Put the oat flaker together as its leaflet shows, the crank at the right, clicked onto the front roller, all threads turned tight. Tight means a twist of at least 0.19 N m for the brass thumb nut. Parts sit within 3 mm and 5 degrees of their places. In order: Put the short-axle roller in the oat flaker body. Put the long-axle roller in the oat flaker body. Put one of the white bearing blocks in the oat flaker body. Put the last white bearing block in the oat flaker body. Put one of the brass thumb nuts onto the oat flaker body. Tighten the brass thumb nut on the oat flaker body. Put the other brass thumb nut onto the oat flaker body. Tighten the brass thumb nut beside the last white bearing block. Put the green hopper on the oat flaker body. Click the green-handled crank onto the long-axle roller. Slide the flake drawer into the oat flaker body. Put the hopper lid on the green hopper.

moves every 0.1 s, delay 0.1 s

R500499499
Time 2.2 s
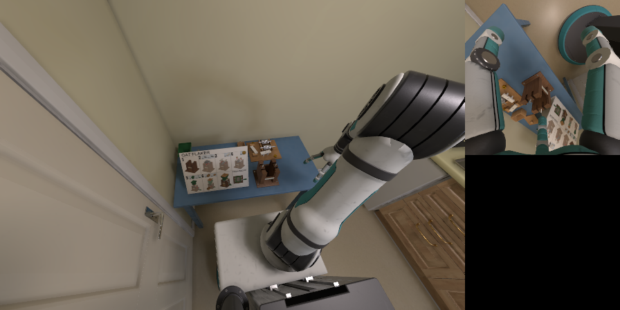C553 R612664350500600500401500483158t500410647i585472647m553573647r447573647l415472647e561535291

Ri502499499l498499499
Ri510497495l490497495
Ri519494489l481494489
Ri518494489l482494489
Ri516495489l484495489
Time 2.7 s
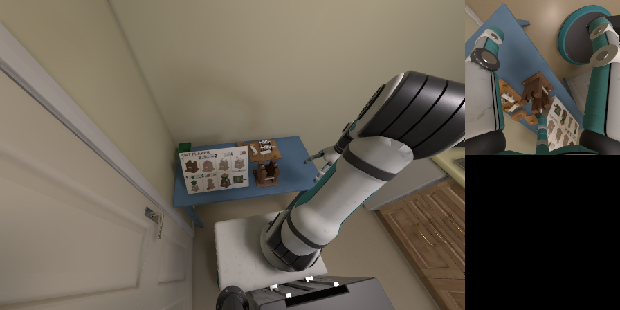C553 R612664350500600500401500483158t500410647i601467638m553573647r447573647l399467638e561535291

Ri511496491l489496491
Ri507498494l493498494
hold
hold
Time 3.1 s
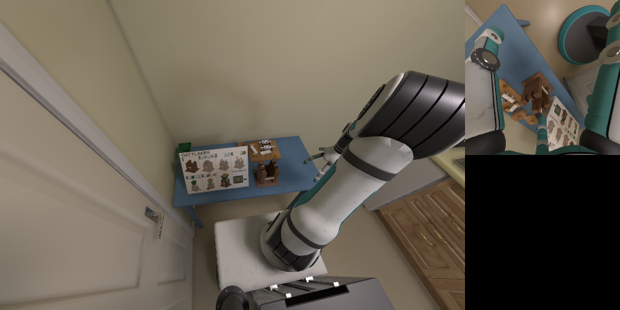C553 R612664350500600500401500483158t500410647i612464630m553573647r447573647l388464630e561535291

B504501500
B513505500
B524509500
B534513500
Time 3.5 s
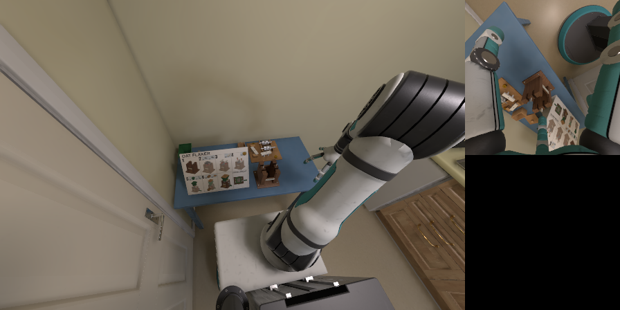C553 R611664351500600500401500483158t500410647i612464629m553573647r447573647l388464629e560535293

B541515500
B543516500
B541516500
B535514500
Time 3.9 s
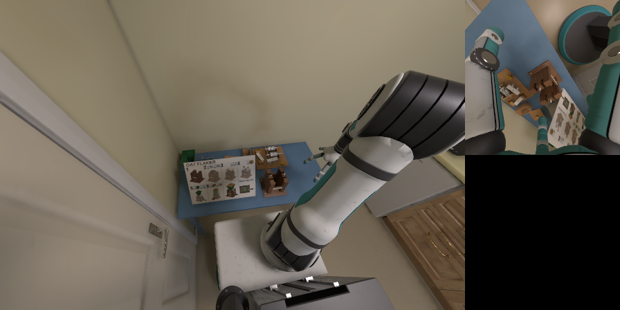C554 R612664350500600500401500483158t500410647i612464629m553573647r447573647l388464629e561535291

B526510500
R501499497 B515505500
hold
hold
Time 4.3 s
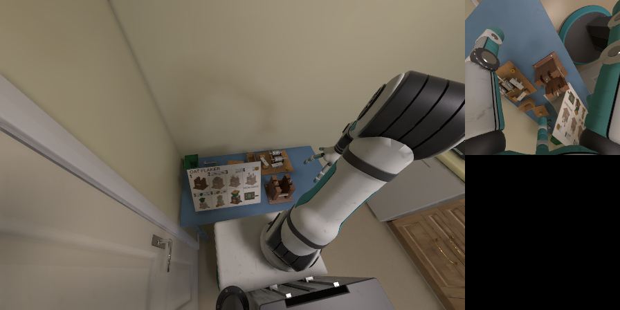C554 R612664349500600500401500483158t500410647i612464629m553573647r447573647l388464629e561535290

hold
hold
hold
hold
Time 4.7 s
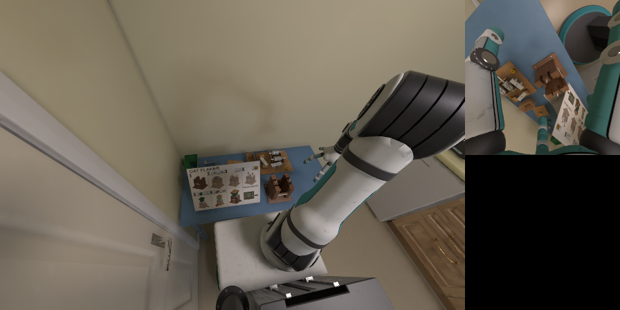C553 R612664350500600500401500483158t500410647i612464629m553573647r447573647l388464629e561535291

hold
hold
R497505507500504500500t500503500m498498500r502498500
R494512516500509500500t500507500m496495500r504495500
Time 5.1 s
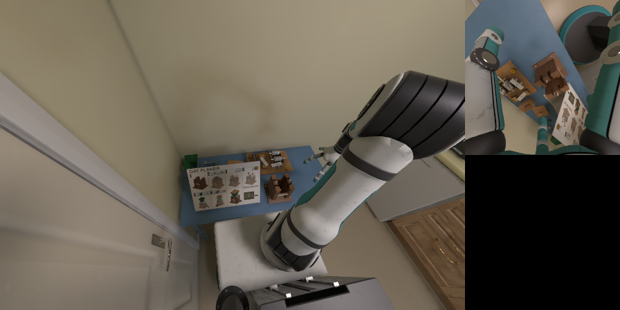C553 R611665352500600500401500486158t500411647i612464629m552572647r448572647l388464629e561536293

R491520526500514501500t500509500m495493500r505493500
R488524533500518501500t500510500m494492500r506492500
R486528538500520501500t500509500m494491500r506491500
R485530540500521501500t500507500m494491500r506491500
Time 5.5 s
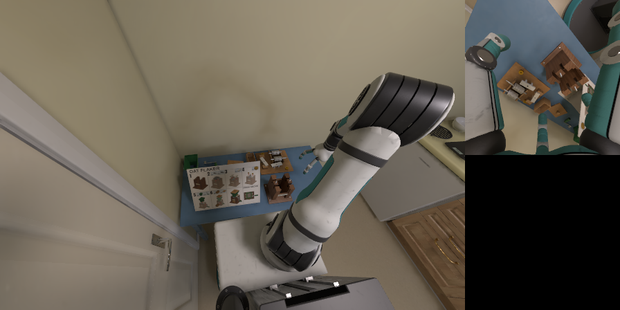C553 R606675365498600499401498511137t500423647i612464629m545562647r455562647l388464629e565543305

R485530540500521500500t500505500m494491500r506491500
R485530540500521500500t500505500m494491500r506491500
R485530540501522501500t500506500m493491500r506491500
R486530539501522501500t500507500m493491500r507491500
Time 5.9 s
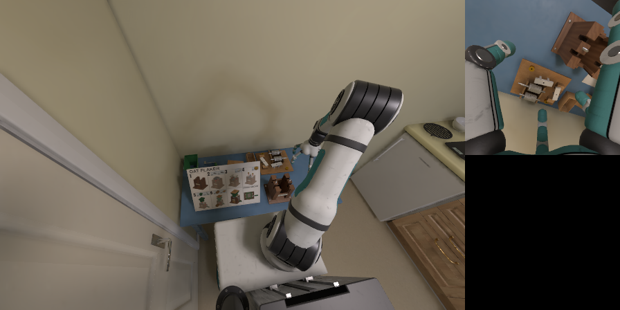C553 R600689384497600499410498543115t500431647i612464629m537551647r462551647l388464629e568555321

R486529539500522501500t500508500m493491500r507491500
R485529540500522501500t500508500m494491500r507491500
R485530540500521500500t500509500m493491500r507491500
R485530540500521500500t500508500m493491500r507491500
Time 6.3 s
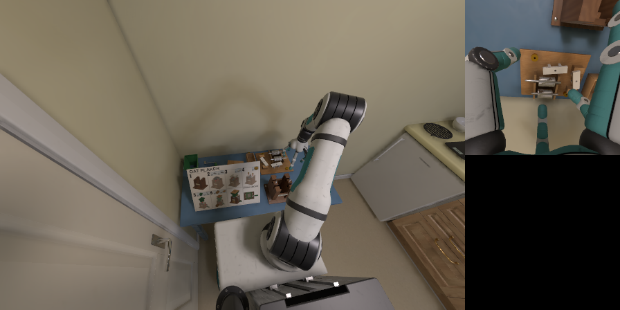C553 R593703402496600498429498571090t500441647i612464629m529540647r471540647l388464629e567570334

R485529540500522501500t500508500m493490500r507491500
R486529539500522501500t500509500m493490500r507490500
R486530539500521501500t500510500m493490500r507490500
R486530540500521500500t500511500m496495500r503495500
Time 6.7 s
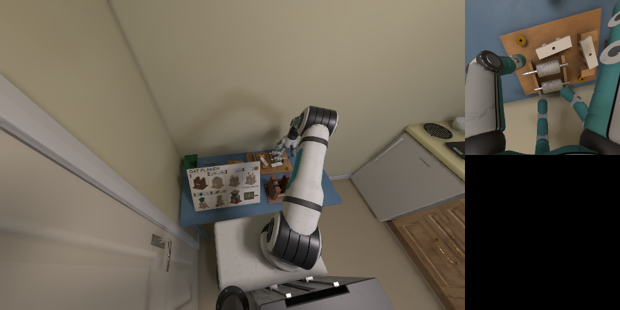C554 R587717420494600498456499590063t500452647i612464629m521529647r479529647l388464629e565590345

R486527537500520500500t500511499m497496499r503496499
R487524533500518501500t500511499
R491518525500514501500t500501499
R494512516501509500500t500507497i498501502m495493497r505493497l502501502
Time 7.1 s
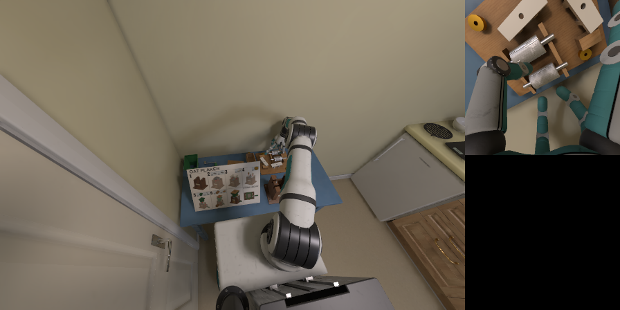C554 R581728434493600498482501598050t500464646i612464629m518525646r481526646l388464629e562614350

R497505508501505500500t500501500i501500500m500499500r500499500l499500500
Rt500502501m501501501r499501501
Rt500501502
Rt500503501
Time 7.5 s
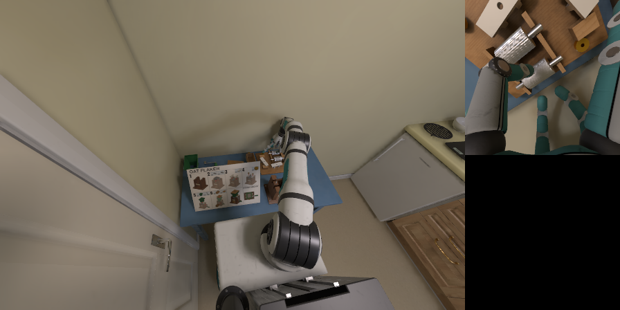C554 R581730436493600499487500599047t500466646i613464629m518524646r482524646l387464629e562618350

Rt500507497i498500502m496494497r504494497l502500502
Rt500502500i499500500m500501500r500501500l501500500
R500498499r499501501
R500497498i501500499l499500499
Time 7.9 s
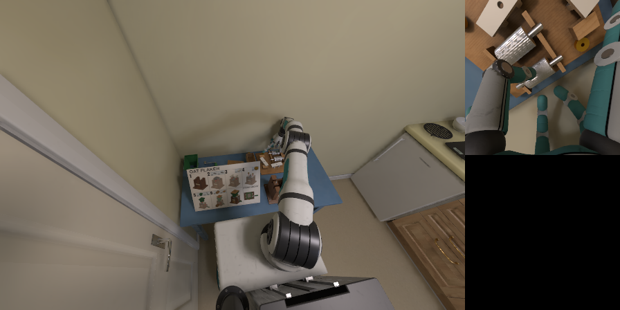C554 R581730436493600499487500599043t500470646i610464631m517524646r483524646l390464632e562618350

Ri502499498l498499498
hold
Ri503499497l496499497
hold
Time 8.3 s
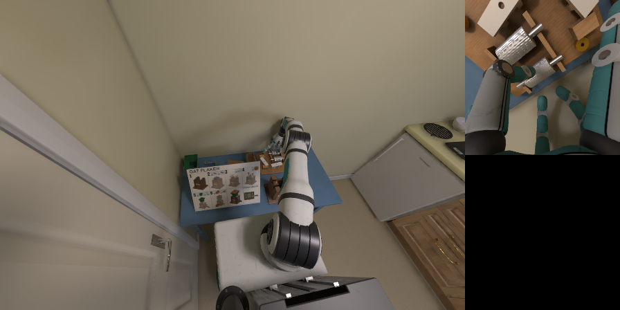C554 R581729436493600499487500599045t500469647i610464632m518525647r482525647l389464631e562618350

R500505498i503499497l498500498
R502516497501499500500
R502523497
R501522498
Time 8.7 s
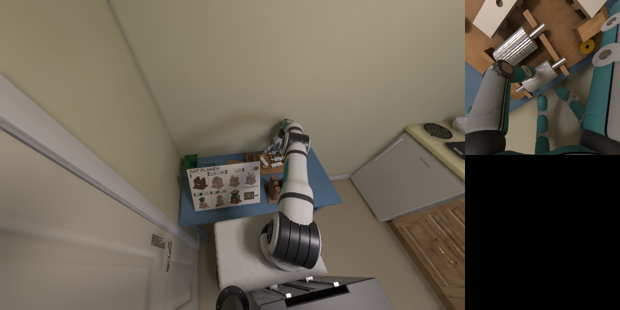C554 R581735436493600499486500599045t500469647i611464631m518525647r482525647l387464629e562623350

R500516499
hold
hold
hold
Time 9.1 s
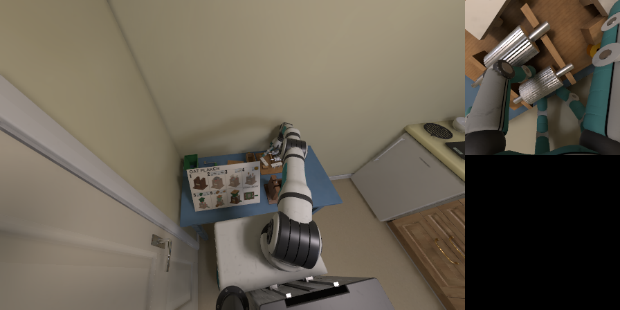C554 R581740436493600499486499599045t500469647i611464631m518525647r482525647l387464629e562629349

hold
Rt500504500m498497500r503497500
Rt500505500m497496500r504495500
Rt500503500m497496500
Rt500499500m497496500r504495500
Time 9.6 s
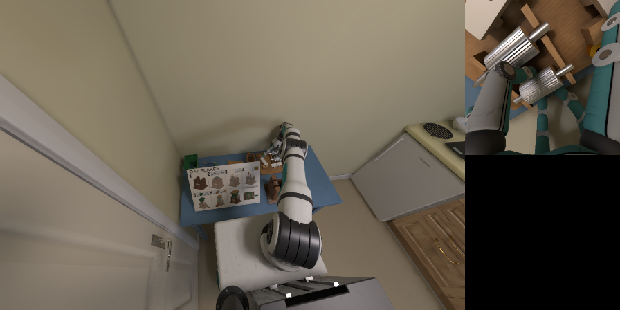C554 R581740436493600499486499599038t500472647i611464631m516522647r485521647l387464629e562628350

Rm497496500r504495499
Rm497496500r501499499
Rm497495500
Rt500509497i501500499m497495498r504493497l501500501
Rt500521490i499500501m491487491r511484491l505501505
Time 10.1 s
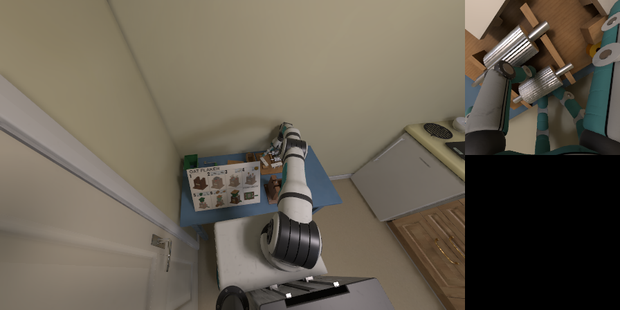C554 R581740436493600500486499599034t500471647i611464631m513519648r487519647l387464629e562628349

Rt500531482i496501504m486479484r516476484l506502505
Rt500532480i494502505m485477482r516475482l506502505
Ri493502506m487477483l506502505
R500494499t500531480i494502505m488477484l506502505
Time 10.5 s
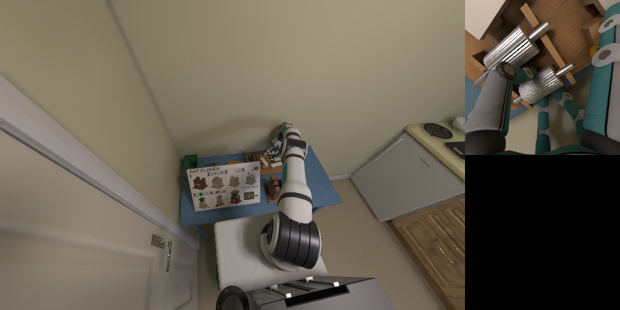C554 R581740436493600500486499599029t500473646i605466636m509518645r490518646l394466635e562628349

R500485499i494502504m489477484r513475483l506502504
R500476499i497501502m489476484l506502504
R500471499i498501501m490476484r512474483l506502504
R499476498l507502504
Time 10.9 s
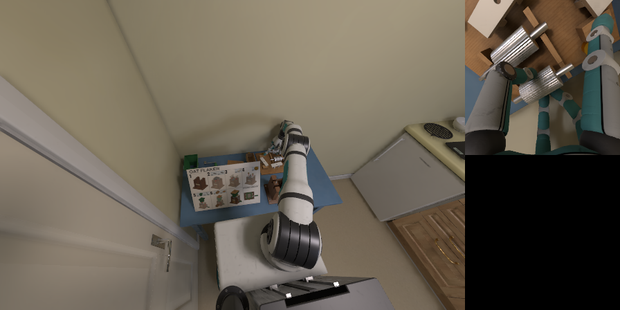C554 R581733436493600500486499599029t500473646i597468642m510518645r490518646l401468640e562619350

R499487499
hold
Rm490476484r511474483l504501502
hold
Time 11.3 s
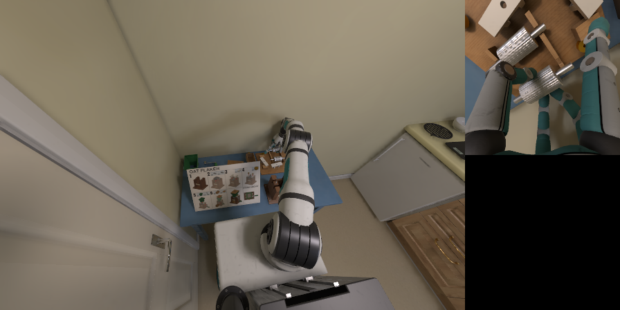C554 R581730436493600500486499599029t500473646i595469643m510518645r490518646l407470644e562617350

R502494493499500499500m491476484r510473483l503501501
R505490484498500497500
R508484476499501495500
R511479469501501494500
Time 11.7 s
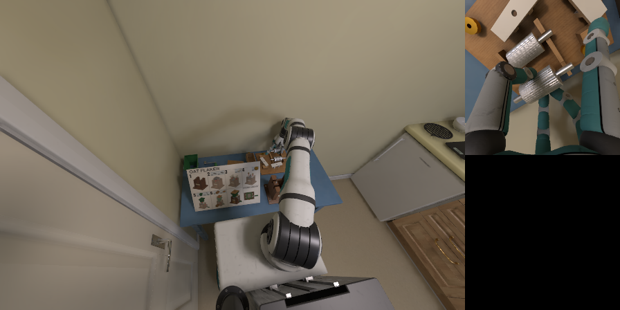C554 R584727430497600498486501599029t500473646i595469643m510517645r490517646l410471645e562607349

R514475465502500492500
R516471464505500491500m492475485r509473483l501500500
R517467464507499491500
R515465463510498491500
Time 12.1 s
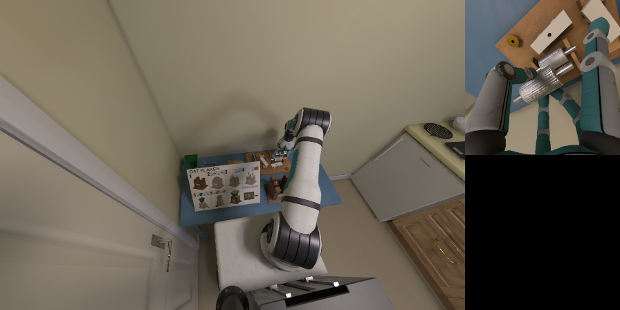C554 R591716415510599506486495599029t500473646i595469643m510517645r490517646l411471645e563581342

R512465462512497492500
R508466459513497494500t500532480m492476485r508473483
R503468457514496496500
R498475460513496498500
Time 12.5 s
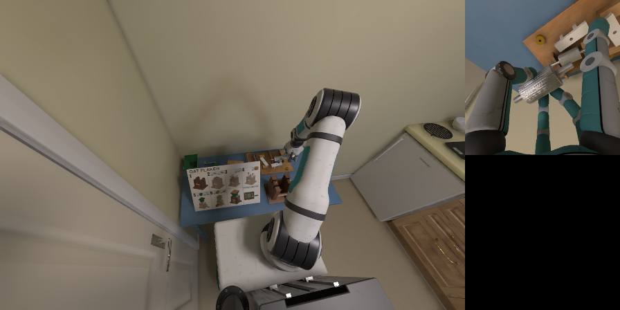C554 R595701398518594528479476595029t500472646i595469643m510517645r490517646l411471645e563558327

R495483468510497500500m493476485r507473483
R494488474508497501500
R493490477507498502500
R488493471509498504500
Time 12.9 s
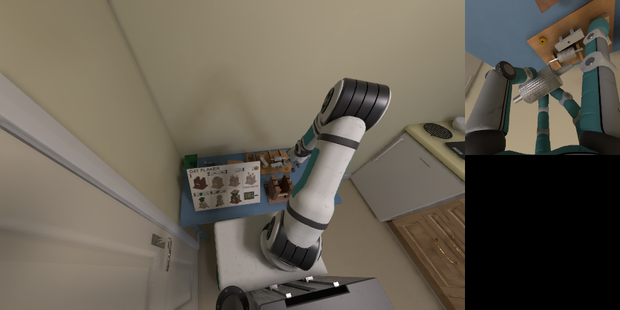C553 R593695387516590542476463590029t500472646i595469643m510517645r490517646l411471645e563549317

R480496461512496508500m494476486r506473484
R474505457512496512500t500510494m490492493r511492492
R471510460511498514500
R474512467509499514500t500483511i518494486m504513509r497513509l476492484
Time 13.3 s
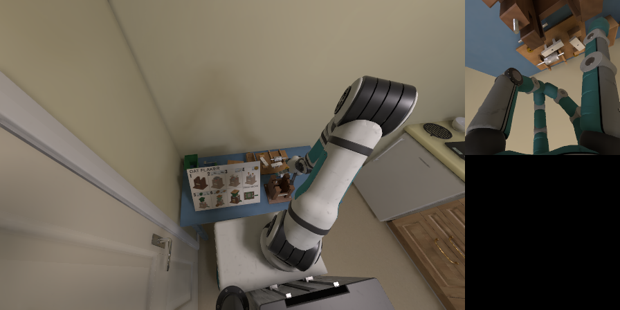C553 R582696371500582557479444580000t500493637i595469643m506503638r494502639l411471645e567547311

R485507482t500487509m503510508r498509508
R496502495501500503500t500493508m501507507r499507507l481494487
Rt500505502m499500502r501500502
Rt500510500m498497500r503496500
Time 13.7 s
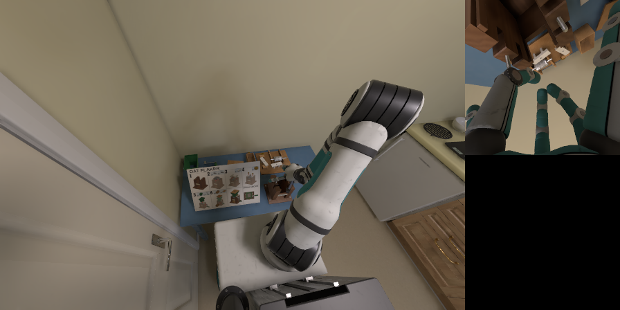C553 R578698367494579561484439578013t500484647i612464630m508511647r492510647l387463629e570549312

R500499499t500510500m497496500r504495500
Rt500507500m497496500
R502499501500500499500t500496500m500501500r499503499
R507498509498500497500t500491500m503505500r496507499
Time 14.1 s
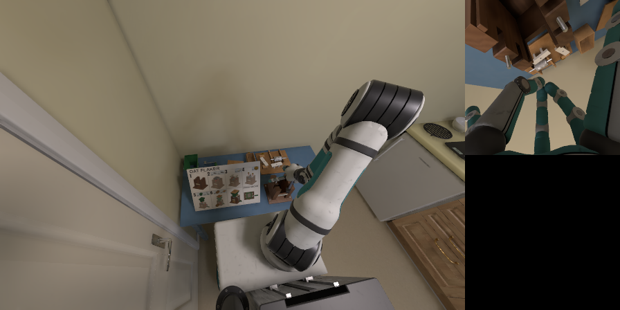C553 R578698367494579561483439578003t500492647i613463629m507508647r494507647l387463629e570548312

R514497518496501494500t500488499m505508499r494509499
R521494528494502491500t500488500m506510500r493510500
R527493534491503489500t500488500m507510500r493510500
R530496536488505489500t500489500m507510500r493510500
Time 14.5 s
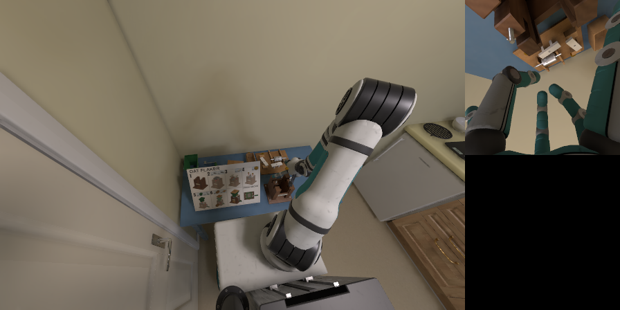C553 R588696378506585553478449584029t500476647i613463629m513518646r487518646l387463629e566548314

R529501532487506491500t500490500m507510500r493510500
R521506521489506495500t500493500
R514508512491506498500
R512509509490505498500
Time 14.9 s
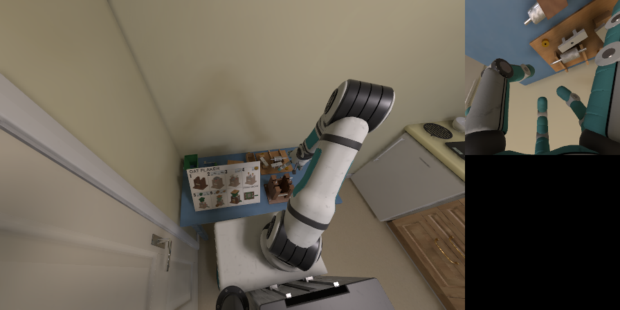C553 R597699388517591537483466593051t500466647i613463629m520527646r480527646l387463629e565553320

R513513509488506499500
R512522508484509501500
R509530504480510503500
R503533500479510505500
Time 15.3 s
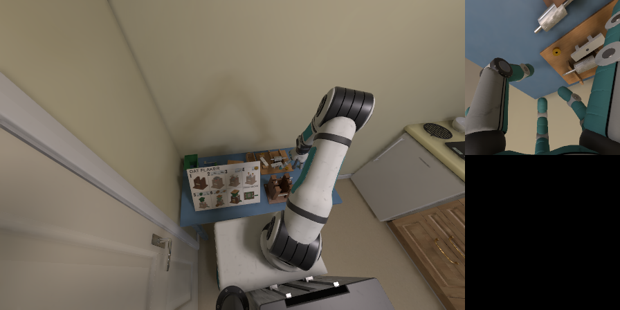C553 R602709391519598511494490599052t500466647i613463629m520528646r480528646l387463629e567564330

R498533496479509506500
R493533493480509508500
R488532493481509509500
R485530495484507510500
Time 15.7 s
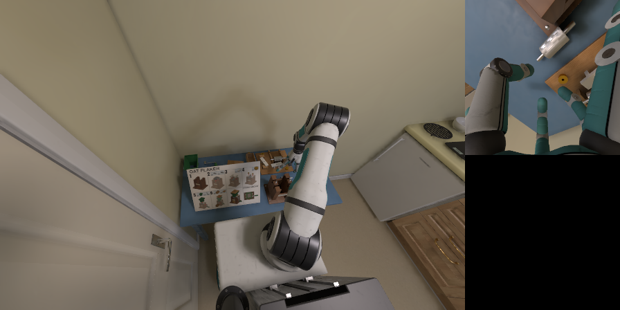C553 R599724388506597478508521597052t500466647i613463629m520528646r480528646l387463629e570584341

R485527496488505509500
R487523495493503506500
R490517494497502503500
R495508496
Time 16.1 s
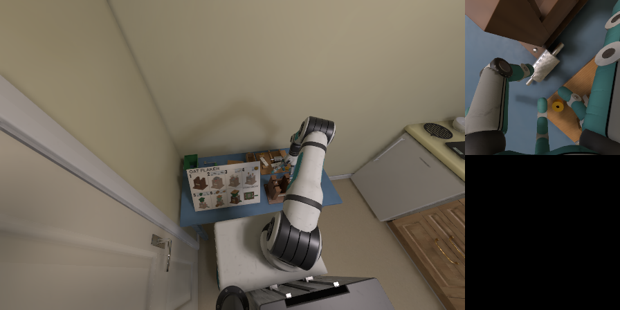C554 R593735385495594466510534593052t500466647i613463629m520528646r480528646l387463629e571598345

hold
hold
R499506497
R498513495
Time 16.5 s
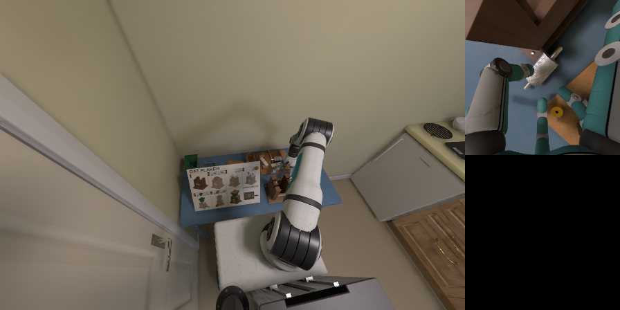C553 R592736385495594466511534593052t500466647i613463629m520528646r480528646l387463629e571599345

R498515494
R498514494501500499500
R498512494
R498510495
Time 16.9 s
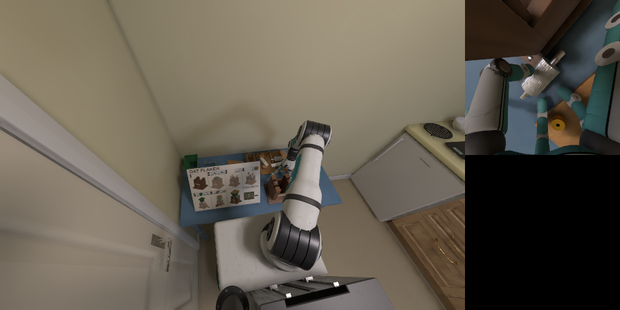C554 R592743383496594467511534594052t500466647i613463629m520528646r480528646l387463629e571603346

R499506496
R500501498
Rr500500501
hold
Rm499500501r500500501
Rm497497501r502498501
Rr503497500
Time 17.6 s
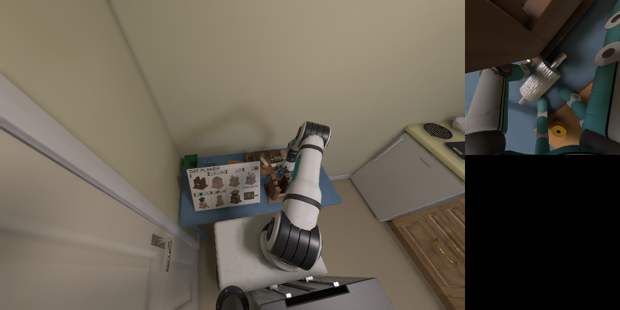C553 R592744383496594467511533594051t500465647i613463629m520527646r480527646l387463629e571604346

Rm497496500r503496500
Rm497496500r503496500
Rm497496500r503496500
Rm497496500r503496500
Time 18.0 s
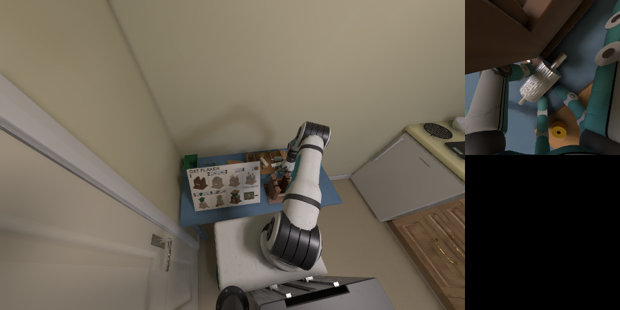C553 R592745382496594467511533594043t500465647i613463629m516522647r484522647l387463629e571604346

Rm497496500r500499500
Rm497496500r499500500
Rm497496500
Rm497496500
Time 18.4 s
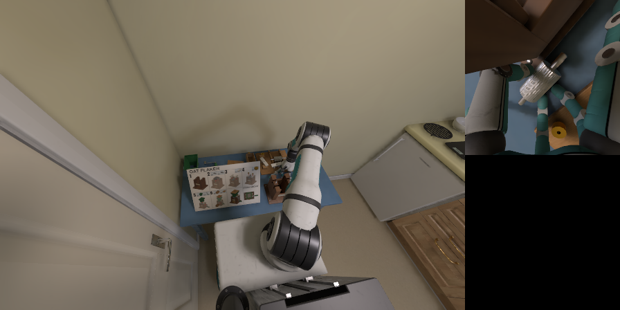C554 R592745382496594467511533594039t500466647i613463629m513517647r485521647l387463629e571604346

Rm496495500
Rm496495500
Rt500501500m499499499r501499500
Rt500513495i498501501m493491493r507490495l502501502
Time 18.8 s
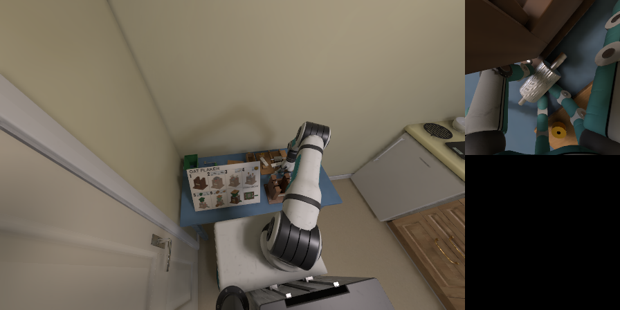C554 R592745382496594467511533594036t500465647i613463629m510514648r484521647l387463629e571604346

Rt500525488i496501504m488482486r513482489l505502504
Rt500532482i494502505m484477480r516477484l507502506
Rt500528485i494502505m488477483r510482489l506502505
Rt500523489i494502505m494479488r503488495l506502505
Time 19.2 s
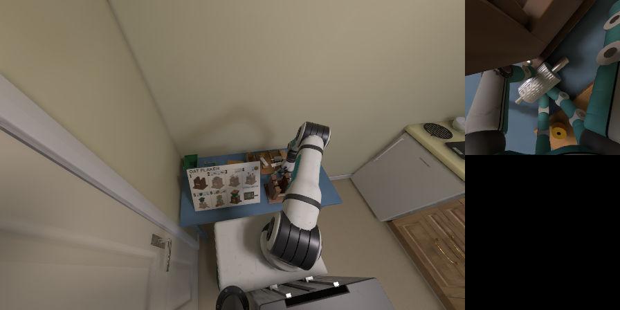C554 R591745382496594467511534594026t500469646i608465633m505514645r492516643l393465634e571604346

Rt500522489i494502505m495480488r502489495l506502505
Ri494502504m495479488l506502504
Ri494502504r502488494l506502504
Ri495502503m496478488
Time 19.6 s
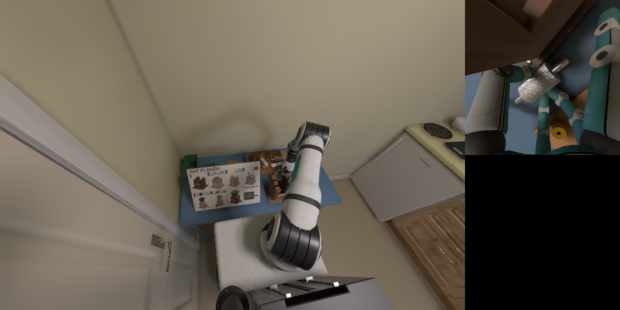C554 R592745382496594467511533594027t500469646i600467639m506514646r491516644l400467640e571604346

Ri494502504m497478488r501488495l505502503
hold
Ri496501502m497477487r500488495
Rm498477487l503501501
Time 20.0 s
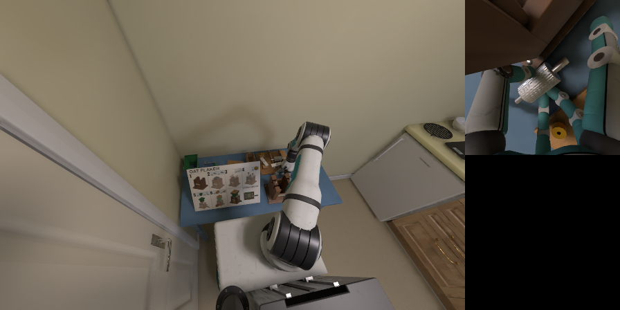C554 R592745382496594467511533594027t500469646i594470643m506514646r491516644l405469643e571604346

hold
Rt500523488i498501501m499476487r499488495l503501501
R500497500i497501501r499488496l503501502
R502491502
R504484504t500525486i498501501m499475486r499487495
R505479506t500528484m497473484r500485493l501500500
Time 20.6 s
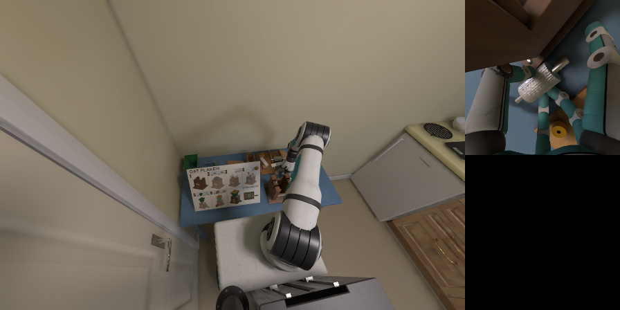C554 R592743383496594467511533594027t500469646i590471645m506514646r491516644l410471645e571602346

R505477507t500531481m496471481r501483491l500500499
R503484505t500532480m495470480r502482491
Rr501483492l501500500
Rt500531481m496469480
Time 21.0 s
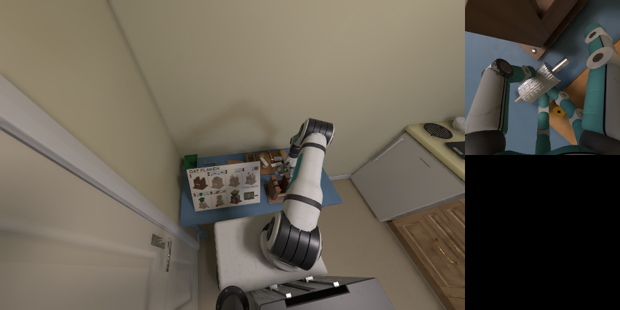C554 R594736385496594467511533594026t500469645i589471645m506514646r491516644l411471645e571599345

hold
R500497499m497469480r500483492
R502494498502499498500
R505491498504498497500r499483493
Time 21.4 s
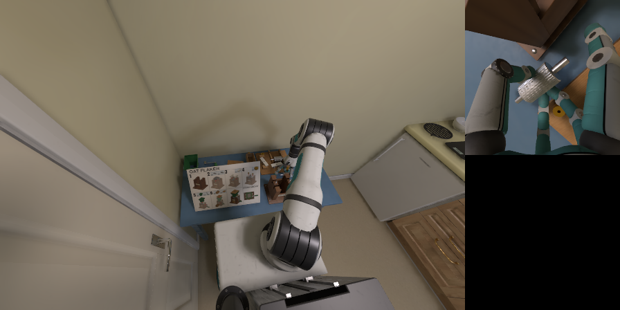C554 R594736385496594467511533594026t500469645i589471645m507513646r491516644l411471645e571599345

R508488499506498495500
R510485500508498494500m498468480r498484493
R511481501511497493500
R511478502513496492500r497484494
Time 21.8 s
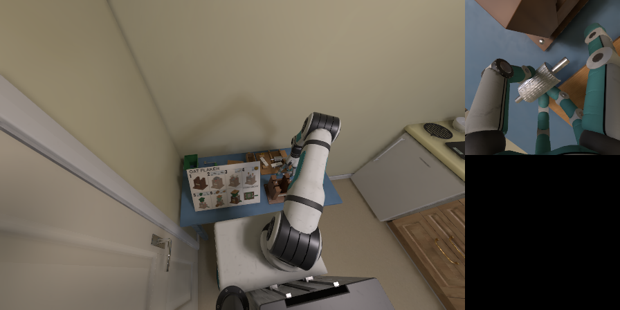C554 R599731386506598480509519598027t500469645i589471645m507513646r491516644l412471645e571588341

R510476503513495493500
R508475504514495494500
R505474503515496495500m499468480r496484494
R502472502515496496500
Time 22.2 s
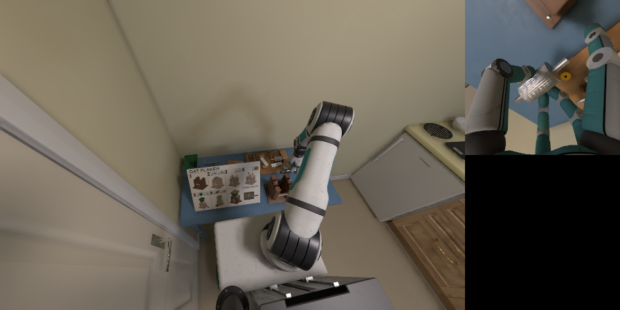C554 R603721389516599503503496600027t500469645i589471645m507513646r491516644l412471645e570574335

R498472501514495497500m500468480r495484495
R495472500514494498500
R493472498515495499500
R492473495514495500500
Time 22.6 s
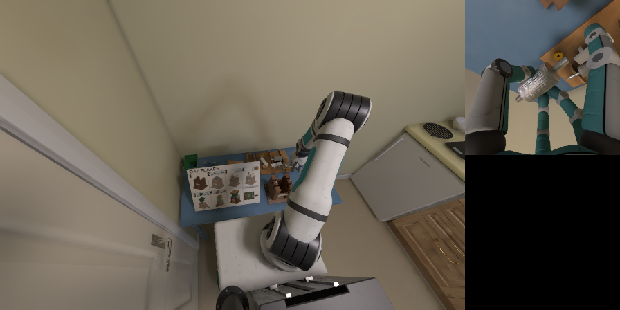C554 R602709390518595527495474596027t500469646i589471645m507513646r491516645l412471645e568561327

R494483495509497500500r494485494
R496492497504499500500
R493491496505498501500
R488484492508496502500r493485495
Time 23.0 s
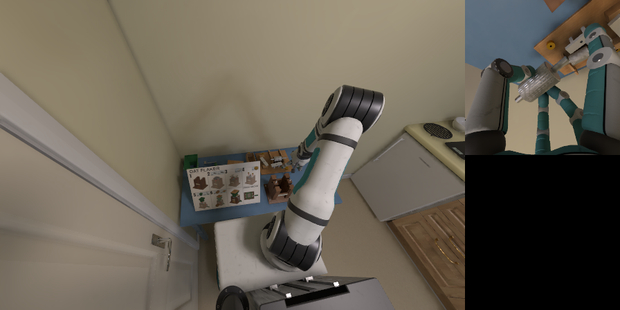C554 R599704389517591538491463593027t500469646i589471645m507513646r491515644l412471645e567556322

R484481486510496504500
R480483481511496505500
R477488477510496506500
R475492474508497508500
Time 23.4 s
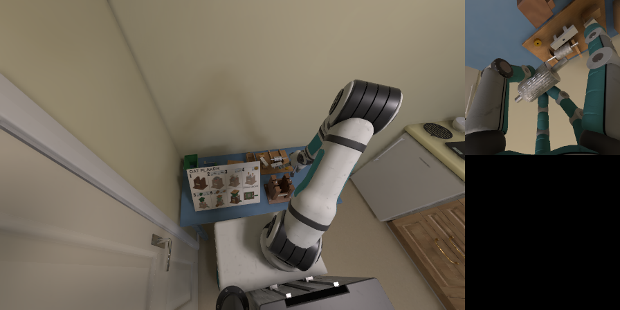C553 R591697382508585552489449585026t500468646i589471645m507512645r490515644l412471645e567550315

R476497471507498509500t501532480m500469481r492485496
R476500470506498509500
R477502469504499509500
R478504470504500510500
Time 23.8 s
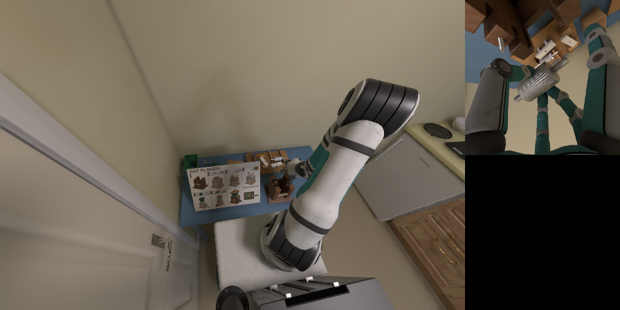C553 R580697370496580559495440580026t500468646i589471645m507512645r490515645l412471645e569548311

R481506474504501509500
R485507480502501507500
R491510487501500505500
R497512494
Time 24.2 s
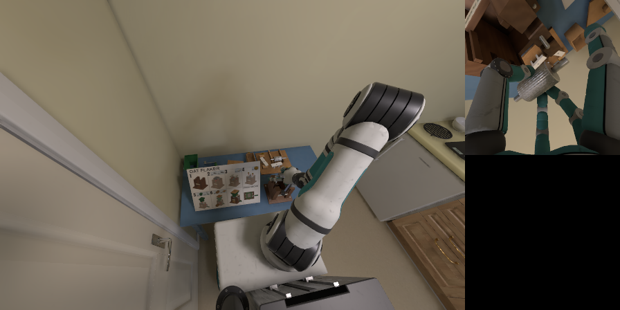C553 R573701362488577563502437578026t500468646i589471645m507512645r489514645l412471645e574551313

R500510498
hold
hold
hold
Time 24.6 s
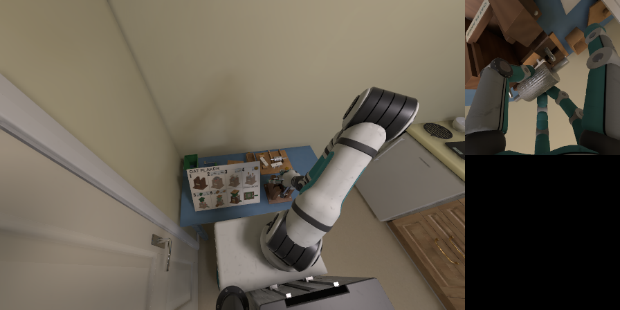C553 R573704361487577563503437578026t500468646i589471645m507512645r489514645l412471645e576554315

hold
R500500500501500498500
R500503501502501496500t501533479m501470482r492486495
R500508500
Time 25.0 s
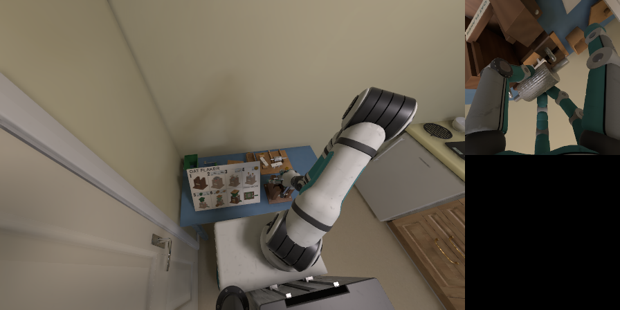C553 R573705362490576564501436577026t500468646i589471645m507512645r489514645l412471645e576555317

R500511498
R501514498
R501515499
R500515499
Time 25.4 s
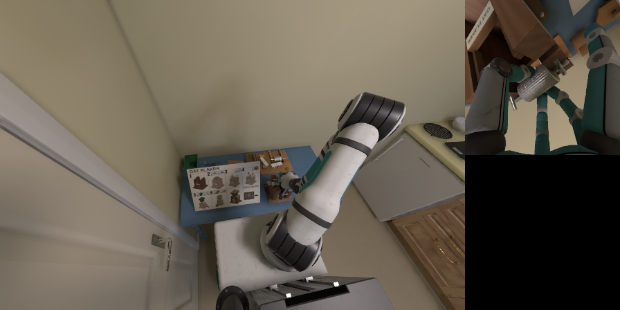C553 R573712362490576564501436577027t500468645i589471645m507512645r489515644l412471645e579562321

R499514498
R500508498
R500501498
hold
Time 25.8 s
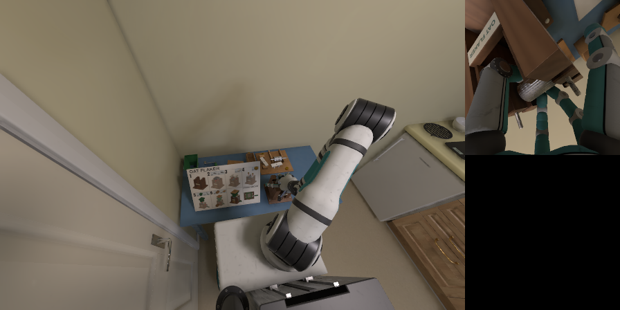C553 R573716362490576564501436577027t500468645i589471645m507512645r488514644l412471645e581567324

Rr493487496
R500499499t500526486m498477487r498492498
Rt500510496m499493496r498497499
Rt500499500m501500500r499500500
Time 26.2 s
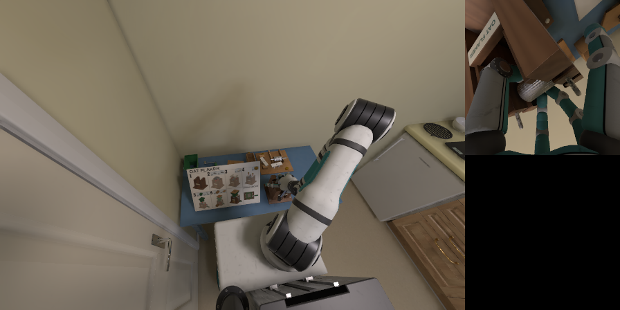C553 R573716362490576564501436577028t500467646i589471645m506513645r489515645l412471645e581567324

Rm501500500r499500500
Rm501500500r500501500
Rt500501499m501501500r499501500
Rt500499499i502499499m502502500r498503500l498499499
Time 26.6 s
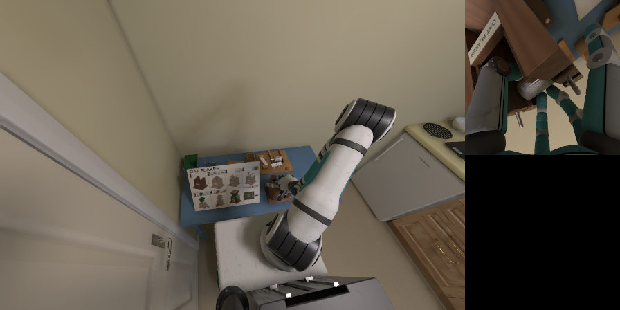C553 R573716362490576564501436577030t500465646i589471645m507513646r488515645l412471645e581567324

hold
hold
hold
hold
hold
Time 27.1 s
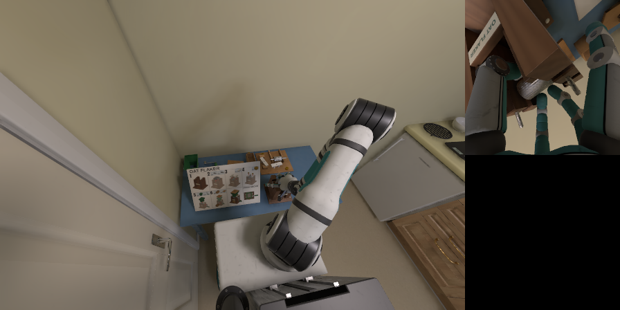C553 R573716362490576564501436577034t500463645i591471644m509515646r486517644l410470644e581566324

R500498498
R500492493
R500486487499500500500
R499479485497499501500t500500501i510497494m503503501r497504501l490497495
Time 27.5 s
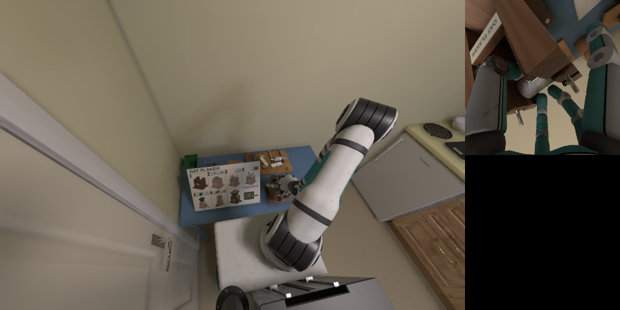C553 R573714360490576564501436577035t500464645i591471644m509515646r486518645l410470644e581563321

R498472489495499501500i513496492m506506501r496506501l484495491
R502467498492499497500t500501501i515495490m508509501r497506502l485495490
R507466507490498494500i512496491m507508500r498504501l489497492
R514473520489498490500t500502500i509497493m504505500l493498494
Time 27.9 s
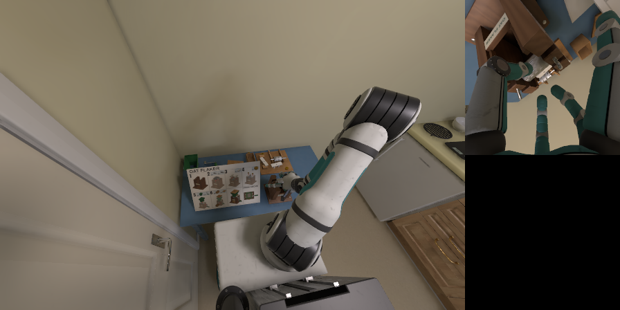C553 R574701357491582556498443582045t500464646i605466636m515521646r483523646l394465636e570547310

R522481533490498486500t500502500i506498495l493498493
R525488542490498485500t500503500l496499496
R524494543490498486500l497499497
R518499533491500490500t500503500l498499498
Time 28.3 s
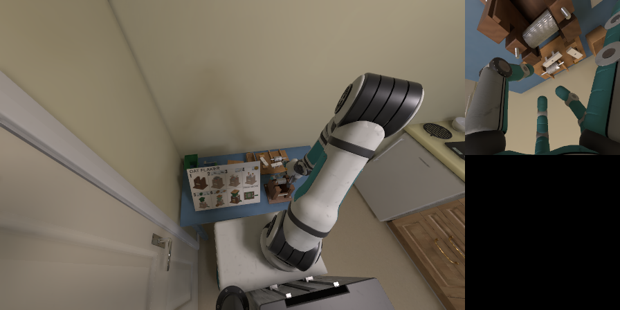C553 R584694372507590543486459590047t500467646i613464629m518525646r482525646l391465632e561545311

R512503522492501493500
R511505520492501495500l496499496
R511508524490502496500
R511516530485502497500
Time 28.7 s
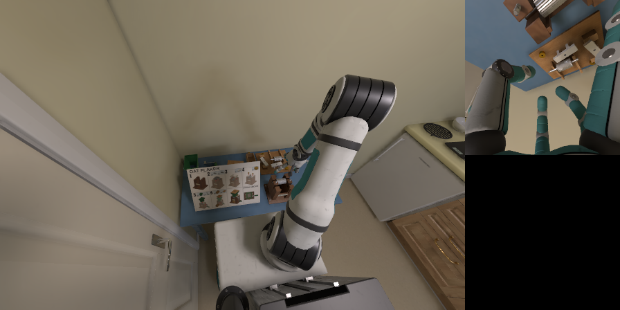C553 R590697383517594530483473595045t500469646i613463629m518525646r482525646l390464632e560550320

R508525534482503498500
R502532535482503500500
R497534535483503503500
R492532534485502505500
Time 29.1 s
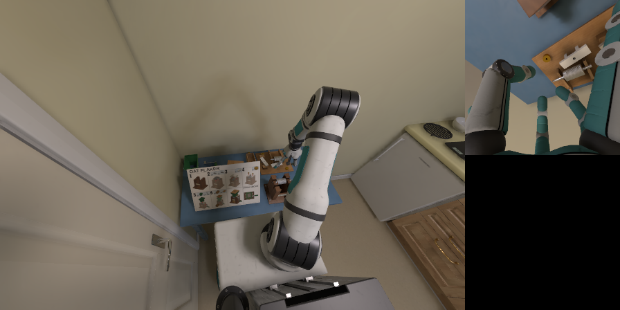C553 R592709397518598503487499599045t500469646i613463629m518525646r482525646l389464631e561571337

R489530533488502506500
R487528533491501507500
R488525533494500507500
R489521531497500506500
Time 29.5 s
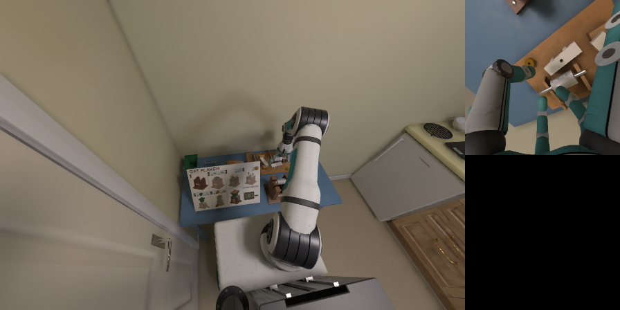C554 R587723411508598485488516598045t500469646i613463629m518525646r482525646l389464631e561596348

R491515525500500505500
R495509516501499503500
R498503507
hold
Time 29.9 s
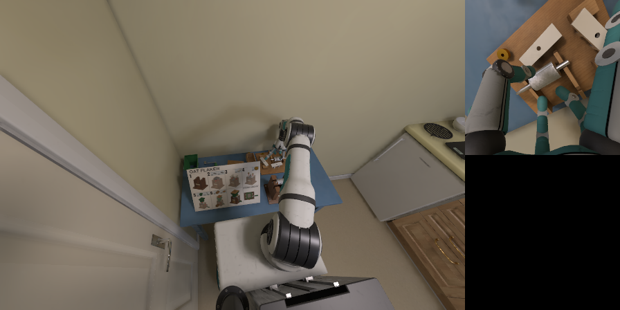C554 R583729421502598483486518597045t500469646i613463629m518525646r482525646l389464631e561609350

R500498499
hold
R501504499
R501514499501500501500
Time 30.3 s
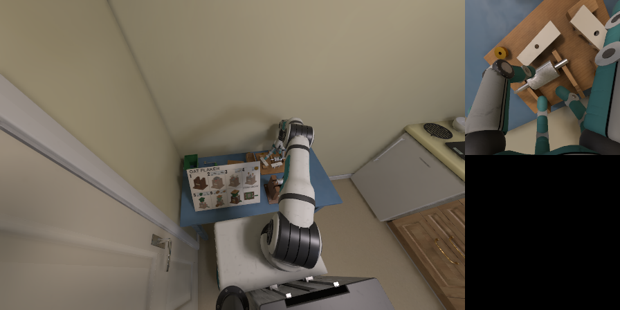C554 R583729421503599483486517598045t500469646i613463629m518525646r482525646l389464631e561610350

R501521499
R501521500
R500516500
hold
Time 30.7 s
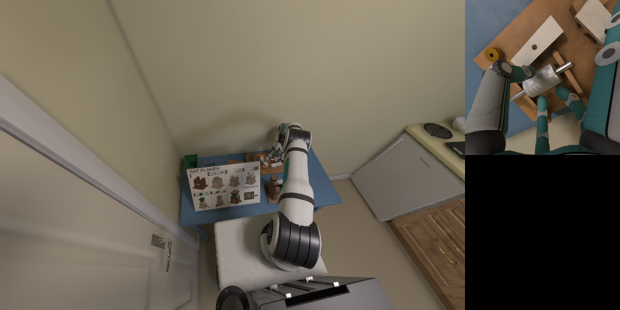C554 R584738421502599484486516598045t500469646i613463629m518525646r482525646l389464631e561619350

hold
hold
hold
R500499499t500502500m499498500r502498500l498499498
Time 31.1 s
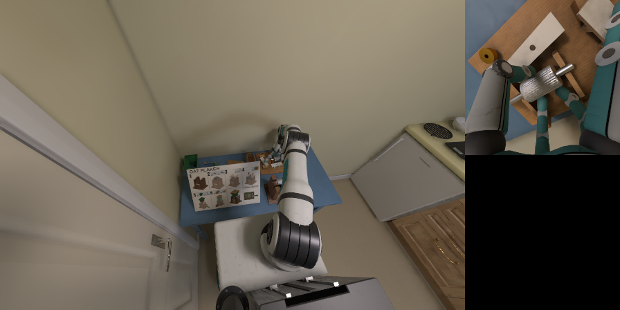C554 R584739421502599484486516598044t500470646i613463629m518524646r482524646l389464631e561619350

Rt500504500m498496500r503496500
Rt500504500
Rt500499500m497496500r503496500
Rm497496500r503496500
Rm497496500r503496500
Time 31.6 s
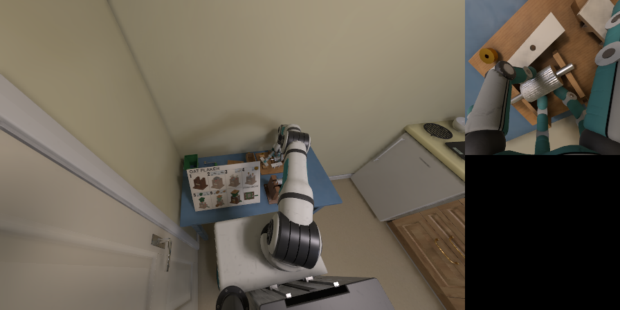C554 R584739421502599484486516598037t500470647i613463629m515520647r485520647l389464631e561619350

Rt500504499m498497499r502497499
Rt500517493i498501502m492489493r508489493l501500500
Rt500527485i495502505m486481486r514481486l503501503
Rt500530481i493502506m484477483r516477483l506502505
Rt500530481i493502506m487477484r513477484l506502505
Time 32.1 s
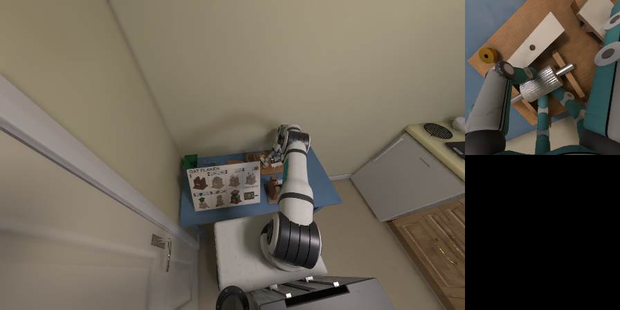C554 R584739421502599484486516598030t500473646i610465632m510518645r490518645l392465634e561619350

Ri494502505m489477485r511477485l506502504
R500494499i494502505m490477486r510477486l505502504
R500486499r509477485l504501503
R500478499m491477485l505502503
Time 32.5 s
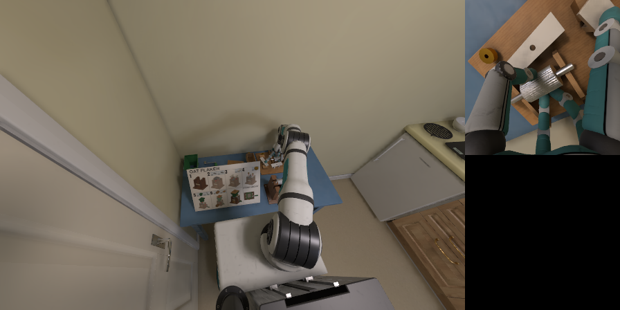C554 R583738421502599484486516598029t500474645i602467638m510518645r491518645l399467639e561616350

R500473499l501500501
R499476499
R499486499i499500501m492476485r508476485l502501501
Rl501501501
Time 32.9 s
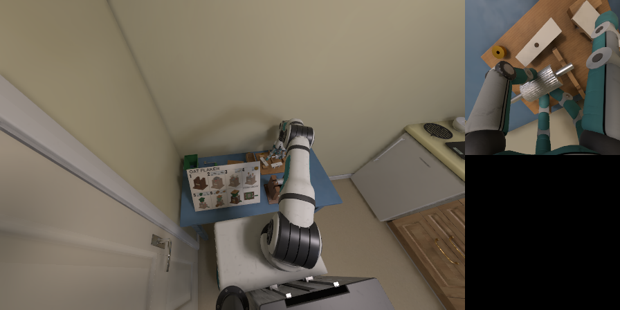C554 R583729421502599484486516598029t500473645i601467640m510518645r491518645l401467640e561609350

R500498499
Rl501500500
Rt500530481m493476485r507476485l499499499 B498502500
B490510500
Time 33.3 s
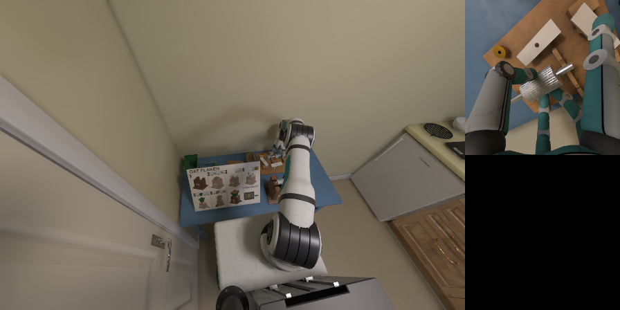C554 R583729421502599484486516598029t500473645i598468641m510518645r490518645l403469642e561609349

Rl502501501 B479520500
B472527500
Rt500531480m494476486r506476486 B470529500
Rl503501501 B474525500
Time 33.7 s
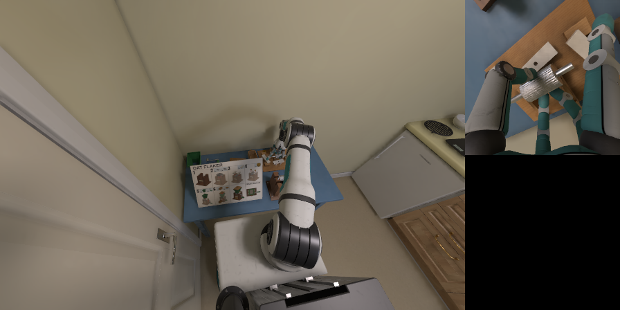C554 R583729420502599484486516598029t500473645i598468641m510518645r490518645l404469642e559608348

B483517500
Rm495476486r505476486l503501501
Rl504501502
hold
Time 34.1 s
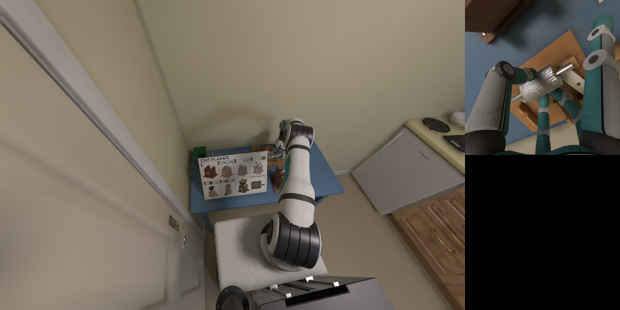C553 R584729422502599484486516598029t500473645i598468641m510518645r490518645l408470644e562609351

hold
Rm496476486r504475486
hold
hold
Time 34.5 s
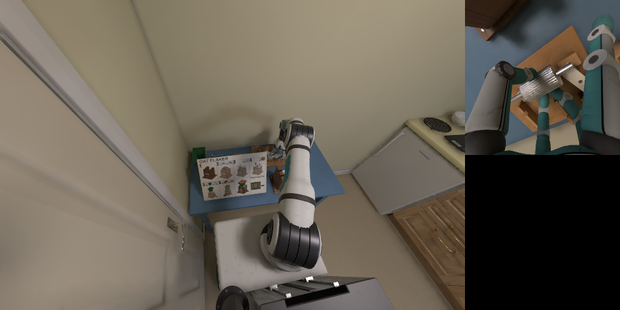C554 R584729421502599484486516598029t500473645i598468641m510518645r490518645l411471645e561609350

Rm497475487r504476487
hold
hold
R505490492502500498500m497475487r503475487
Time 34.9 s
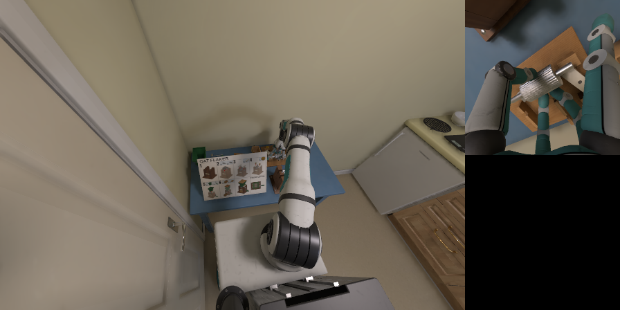C554 R583729421502599484486516598029t500473645i598468641m510518645r490518645l411471645e561609350

R512481486504499495500
R518471482507499493500
R521465480510498492500
R522459482513497492500m498475487r502475487
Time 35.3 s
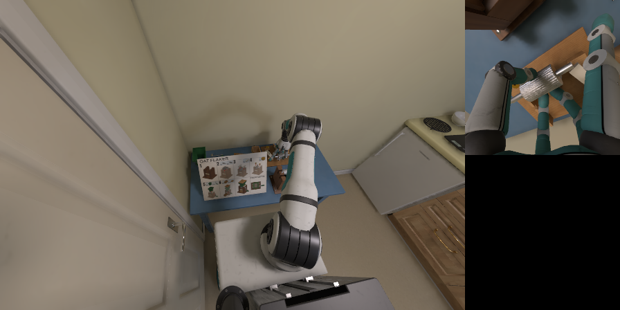C554 R590721415510599492486509599029t500473645i598468641m511518645r490518645l411471645e562588345

R521457483515496492500
R518456480517496492500
R515457475517496494500
R509460467517495496500m499475487r500475487
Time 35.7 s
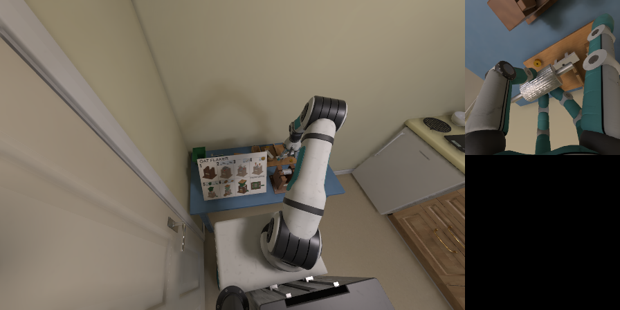C554 R599703408521596518480486597029t500473646i598468641m511517645r490517645l411471645e563564331

R505465461516496498500
R500475462512497500500
R498485467508498501500
R497491471506499501500
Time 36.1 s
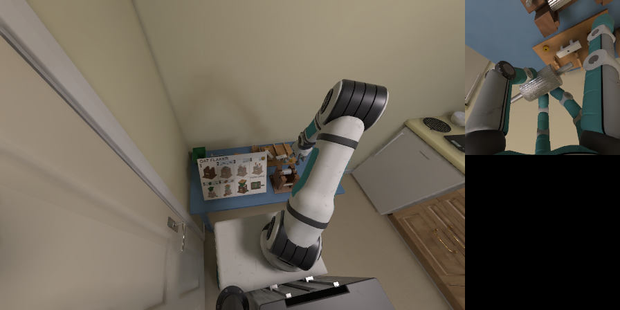C553 R601690394521590539474466591029t500473646i598468641m511517645r490517645l411471645e563549316

R497492471507499502500
R493495463510499505500m500475488r499475488
R489500456514498509500
R483511462517498512500
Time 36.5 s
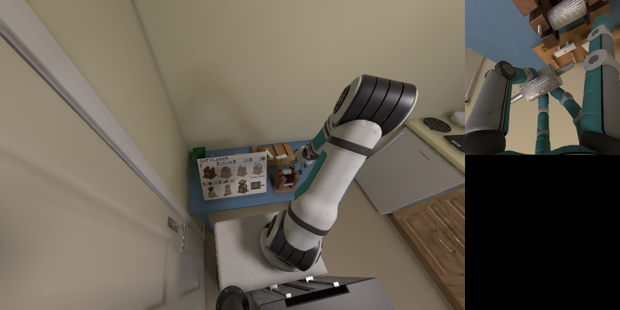C553 R599688379515584552475453584029t500473646i598468641m511517645r490517645l411471645e566544307

R479520473517497515500
R479524483516497517500
R482523489514498516500t500532479m502476488r498476488
R488522493510499511500
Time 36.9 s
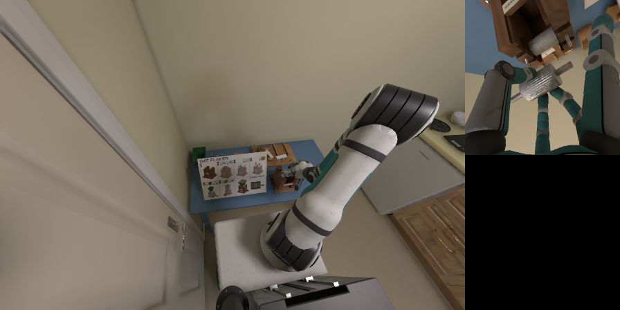C553 R589697370495570571486429569029t500472646i598468641m511516645r489516645l411471645e581555311

R495520496505500505500
R498512498502500502500
R499503499
Rm503477489r497477489
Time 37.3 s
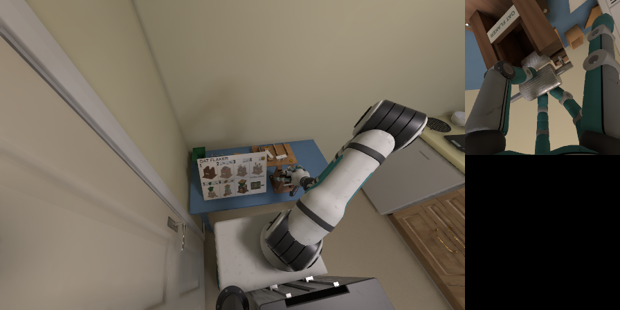C553 R587704369490564576491423563029t500472646i598468641m511516645r489516645l411471645e587562315

hold
R500499498
R500502499
R500506500
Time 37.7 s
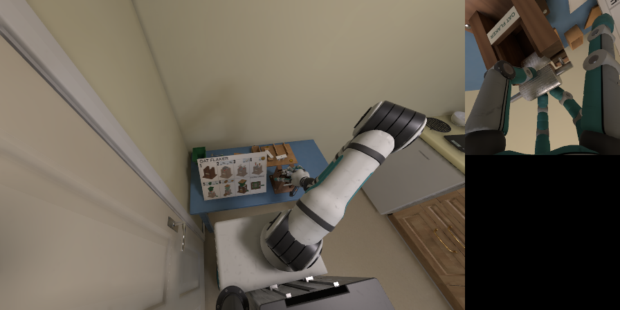C553 R587705369490564576491423564029t500472646i598468641m511516645r489516645l411471645e588563315

R500510500
R500511500
R499513499t500533478m504477489r496477490
R499514499
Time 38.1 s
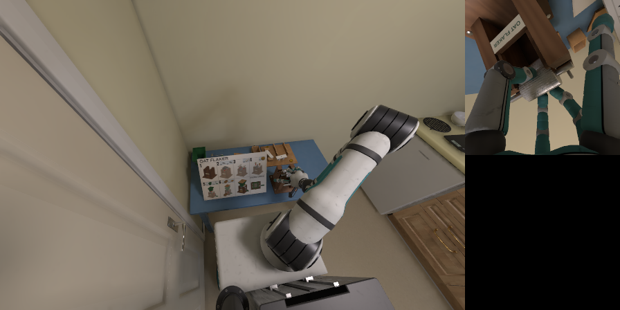C553 R587711369490564576491423563029t500472646i598468641m511516645r489516645l411471645e590569318

R499515498
R500513498
R500507498
hold
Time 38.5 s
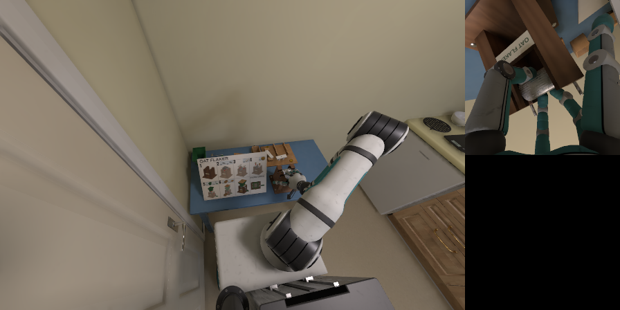C553 R587717369490564576491423564029t500472646i598468641m511516645r489516645l411471645e593575320

Rm505477490r495477490
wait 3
R499499498t500520490m500488495r500488495
Rt500502500i501500500m500499500r500499500
Rt500499500m501500500r499500500
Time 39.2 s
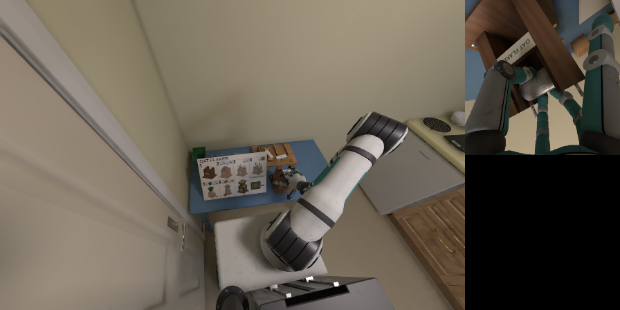C553 R587717369490564576491423564029t500471646i598468641m511516645r489516645l411471645e593575321

Rm501501500r499501500
R500498499t500501499
Rt500500499i499500501m501501500r499501500
Rt500499499i500500501m502502500r498502500
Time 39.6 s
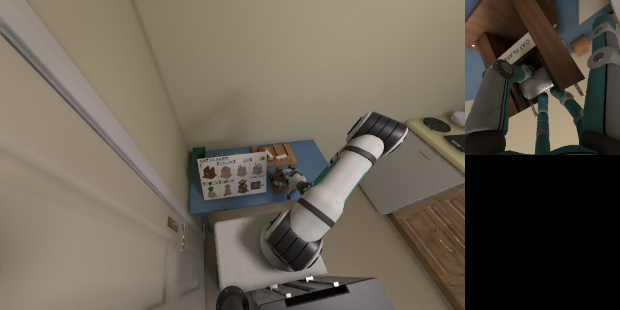C553 R587717369490564576491423564033t500469647i599468641m512517645r488517646l411471645e593575321

Rt500499499
hold
hold
hold
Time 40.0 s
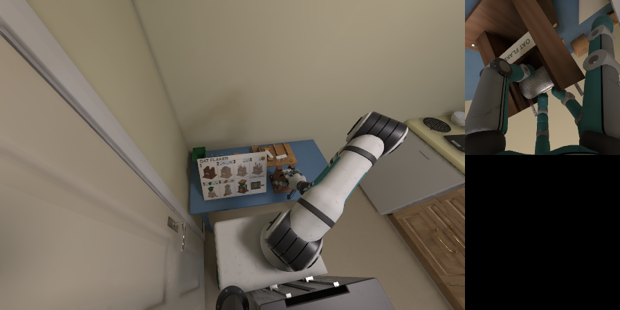C553 R587717369490564576491423564037t500467646i598468642m514519646r487519646l411471645e593575321

hold
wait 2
R500496496
R500491490
R500484487499500500500i506498495m502503500r498503500l491497495
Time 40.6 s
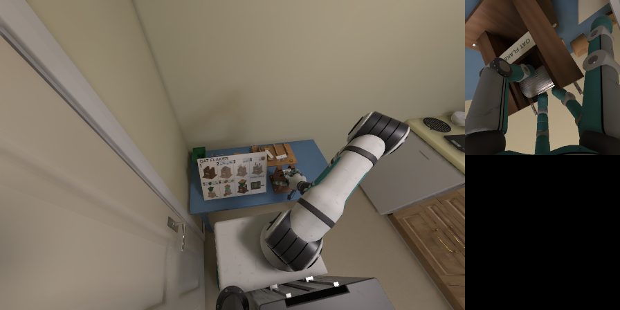C553 R587715367490564576491423564037t500467646i597468642m514519646r487519646l411471645e593573319

R499478487496499501500t500500501i506498496m504505501r496505501l485495491
R498473491493499500500t500501501i510497492l485495490
R499468498490500499500i509497493l487496491
R500467511489501497500t500502500i506498495l490497492
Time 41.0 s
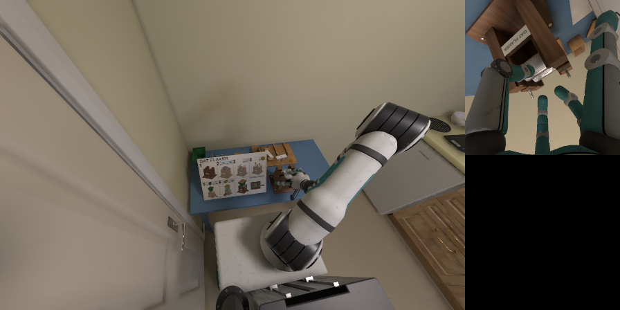C553 R587704364489571569491430571044t500468646i603466638m517524646r483524646l394466635e585558312

R502472528490503495500i510497491m501501500r499501500
R504480542492505495500l497499497
R504486551494508496500i507498494l496499496
R504491555496510498500i505498495l496499496
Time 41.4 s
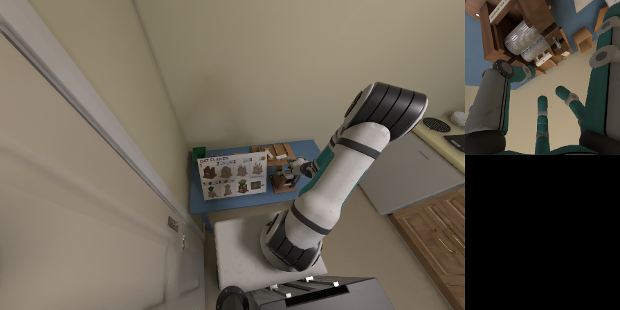C553 R589695381500580560493440580045t500469646i609465633m518525646r482525646l390464632e570549313

R503496554496512499500
R503502552496515500500i503499497
R502508549495517502500i504499496
R501512543495518504500i504499496
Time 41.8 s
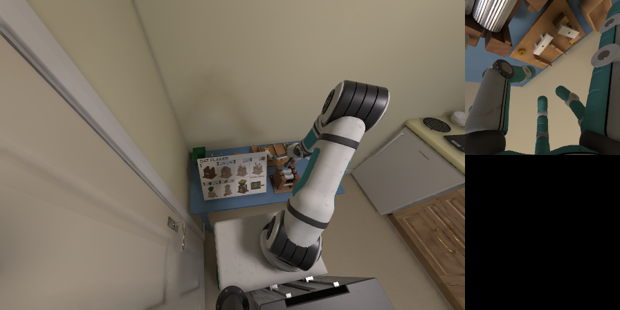C553 R590696404511584553511446584045t500469646i610464631m518525646r482525646l390465632e563555324

R500514533496517504500
R500513524496513504500
R500509517497510503500i502499498
R498510515497511504500
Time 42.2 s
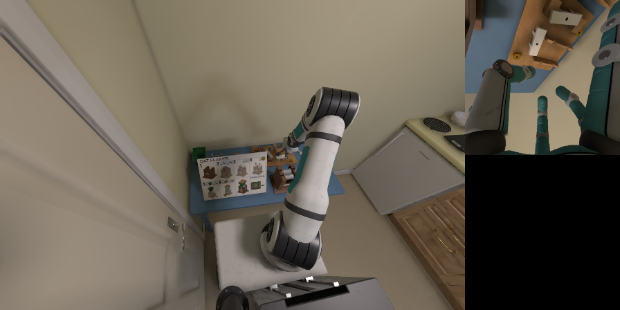C554 R590702415516588544532453582045t500469646i611464631m518525646r482525646l390465632e561564332

R495519519495517507500i503499497
R490526522493522509500
R485529519491523511500
R481529514491523512500
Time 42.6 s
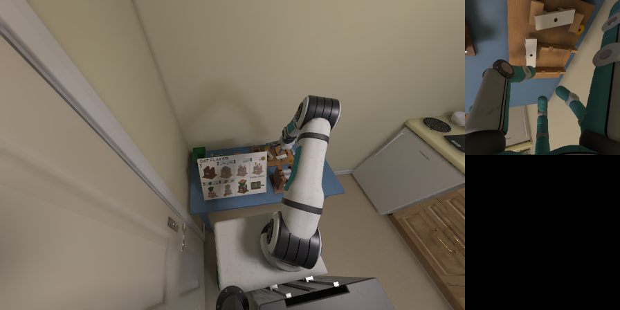C554 R586713424515594529561468572045t500469646i611464631m518525646r482525646l390465632e559577341

R478528510491522513500
R476525509491521513500
R474522510492518512500
R477517510494515510500
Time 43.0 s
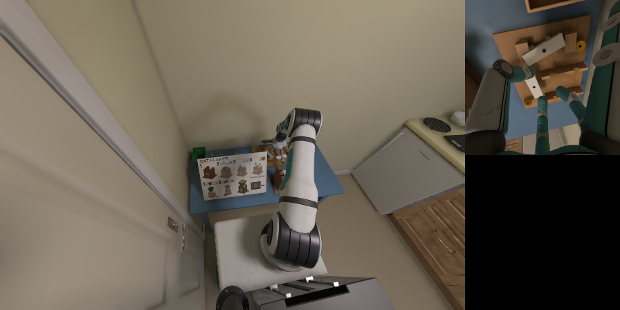C554 R575725428504599512585491551045t500469646i611464631m518525646r482525646l390465632e557593348

R483512508496510508500
R489506504498506505500
R496502501
hold
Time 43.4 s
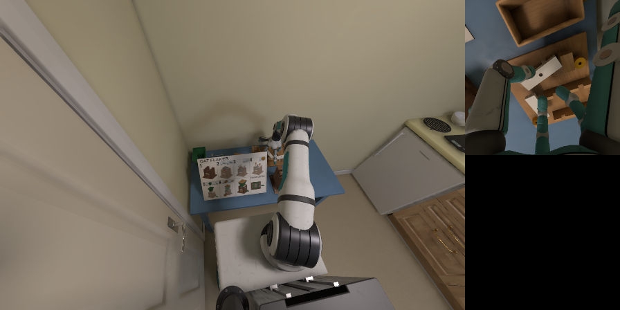C554 R569729431497600508591500541045t500469646i611464631m518525646r482525646l390465632e556600350

hold
R500499499
R500503499499499500500t500502500i502499498m498498500r501498500
R501512500497499499500m499499499l497499497
R501519500497499498500t500511495i499500500m494491496r506491496l499499499
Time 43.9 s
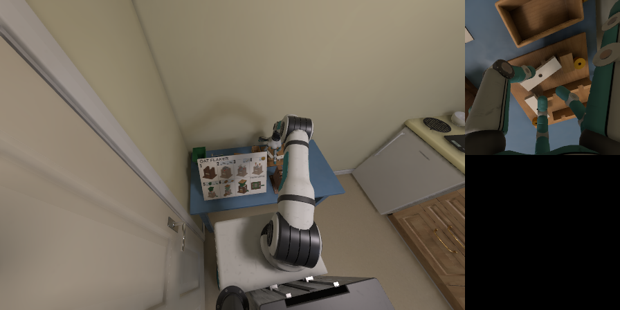C553 R570731431497600506591500542043t500470646i612464630m517524646r483524646l390465632e556603351

R500521500498499499500t500501500i501500499m499499500r501499500l497499497
R500517499t500504499i500500499m498498500r502497499l497499497
Rt500511495i499500500m494492496r506491495l501500500
Rt500499501i503499497m501501501r499501501l497499497
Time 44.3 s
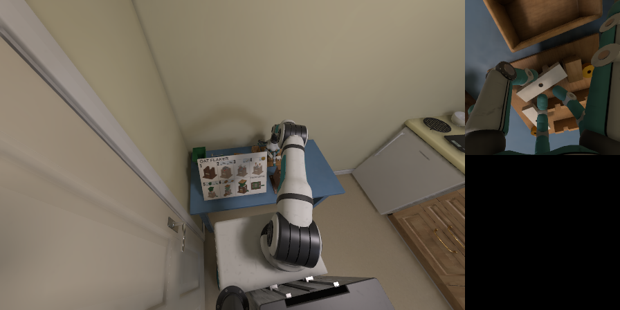C554 R570739431498600503590500543033t500476645i609464632m515520645r486520645l390464632e556611351

R500499499t500501500i503499497m499498500r501498500l498499498
Rt500501500i499500500r501499500l501500500
R500499499t500510495i498501502m494492496r506492496l503501502
Rt500516491i496501503m491487492r509487492l503501503
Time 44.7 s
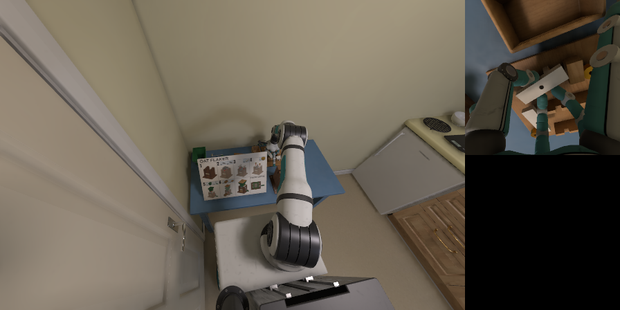C554 R570739431498600504590500543027t500479644i607465635m513518645r487517644l394465635e556611351

Rt500516491i497501503l502501502
Rt500516491i496501503m492488492r508487492l502501501
Rt500517490i495501503m492487492r508487492l503501502
Rt500519489m491486491r509486491
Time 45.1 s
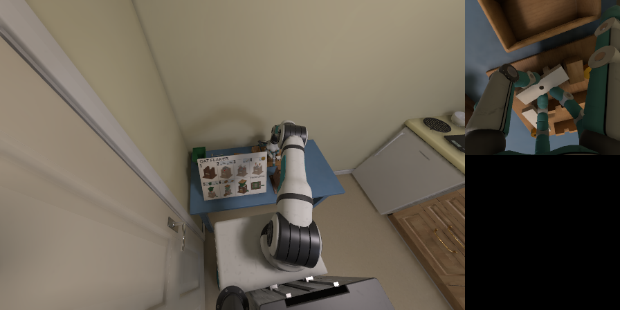C554 R570739431498600504590500543023t500481643i603467638m511516644r489516644l399467639e556611351

R500494499i499500501m491485491r509485491
R500486499t500520488r509484490l498499499
R500479499t500520487m491484490
R500476499t500521487m491483489r510483489
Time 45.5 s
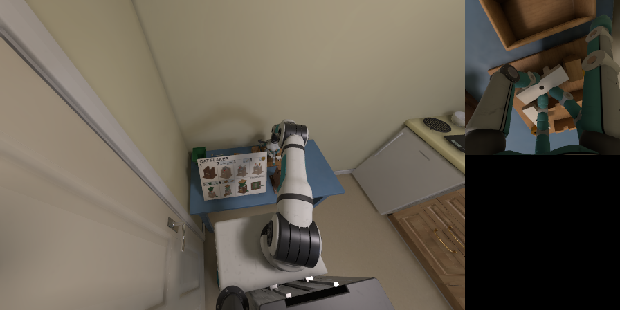C554 R570735431498600504590500543022t500481644i598468641m510516644r489516644l402468641e556606351

R500480499t500521486
R500489499t500522485i501500499r510482488
Rm490482488
Rt500523485r510481488
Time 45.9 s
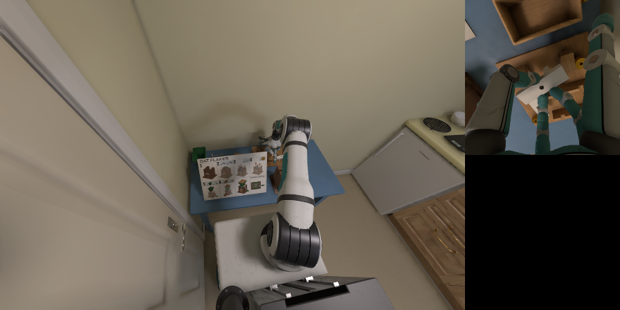C554 R570729431498600504590500543022t500481643i597468642m511516644r490516644l400467640e556602350

Rt500523484m490481487r510481487
R502494498t500524484r510480487l501500500
R504485495500501500500
R508473491501502500500r510480486l502501501
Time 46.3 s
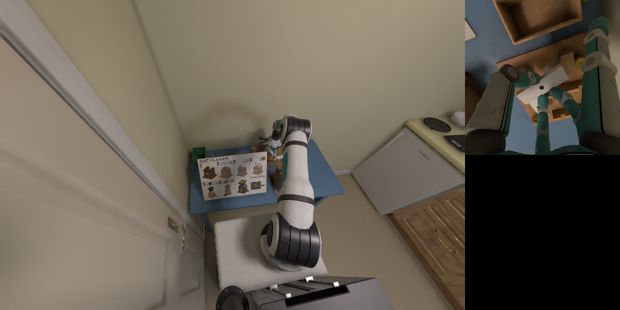C554 R570727430498600504590500543022t500481643i595469643m510516644r490515644l401468641e556599350

R512461486501503500500m490480487l504502503
R515454481500504500500
R518452474500504500500
R520455467501505500500l500500499
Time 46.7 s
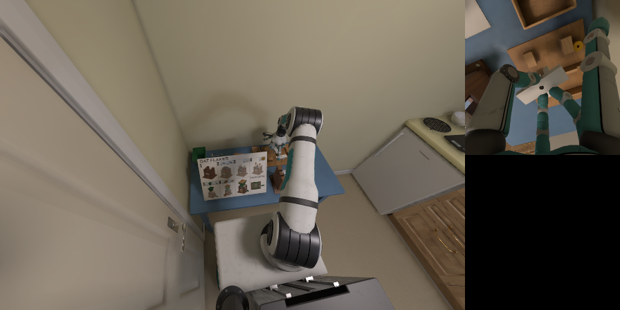C554 R576710424499600505592499538021t500481643i595469643m510516644r490515644l405469643e559580342

R520462459501506500500
R521471453500506500500t500524483r509479486l499500499
R522478449500506500500m491480487l504501502
R522486447501507500500
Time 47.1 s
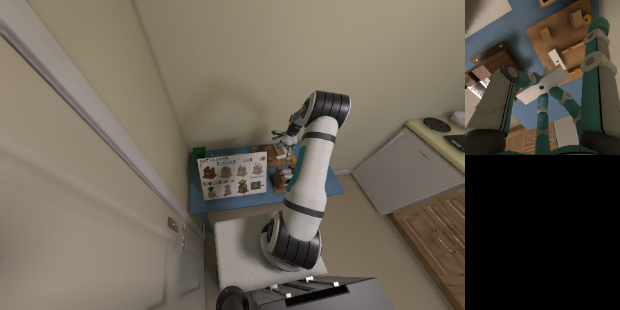C553 R585695406499600507595499530021t500481643i595469643m510516644r489515644l405469642e562561329

R522495446501508501500
R521504448501507501500
R519511453501506500500l502501501
R514515464500505500500
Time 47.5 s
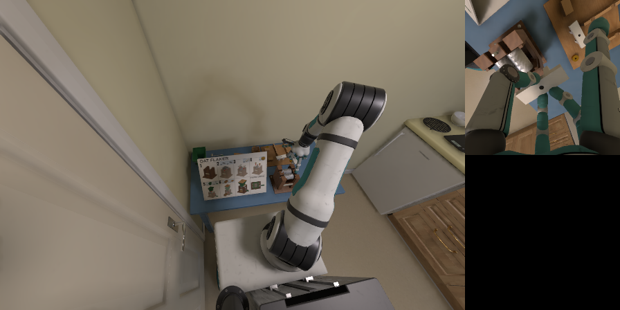C553 R595695383499599510598499520021t500481643i595469643m510516644r489515644l409470645e567553319

R507517481500503500500
R501516493
hold
R500501500
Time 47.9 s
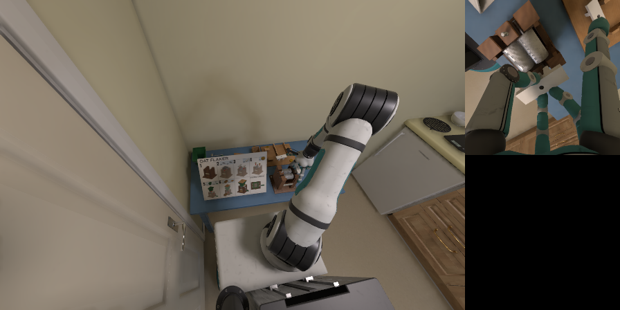C553 R597701376499599510599499516021t500481643i595469643m510516644r489515644l410471645e569555320

hold
hold
R500504498m492479487r508479486
R500510498
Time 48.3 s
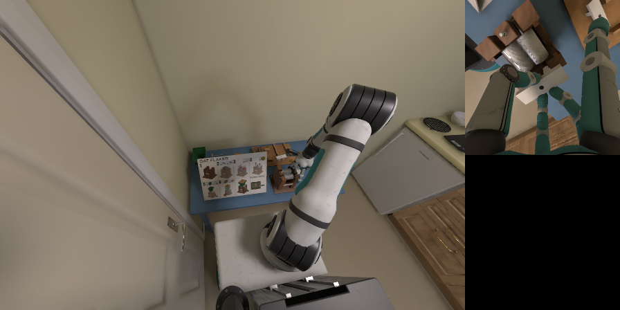C553 R598703376499599510599499516021t500481643i595469643m510516644r489515644l410471645e570555320

R500512498
R500511498
R500511499
R500510499
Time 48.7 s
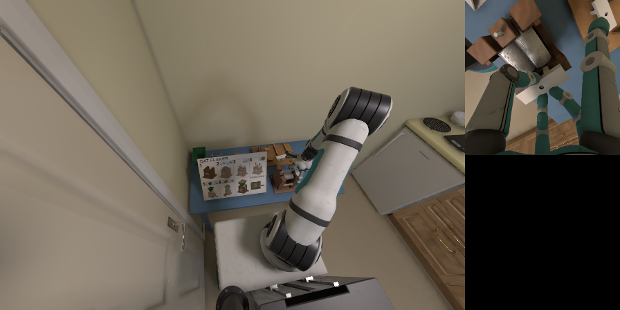C553 R598708376499599510599499516021t500481644i595469643m510515644r489515644l410471645e572559323

R500506499
hold
hold
Rt500519488i504499498m493485491r508485490
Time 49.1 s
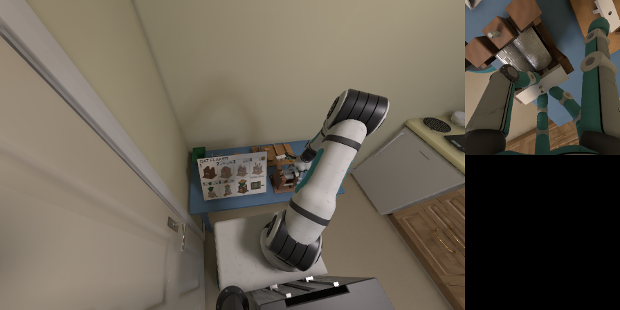C553 R598710376499599510599499516021t500481644i595469643m511515644r489515644l410471645e572560324

Rt500507496i501500499m498494497r502494497
Rt500499500i499500500m501500500r499500500
Rr499500500
Ri497501502m500501500r499500500
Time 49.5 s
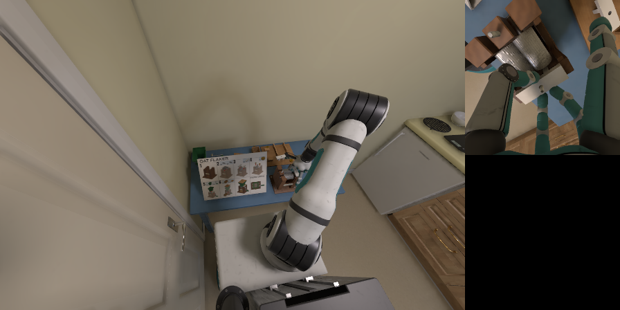C553 R598710376499599510599499516025t500478644i595469643m511517645r488516644l410471645e572560324

Rt500500499i499501501r499500500
Rt500498500i501500500m502503500r498503500l496499498
Rt500498500i502499499m503503500r497503500
Rt500498500i503499498
Rt500498501i508497494m502502501r498502501l491497495
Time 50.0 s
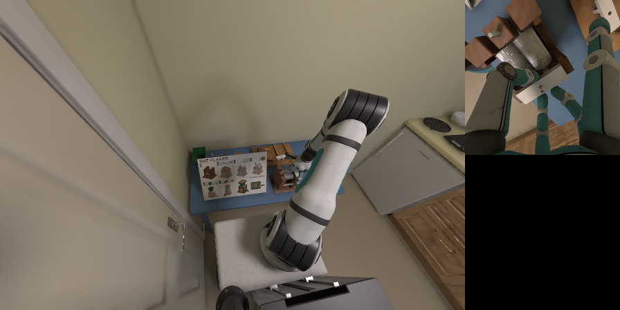C553 R598710376499599510599499516031t500476644i596469643m513520644r486519644l407470644e572560324

Rt500497502i506498496m502502502r498503502l487495492
Rt500497502i512496491l487496491
R499497499i509497493m502502501l489496491
R499488499i505498496r499501500l493498494
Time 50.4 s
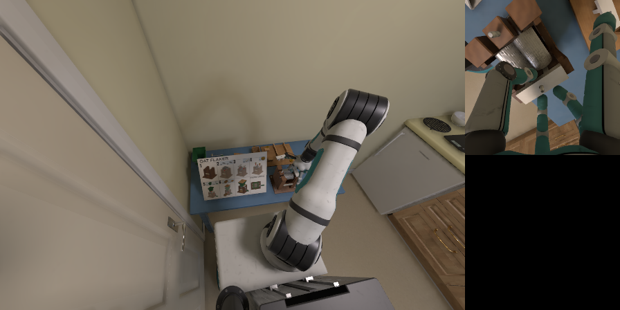C553 R598710376499599510599499516037t500473646i604466637m515522646r484522646l394466636e572560324

R500479500500501500500t500499500i507498493r499501500l493498494
R499476505499506501500l496499496
R498478513499513501500i507498494l498499498
R497485523498521501500l498499498
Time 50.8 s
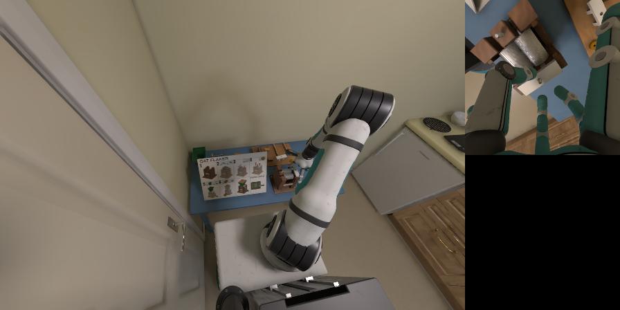C553 R598702378499600510600500509040t500472646i608465634m516523646r483523646l389464631e569555321

R496493530498528502500i503499497
R495502534498531502500i503499497l498499498
R496507534498532502500
R496511534498532502500
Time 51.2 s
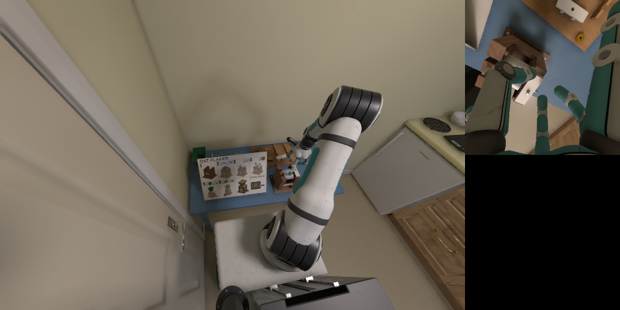C553 R596700392500600506594502467040t500472646i610464632m516523646r483523646l387463629e567562328

R495515534499531502500
R495521533499529501500
R496526532499528500500
R496530531499527500500
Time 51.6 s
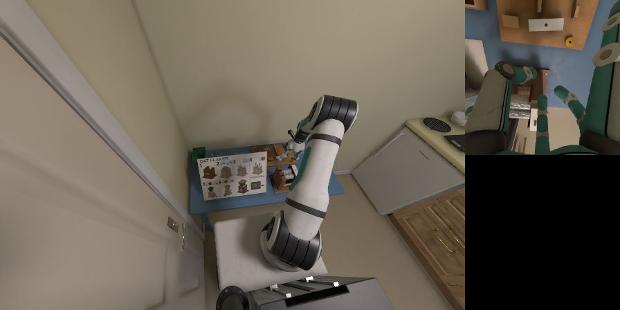C553 R594708407500600503570502428040t500472646i611464631m516523646r483523646l387463629e567576338

R496533530499525500500
R496534527499522500500
R497532523500519500500
R498524517501514500500
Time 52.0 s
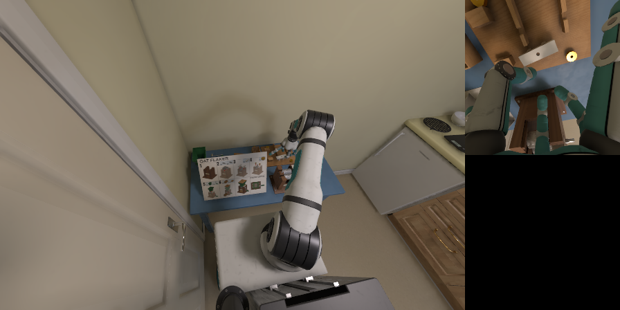C554 R593723419500600499539499408040t500472646i611464631m516523646r483523646l387463629e567597346

R498515511501509500500
R499506505501505500500
hold
R500499499
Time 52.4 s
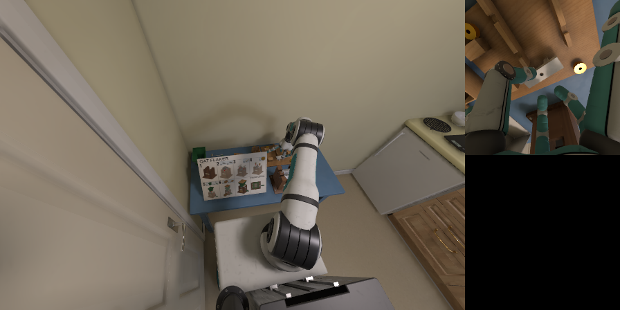C554 R592729424500600500527500404040t500472646i611464631m516523646r483523646l387463629e566603348

hold
R500501499m499499500r501499500
R500510498499500501500t500501500i501499499
R500519497t500507497i499500500m496494497r504495497l502501502
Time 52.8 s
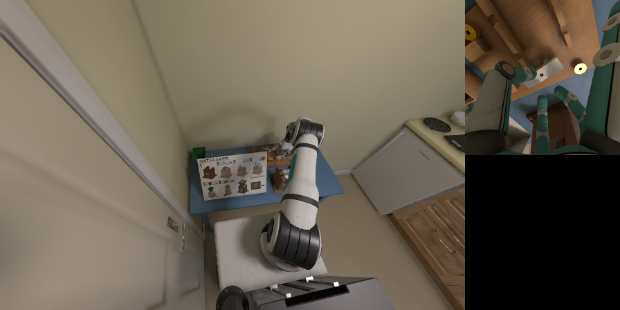C554 R592730424500600500527500404040t500472646i611464631m516523646r484522646l387463629e567606348

R500522497500501501500t500501500i502500498m500499500r501499500l501500500
R500519498t500504499i500500499m498496499r503497499l501500501
R499511499t500497502i502499498m501502502r499502502l499500499
R499503499t500502500i500499500m499499500r501499500
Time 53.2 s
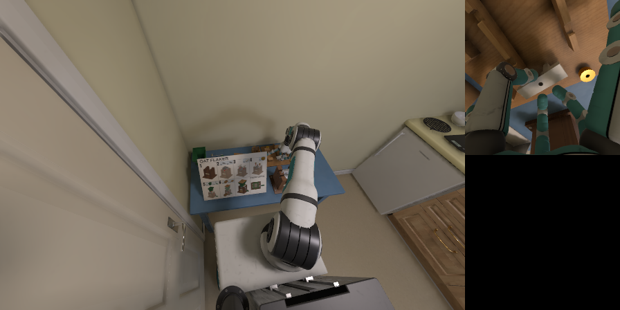C554 R592740423499600499526499404032t500476645i611464630m514519646r486520645l388463630e567613348

Rt500498501i501500499m501502501r498502501
Rl498499498
Rt500500501m500499501r500500501
Rt500504500m497496500r502497500
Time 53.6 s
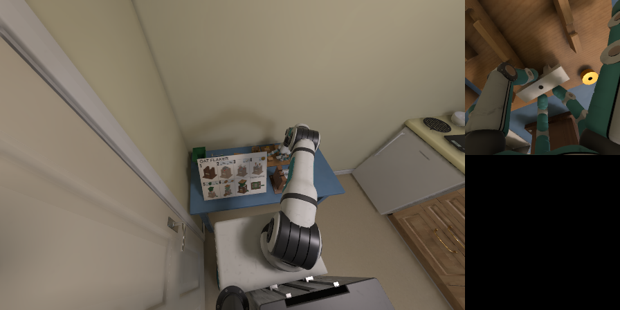C554 R592740423499600499526500404035t500474646i612464629m515521647r485521646l389464631e567613349

Rr503496500l499500499
Rt500505500m496495500r503496500
Rt500499500m497496500r503496500
Rm500499500r503496500
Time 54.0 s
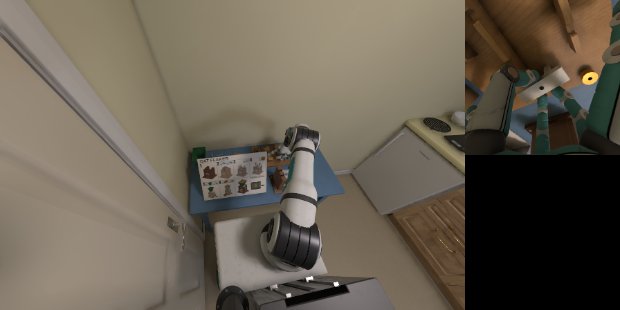C554 R592740423499600499526500404027t500478647i612464629m512517647r487518647l389464631e567613349

Rt500506497m497495497r503496497
Rt500520490i499500502m491487491r508488491l501500501
Rt500529482i496501503m485479484r513481485l504501503
Rt500531479i494502505m484477481r514479483l506502505
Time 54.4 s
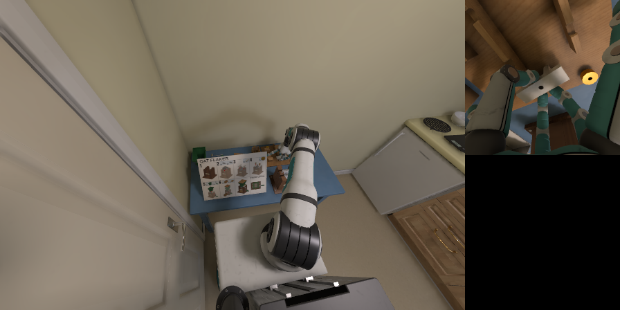C554 R592740423499600499526500404021t500479646i612464629m510515646r490515645l390464632e567613349

Ri494502505r513479484l506502505
Ri494502505m487476482l506502505
Rt500529480i494502505l506502505
Ri494502504
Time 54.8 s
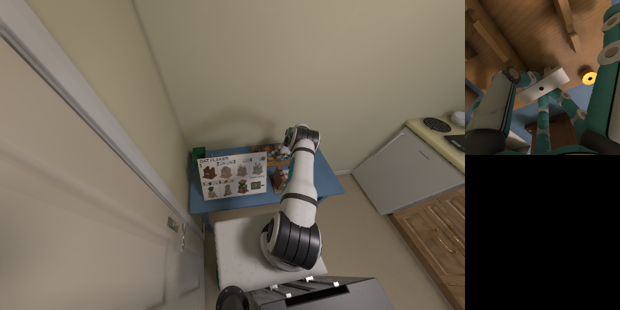C554 R592740423499600499526500404020t500481646i605466636m508515645r491515645l397466638e567613349

R500497499i494502504m488476483r512478485
R500490499i494502504
R500481499i493502504r511478485
R499477498i493502504m488475482
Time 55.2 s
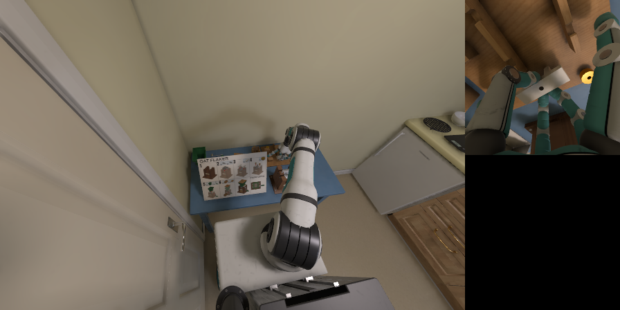C554 R592737423499600499526500404020t500480646i597468641m508515645r491515645l400467640e567609348

R499477499t500529479i493502504
R499485499
hold
R500499499
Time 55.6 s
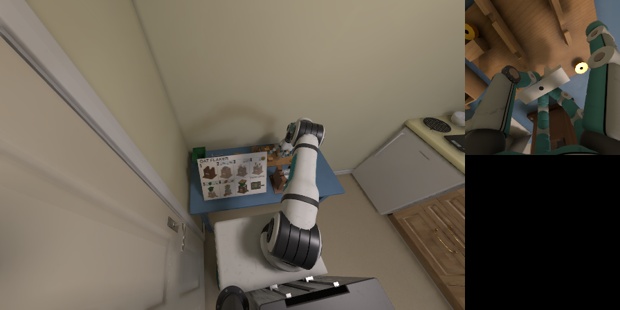C554 R592730423499600499526500404020t500480645i590471645m509515645r491515645l400468640e567604348

Rm489475482
R500497498500499500500
R498491494500496500500
R496483490500492500500
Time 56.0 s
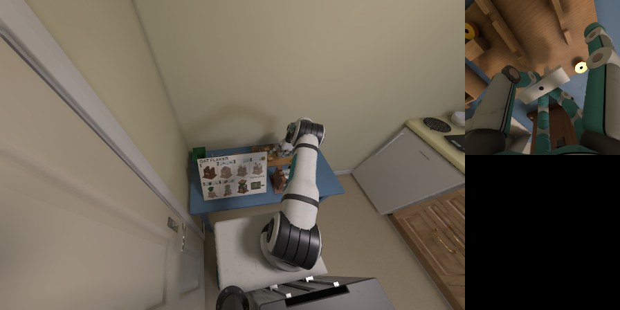C554 R592729423499600499528500404020t500480645i590471645m509515645r491515645l400468640e567602347

R494473484500486500500m490474482r510478485
R492465479501482500500
R491461476501480501500
R490460473500478501500
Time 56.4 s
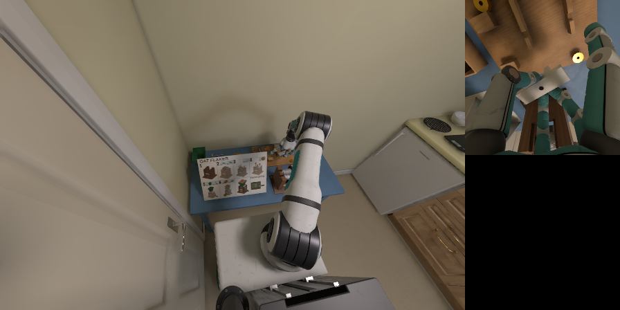C554 R589717416499600500549501413020t500480646i590471645m509514645r491515645l400468640e565583342

R490462471500476500500
R489465469500475500500r509477485
R489469467500474500500
R489474465500473500500
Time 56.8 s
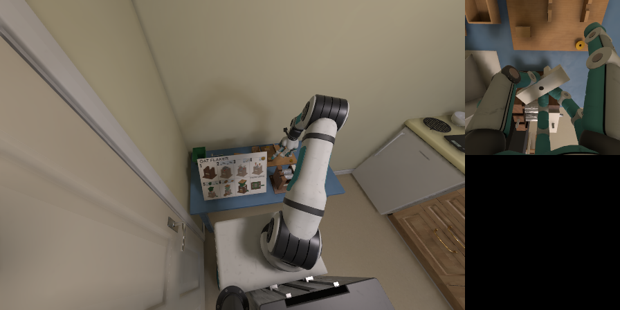C553 R585701403499600501577501437020t500480646i590471645m509514645r491515645l400468640e561564332

R489481463500472501500
R490487462500472501500
R490494462500471500500
R490501462500471500500t500530479m491474483r508478486
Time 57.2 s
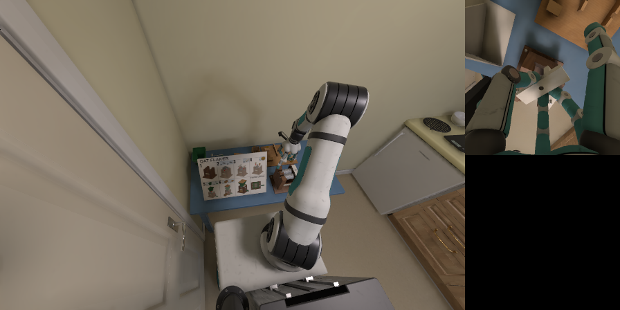C553 R580694387498600501597502475020t500480646i590471645m509514645r491515645l400468640e559553323

R491508466501473500500
R493512471501477500500
R496516481500487500500
R498517492499495500500
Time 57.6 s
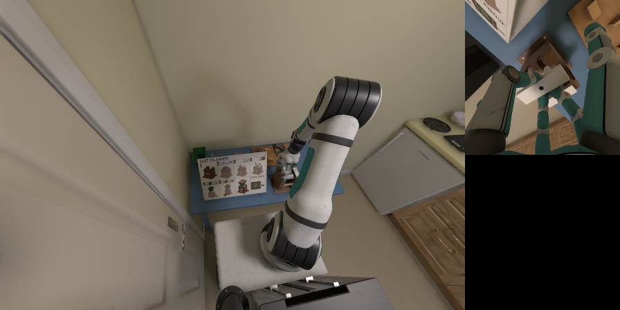C553 R576698374498600502599502512020t500480646i590471645m509514646r491515645l400468640e559551320

R499511498
hold
Rr507477486
R501499498
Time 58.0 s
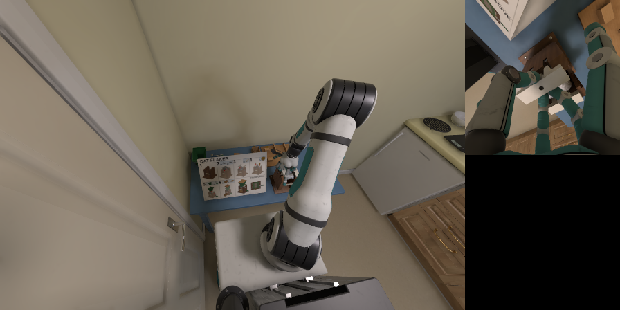C553 R576702373498600501599502514020t500480646i590471645m509514646r491515645l400468640e559552322

R501500498
R501505498501502500500
R501510498501503499500
R500512498
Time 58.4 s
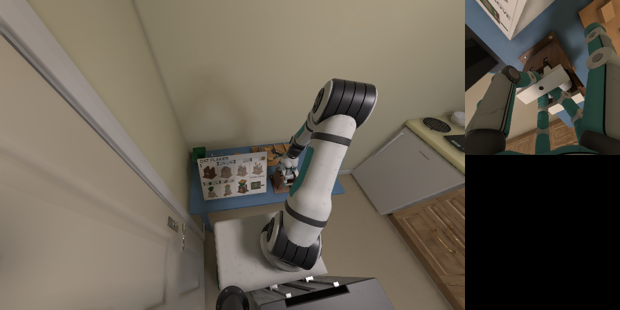C553 R576704373498600502599502512020t500480646i590471645m509514646r491515645l400468640e560554323

R500511499m492473483r506478487
R500512498
R500511498
R500507498
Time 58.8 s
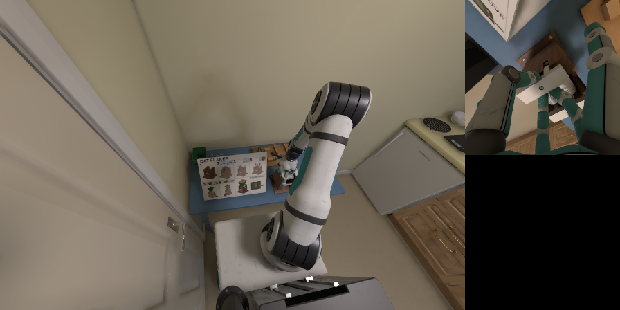C553 R576709372499600502599501512020t500480646i590471645m510514646r491515645l400468640e561557326

hold
hold
Rt500524485m490482488r507485491
Rt500509496m498492497r501494498
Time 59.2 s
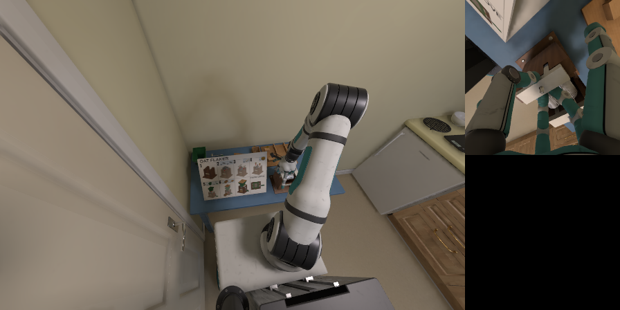C553 R576711372499600502599501512020t500480646i590471645m510514646r491515645l400468640e561558327

Rt500499500m501500500r499500500
Rr499500500
Rt500500499m500500499r499500499
Rt500500499m500500499r499500499
Rt500498500m502502500r497502500
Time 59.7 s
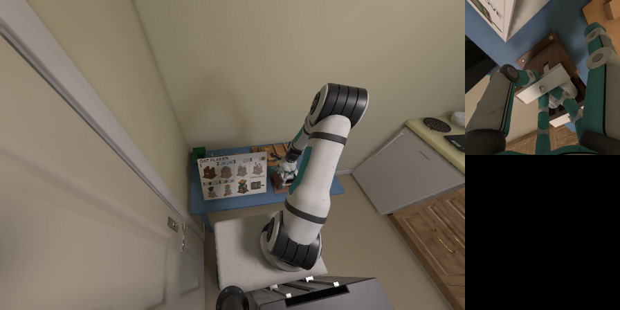C553 R576711372499600502599501512025t500477646i590471645m511516646r490517645l400468640e561558327

Rt500497500m502503500r497503500
hold
Ri508498496m502503500r498502501l496499497
Ri513496492m502502500r498502501l493498495
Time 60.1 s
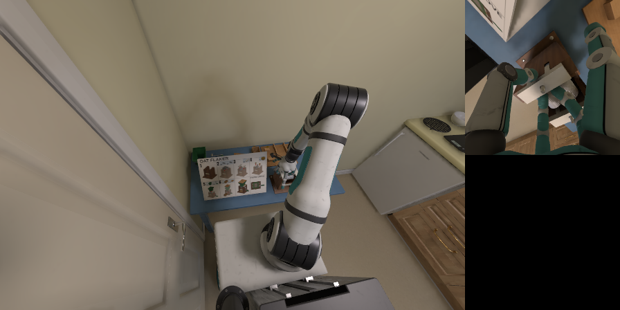C553 R576711372499600502599501512032t500474646i591470644m513519646r488519645l400467640e561558327

Ri516495489m502502500r498501501l490497492
Ri513496491r498501501l493498494
Ri510497492l494498495
R500497499i507498494l496498496
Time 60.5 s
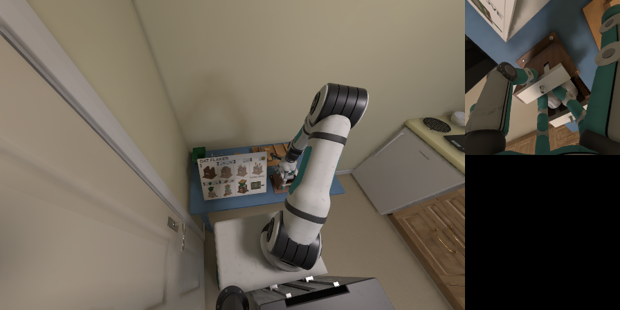C553 R576711372499600502599501512035t500474646i608465633m515521646r486520647l391465632e561558327

R500487499l497499497
R500478499t500500501
R500475499l499500499
R500477499
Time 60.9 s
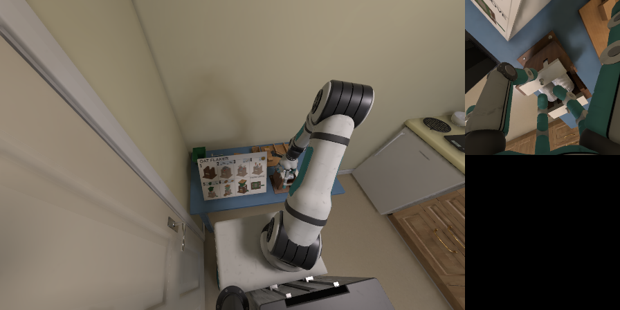C553 R576703372499600502599501512035t500474647i612464630m515521646r485521647l388464630e559553322

R500485499
hold
hold
hold
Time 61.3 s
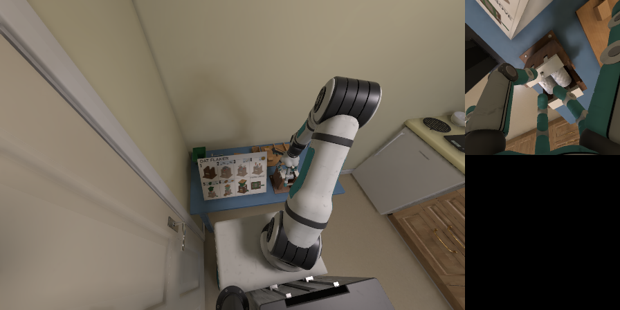C553 R576699372499600502599501512035t500474647i612464630m515521646r485521647l388464629e558550320

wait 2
Rt500496501i499500501m502503502r498503501l501500501
Rt500481505i493502506m511515505r489515505l507502506
Rt500460505i484505512m524533505r475534505l517505512
Rt500449500i477507515m532544500r468544500l523508515
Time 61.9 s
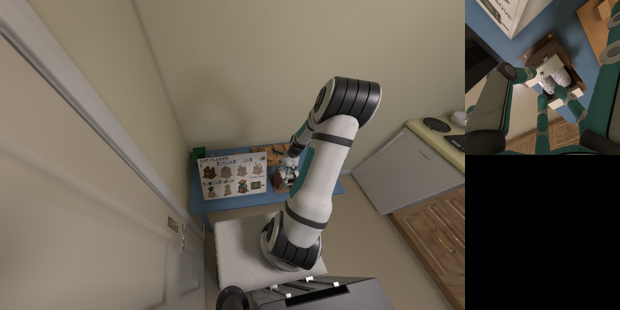C553 R576699372499600502599501512057t500462651i608465633m521530650r479529650l391465633e558550320

Rt500457495i480506511m527537495r473537495l520507511
Rt500475494r484522494l512504506
Rt500489496
Ri498501501
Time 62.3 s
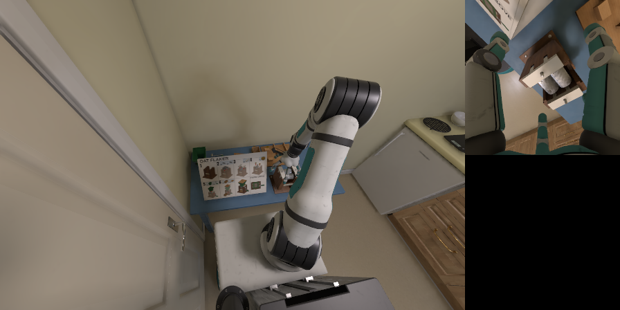C553 R576699372499600502599501512158t500412647i587472646m551571648r449571648l413472646e558550320

hold
Rt500503500i497501500m499498499r500499499l503501500
Rt500513504i490503503m493491503r505493502l510503503
Rt500531507i487504504m489484505r511484505l519506505
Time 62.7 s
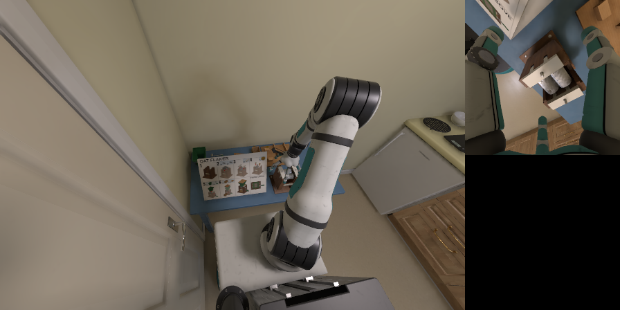C553 R576699372499600502599501512158t500412647i583473647m551570647r448571647l416473647e558550320

Rt500531506i487504503m489484504r512484504l519506504
Rt500531503i490503501m489484503r512484503l519506503
Rt500530499i493503501m488484502r512484502l519506502
Rt500523497i493502500m488484500r512484500l519506500
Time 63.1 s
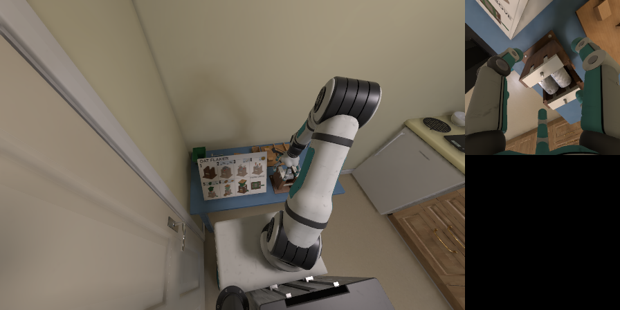C553 R576699372499600502599501512103t500450654i569477650m538552652r462553652l438480652e558550320

Rt500516496i494502499m488484499r511484499l519506499
Rt500511495i495502499m489484498r511484498l518506498
Rt500507496i495502499m489485497r511485497l518506497
Ri494502499m489485496r511486496l514504496
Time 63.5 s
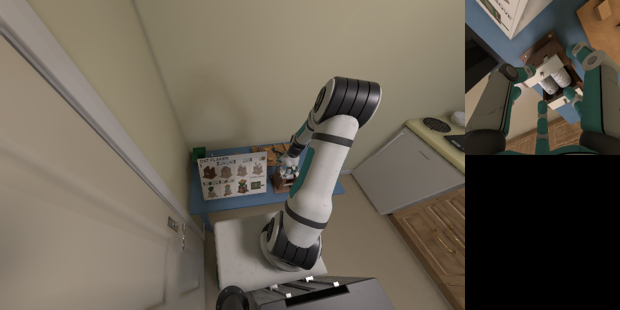C553 R576699372499600502599501512056t500473648i562480649m524532651r476533651l461487651e558550320

Ri494502498m492490496r508489496l509503496
Ri494502499
R501499500i496501498
R500498505500494500500i497501499
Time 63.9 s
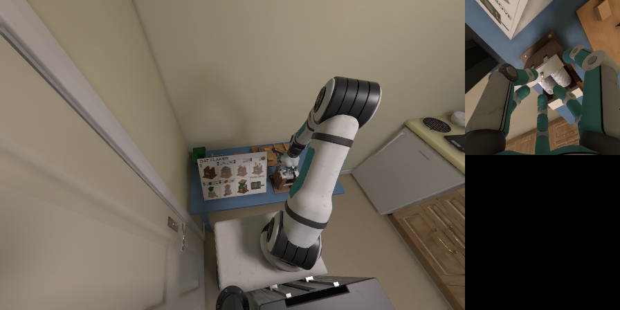C553 R576699372499600502599501512034t500475647i555482648m515520647r485521647l473491646e559550320

R500496511500487500500
R499493518500478500500
R499491525501471500500
R499492530501466500500
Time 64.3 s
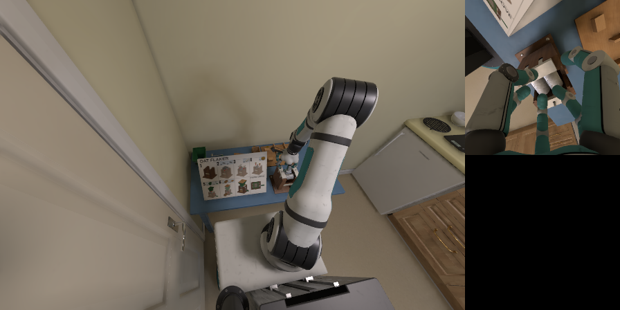C553 R576697379498600501593501536033t500475647i553483647m514520646r485520646l473491646e558552322

R498494532500464499500
R497498532500463499500
R496503531501463500500
R496509529501465500500
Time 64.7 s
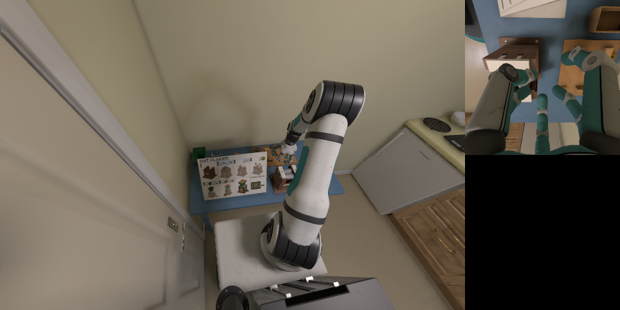C553 R575696393498600501560500580033t500475647i553483647m514520646r485520646l473491646e557558329

R495512526501468500500
R495512520501475500500
R497509513501483500500
R499504506501491500500
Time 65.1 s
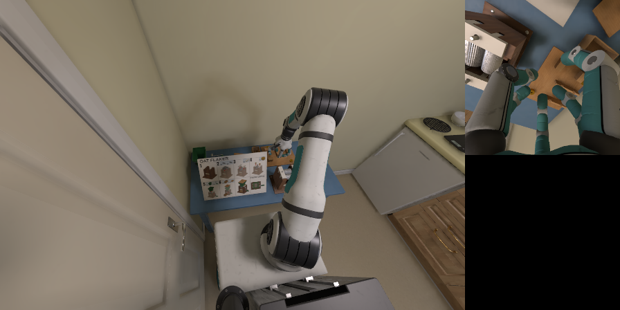C554 R573701404498600501520500598033t500475647i553483647m514520646r485520646l473491646e557566335

R500501501500497500500
hold
hold
hold
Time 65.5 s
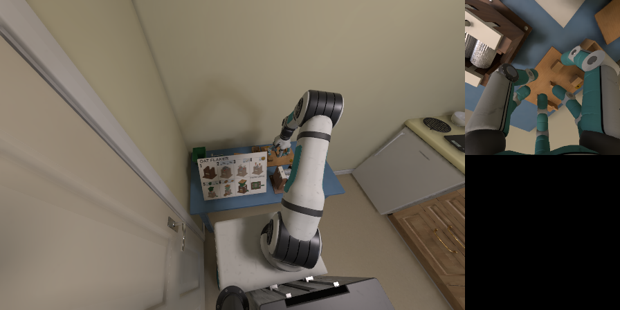C553 R573702405498600500515500599033t500475647i553483647m514520646r485520646l473491646e557567335

B505497500
B515491500
B526485500
R501501503500500500500 B532482500
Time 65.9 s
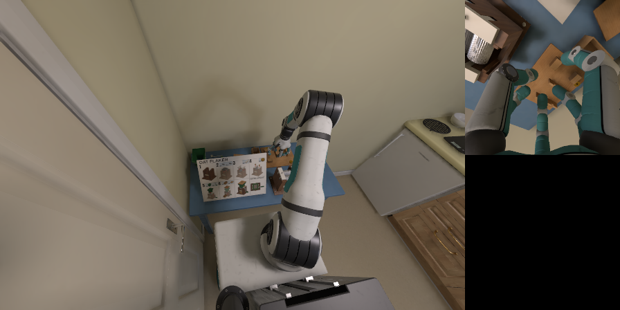C553 R573702406498600501515499599033t500475647i553483647m514520646r485520646l473491646e557567337

R501501502 B531482500
B523486500
B511493500
hold
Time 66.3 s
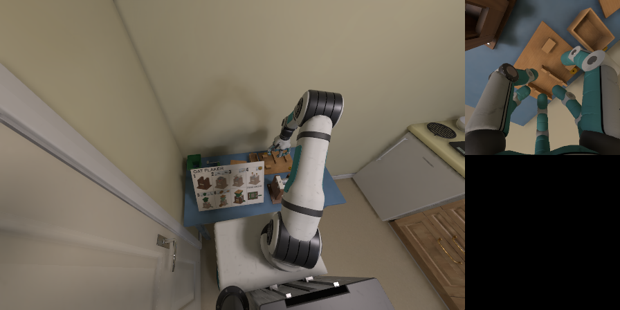C554 R572703404498600500515500599033t500475647i553483647m514520646r485520646l473491646e556566333

hold
hold
hold
hold
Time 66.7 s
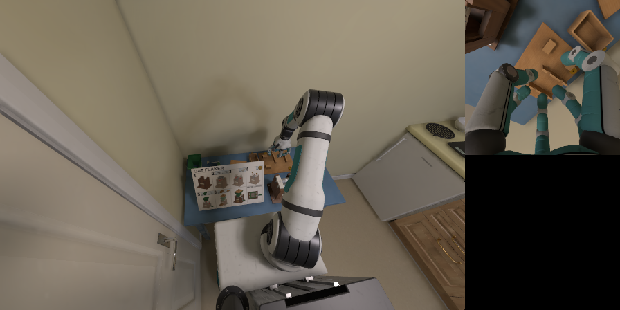C553 R573702405498600501515500599033t500475647i553483647m514520646r485520646l473491646e557566336

hold
hold
R498503503500494500500
R497509509500487500500
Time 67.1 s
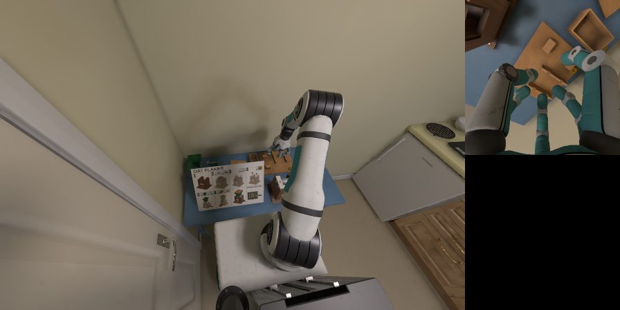C553 R573703406498600501512500599033t500475647i553483647m514520646r485520646l473491646e556567336

R495515515500480499500
R494518520501474499500
R493522522501470500500
R492524523501468500500
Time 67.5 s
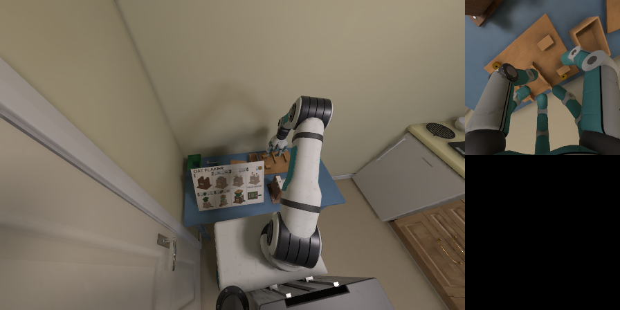C554 R570711414498600500474499597033t500475647i553483647m514520646r485520646l473491646e556577342

R492525523501468499500
R492525523501468499500
R492525522501468499500
R491525521501468499500
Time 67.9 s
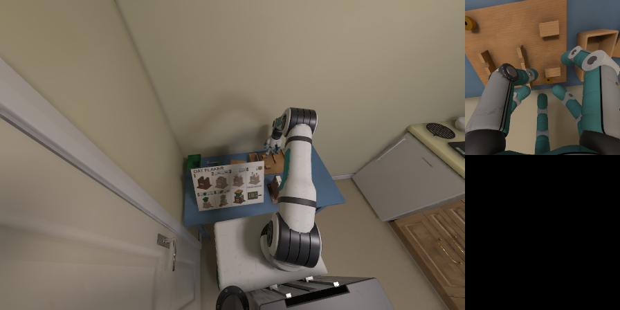C554 R567723425499600500431500573033t500475647i553483647m514520646r485520646l473491646e554593349

R492524520501470500500
R493521518500474500500
R495516513500480499500
R496510508501486499500
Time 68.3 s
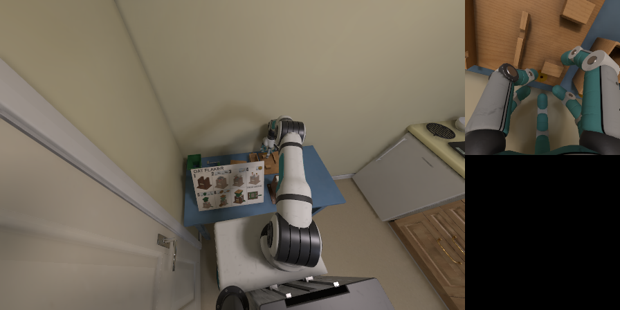C554 R563733433500600499408500540033t500475647i553483647m514520646r485520646l473491646e551609352

R498504503501493500500
hold
R500499499
hold
R500501499
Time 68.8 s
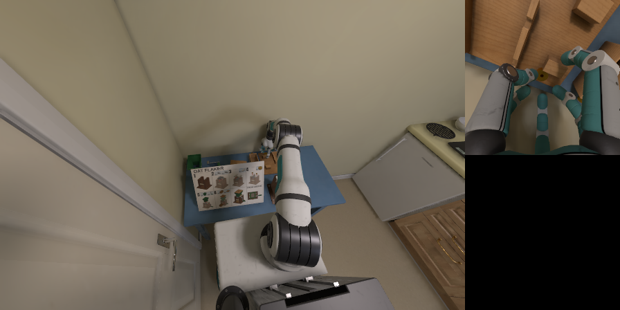C554 R563734434500600500406500534033t500475647i553483647m514520646r485520646l473491646e551611352

R500510500
R500519500
R500522499501501500500
R500519499r500499501
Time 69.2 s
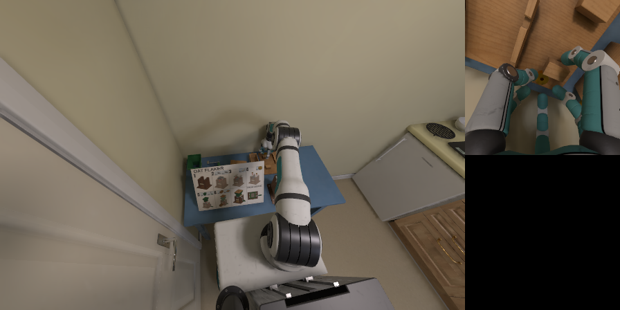C554 R563740434500600500406500535033t500475647i553483647m514520646r486520646l473491646e551617353

R500510499
R500502499
hold
R500499499r500500499
Rt500507500m498496500r503497500
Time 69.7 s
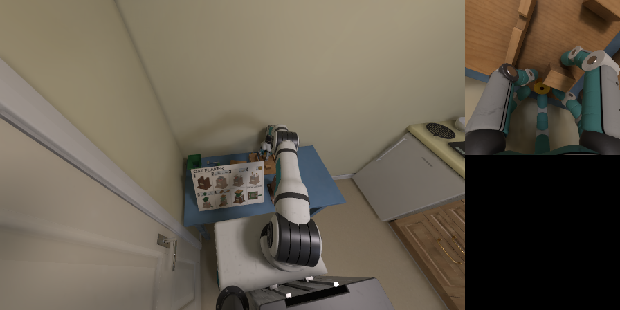C554 R563744434500600501406500535033t500475647i553483647m514520646r486519647l473491646e551620352

hold
Rt500507500m498496500r503497500
Rm497496500r503496500
Rr503496499
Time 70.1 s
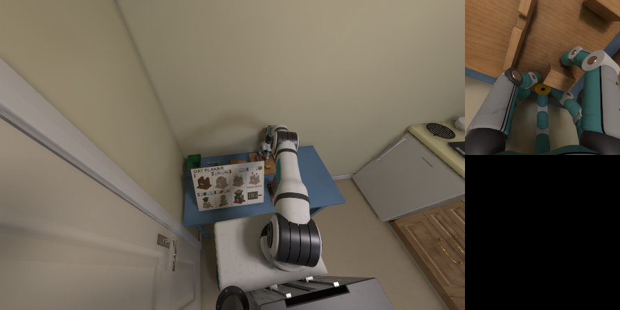C554 R563744434500600501406500535022t500482647i553483647m512516647r488516648l473491646e551620352

Rt500503499m497497500r503495499
Rt500505498m497497500r503494498
Rt500506497m496497500r504494498
Rt500507496m495496498r505492496
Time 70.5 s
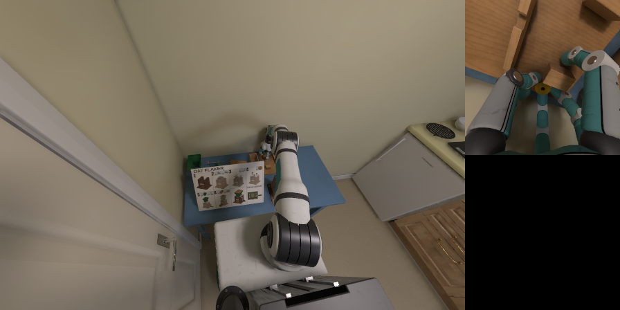C554 R563744434500600501406500535020t500483647i553483647m511515648r489515648l473491646e551620353

Rm494494497
Rt500508495m494494496
hold
hold
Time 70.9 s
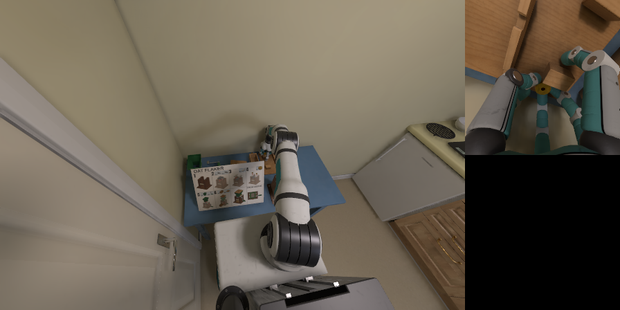C554 R563744434500600501406500535019t500484646i553483647m511515648r489515648l473491646e551620353

R501490499
R501480499
R500475499
R500478499
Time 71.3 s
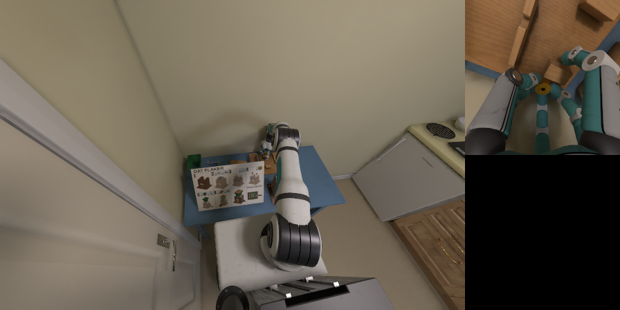C554 R563737434500600501406500535019t500484646i552483647m510515648r489515648l473491646e551613352

R500486499
hold
hold
hold
R505498490500498500500
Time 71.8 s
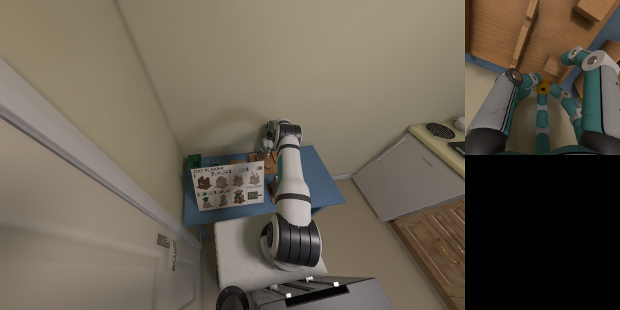C554 R563734434500600501406500535019t500484646i552483647m510515648r489515648l473491646e551610352

R511498480500495500500
R515498473500494501500
R517499470500494501500
R518499469499493500500
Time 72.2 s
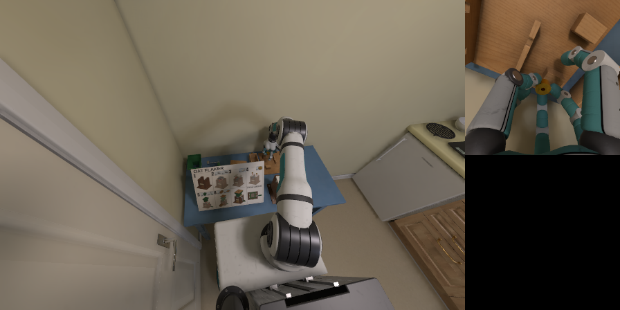C554 R568734425499600501404499529019t500484646i552483647m510515648r489515648l473491646e555601350

R517499468499493499500
R517499468500493500500
R517499468500493500500
R517500469499493500500
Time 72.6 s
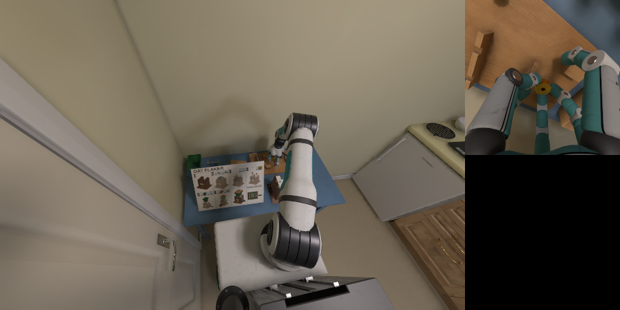C554 R576734412499600500402499518019t500484646i552483647m510515648r489515648l473491646e560592347

R515503472499494500500
R510510482
R504517492500498500500
R501519497
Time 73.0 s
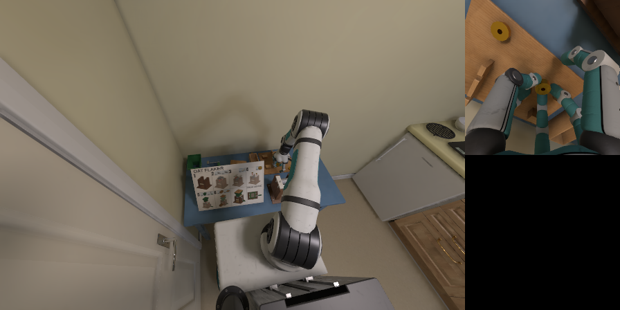C553 R581737402499600500401499511019t500484646i552483647m510515648r489515648l473491646e564592346

R500516499
R500509499
hold
hold
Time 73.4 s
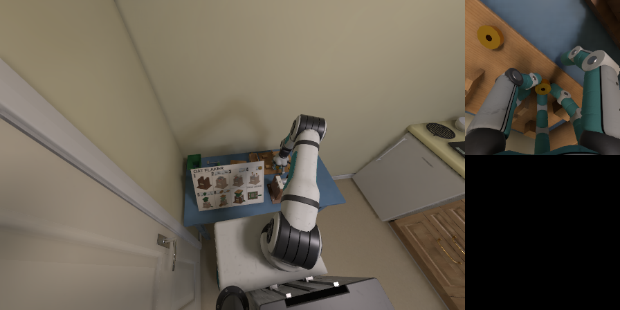C554 R581744402499600500401499510019t500484646i552483647m510515648r489515648l473491646e564596347

hold
Rt500494499i492503500m503504500r497504500l502501500
Ri496501502
Rt500494499i496501502
Rt500493500i496501501m503504500r497504500
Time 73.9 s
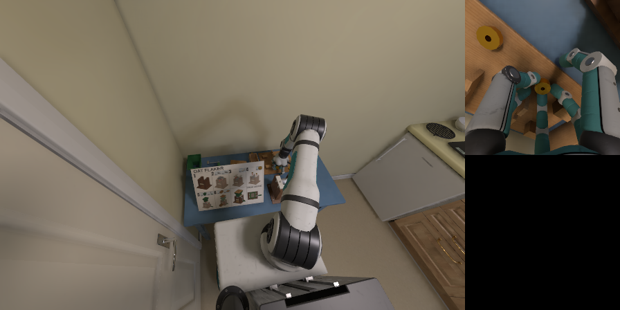C554 R581743402499600500401499510027t500479645i548484648m512518648r487517648l474492646e564596347

Rt500496501i494502500r498504499
Ri493502500m502503499
Rt500500501i494502500
Rt500500501i494502500m501501499
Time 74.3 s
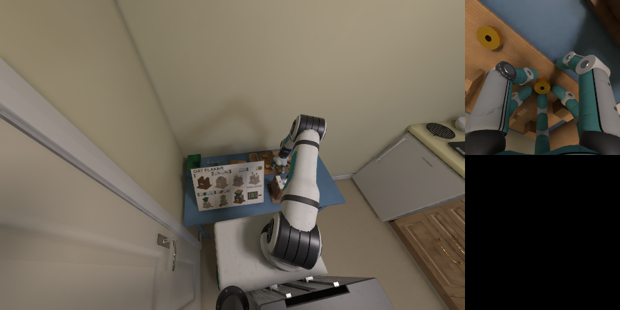C554 R581743402499600500401499510036t500474646i542486648m515521647r485521647l475492646e564596347

Ri493502500
Ri493502500
Ri493502499
Ri493503499
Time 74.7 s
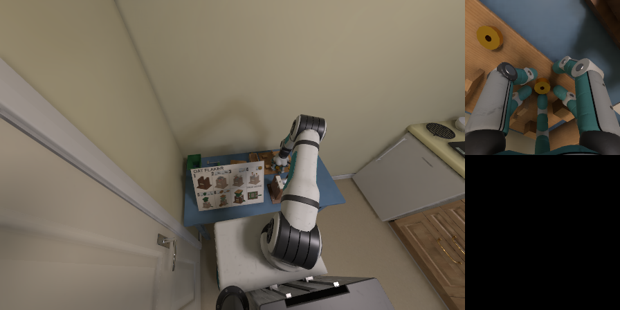C554 R581743402499600500401499510037t500474647i534489648m515521647r484522647l475492646e564596347

Rt500502500i495502498m499498500r502498499l501500500
R499500499500501499500t500505500i493502499m497496500r504495499l504501500
Rt500505500i492503499m497496500
Rt500505500i490503500m497496500r503496500l504501500
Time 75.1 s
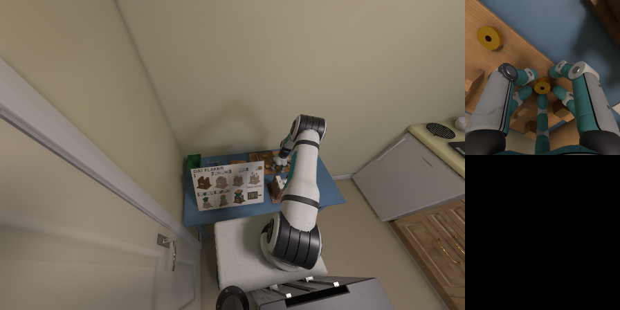C554 R581744402500600500401500511030t500477647i527491647m514519647r487519646l477492646e564596347

Rt500505500i495502500m497496500r503496500l504501500
Ri495502500l504501500
R500497499t500501499i498500499m499499499r500499499l501500499
R500490499t500506496i491503495m495493495r505493495l508503496
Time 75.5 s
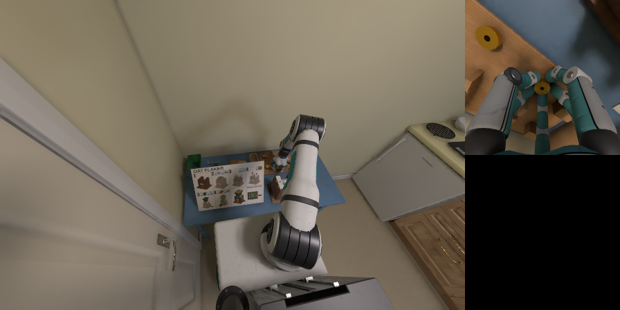C554 R581744402500600500401500511022t500481647i520494647m511515647r489516647l481494647e564596347

R500482499t500511494i485505491m491487491r509487491l514505492
R499477499
R499477499t500513493i484505490m490486490r511485489l516505490
R500485499
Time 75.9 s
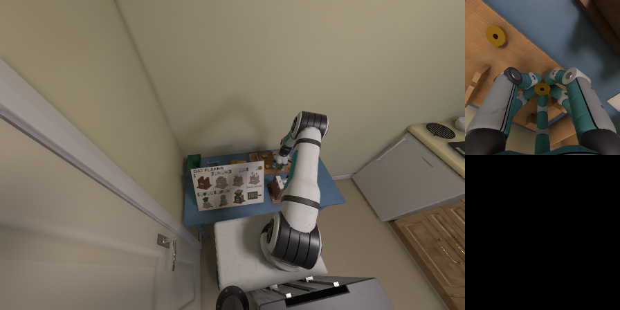C554 R581736402500600500401500511018t500483646i517495645m510513645r490514645l483495645e563589345

Rt500512493i484505491r511486490l515504491
hold
hold
hold
R501490495501497500500
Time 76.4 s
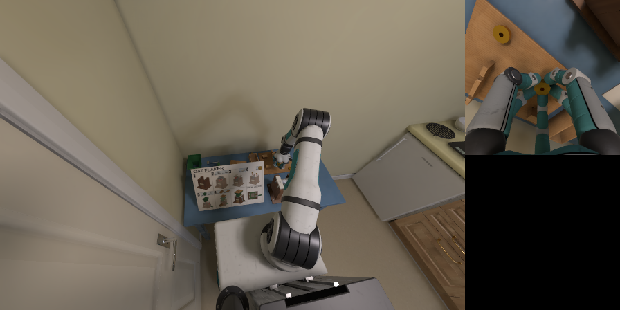C554 R581734402500600500401500511018t500483646i517495645m510513645r490514645l483495645e563588345

R502480489501493500500m489487490l516503491
R504469483500489500500
R505461478500485500500
R506457473500483500500t500513492i482506489m488486489r512485489l517503490
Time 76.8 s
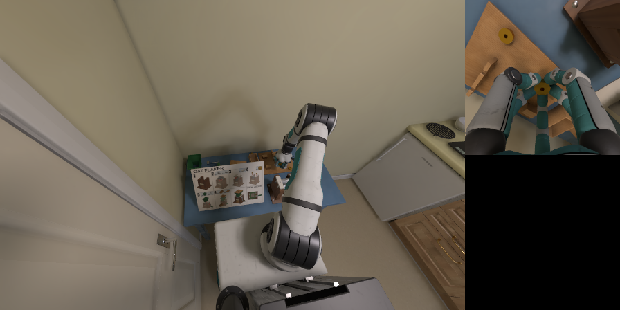C554 R582724397500600500400500498018t500483646i517495645m510513645r490514645l483495645e563575339

R506457469500482500500t500515491i480507487m487484487r513483487l520504488
R507459466500481500500t500517490i478507485m485482485r515481485l522505486
R508463462499480500500t500518489i476508484m484480484r516479483l524506484
R509468457499480500500i476507484
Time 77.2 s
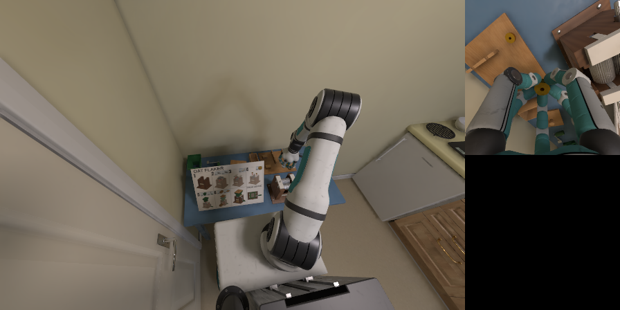C553 R585706383500600502405501470017t500483645i517495645m509513645r490514645l483495645e563557326

R510474455500481500500
R510482455500482500500
R509490460499485499500
R506501473499490499500i477507485m485481484r516481484l523505484
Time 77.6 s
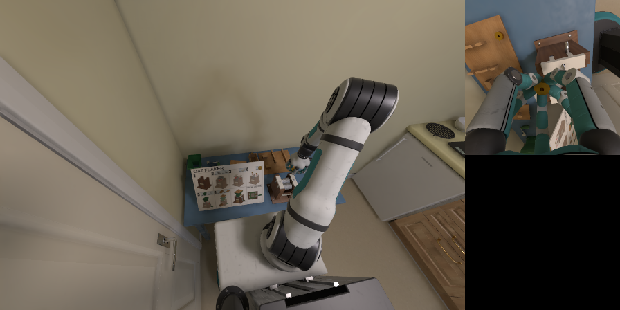C553 R589696364500600502417501444017t500483645i516495645m509513645r490513645l483495645e564547313

R503510487499495500500
R500509495t500516491i480506488m487484487r515484487l520504487
Rt500512493i484504491m490488491r512487490l516502491
R500499499
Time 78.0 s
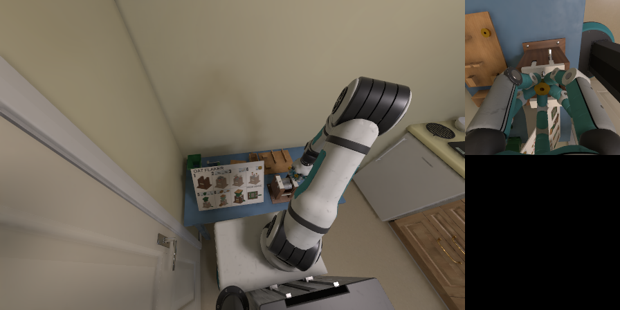C553 R590699359500600501421500439017t500483646i517495645m510513645r490514645l484495644e565548313

hold
R500500499t500513493
R500505499
R500510498500499499500
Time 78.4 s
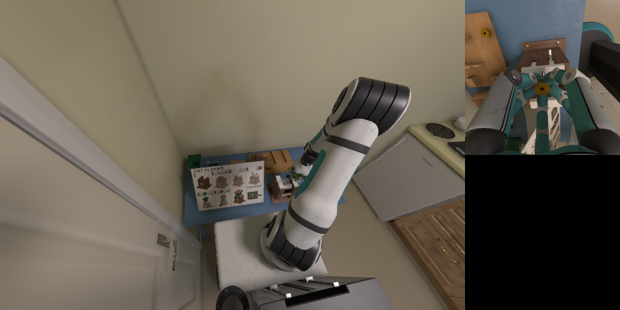C553 R590699359500600501421501439017t500483646i517494645m510513645r490514645l483494645e566549314

R500511498
R499511498
R500509499
R500508499
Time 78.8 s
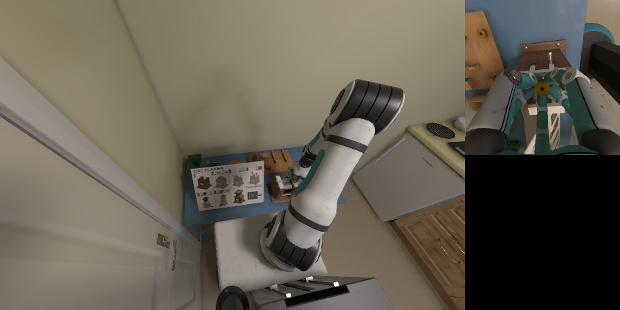C553 R590704358501600500421501438017t500483646i517494645m510513645r490514645l483494645e567552317

R500504499r512488491
hold
Rt500515492i482506489m488486489r513486489l518503489
Rt500517490i479507487m486484487r514483487l521504487
R500501499500501500500t500518489i477507485m485482485r516481485l523505485
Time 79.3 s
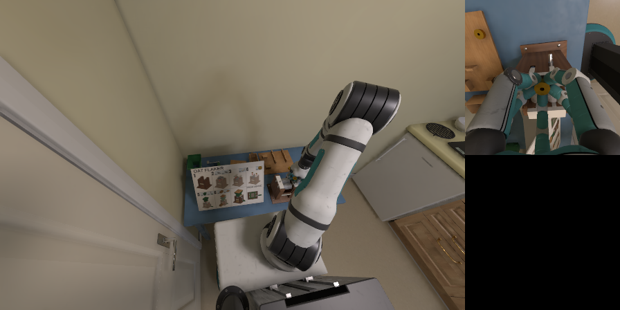C553 R591706359501600501421501438017t500483646i517495645m510513645r490514645l484494645e568552318

R500501499500508500500r516482485
R500500499500517500500
R500500499500532501500l522504485
R500500499501545501500
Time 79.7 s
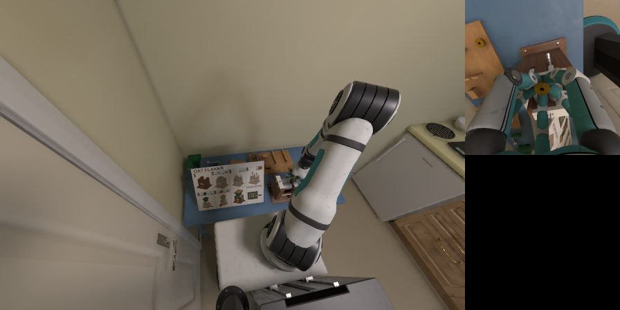C553 R591706359501600500407501462017t500483645i517495645m510513645r490514645l484495644e568552318

R500500498501550500500
R500500498500551500500
R500500498500551501500
R500500498500551501500
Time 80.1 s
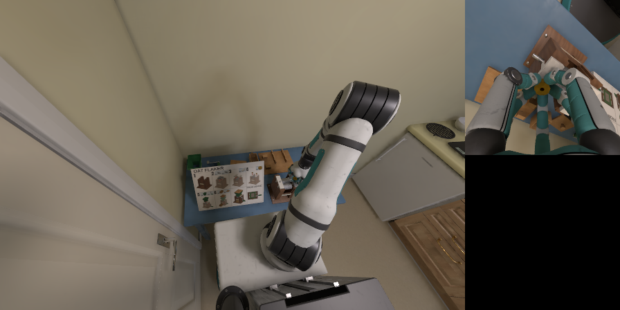C553 R591706359501600500407501537017t500483645i516495645m510513645r490514645l484495644e568552318

R500500498500551500500
R500500498500550500500l523503485
R500500498500550500500
R500500498500551500500
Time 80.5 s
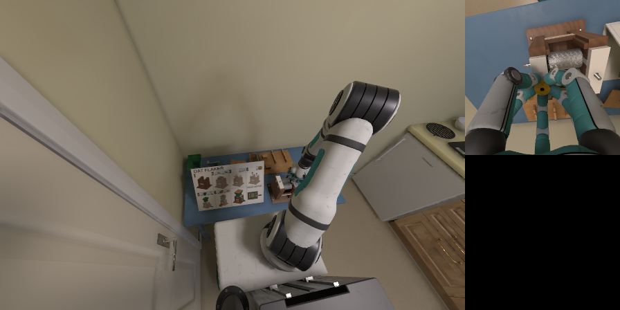C553 R591706359501600500459501591017t500483645i517495645m510513645r490514645l484495644e568552318

R500500498500551500500
R500500498500552500500
R500499498500553500500
R500499498500553500500
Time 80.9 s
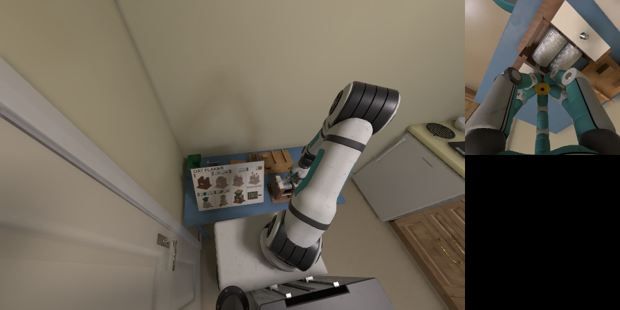C553 R591706359500600499537501593017t500483645i517495645m510513645r490514645l484495644e568552318

R499499498500553500500
R499499498500553500500m484483485l523502486
R499499498501553500500
R499499498501553500500
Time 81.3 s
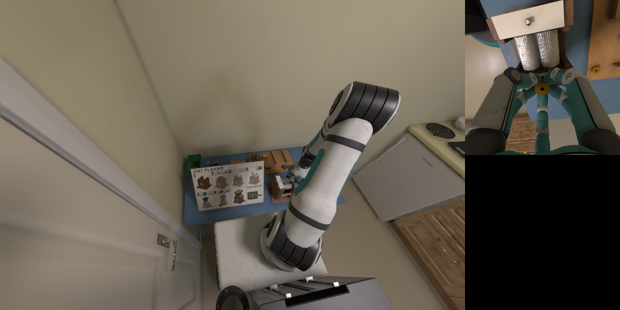C553 R590706359500600500593500537017t500483645i517495645m510513645r490514645l484495644e568552318

R499499498500553500500
R499499498500553500500
R499499498500552500500
R499499498500551501500
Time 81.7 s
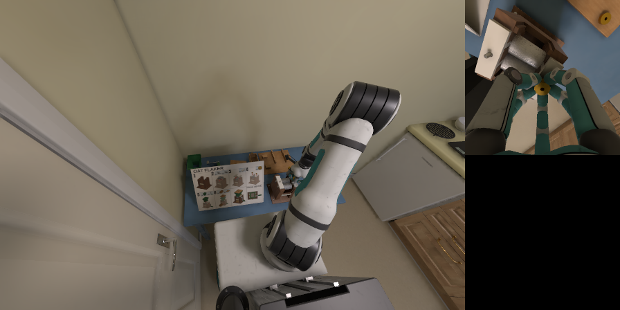C553 R591706359500600500591500459017t500483645i517495645m510513645r490514645l484494644e568552318

R499499498500551501500
R499499498500551500500
R499498498500551500500
R499498498500551500500
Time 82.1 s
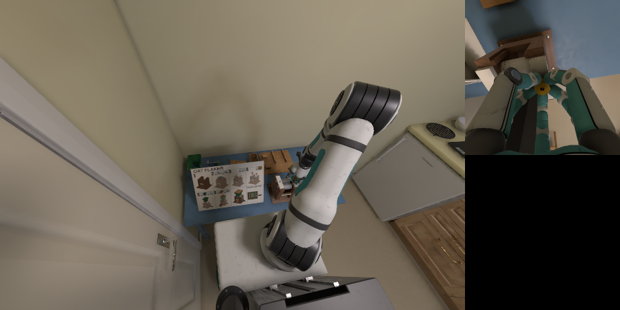C553 R591706358499600500536501407017t500483645i517495645m510513645r490514645l484494645e568552318

R499498499500551500500
R499498499500549500500
R499498499500533500500
R499498499500513500500
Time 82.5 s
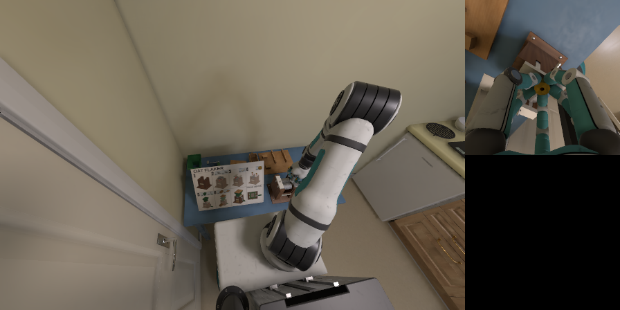C553 R590706358500600501471501404017t500483645i517495645m510513645r490514645l484494645e568552318

hold
hold
R499498499500499500500t500511494i486504492m490489492r510489492l514502492
Rt500502499i497501499m498498499r502498499l503500499
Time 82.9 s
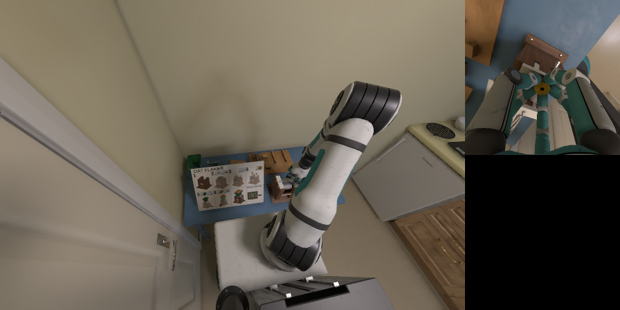C553 R590706358500600500469500405017t500483646i517495645m510513645r490514645l484494645e568552318

R499499499500498500500t500499500i501500500m500501500r500501500l499500500
R500499499500496500500
R500499499500492500500t500500499i500500499m500500499r500500499
R500499499500485500500t500499499i500500499m500500499r500500499l499500499
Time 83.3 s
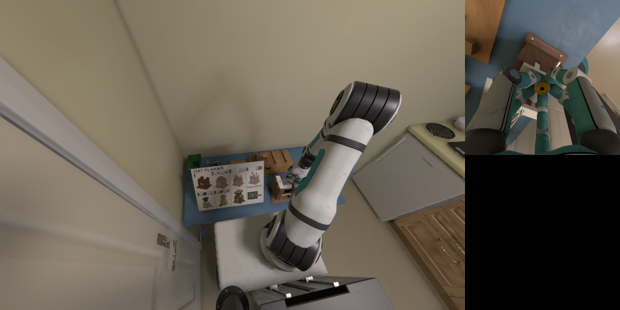C553 R591706359500600500476500403022t500481646i519494646m511515646r489515646l482494645e568552318

R499499498500470500500t500496500i503498500m502503500r498503500l496499500
R500499498500456500500t500496500i504498500m503503500r498504500
R500499499500451500500i503499500r498503500l498499500
R500499499500450500500t500498500m502502500r499502500l499499500
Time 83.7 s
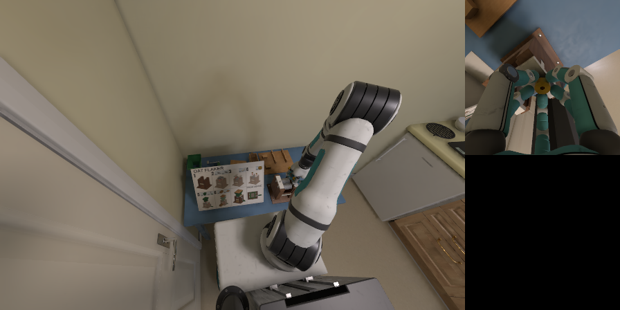C553 R591706358500600500534500406029t500477646i522493645m513517645r487518645l479493645e568552318

R500499499500449500500i501500501m501502501r499502501l499499501
R500499499500449500500t500499501i501499501m501502501l498499502
R500499499500448501500t500499501i501499501m501502501
R500500499500448501500l499500501
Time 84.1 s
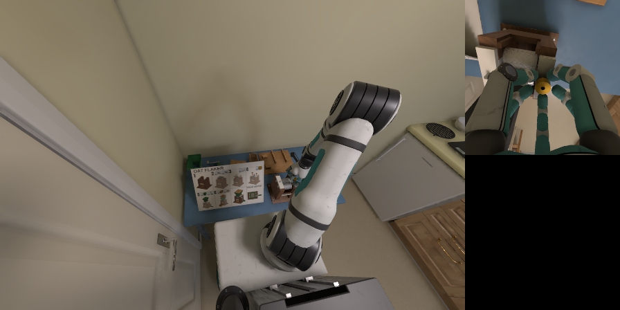C553 R590706358499600500591500457033t500475646i523492646m514519646r486520646l477492647e568552318

R500500499500448500500i501500500r499501500l499500500
R500499499500447500500
R500499499500447500500
R500499499501448500500
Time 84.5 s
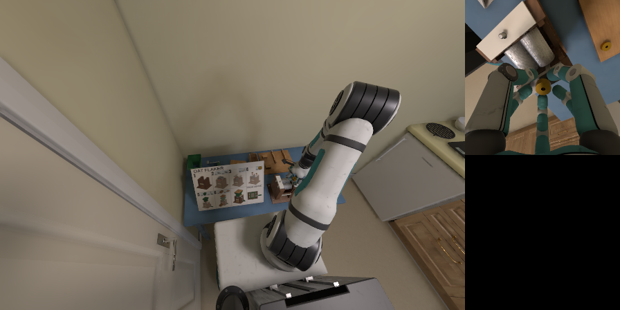C553 R591706358500600499593501536034t500475647i524492646m515520646r485521646l476492647e568552318

R499499499500448500500
R500499499500447500500
R500499499500447500500
R500499499500448500500
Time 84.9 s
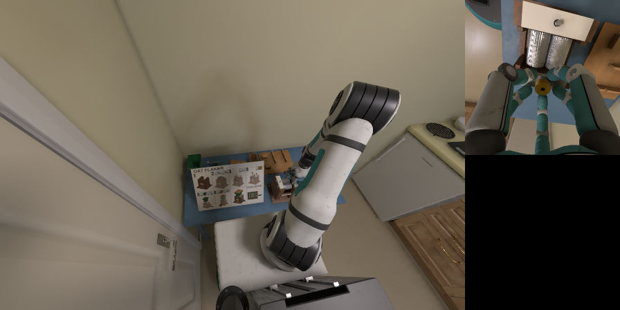C553 R591706358500600499539501592034t500475647i524492646m515520646r485521646l476492647e568552318

R500499499500448500500
R500499499500448500500
R500499499500449500500
R500499499500449500500
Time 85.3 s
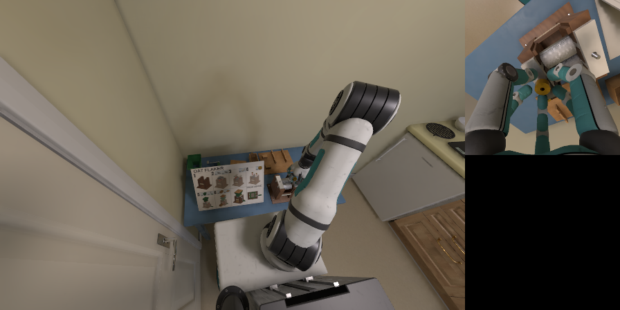C553 R591706359500600499462501592034t500475647i524492646m515520646r485521646l476492647e568552318

R500500499500449500500
R500500498500450500500
R500499498500450500500
R500499499501450500500
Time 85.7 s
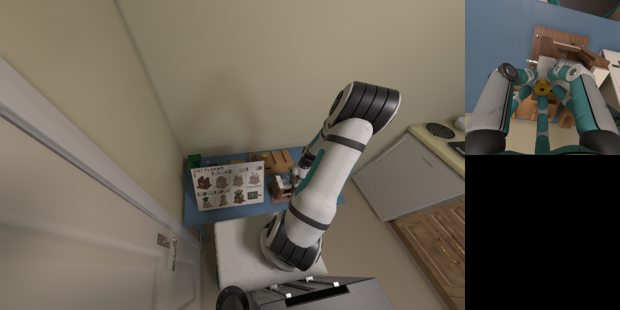C553 R591706358500600500408500539034t500475647i524492646m515520646r485521646l476492647e568552318

R499499499501450500500
R499499499500450499500
R500499499500450499500
R500499499500450500500
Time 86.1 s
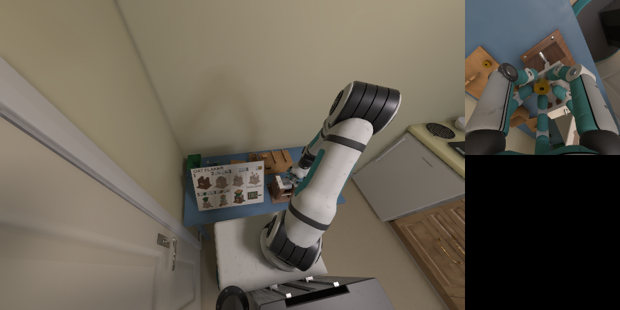C553 R590706359501600500407501464034t500475647i524492646m515520646r485521646l476492647e568552318

R500499499500451500500
R500499499500465500500
R500499499500485500500
hold
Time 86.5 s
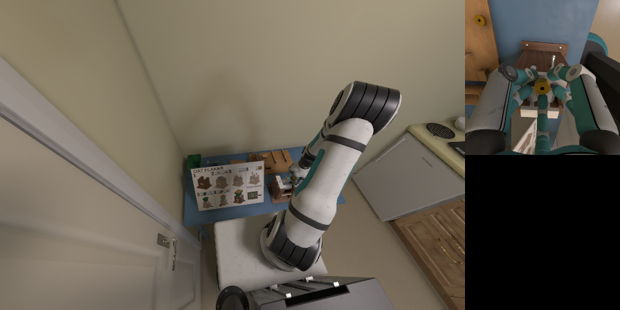C553 R590706359500600500436500423034t500475647i524492646m515520646r485521646l476492647e568552318

hold
R500499498500501500500t500503500i498501500m499499500r501499500l502501500
R500499498500502500500t500505500i496501500m497496500r502497500l505502500
Rt500505500
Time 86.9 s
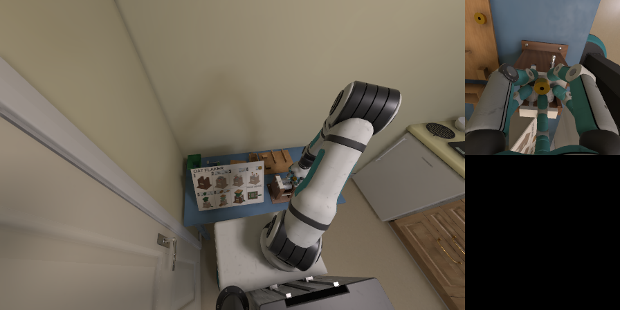C553 R591706358500600500435500424031t500477647i523493646m514519647r486520646l478493647e568552318

R500500499500502500500t500505500i496501500m497496500r503496500l505502500
R500500499500506500500t500502500i496501500m497497500r503496500l504501500
R499499499500510500500t500500499i496501500l503501500
R499499499500516500500t500505497i495502497m497495497r503496497l506502497
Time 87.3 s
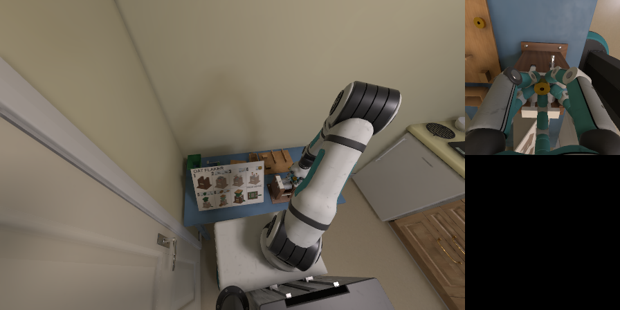C553 R590706358500600500429500430023t500480647i518494647m511515647r489516647l482494647e568552318

R500499499501525500500t500512494i487504492m492488492r508489492l514504491
R500499498501537500500t500514493i485506490m491487490r509487491l516505490
R500498498500546500500t500513493m490487490r508487491l516504490
R500498499500550500500t500515492i484507489m489485489r509485489l519504488
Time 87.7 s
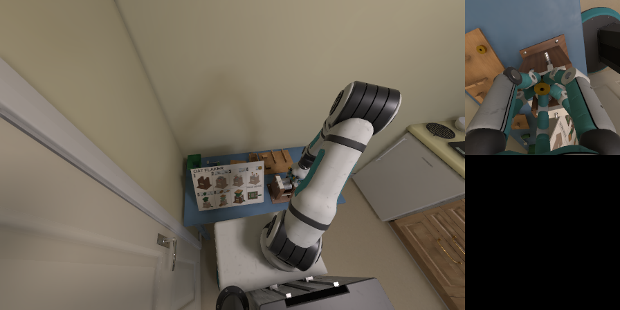C553 R590706358501600500403501476018t500482646i516494645m510514645r491515645l483496646e568552318

R500498499500551500500t500516491i481508488m488483487r510482487l522505486
R500498498500551500500t500518490i479509486m487481485r511480486l524505484
R500498498500551500500
R499498499500551500500i480508486
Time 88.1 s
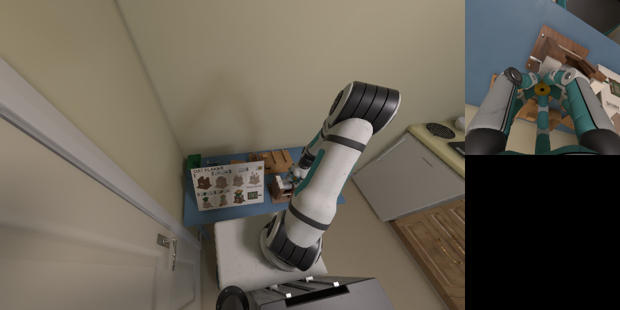C553 R591706358501600500414501551018t500483646i515494645m509514645r491515645l484496645e568552318

R500498499500551500500t500517490i481508487l523505485
R500498498500552500500t500516491i482508488m488482487r510481487l522504486
R500498498500552500500m489482487
R500498498501551501500t500515491i483508488r509482487
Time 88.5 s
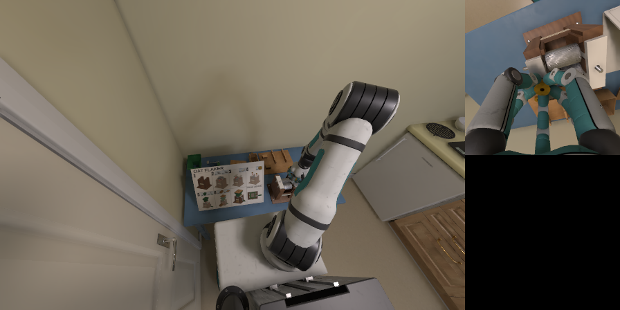C553 R591706358501600499476501597018t500483646i515495645m509514645r491515645l484496645e568552318

R500498498501551501500i483508489r509482488
R500498498500551500500m489483487l521504487
R500498498500551500500
R500498498500551500500
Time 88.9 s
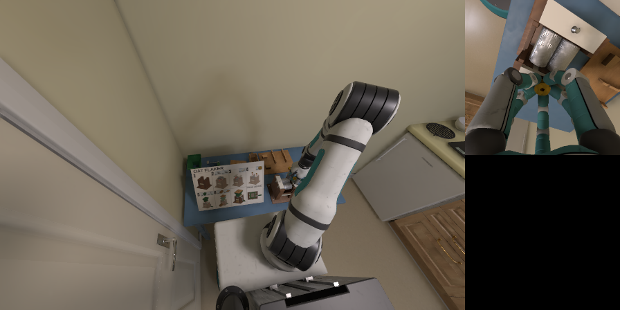C553 R591706358500600499551500586018t500483646i516495645m509514645r491515645l484496645e568552318

R500498498500552500500
R500498498500553500500
R500498498500553500500i483508489r508481488l521503487
R500498498500552500500
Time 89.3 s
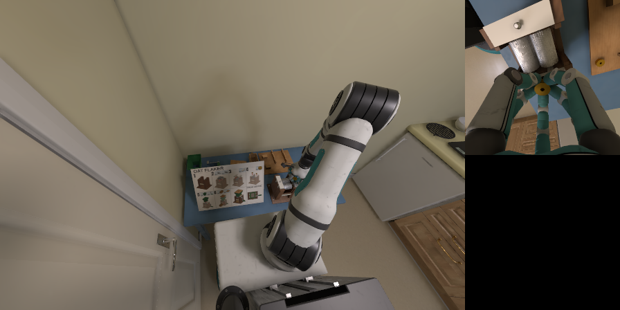C553 R591706358500600499597500523018t500483646i516495645m509514645r491515645l484496645e568553318

R500498498501551500500
R499498498501551500500
R499498498500551500500
R499498498500551500500
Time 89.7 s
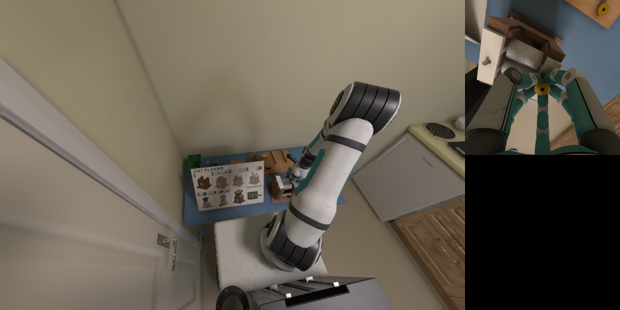C553 R590706359499600500586501448018t500483646i516495645m509514645r490514645l484495645e568553318

R499498498500551500500
R499498498500552500500
R499498498500552500500
R499498498500551500500
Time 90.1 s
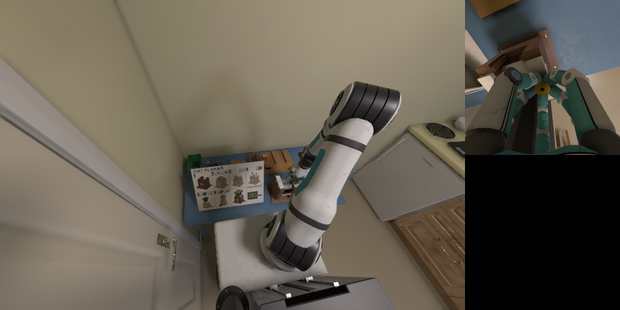C553 R591706358500600500523501403018t500483646i516495645m509514645r490514645l484495645e568552318

R499498498500551500500
R499498498500539500500t500516490i483508488m490482487l521505486
R499498498500518500500
hold
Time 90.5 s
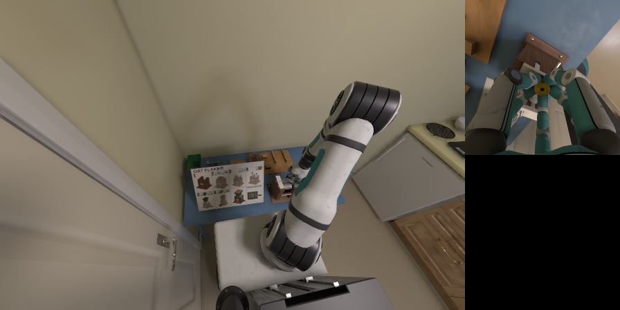C553 R591706358500600501469501405018t500482646i516495645m509514645r490514645l484495645e568552318

Rt500517490i482509487m489481486r508481487l522505485
R499498498500500500500t500518490i481509487r509480487l523505485
hold
hold
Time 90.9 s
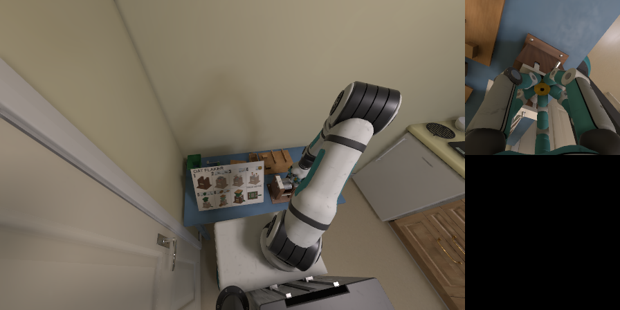C553 R591706358500600501468501405018t500482646i516495645m509514645r490514645l484495645e568552318

Rt500509495i490505494m494490494r505489494l513503493
R499498499500498500500t500500499i499500500m500499500r500499500l501500500
R499498499500497500500t500499500i501500500m500501500r500501500l499500500
R499498499500496500500r499501500
R499499499500492500500t500500499i500500499m500500499l500500499
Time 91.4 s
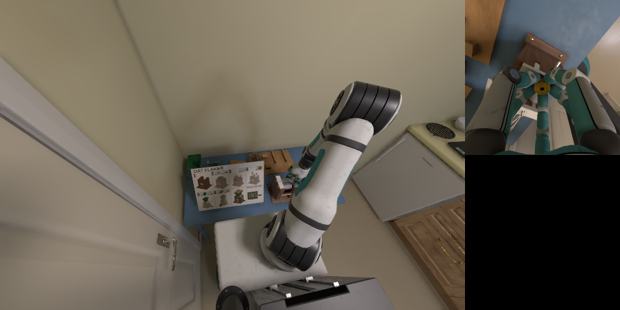C553 R590706359500600501472501404022t500480647i518494646m510515646r489516645l482494646e568552318

R500499499500484500500t500500499i500500499m501500499r499501499l499500499
R500499499500470500500t500496499i503499499m503503499r498503499l496499499
R500499499500457500500l496499500
R500499499500451500500t500497500i503499500r499501500
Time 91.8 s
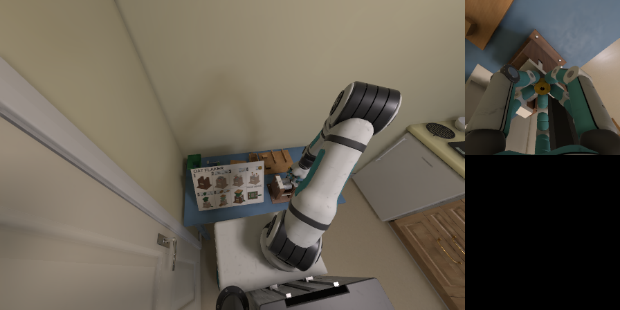C553 R591706359499600500515501401028t500477645i520493645m512517645r488518644l479493645e568552318

R500499498500450500500t500499501i502499501m502502501r499501501l498499501
R500499498500449500500t500499501i502499502r498502502l498499501
R500499499500448500500m502502502
R500499499500448500500t500499500i502500500
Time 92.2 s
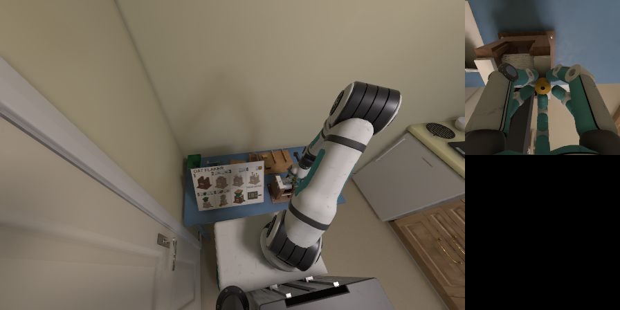C553 R591706358499600500580500440032t500476646i523492646m514519646r486519646l477493646e568552318

R500499499500448500500i501500500l499500500
R500499499500448500500
R500499499500447500500r499501500
R499499499500447500500
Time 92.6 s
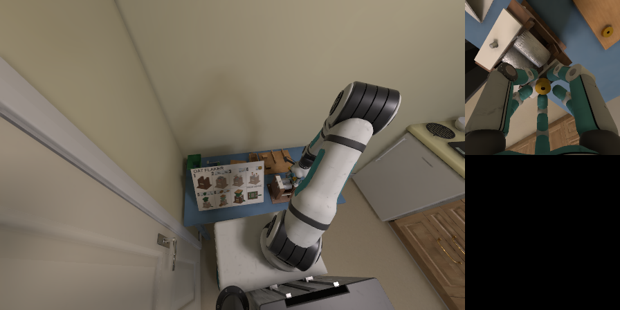C553 R591706358500600499599500516034t500475646i524492646m515520647r486520646l476492646e568552318

R499499499500448500500
R500499499500448500500
R500500499500448500500
R500500499500448500500
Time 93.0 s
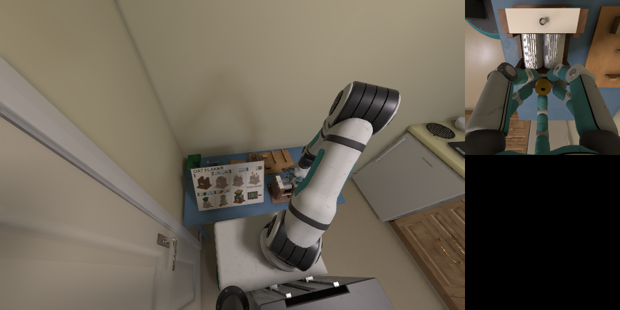C553 R590706358500600499557501582034t500475646i524492646m515520647r485521646l476492646e568552318

R500499499500447500500
R500499499500447500500
R500499499500448500500
R500499499500449500500
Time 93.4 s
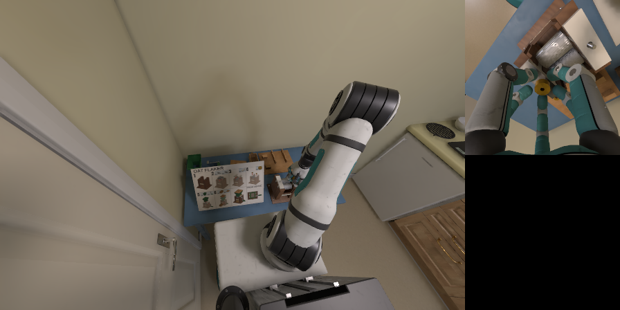C553 R590706359500600500480501598034t500475646i524492646m515520647r485521646l476492646e568552318

R500499499500449500500
R500499498500450500500
R500499498500450500500
R500499499500450500500
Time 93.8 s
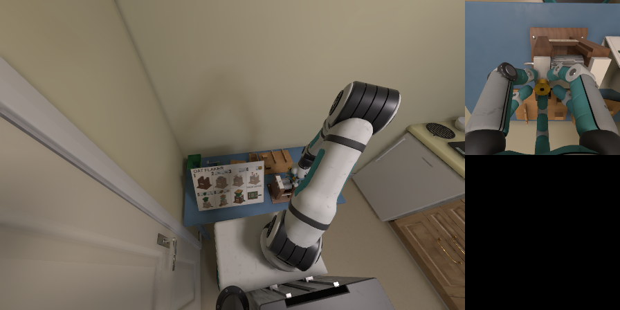C553 R591706358500600500417500556034t500475646i524492646m515520647r485521646l476492646e568552318

R500499499500450500500
R500499499500450500500
R500499499500450500500
R500499499500450500500
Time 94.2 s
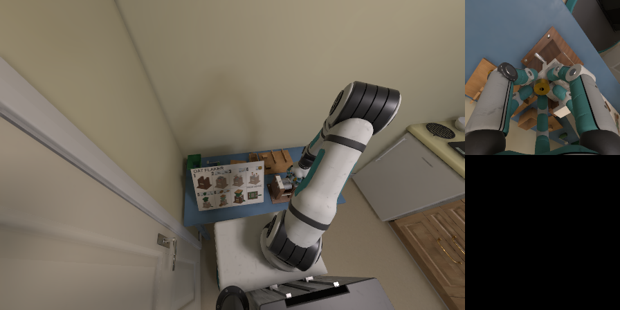C553 R591706358500600500401500483034t500475646i524492646m515520647r485521646l476492646e568552318

R499499499501450500500
R499499499501450500500
R500499499500465500500
R500500499500486500500
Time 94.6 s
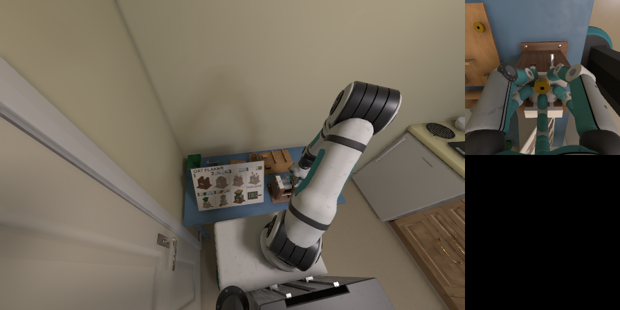C553 R590706359500600500434500425034t500475646i524492646m515520647r485521646l476492646e568552318

hold
R500499498
Rm499499500
Rt500503500i497501500m497496500r502497500l503501500
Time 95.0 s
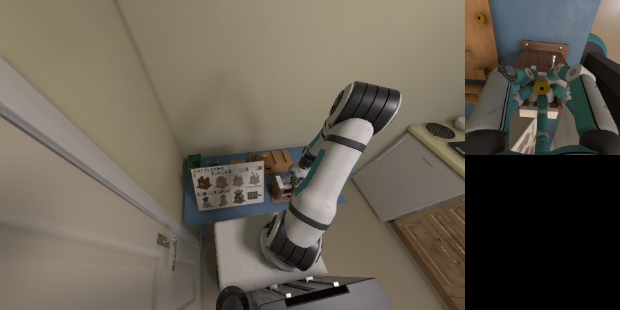C553 R590706358500600500435500424034t500475646i524492646m515520647r485521646l476492646e568552318

Rt500504500i496501500l504501500
R500499499500501500500t500504500i496501500m497496499r502497500
R500499499500502500500t500504500i496502500m497496500r503497500l504501500
R500499499500505500500t500504500i496502500r503497500l504501500
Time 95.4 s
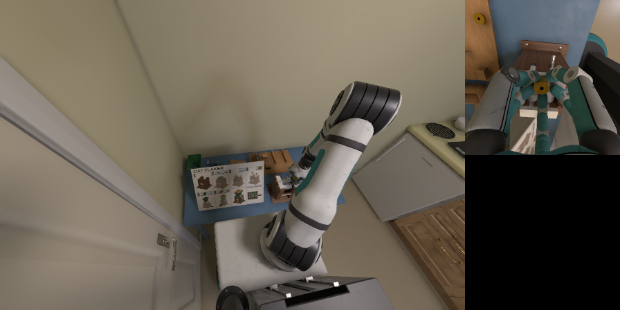C553 R590706358500600500434500425025t500479646i520493646m511516646r487517646l480494646e568552318

R500499499500508500500t500502500m499499500
R500500499500514500500t500510495i486504492m491487491r508488492l514505492
R500500499500522500500t500517489i476508483m484479482r514480484l525507483
R500499499500534500500t500516490i478507485m485480484r512483486l523506484
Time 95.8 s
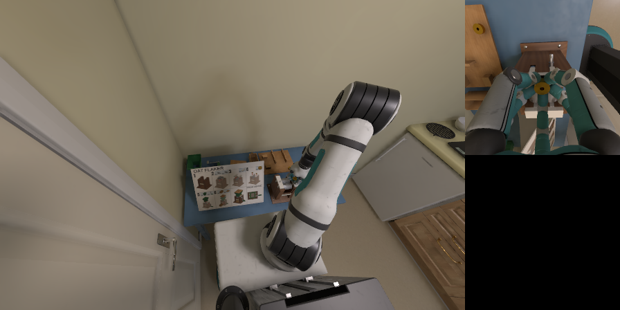C553 R591706358500600500419500441018t500482646i516495645m510513646r490513645l483495646e568552318

R500498499500544500500t500514491i481506487m486483486r511485488l521505486
R500498499500549500500t500515491i479505486m485482485r512484487l522506485
R500498499500551500500t500517489i476506483m483479481r514481484l525507482
R500498498500551499500t500518488i475507482m483478480r515480483l527507481
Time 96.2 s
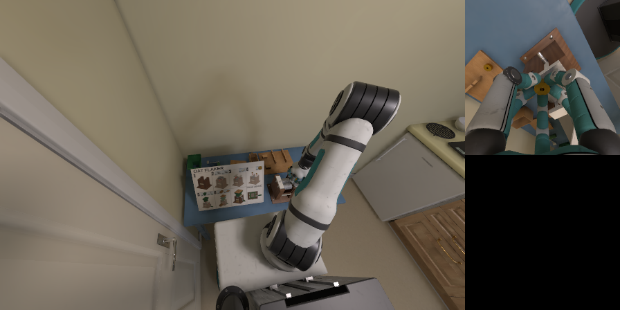C553 R591706358500600500400500509017t500483645i516496645m510513645r490513644l483495645e568553318

R500498498500551499500
R500498498500551500500i474506482m482478480
R500498498500551500500t500519488i474506481m482477479r516479482l528507480
R500498498500552500500i473507481m481477479l529507479
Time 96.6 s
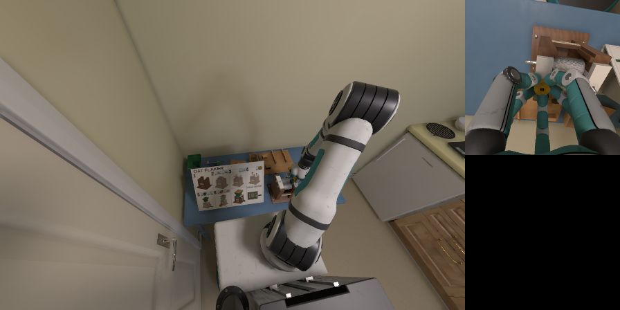C553 R591706358501600500435501576017t500483645i516496645m510513645r490513644l483495645e568553318

R500498498500552500500i473506480m481477478r516479481
R500498498500551500500
R500498498500551500500
R500498498500551500500r516479482
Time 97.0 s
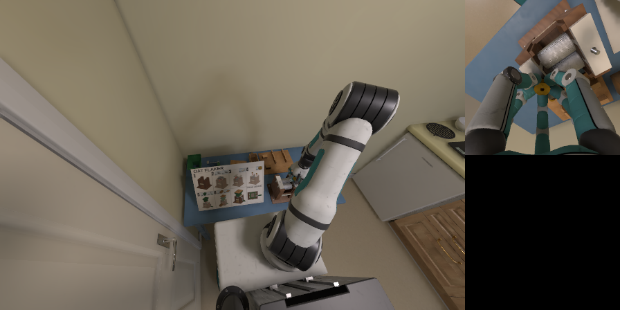C553 R591706358501600499509501600017t500483645i516496645m510513645r491513644l483495645e568553318

R500498498500551500500
R500498498500551500500
R499498497501551500500
R499498497501552500500
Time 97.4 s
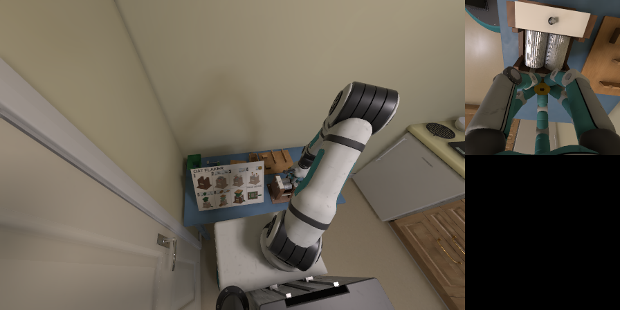C553 R591706359500600500576500565017t500483645i516496645m510513645r491513644l483495645e568553318

R499498498500553501500
R499498498500553501500
R499498498500552500500
R499498498500551500500m480478478r517480482
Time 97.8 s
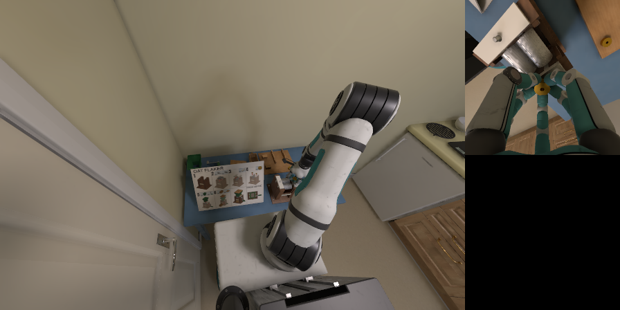C553 R591706359500600500600500490017t500483645i516496645m510513645r491513644l483495645e568553318

R499498498500551500500
R499498498500551500500
R499498498500551500500
R499498498500551500500
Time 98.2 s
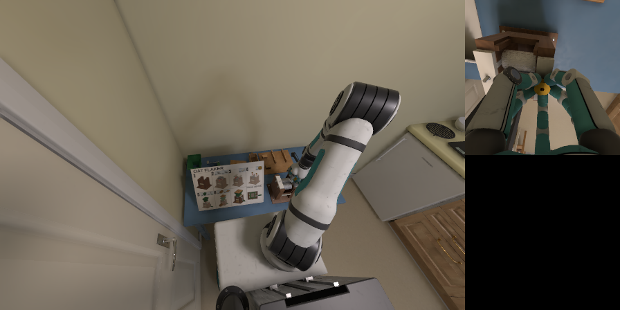C553 R591706358499600500564500423017t500483645i516496645m510513645r491513644l483495645e568553318

R499498498500551500500
R499498498500551500500
R499498498500551500500i473505480m479478478l529507478
R499498499500545500500
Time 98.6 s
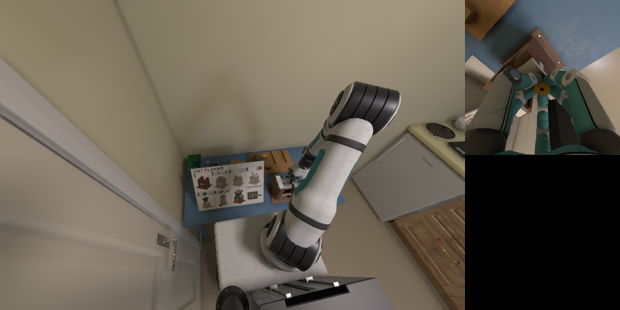C553 R591706358500600500491500400017t500483645i516496645m510513645r491513644l483495645e568553318

R499498499500525500500
R499497499500508500500
Rt500516490i477503485m482482483r514484487l525506483
Rt500515491i479503486m483483484r513486488l523505484
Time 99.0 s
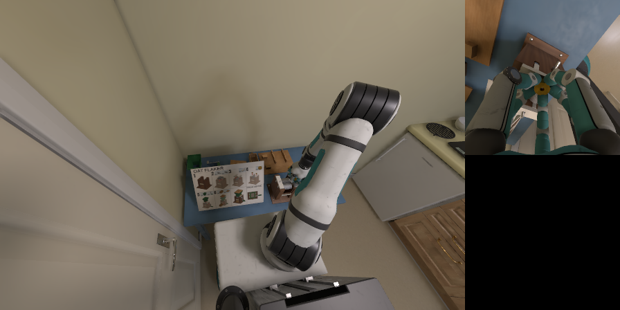C553 R590706358499600500468500405017t500483645i516495645m510513645r491513644l483494645e568553318

Rt500510494i485502491m488488490r509490492l516504490
R499498499501499500500t500503499i496501498m497497498r502497498l504501498
R499498499501498500500t500500499i500501500m500501500r500501500l500501500
R500498499500498500500t500500499i500500499l499500500
R500498499500496500500t500500499i500500499m500500499r500500499
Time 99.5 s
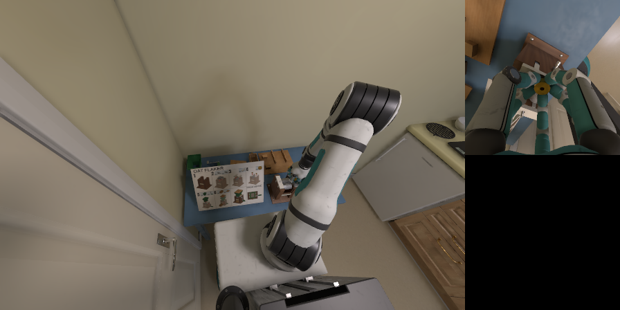C553 R591706359499600501470500404021t500481645i518495646m511515646r489515645l481494646e568553318

R499499499500491500500t500499499m500500499r500500499l500500499
R499499499500482500500t500497500i502499499m502502499r498503499l497499499
R500499499500467500500t500496500i503498500m502503500r498504500
R500499499500455500500r498503500l497499500
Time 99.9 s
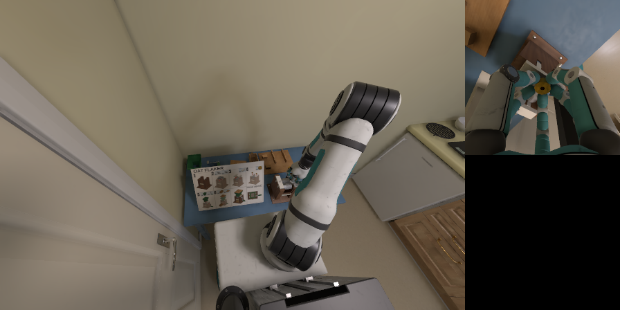C553 R590706359499600500500500400026t500478645i520495645m512516645r488517644l479494645e568553318

R500499498500451500500t500499500i502498500
R500499499500450500500t500499501i502499501m502503501r499502501l498499501
R500499499500449500500t500498501i503499501r498502502l498499501
R500499499501448500500t500498501r498502502l498499501
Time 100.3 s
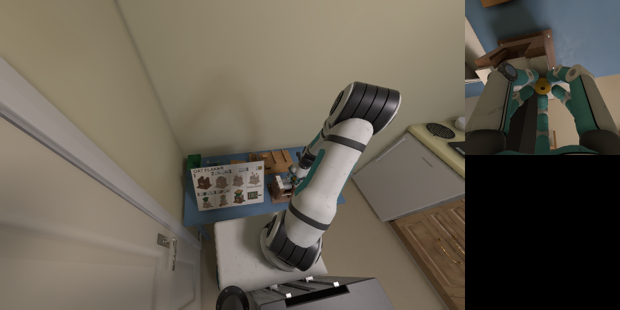C553 R590706359499600500570500428032t500476646i523493646m514519646r487519645l477493646e568553318

R500499499501448500500t500498501i502499501m501502501l498499501
R500499498500448500500r499501501
R500499499500447500500
R500499499500447500500
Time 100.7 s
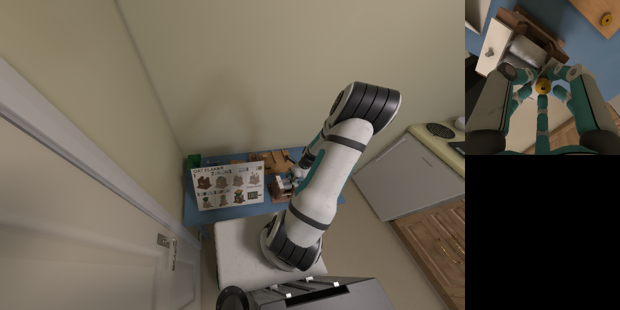C553 R591706359499600500600501500035t500474646i525492647m515521647r485521647l476492646e568553318

R500499499500448500500
R500499499500448500500
R500500499500447500500
R499500499500447500500
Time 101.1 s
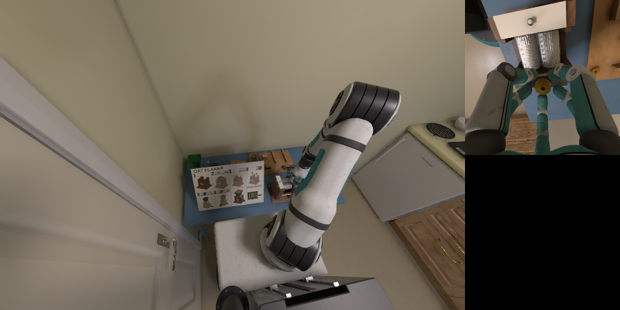C553 R591706358500600499569501572035t500474646i525492647m515521647r485521647l475492646e568553318

R499499499500448500500
R500499499500448500500
R500499499500448500500
R500499499500448500500
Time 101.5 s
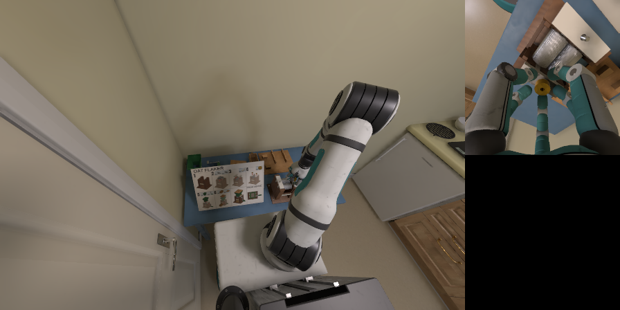C553 R590706359500600499496501600035t500474646i525492647m515521647r485521647l475492646e568553318

R500499498500449500500
R500499498500449500500
R500499499500450500500
R500499499501450500500
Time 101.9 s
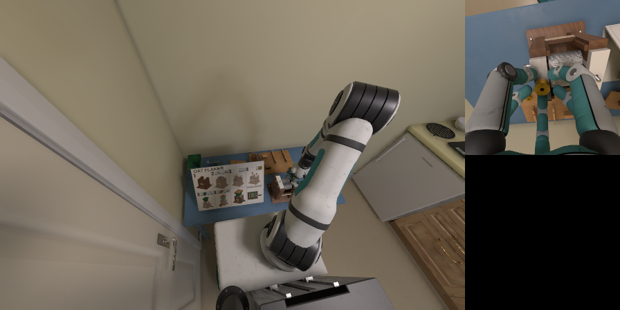C553 R590706358500600499434501575035t500474646i525492647m515521647r485521647l475492646e568553318

R500499499501450500500
R500499499500450499500
R500499499500450499500
R500499499500450500500
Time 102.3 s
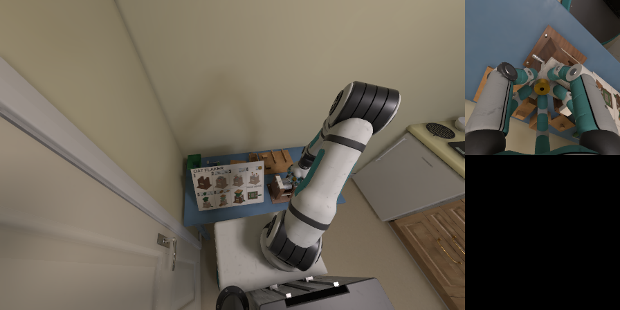C553 R591706359501600500400501498035t500474646i525492647m515521647r485521647l475492646e568552318

R500499499500450500500
R500499499500450500500
R500499499500452500500
R500499499500469500500
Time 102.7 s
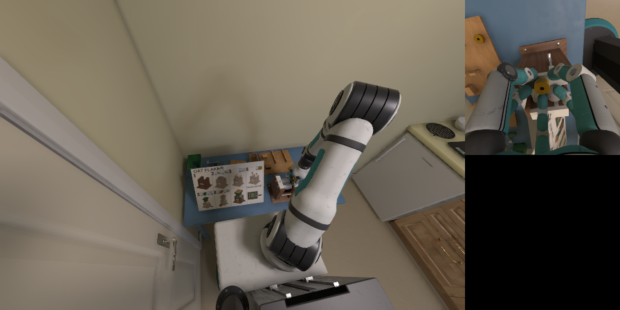C553 R591706359500600500428500430035t500474646i525492647m515521647r485521647l475492646e568552318

R499500498500489500500
hold
R500499499
Rt500501500i499500500m499498500r501499500l501500500
Rt500505500i495501500m497496500r503496500l504502500
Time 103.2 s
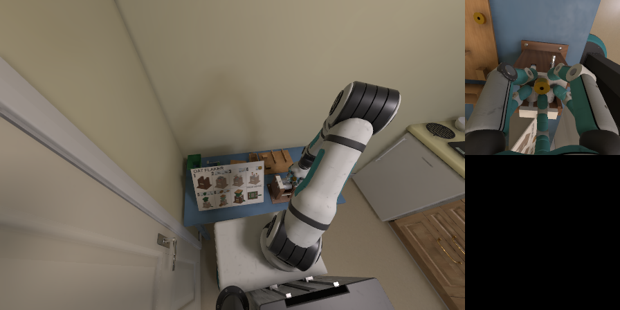C553 R590706358500600500435500424035t500474646i525492647m515521647r485521647l475492646e568552318

Rm497495500
R500499499500502500500t500505500i495502500m496495500r503495500l504502500
R500499499500503500500t500505500i495502500r503496500l505501500
R500499499500505500500t500502500i498501500m499499499r501499500l503500500
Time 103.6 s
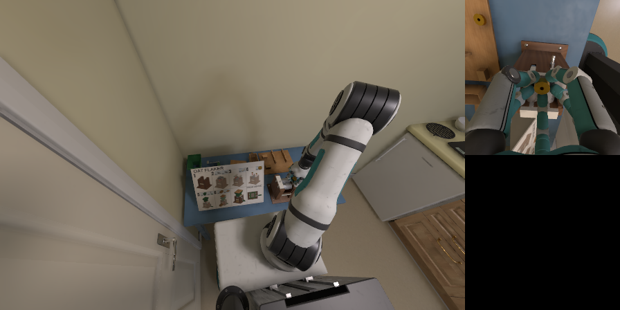C553 R591706359500600500434500425023t500480647i519494647m511515647r488516647l480494647e568552318

R500500498500508500500t500505497i492503495m495493495r505493495l508502496
R499500498500516500500t500511493i484505489m489485489r510485489l515505490
R499499499500524500500t500515491i480507487m487482487r513482486l519506487
R500498499501535500500t500511494i485506491m490487491r510486490l515505491
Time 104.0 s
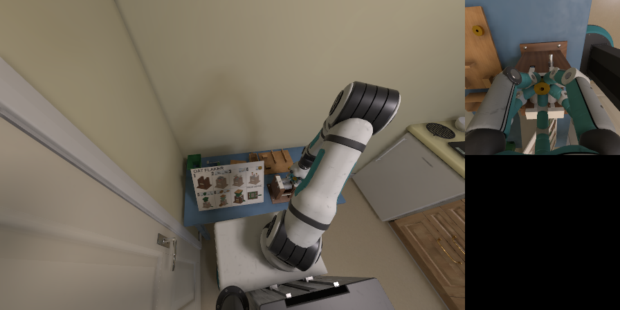C553 R590706358500600500418500443018t500482645i516494645m509513645r490514645l483495645e568553318

R500498499501546500500t500513492i482508489m489485489r511483488l518506489
R500498499500551500500t500515491i480509487m487483487r512481486l520506487
R500498499500551500500t500517489i477510484m486480484r514478483l523507484
R500498499500551500500t500520488i474510481m484477481r516475480l527508481
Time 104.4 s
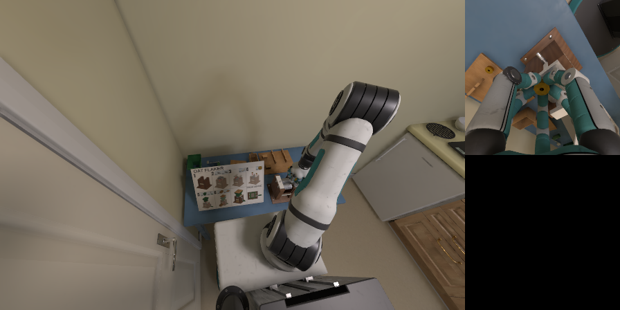C553 R590706358500600500401500513017t500483645i515494645m509513645r490514645l483495645e568553318

R500498499500551500500m484477480r516475479l527508480
R500498499500551500500t500520487i474510481r516474479l528508480
R500497499500551500500i475510481
R500497499500551500500
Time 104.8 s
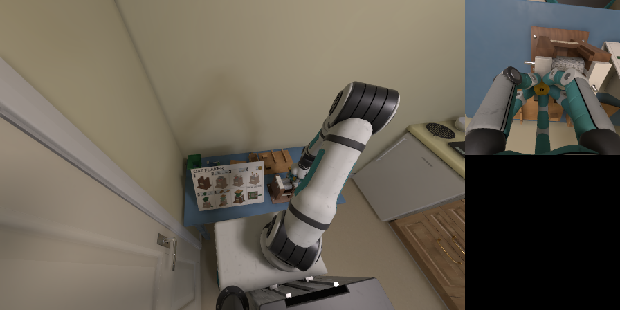C553 R590706358500600500439501579017t500483645i515494645m508513645r491514645l483495645e568553318

R500498498500551500500t500519488i476510482m485477481r515475480l527508481
R500497498500551500500
R500497498500551500500
R500498498500551500500r514474480
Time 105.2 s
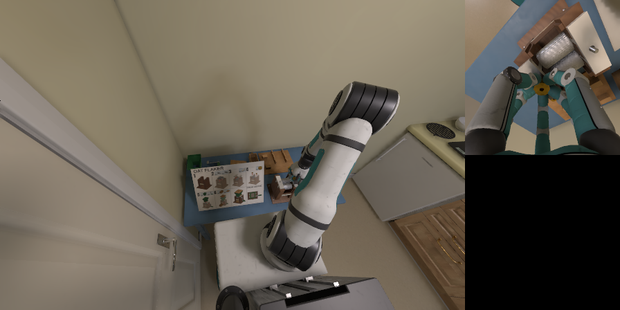C554 R590706358500600499512501599017t500483645i515494645m509513645r491514645l483495645e568553318

R500497498500551500500
R500497497500551500500
R500497497500552500500
R500497497500553500500
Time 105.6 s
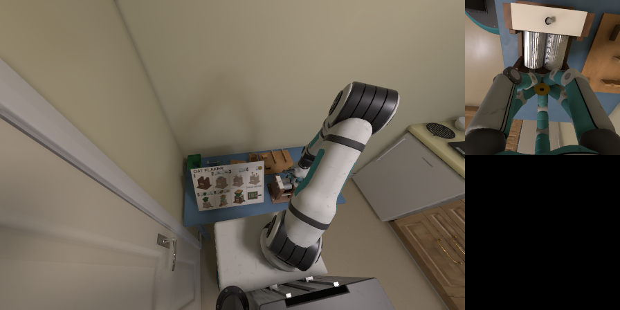C554 R591706358500600499579500562017t500483645i515494645m509513645r490514645l483495645e568553318

R500497497500553500500i476511482r513474480l526507481
R499497497500552501500
R499497497500551501500
R499497497500551500500
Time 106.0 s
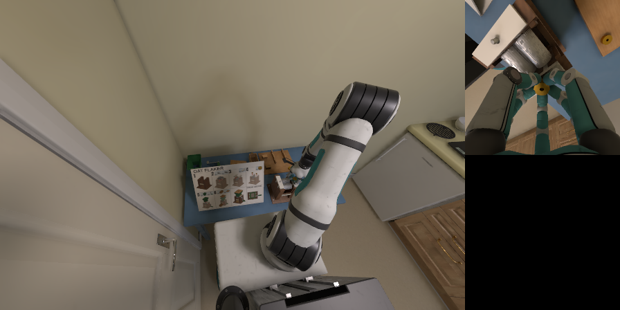C554 R591706358499600500599501487017t500483645i515495645m509513645r490514645l484494645e568553318

R499497497500551500500
R499497497500551500500
R498497498500552500500
R498497498500551500500
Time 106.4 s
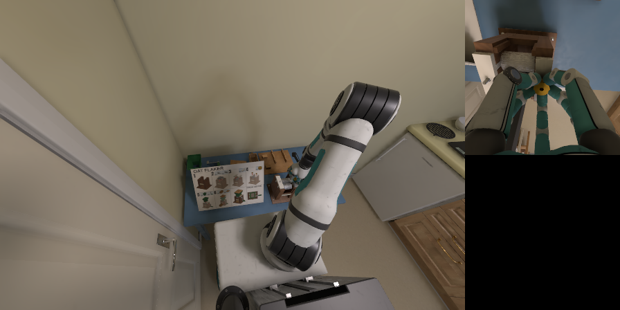C553 R591707358499600500560501420017t500483645i515495645m508513645r489514645l484494645e568553318

R498497498500551500500
R498497498500551500500i477511483m486477482l526508481
R498497498500551500500
R499497499500541500500
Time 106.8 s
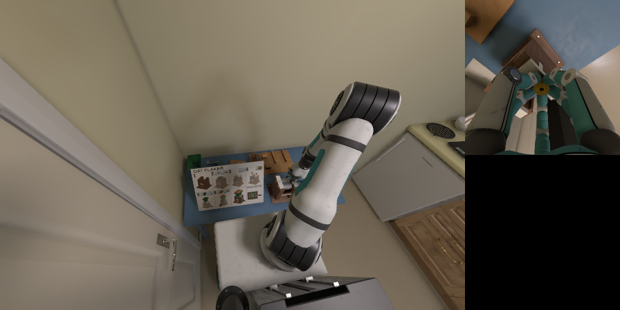C553 R591707358500600500487500401017t500483645i515495645m509513645r489514645l483494645e568553318

R499497499500521500500
hold
Rt499517489i479510485m488479484r512477483l523508484
Rt499519488i477510483m486477482r514475480l526509482
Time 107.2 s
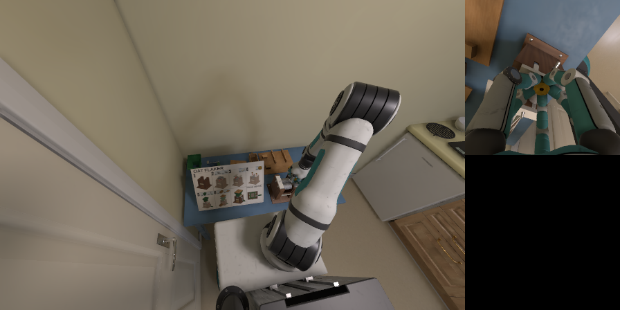C553 R591707358500600500469500405017t500483645i515495645m509513645r489514645l483494645e568553318

Rt500511494i486506492m492486491r508485491l515505491
Rt500501499i499501499m499499499r501498499l502500499
R499497499500499500500t500499500i501500500m500501500r500501500l499500500
R499498499500498500500
R499498499500495500500t500500499i500500499m500500499r500500499l500500499
R499498499500489500500t500499499i500500499m500500499r499500499l499500499
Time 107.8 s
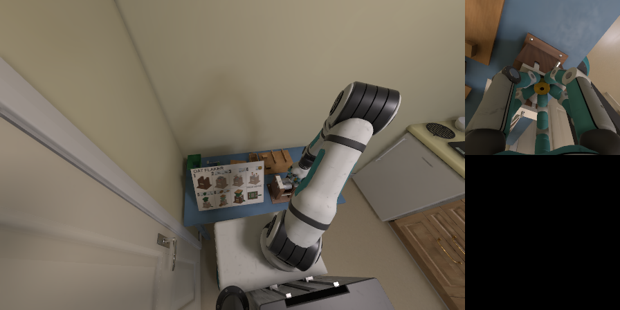C553 R591706359500600500471500404022t500480646i518494646m510515646r489516646l482494645e568553318

R499499499500479500500t500496499i503499499m502502499r497503499l496499499
R500499498501464500500t500496500m502502499l497499500
R500499498501453500500t500498500m502502499r498502500
R500499499500450500500m502501500
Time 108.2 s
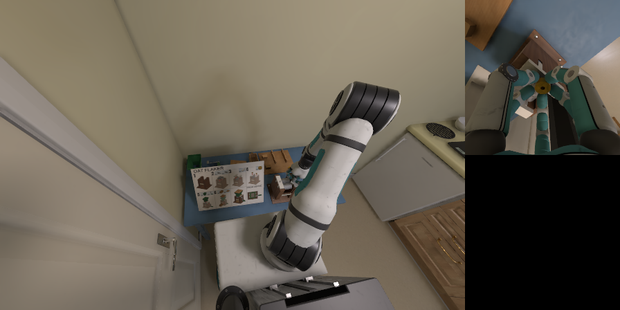C553 R591706358500600501513501401028t500477645i520493645m511517645r486518645l479493645e568552318

R500499499500450500500t500499501i502499501m503503501r499502501l498499501
R500499499500449500500i503499501l497499501
R500499499500448500500t500498501i503499501m502503501r499502501l497499501
R500499499500447500500m501502501l498500501
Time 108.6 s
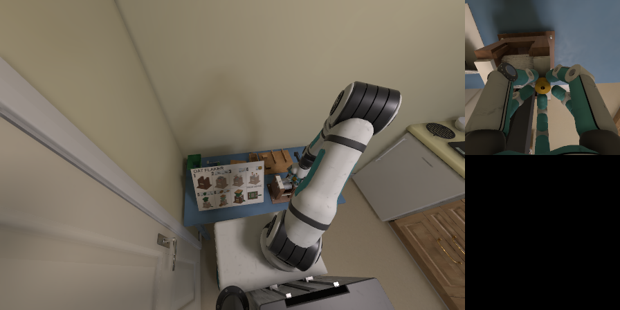C553 R591706359499600500579501439032t500476646i523492645m514520645r485519646l477492645e568552318

R500499499500447500500i502500501m501501501
R500499499500448500500i501500501r500501501
R500500499500448500500
R500500499500447500500
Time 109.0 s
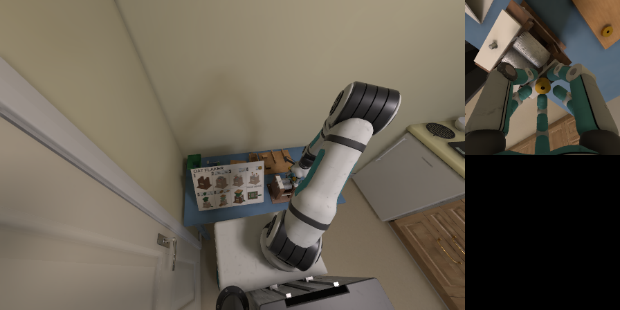C553 R591706359499600500599501515035t500474646i525492646m515521646r485521647l475492646e568553318

R499499499500447500500
R499499499500448500500
R500499498500448500500
R500499498500447500500
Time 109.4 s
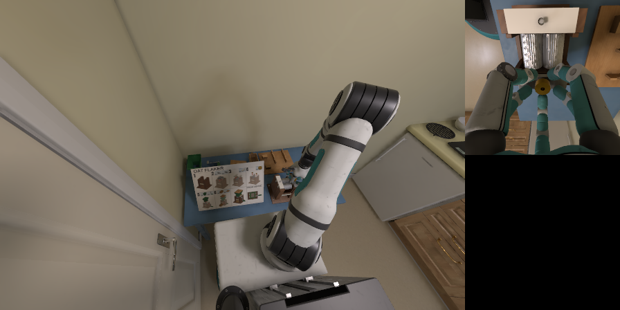C553 R590706359500600499558501582035t500474646i525492647m515521646r485521647l475492646e568553318

R500499499500447500500
R500499499500448500500
R500499499500449500500
R500499499500449500500
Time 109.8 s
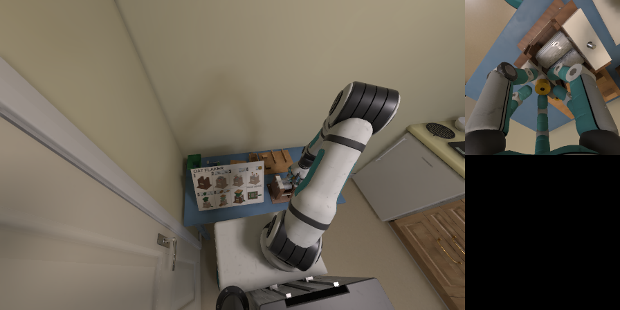C553 R590706358500600499482501598035t500474646i525492647m515521646r485521647l475492646e568553318

R500499499500450500500
R500499499500450500500
R500499499500450500500
R500499499500450500500
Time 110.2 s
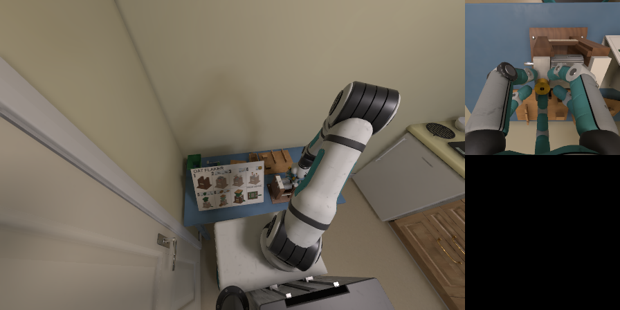C553 R591706359500600500418501557035t500474646i525492647m515521646r485521647l475492646e568552318

R500499499501450500500
R500499499501450500500
R500499498500463500500
R500499499500484500500
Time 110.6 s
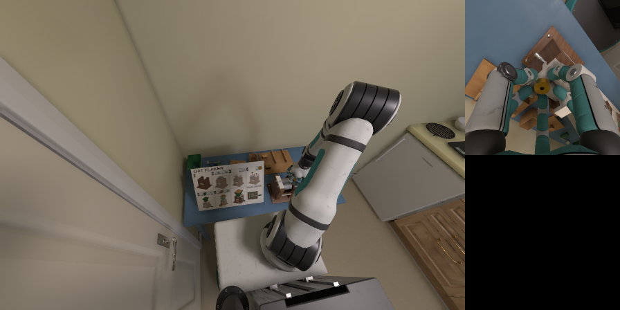C553 R591706359500600500401500487035t500474646i525492647m515521646r485521647l475492646e568552318

hold
hold
R499500498500500500500r501499499
Rt500503500i496501500m498497500r503496499l503501500
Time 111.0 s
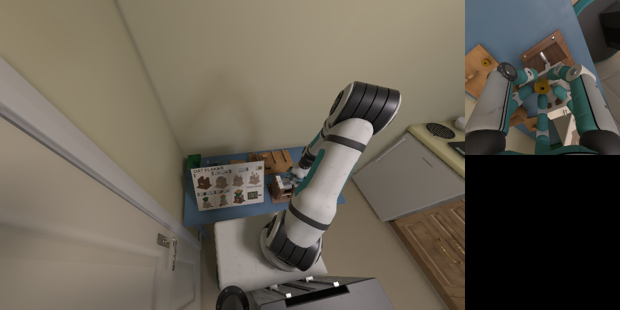C553 R590706358500600500402500480035t500474646i525492647m515521646r485521647l475492646e568552318

R500499499500501500500t500504500i495502500r503495500l504501500
R500499499500502500500i495502500m497496500l504501500
R500499499500503500500t500504500i495502500m497496500r503496500l504501500
R500499499500505500500t500504500i496501500m497496500l504501500
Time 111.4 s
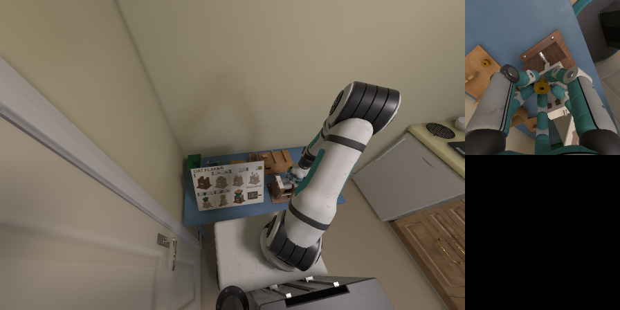C553 R590706358500600500402500482025t500479646i519494647m512517647r488516647l480493646e568552318

R500499499500509500500t500504500l504501500
R500499499500517500500t500504497i491503495m495493495r505492495l508503495
R500499499500525500500t500510494i483506489m491487490r510485490l516505490
R500499499500536500500t500511493i482506488m490486489r511484488l517505489
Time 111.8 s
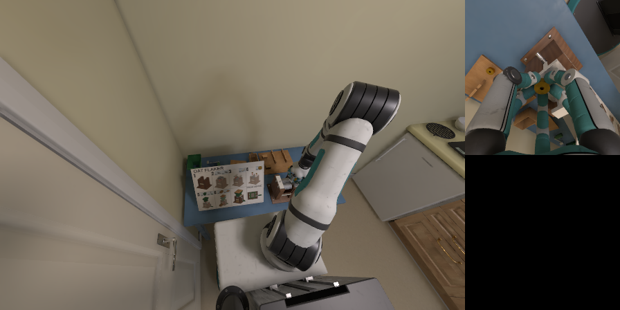C553 R590706358500600500400500507019t500482645i516495646m510513645r490514646l482495646e568553318

R500498499500545499500t500511493i482506488m489487490r511484488l518505489
R500498498500550499500t500514492i479507486m487484488r513481486l521506487
R500498498501551500500t500517490i474508482m484481484r515478482l526507483
R500498498501552500500t500520486i470509476m482477478r518474476l530508477
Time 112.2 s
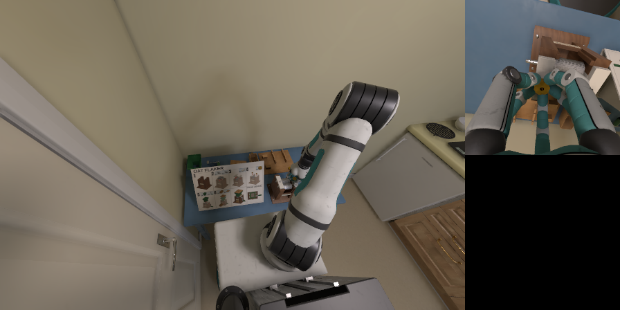C553 R590706358501600500431500572017t500483645i516495645m510513645r490513645l483495645e568553318

R500498498500552500500t500520487i470509477m482477479
R500498498500552500500i471508478l529509478
R500497498500552500500i470508477m481477478r519474476l530509477
R500497498500552501500t500520487i469508476r519473475
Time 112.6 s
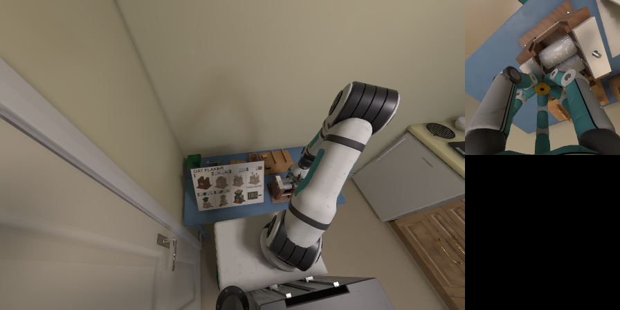C554 R590706358501600500503500600017t500483644i515496645m510513644r491513645l483494645e568553318

R500497498500552501500
R500497498500552500500
R500497498500552500500
R500497498500552500500
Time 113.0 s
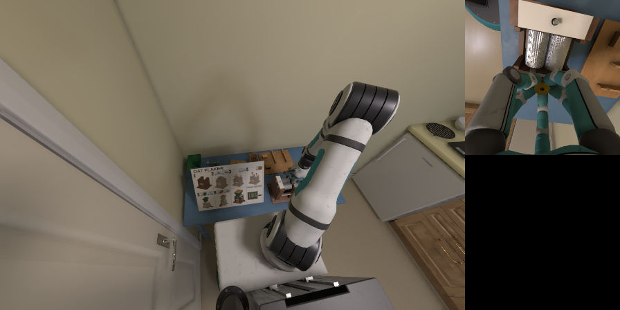C554 R591706358500600500573500568017t500483644i515496645m510512644r491513645l483494645e568553318

R499497498500552500500
R499497498500552500500m479478478
R499497498500549500500
R499497498500544500500i470511476m477480478r516472476l529507478
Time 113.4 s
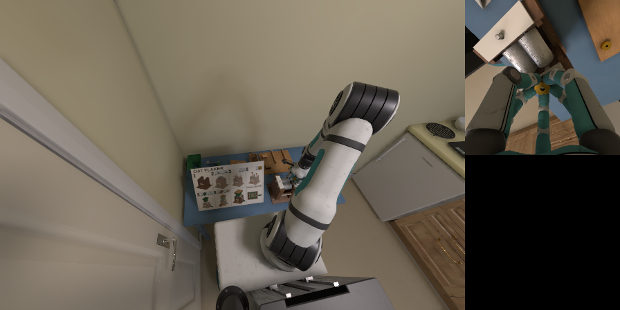C553 R590707358500600499600500497017t500483644i515493645m513511644r494515645l484497644e568553318

R500497498500537500500
R500497498500529500500i472515477m474483479r511469476l530501479
R499497497500519500500i475518478r509469477l531497478
R499497497500509500500i477520479m474485480r507469478l532494479
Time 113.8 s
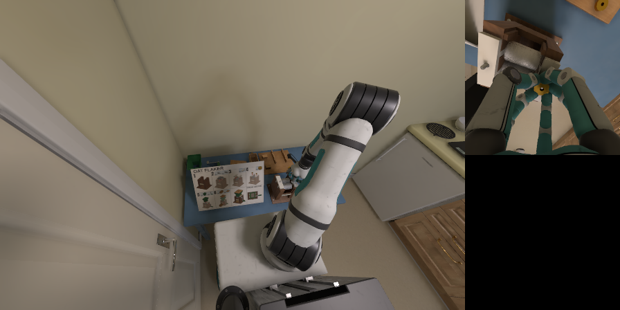C554 R591707358500600500589500455016t500483644i511489644m513509644r498516644l483501644e568553318

Rt501519487i478522479m474486481r505468478l531492479
hold
Rt501519487i479524479m474487481r503468478l532490479
R498497498500510500500
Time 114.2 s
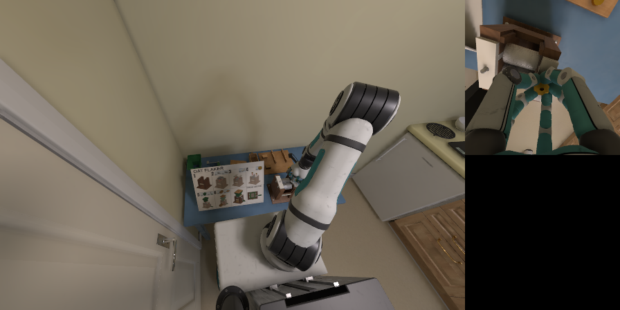C554 R591707358500600500588500453016t500483644i512489644m512510644r497515644l483499644e568553318

R498497498500529500500t501520487i479526478r503466477l532491478
R499497498500532500500t501520487i478526478m474485480r503465476l533494478
R498497498500517500500
Rt501520487i478527477r502464476l533495477
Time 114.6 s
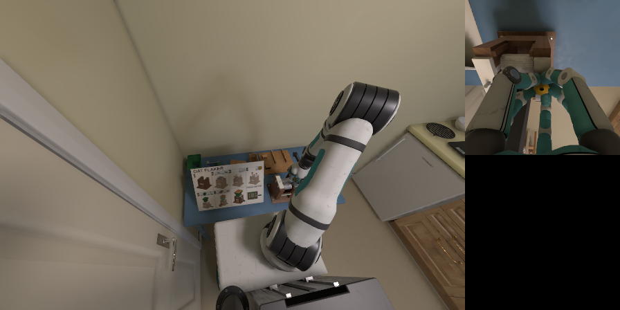C553 R591707358500600500568500427016t500483644i512490645m511511644r497515644l483496645e568553318

Rt501520487i479528477r501464475l533494477
hold
R498497498500506500500t501520487i479529477r500463475l533493477
R498497498500513500500
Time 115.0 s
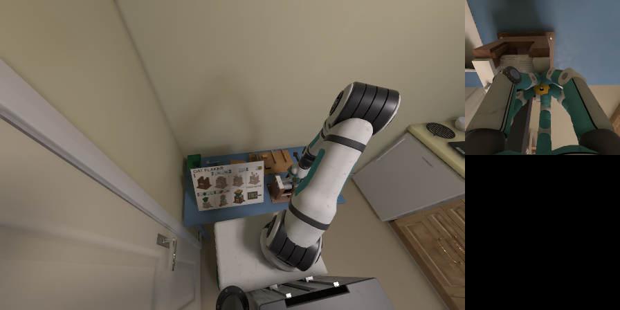C553 R591707359500600500566500425016t500483644i513491645m510512644r495515645l483494645e568553318

R498497498500514500500
Rt501520486m477484480l534497476
Rt501520486i478528476r502462474
Rt501520486
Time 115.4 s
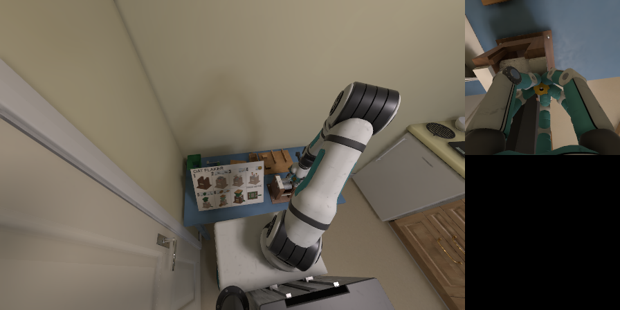C553 R591707359500600500557500418016t500483644i513492645m509512644r495515645l483494645e568553318

Rt501520487
Rt501511494i485514488m489490491r503478487l519501489
Rt500499500i499500500m500499500r500499500l501500500
Ri501500500m500501500r499500500l500499500
Rr499500500l500499500
Rt500500499m499501499r498499499l500498499
Rt500499499i500501499r498499499l499499499
Rt500496500i503501499m500503499r496501500l496498500
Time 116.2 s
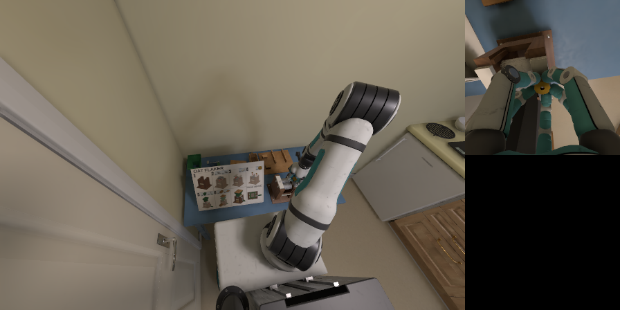C553 R591706359500600500556500417021t500481644i516490646m512514645r495518645l481493645e568553318

Rr496501500l497499500
Rt500499500
Rt500501500r499501500
Rr501501500
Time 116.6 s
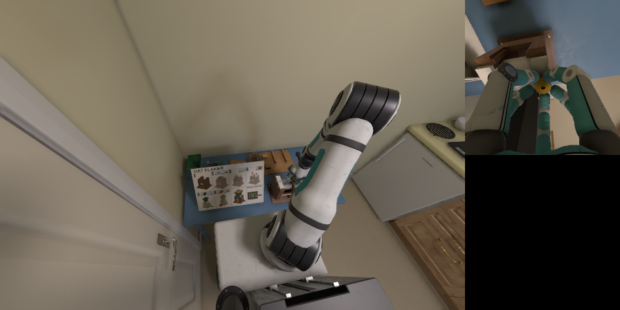C553 R590706359500600500556500417026t500479644i519491645m512517644r491520645l478492645e568553318

Rt500501500m500499500r501500500
Ri499500500
hold
R500493498
R500484498
R503479506501499500500
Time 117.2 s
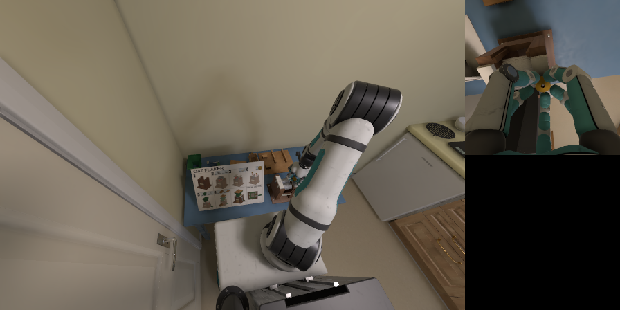C553 R590703358500600500556500417025t500479644i518491645m512516644r492519645l478492645e567550316

R508481520500497500500t500498501i504500501m502502501r497502501l499500501
R513492534500495500500t500497502i505500501m502504502r495502501l498500501
R517507545500493500500t500496502i505501501m503504502r494502501l498500501
R518520548500492500500t500497501i504501501l498500501
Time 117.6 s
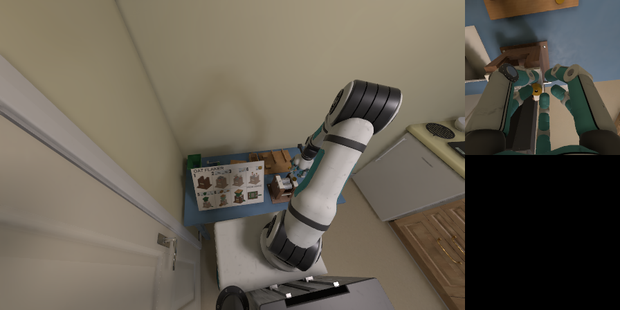C553 R596700373500600500562500421031t500476646i522491646m514519646r487521646l477492646e568554321

R516530546500492500500m501502501
R513538540501493500500t500499500
R510544535501493500500r499500500
R508545530501493500500
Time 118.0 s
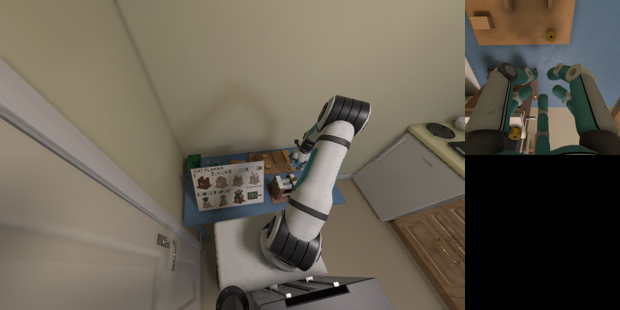C553 R602716391499600499570500429035t500475646i524492647m515520647r485521646l476492646e573574334

R506543525501493499500
R504535519501495499500
R503526513501497500500
R502515508501498500500
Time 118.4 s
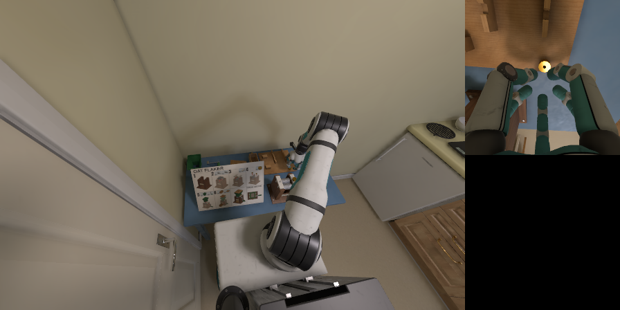C554 R604732400499600499576500435035t500475646i524492647m515521647r485521646l476492646e576592341

hold
hold
R499499499
hold
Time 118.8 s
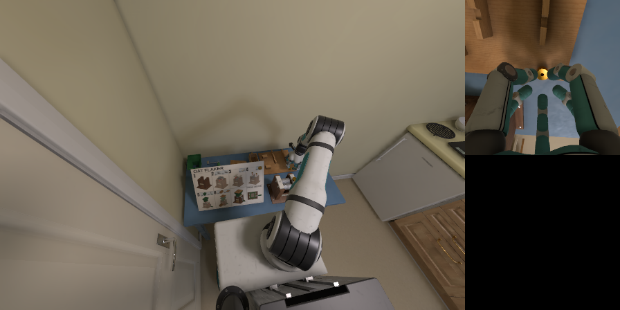C553 R604734401499600499576500435035t500475646i524492647m515521647r485521646l476492646e576594342

R499505499501500499500i499501500m499499500r500499500l501500500
R499514499t500504498i494502497m496494497r503495497l506502497
R499521499501500499500t500501500i499501500m500499500r500499500l501500500
R500522499t500502500i497501499m498497499r502498499l503501499
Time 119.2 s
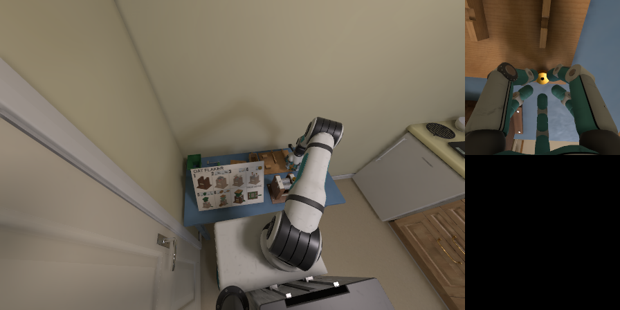C553 R604740401500600500576500435029t500477645i521493645m513517645r486518645l479493645e576598343

R500515499t500505498i492502497m495494497r505494497l507502497
R500506499t500499501i502499501m501502501r500501501l498500501
Ri504499502l496499502
Ri506498503
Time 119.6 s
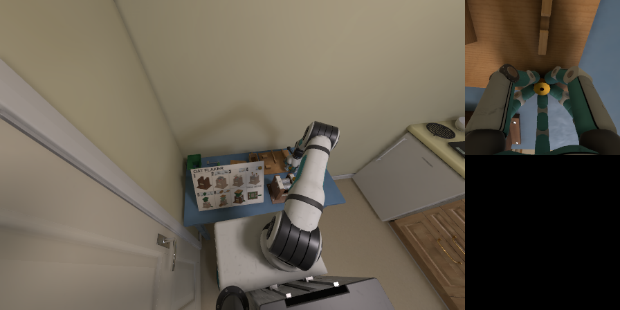C553 R604744401501600501576500435028t500477646i521493646m513518646r487518645l479493646e576602343

Ri502499501
Rt500503500i497501500m498497500r501498500l502501500
Rt500505500i495502500m497496500r502497500l504501500
Rm497496500r502496500
Rt500504500i496502500m498497500r502497500l504501500
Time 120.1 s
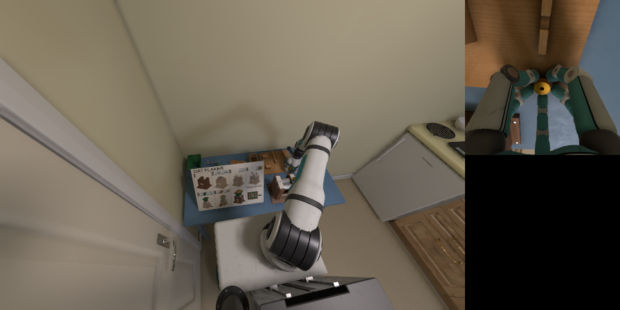C553 R604744401501600501576500435025t500480646i520493647m512517647r487518646l480494646e576601343

Rt500505498i492503496m496494497r504494497l507502497
Rt500513493i480506489m489484489r511485490l518506490
Rt500518489i475508483m485479483r515479484l524508484
Rt500516491i479507486m487482486r513482486l521507486
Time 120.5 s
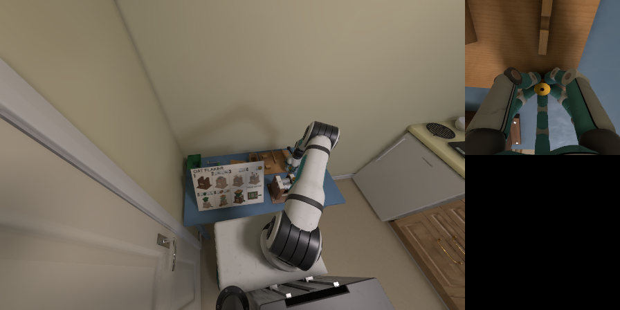C554 R604744401501600501576500435018t500483646i516494646m510513646r489515645l483495646e576601343

Rt500514491i481507487m488483487r513483487l520506487
Rt500514492i482507488m488484488r512484488
Rt500513492l519505488
Ri482508488
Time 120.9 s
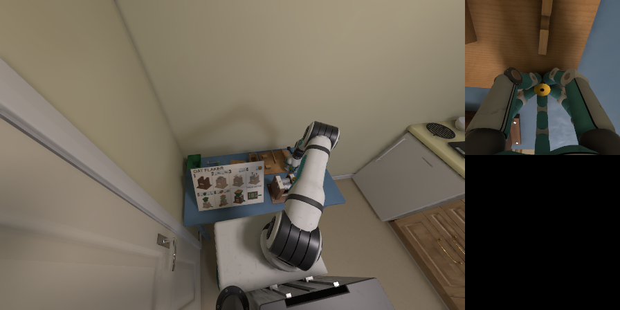C554 R604744401501600501576500435018t500483645i516494645m509513645r489514645l483495645e576602343

R499493499
R499485499
R500479499t500514492i481508488m488483487r513483487l520505487
R500476499
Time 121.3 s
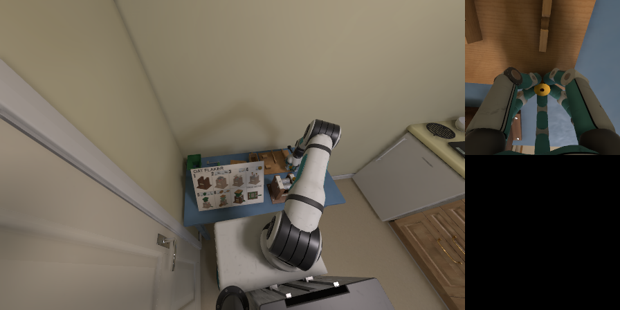C554 R604739401501600501576500435018t500483645i516495645m509513645r489514645l483495645e576597343

R500480499
R499490499
hold
hold
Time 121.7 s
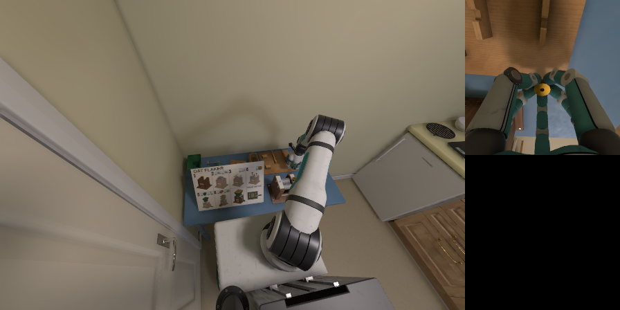C553 R604734401501600501576500435018t500483645i516494646m509513645r489514645l484495645e575593342

R500499499
R499496498500496500500
R497493496500489500500
R495488494500480500500
R493483492500472500500
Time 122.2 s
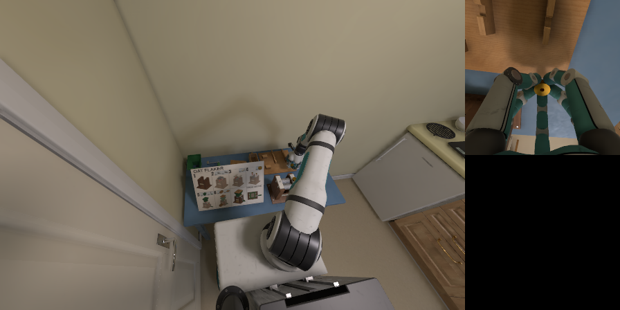C554 R603733400500600501583500445018t500483645i516494646m509513645r489514645l484495645e575590341

R491480491500466500500
R490479490500462500500
R490478489500461500500
R490478489500461500500
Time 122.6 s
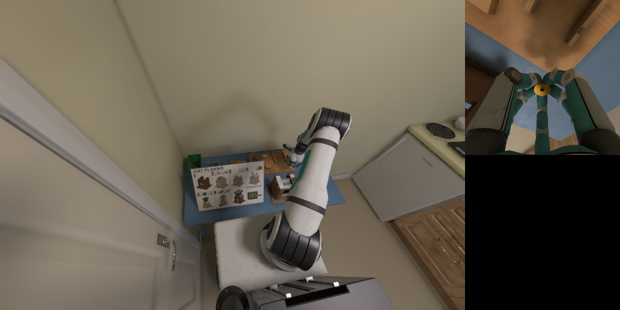C553 R600724396500600501600500495018t500483645i516495646m509513645r489514645l484495645e572580338

R490479489500461500500
R490480488499461500500
R490481488499460500500
R490482488500460500500
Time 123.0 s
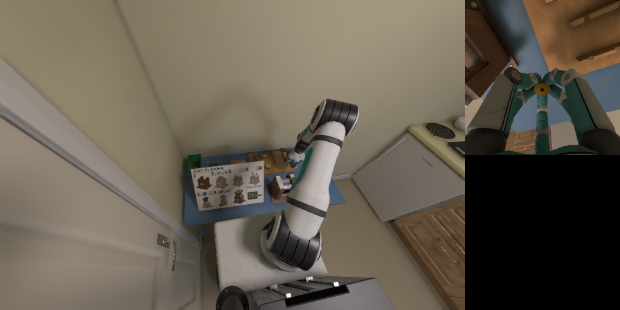C553 R595715392500600501585500553018t500483645i516495646m509513645r489514645l484495645e569571334

R489482487500460500500i482509488
R489483487499460500500
R490485486499460500500
R490486486500460500500
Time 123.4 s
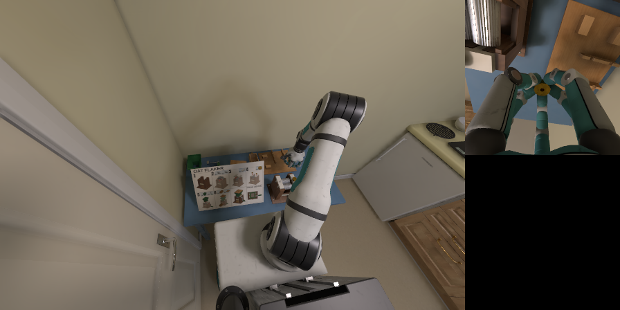C553 R591708387499600500539500592018t500483645i516495646m509514645r489514645l484495645e566563329

R489486486500460500500
R489487485499460500500
R489488485499460500500
R489489485500460500500
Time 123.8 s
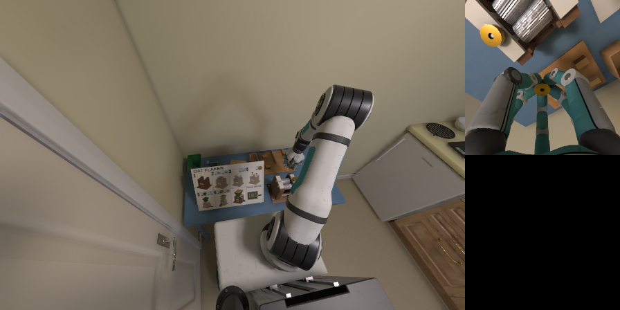C553 R586703380499600500478500598018t500483645i516495646m509514645r489514645l484495645e563556325

R489490484500460500500
R489491484500460500500
R489492484500460500500
R489493483499459500500
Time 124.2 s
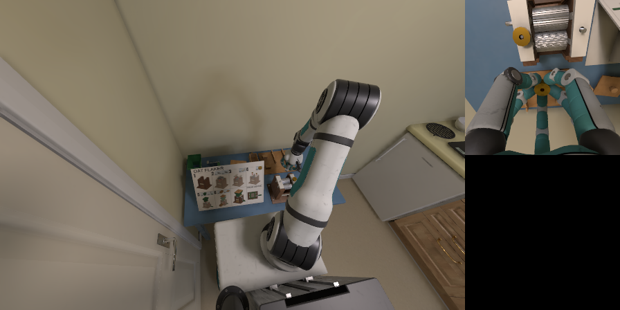C553 R581699374500600500426500567018t500483645i516495646m509514645r489514645l484495645e560551320

R489493483499459500500
R489494483500460500500
R489495483500460500500
R489496483500460500500
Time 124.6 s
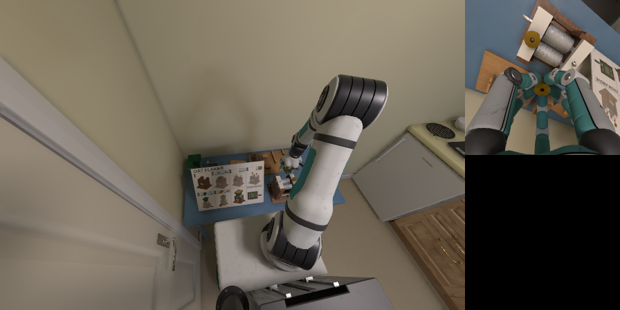C553 R577696367500600499401500511018t500483645i516495646m509514645r489514645l484495645e557547316

R490496483500461500500
R490497484500462500500
R490499484500463500500
R491500485500466500500t499514492i482508489m488484488r514483487
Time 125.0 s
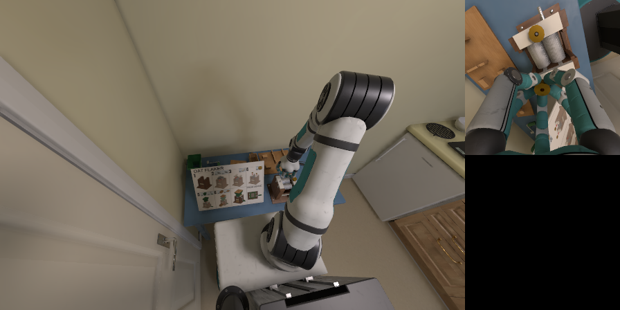C553 R572695360501600500411500454018t500483645i516495646m509514645r489514645l484495645e555544312

R493504488500474500500
R496510493500484500500
R499510497500492500500
R500505498
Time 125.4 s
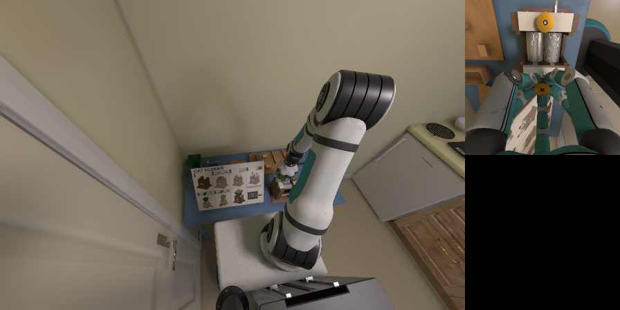C553 R569698356501600500432501426018t500483645i516495646m509514645r489514645l484495645e555544314

hold
hold
hold
R500504499
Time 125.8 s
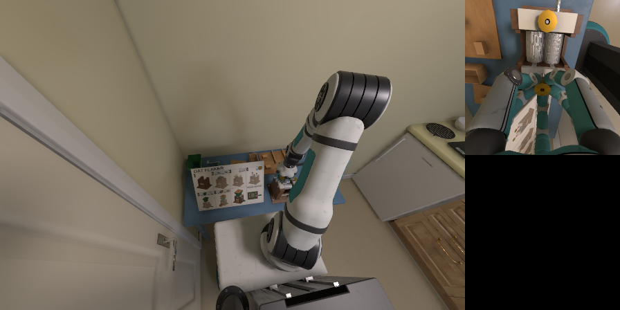C553 R569699356501600500433501426018t500483645i516495646m509514645r489514645l484495645e555545314

R500510498
R500512498
R500510499
R500508499
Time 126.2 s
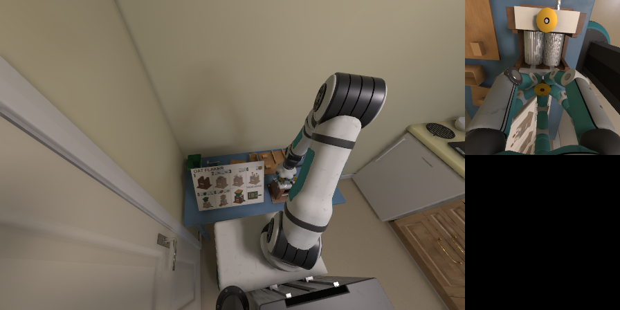C553 R569703355501600500433500426018t500483645i516495646m509514645r489514645l484495645e556547317

R500507498
R501504499
hold
hold
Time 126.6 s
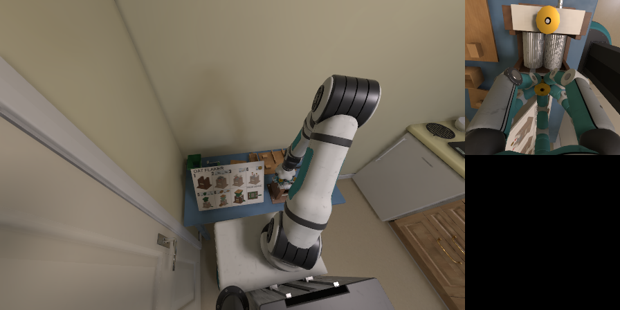C553 R569706356501600500433500426018t500483645i516495646m509514645r489514645l484495645e556549319

R500500499500508501500
R500500499500518501500
R500500498501533500500
R500500498501546500500
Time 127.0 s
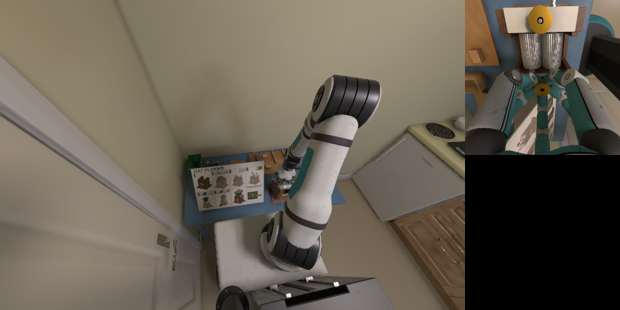C553 R569706356500600500420500441018t500483645i516495646m509513645r489514645l484495645e557549319

R500500499500551501500
R500499499500551501500
R500499499500550500500
R500499499500550500500t499514492i483509489r513483486
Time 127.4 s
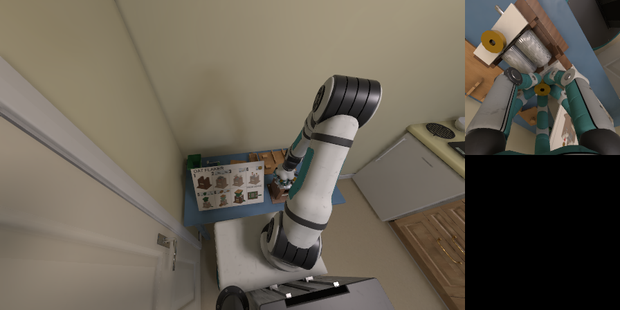C553 R569706355500600500401500513018t500483645i516495646m509513645r489514645l484495645e557549319

R500499499500551500500
R500499499500551500500
R501499499500551500500
R501499499500551500500
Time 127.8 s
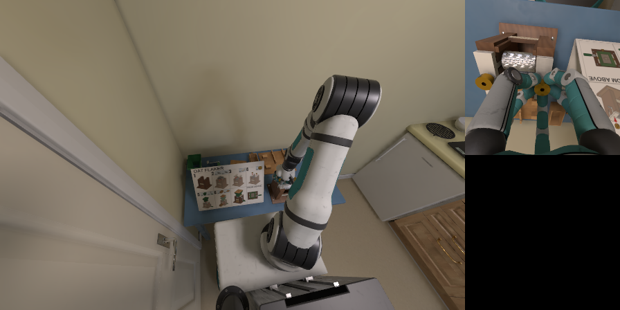C553 R569706355500600500438500579018t500483645i516495646m510514645r489514645l484495645e557549319

R500499499501550500500
R501499499501550500500
R501499499500551500500
R501499499500551500500
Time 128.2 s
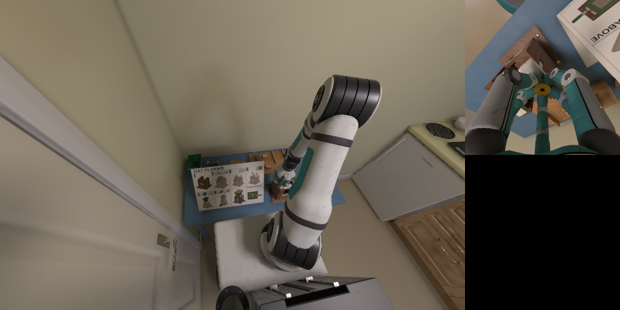C553 R569706355500600500511500599018t500483645i516495646m510514646r490514645l484495645e557549319

R501498499500551500500
R501498498500551500500
R501498498501550500500
R501498498501550500500
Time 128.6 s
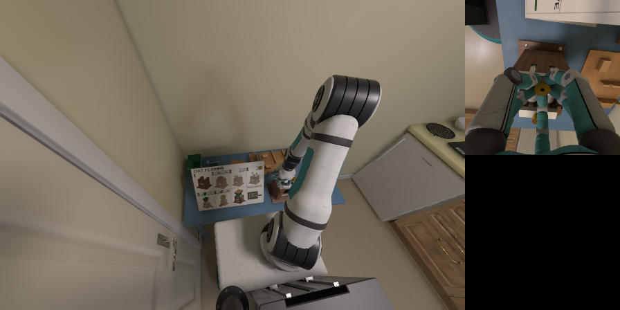C553 R569706355500600500577500563018t500483645i516495646m510514646r490514645l484495645e557549318

R501498498500551500500
R500498498500551500500
R500498498500551500500
R501498498500551500500
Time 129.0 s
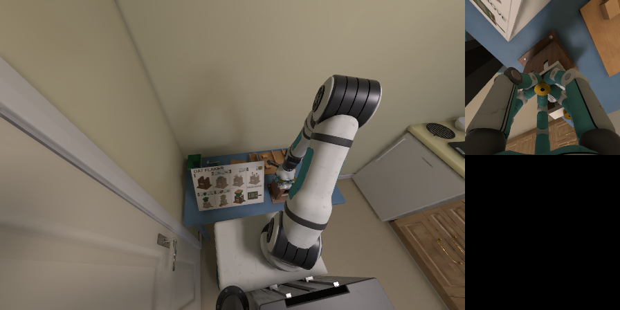C553 R569706355500600500600500491018t500483645i516495646m510513646r490514645l484495645e557549318

R501498498500550500500
R500498498500550500500t499514491i482509488m487485488
R500498498500551501500
R500497498500551501500
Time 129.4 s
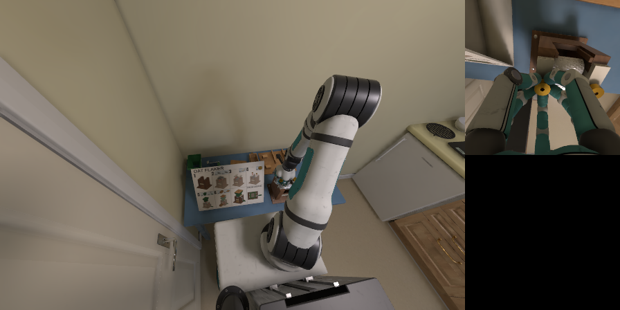C553 R569706355500600500565500424018t500483645i516495646m510514646r490514645l484495645e557549318

R500497498500551500500t499515491i481509487m486483487r513482486l521505486
R500497498500550500500t499516490i480509486m486483486r514481485l522506485
R500497498500539500500t499516490
R500497498500519500500t499516491
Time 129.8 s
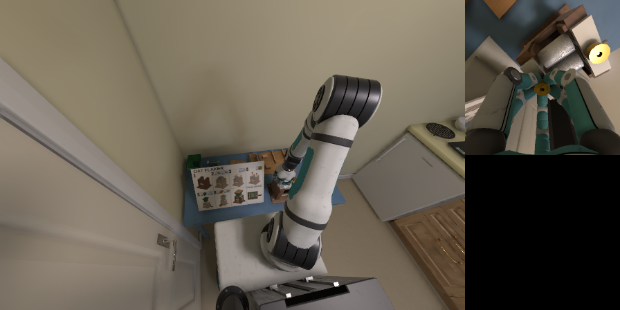C553 R569706355500600500495500400018t500483645i516495646m509513645r489514645l484495645e557549318

Rt499516490
Rt499516490m486482486
hold
Rt499508495i490505494m493491493r508490493l512503493
Rt500501500i499500500m499500500r500499500l501500500
R500497499499498500500t500499500i501500500m500501500r500501500l499500500
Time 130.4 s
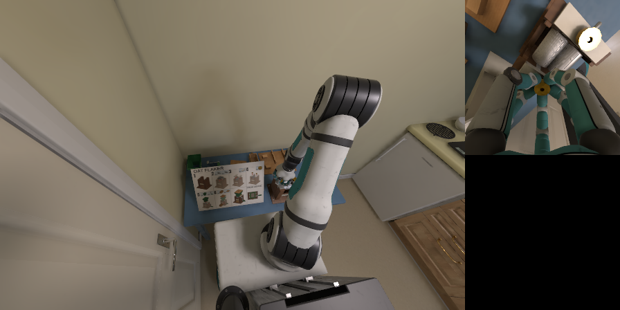C553 R569706355500600500486500401019t500482645i517494646m510514645r489514645l483495645e557549318

R500498499499497500500m500501500
R500499499500494500500t500500499i500500499m500500499r500500499l500500499
R500499499501489500500t500500499i501500499m501501499r500501499l500500499
R500499499500477500500t500496499i504499499m503503499r498503499l497499499
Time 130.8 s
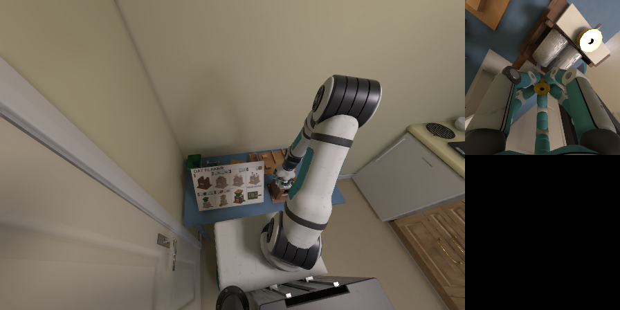C553 R569706355500600500493500400022t500480646i518494646m510515646r488516645l481494646e557549319

R500499499500461500500m503503500r498503500l496499500
R500499499500451500500l497499500
R500499499500448500500t500498501i503499501m502502501l498499501
R500499499500448500500m502502501r499501501l498499501
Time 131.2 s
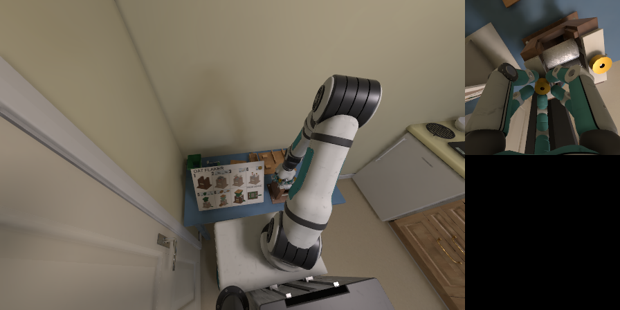C553 R569706355500600500552500414029t500477645i522493645m513518645r486518645l478493645e556549319

R501499499500449500500r499502501
R501499499500449500500t500499501m501502501
R500499499500449500500
R500499499500450500500
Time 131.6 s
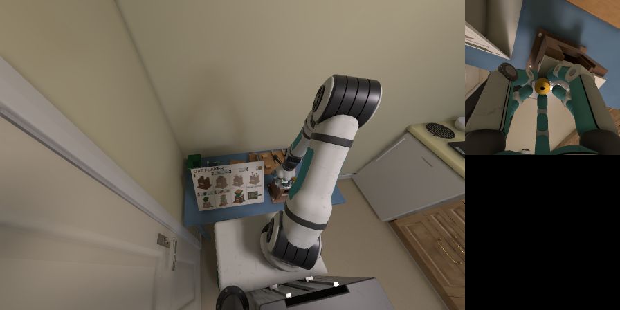C553 R569705356500600500597500476033t500475646i523492646m515520646r485520646l477492646e556549319

R500499499500450500500
R500499499500450500500
R500500498500450500500
R501500499500450500500
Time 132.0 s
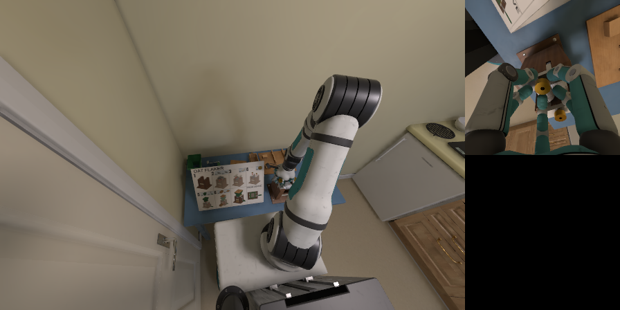C553 R569705356500600500586500550034t500475647i523492646m515520647r485520646l477492646e556549318

R501499499500450500500
R500499499500450500500
R500499499500450500500
R500499499500450500500
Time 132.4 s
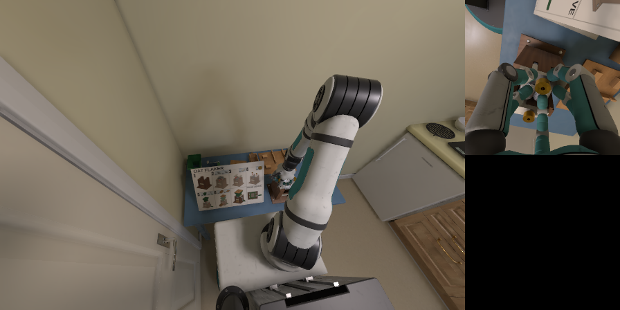C553 R569706355500600500527500596034t500475647i523492646m515520647r485520646l477492646e557549318

R500499499500450500500
R500499499500450500500
R500499499500450499500
R500500499500449499500
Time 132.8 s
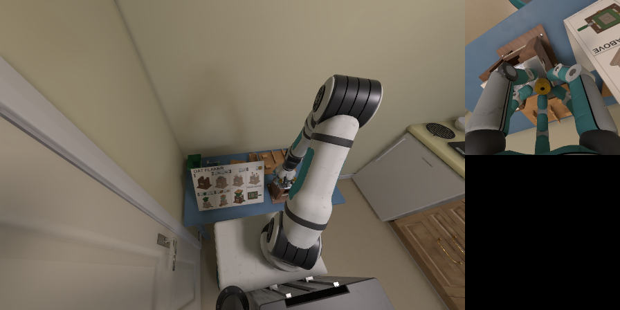C553 R569705356500600500453500588034t500475647i523492646m515520647r485520646l477492646e557549318

R500500499500448500500
R501499499500448500500
R501499498500448500500
R500499498500448500500
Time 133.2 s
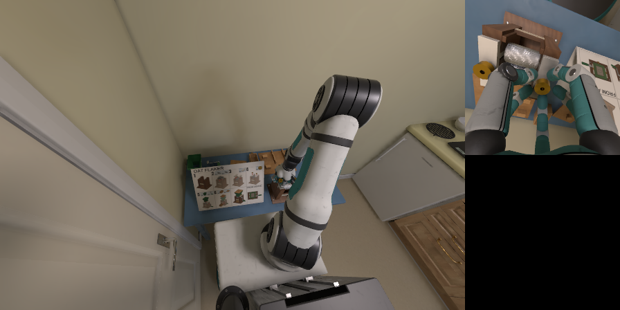C553 R569705356500600500404500528034t500475647i523492646m515520647r485520646l477492646e557549318

R500499499500448500500
R500499499500447500500
R500499499500447500500
R500499499500448500500
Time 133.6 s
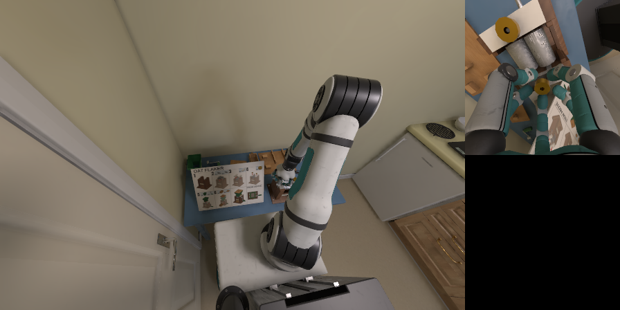C553 R569705355500600500413500450034t500475647i523492646m515520647r485520646l477492646e557549319

R500499499500455500500
R500500499500474500500
hold
hold
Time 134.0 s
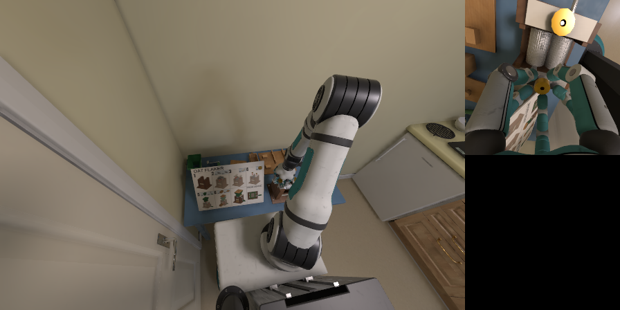C553 R569706355500600499450499413034t500475647i523492646m515520647r485520646l477492646e557549319

Rt500501500m500499500
R501499499501501500500t500504500i497501501m498496500r502498501l503501501
R501499499501502500500t500505500i496501501m497496500r502497501
R500499498500503500500t500505500i495502500m497496500r503496500l504502500
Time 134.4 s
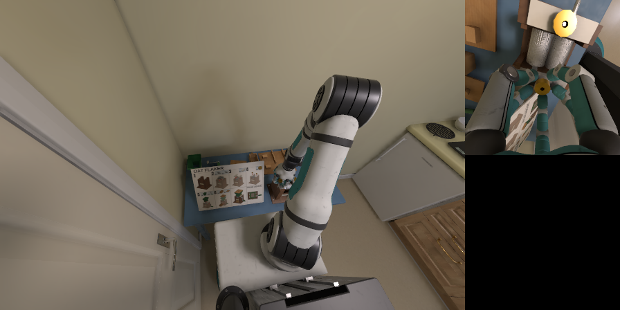C553 R569706356500600500449500414029t500478647i522493647m513518647r486519647l478493647e557549319

R500499498500505500500t500505500i495502500m497496500r503495500l505502500
R500499499500509500500t500503498i494502497m497496497r503495497l506502497
R500499499500517500500t500509495i487504493m492489493r508489493l513504493
R500499499500526500500t500511493i486505491m491488491r508488491l515504491
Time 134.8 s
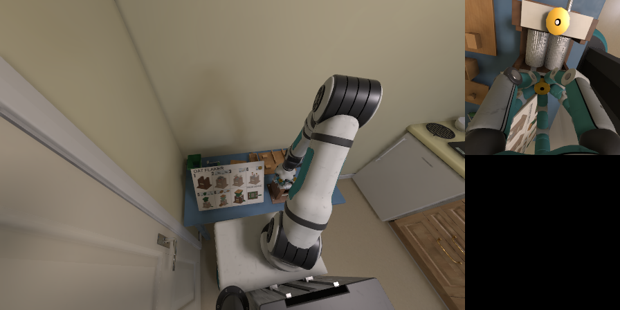C553 R569706355500600500436500423020t500481646i516495646m511514646r490514645l482495646e557549319

R500499499500537500500i486505492l514504492
R500498499500546500500t500513493i483506489m489485489r510486490l518506489
R500498499500550500500t500517490i478507485m486481485r513482486l522507485
R500498499500551500500t500519488i474508482m484478482r515479483l526508482
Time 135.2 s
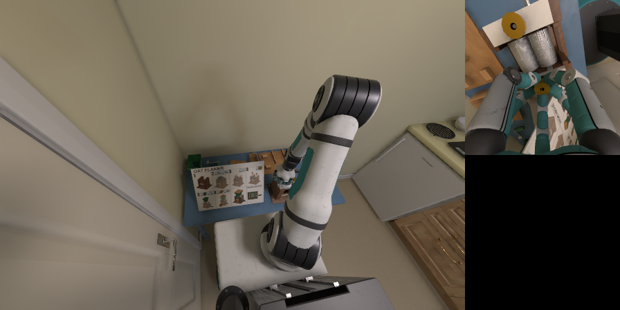C553 R569706355500600500402500478018t500482645i516495645m510514645r491514645l484495645e557549319

R501498499500551500500i475508482r514479483
R501498499500551500500
R500498499500551500500l525508483
R500498498501551500500
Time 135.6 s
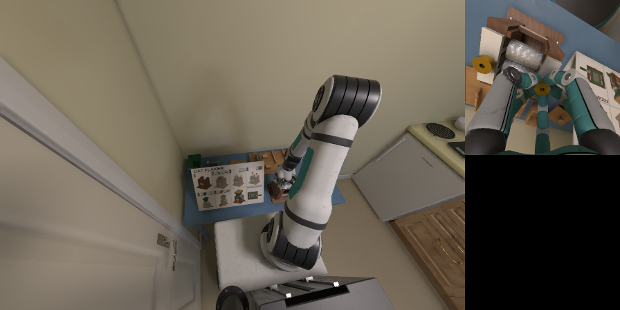C553 R569706355500600500415500553018t500483645i516495645m510514645r491514645l484494645e557549319

R501498498501551500500t500519488i474508481m484477481r514479483l525509482
R501498499500551500500
R500498499500551500500
R500498498500551500500
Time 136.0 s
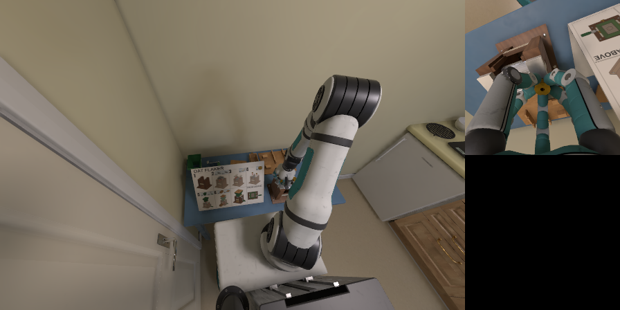C553 R569706355500600500477500597018t500483645i516495645m510514645r491514645l484495645e557549319

R501498498500551501500
R501498498500551501500
R500498498500552500500
R500498498500552500500
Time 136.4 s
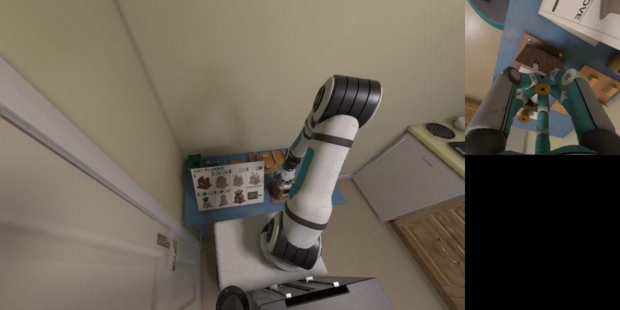C553 R569706355500600500553500585018t500483645i516495645m510514645r491514645l484495645e557549319

R500498498500551500500
R500498498500551500500
R500498498500551500500
R500498498500551500500
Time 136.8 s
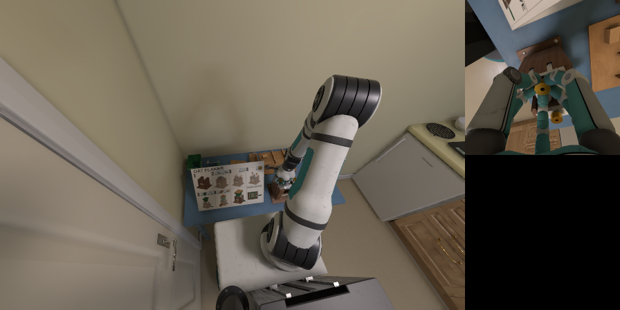C553 R569706355500600500597500523018t500483645i516495645m510514645r491514645l484495645e557549319

R500498498500551500500m485476480r513478483
R500498498500551500500
R500498498500551500500
R500498498500551501500
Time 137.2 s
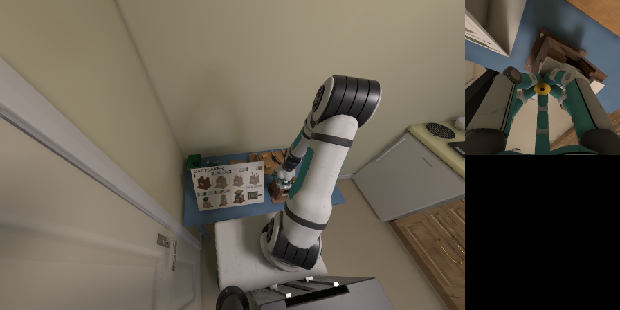C553 R569706355500600500585500448018t500483645i516495645m511513645r491513645l484494645e557549319

R500498499500551500500
R500498499500551500500
R500498499500551500500
R500498499500551500500
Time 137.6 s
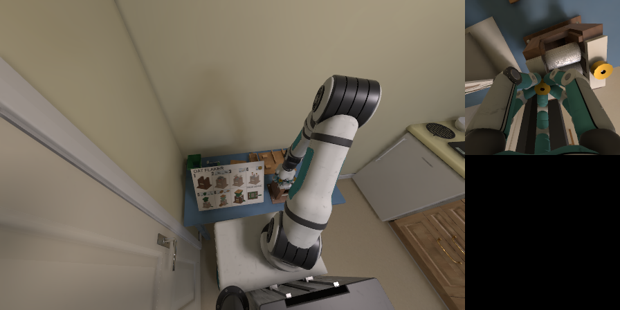C553 R569706355500600500524500403018t500483645i516495645m511513645r490513645l484494645e557549319

R500498499500541500500
R500498499500521500500
Rt501518489i476507483m485479483r512480485l523510484
Rt501513493i481505488m489484488r508485490l517508489
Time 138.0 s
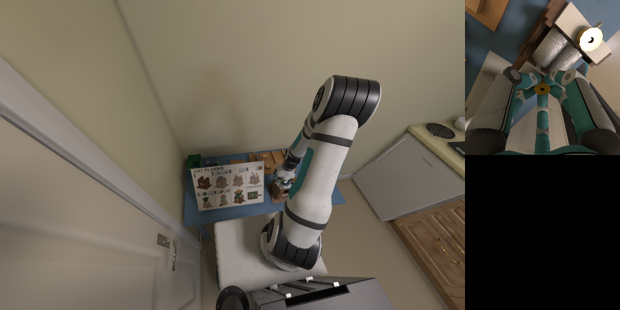C553 R569706355500600500486500401018t500483645i516495645m511513645r490513645l484494645e557549319

hold
Rt500507496i489503494m494490494r505491495l510504494
Rt500501499i499500499m499499499r501499499l501500499
R500498499500499500500t500500499i501500500m501500500r500500499l500500499
R500498499500498500500r500500499l500500499
R500499499501495500500t500500499m500500499r500500499
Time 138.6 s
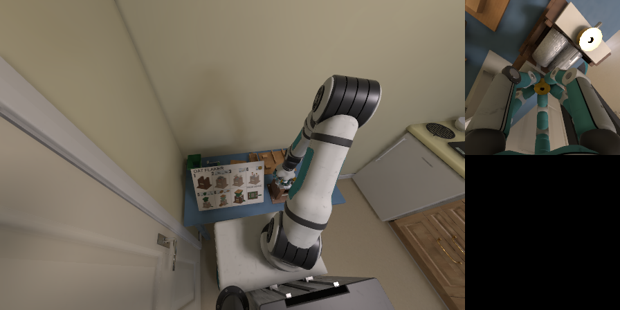C553 R569706355500600499488499401022t500481645i518495646m512515646r489515645l482493645e557549319

R500499499501490500500t500499500i500500499r500501500l499500500
R501499499500479500500t500496500i503499499m502503499r498503500l496499500
R500499499500462500500i504498499m503503500r498504500
R500499498500451500500t500498500r498502500
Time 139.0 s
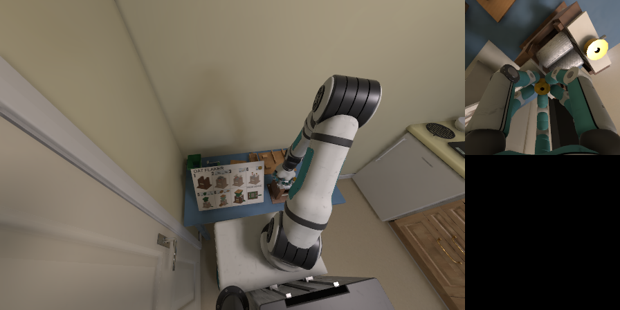C553 R569706356500600500522500403027t500477645i520494645m513517645r488517645l479493645e557549319

R500499498500448500500t500498501i503498501m502502501r498502501l497500501
R500499499500448500500t500498501i503499501m501502501r498502501
R500499499500449500500t500498501i502499501m501502501r498502501l498500501
R501499499500449500500i502499501r499502501l498499501
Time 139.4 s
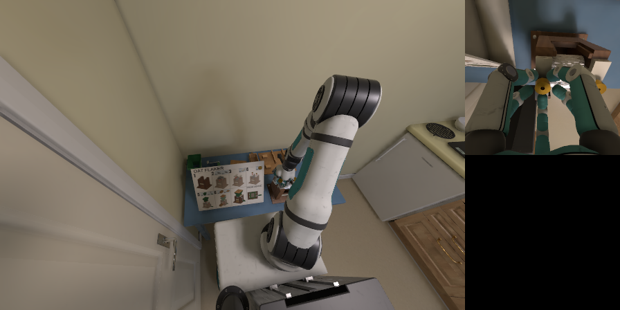C553 R569706355500600500585500447033t500475646i523493645m515519646r486519646l477493646e557549319

R501499499500450500500
R500500499500450500500
R500500499500450500500t500499500m500501500
R500499499500450500500
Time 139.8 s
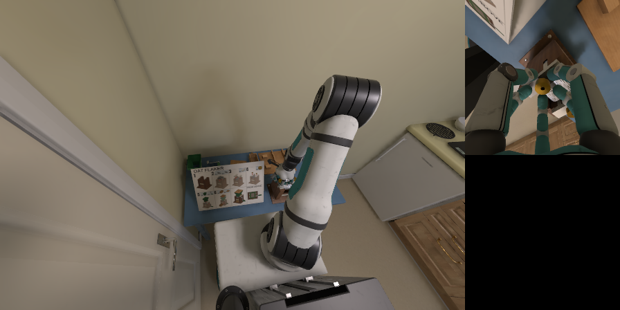C553 R569706355500600500598500522034t500475646i524492646m515520646r485521646l476492647e557549319

R500499499500450500500
R500499499500450500500
R501499499500450500500
R501499499500450500500
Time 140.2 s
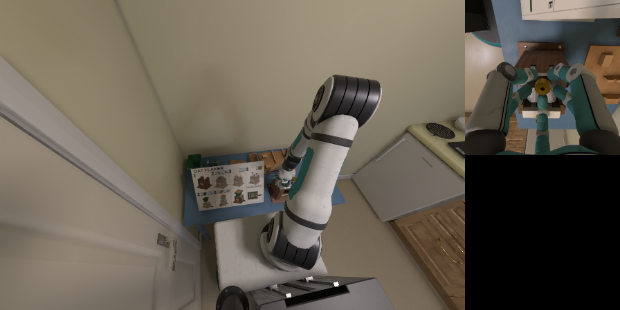C553 R569706356500600500555500583035t500474646i524492646m515521646r485521646l476492647e557549319

R500499499500450500500
R500499499500449500500
R500499498500449500500
R500500499500450500500
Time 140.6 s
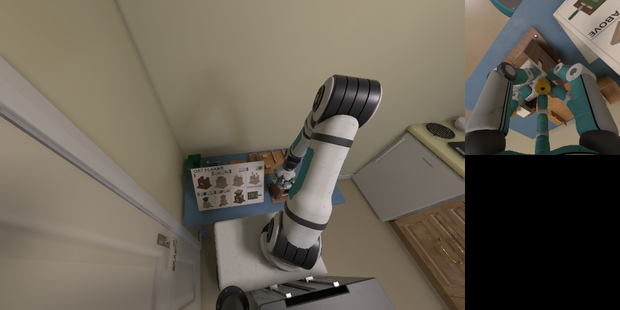C553 R569706355500600500481500598035t500474646i524492646m515521646r485521646l476492647e557549319

R500500499500450500500
R500499499500450500500
R500499499500449500500
R501499499500448500500
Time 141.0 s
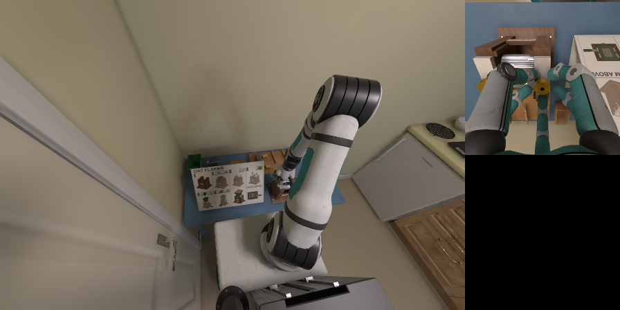C553 R569706356500600500418500557035t500474646i524492646m515521646r485521646l476492647e557549319

R501499499500448500500
R500499499500448500500
R500499499501447500500
R500499498501447500500
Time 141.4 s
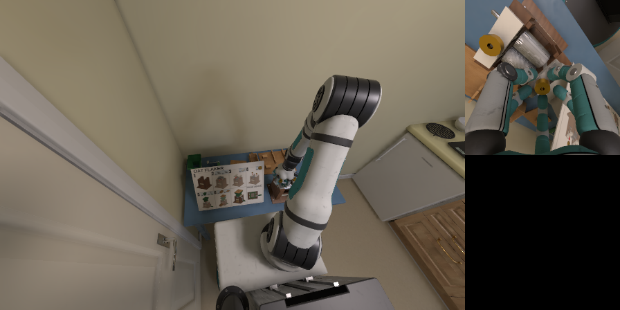C553 R569706356500600500402500480035t500474646i524492646m515521646r485521646l476492647e557549319

R500499498500448500500
R500500499500448500500
R500500499500453500500
R500499499500472500500
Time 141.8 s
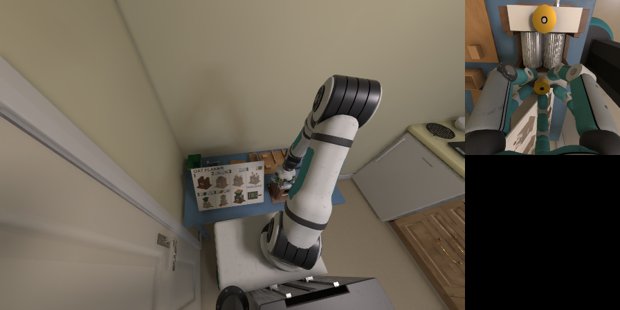C553 R569706355500600500443500418035t500474646i524492646m515521646r485521646l476492647e557549319

hold
R501499499501499500500
hold
hold
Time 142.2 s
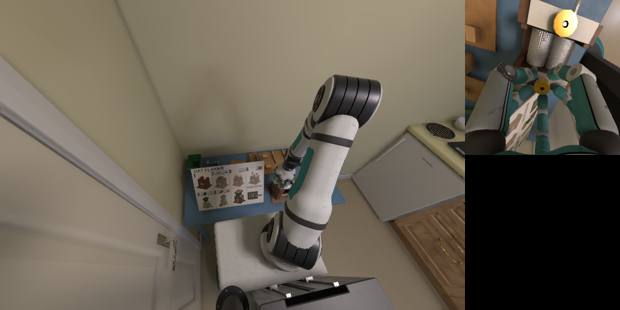C553 R569706355500600500450500413035t500474646i524492646m515521646r485521646l476492647e557549319

Rt500502500i499501500m499499500r501499500l502501500
R500499499500501500500t500504500i496501500m497497500r502496500l505502500
R500499499500502500500t500504500
R500500499500503500500t500504500i496501500m498497500r502496500l505502500
R500500499500505500500t500504500i496502500m498496500r503496500l505502500
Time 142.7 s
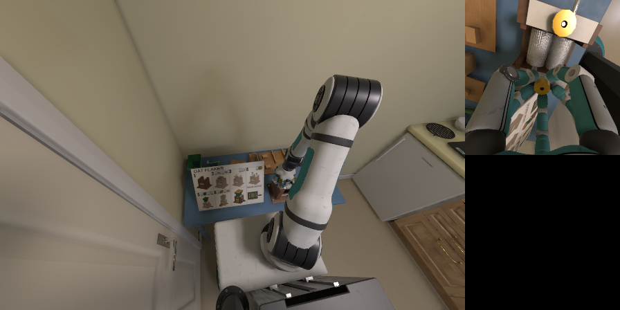C553 R569706356500600500448500414028t500478646i521493646m513518646r487517646l480493647e557549319

R500499499500509500500t500504500i496502500m498496500
R500499499500517500500t500502499i497501499m498498499r502498499l504501498
R500499498500525500500t500507495i489503493m493491493r507491493l513504492
R501499498500537500500t500510494i486505491m491489491r509488491l517504490
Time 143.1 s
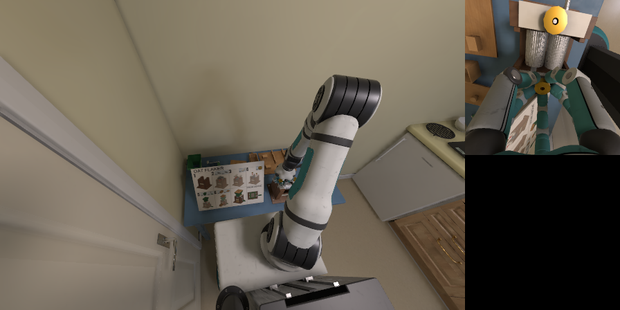C553 R569706356500600500432500427021t500481646i518494646m511515646r489515646l482495647e557549319

R501499499500546500500t500511494i485505490m491488491r509487490l518504489
R501498499500550500500t500514492i480507487m488485488r512483487l523505485
R501498498500551500500t500518489i474508482m484480483r516478482l529507479
R501498498500551500500t500520486i471509478m482477479r518476478l532507475
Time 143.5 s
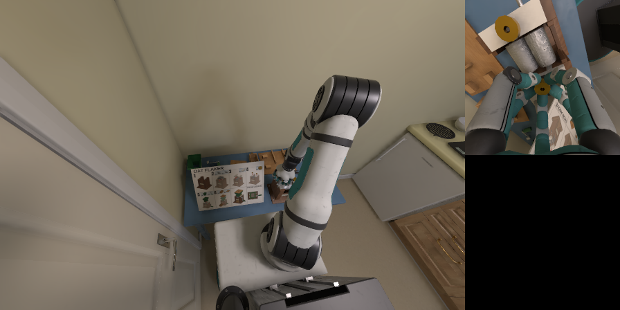C553 R569706355500600500401500487017t500483645i517495645m510513644r490513645l483496646e557549319

R500498498500551500500t500520487i472508479l532507476
R500498498500551500500m483478481l531506477
R501497498500552500500t500520487i471508479m482477480r518476478l532506476
R500497498500552500500
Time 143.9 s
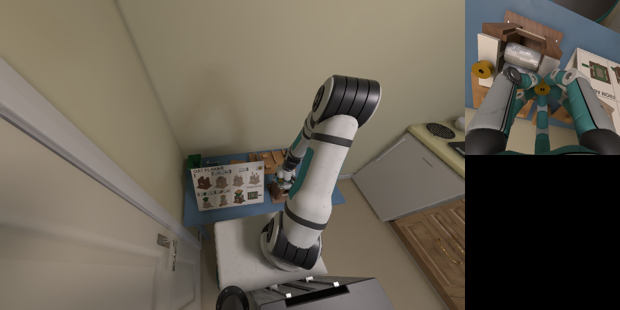C553 R569706355500600500421500561017t500484644i516496644m510513644r490513645l484497645e557549319

R500498498500551501500
R501498498500551501500
R500497498500551500500
R500497498500551500500
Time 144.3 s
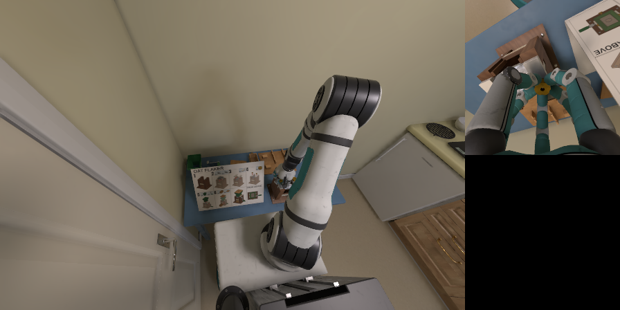C553 R569706355500600500487500599017t500484644i516496645m510513644r490513645l484497645e557549319

R500498498500551500500i472507479m482478480r517477479l532505477
R500498498500551500500
R500497498500551500500
R500497498500551501500
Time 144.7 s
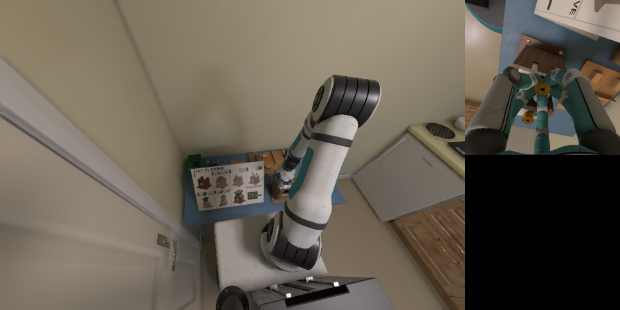C553 R569706355500600500561500580017t500483644i517495645m511513644r490513645l484496645e557549319

R500498498500551501500
R500498498500551500500
R500497499500551500500m481479480l531504477
R500497499500551500500
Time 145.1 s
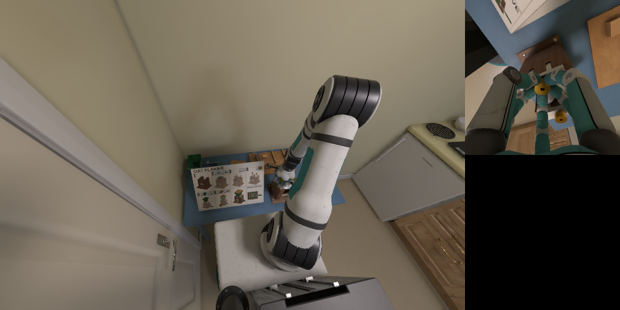C553 R569706355500600500599500514017t500483644i517495645m511513644r490513644l484496645e557549319

R500498499500551500500
R500497499500551500500
R500497499500551500500
R500498499500551500500
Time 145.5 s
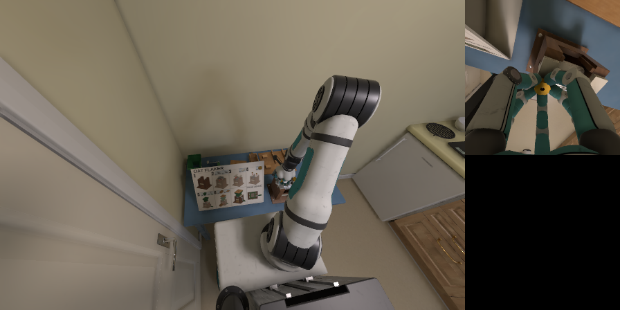C553 R569706355500600500580500440017t500483645i516495645m510513644r490513644l484496645e557549319

R500497499500551500500
R500497499500551499500i471506479r518478480l532504477
R500498499500551499500
R500497499501542500500
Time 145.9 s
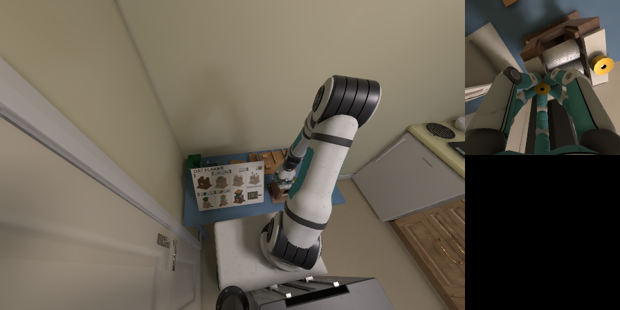C553 R569706355500600500515499401017t500483645i516495645m510513644r490513644l484496645e557549319

R501497499501521500500
R501497499500506500500
hold
hold
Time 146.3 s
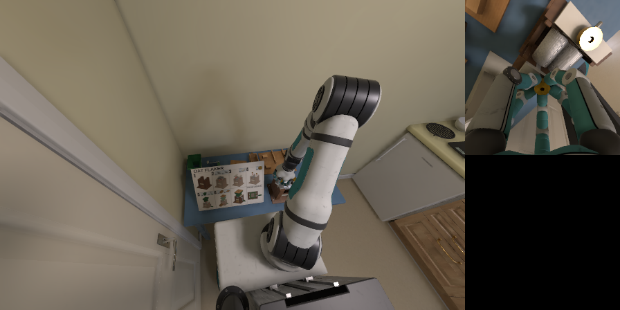C553 R569706355500600500485500401017t500483645i516495645m510513644r490513645l484496646e557549319

R500497499500499500500t500511494i483503490m489488491r510487491l519502489
R500497499500498500500t500501499i498500499m499499499r501499499l502500499
R501498499500498500500t500499500i501500500m500501500r500501500l499500500
R500498499500497500500
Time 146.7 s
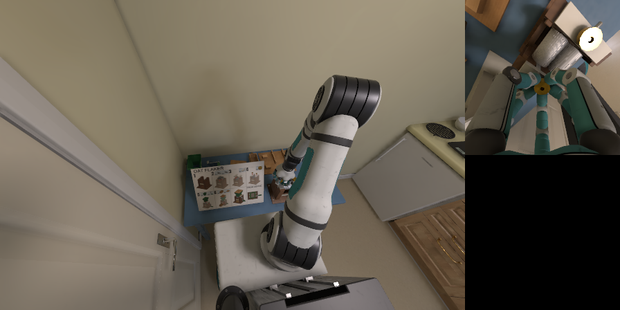C553 R569706355500600500487500401020t500481645i518495645m511514645r489514645l482495646e557549319

R500498499500492500500t500500499m500500499r500500499l500500499
R500499499500484500500t500499499i500500499m501500499r500500499
R500499499500469500500t500496499i503498499m503503499r498503499l497499499
R500499499500454500500t500496500m503503500l496499500
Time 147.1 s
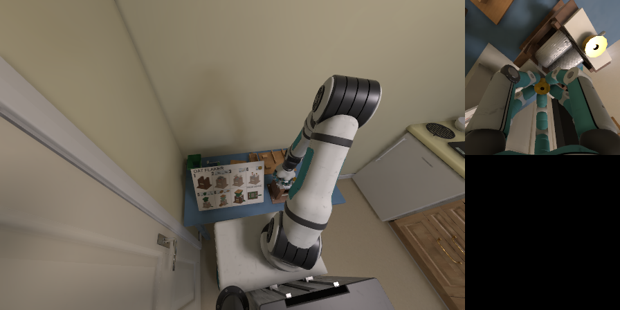C553 R569706355500600500515500401024t500479644i520495645m512515644r488515645l481495646e557549319

R500499499500448500500i503498500m502502500r499503500l497499500
R501499498500448500500t500499501i503499501m501502501r499503501l496498501
R501499498500448500500t500498502m501503502r498503502
R500500499500449500500i502499502
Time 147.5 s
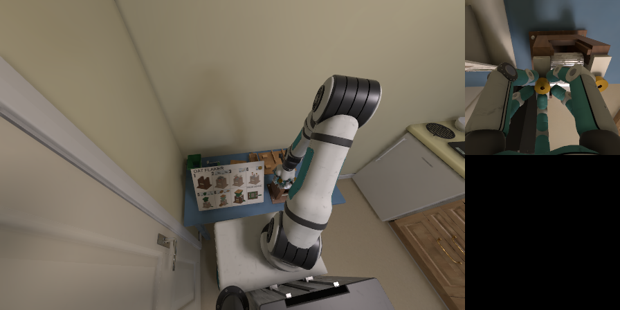C553 R569706355500600500581500441031t500476646i523493645m514519645r486519645l477493646e557549319

R500500499500450500500t500498501i502499501m501502501r499502501
R500499499500450500500
R500499499500450500500m501501500l499499500
R500499499500450500500
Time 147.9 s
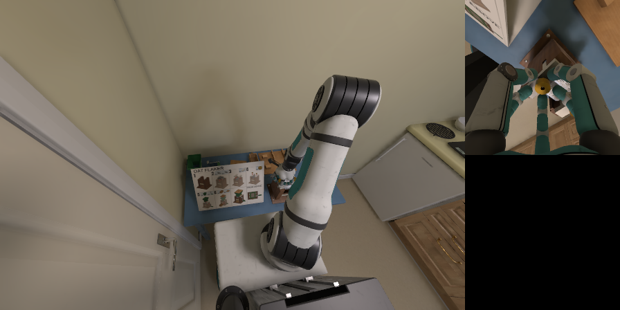C553 R569706355500600500599500514035t500474647i525492646m515520646r485521646l476492646e557549319

R501499499500450500500
R501499499500450500500
R500499499500450500500
R500499499500450500500
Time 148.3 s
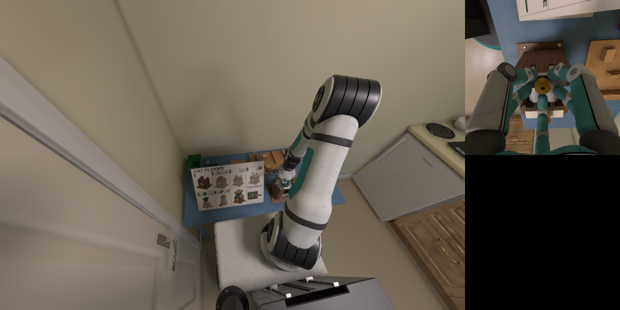C553 R569706356500600500561500579035t500474647i525492646m515521646r485521646l475492646e557549319

R500499499500450500500
R500500499500450500500
R500500498500449500500
R500499498500449500500
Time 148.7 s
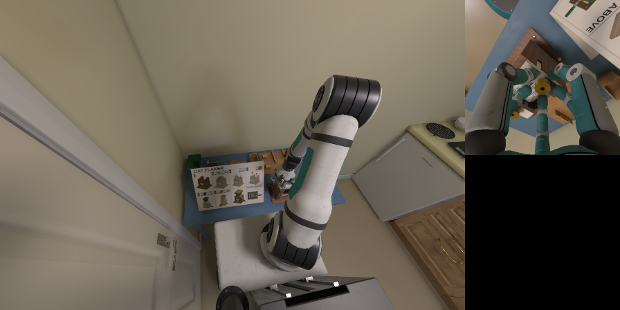C553 R569706355500600500489500599035t500474647i525492646m515521646r485521646l475492646e557549319

R500499499500450500500
R501499499500450500500
R501499499500449500500
R500499499500449499500
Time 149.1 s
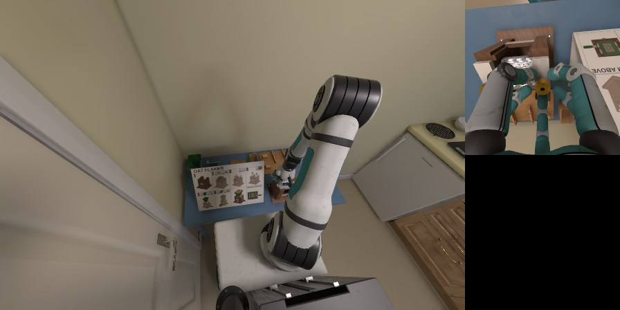C553 R569706355499600500423500563035t500474647i525492646m515521646r485521646l475492646e557549319

R500499499500448499500
R500499499500447500500
R500499499500448500500
R500500499500448500500
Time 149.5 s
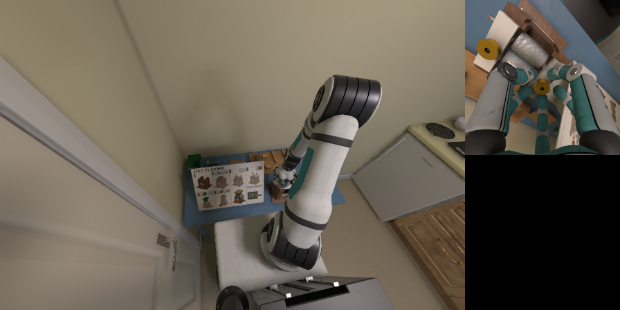C553 R569706355500600500401500489035t500474647i525492646m515521646r485521646l475492646e557549319

R500500499500447500500
R500499499500448500500
R500499499500449500500
R501499499500463500500
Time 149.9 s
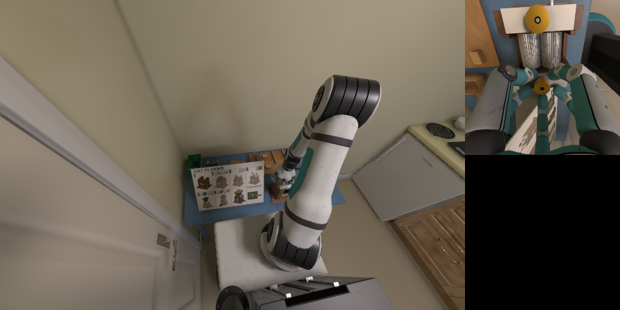C553 R569706356500600500439500421035t500474647i525492646m515521646r485521646l475492646e557549319

hold
R500499499501497500500
hold
hold
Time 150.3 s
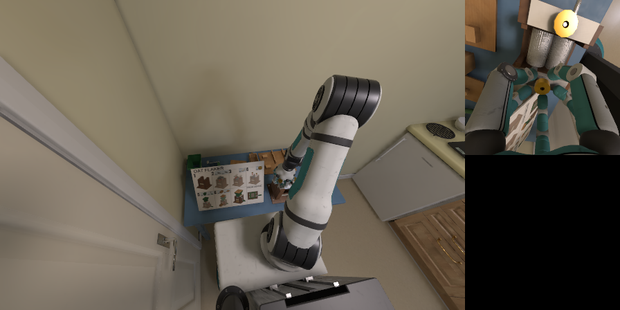C553 R569706356500600500450500413035t500474647i525492646m515521646r485521646l475492646e557549319

R500499498500501500500t500501500
Rt500504500i497501500m498498500r502497500l503501500
R501499499500502500500t500505500i496501500m498497500r503496500l504501500
R501500499500503500500t500505500l504501500
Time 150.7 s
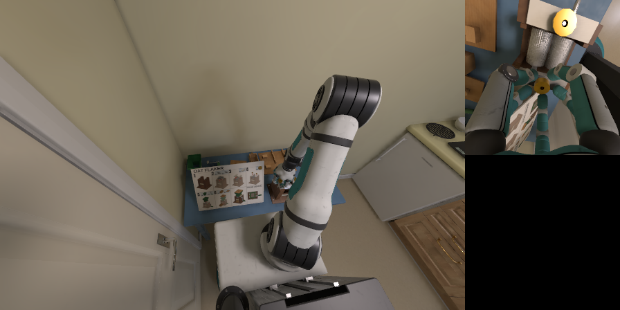C553 R569706355500600500449500414030t500478647i523493646m514520646r486519647l477492646e557549319

R500500499500505500500t500505500i496501500m498497500r503496500l504501500
R500499499500509500500i496501500m498497500r502496500l504502500
R500499499500517500500t500500499i496501500m498497500r502497500l504502500
R500499499500525500500t500502499i499500499m500500499r501499499l501500499
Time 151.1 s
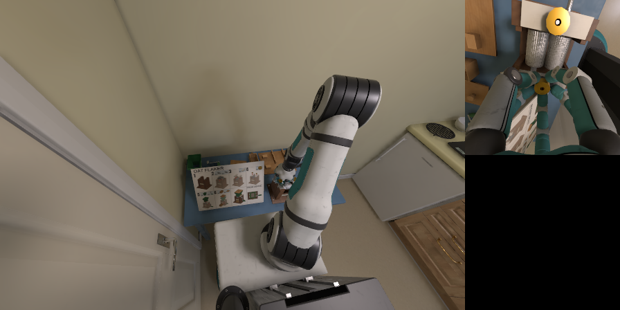C553 R569706355500600500436500423023t500481647i519494646m512516646r489516647l481494647e557549319

R500499499500537500500t500509496i491503495m495493495r506491494l509503495
R501499499500547500500t500515493i483507489m490486490r511484488l517505489
R501499498500550500500t500519488i475509483m485480484r515478482l525507483
R500499498500551500500t500518489i477508484m486482486r514479483l523505485
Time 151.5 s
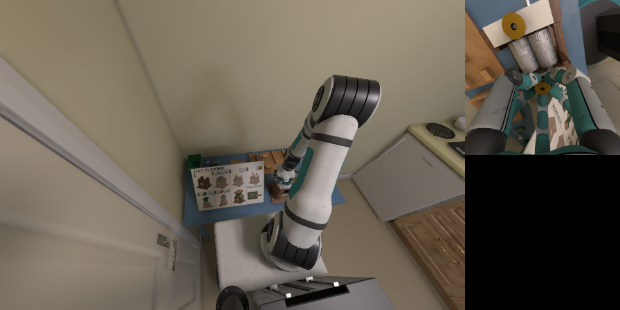C553 R569706355500600500402500478018t500484646i516494645m510514644r490514645l483496645e557549319

R500499498500551500500t500516490i478507485m487483487r514480484l522504486
R500498499501551500500i479507486
R500498499501551500500
R500498499500551501500
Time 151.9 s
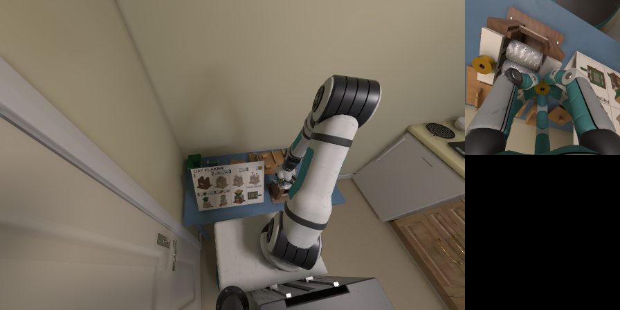C553 R569706355500600500415500553017t500484645i516495645m510514644r490514645l483496645e557549319

R500498499500551501500
R500498499500551500500
R500498499500551500500
R500498499500551500500l522503486
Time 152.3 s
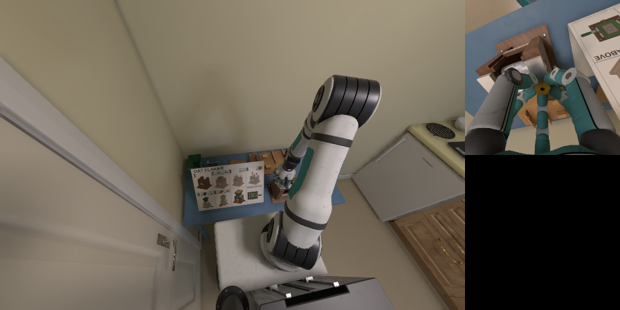C553 R569706355500600500477500597017t500484645i516495645m510514644r490514645l483496645e557549319

R501498499500551500500
R501498499500551500500
R500498499501551500500
R500498498501551500500
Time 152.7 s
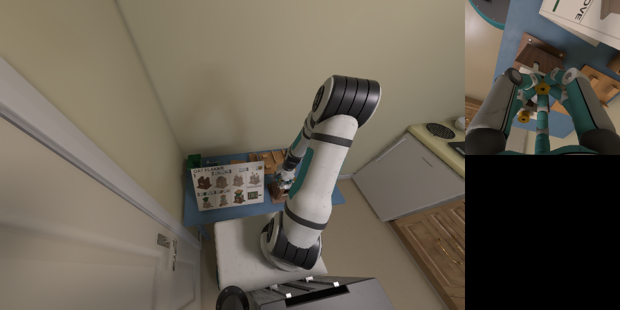C553 R569706355500600500552500585017t500484645i516495645m510514644r490514645l483496645e557549319

R501498498500552500500
R501498499500552500500
R500498499500551500500l522502487
R500498498500551500500
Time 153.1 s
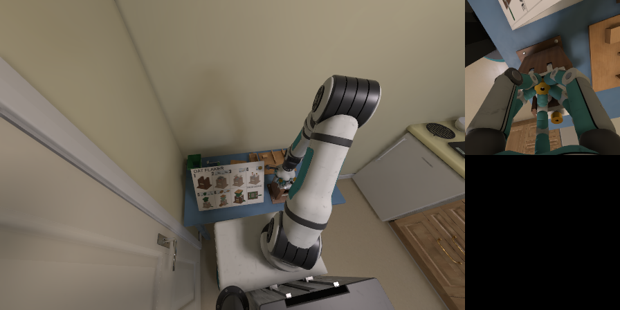C553 R569706355500600500597500523017t500484646i517495645m510514644r490514645l483496645e557549319

R501498498500551500500
R500498498501551500500
R500498498501551500500
R500498498500551500500
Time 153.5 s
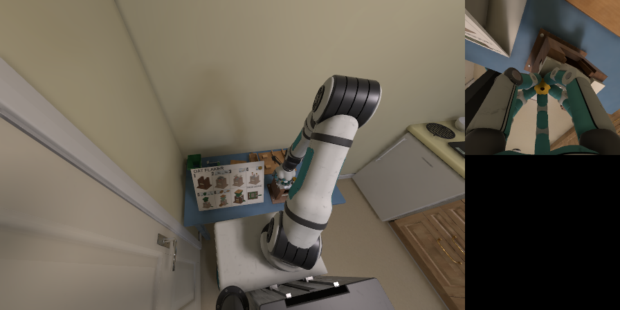C553 R569706355500600500585500448017t500483646i517495645m510513644r490513645l484495645e557549319

R500498499500551500500
R500498499500551500500r515482485
R500498499500551500500
R500498499500551500500
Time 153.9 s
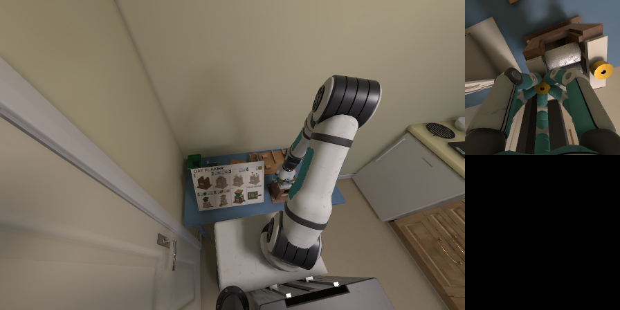C553 R569706355500600500524500403017t500483646i517495645m510513644r490513645l483495645e557549319

R500498499500541500500
R500498499500521500500i478506485
Rt500516491i480505488m488485489r513483487l520501489
Rt500512493i485503491m491489492r510488491l515500492
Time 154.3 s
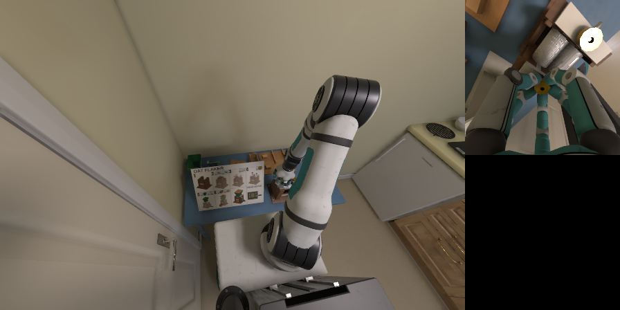C553 R569706355500600500486500401017t500483646i516494645m510513644r490513645l483495645e557549319

hold
Rt500507497i491503496m495494496r506493496l509500496
Rt500501500i499501500m499499500r501499500l501500500
R500498499500499500500t500500499i500501500m500501500r500500499l499500500
R500499499500498500500t500500499i500500499r500500499
R500499499500495500500t500500499i500500499m500500499r500500499l500500499
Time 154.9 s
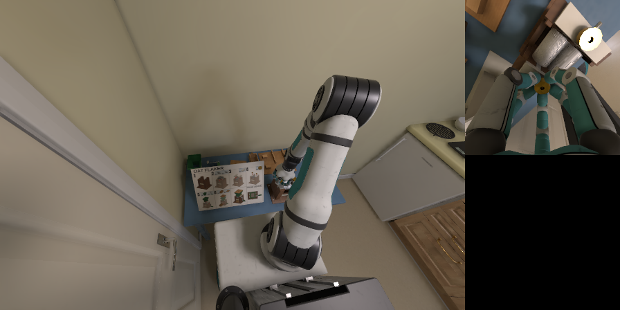C553 R569706356500600500487500401021t500481646i518494646m511515645r489515646l482495646e557549319

R501499499500490500500t500499499i500500499m501500499r500501499l499500499
R500499498500479500500t500496500i503499500m503503500r498503500l496498500
R500499498500464500500t500496500i504499500m503503500r498503500
R500499499500453500500i503499500m501502500l498499500
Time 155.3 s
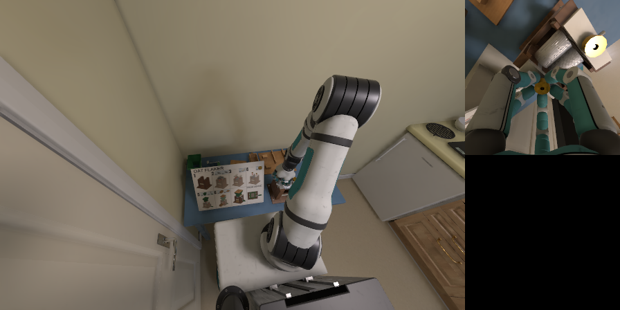C553 R569706355500600500513500401026t500479646i520493645m512516644r488517645l479494645e557549319

R501499499500450500500t500498500m501502500r499502500l499500500
R501499499500450500500t500498501i502500501m501502502r499502501l499500501
R500499499500450500500r499502501l498499501
R500499499500449500500
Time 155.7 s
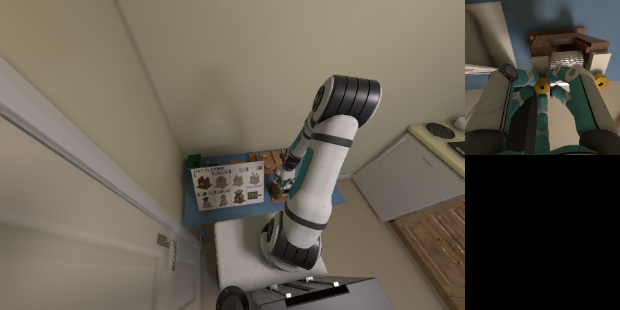C553 R569706355500600500577500437032t500476646i523493646m514519646r486519646l477493646e557549319

R500499499500449500500m500501500
R500499499500450500500m500501500
R500500499500450500500
R501500499500450500500
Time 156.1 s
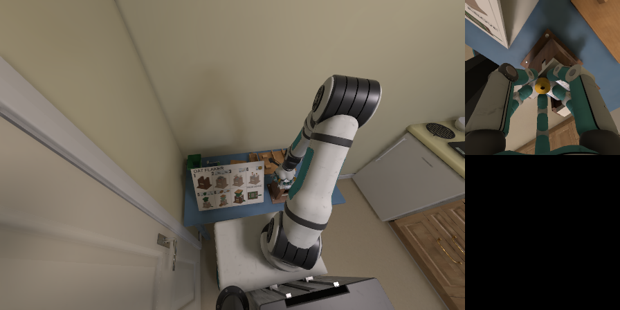C553 R569706356500600500600500509033t500475647i523493646m514520646r486520646l476492646e557549319

R501499499500450500500
R500499499500450500500
R500499498500450500500
R500499498500450500500
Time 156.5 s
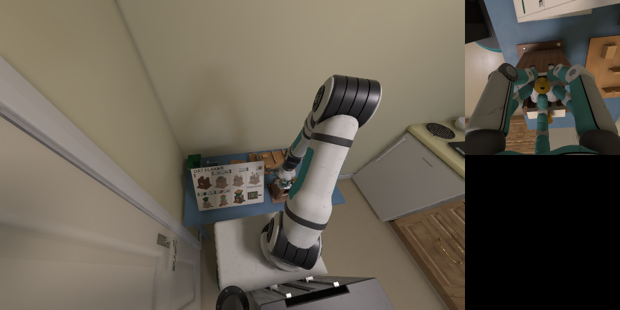C553 R569706356500600500565500576034t500475647i523493646m514520646r486520646l476492646e557549319

R500499499500449500500
R500499499500449500500
R500499499500450500500
R500500499500450500500
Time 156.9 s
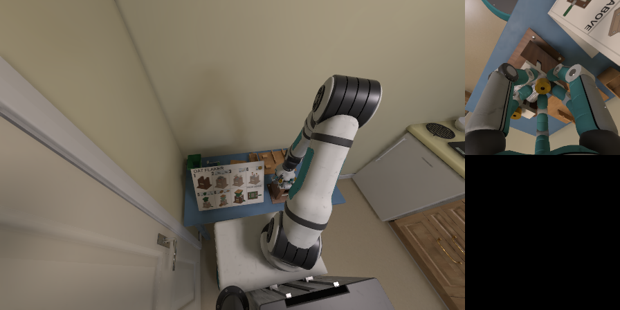C553 R569706355500600500494500600034t500475647i523493646m514520646r486520646l476492646e557549319

R501500499500450500500
R501499499500450500500
R500499499500450499500
R500499499500449499500
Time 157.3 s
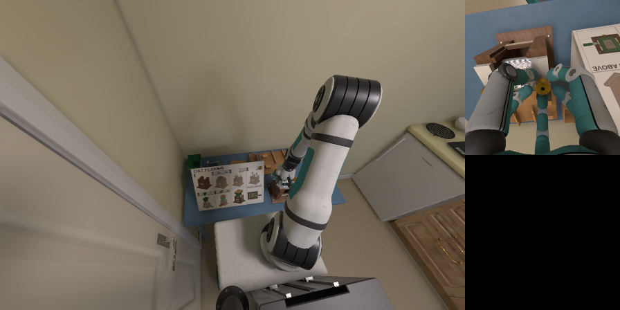C553 R569706355500600500426500568034t500475647i523493646m514520646r486520646l476492646e557549319

R500499499500449500500
R500499499500450500500
R500499499500450500500
R500499499500453500500
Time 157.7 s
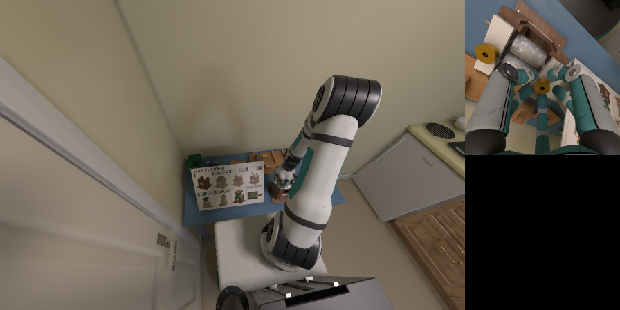C553 R569706355500600500400500497034t500475647i523493646m514520646r486520646l476492646e557549319

R501499499500471500500
hold
hold
hold
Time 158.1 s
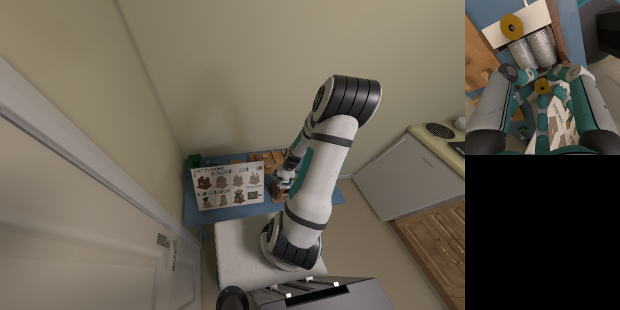C553 R569706355500600500407500462034t500475647i523493646m514520646r486520646l476492646e557549319

Rt500504500i497501500m499498500r502497500l503501500
R500500499500501500500t500505500i496501500m498496500r503496500l504501500
R500500499500502500500t500505500i496501500
R500499499500503500500t500505500i496501500m497496500r503496500l504502500
R500499499501505500500t500503500i496501500m497496500l504502500
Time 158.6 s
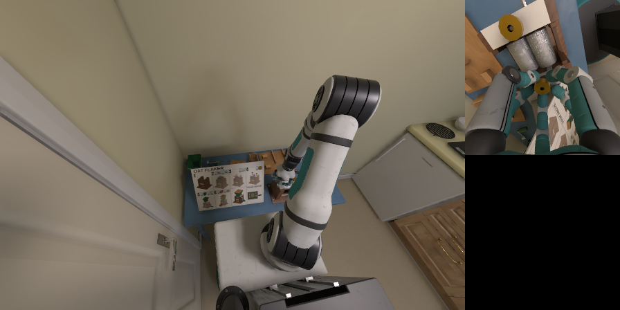C553 R569706355500600499407500464025t500480647i520494646m513517646r488516647l480493646e557549319

R500499499501509500500t500506497i492502496m495494496r505493496l508503496
R500499498500517500500t500511494i486504492m492489492r509488492l513504492
R500499498500525500500t500511494m492489492r508488491
R500499499500537500500t500509495i490504494m493491494r507489493l511503494
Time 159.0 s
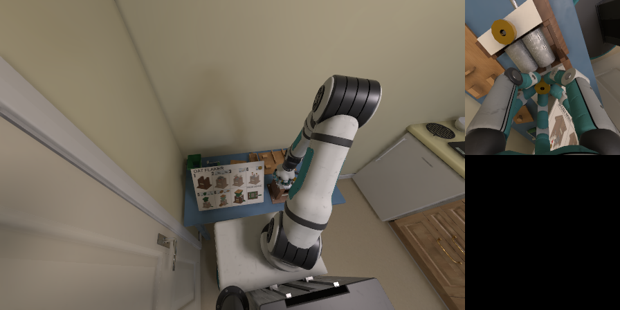C553 R569706355500600500401500484019t500482646i516494645m511514645r490515646l483495645e557549319

R500498499500547500500t500511494i488505493m492489493r507487492l512503493
R500498498500551500500t500513492i485506491m490487490r509485490l515504491
R500498499500552501500
R500498499500552501500r509484489
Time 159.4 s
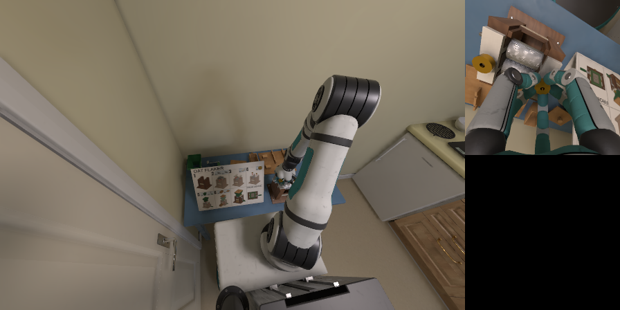C553 R569706355500600500414500552019t500483646i516495645m510514645r490514646l483495645e557549319

R500498499500552500500t500514492i484506489m489485489r510483488l517505489
R500498499500552500500t500515491i482506488m488483488r511482486l518506488
R500498499500552500500i481506488m488483487r512481486l519506488
R500498499500552500500t500516491l519507488
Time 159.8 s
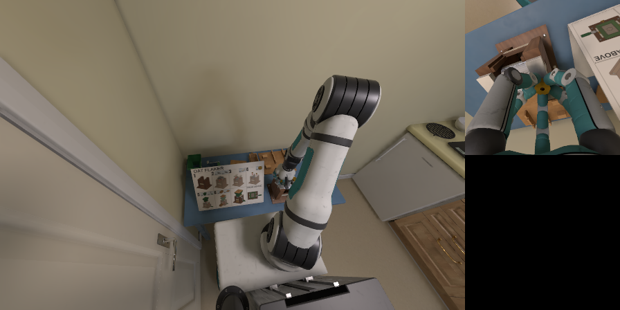C553 R569706355500600500477500597019t500483646i516495645m510515645r490514645l484495645e557549319

R500498499500552500500m488482487r512481486
R501498499500552500500t500516490i481506487
R501498499501552500500
R500498499501552500500
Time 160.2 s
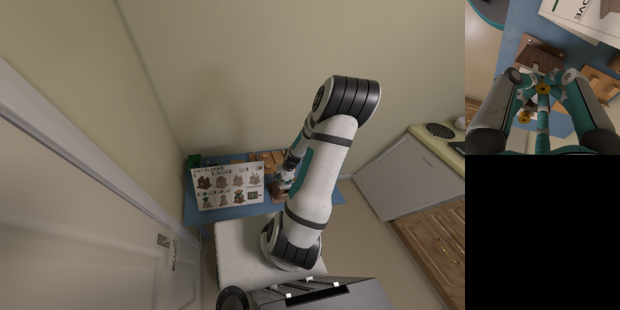C553 R569706355500600500554500584018t500483646i516495645m511514645r491514645l484495645e557549319

R500497499500552500500
R501497499500552500500i481508487m487482486r510479485l519505488
R501498499500549500500
R500497498500543500500
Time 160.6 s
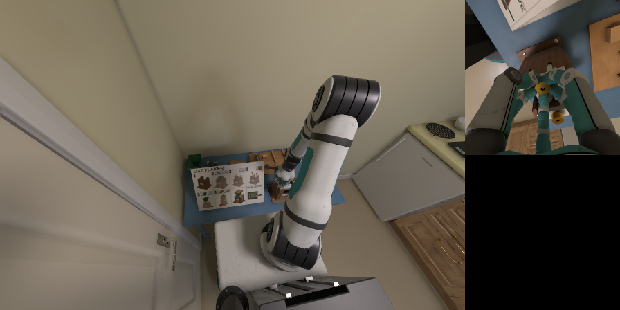C553 R569706355500600500598500522018t500483646i515493645m512513645r492515645l484497645e557549319

R500497498500536500500t500514492i485510490m487488490r505480489l517501491
R500498498500528500500t500512493i488511491m487491491r503481490l515498492
R500497498500518500500t500514492i486513489m485489489r503478488l518498490
R500497498500508500500t500516490i483514487m483487487r504476485l520498488
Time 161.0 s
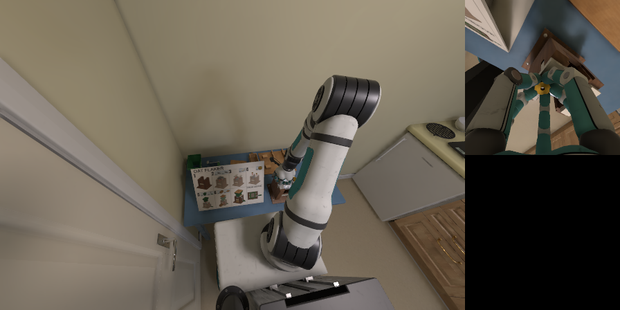C553 R569706355500600500596500473018t500483645i515491645m513512645r494516645l483498645e557549319

Rt500517490i482515486m482487486r505475485l522498487
Ri483516486r504475485
Rr504474485l522497487
R500497498500512500500
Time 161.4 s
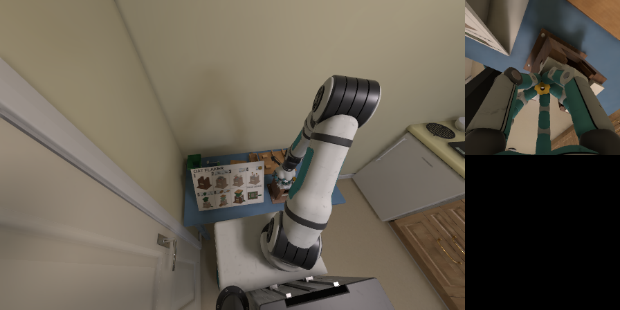C553 R569706355500600500595500469018t500483645i515492645m512512645r493516645l484497645e557549319

R500497498500531500500
R500497498500531500500i483517486m482487487r503474484l522497487
R500497498500515500500
Ri484519486m481488487r502473484l523495487
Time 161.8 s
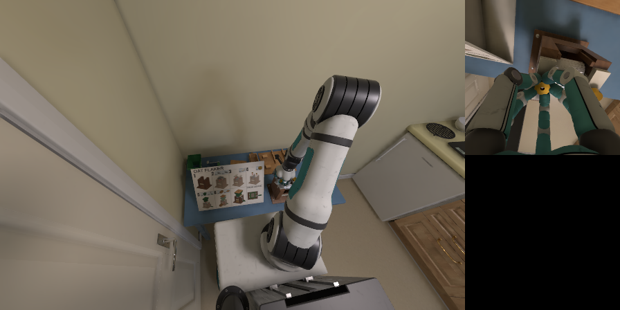C553 R569706355500600500580500440018t500483646i515492645m512512644r493516645l484497645e557549319

hold
R500497498500502500500
R500497498500510500500t501517490i484520486m481489487r501472484l523494487
R500497498500522500500
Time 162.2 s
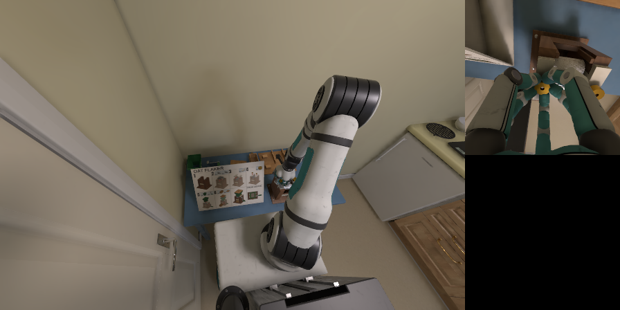C553 R569706355500600500578500437017t500483646i515492645m512512644r493515645l484497645e557549319

R500497499500522500500t501517490i485522486l523493487
Rt501516490i484522485m480490487r507478485
R501498498500504499500i485522486m479489487r510482487
Rm479490487r511483487l522493488
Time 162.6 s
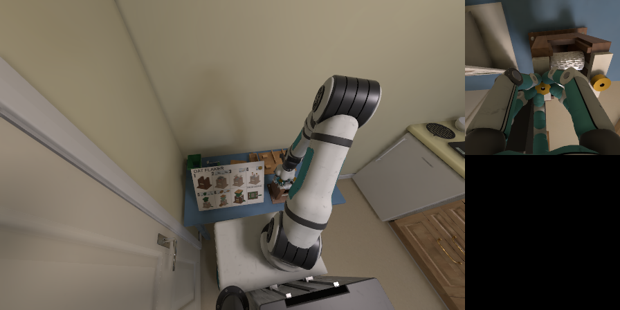C553 R569706355500600500563500422017t500484645i515492645m512512645r486509644l484496645e557549319

hold
Rr511483487l522492488
R501498498500510500500
R501498498500523500500t500515491m478490487r512484488l522492488
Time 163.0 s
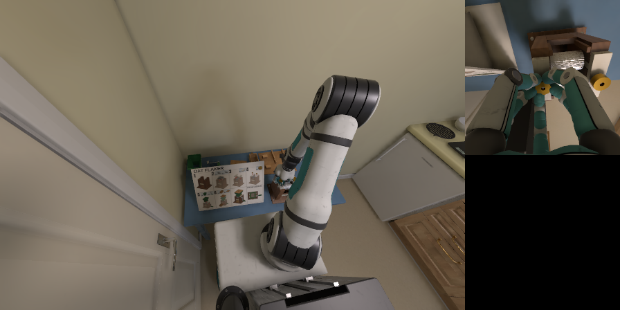C553 R569706356500600500561500421018t500484645i515492645m512513645r486510645l488490644e557549319

R501498497500522501500t501513492m478488485r514482486l511507493
R501498496500511501500t501512493i488520488m478487485l511517490
R500498496500504500500i486507490m478490486
Rt500514491i487505491r515480484l514514488
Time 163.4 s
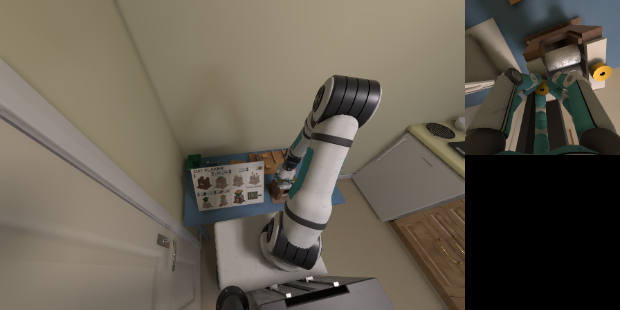C554 R569706356500600500542500409018t500484645i515502644m511512645r486514646l490487643e557549318

Ri487505492m479491487r515480485l514513489
Rm478491486r516480484
R499499496500513500500i487505492r517480484l515514488
R499499496500531500500i486504492
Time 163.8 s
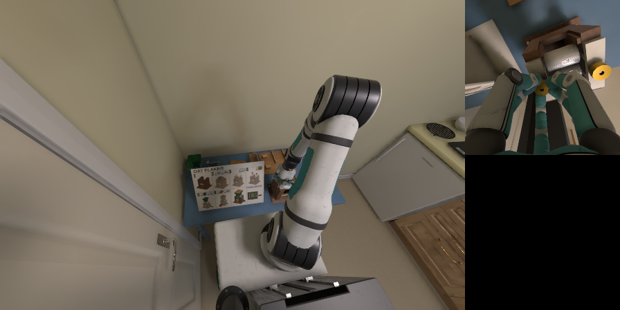C554 R569706356500600500534500406018t500485645i515500644m511512645r487515646l489487643e557549318

R499499495500530500500m477491486l517514487
R498499496500515500500i486506490m475492485r515476482l519513485
R498499496499505500500t500513492i485508490m473493485r514474482l521512484
Ri485509489r513473481l521511483
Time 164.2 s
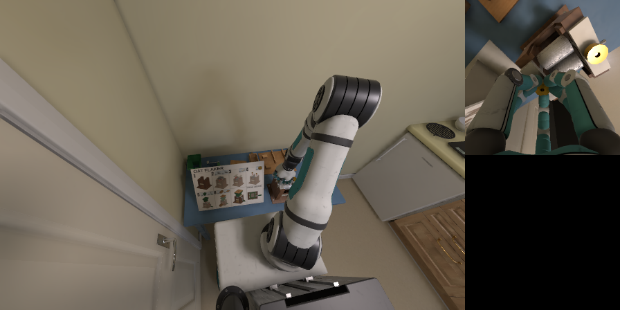C554 R569706356500600500507500400018t500486644i514497644m513511644r490518646l488489643e557549319

Rt500513492l522511483
Ri486507490m474492485r514475482l521510484
Rt500506497i493504496m487495494r506487493l511505494
Rt500499500i500500501m500500501r500499500l500501500
Ri501500500m500501500r499500500l499500500
Rr500501500
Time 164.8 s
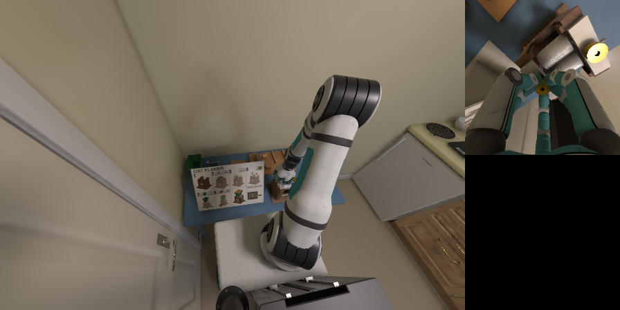C553 R569706356500600500507500400022t500484645i516495646m515510645r489519647l487488644e557549319

Rt500500499i500501499m498502499r499501500l499501500
Rt500500499i500501499m499502499r499501500l498501500
Rt500496499i505500499m501506500r497503500l494501500
Rt500493501i507498500m501508501r497502500l491501501
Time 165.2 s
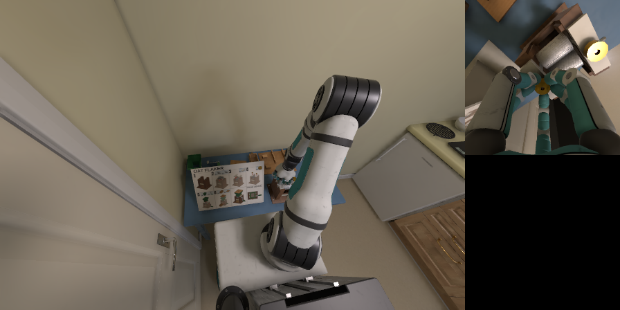C553 R569706356500600500506500400025t500482644i518495645m515513645r488520647l485488644e557549319

Rt500491501i508497501m500508501r497501500l490503502
Rt500495502i505497502m500504501l494503502
Ri502499501m500502501
Rr499500500l499501501
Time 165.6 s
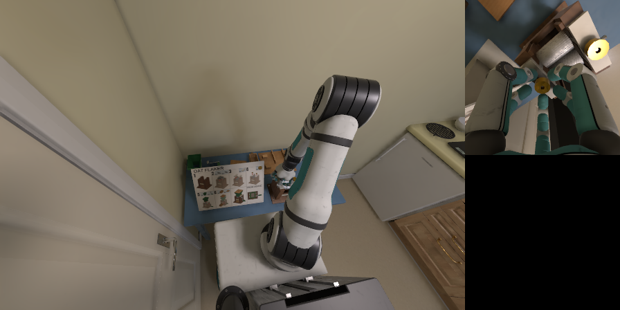C553 R569706356500600500507500400036t500474646i525492646m516521646r485521647l475491646e557549319

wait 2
R501499498500495500500
R501499498500487500500
R500499499501477500500
R500499499501468500500
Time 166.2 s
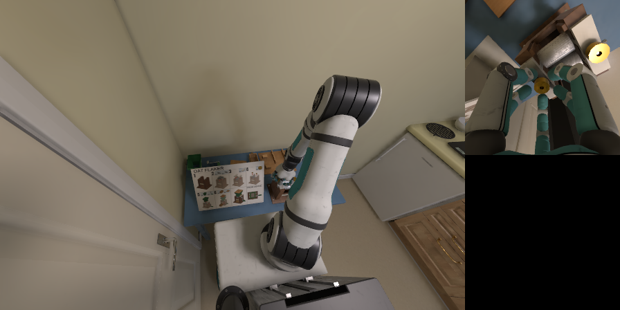C553 R569706355500600500521500402036t500474646i525492646m516521646r485521647l475491646e557549319

R500499499500462500500
R500499499500459500500
R500500499500459500500
R500500499500462500500
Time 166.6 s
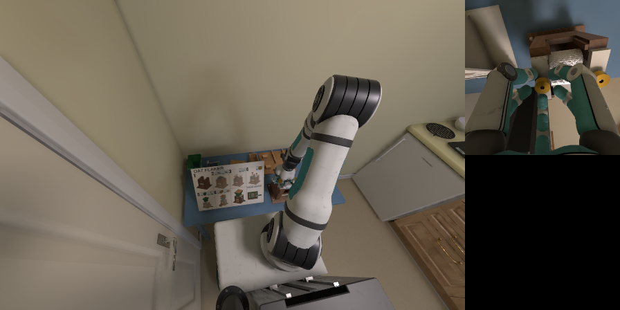C553 R569706355500600500571500430036t500474646i525492646m516521646r485521647l475491646e557549319

R500499499500469500500
R501499499500478500500
R501499499500487500500
hold
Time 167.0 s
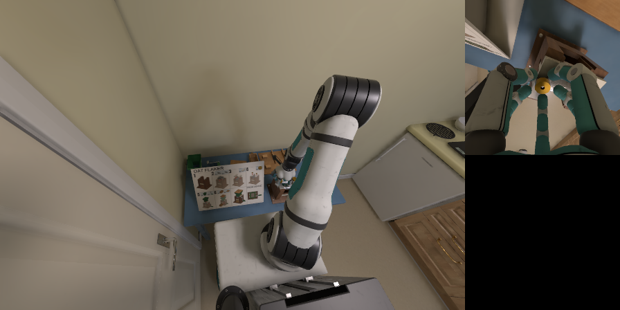C553 R569706356500600500594500465036t500474646i525492646m516521646r485521647l475491646e557549319

R500499499
hold
Ri501499500
Rt500503500i497500500m498497500r502497500l503501500
Rt500504500i494502500m497496500r503496500l504502500
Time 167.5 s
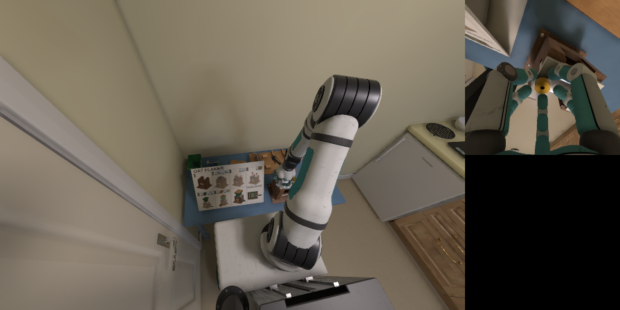C553 R569706356500600500594500467035t500475646i525492646m515521647r485521647l476492646e557549319

Rt500504500i491503500m497496500r503496500l504502500
Rt500504500i496501500m497496500r503496500l504502500
Rt500504500i496501500m497496500r503496500l504501500
Rt500501500i499500500m499499500r501499500l501500500
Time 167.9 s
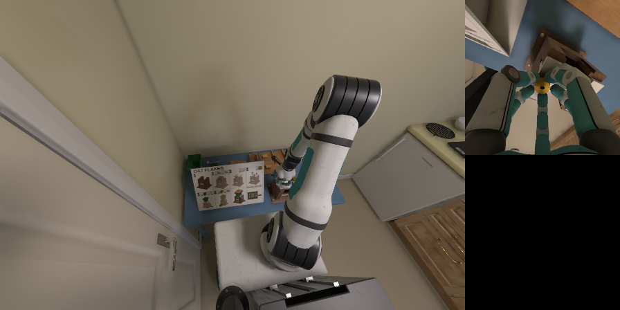C553 R569706356500600500594500467023t500480646i518494646m512516647r489516647l480494647e557549319

Rt500508496i487504494m492490494r507490494l512504494
Rt500514492i479507487m487483487r512483487l520507488
Rt500514492r512483487l519506488
Rt500512493i482506488r511485489l517506489
Rt500511494i482506489m490485489r510486490l516506490
hold
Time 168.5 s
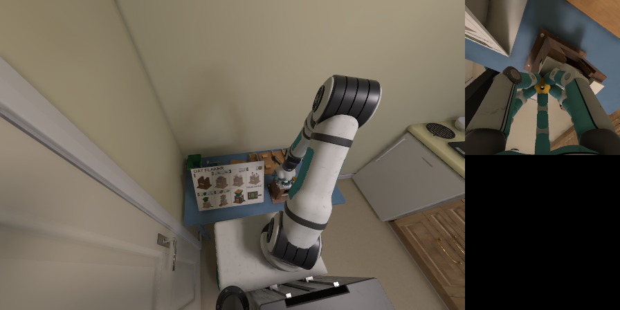C553 R569706355500600500594500467018t500482645i516495646m511514646r491514645l484494645e557549319

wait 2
R500498498500504500500
R500498498500510500500
R500499499500515500500
R500499499500518500500t500514492i479507486m487484487r510483488l518506488
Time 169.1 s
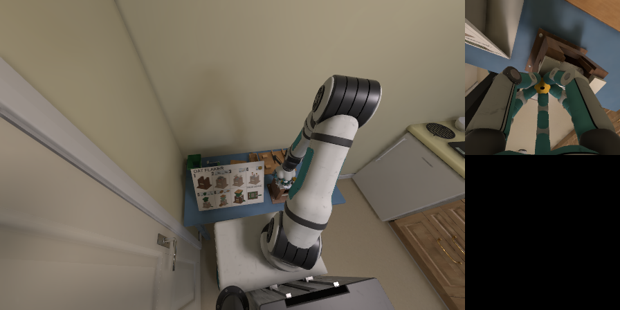C553 R569706355500600500589500455018t500482645i516494646m511513646r492514645l483496645e557549319

R500498499500514500500t500515491i477509484m485482485r510480486l521505487
Rt500517489i476511482m483481483r511478484l523504485
Ri476513482r510477484l524503485
hold
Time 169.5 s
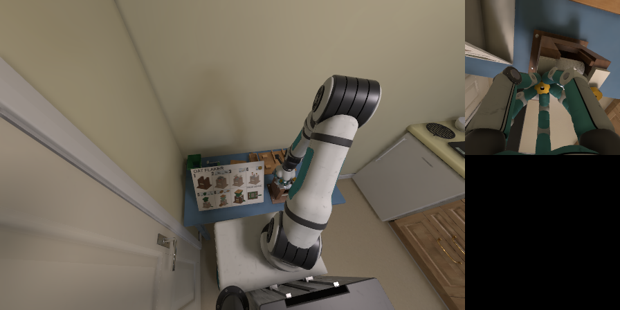C553 R569706355500600500583500444018t500483645i515493645m511512645r493515645l483497645e557549319

Rt500518489i476514481m482481482r510475482l526502483
Ri475514480m481480481r510474481
R500498498500505500500t500519488i474515479l527502482
R500498498500522500500
R500498498500534500500
R500498498500524500500i476518480m480482482r508472482l528499482
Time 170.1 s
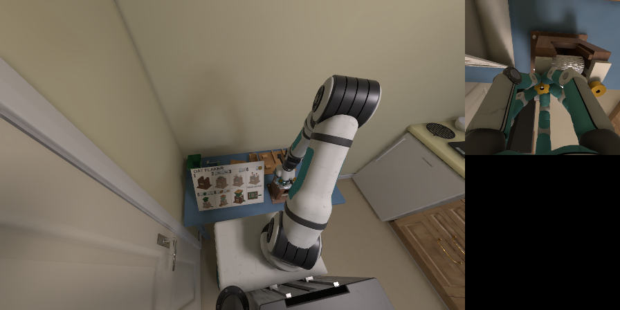C553 R569706355500600500564500424017t500483645i513490645m513510645r496516645l483499644e557549319

Ri477521480m478485482r505471482l528495482
Ri478523480m477486483r503471483l528493483
Rt500518489i479524480m477487483r502470482l528492483
R500498499500504500500m476487483r501470482l528491483
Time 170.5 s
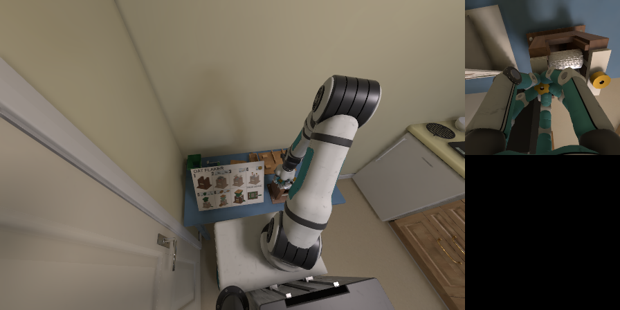C553 R569706355500600500559500420017t500483645i513489645m513509644r496516645l483499644e557549319

R500498499500516500500i480525480m476488483r500470482l529490482
R500498499500525500500
R500498499500518500500t501518489i481527480m476489484r499468482l529488482
Rt501518489i481528480m475489484r498468482l529486482
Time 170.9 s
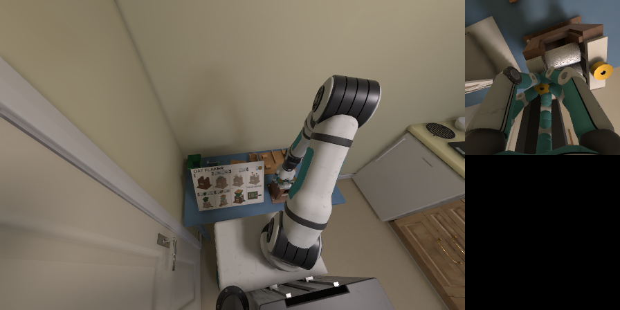C553 R569706355500600500540500408017t500483645i513489645m513509644r496516645l483499644e557549319

hold
Rt501518489m474490484l530486482
Rt501513493i483519486m484489489r502476487l523495487
Rt500504498i495505497m495498497r501493497l507498497
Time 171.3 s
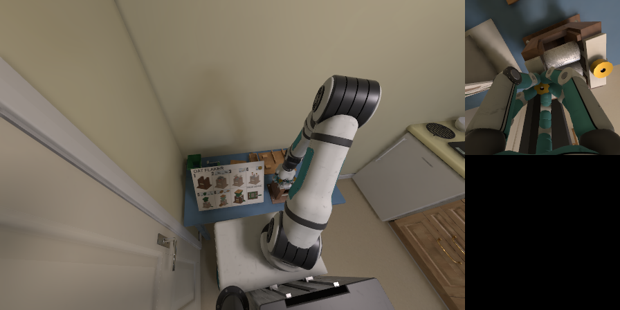C553 R569706355500600500539500408017t500483645i513489645m513509645r496516645l483497645e557549319

Rt500499500i501500500m501500500r499500500l500501500
R500498499m500501500r499500500l499500500
Ri501501500r498500500
Rt500500499i501501500m499501500l500498500
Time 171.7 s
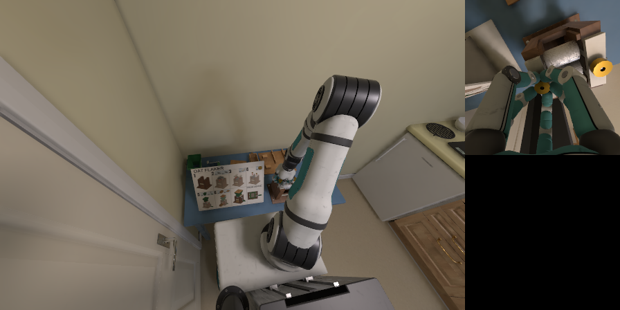C553 R569706355500600500538500407022t500481645i514487645m515510645r496519645l481498645e557549319

Rt500497500i503501500m501503500r497501500l498497500
Rt500491500i511501500m503510500r491506500l493495500
Rt500487501i517499500m505514500r487511500l488492500
Rt500487501i516500501m506514501r486510501l487493501
Rt500488501i514499501m506512501r489509501l488495501
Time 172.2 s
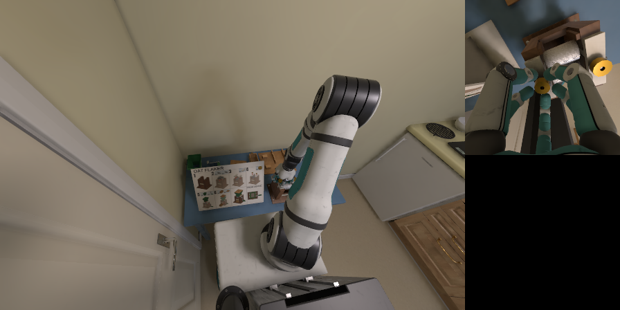C553 R569706356500600500538500407041t500470646i526488645m518521645r486525645l473492645e557549319

Rt500489500i511499501m506511501r491507501l489496501
Rt500489501i511498501m506511501r493508501l489496501
Rt500489500i511497500m507510500r493509500l489496500
Rt500489500i511497500m507510500r493509500l489496500
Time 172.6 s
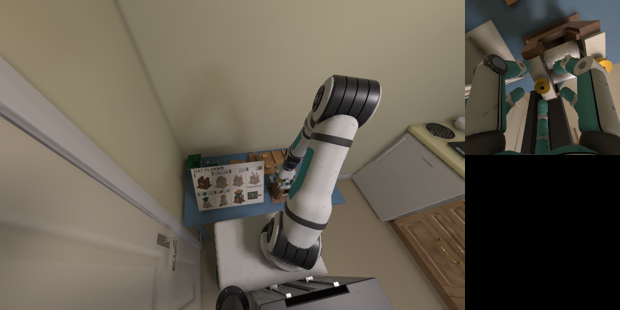C553 R569706356500600500538500407070t500456647i541487647m525534646r475535647l459487647e557549319

Rt500489500i511496500m507510500r493509500l489496500
Rt500489500i511496500m507510500r493509500l489496500
Rt500489500i512496500m507510500r493510500l489497500
Rt500489500i512497500m507509500r493510500l489497500
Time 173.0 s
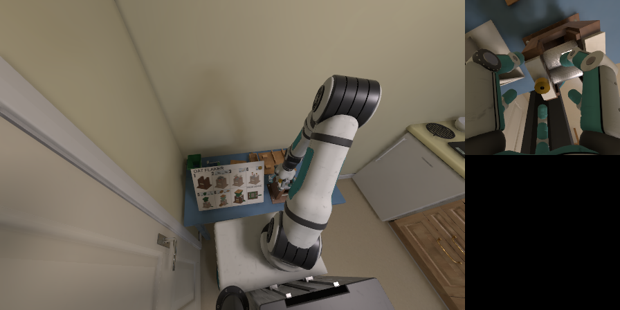C553 R569706356500600500538500407099t500441647i554482647m534546647r467546647l446482647e557549319

Rt500489500i511497500m507509500r493510500l489497500
Rt500489500i511497500m507509500r493509500l489496500
Rt500491500i509497500m506508500r494508500l490497500
Rt500495500
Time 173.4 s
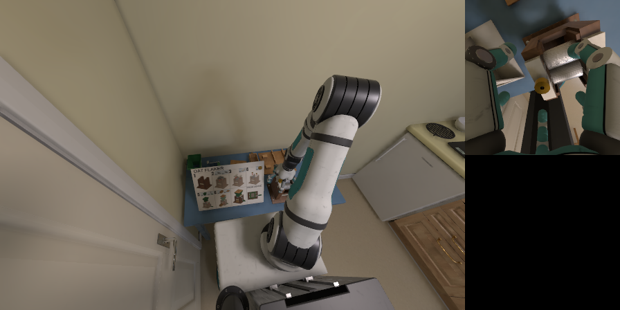C553 R569706356500600500538500407127t500427647i568478647m542557647r458558647l432478647e557549319

hold
hold
hold
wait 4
R500496499
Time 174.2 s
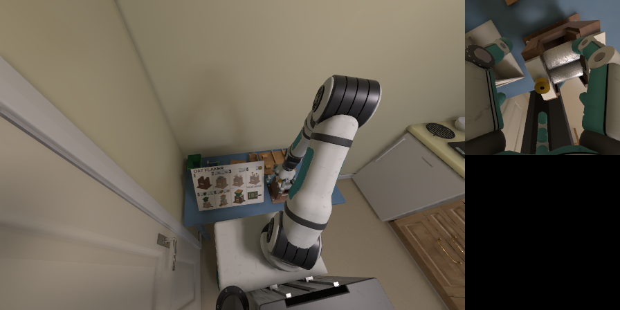C553 R569706356500600500538500407135t500424647i571477647m545561647r456561647l428477647e557549319

R500487499
R498477500
R492470506500497500500
R486467514500494500500
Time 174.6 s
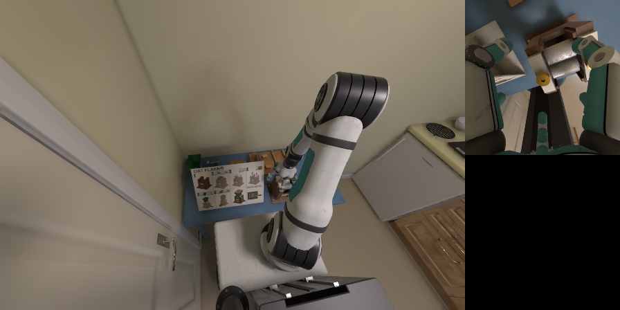C553 R567697357500600500539500408135t500424647i572477647m545561647r456561647l428477647e553544313

R479466522500491500500
R475466526500489500500
R471465530500487501500
R467465531500486501500
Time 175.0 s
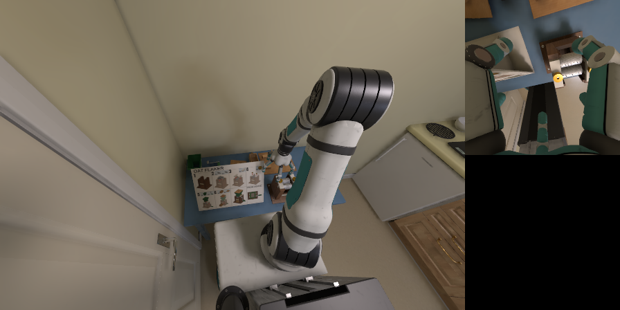C553 R557682368500600500554500416135t500424647i572477647m545561647r456561647l428477647e546539307

R461470531500485500500
R457476531500484500500
R452484529500484501500
R449491526500484501500
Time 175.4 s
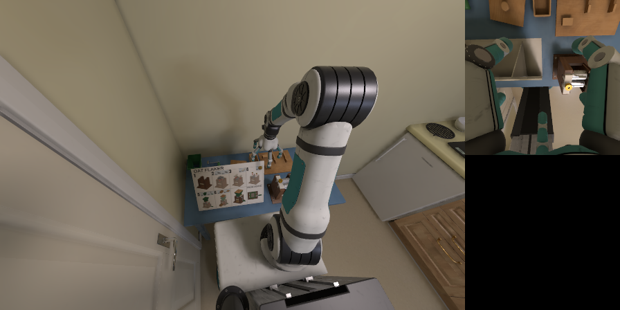C553 R538671382501600500572499431135t500424647i572477647m545561647r456561647l428477647e538539308

R447498522500484501500
R445504519500485501500
R444509517500486501500
R445513515501486501500
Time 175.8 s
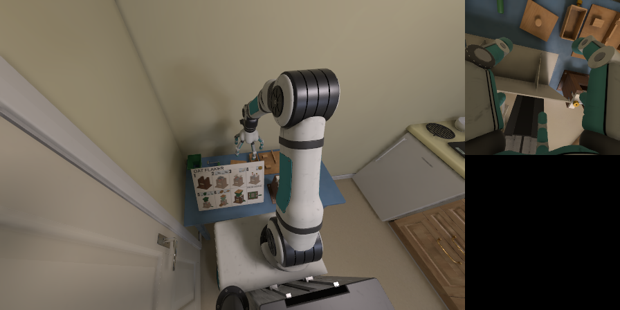C553 R513673392501600499586499450135t500424647i572477647m545561647r456561647l428477647e528545315

R445517513501486501500
R445519511500486501500
R446522510500486501500
R447524509501487501500
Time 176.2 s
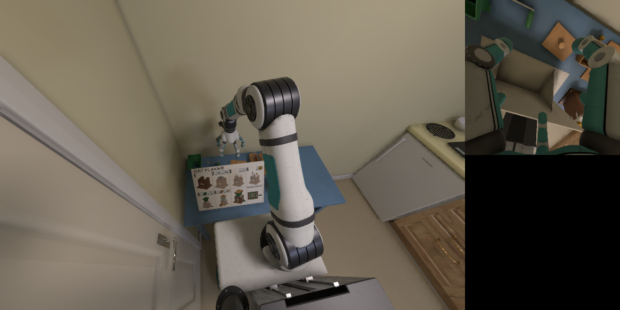C553 R488682397501600499595499470135t500424647i572477647m545561647r456561647l428477647e516554324

R447526508501488501500
R448527507501488501500
R448529506500488501500
R449531504500488501500
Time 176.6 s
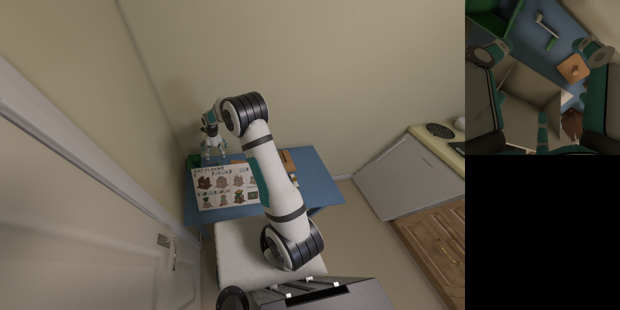C553 R464694400501600499599499488135t500424647i572477647m545561647r456561647l428477647e503569330

R450532504501488501500
R451532504501489501500
R453530503501489501500
R459527503501490501500
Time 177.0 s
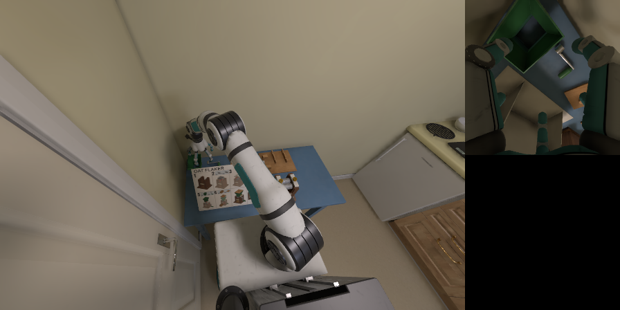C554 R442708402501600500600499506135t500424647i572477647m545561647r456561647l428477647e491588333

R470520502501493501500
R481512501500496501500
R491504501500498501500
hold
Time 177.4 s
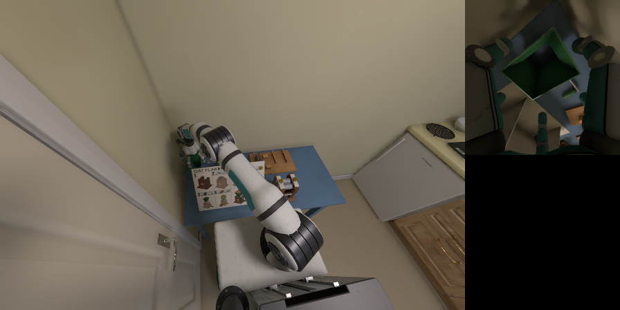C554 R432715403501600499599499514135t500424647i572477647m545561647r456561647l428477647e486600334

hold
R502499499
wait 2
R502499500
hold
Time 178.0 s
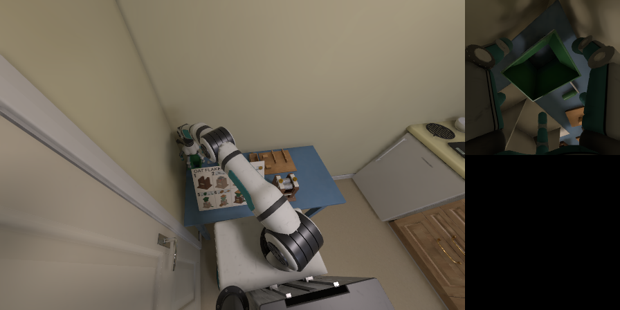C553 R432715403500600500599500514135t500424647i572477647m545561647r456561647l428477647e486600334

R502499499
hold
hold
R502509499501500500500
R503519499
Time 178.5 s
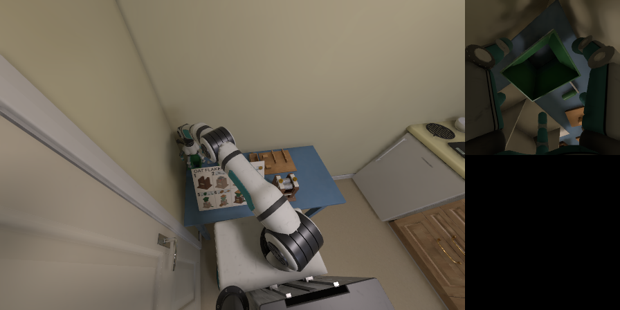C553 R432715403500600500599500514135t500424647i572477647m545561647r456561647l428477647e486601334

R502522499
R501517500
R501510499
hold
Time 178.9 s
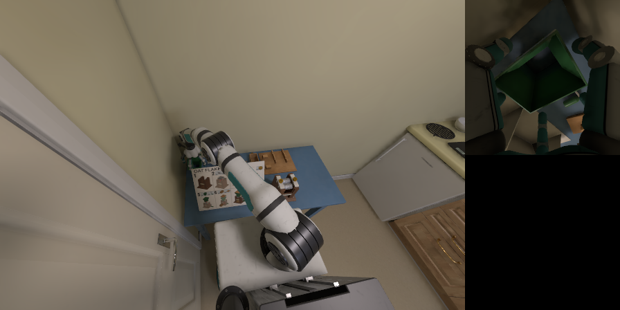C554 R433725403501600500599499514135t500424647i572477647m545561647r456561647l428477647e486607335

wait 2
Rt500504500i499500500m499499500r501499500l501500500
Rt500507500i496501500m497496500r503496500l504501500
Rt500510500i493502500m495493500r505494500l507502500
Rt500510500i491503500m494492500r506492500l510503500
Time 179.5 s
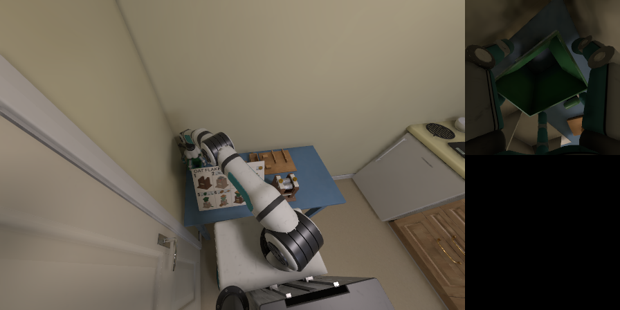C553 R432725403500600500599500514128t500429647i569477647m543559647r457559647l430477647e485607335

Ri490503500m493491500r506491500l510503500
Rt500504500i501499500m493491500r506491500l499499500
Rt500503500i502499500m497496500r506492500l498499500
Rt500505500m497496500r503496500
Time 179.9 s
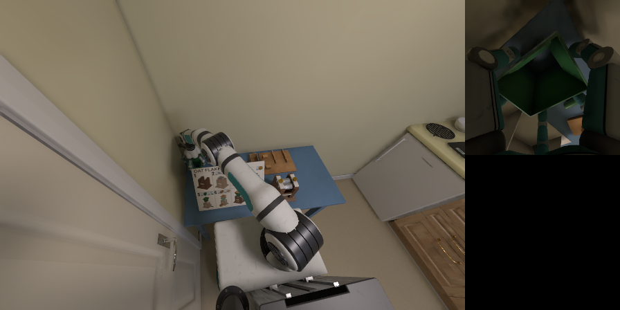C553 R432725403500600500599500514106t500438647i567478647m535549647r465549647l433478647e485607335

Rt500495500i499500500m499499500r500499500l502500500
Rt500508499i479507500m488483497r511484497l521507500
Rt500524496i460513494m478468490r522469490l540513495
Rt500535492i448517487m472461482r528461482l552517487
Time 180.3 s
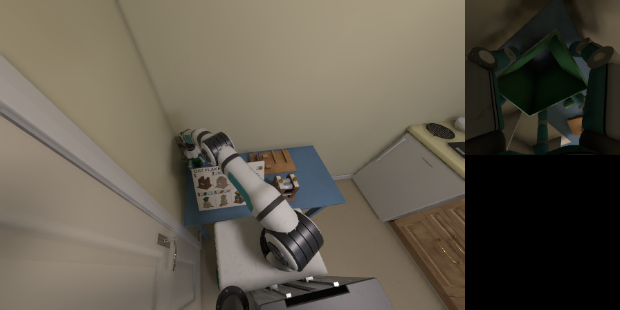C553 R432725403500600500599500514098t500438647i565479647m531545646r469545646l434478647e485607335

Rm476463484r523463484
Rm481463485r519463485
R502498499i449516487m483463485r516463486
Rm484462485
Rr515462485
Ri449515487m485461485r514461485
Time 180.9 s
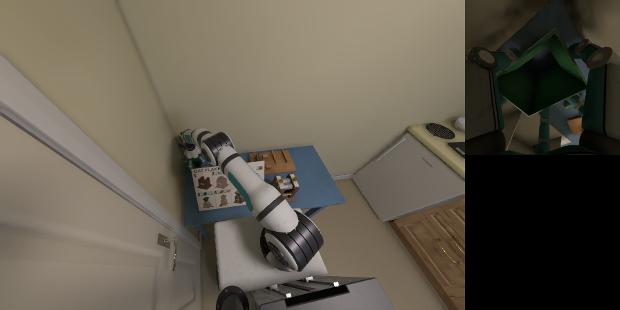C554 R433725403500600500599500514093t500438646i564479647m526543646r474543646l435479647e486607335

hold
Rm486461485r513461486
hold
Ri449516487m487461486r512461486l552517487
R501496499m488460486r511460486
R501489499
R501481499m489460486r510460486
R501476499
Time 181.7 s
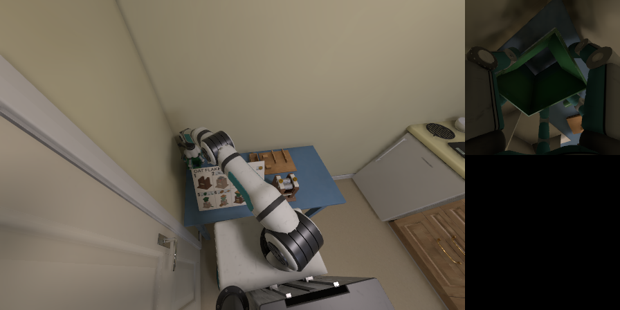C554 R433721403500600500599500514092t500438646i564479647m527543646r473543646l435478647e486604334

R501476499m491460486r508460486
R501484499
hold
Ri449517486m492460486r507460486l552518486
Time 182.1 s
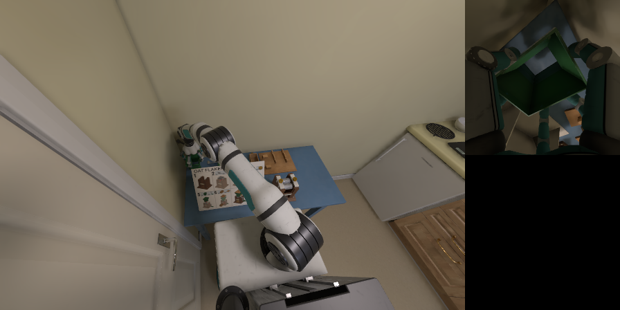C553 R432715403500600500599500514093t500438646i564478647m527543646r473543646l435478647e486599334

hold
R503497499t500534493m494460486r505460486
R511490498
R521481497
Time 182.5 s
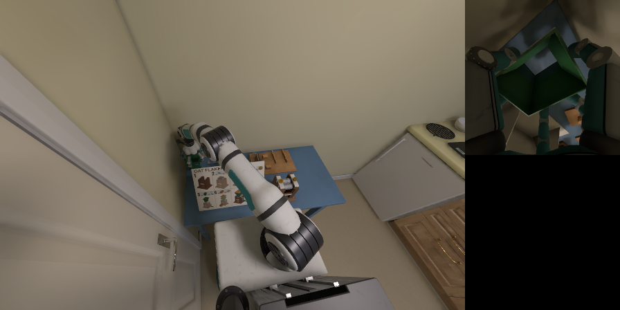C554 R434713403501600500599499514093t500437646i564478647m527542646r473542646l435478647e487596333

R532470495m495459486r504459486
R541463493
R546458493500500501500i449518486m496459486r503459486l552519486
R548457493
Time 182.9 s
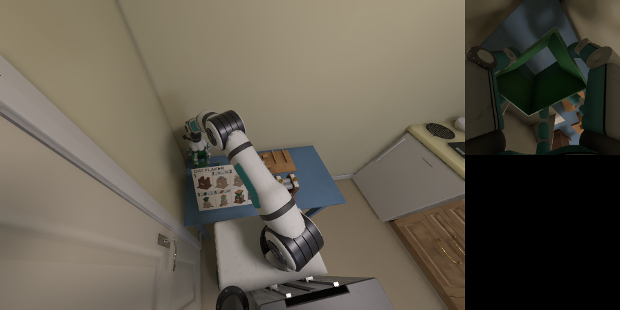C554 R450699401499600501599501514093t500437646i564478647m527542646r473542646l435478647e497576331

R549456493m497459486r501459486
R549456492
R550457491m499459487r500459487
R552459491
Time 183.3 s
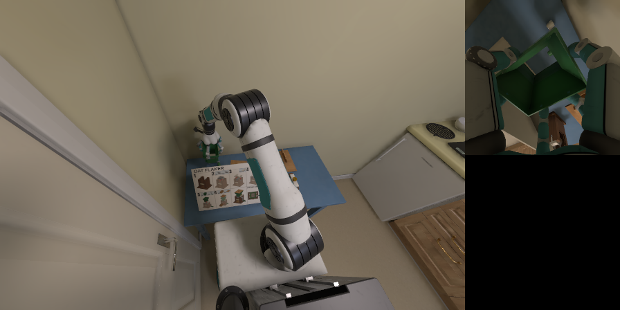C553 R472680398499600501599501514093t500437646i564478647m528542646r472542646l435478647e510557323

R553461490
R553462488
R554464487
R555466486
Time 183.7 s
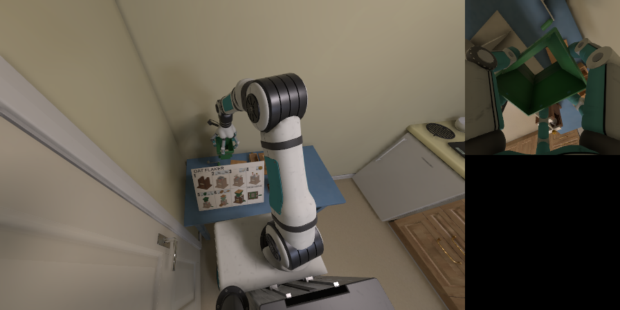C553 R494664393499600501599501514093t500437646i564478647m528542646r472542646l435478647e523544312

R556468484
R557471482i448517486
R558475481
R560479480
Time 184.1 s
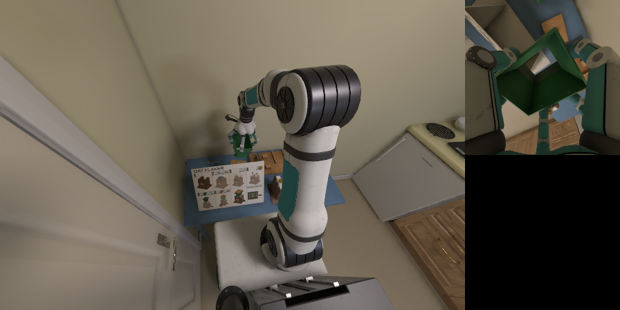C553 R519652386499600501599501514093t500437646i564478647m528542646r473542646l435478647e533535299

R561485478
R561492477
R560502476
R559511475
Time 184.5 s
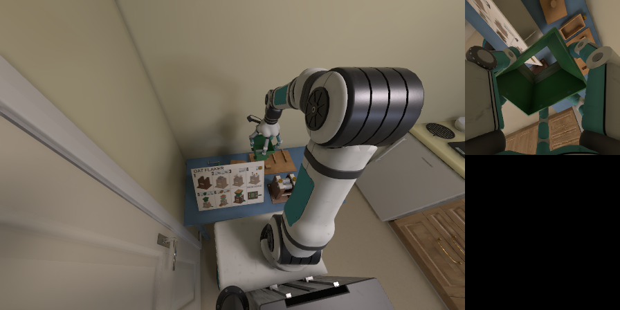C553 R545649376499600501599501514093t500437646i564478647m528542646r473542646l435478647e540532289

R556520475m499460487r500460488l553518486
R553527475
R549533476
R546535477500500500500
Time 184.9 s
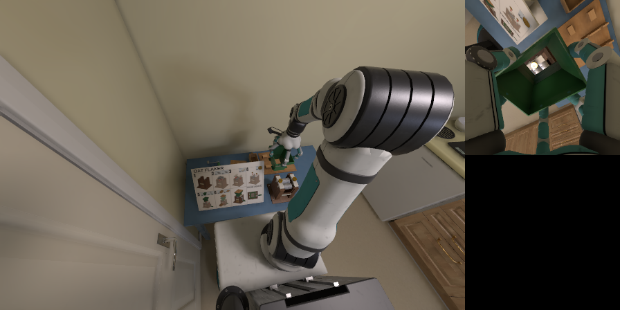C553 R568660365499600501599501514093t500437646i564478647m528542646r473542646l435478647e546532290

R541534478
R535533482
R522529488
R510523495
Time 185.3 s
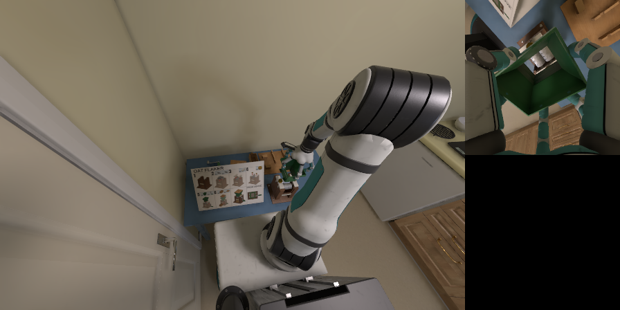C553 R582675358498600501599502514093t500437646i564478647m528542646r473542646l435478647e553536297

R503512498
R501503499i447516485l552517486
hold
Ri448516486
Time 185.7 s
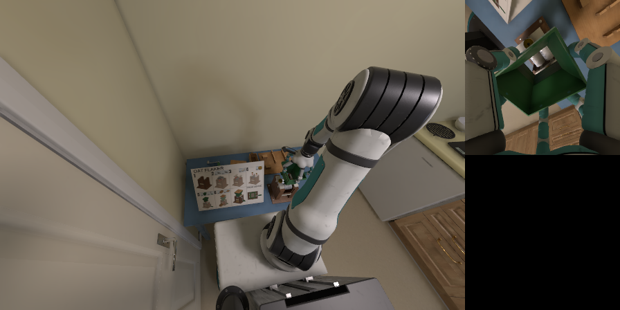C553 R583678357498600501599501514093t500437646i564478647m528542646r473542646l435477647e555537299

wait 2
R499499499
hold
Ri448516486m500461488r500461488l552517486
hold
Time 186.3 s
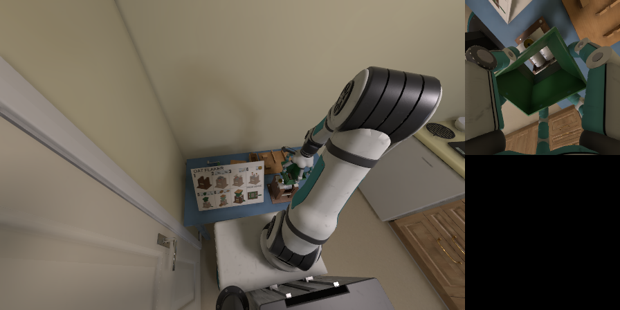C553 R582678357499600501599501514093t500437646i564477647m528542646r473542646l435477647e555537299

hold
R500505500
R500511500500500499500
R501513499
R500512499
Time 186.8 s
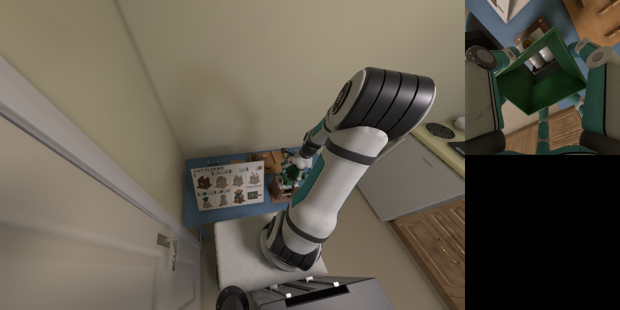C553 R583683358499600501599500514093t500437646i564477647m528542646r473542646l435477647e556538302

R500512499
R500511499
R501510499i448515486m500462488r499462488l552516486
R500507499
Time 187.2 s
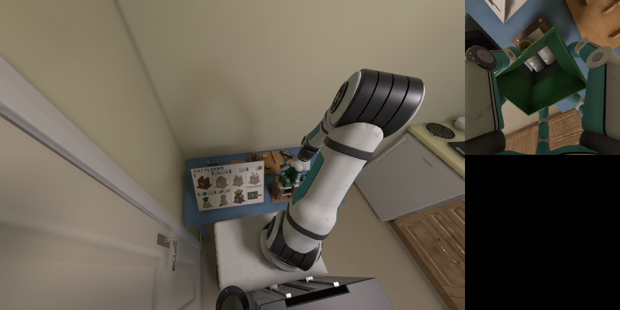C553 R583688358499600501599500514093t500437646i564477647m528542646r473542646l435477647e558541306

R500504498
hold
hold
hold
R500499499t500527496i460511493m498470492r501471492l541512493
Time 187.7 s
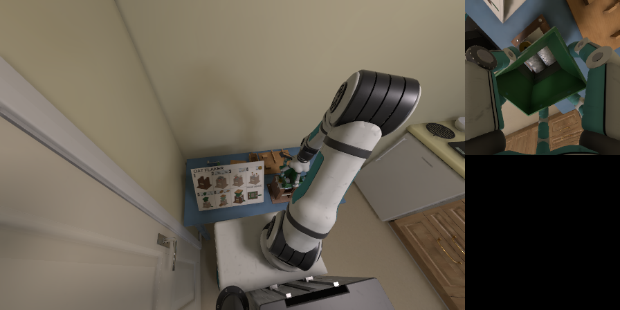C553 R583690358499600501599500514096t500435646i566476647m528543646r473543646l433476647e559541307

Rt500509500i486504500m498491499r502492499l514504500
Rt500499500i500500501m501500500r499500500l500500501
Ri500500501m501500500r499500500l499500500
Ri500501500m501500500r499500500
Rt500501500i499500500m501500500r498500500
Rt500498500i502500500m503502500r497502500l498500500
Rt500494500i506499500m507507500r492506500l494499500
Rt500490500i510498500m512513500r487513500l490498500
Ri510498499m513514500r487515500l490498500
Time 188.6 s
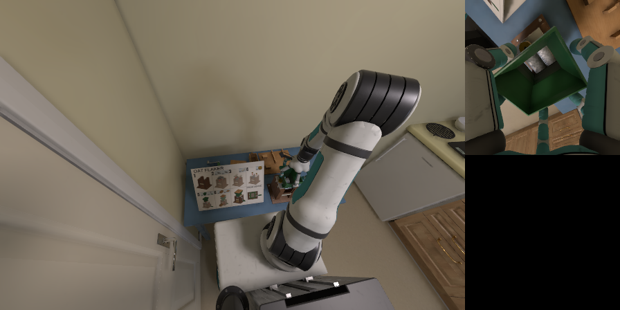C553 R583689358499600501599500514113t500428646i572475647m535550646r465550646l427475647e559541307

Rt500497500i505499499m509511500r491511500l495499500
Ri501500500l499500500
Ri498501500m502502500l502501500
Rl503501500
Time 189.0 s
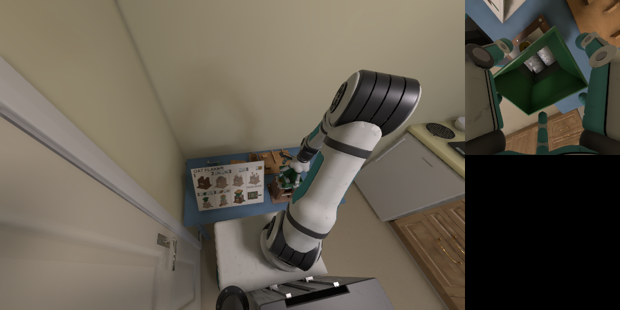C553 R583689358499600501599500514133t500425646i577475647m544561647r456560646l423474647e559541307

Ri497501500l503501500
Rl502501500
Ri497501500l502501500
Rl502501500
Ri498501500l503501500
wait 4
Ri499500500
R500497499
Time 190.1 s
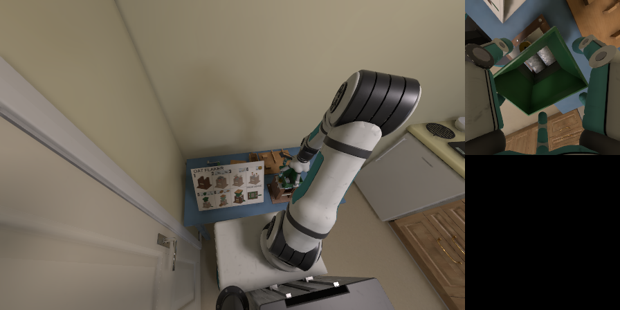C553 R583689358499600501599500514133t500425646i572477646m544560647r456561646l428477647e559541307

R500489499
R500481499
R500478499
R500479499
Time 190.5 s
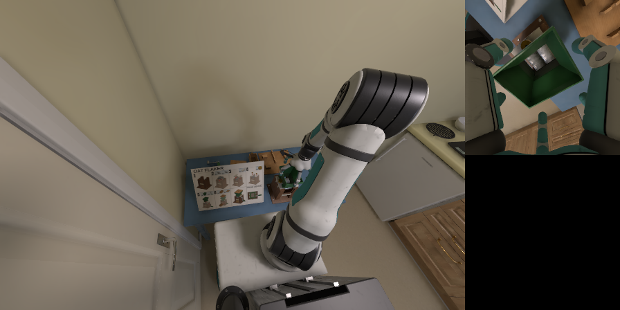C553 R583683358500600501599500514133t500425646i571477646m544560647r456561646l428477647e556538302

R500487499
hold
hold
hold
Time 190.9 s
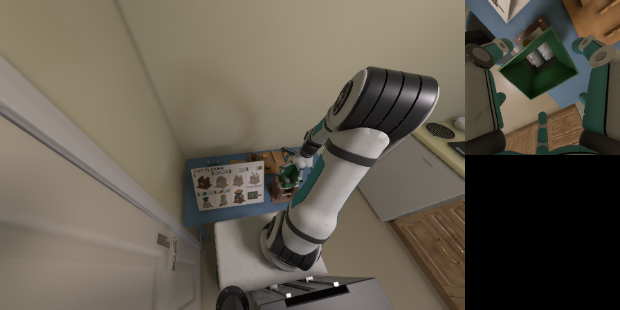C553 R583680358499600501599500514133t500425646i571477646m544560647r456561646l428477647e555537300

Rt500498501i507498500m501502501r498502501l493498499
Rt500493501i520494496m504506501r495506501l484495497
Rt500488500i532490489m507509500r493509500l470490490
Rt500491500i530490486m507509499r493509499l471491487
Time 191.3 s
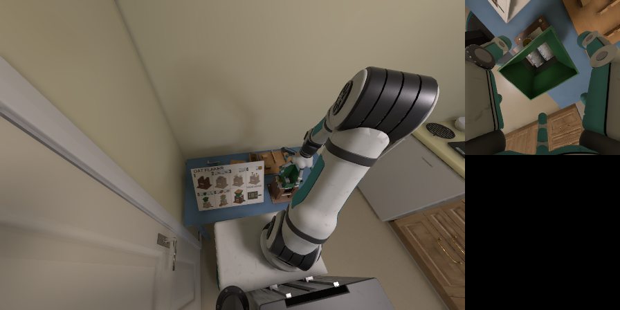C553 R583680358499600501599500514149t500418647i591471643m548567647r451567647l412471644e555537300

Rt500492499i519494488l479493488
Rt500496500i509497493m502503500r498503500
Ri506498495
Ri503499497l497499498
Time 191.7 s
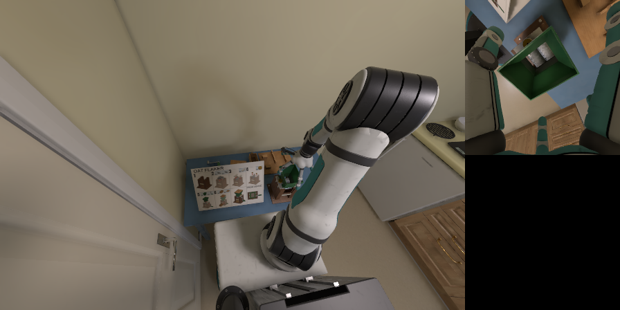C553 R583680358499600501599500514158t500410647i612464630m553573647r447573646l391464632e555537300

Rt500504500i494502504m499499499r501499499l506502505
Rt500513504i484505512m493490504r507490504l516505511
Rt500531507i484505511m488484505r512484505l516505511
Rt500531506i483506510m488484505r512484505l517506510
Rt500531503i482506509m488484503r512484503l518506508
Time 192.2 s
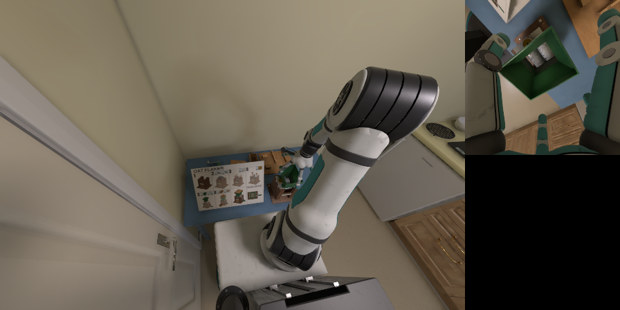C553 R583680358499600501599500514131t500432653i597468641m545562650r455562650l405469642e555537300

Rt500525499i482506507m488484501r512484501l518506507
Rt500519498i482506506m488484501r512484501l515505505
Rt500513497i486505504m489484499r511484499l512504503
Rt500509497i488504502m489484498r511484498l509503501
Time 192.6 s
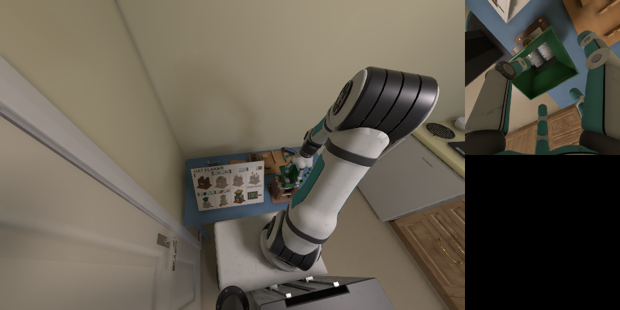C553 R583680358499600501599500514079t500463652i575476649m531542653r469543652l425475650e555537300

Rt500508496i491503501m489484497r511484497l507502500
Rt500506496i493502500m491487496r509487496l506502500
Rt500504497i494502499m493491496r507491496l506502500
Ri495501499l506502499
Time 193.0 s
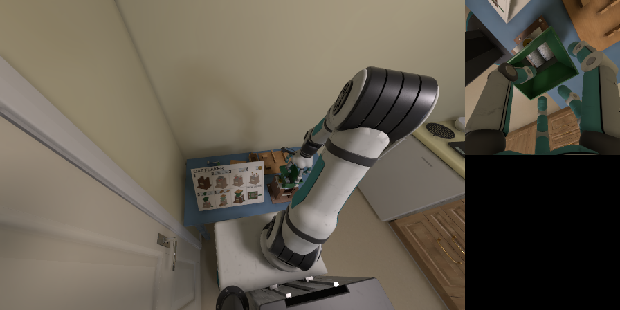C553 R583680358499600501599500514043t500473648i564479651m518524649r482525649l434479650e555537300

R499499500500499500500i495501499l506502499
R493497504500494500500i494502499l505502499
R486495508500488500500i494502498l506502499
R477493514500482500500i495502498l506502498
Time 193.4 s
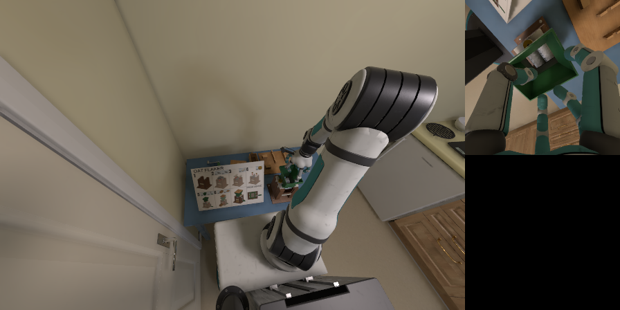C553 R580679359499600501598500520037t500474647i557481649m516522647r484522647l441481649e554537300

R470491519500476500500i495502498l505502498
R466490522500472500500l505502498
R465490523501471500500l503501499
R464491523501471501500
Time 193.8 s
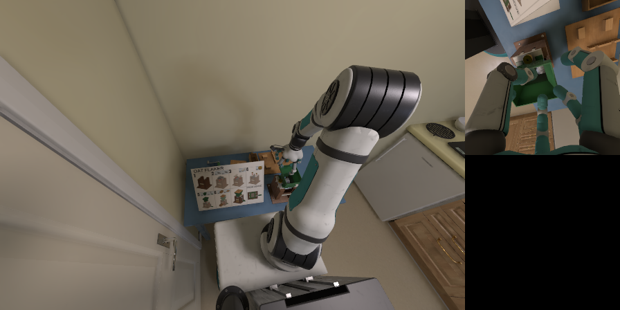C553 R567675368500600500583500555037t500474647i552484647m516522647r484522647l448484647e548537302

R463493522500470501500i499500500
R463495522500470500500
R464498522501470500500
R464502520500470501500
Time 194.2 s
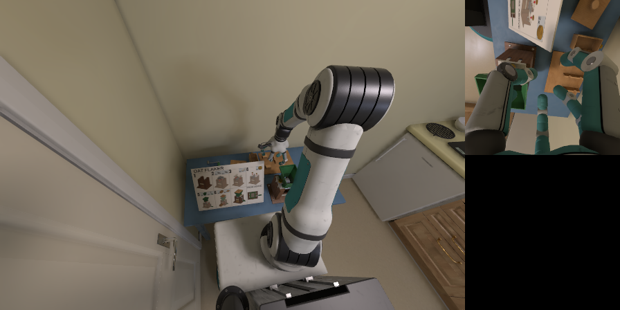C553 R551673379500600501550499586037t500474647i551484647m515522647r484522647l449484647e542539307

R464505520500469501500
R464508519501469501500
R464511518501470500500
R464514517501470500500
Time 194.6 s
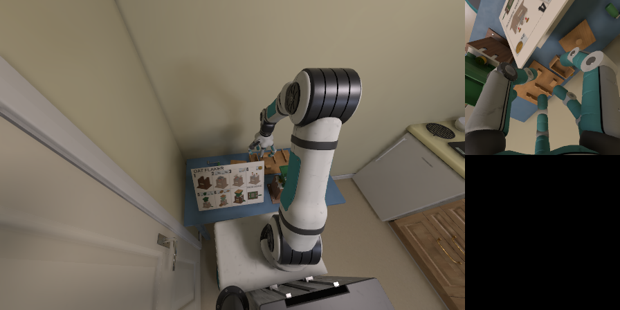C553 R534676387499600500505500600037t500474647i551484647m515522647r484522647l449484647e536543314

R464517516500470501500
R465520515500471501500
R466523514501471500500
R466526513501471500500
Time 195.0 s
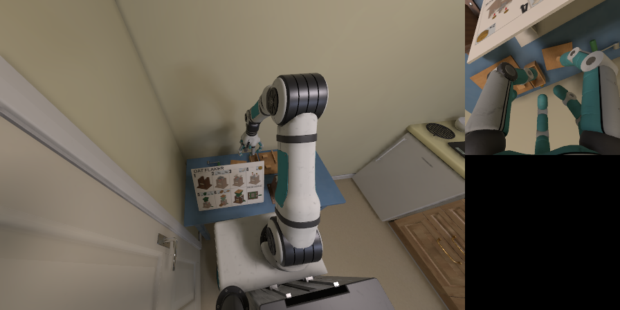C553 R518684395499600500460500592037t500474647i551484647m515522647r484522647l449484647e529552324

R467527512501472501500
R468529511500473501500
R468531510500473500500
R468533510501473500500
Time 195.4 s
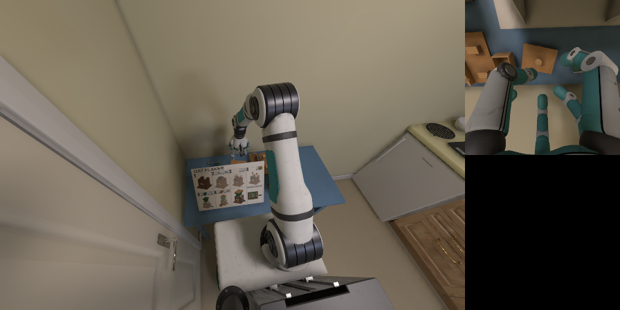C553 R503697400499600499425500566037t500474647i551484647m515522647r484522647l449484647e520563333

R469534509501473501500
R470536508501474501500
R471537507501475500500
R471538506501475500500
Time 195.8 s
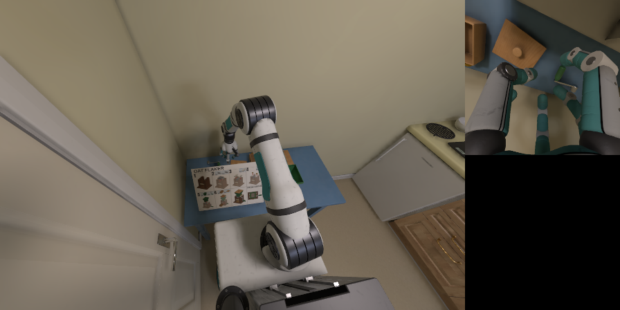C553 R489714405500600499405500531037t500474647i551484647m515522647r484522647l449484647e512578340

R471537507500475501500
R473535506500477501500
R476531505501480501500
R482523504501484500500
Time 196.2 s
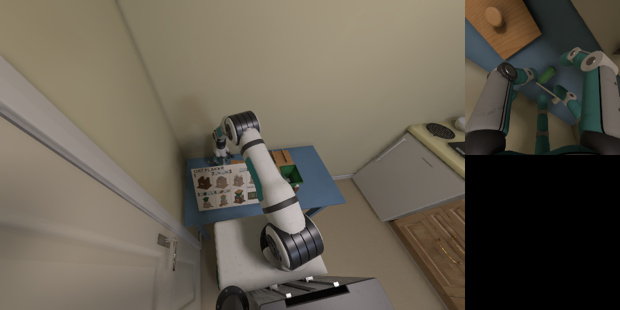C554 R476730408500600499400500494037t500474647i551484647m515522647r484522647l449484647e504596343

R488515503501489500500
R494507501501495501500
hold
hold
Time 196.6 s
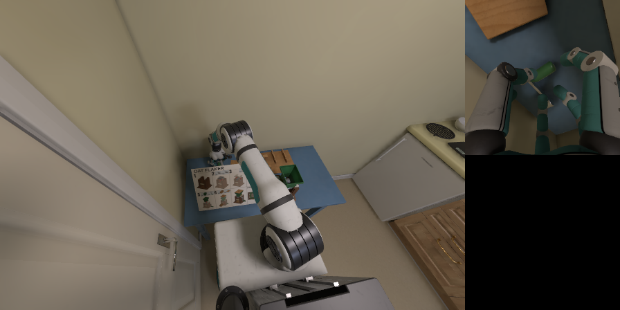C554 R471736409500600499402500481037t500474647i551484647m515522647r484522647l449484647e502601344

R502499499500500500500
hold
R501501499
R501509498
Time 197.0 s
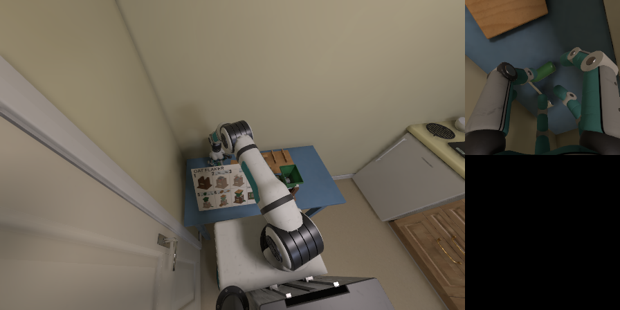C554 R471736409500600499402500481037t500474647i551484647m515522647r484522647l449484647e502601344

R502518497501501500500
R502521498
R501518499
R501510499
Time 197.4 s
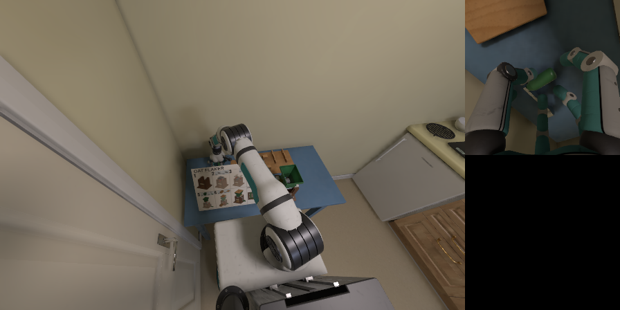C554 R472744409500600500402500481037t500474647i551484647m515522647r484522647l449484647e502608345

hold
Rr499500500
hold
hold
Rr499500500
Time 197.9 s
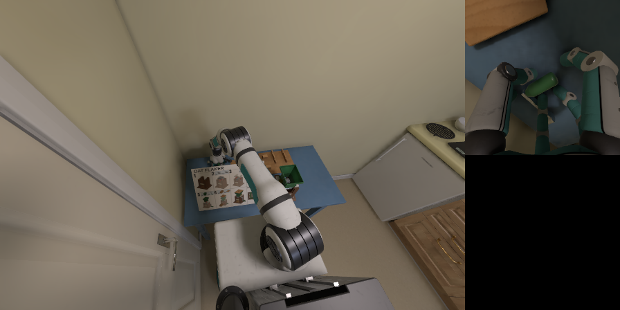C553 R472746408500600500402500481037t500474647i551484647m515522647r485521646l449484647e502609345

R502499499r498500501
hold
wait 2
Rt500508500m495493500r499501499
Rt500510500r505493500
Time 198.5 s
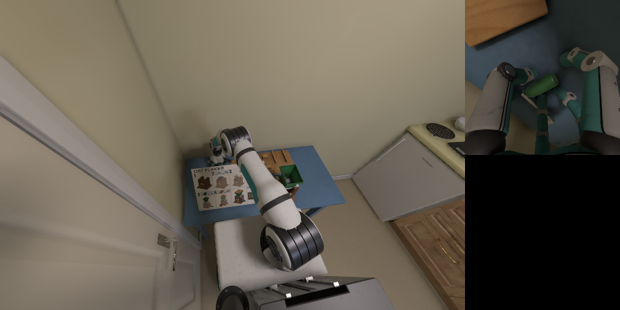C553 R472746408500600500402500481037t500474647i551484647m515521647r484522647l449484647e502608345

Rm495493500
Rt500504500
Rt500505499m496494498
Rt500507498m495491497
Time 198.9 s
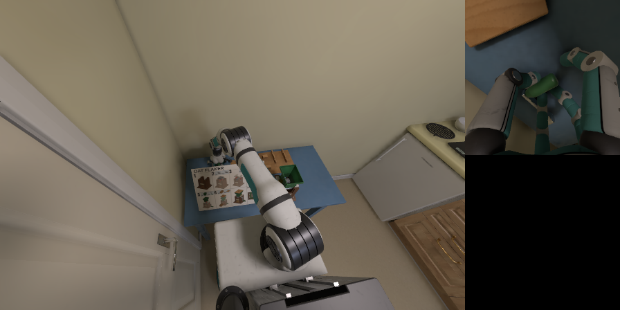C553 R472746408500600500402500482023t500482648i551484647m511516648r488516648l449484647e502609345

Rt500509497m494489495r502497500
Rt500510495m493487493r503496500
Rt500511493m493487492r503495499
Rt500512491m494487492
hold
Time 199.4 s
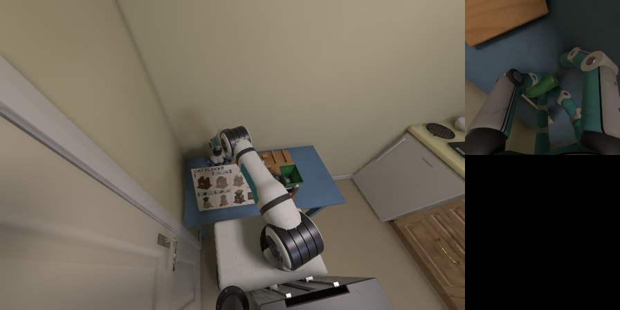C553 R472746408500600500402500482020t500482647i551484647m510515648r489515649l449484647e502608345

hold
R502489499
R502479499
R501475500
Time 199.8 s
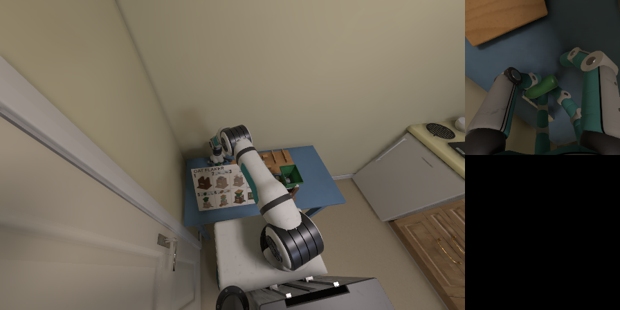C554 R472742408500600500402500482020t500483645i551484647m510515648r489516649l449484647e502604344

R501478499
R501486499
hold
hold
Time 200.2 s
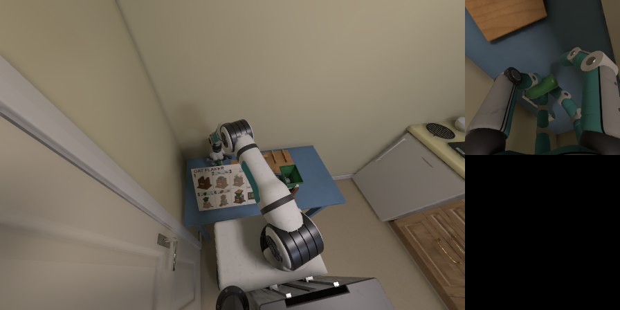C553 R472736408500600500402500482020t500483645i551484647m510515648r489516649l449484647e502600344

hold
R508496499500506500500
R517493500500514500500
R527490501499521500500
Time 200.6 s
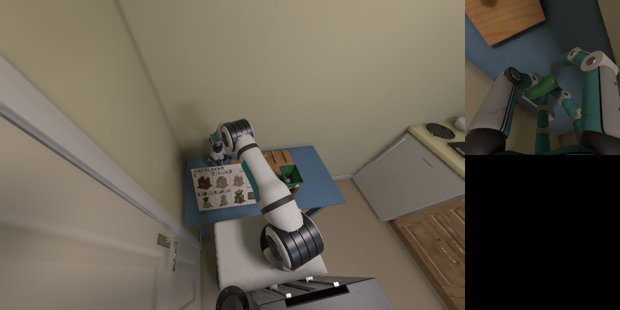C554 R476735409500600500400500492020t500484645i551484647m510515648r489516649l449484647e504598344

R534489500499526500500
R538488500499530500500
R540488500499532500500
R540487500499533500500
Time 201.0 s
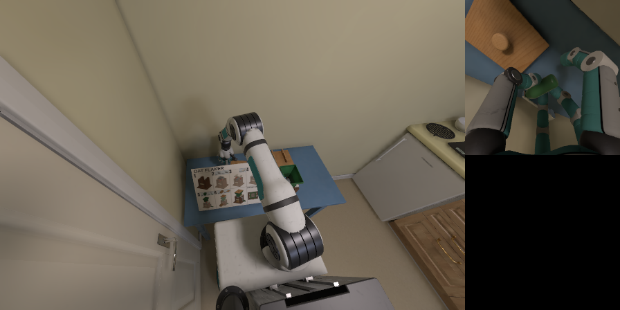C554 R491730409500600498407500535020t500484645i551484647m510515648r489516649l449484647e513591345

R540487500499533500500
R541488500499532499500
R541489500499532499500
R541489500499533499500
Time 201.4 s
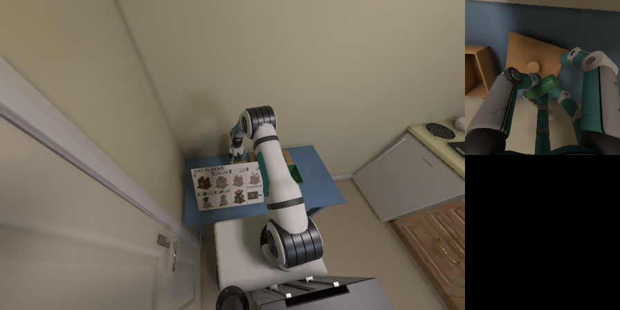C554 R509726409499600497435502576020t500484645i551484647m510515648r489516649l449484647e523585346

R541489500499533499500
R541491499499533499500
R540491499499533499500
R540493498499533499500
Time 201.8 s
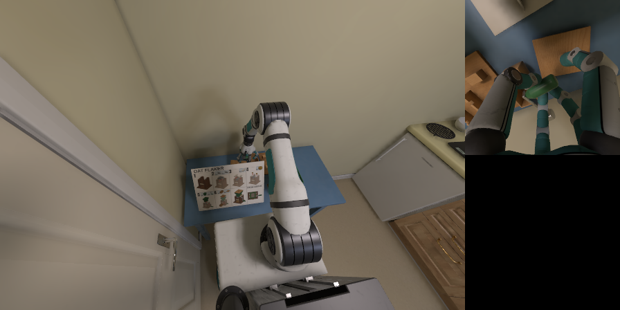C554 R526722409499600496481504598020t500484645i551484647m510515648r489516649l449484647e532581346

R541493499499533498500
R541494499499533498500
R541495498499533498500
R540496497499533498500
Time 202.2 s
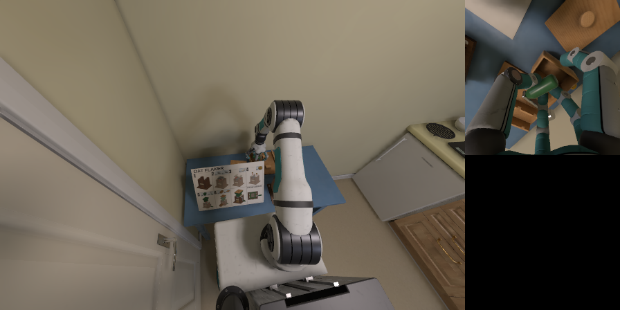C554 R544720409499600495532505595020t500484645i551484647m510515648r489516649l449484647e542580345

R540496498499533498500
R540496497499533498500
R540497495499534498500
R539498493499534498500
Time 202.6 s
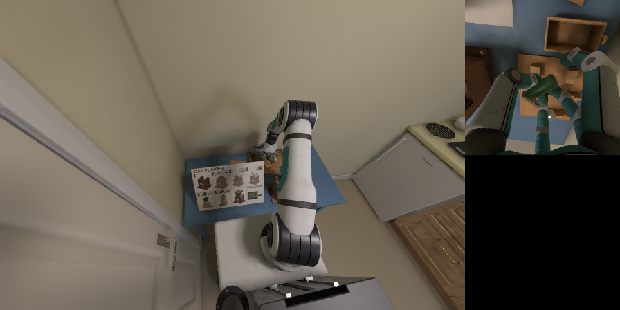C554 R562718408498600494575505566020t500484645i551484647m510515648r489516649l449484647e552580344

R538498492499534498500
R537498491499534497500
R536498489498534497500
R534498487498534497500
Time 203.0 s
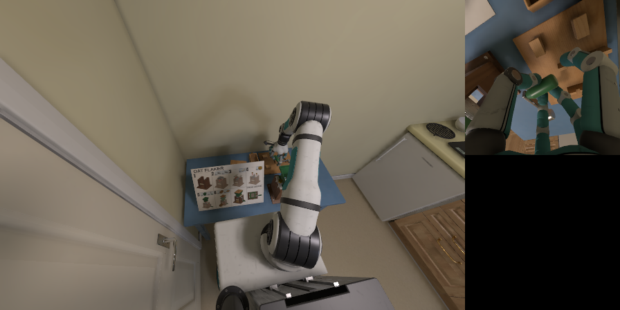C554 R578718404498600492598503519020t500484645i551484647m510515648r489516649l449484647e560580342

R534499485499535497500
R533499483499535497500
R532499482499535497500
R530499480498535497500
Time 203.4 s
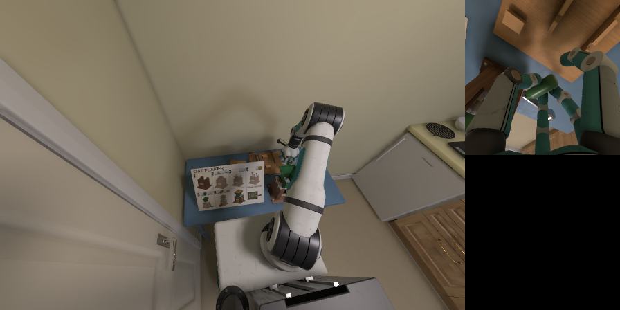C554 R593718397498600491594499466020t500484645i551484647m510515648r489516649l449484647e568580339

R529500478498535496500
R528500477498534496500
R527499477499533497500
R525499477499533497500
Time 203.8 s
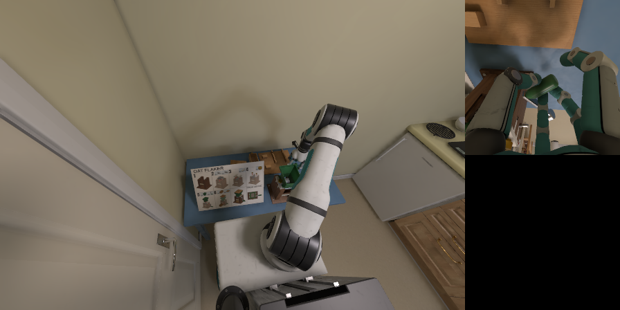C553 R605719388497599490564494423020t500484645i551484647m510515648r489516649l449484647e576578335

R524500477498532496500
R521500478498530496500
R515499480499527497500
R502499486499519498500
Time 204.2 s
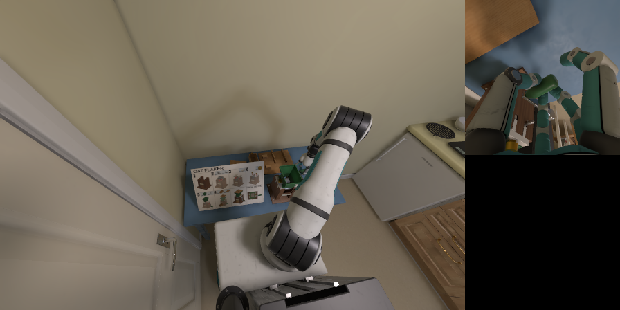C553 R614719378497599489522490403020t500484645i551484647m510515648r489516649l449484647e581577331

R491499491499509498500
R490499495499503499500
hold
hold
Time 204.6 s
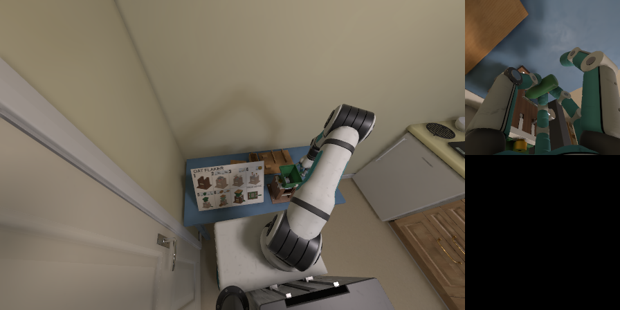C553 R612719376498599488513489402020t500484645i551484647m510515648r489516649l449484647e580576331

hold
hold
hold
R498499499
hold
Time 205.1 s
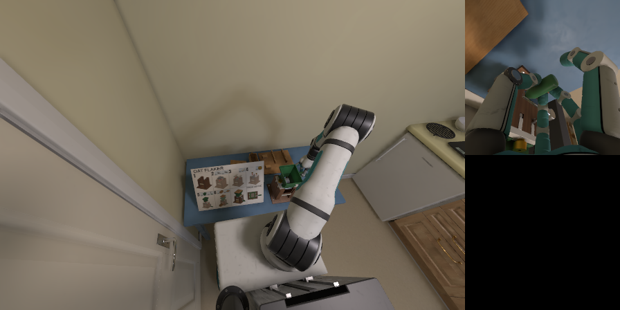C553 R612719376498599488514488402020t500484645i551484647m510515648r489516649l449484647e580576331

hold
hold
R496498500500500499500
R492498500500500498500
R491498499
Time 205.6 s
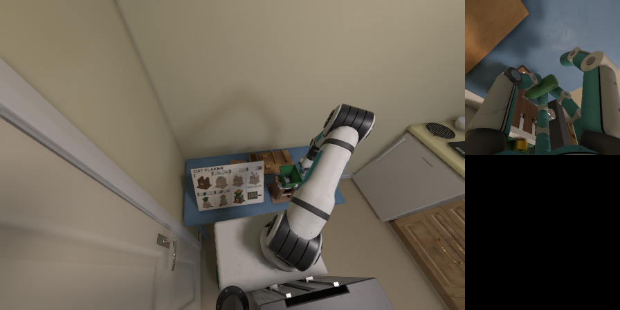C553 R611719376499599488514488402020t500484645i551484647m510515648r489516649l449484647e579575332

R492498498
R495499497
hold
hold
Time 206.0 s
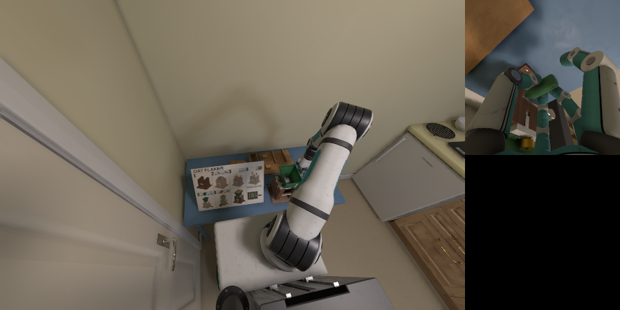C553 R608719376499599488514488402020t500484645i551484647m510515648r489516649l449484647e578574332

hold
R496499499
R493499498
R492498498500502500500
R493498498500504500500
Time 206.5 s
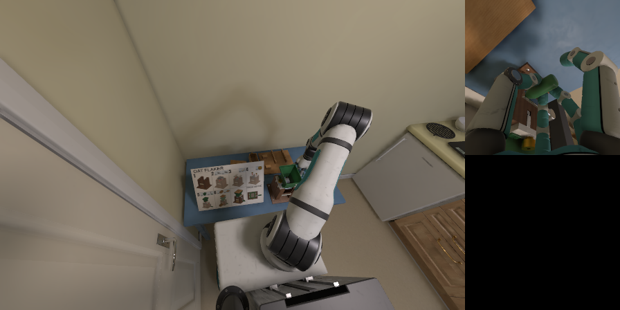C553 R607719376499599488513488402020t500484645i551484647m510515648r489516649l449484647e577573332

R493499497500504500500
R493499497500504499500
Rt500501502m497499499
R497499497t500502503m494498498
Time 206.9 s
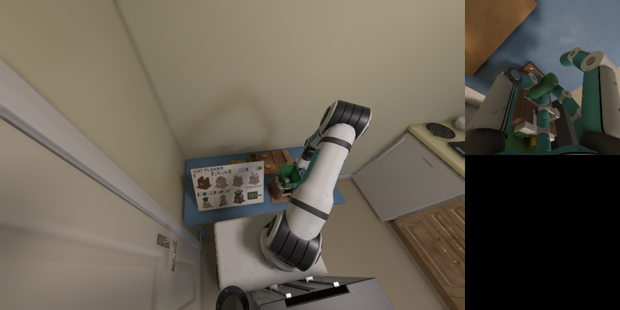C554 R604719376500599488507488401020t500483645i551484647m512514648r492517649l449484647e575573332

R501499498500497501500m492498496
R506499499500495501500t500507500m493496496
R509499500500496501500t500510496m495495496
R508499501500497500500t500512492m500493497
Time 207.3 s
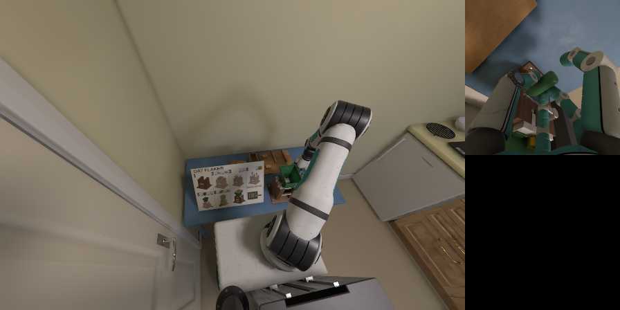C553 R606719375499599488512488401019t500481650i551484647m505515646r489515649l449484647e577574332

R506499500
R503498500t500502496m507497501
Rt500503496m512496503
Rt500505495m514496504
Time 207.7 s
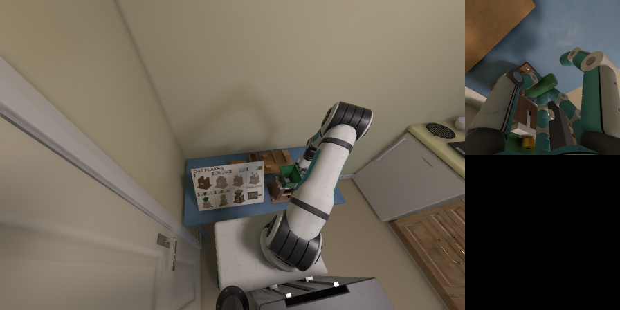C553 R608719376499599488514488402020t500482647i551484647m506515646r489516649l449484647e578574332

R501499501t500505497m504500502r502497499
R498499500t500502500m497499498r501499500
R496498500t500499502m494498497r499500500
R497496499m495499497r499500500
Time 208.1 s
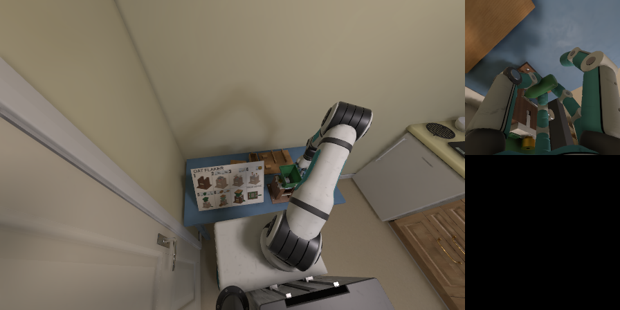C553 R607719376500599488514488402023t500482647i551484647m512516649r489516650l449484647e577574332

R500494499t500499500m496500498r499501500
R505488499t500499499m498501498r499501499
R509483501500499500500t500497499i520494501m502503499r497503498l480493501
R507482507501494501500t500494499i531490500m506505500r496505498l469490500
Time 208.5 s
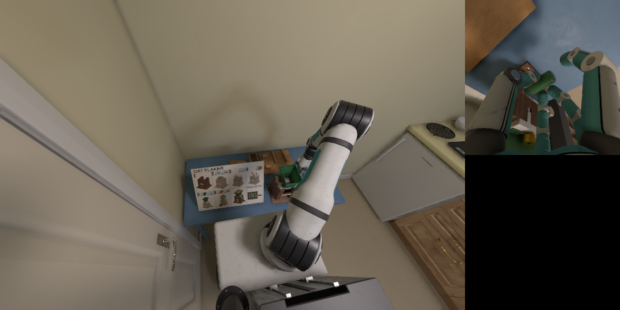C553 R608715376500599488514488402023t500480647i551483647m508516646r488517649l449483647e577571330

R502485515501488502500t500492500i540487494m508507501r495506499l460487494
R491495523502481502500t500490500i532490491m508508501r495507499l469490491
R479506529502475502500t500490500i524492488m508509500r494508499l476492488
R470511531502472502500t500489500i518494489m508509500r494509500l481494488
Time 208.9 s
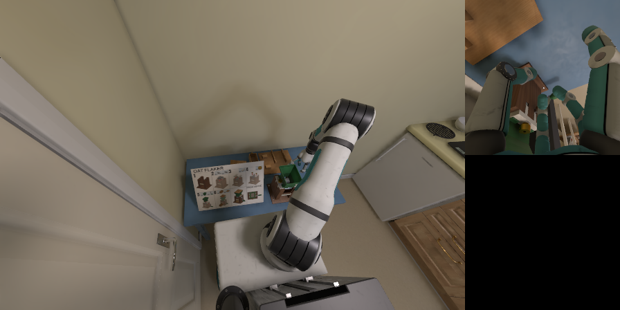C553 R607711384499600490536491407043t500469647i595469642m516524647r483524647l406469642e574573333

R465513529503471503500t500489500i514495489m507509500r493509500l486495490
R461513526503472503500t500491500m506508500r494508500l491497493
R458512524503473502500t500495500i504499497
R454512522503473501500l497499498
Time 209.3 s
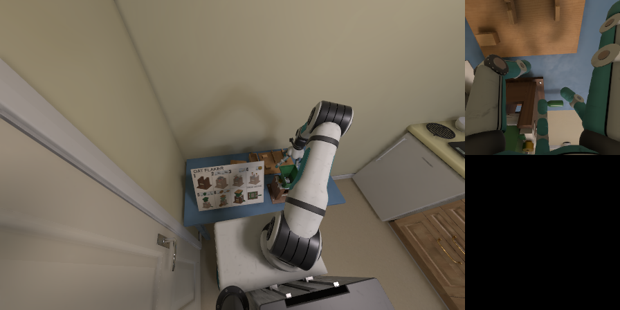C553 R591718397499600493572496431069t500457647i609465633m525534646r475534647l389464631e566579340

R452511520503474501500m501501500
R451510518503475502500i502499498
R450509517502476502500
R449509516502476501500
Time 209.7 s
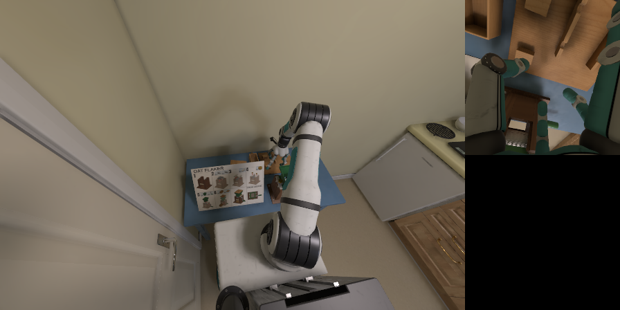C554 R570723406500600496594499465072t500456647i613464629m526536646r474536647l388464630e554582345

R449509515503476501500
R452508514503478501500
R456508511502480501500
R467505508501484500500
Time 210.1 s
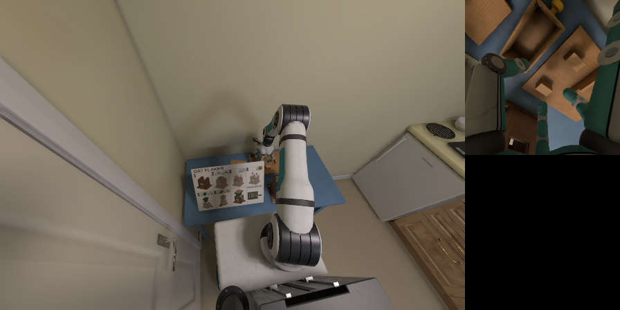C554 R548727413500600499600500499072t500456647i613463629m526536646r474536647l389464631e543587348

R478503505501490500500
R489501502501495501500
hold
hold
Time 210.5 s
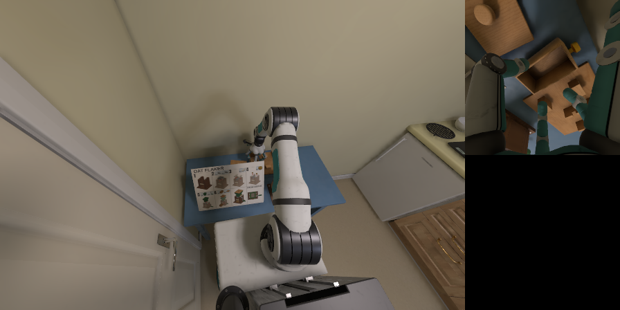C554 R540729415500600500599500513072t500456647i611464631m526536646r474536647l389464631e539588349

R501499500
R501501500i503500497
R501509500
R502518501500500499500i505499496
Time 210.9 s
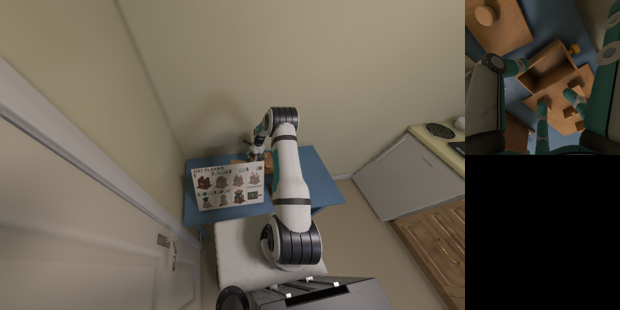C553 R540729416499600500599501513072t500456647i610464631m526536646r474536647l389464631e540590349

R502522501
R501520501i504500496
R501512501500500500500i506500495
hold
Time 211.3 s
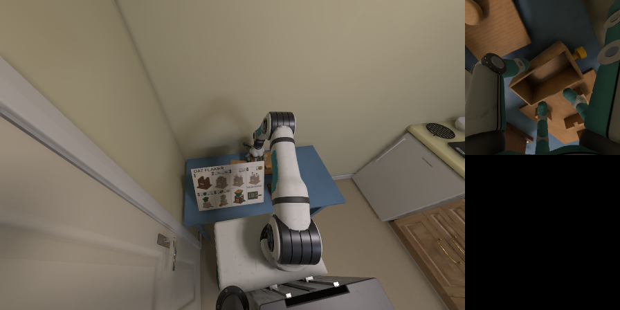C553 R540738416500600500599500514072t500456647i610463631m526536646r474536647l389464631e540596351

Ri505500496
Ri507500493
Rt500502500i506500495m499499500r501499500
Rt500506500i504500497m497496500r503496500
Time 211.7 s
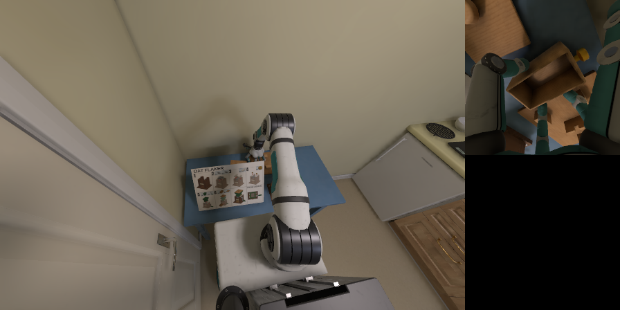C553 R540739416500600501599500514072t500456647i610464631m526536646r474536647l389464631e540597351

Rt500509500m495493500r505493500
Rt500505500i503500497m497496500r503496500
Rt500501500m500499500r500499500
Rt500513495i501501499m494491496r506491496l500500499
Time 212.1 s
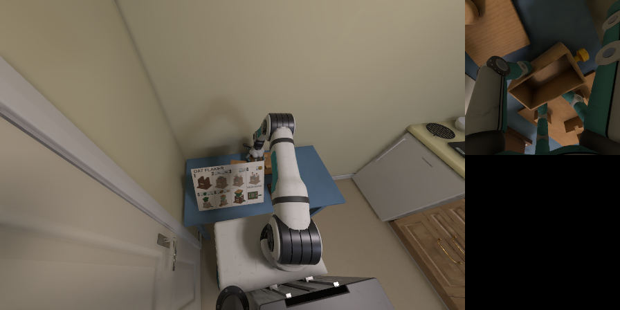C553 R540738416500600501599500515063t500461647i609464632m523532647r477532647l389464631e540596351

Rt500526488i497502503m488482491r513482491l503501502
Rt500534482i496502504m483475487r517475487l505502504
Ri494503505m485476488l505502504
Ri494502505m488475489r512475489l503501503
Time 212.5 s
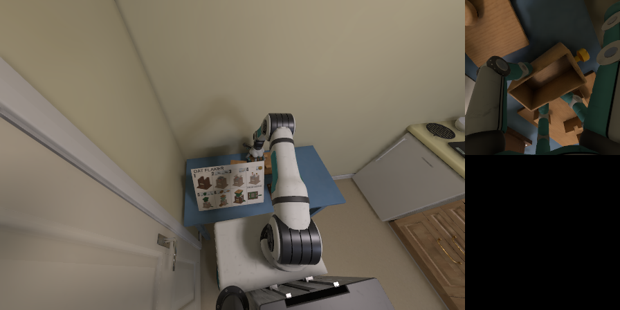C554 R540739416500600501599500514056t500463646i606465635m518531645r482531645l396466637e540597351

Ri494502504m490475489r508476490l502500501
Ri494502504m491475489l501500500
Ri494502504m491474489r507475490l502501501
Ri493502504m492474489r507475489l505502503
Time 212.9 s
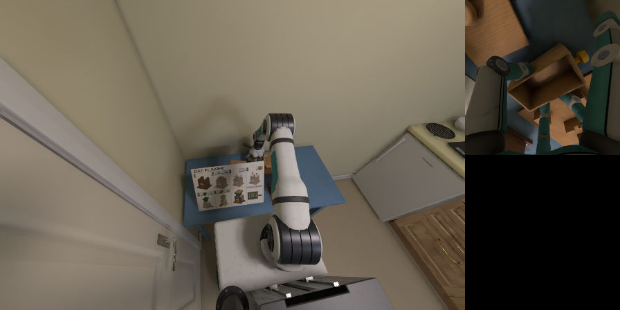C554 R540738416500600500599500514055t500463646i599468640m518531645r483530645l400467640e540597351

R501497499i494502503r506475489l506502504
R501490499m493473488r506474489
R500482499i496501502r505474489l503501502
R500479499
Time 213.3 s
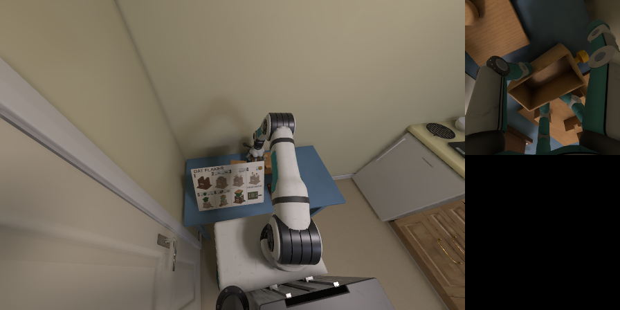C554 R540736416500600500599500514055t500463646i592470644m518531645r483530645l406469643e540593350

R500481499i497501501m494473489r504474489
R501489499
hold
R501499499m496473489r503474490
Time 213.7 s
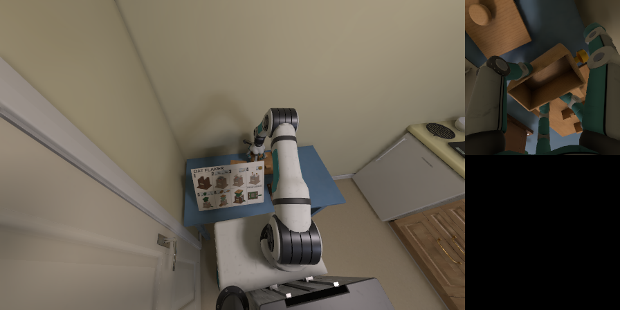C554 R540730416500600500599500514055t500463646i588471645m518531645r483530645l406470644e540590349

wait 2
Rm497472489r501474490l500500499
hold
R501499499m498472489r500474490l501500500
Rl504501502
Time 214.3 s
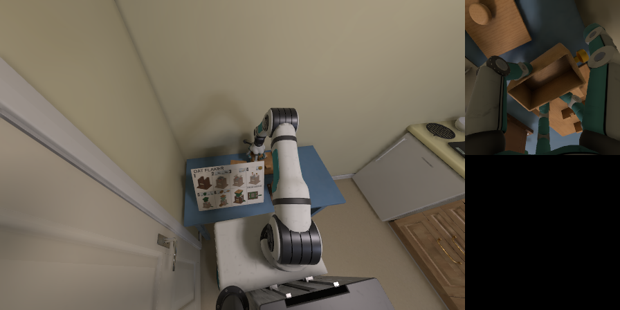C554 R540730416500600500599500514055t500463646i588471645m519530645r482529645l407470643e540590349

hold
Rm499472490r499474491
hold
R505497498501497500500
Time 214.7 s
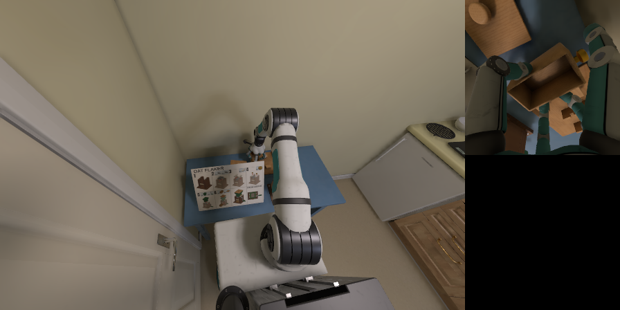C554 R540730416500600500599500514055t500462646i588471645m519530645r482529645l411471645e540590349

R514494496501492500500m500472490r497474491
R525490493500487500500
R534485491499481500500
R541483489499477500500m501472489r496474491
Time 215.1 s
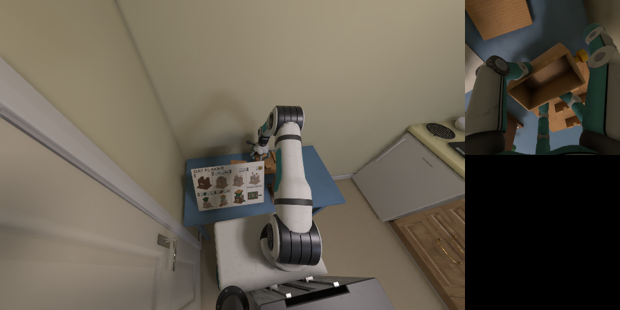C554 R550726414500600500594500533055t500462646i588471645m519530646r482529645l411471645e545585347

R545482489500475500500
R546482488500474500500m502472489
R546482488500473500500
R546483488499473500500m503472490r495474491
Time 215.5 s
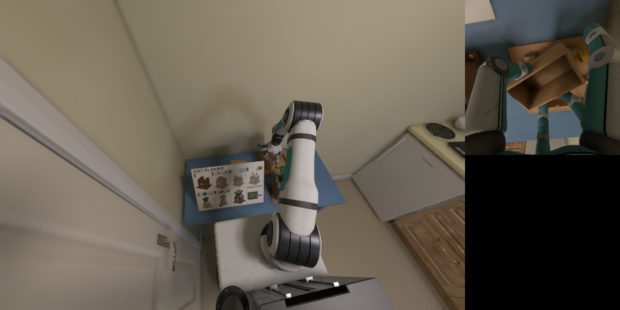C554 R570718409499600501574500567055t500462646i588471645m519530645r482529645l411471645e556579343

R546484487499473500500
R546485487500473500500
R546486486500473500500t500534482m505472489r494474491
R546487486499472500500
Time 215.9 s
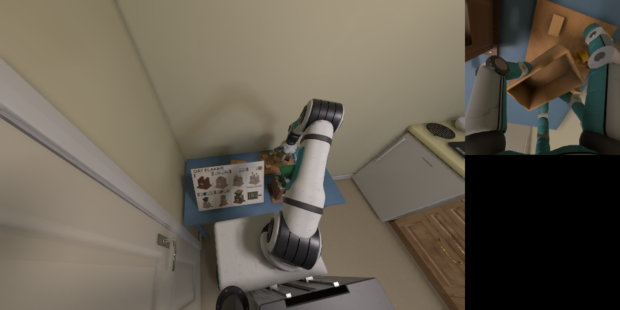C554 R590712403498600500541501591055t500462646i588471645m519529645r481529645l411471645e566575338

R546489486499472500500m505472490r493474492
R545491486500472500500
R545492485500472500500
R544493483500472500500m506472490r492474491
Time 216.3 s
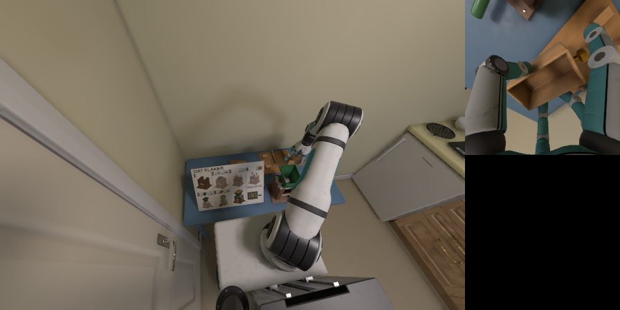C553 R611708398498600499498501600056t500461646i588471645m520529645r481528645l411471645e576575333

R542496482500471500500
R539500480499470500500
R536505477499469500500
R530511473500468500500
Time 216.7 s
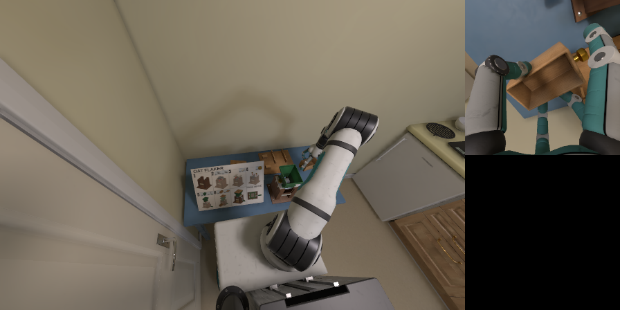C553 R629709389498600497454502589056t500461646i588471645m520528645r480528645l411471645e585578329

R523516470500468500500
R515521468500469500500
R509526467500470501500
R505529468500473501500
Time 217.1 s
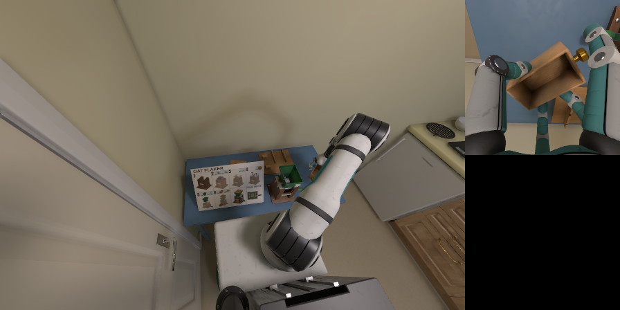C553 R636719376498600497418500558056t500461646i588471645m520528645r480528645l411471645e592581326

R503528471500476500500
R502526478499481500500
R501522487500489500500
R500516494500496500500
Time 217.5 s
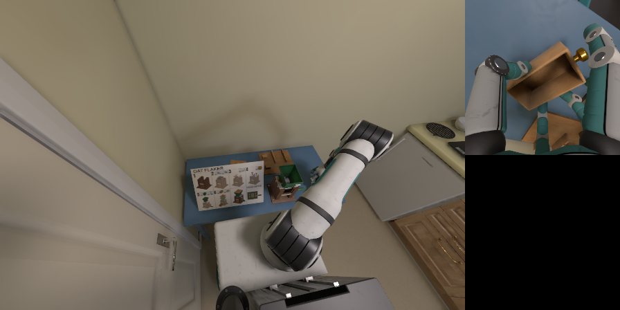C553 R638731366498600496405500532056t500461646i588471645m520528645r480528645l411471645e596587325

hold
R499500499500500499500
hold
hold
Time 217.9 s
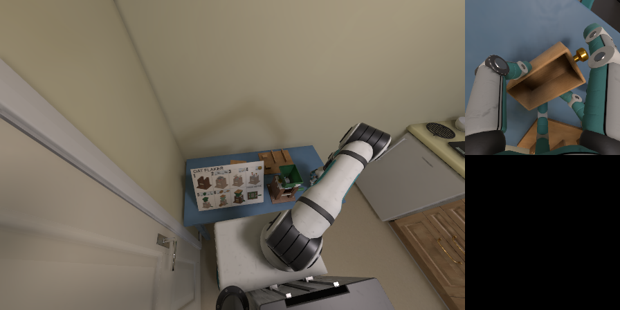C553 R638733366499600496405500532056t500461646i588471645m520528645r480528645l411471645e596588325

R498504499
R497510499501500499500
R497512499502501499500
R497510498502501499500
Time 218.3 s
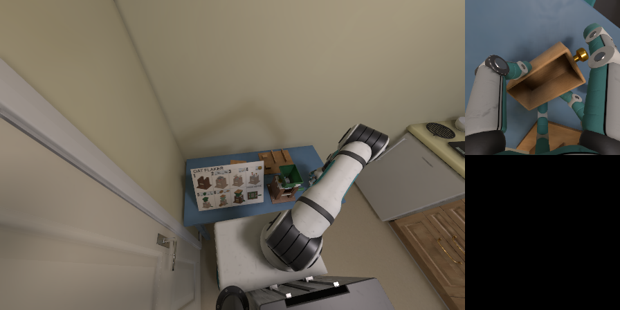C553 R637737366500600497405501532056t500461646i588471645m520528645r480528645l411471645e597590326

R498505498
hold
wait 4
R498499499
hold
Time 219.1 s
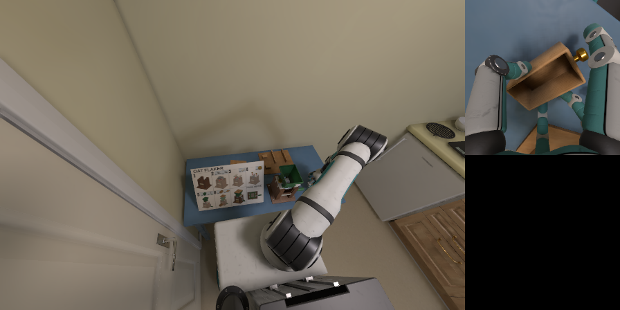C553 R637738366500600498405501532056t500461646i588471645m520528645r480528645l411471645e597591326

R499498499
Rm506473491r492474491
Rt500528488m502480494r496481494
Rt500510497m500494499r500495499
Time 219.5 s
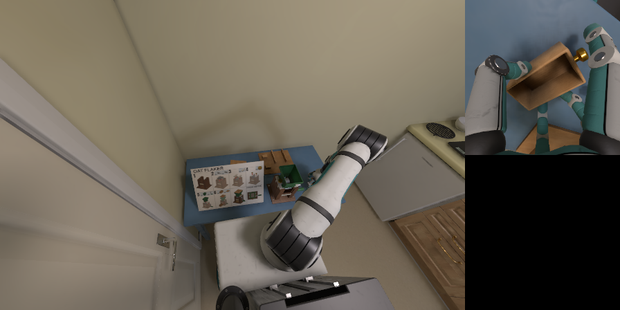C553 R637738366500600498405501532056t500461646i588471645m520529645r480528646l411471645e597591326

Rt500499500m501500500r499500500
Rm501500500r499500500
Rm501500500r499500500
Rt500500499m501500500r499500500
Rt500498500i502500499m503502500r497502500l498500499
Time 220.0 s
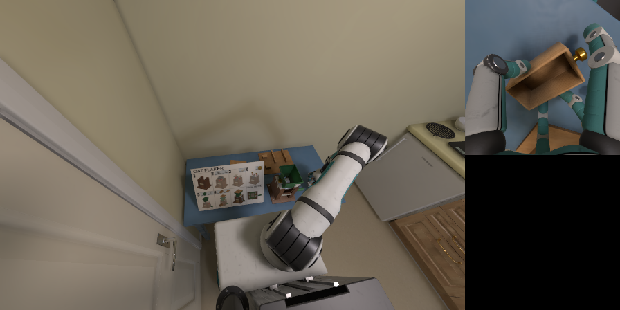C553 R637738366500600498405501532060t500458647i588471645m520530646r480530646l411471645e597591326

Rt500497500m504503500r496503500
hold
Rt500499500i508497496m502502500r497503500l492497496
R499499499t500501500i512496493m502502500r498503500l487495492
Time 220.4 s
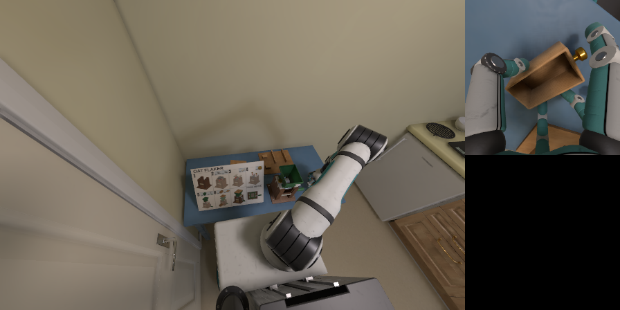C553 R637738366500600498405501532068t500455647i590471644m524533646r476532646l409471644e597591326

Rt500501500i516494490l484494489
Ri514495490r499502501
Ri510497492m501501501l490497492
R499497499i506498495
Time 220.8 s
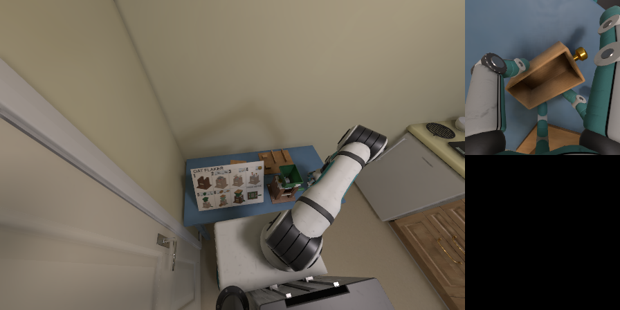C553 R637738366500600498405501532071t500456646i608465633m525535646r474535646l393465634e597591326

R499487499
R499477499l498500498
R499474499i501500499
R499477499
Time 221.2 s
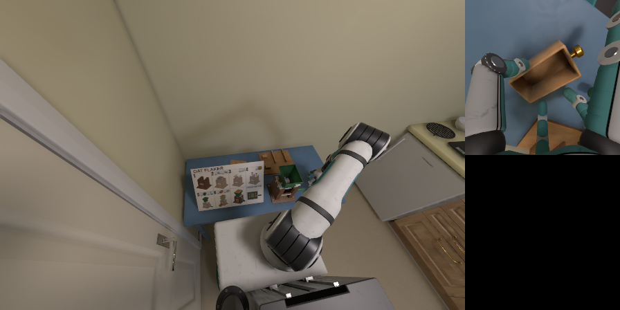C553 R637732366501600498405501532072t500456646i612463630m526536647r474536647l388464630e595585325

R500486499
R500495499
hold
R499499499
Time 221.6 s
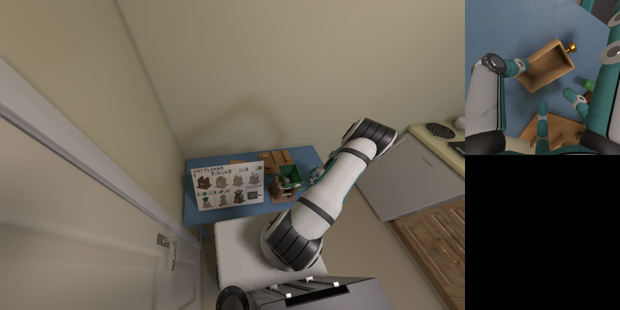C553 R637727366500600498405501532072t500456646i613463629m526536647r474536647l387464629e595582324

Rt500499500
Rt500493502i496501503m504505501r496505501l504501503
Rt500478504i488504510m512517503r487517503l512504509
Rt500465502i479507514m521529501r479529501l521506514
Rt500466499i477507514m522531498r478531498l522507514
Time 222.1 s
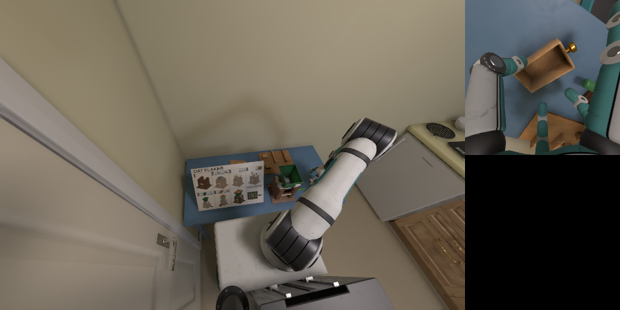C553 R637727366500600498405501532099t500441650i606466635m534546650r466546650l395466635e595582324

Rt500476496l516505509
Rt500488497
Rm503504499
hold
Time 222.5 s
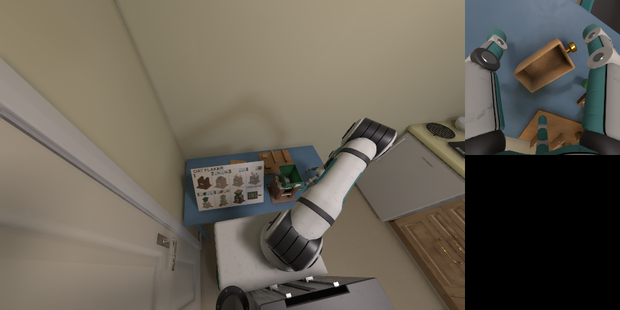C553 R637727366500600498405501532158t500411647i587472646m552572647r448572647l414472646e594582324

Rt500505500i498501499m499499499r501499499l502501499
Rt500516504i488504504m492489504r508488504l513504504
Rt500531507i482506505m489484505r511484505l519506505
Rt500531505i481506504m489484504r511484504l519506504
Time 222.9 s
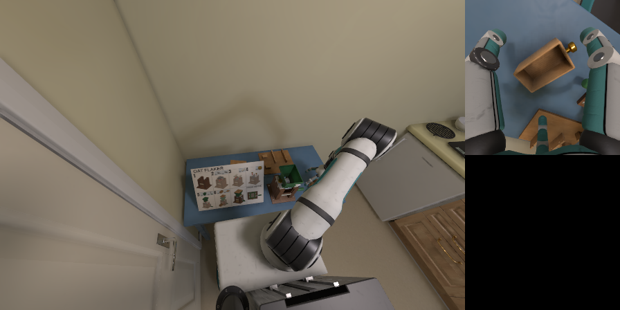C553 R637727366500600498405501532146t500421649i580474648m549567649r452566649l421474648e594582324

Rt500523502i481506503m488484503r512484503l519506503
Rt500513499i481506501m488484501r512484501l519506501
Rt500510498i481506500m488484500r512484500l519506500
Rt500509497i482506499m490486499r510486499l518506499
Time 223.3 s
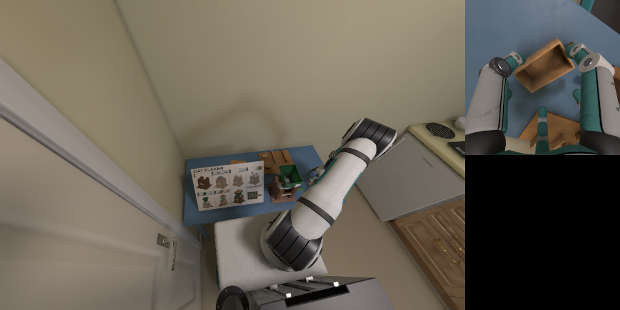C553 R637727366500600498405501532093t500451653i556482652m534547652r467546652l445482652e594582324

Rt500511496i485505498m492489498r508489498l514505498
Rt500510495i489504497m494492497r506492497l510503497
Ri492503497m495494497r504494497l507502497
Ri494502497m496494497r503495497l506502497
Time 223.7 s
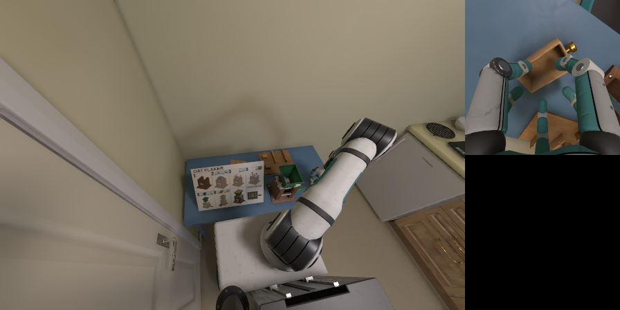C553 R637727366500600498405501532062t500464647i538488649m524533650r476532650l462488649e594582324

Rr503496498
R500499498t500501500i495502499m496495498r504495498l505502499
R502498494501505498500t500504500i494502499m496494499r505494499l506502499
R504498490502512495500
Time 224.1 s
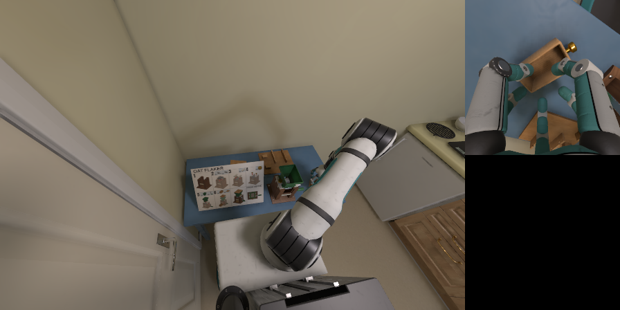C553 R637727366501600498406501533051t500466646i532490647m520527647r480527647l468490647e595582323

R506497486503518493500t500504500i495501500m497496500r503496500l505502500
R507496483505524492500t500501500i499500500m499499500r500499500l501500500
R506495482508527492500t500507498i490503496m494491496r506491496l510503496
R505495482510528493500t500501500i499501500m499499500r500499500l501500500
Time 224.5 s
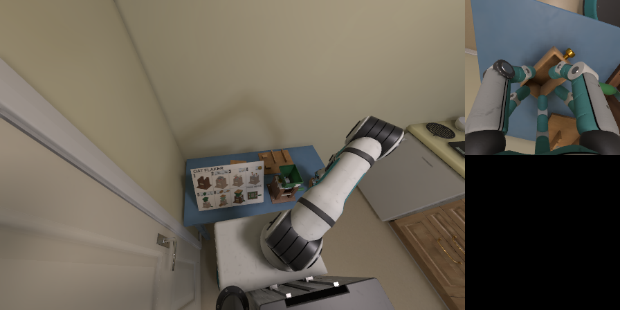C553 R640726360511599502421507561042t500470646i527491646m517523647r483523647l473491646e595577320

R502496484511527495500t500502499i497501499m498498499r502498499l503501499
R500497488512525497500t500507497i490503496m494491496r506492496l510503496
R498497490512524498500t500500501i502499501m502502501r499503501l498499501
R497498492511521500500t500502500i497501499m498498499r502498499l503501499
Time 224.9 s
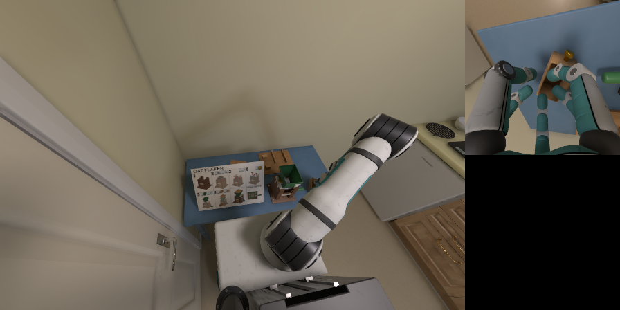C553 R642725354521597513452499587026t500476644i519494643m512516644r488516644l481494643e595572316

R496500493511517501500t500496502i507498503m504507503r495506503l493498503
R496500493510516502500
R494500494510516503500m503504502r497504502
R491503495512517506500
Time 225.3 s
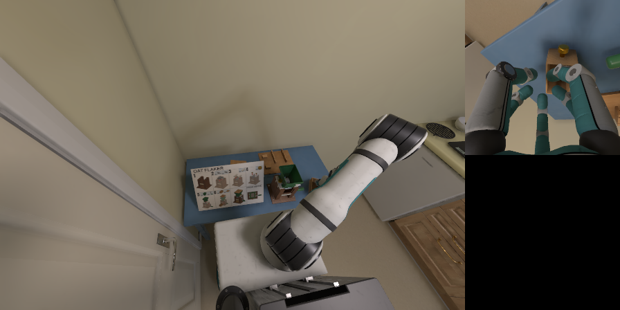C553 R640725352524595522477483596037t500473646i525492646m515521646r484521646l475492646e596571313

R490505495514519508500
R488506494514520510500
R487507494514520511500
R487506495513519511500
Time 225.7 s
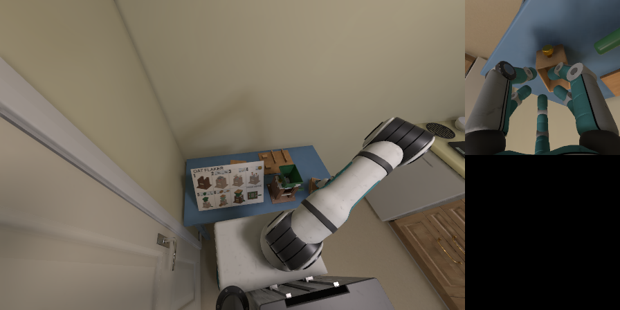C553 R636728350520592535508463593038t500472646i526492646m516522647r484522647l474492646e600573311

R489504497510514510500
R493502498506509507500
hold
R498500499
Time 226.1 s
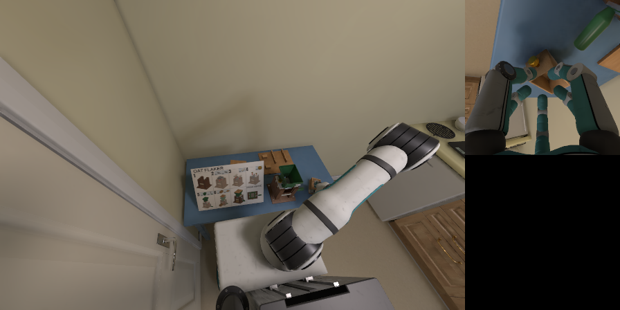C553 R632729350516589542531455584038t500472646i526492646m516522647r484522647l474492646e602575309

hold
hold
R500510500501500500500
R500520501
R501523500
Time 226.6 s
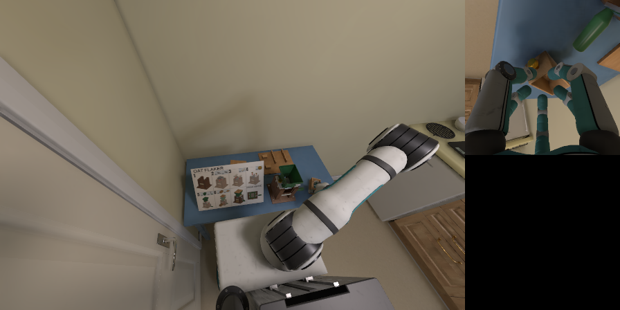C553 R632733350516589543531454583038t500472646i526492646m516522647r484522647l474492646e604579310

R500520500
R499511499
hold
R499500499m503500500r498500500
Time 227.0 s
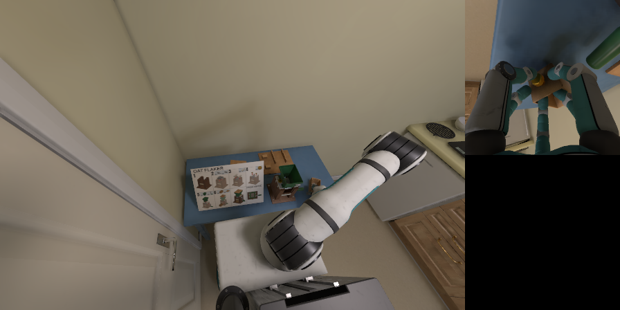C553 R632740350516589543530454583038t500472646i526492646m514523646r485523647l474492646e606584312

hold
Rt500501500i499500500m501498500r499498500l501500500
Rt500504500i496501500m500496500r501496500l504501500
Rt500504500
Rt500504500i496502500m499496500r501496500l504502500
Rt500504500i496502500m499496500r502496500l504502500
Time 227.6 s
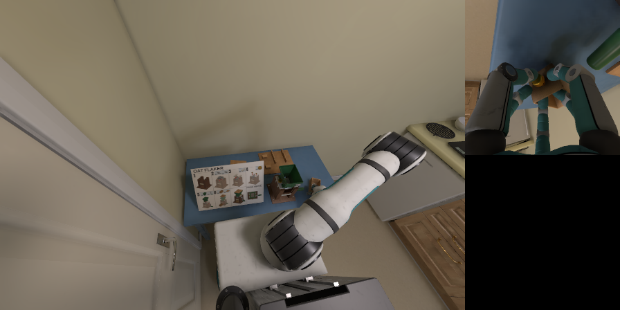C553 R632740350516589543531454583032t500476646i522492646m513520646r487520646l477492646e606584312

Rt500499500i496502500r502496500l504502500
Rt500505498i493502497m497494497r504493497l507502497
Rt500517490i478507486m487481486r513480485l522507486
Rt500528483i468510474m480471475r520471474l532510474
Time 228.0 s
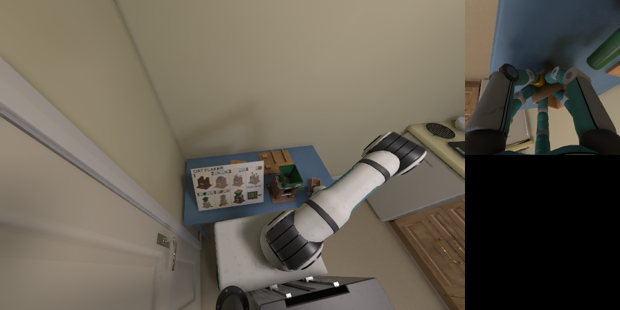C553 R632740350516589543531454584026t500477647i516495645m511517645r489517646l484495645e606584312

Rt500530480i473508477m482473476r518473475l527508477
Rt500530479i480506483m487475478r515474477l521506483
Rt500529480i482507485m488476480r513475479l520507483
hold
Rm489476481r512475479l519507483
R499497499
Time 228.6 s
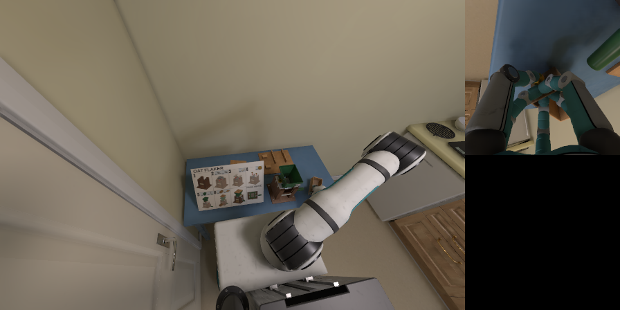C553 R632740350516589543531454584017t500478646i504498637m506513642r494513643l494498638e606584312

R499489499
R499481499m491475482r511474480l519507484
R499477500
R499478499i483506486r510474480
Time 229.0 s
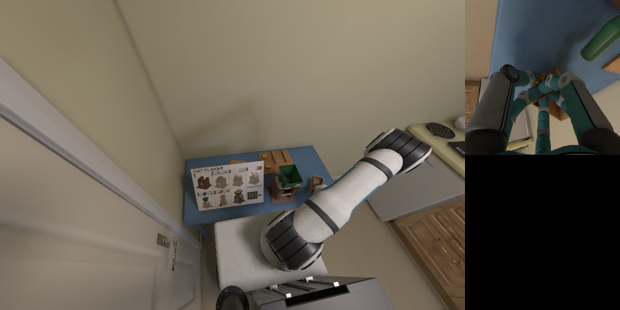C553 R632733350516589543531454583017t500478646i504498637m506513642r494513643l494498638e604578310

R499485499
Rm493475482r509474480
hold
Ri484506486m494475482r508474480
hold
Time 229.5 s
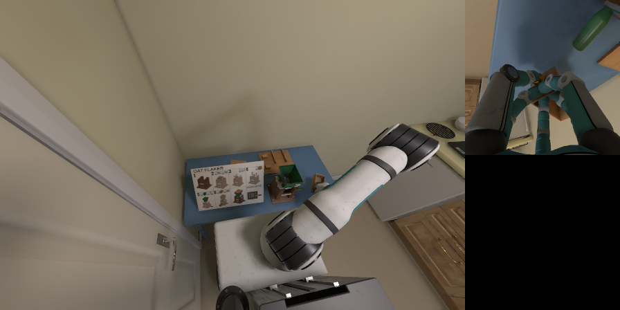C553 R632730350516589543531454584017t500478646i504498637m506513642r494513643l494498638e602575309

Rt500529479r507473480
Rt500530479m495474483r506473481 B496499500
B485495500
R500499498501500500500 B470489500
B458485500
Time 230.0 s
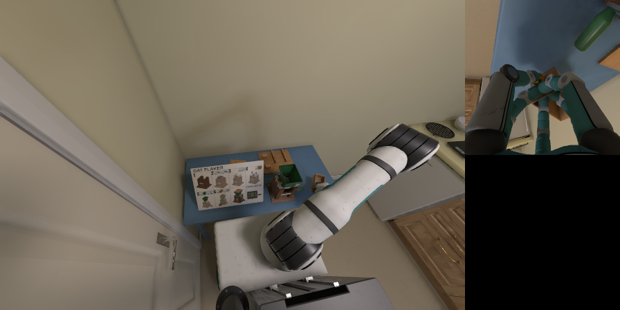C554 R633730349516589543530454584017t500478646i504498637m506513642r494513643l494498638e605575305

Rm497474483r505473481 B452483499
B452483499
Rm498474484r504473482 B458486500
B470490500
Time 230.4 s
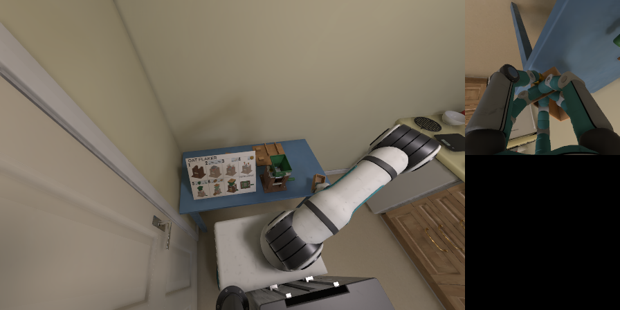C553 R632730350515589544531454583017t500478646i504498637m506513642r494513643l494497638e603575308

Rt500530478m499474484r503473482 B485495500
R498499503
Rr502472483
hold
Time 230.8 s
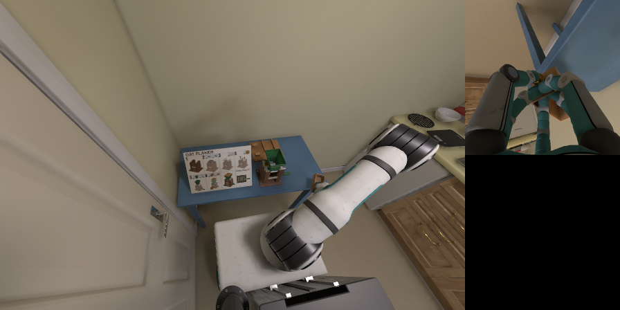C553 R632730350516589544530454583017t500478646i504498637m506513642r493513643l494497638e602575310

Rm500474485r501472483
hold
Rm501474485r500472483
hold
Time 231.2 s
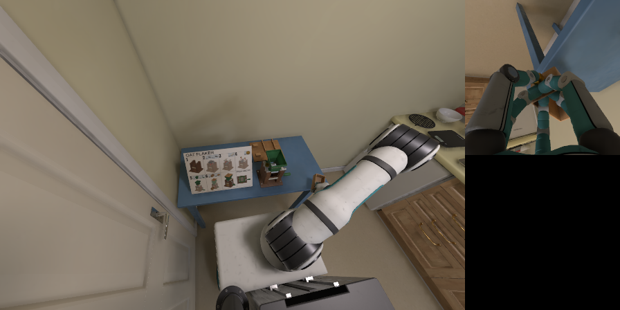C553 R632730350516589543531454583017t500478646i504498637m506513643r493513643l494497638e602575309

Rm502474486r499472483
hold
Rm503474486
R493499497499498500500m504474486r498472484
R483499494497495499500
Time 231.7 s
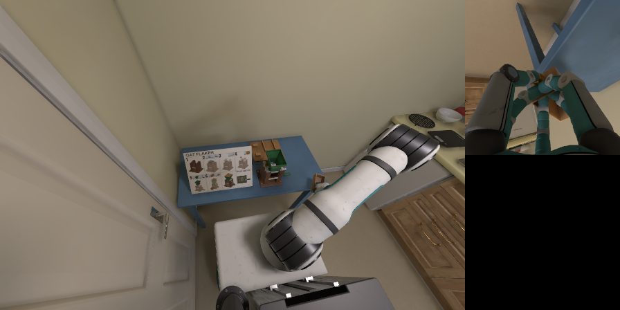C553 R632730350515589543530454583017t500478646i504497637m506513643r493512643l494497638e602575309

R471498491495491499500
R462498489493488499500
R455498487492486499500t500530477m505474487r497472484
R451499486492485499500
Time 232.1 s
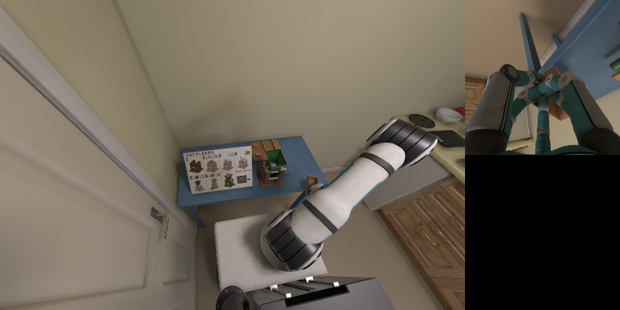C553 R618730346511592537516461591017t500478646i504497637m506513643r493512643l494497638e597571312

R449499488492484500500
R448499490492484500500t500534474i482507484m503472485r498471482l520508482
R448499493492484500500t500535473i481507483m503471484r499470481l521508481
R447499497493485501500t500533474i481507482
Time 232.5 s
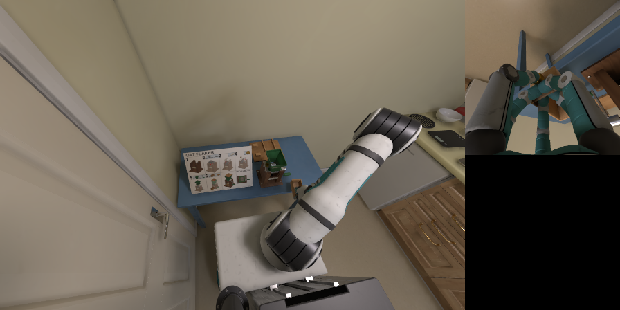C553 R596730340504596527493473596017t500478645i504497637m507513643r493512643l494497638e587567320

R449502500494486502500
R454505503495487502500
R469510504497491502500
R486516503
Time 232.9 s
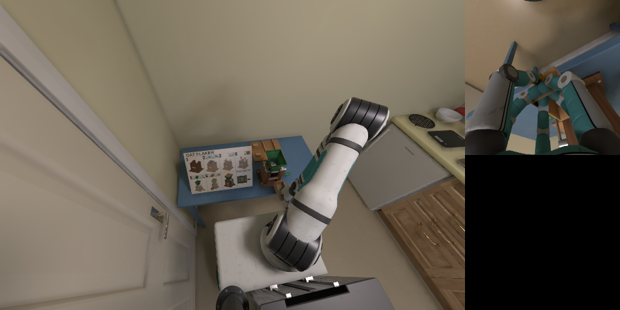C553 R575731341497598518474482595017t500478645i504497637m507512643r493512643l494497638e576569329

R497513502
R500505500500500500500
R500500499
hold
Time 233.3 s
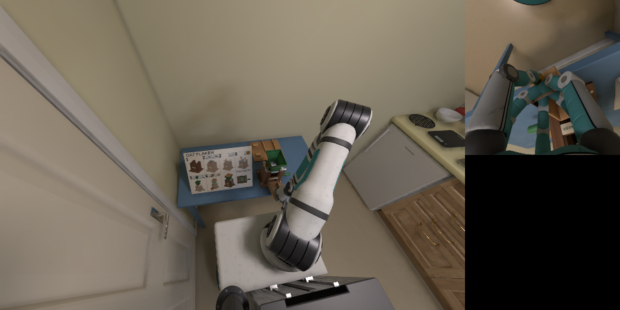C553 R573736342497598517473483595017t500478645i504497637m507512643r493512643l494497638e576572332

hold
R500499499
hold
R501499499
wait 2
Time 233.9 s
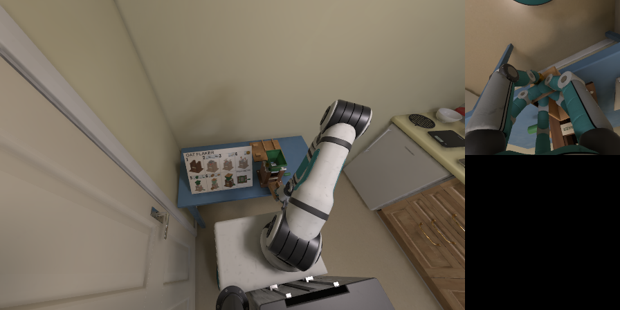C553 R573736342497598517473482595017t500478645i504497637m507512643r493512643l494497638e576572332

R499500503501500501500
R499500506502500502500
R499499506
R500499505
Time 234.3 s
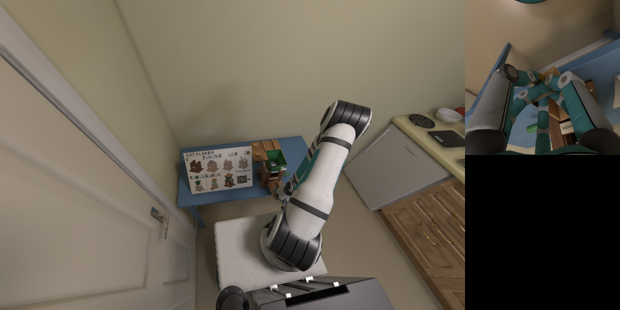C553 R573736344495598519473481594017t500478645i504497637m507512643r493512643l494497638e576573332

R499499505
R500499504t500534473r498470481l522508480
R502499503
R503499503
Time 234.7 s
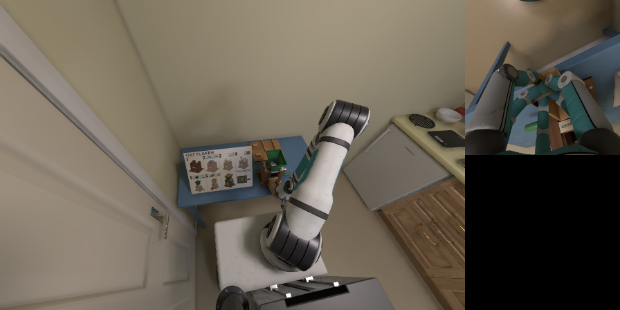C553 R573736346495598519473481594017t500478645i504497637m507513643r493512643l494497638e575573332

R500499504
R497499505500501500500
hold
hold
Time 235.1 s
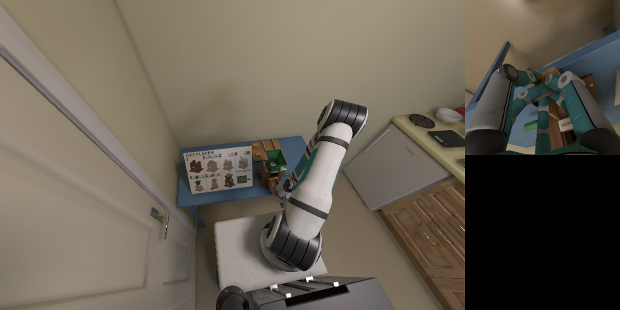C553 R573736348495598519474481595017t500478645i504497637m507512643r493512643l494497638e574573333

hold
R496499504501504500500
R492499509501507500500
R491499511500507500500
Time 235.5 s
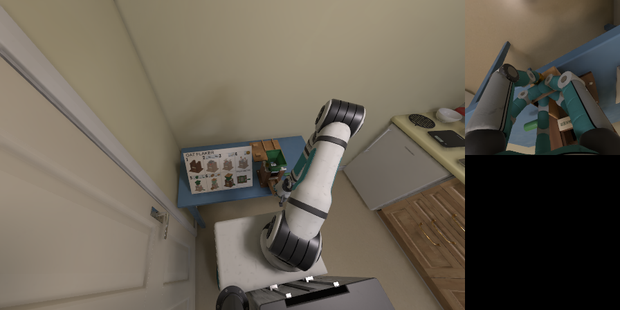C553 R571736350496598519479480596017t500478645i504497637m507512643r493512643l494497638e572573334

R491500511501507500500
R493500510503505500500
R496500509505502501500
R498501509505500501500
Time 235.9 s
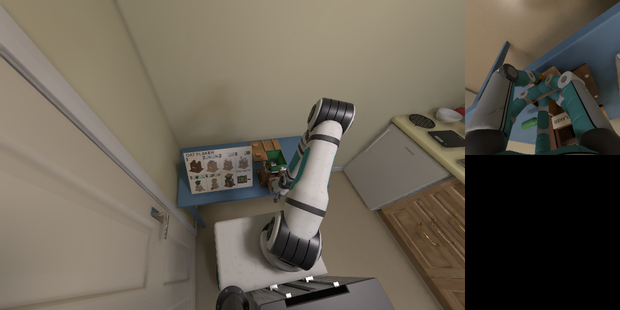C553 R568736355497597523486477596017t500478645i504497637m507512643r493512643l494497638e568574336

R499501509505500501500
R499501508506500501500
R499501506506500501500
R500500503
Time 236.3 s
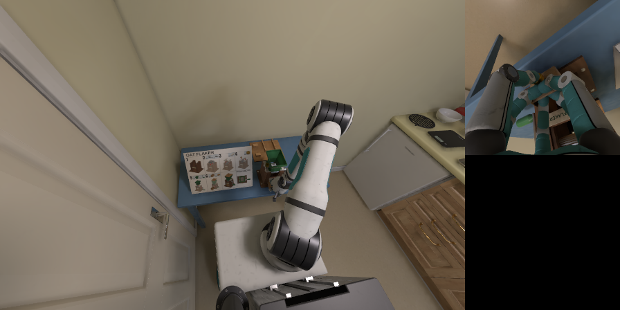C553 R568737359496595530487469594017t500478645i504498637m507513643r493512643l494497638e569576337

hold
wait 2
Rt500502495i515496508m505506500r495506500l486496507
Rt500488497i514497507l487496506
Rt500490496i514496507m505506499r495506499l487496506
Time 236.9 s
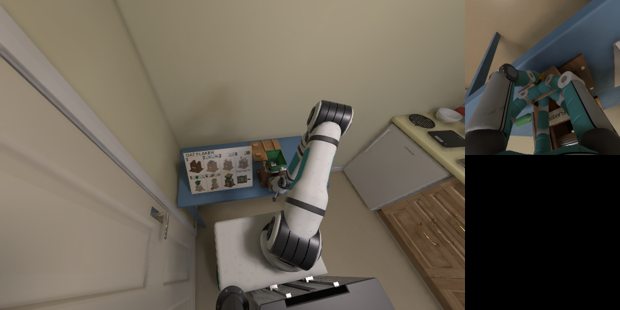C553 R568737360496595531487469594022t500477643i507497639m508515643r491515643l491497640e569576337

Rt500484500i514496505m505506499r495507499l487496505
Rt500494503i513496504m504505499l488496504
Rt500500503m503503500l492498502
Rt500505503i504498501m502499502r497500502
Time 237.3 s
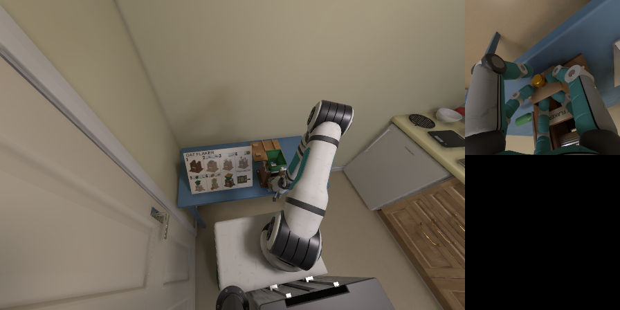C553 R568737360496595531487468594040t500463643i525492646m511521641r489521641l475492647e569576337

Rm500494502r499494502
Rm499491501r500490501
Rm499491501r500490501
hold
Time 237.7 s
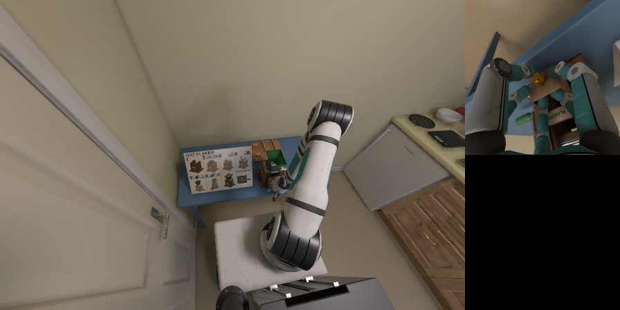C553 R568737360496595531487468594030t500468646i527491647m511515642r488515643l473491647e569576337

Rm500504500r502507500
Rr504513499
R500497499t500501501i497502500m505508504r496508504l503501500
R500491499502500500500t500503501m505505504l504501500
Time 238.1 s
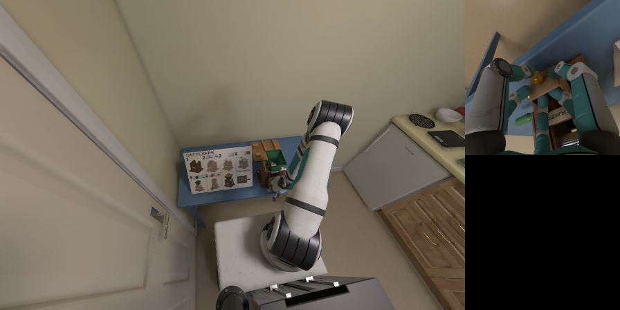C553 R568737360496595531487468594032t500468646i527491647m510516643r492520643l473491647e569576337

R500487498505500500500t500503501r495499503l503501500
R500485497506500501500t500505500
R501487494506500501500t500501500i498500499m499499500r501498499l502500499
R502493489508500502500t500506497i491502496m495493496r505493496l509503496
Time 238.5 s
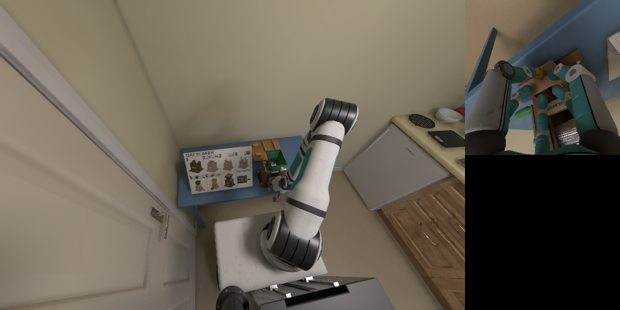C553 R568732359495593538487462592035t500472647i524493647m514520646r486520647l476492647e571572334

R502498483510500502500t500502500i500499500m500501500r499500500l500499500
R503501480511499502500t500503499i497501499m498498499r501498499l503501499
R503504482510499502500t500505498i493503497m496494497r504494497l507502497
R501510487509500501500t500500501i503499501m502503501r498503501l497499501
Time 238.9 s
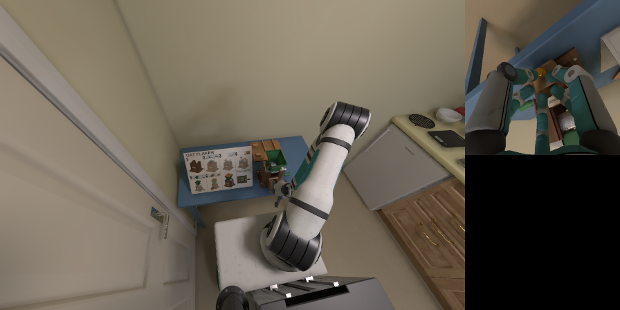C553 R569731353492586550488449585028t500476645i520493645m512517645r487517645l480493645e582577331

R500514494507500501500r497504502
R500516499506500501500m504506503
R499513504505500501500i503499501
R498507510
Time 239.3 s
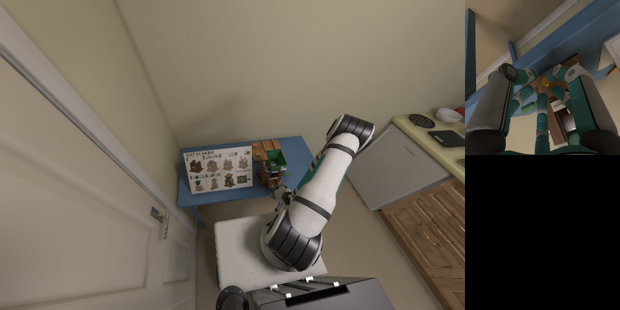C553 R569737351491580559488440579033t500475647i523492646m514520646r486519646l477492646e588589333

R498501515
R497499516
R497498516
R497498514
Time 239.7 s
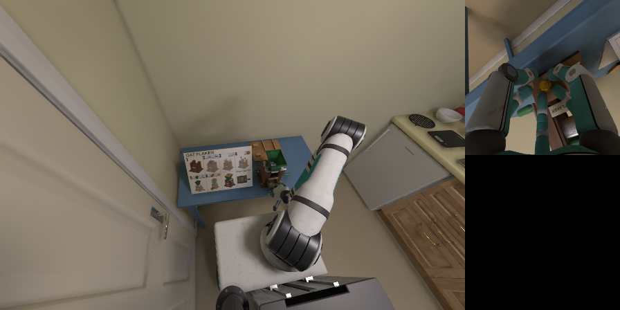C553 R568738358491579560489439579033t500475647i523492646m514520647r485520646l477492646e583588336

R498498512
R499499510
R499499507
R499499503
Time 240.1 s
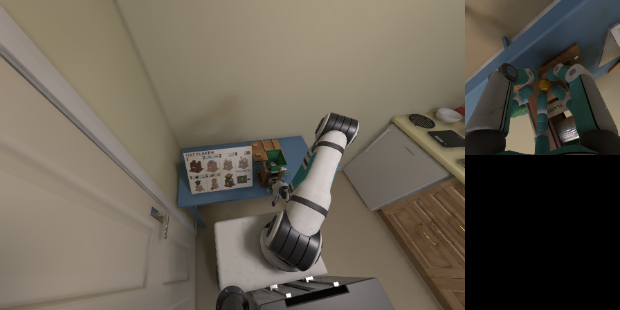C553 R567738363491580560489439579033t500475647i523492646m514520647r485520646l477492646e580587338

hold
Rr500502501
Rm501502501r500503501
R500498497499500499500t500498500i502500500m503504501r499505501l498500500
R501493490497500499500m503505501r499506501
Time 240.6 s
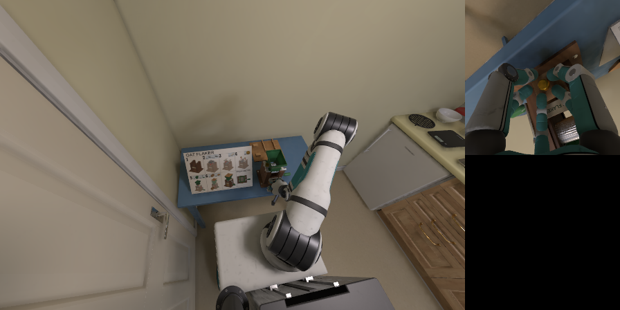C553 R567738363491580559489440579034t500475647i524492646m515520647r485520646l476492646e579587338

R500487484494499499500m502503500r499505501
R496482483493497497500m500501500r499500500
R488478485493495495500m500499500
R478476489493491494500r500498500
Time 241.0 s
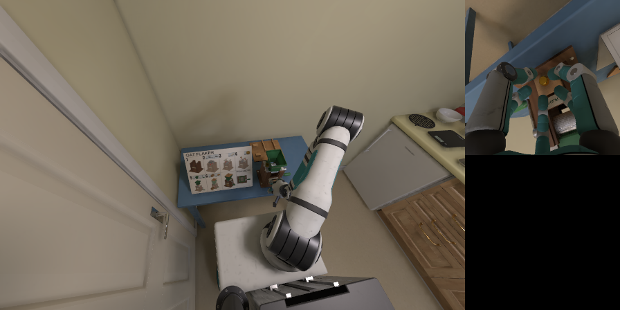C553 R565731357493586551483448584039t500473647i525492646m516523647r484523647l475492646e575576335

R471475493493488493500
R466474496493486492500
R462472497493484491500
R459471498493482491500
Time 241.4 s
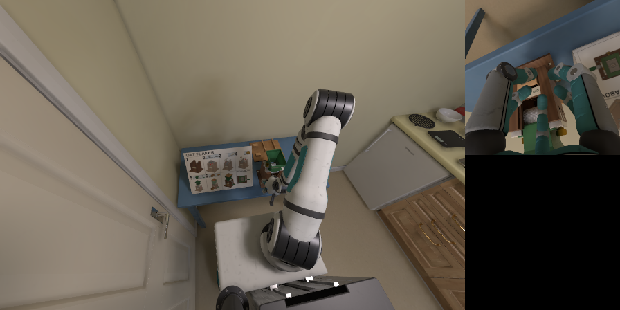C553 R551719354494591540459461583038t500473647i525492646m516522647r484522647l475492646e555560331

R458470500493481492500
R458468505493481492500
R460468511493481493500
R464469516493482494500
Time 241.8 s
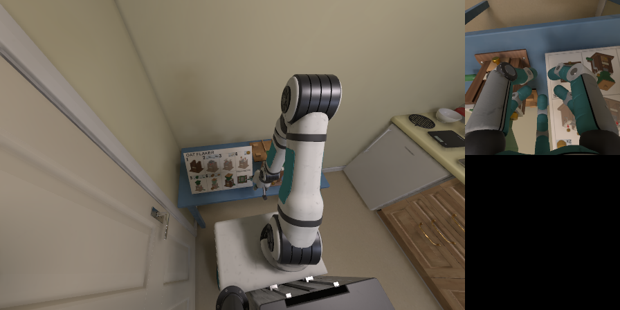C553 R532706357496596529433476570038t500473647i525492646m516522647r484522647l475492646e536546318

R474474516495486495500
R485484511497492498500
R490491507498495499500
R486486513497493499500
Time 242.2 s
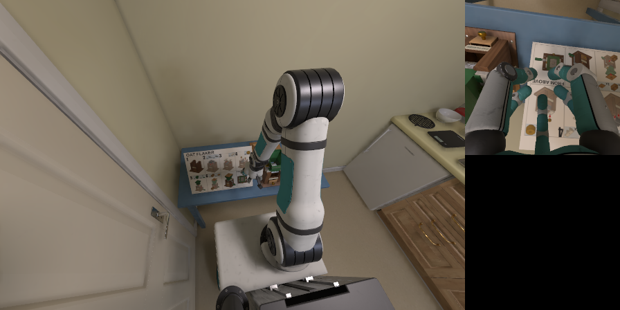C553 R524698362497597522422484560038t500473647i525492646m516522647r484522647l475492646e531542311

R481478520496490499500
R478473527496488498500
R479470535496487497500
R480467543495487497500
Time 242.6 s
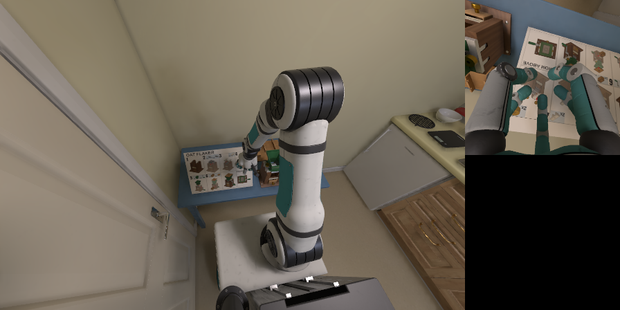C553 R514687374497599516412490546038t500473647i525492646m516522647r484522647l475492646e529540309

R482467548495488498500
R483470551496488499500
R484476553496488499500
R483487554496488499500
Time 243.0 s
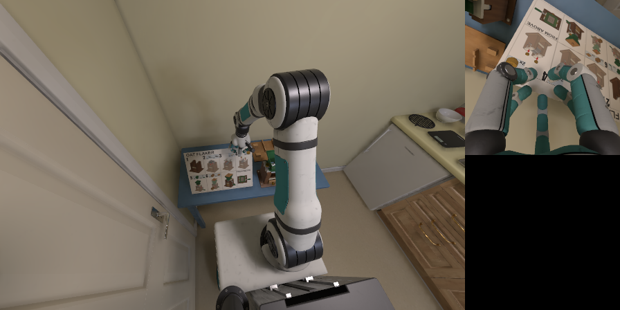C553 R506674396498600508404496529038t500473647i525492646m516522647r484522647l475492646e526545316

R483502555496489499500
R484518552497490499500
R486535544498492499500
R489547535499495500500
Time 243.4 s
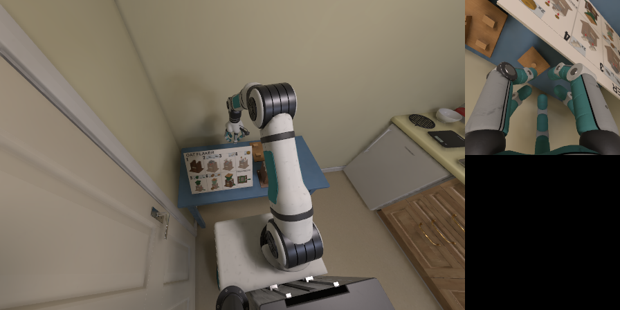C554 R499682418500600501401499514038t500473647i525492646m516522647r484522647l475492646e521564334

R492555527500497500500
R494559522501498500500
R494561519501498501500
R494560518
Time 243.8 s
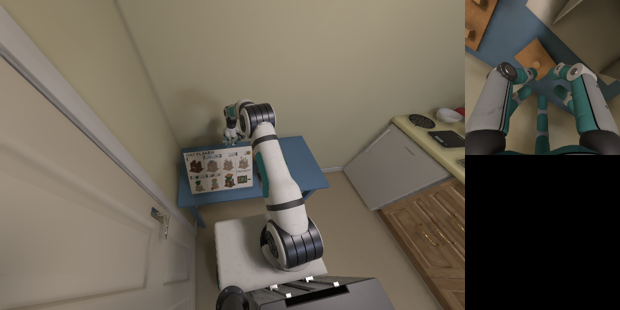C554 R495707429500600499401500510038t500473647i525492646m516522647r484522647l475492646e517589346

R495556516501499500500
R496548514501499500500
R497535510
R499522506
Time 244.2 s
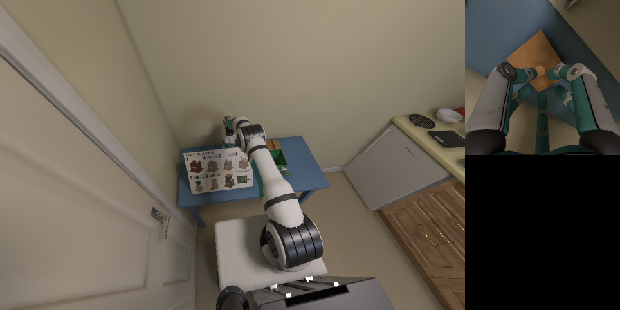C554 R493729435500600499400500509038t500473647i525492646m516522647r484522647l475492646e516614350

R500509503
hold
hold
hold
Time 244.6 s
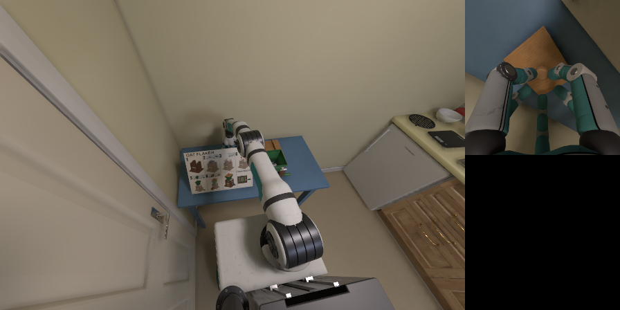C554 R492731436499600500400499509038t500473647i525492646m516522647r484522647l475492646e516618350

hold
hold
R502498499
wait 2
R501499499
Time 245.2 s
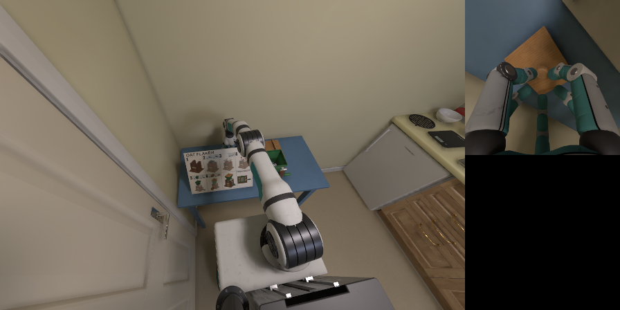C554 R493731436499600500400499509038t500473647i525492646m516522647r484522647l475492646e516618350

hold
R501500499
R502507498
R502517497
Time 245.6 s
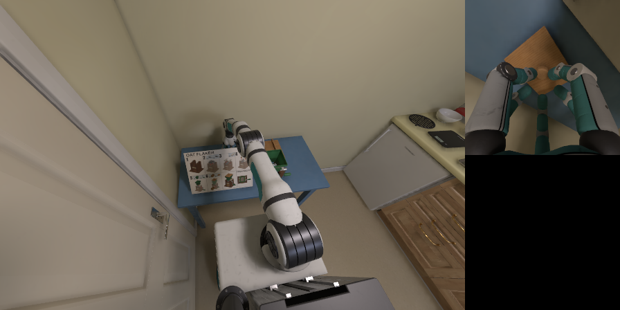C554 R493733436499600500400499509038t500473647i525492646m516522647r484522647l475492646e516619350

R502521498
R501520498
R501512498
R501504498
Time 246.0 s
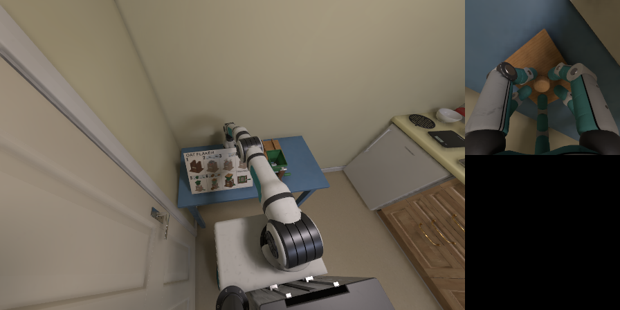C554 R493741436499600500400500509038t500473647i525492646m516522647r484522647l475492646e516628350

hold
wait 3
Rt500503500i498500500m498498500r502497500l502500500
Rt500505500i496501500m496496500r503495500l504501500
Rt500505500i496501500m496496500r503495500
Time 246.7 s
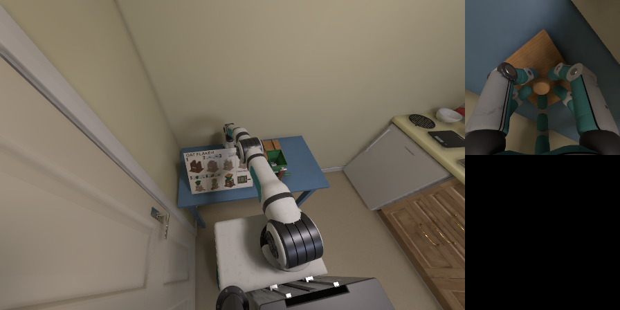C554 R493741436499600500400499509033t500476647i524492646m515520647r485520647l476492646e516628350

Rt500505500i496501500m497495500r504495500l504501500
Rt500505500i496501500m497495500l504501500
Ri496501500l504501500
Rt500506497i493502496m495493495r506492495l507502496
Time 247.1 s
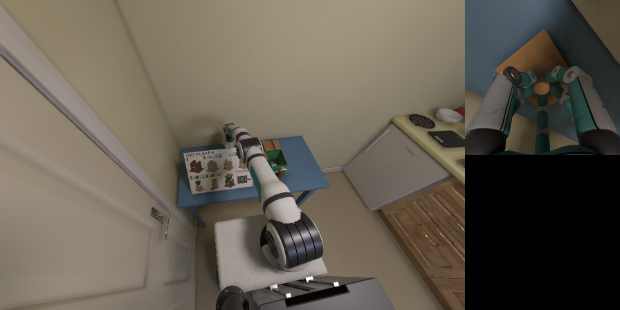C554 R493741436499600500400499509023t500481647i519494647m511515647r489516648l480494647e516628350

R501499499t500513492i484505490m489486489r512484488l516505490
Rt500514492i484505490m489485488r512482487l517506489
Rt500509495i491503495m493491494r508488492l510504494
Rt500509495i491503495m492491493r508487492l511504494
Rt500510495i490503495m492490493l512504494
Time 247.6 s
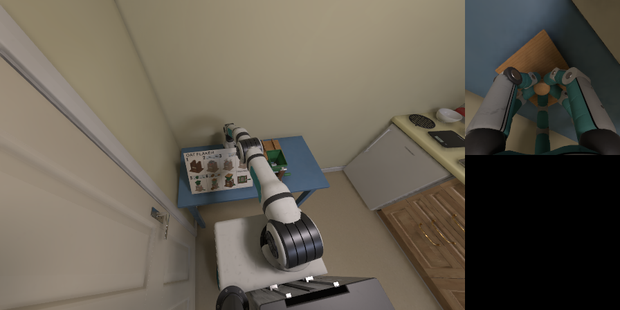C554 R493741436499600500400499509019t500482646i516494644m510513645r490515646l482494645e516628350

R501494499t500510494i490504494r508486491l512504493
R501486499t500511494
R501479499
R501475499t500512494i488504494m490489492r509485490l514504492
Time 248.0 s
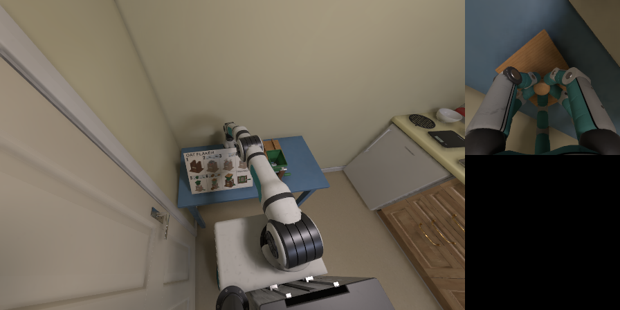C554 R493737436499600500400499509019t500482646i516495644m510513645r490515646l482494645e516622350

R501478498t500514492i485505491m489486489r511482487l517505490
R501488498t500516491i483506490m487484488r513480486l519506488
Rt500516490i482506489m487484487r513480485l520507487
R501499499
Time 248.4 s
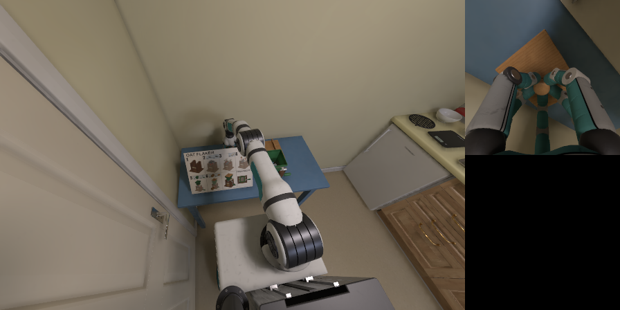C554 R493731436499600500400499509018t500482646i516495644m510513645r490514646l482494645e516617350

Ri483505489
R504494499500501500500t500517490i482505489m487483487r513479484l521507487
R510486498500504500500
R518475498500507500500i481506488m486483486r514478483l522507486
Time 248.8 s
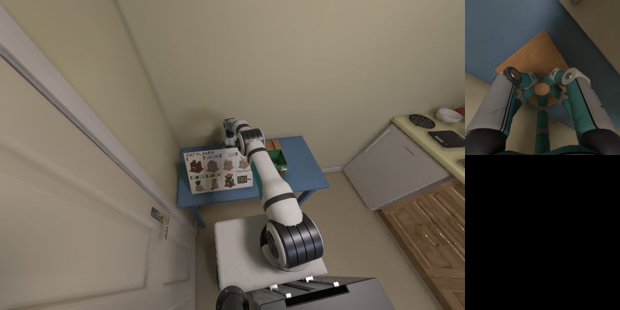C554 R495729436500600500401500512018t500482646i516495644m510513645r490514646l482494645e517613350

R526463498500511500500
R531455498500514500500
R534451497499515500500
R536451496499516499500
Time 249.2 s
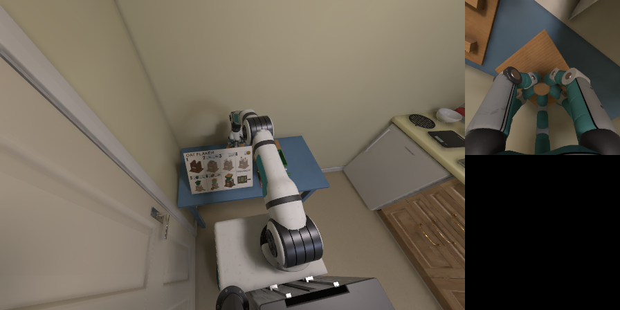C554 R507711435499600500405500531018t500482646i516495644m510513645r490514646l482494645e523595349

R537451494500517499500
R537453490499518500500
R539455486499519500500
R539459482499519500500i482505489m487484487l521507487
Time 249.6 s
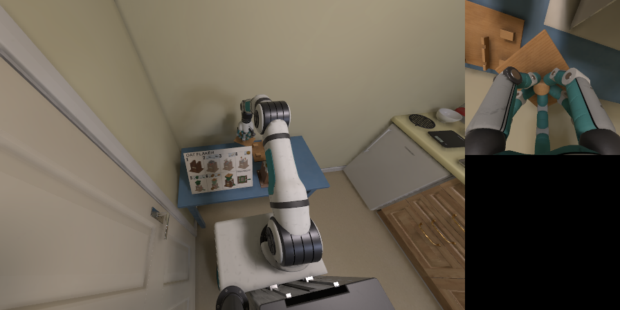C554 R523691431500600500417500556018t500482646i516495644m510513645r490514646l482494645e532576343

R539462478499519500500
R540466474499520499500
R539471469500520499500
R538476463500521499500
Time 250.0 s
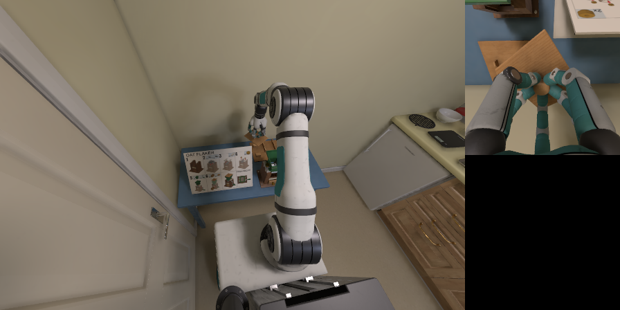C554 R540676420500600500437500578018t500482646i516495644m510513645r490514646l482494645e539560333

R536481458499521500500
R534486455499520500500
R532491453499519499500
R529495453499519499500
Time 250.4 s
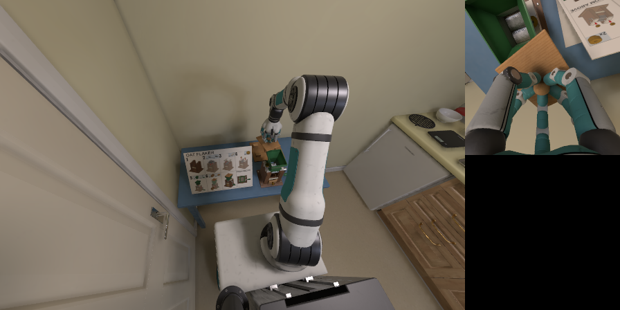C553 R555670401500600499464501593018t500482646i516495644m510513645r490514646l482494645e545547319

R526499455499517500500
R521505463500514500500r513478483l521507486
R513512478500508499500
R505514491499503499500
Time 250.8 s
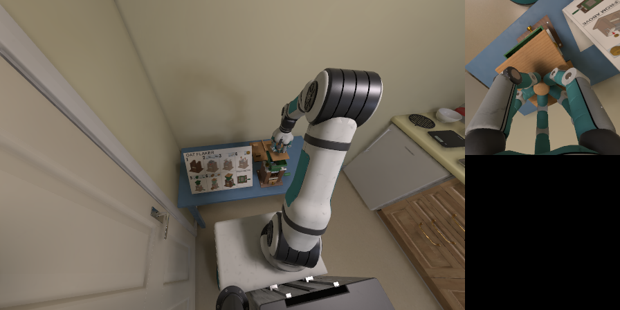C553 R564672386501600500484500599018t500482646i516495644m510513645r490514646l482494645e548542312

R501509497499501500500
hold
hold
hold
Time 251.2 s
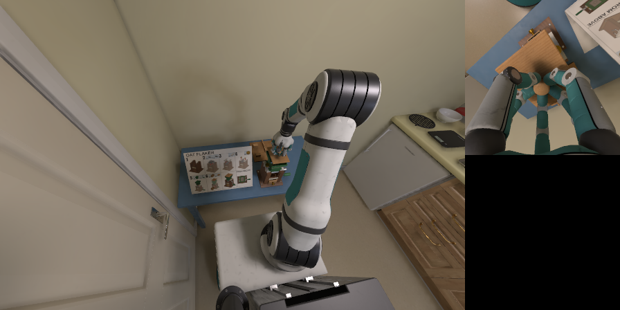C553 R564675385501600499485501599018t500482646i516495644m510513645r490514646l482494645e549543313

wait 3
R500499499
hold
Rt500518489i482504489m487485488r513477483l521508486
hold
R500501499502500499500
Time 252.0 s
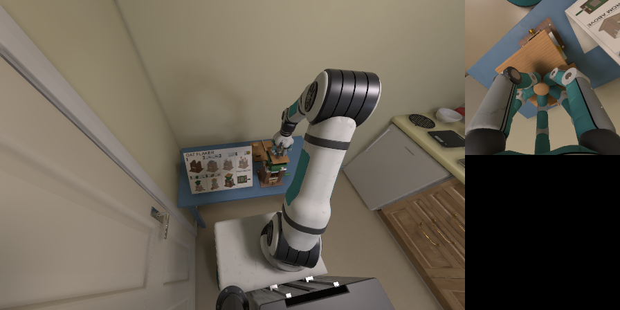C553 R564675385501600499485501599018t500482646i516495644m510513645r490514646l482494645e548543313

R500505500506500496500
R500507500508501494500
R500507499
R500506498
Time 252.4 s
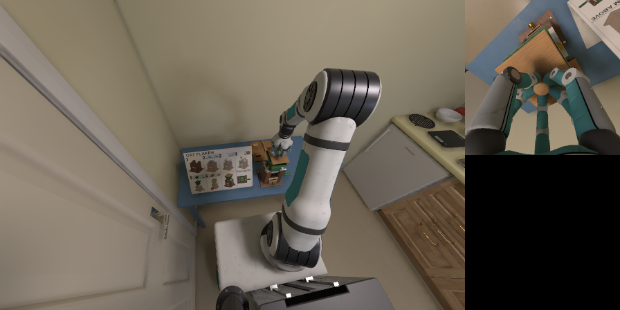C553 R564678386507600507486494599018t500482646i516495644m510513645r490514646l482494645e547542312

R500505498
R499503497
R498501496
hold
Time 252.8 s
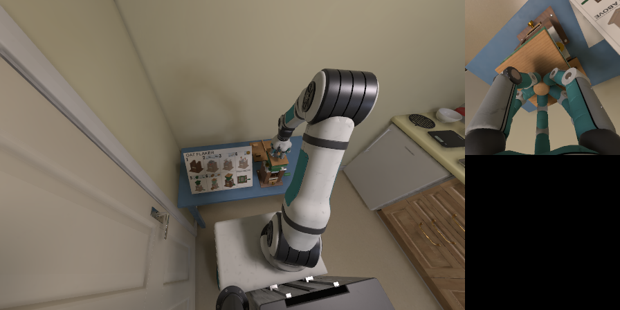C553 R564680385507600507486494599018t500482646i516495644m510513645r490514646l482494645e547543313

R500500499499500502500
R501502500497500504500
R503503501496500504500
R503503501496500503500
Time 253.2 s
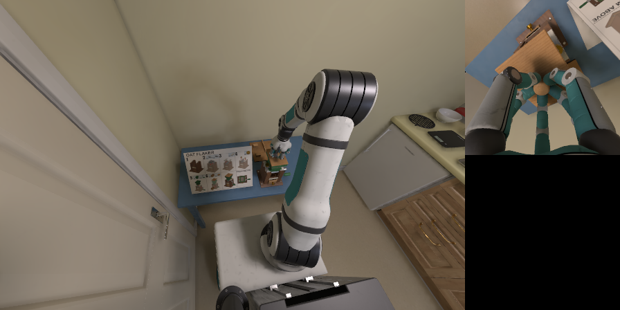C553 R564681385503600504486497599018t500482646i516495644m510513645r490514646l482494645e549544315

Rr513476482l522507486
R501500499
hold
hold
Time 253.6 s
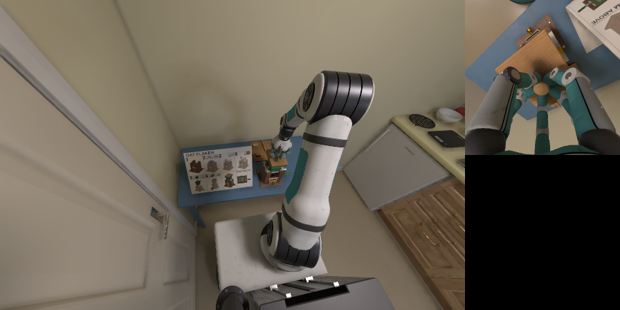C553 R564682386501600501486499599018t500482646i516495644m510513645r490514646l482494645e549545316

R500499499
hold
Rt500511494i489503494m492491494r508485490l514505492
Rt500502499i498501499m499498499r502497499l503501499
Rt500499500i501500500m500501500r500501500l499500500
hold
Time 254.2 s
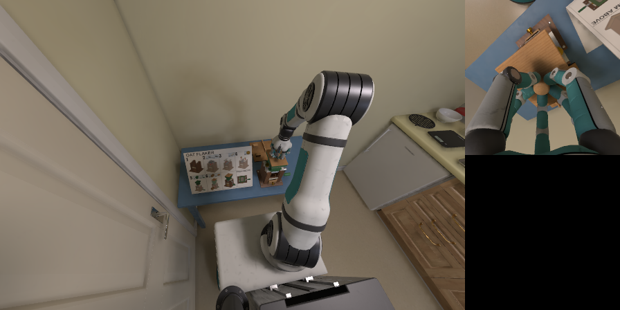C553 R564682386501600501486499599022t500480646i517494645m511515646r489516647l480494646e549545316

Rt500500499m500500499r500500499l500500499
Rt500499499i501499499m500500499r499500499l500500499
Rt500496500i504498500m502503500r498502500l497499500
Rt500491501i510497501m506509501r494508500l491497501
Rt500489501i512496502m508511501r493510500l488496501
Rt500488501i513496502m508511501r492511501l487496501
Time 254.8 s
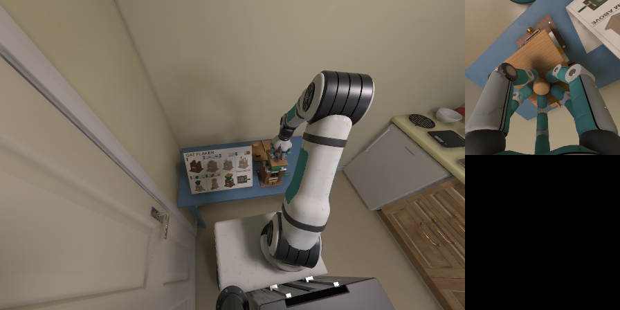C553 R564682386501600501486499599039t500472646i526491645m516522646r484522646l473491646e549545316

Rt500491500i510497501m507509501r494509501l490497501
Rl495498500
Rr498503500
Rt500499500m501501500
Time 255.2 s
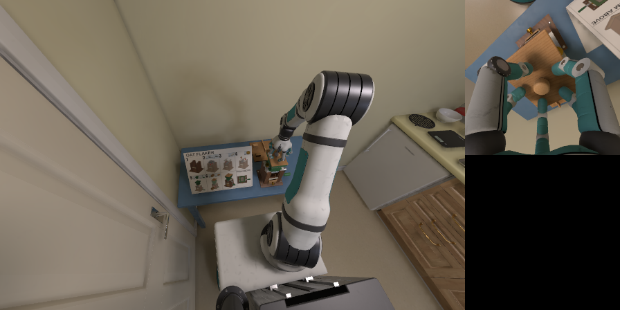C553 R564682386501600501486499599059t500462647i536488647m522530647r478531647l464488646e549545316

Ri501500500
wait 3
R500496499
R500487499
R501479498
R501474495
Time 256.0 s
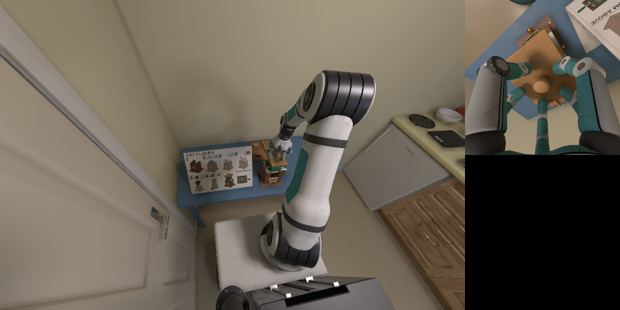C553 R564678385501600501486499599059t500462647i536488647m522530647r478531647l464488646e548543313

R501472491
R502470487
R503470482
R503470479499500501500
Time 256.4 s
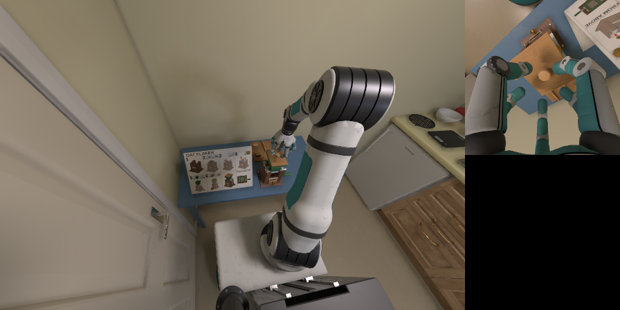C553 R565666381501600501486499599059t500462647i536488647m522530647r478531647l464488646e547537302

R503472480
R503478485
R502486489
R501493495
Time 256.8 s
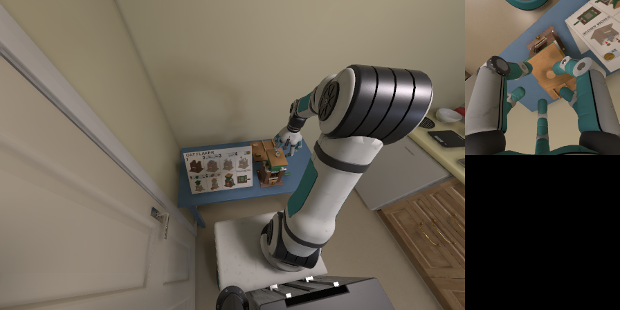C553 R566655374500600501486499599059t500462647i536488647m522530647r478531647l464488646e545533293

hold
hold
hold
hold
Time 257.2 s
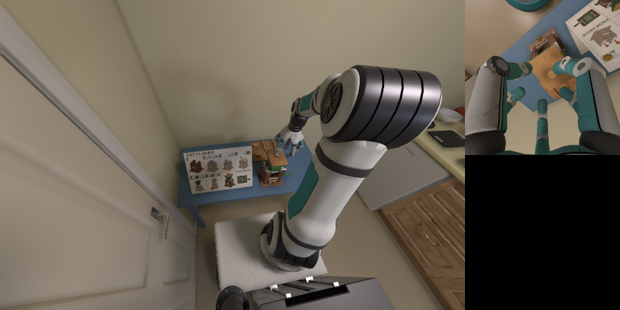C553 R566654373500600500486500599059t500462647i536488647m522530647r478531647l464488646e545533292

hold
hold
hold
hold
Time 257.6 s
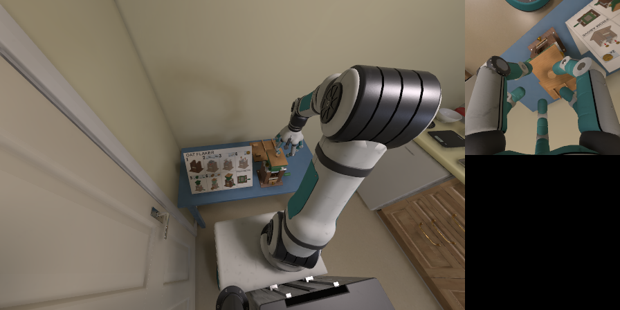C553 R566654374500600500486500599059t500462647i536488647m522530647r478531647l464488646e545533292

hold
hold
hold
hold
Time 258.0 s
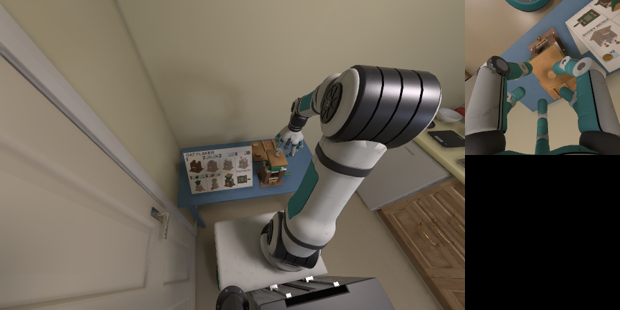C553 R566654374500600500486500599059t500462647i536488647m522530647r478531647l464488646e545533292

done
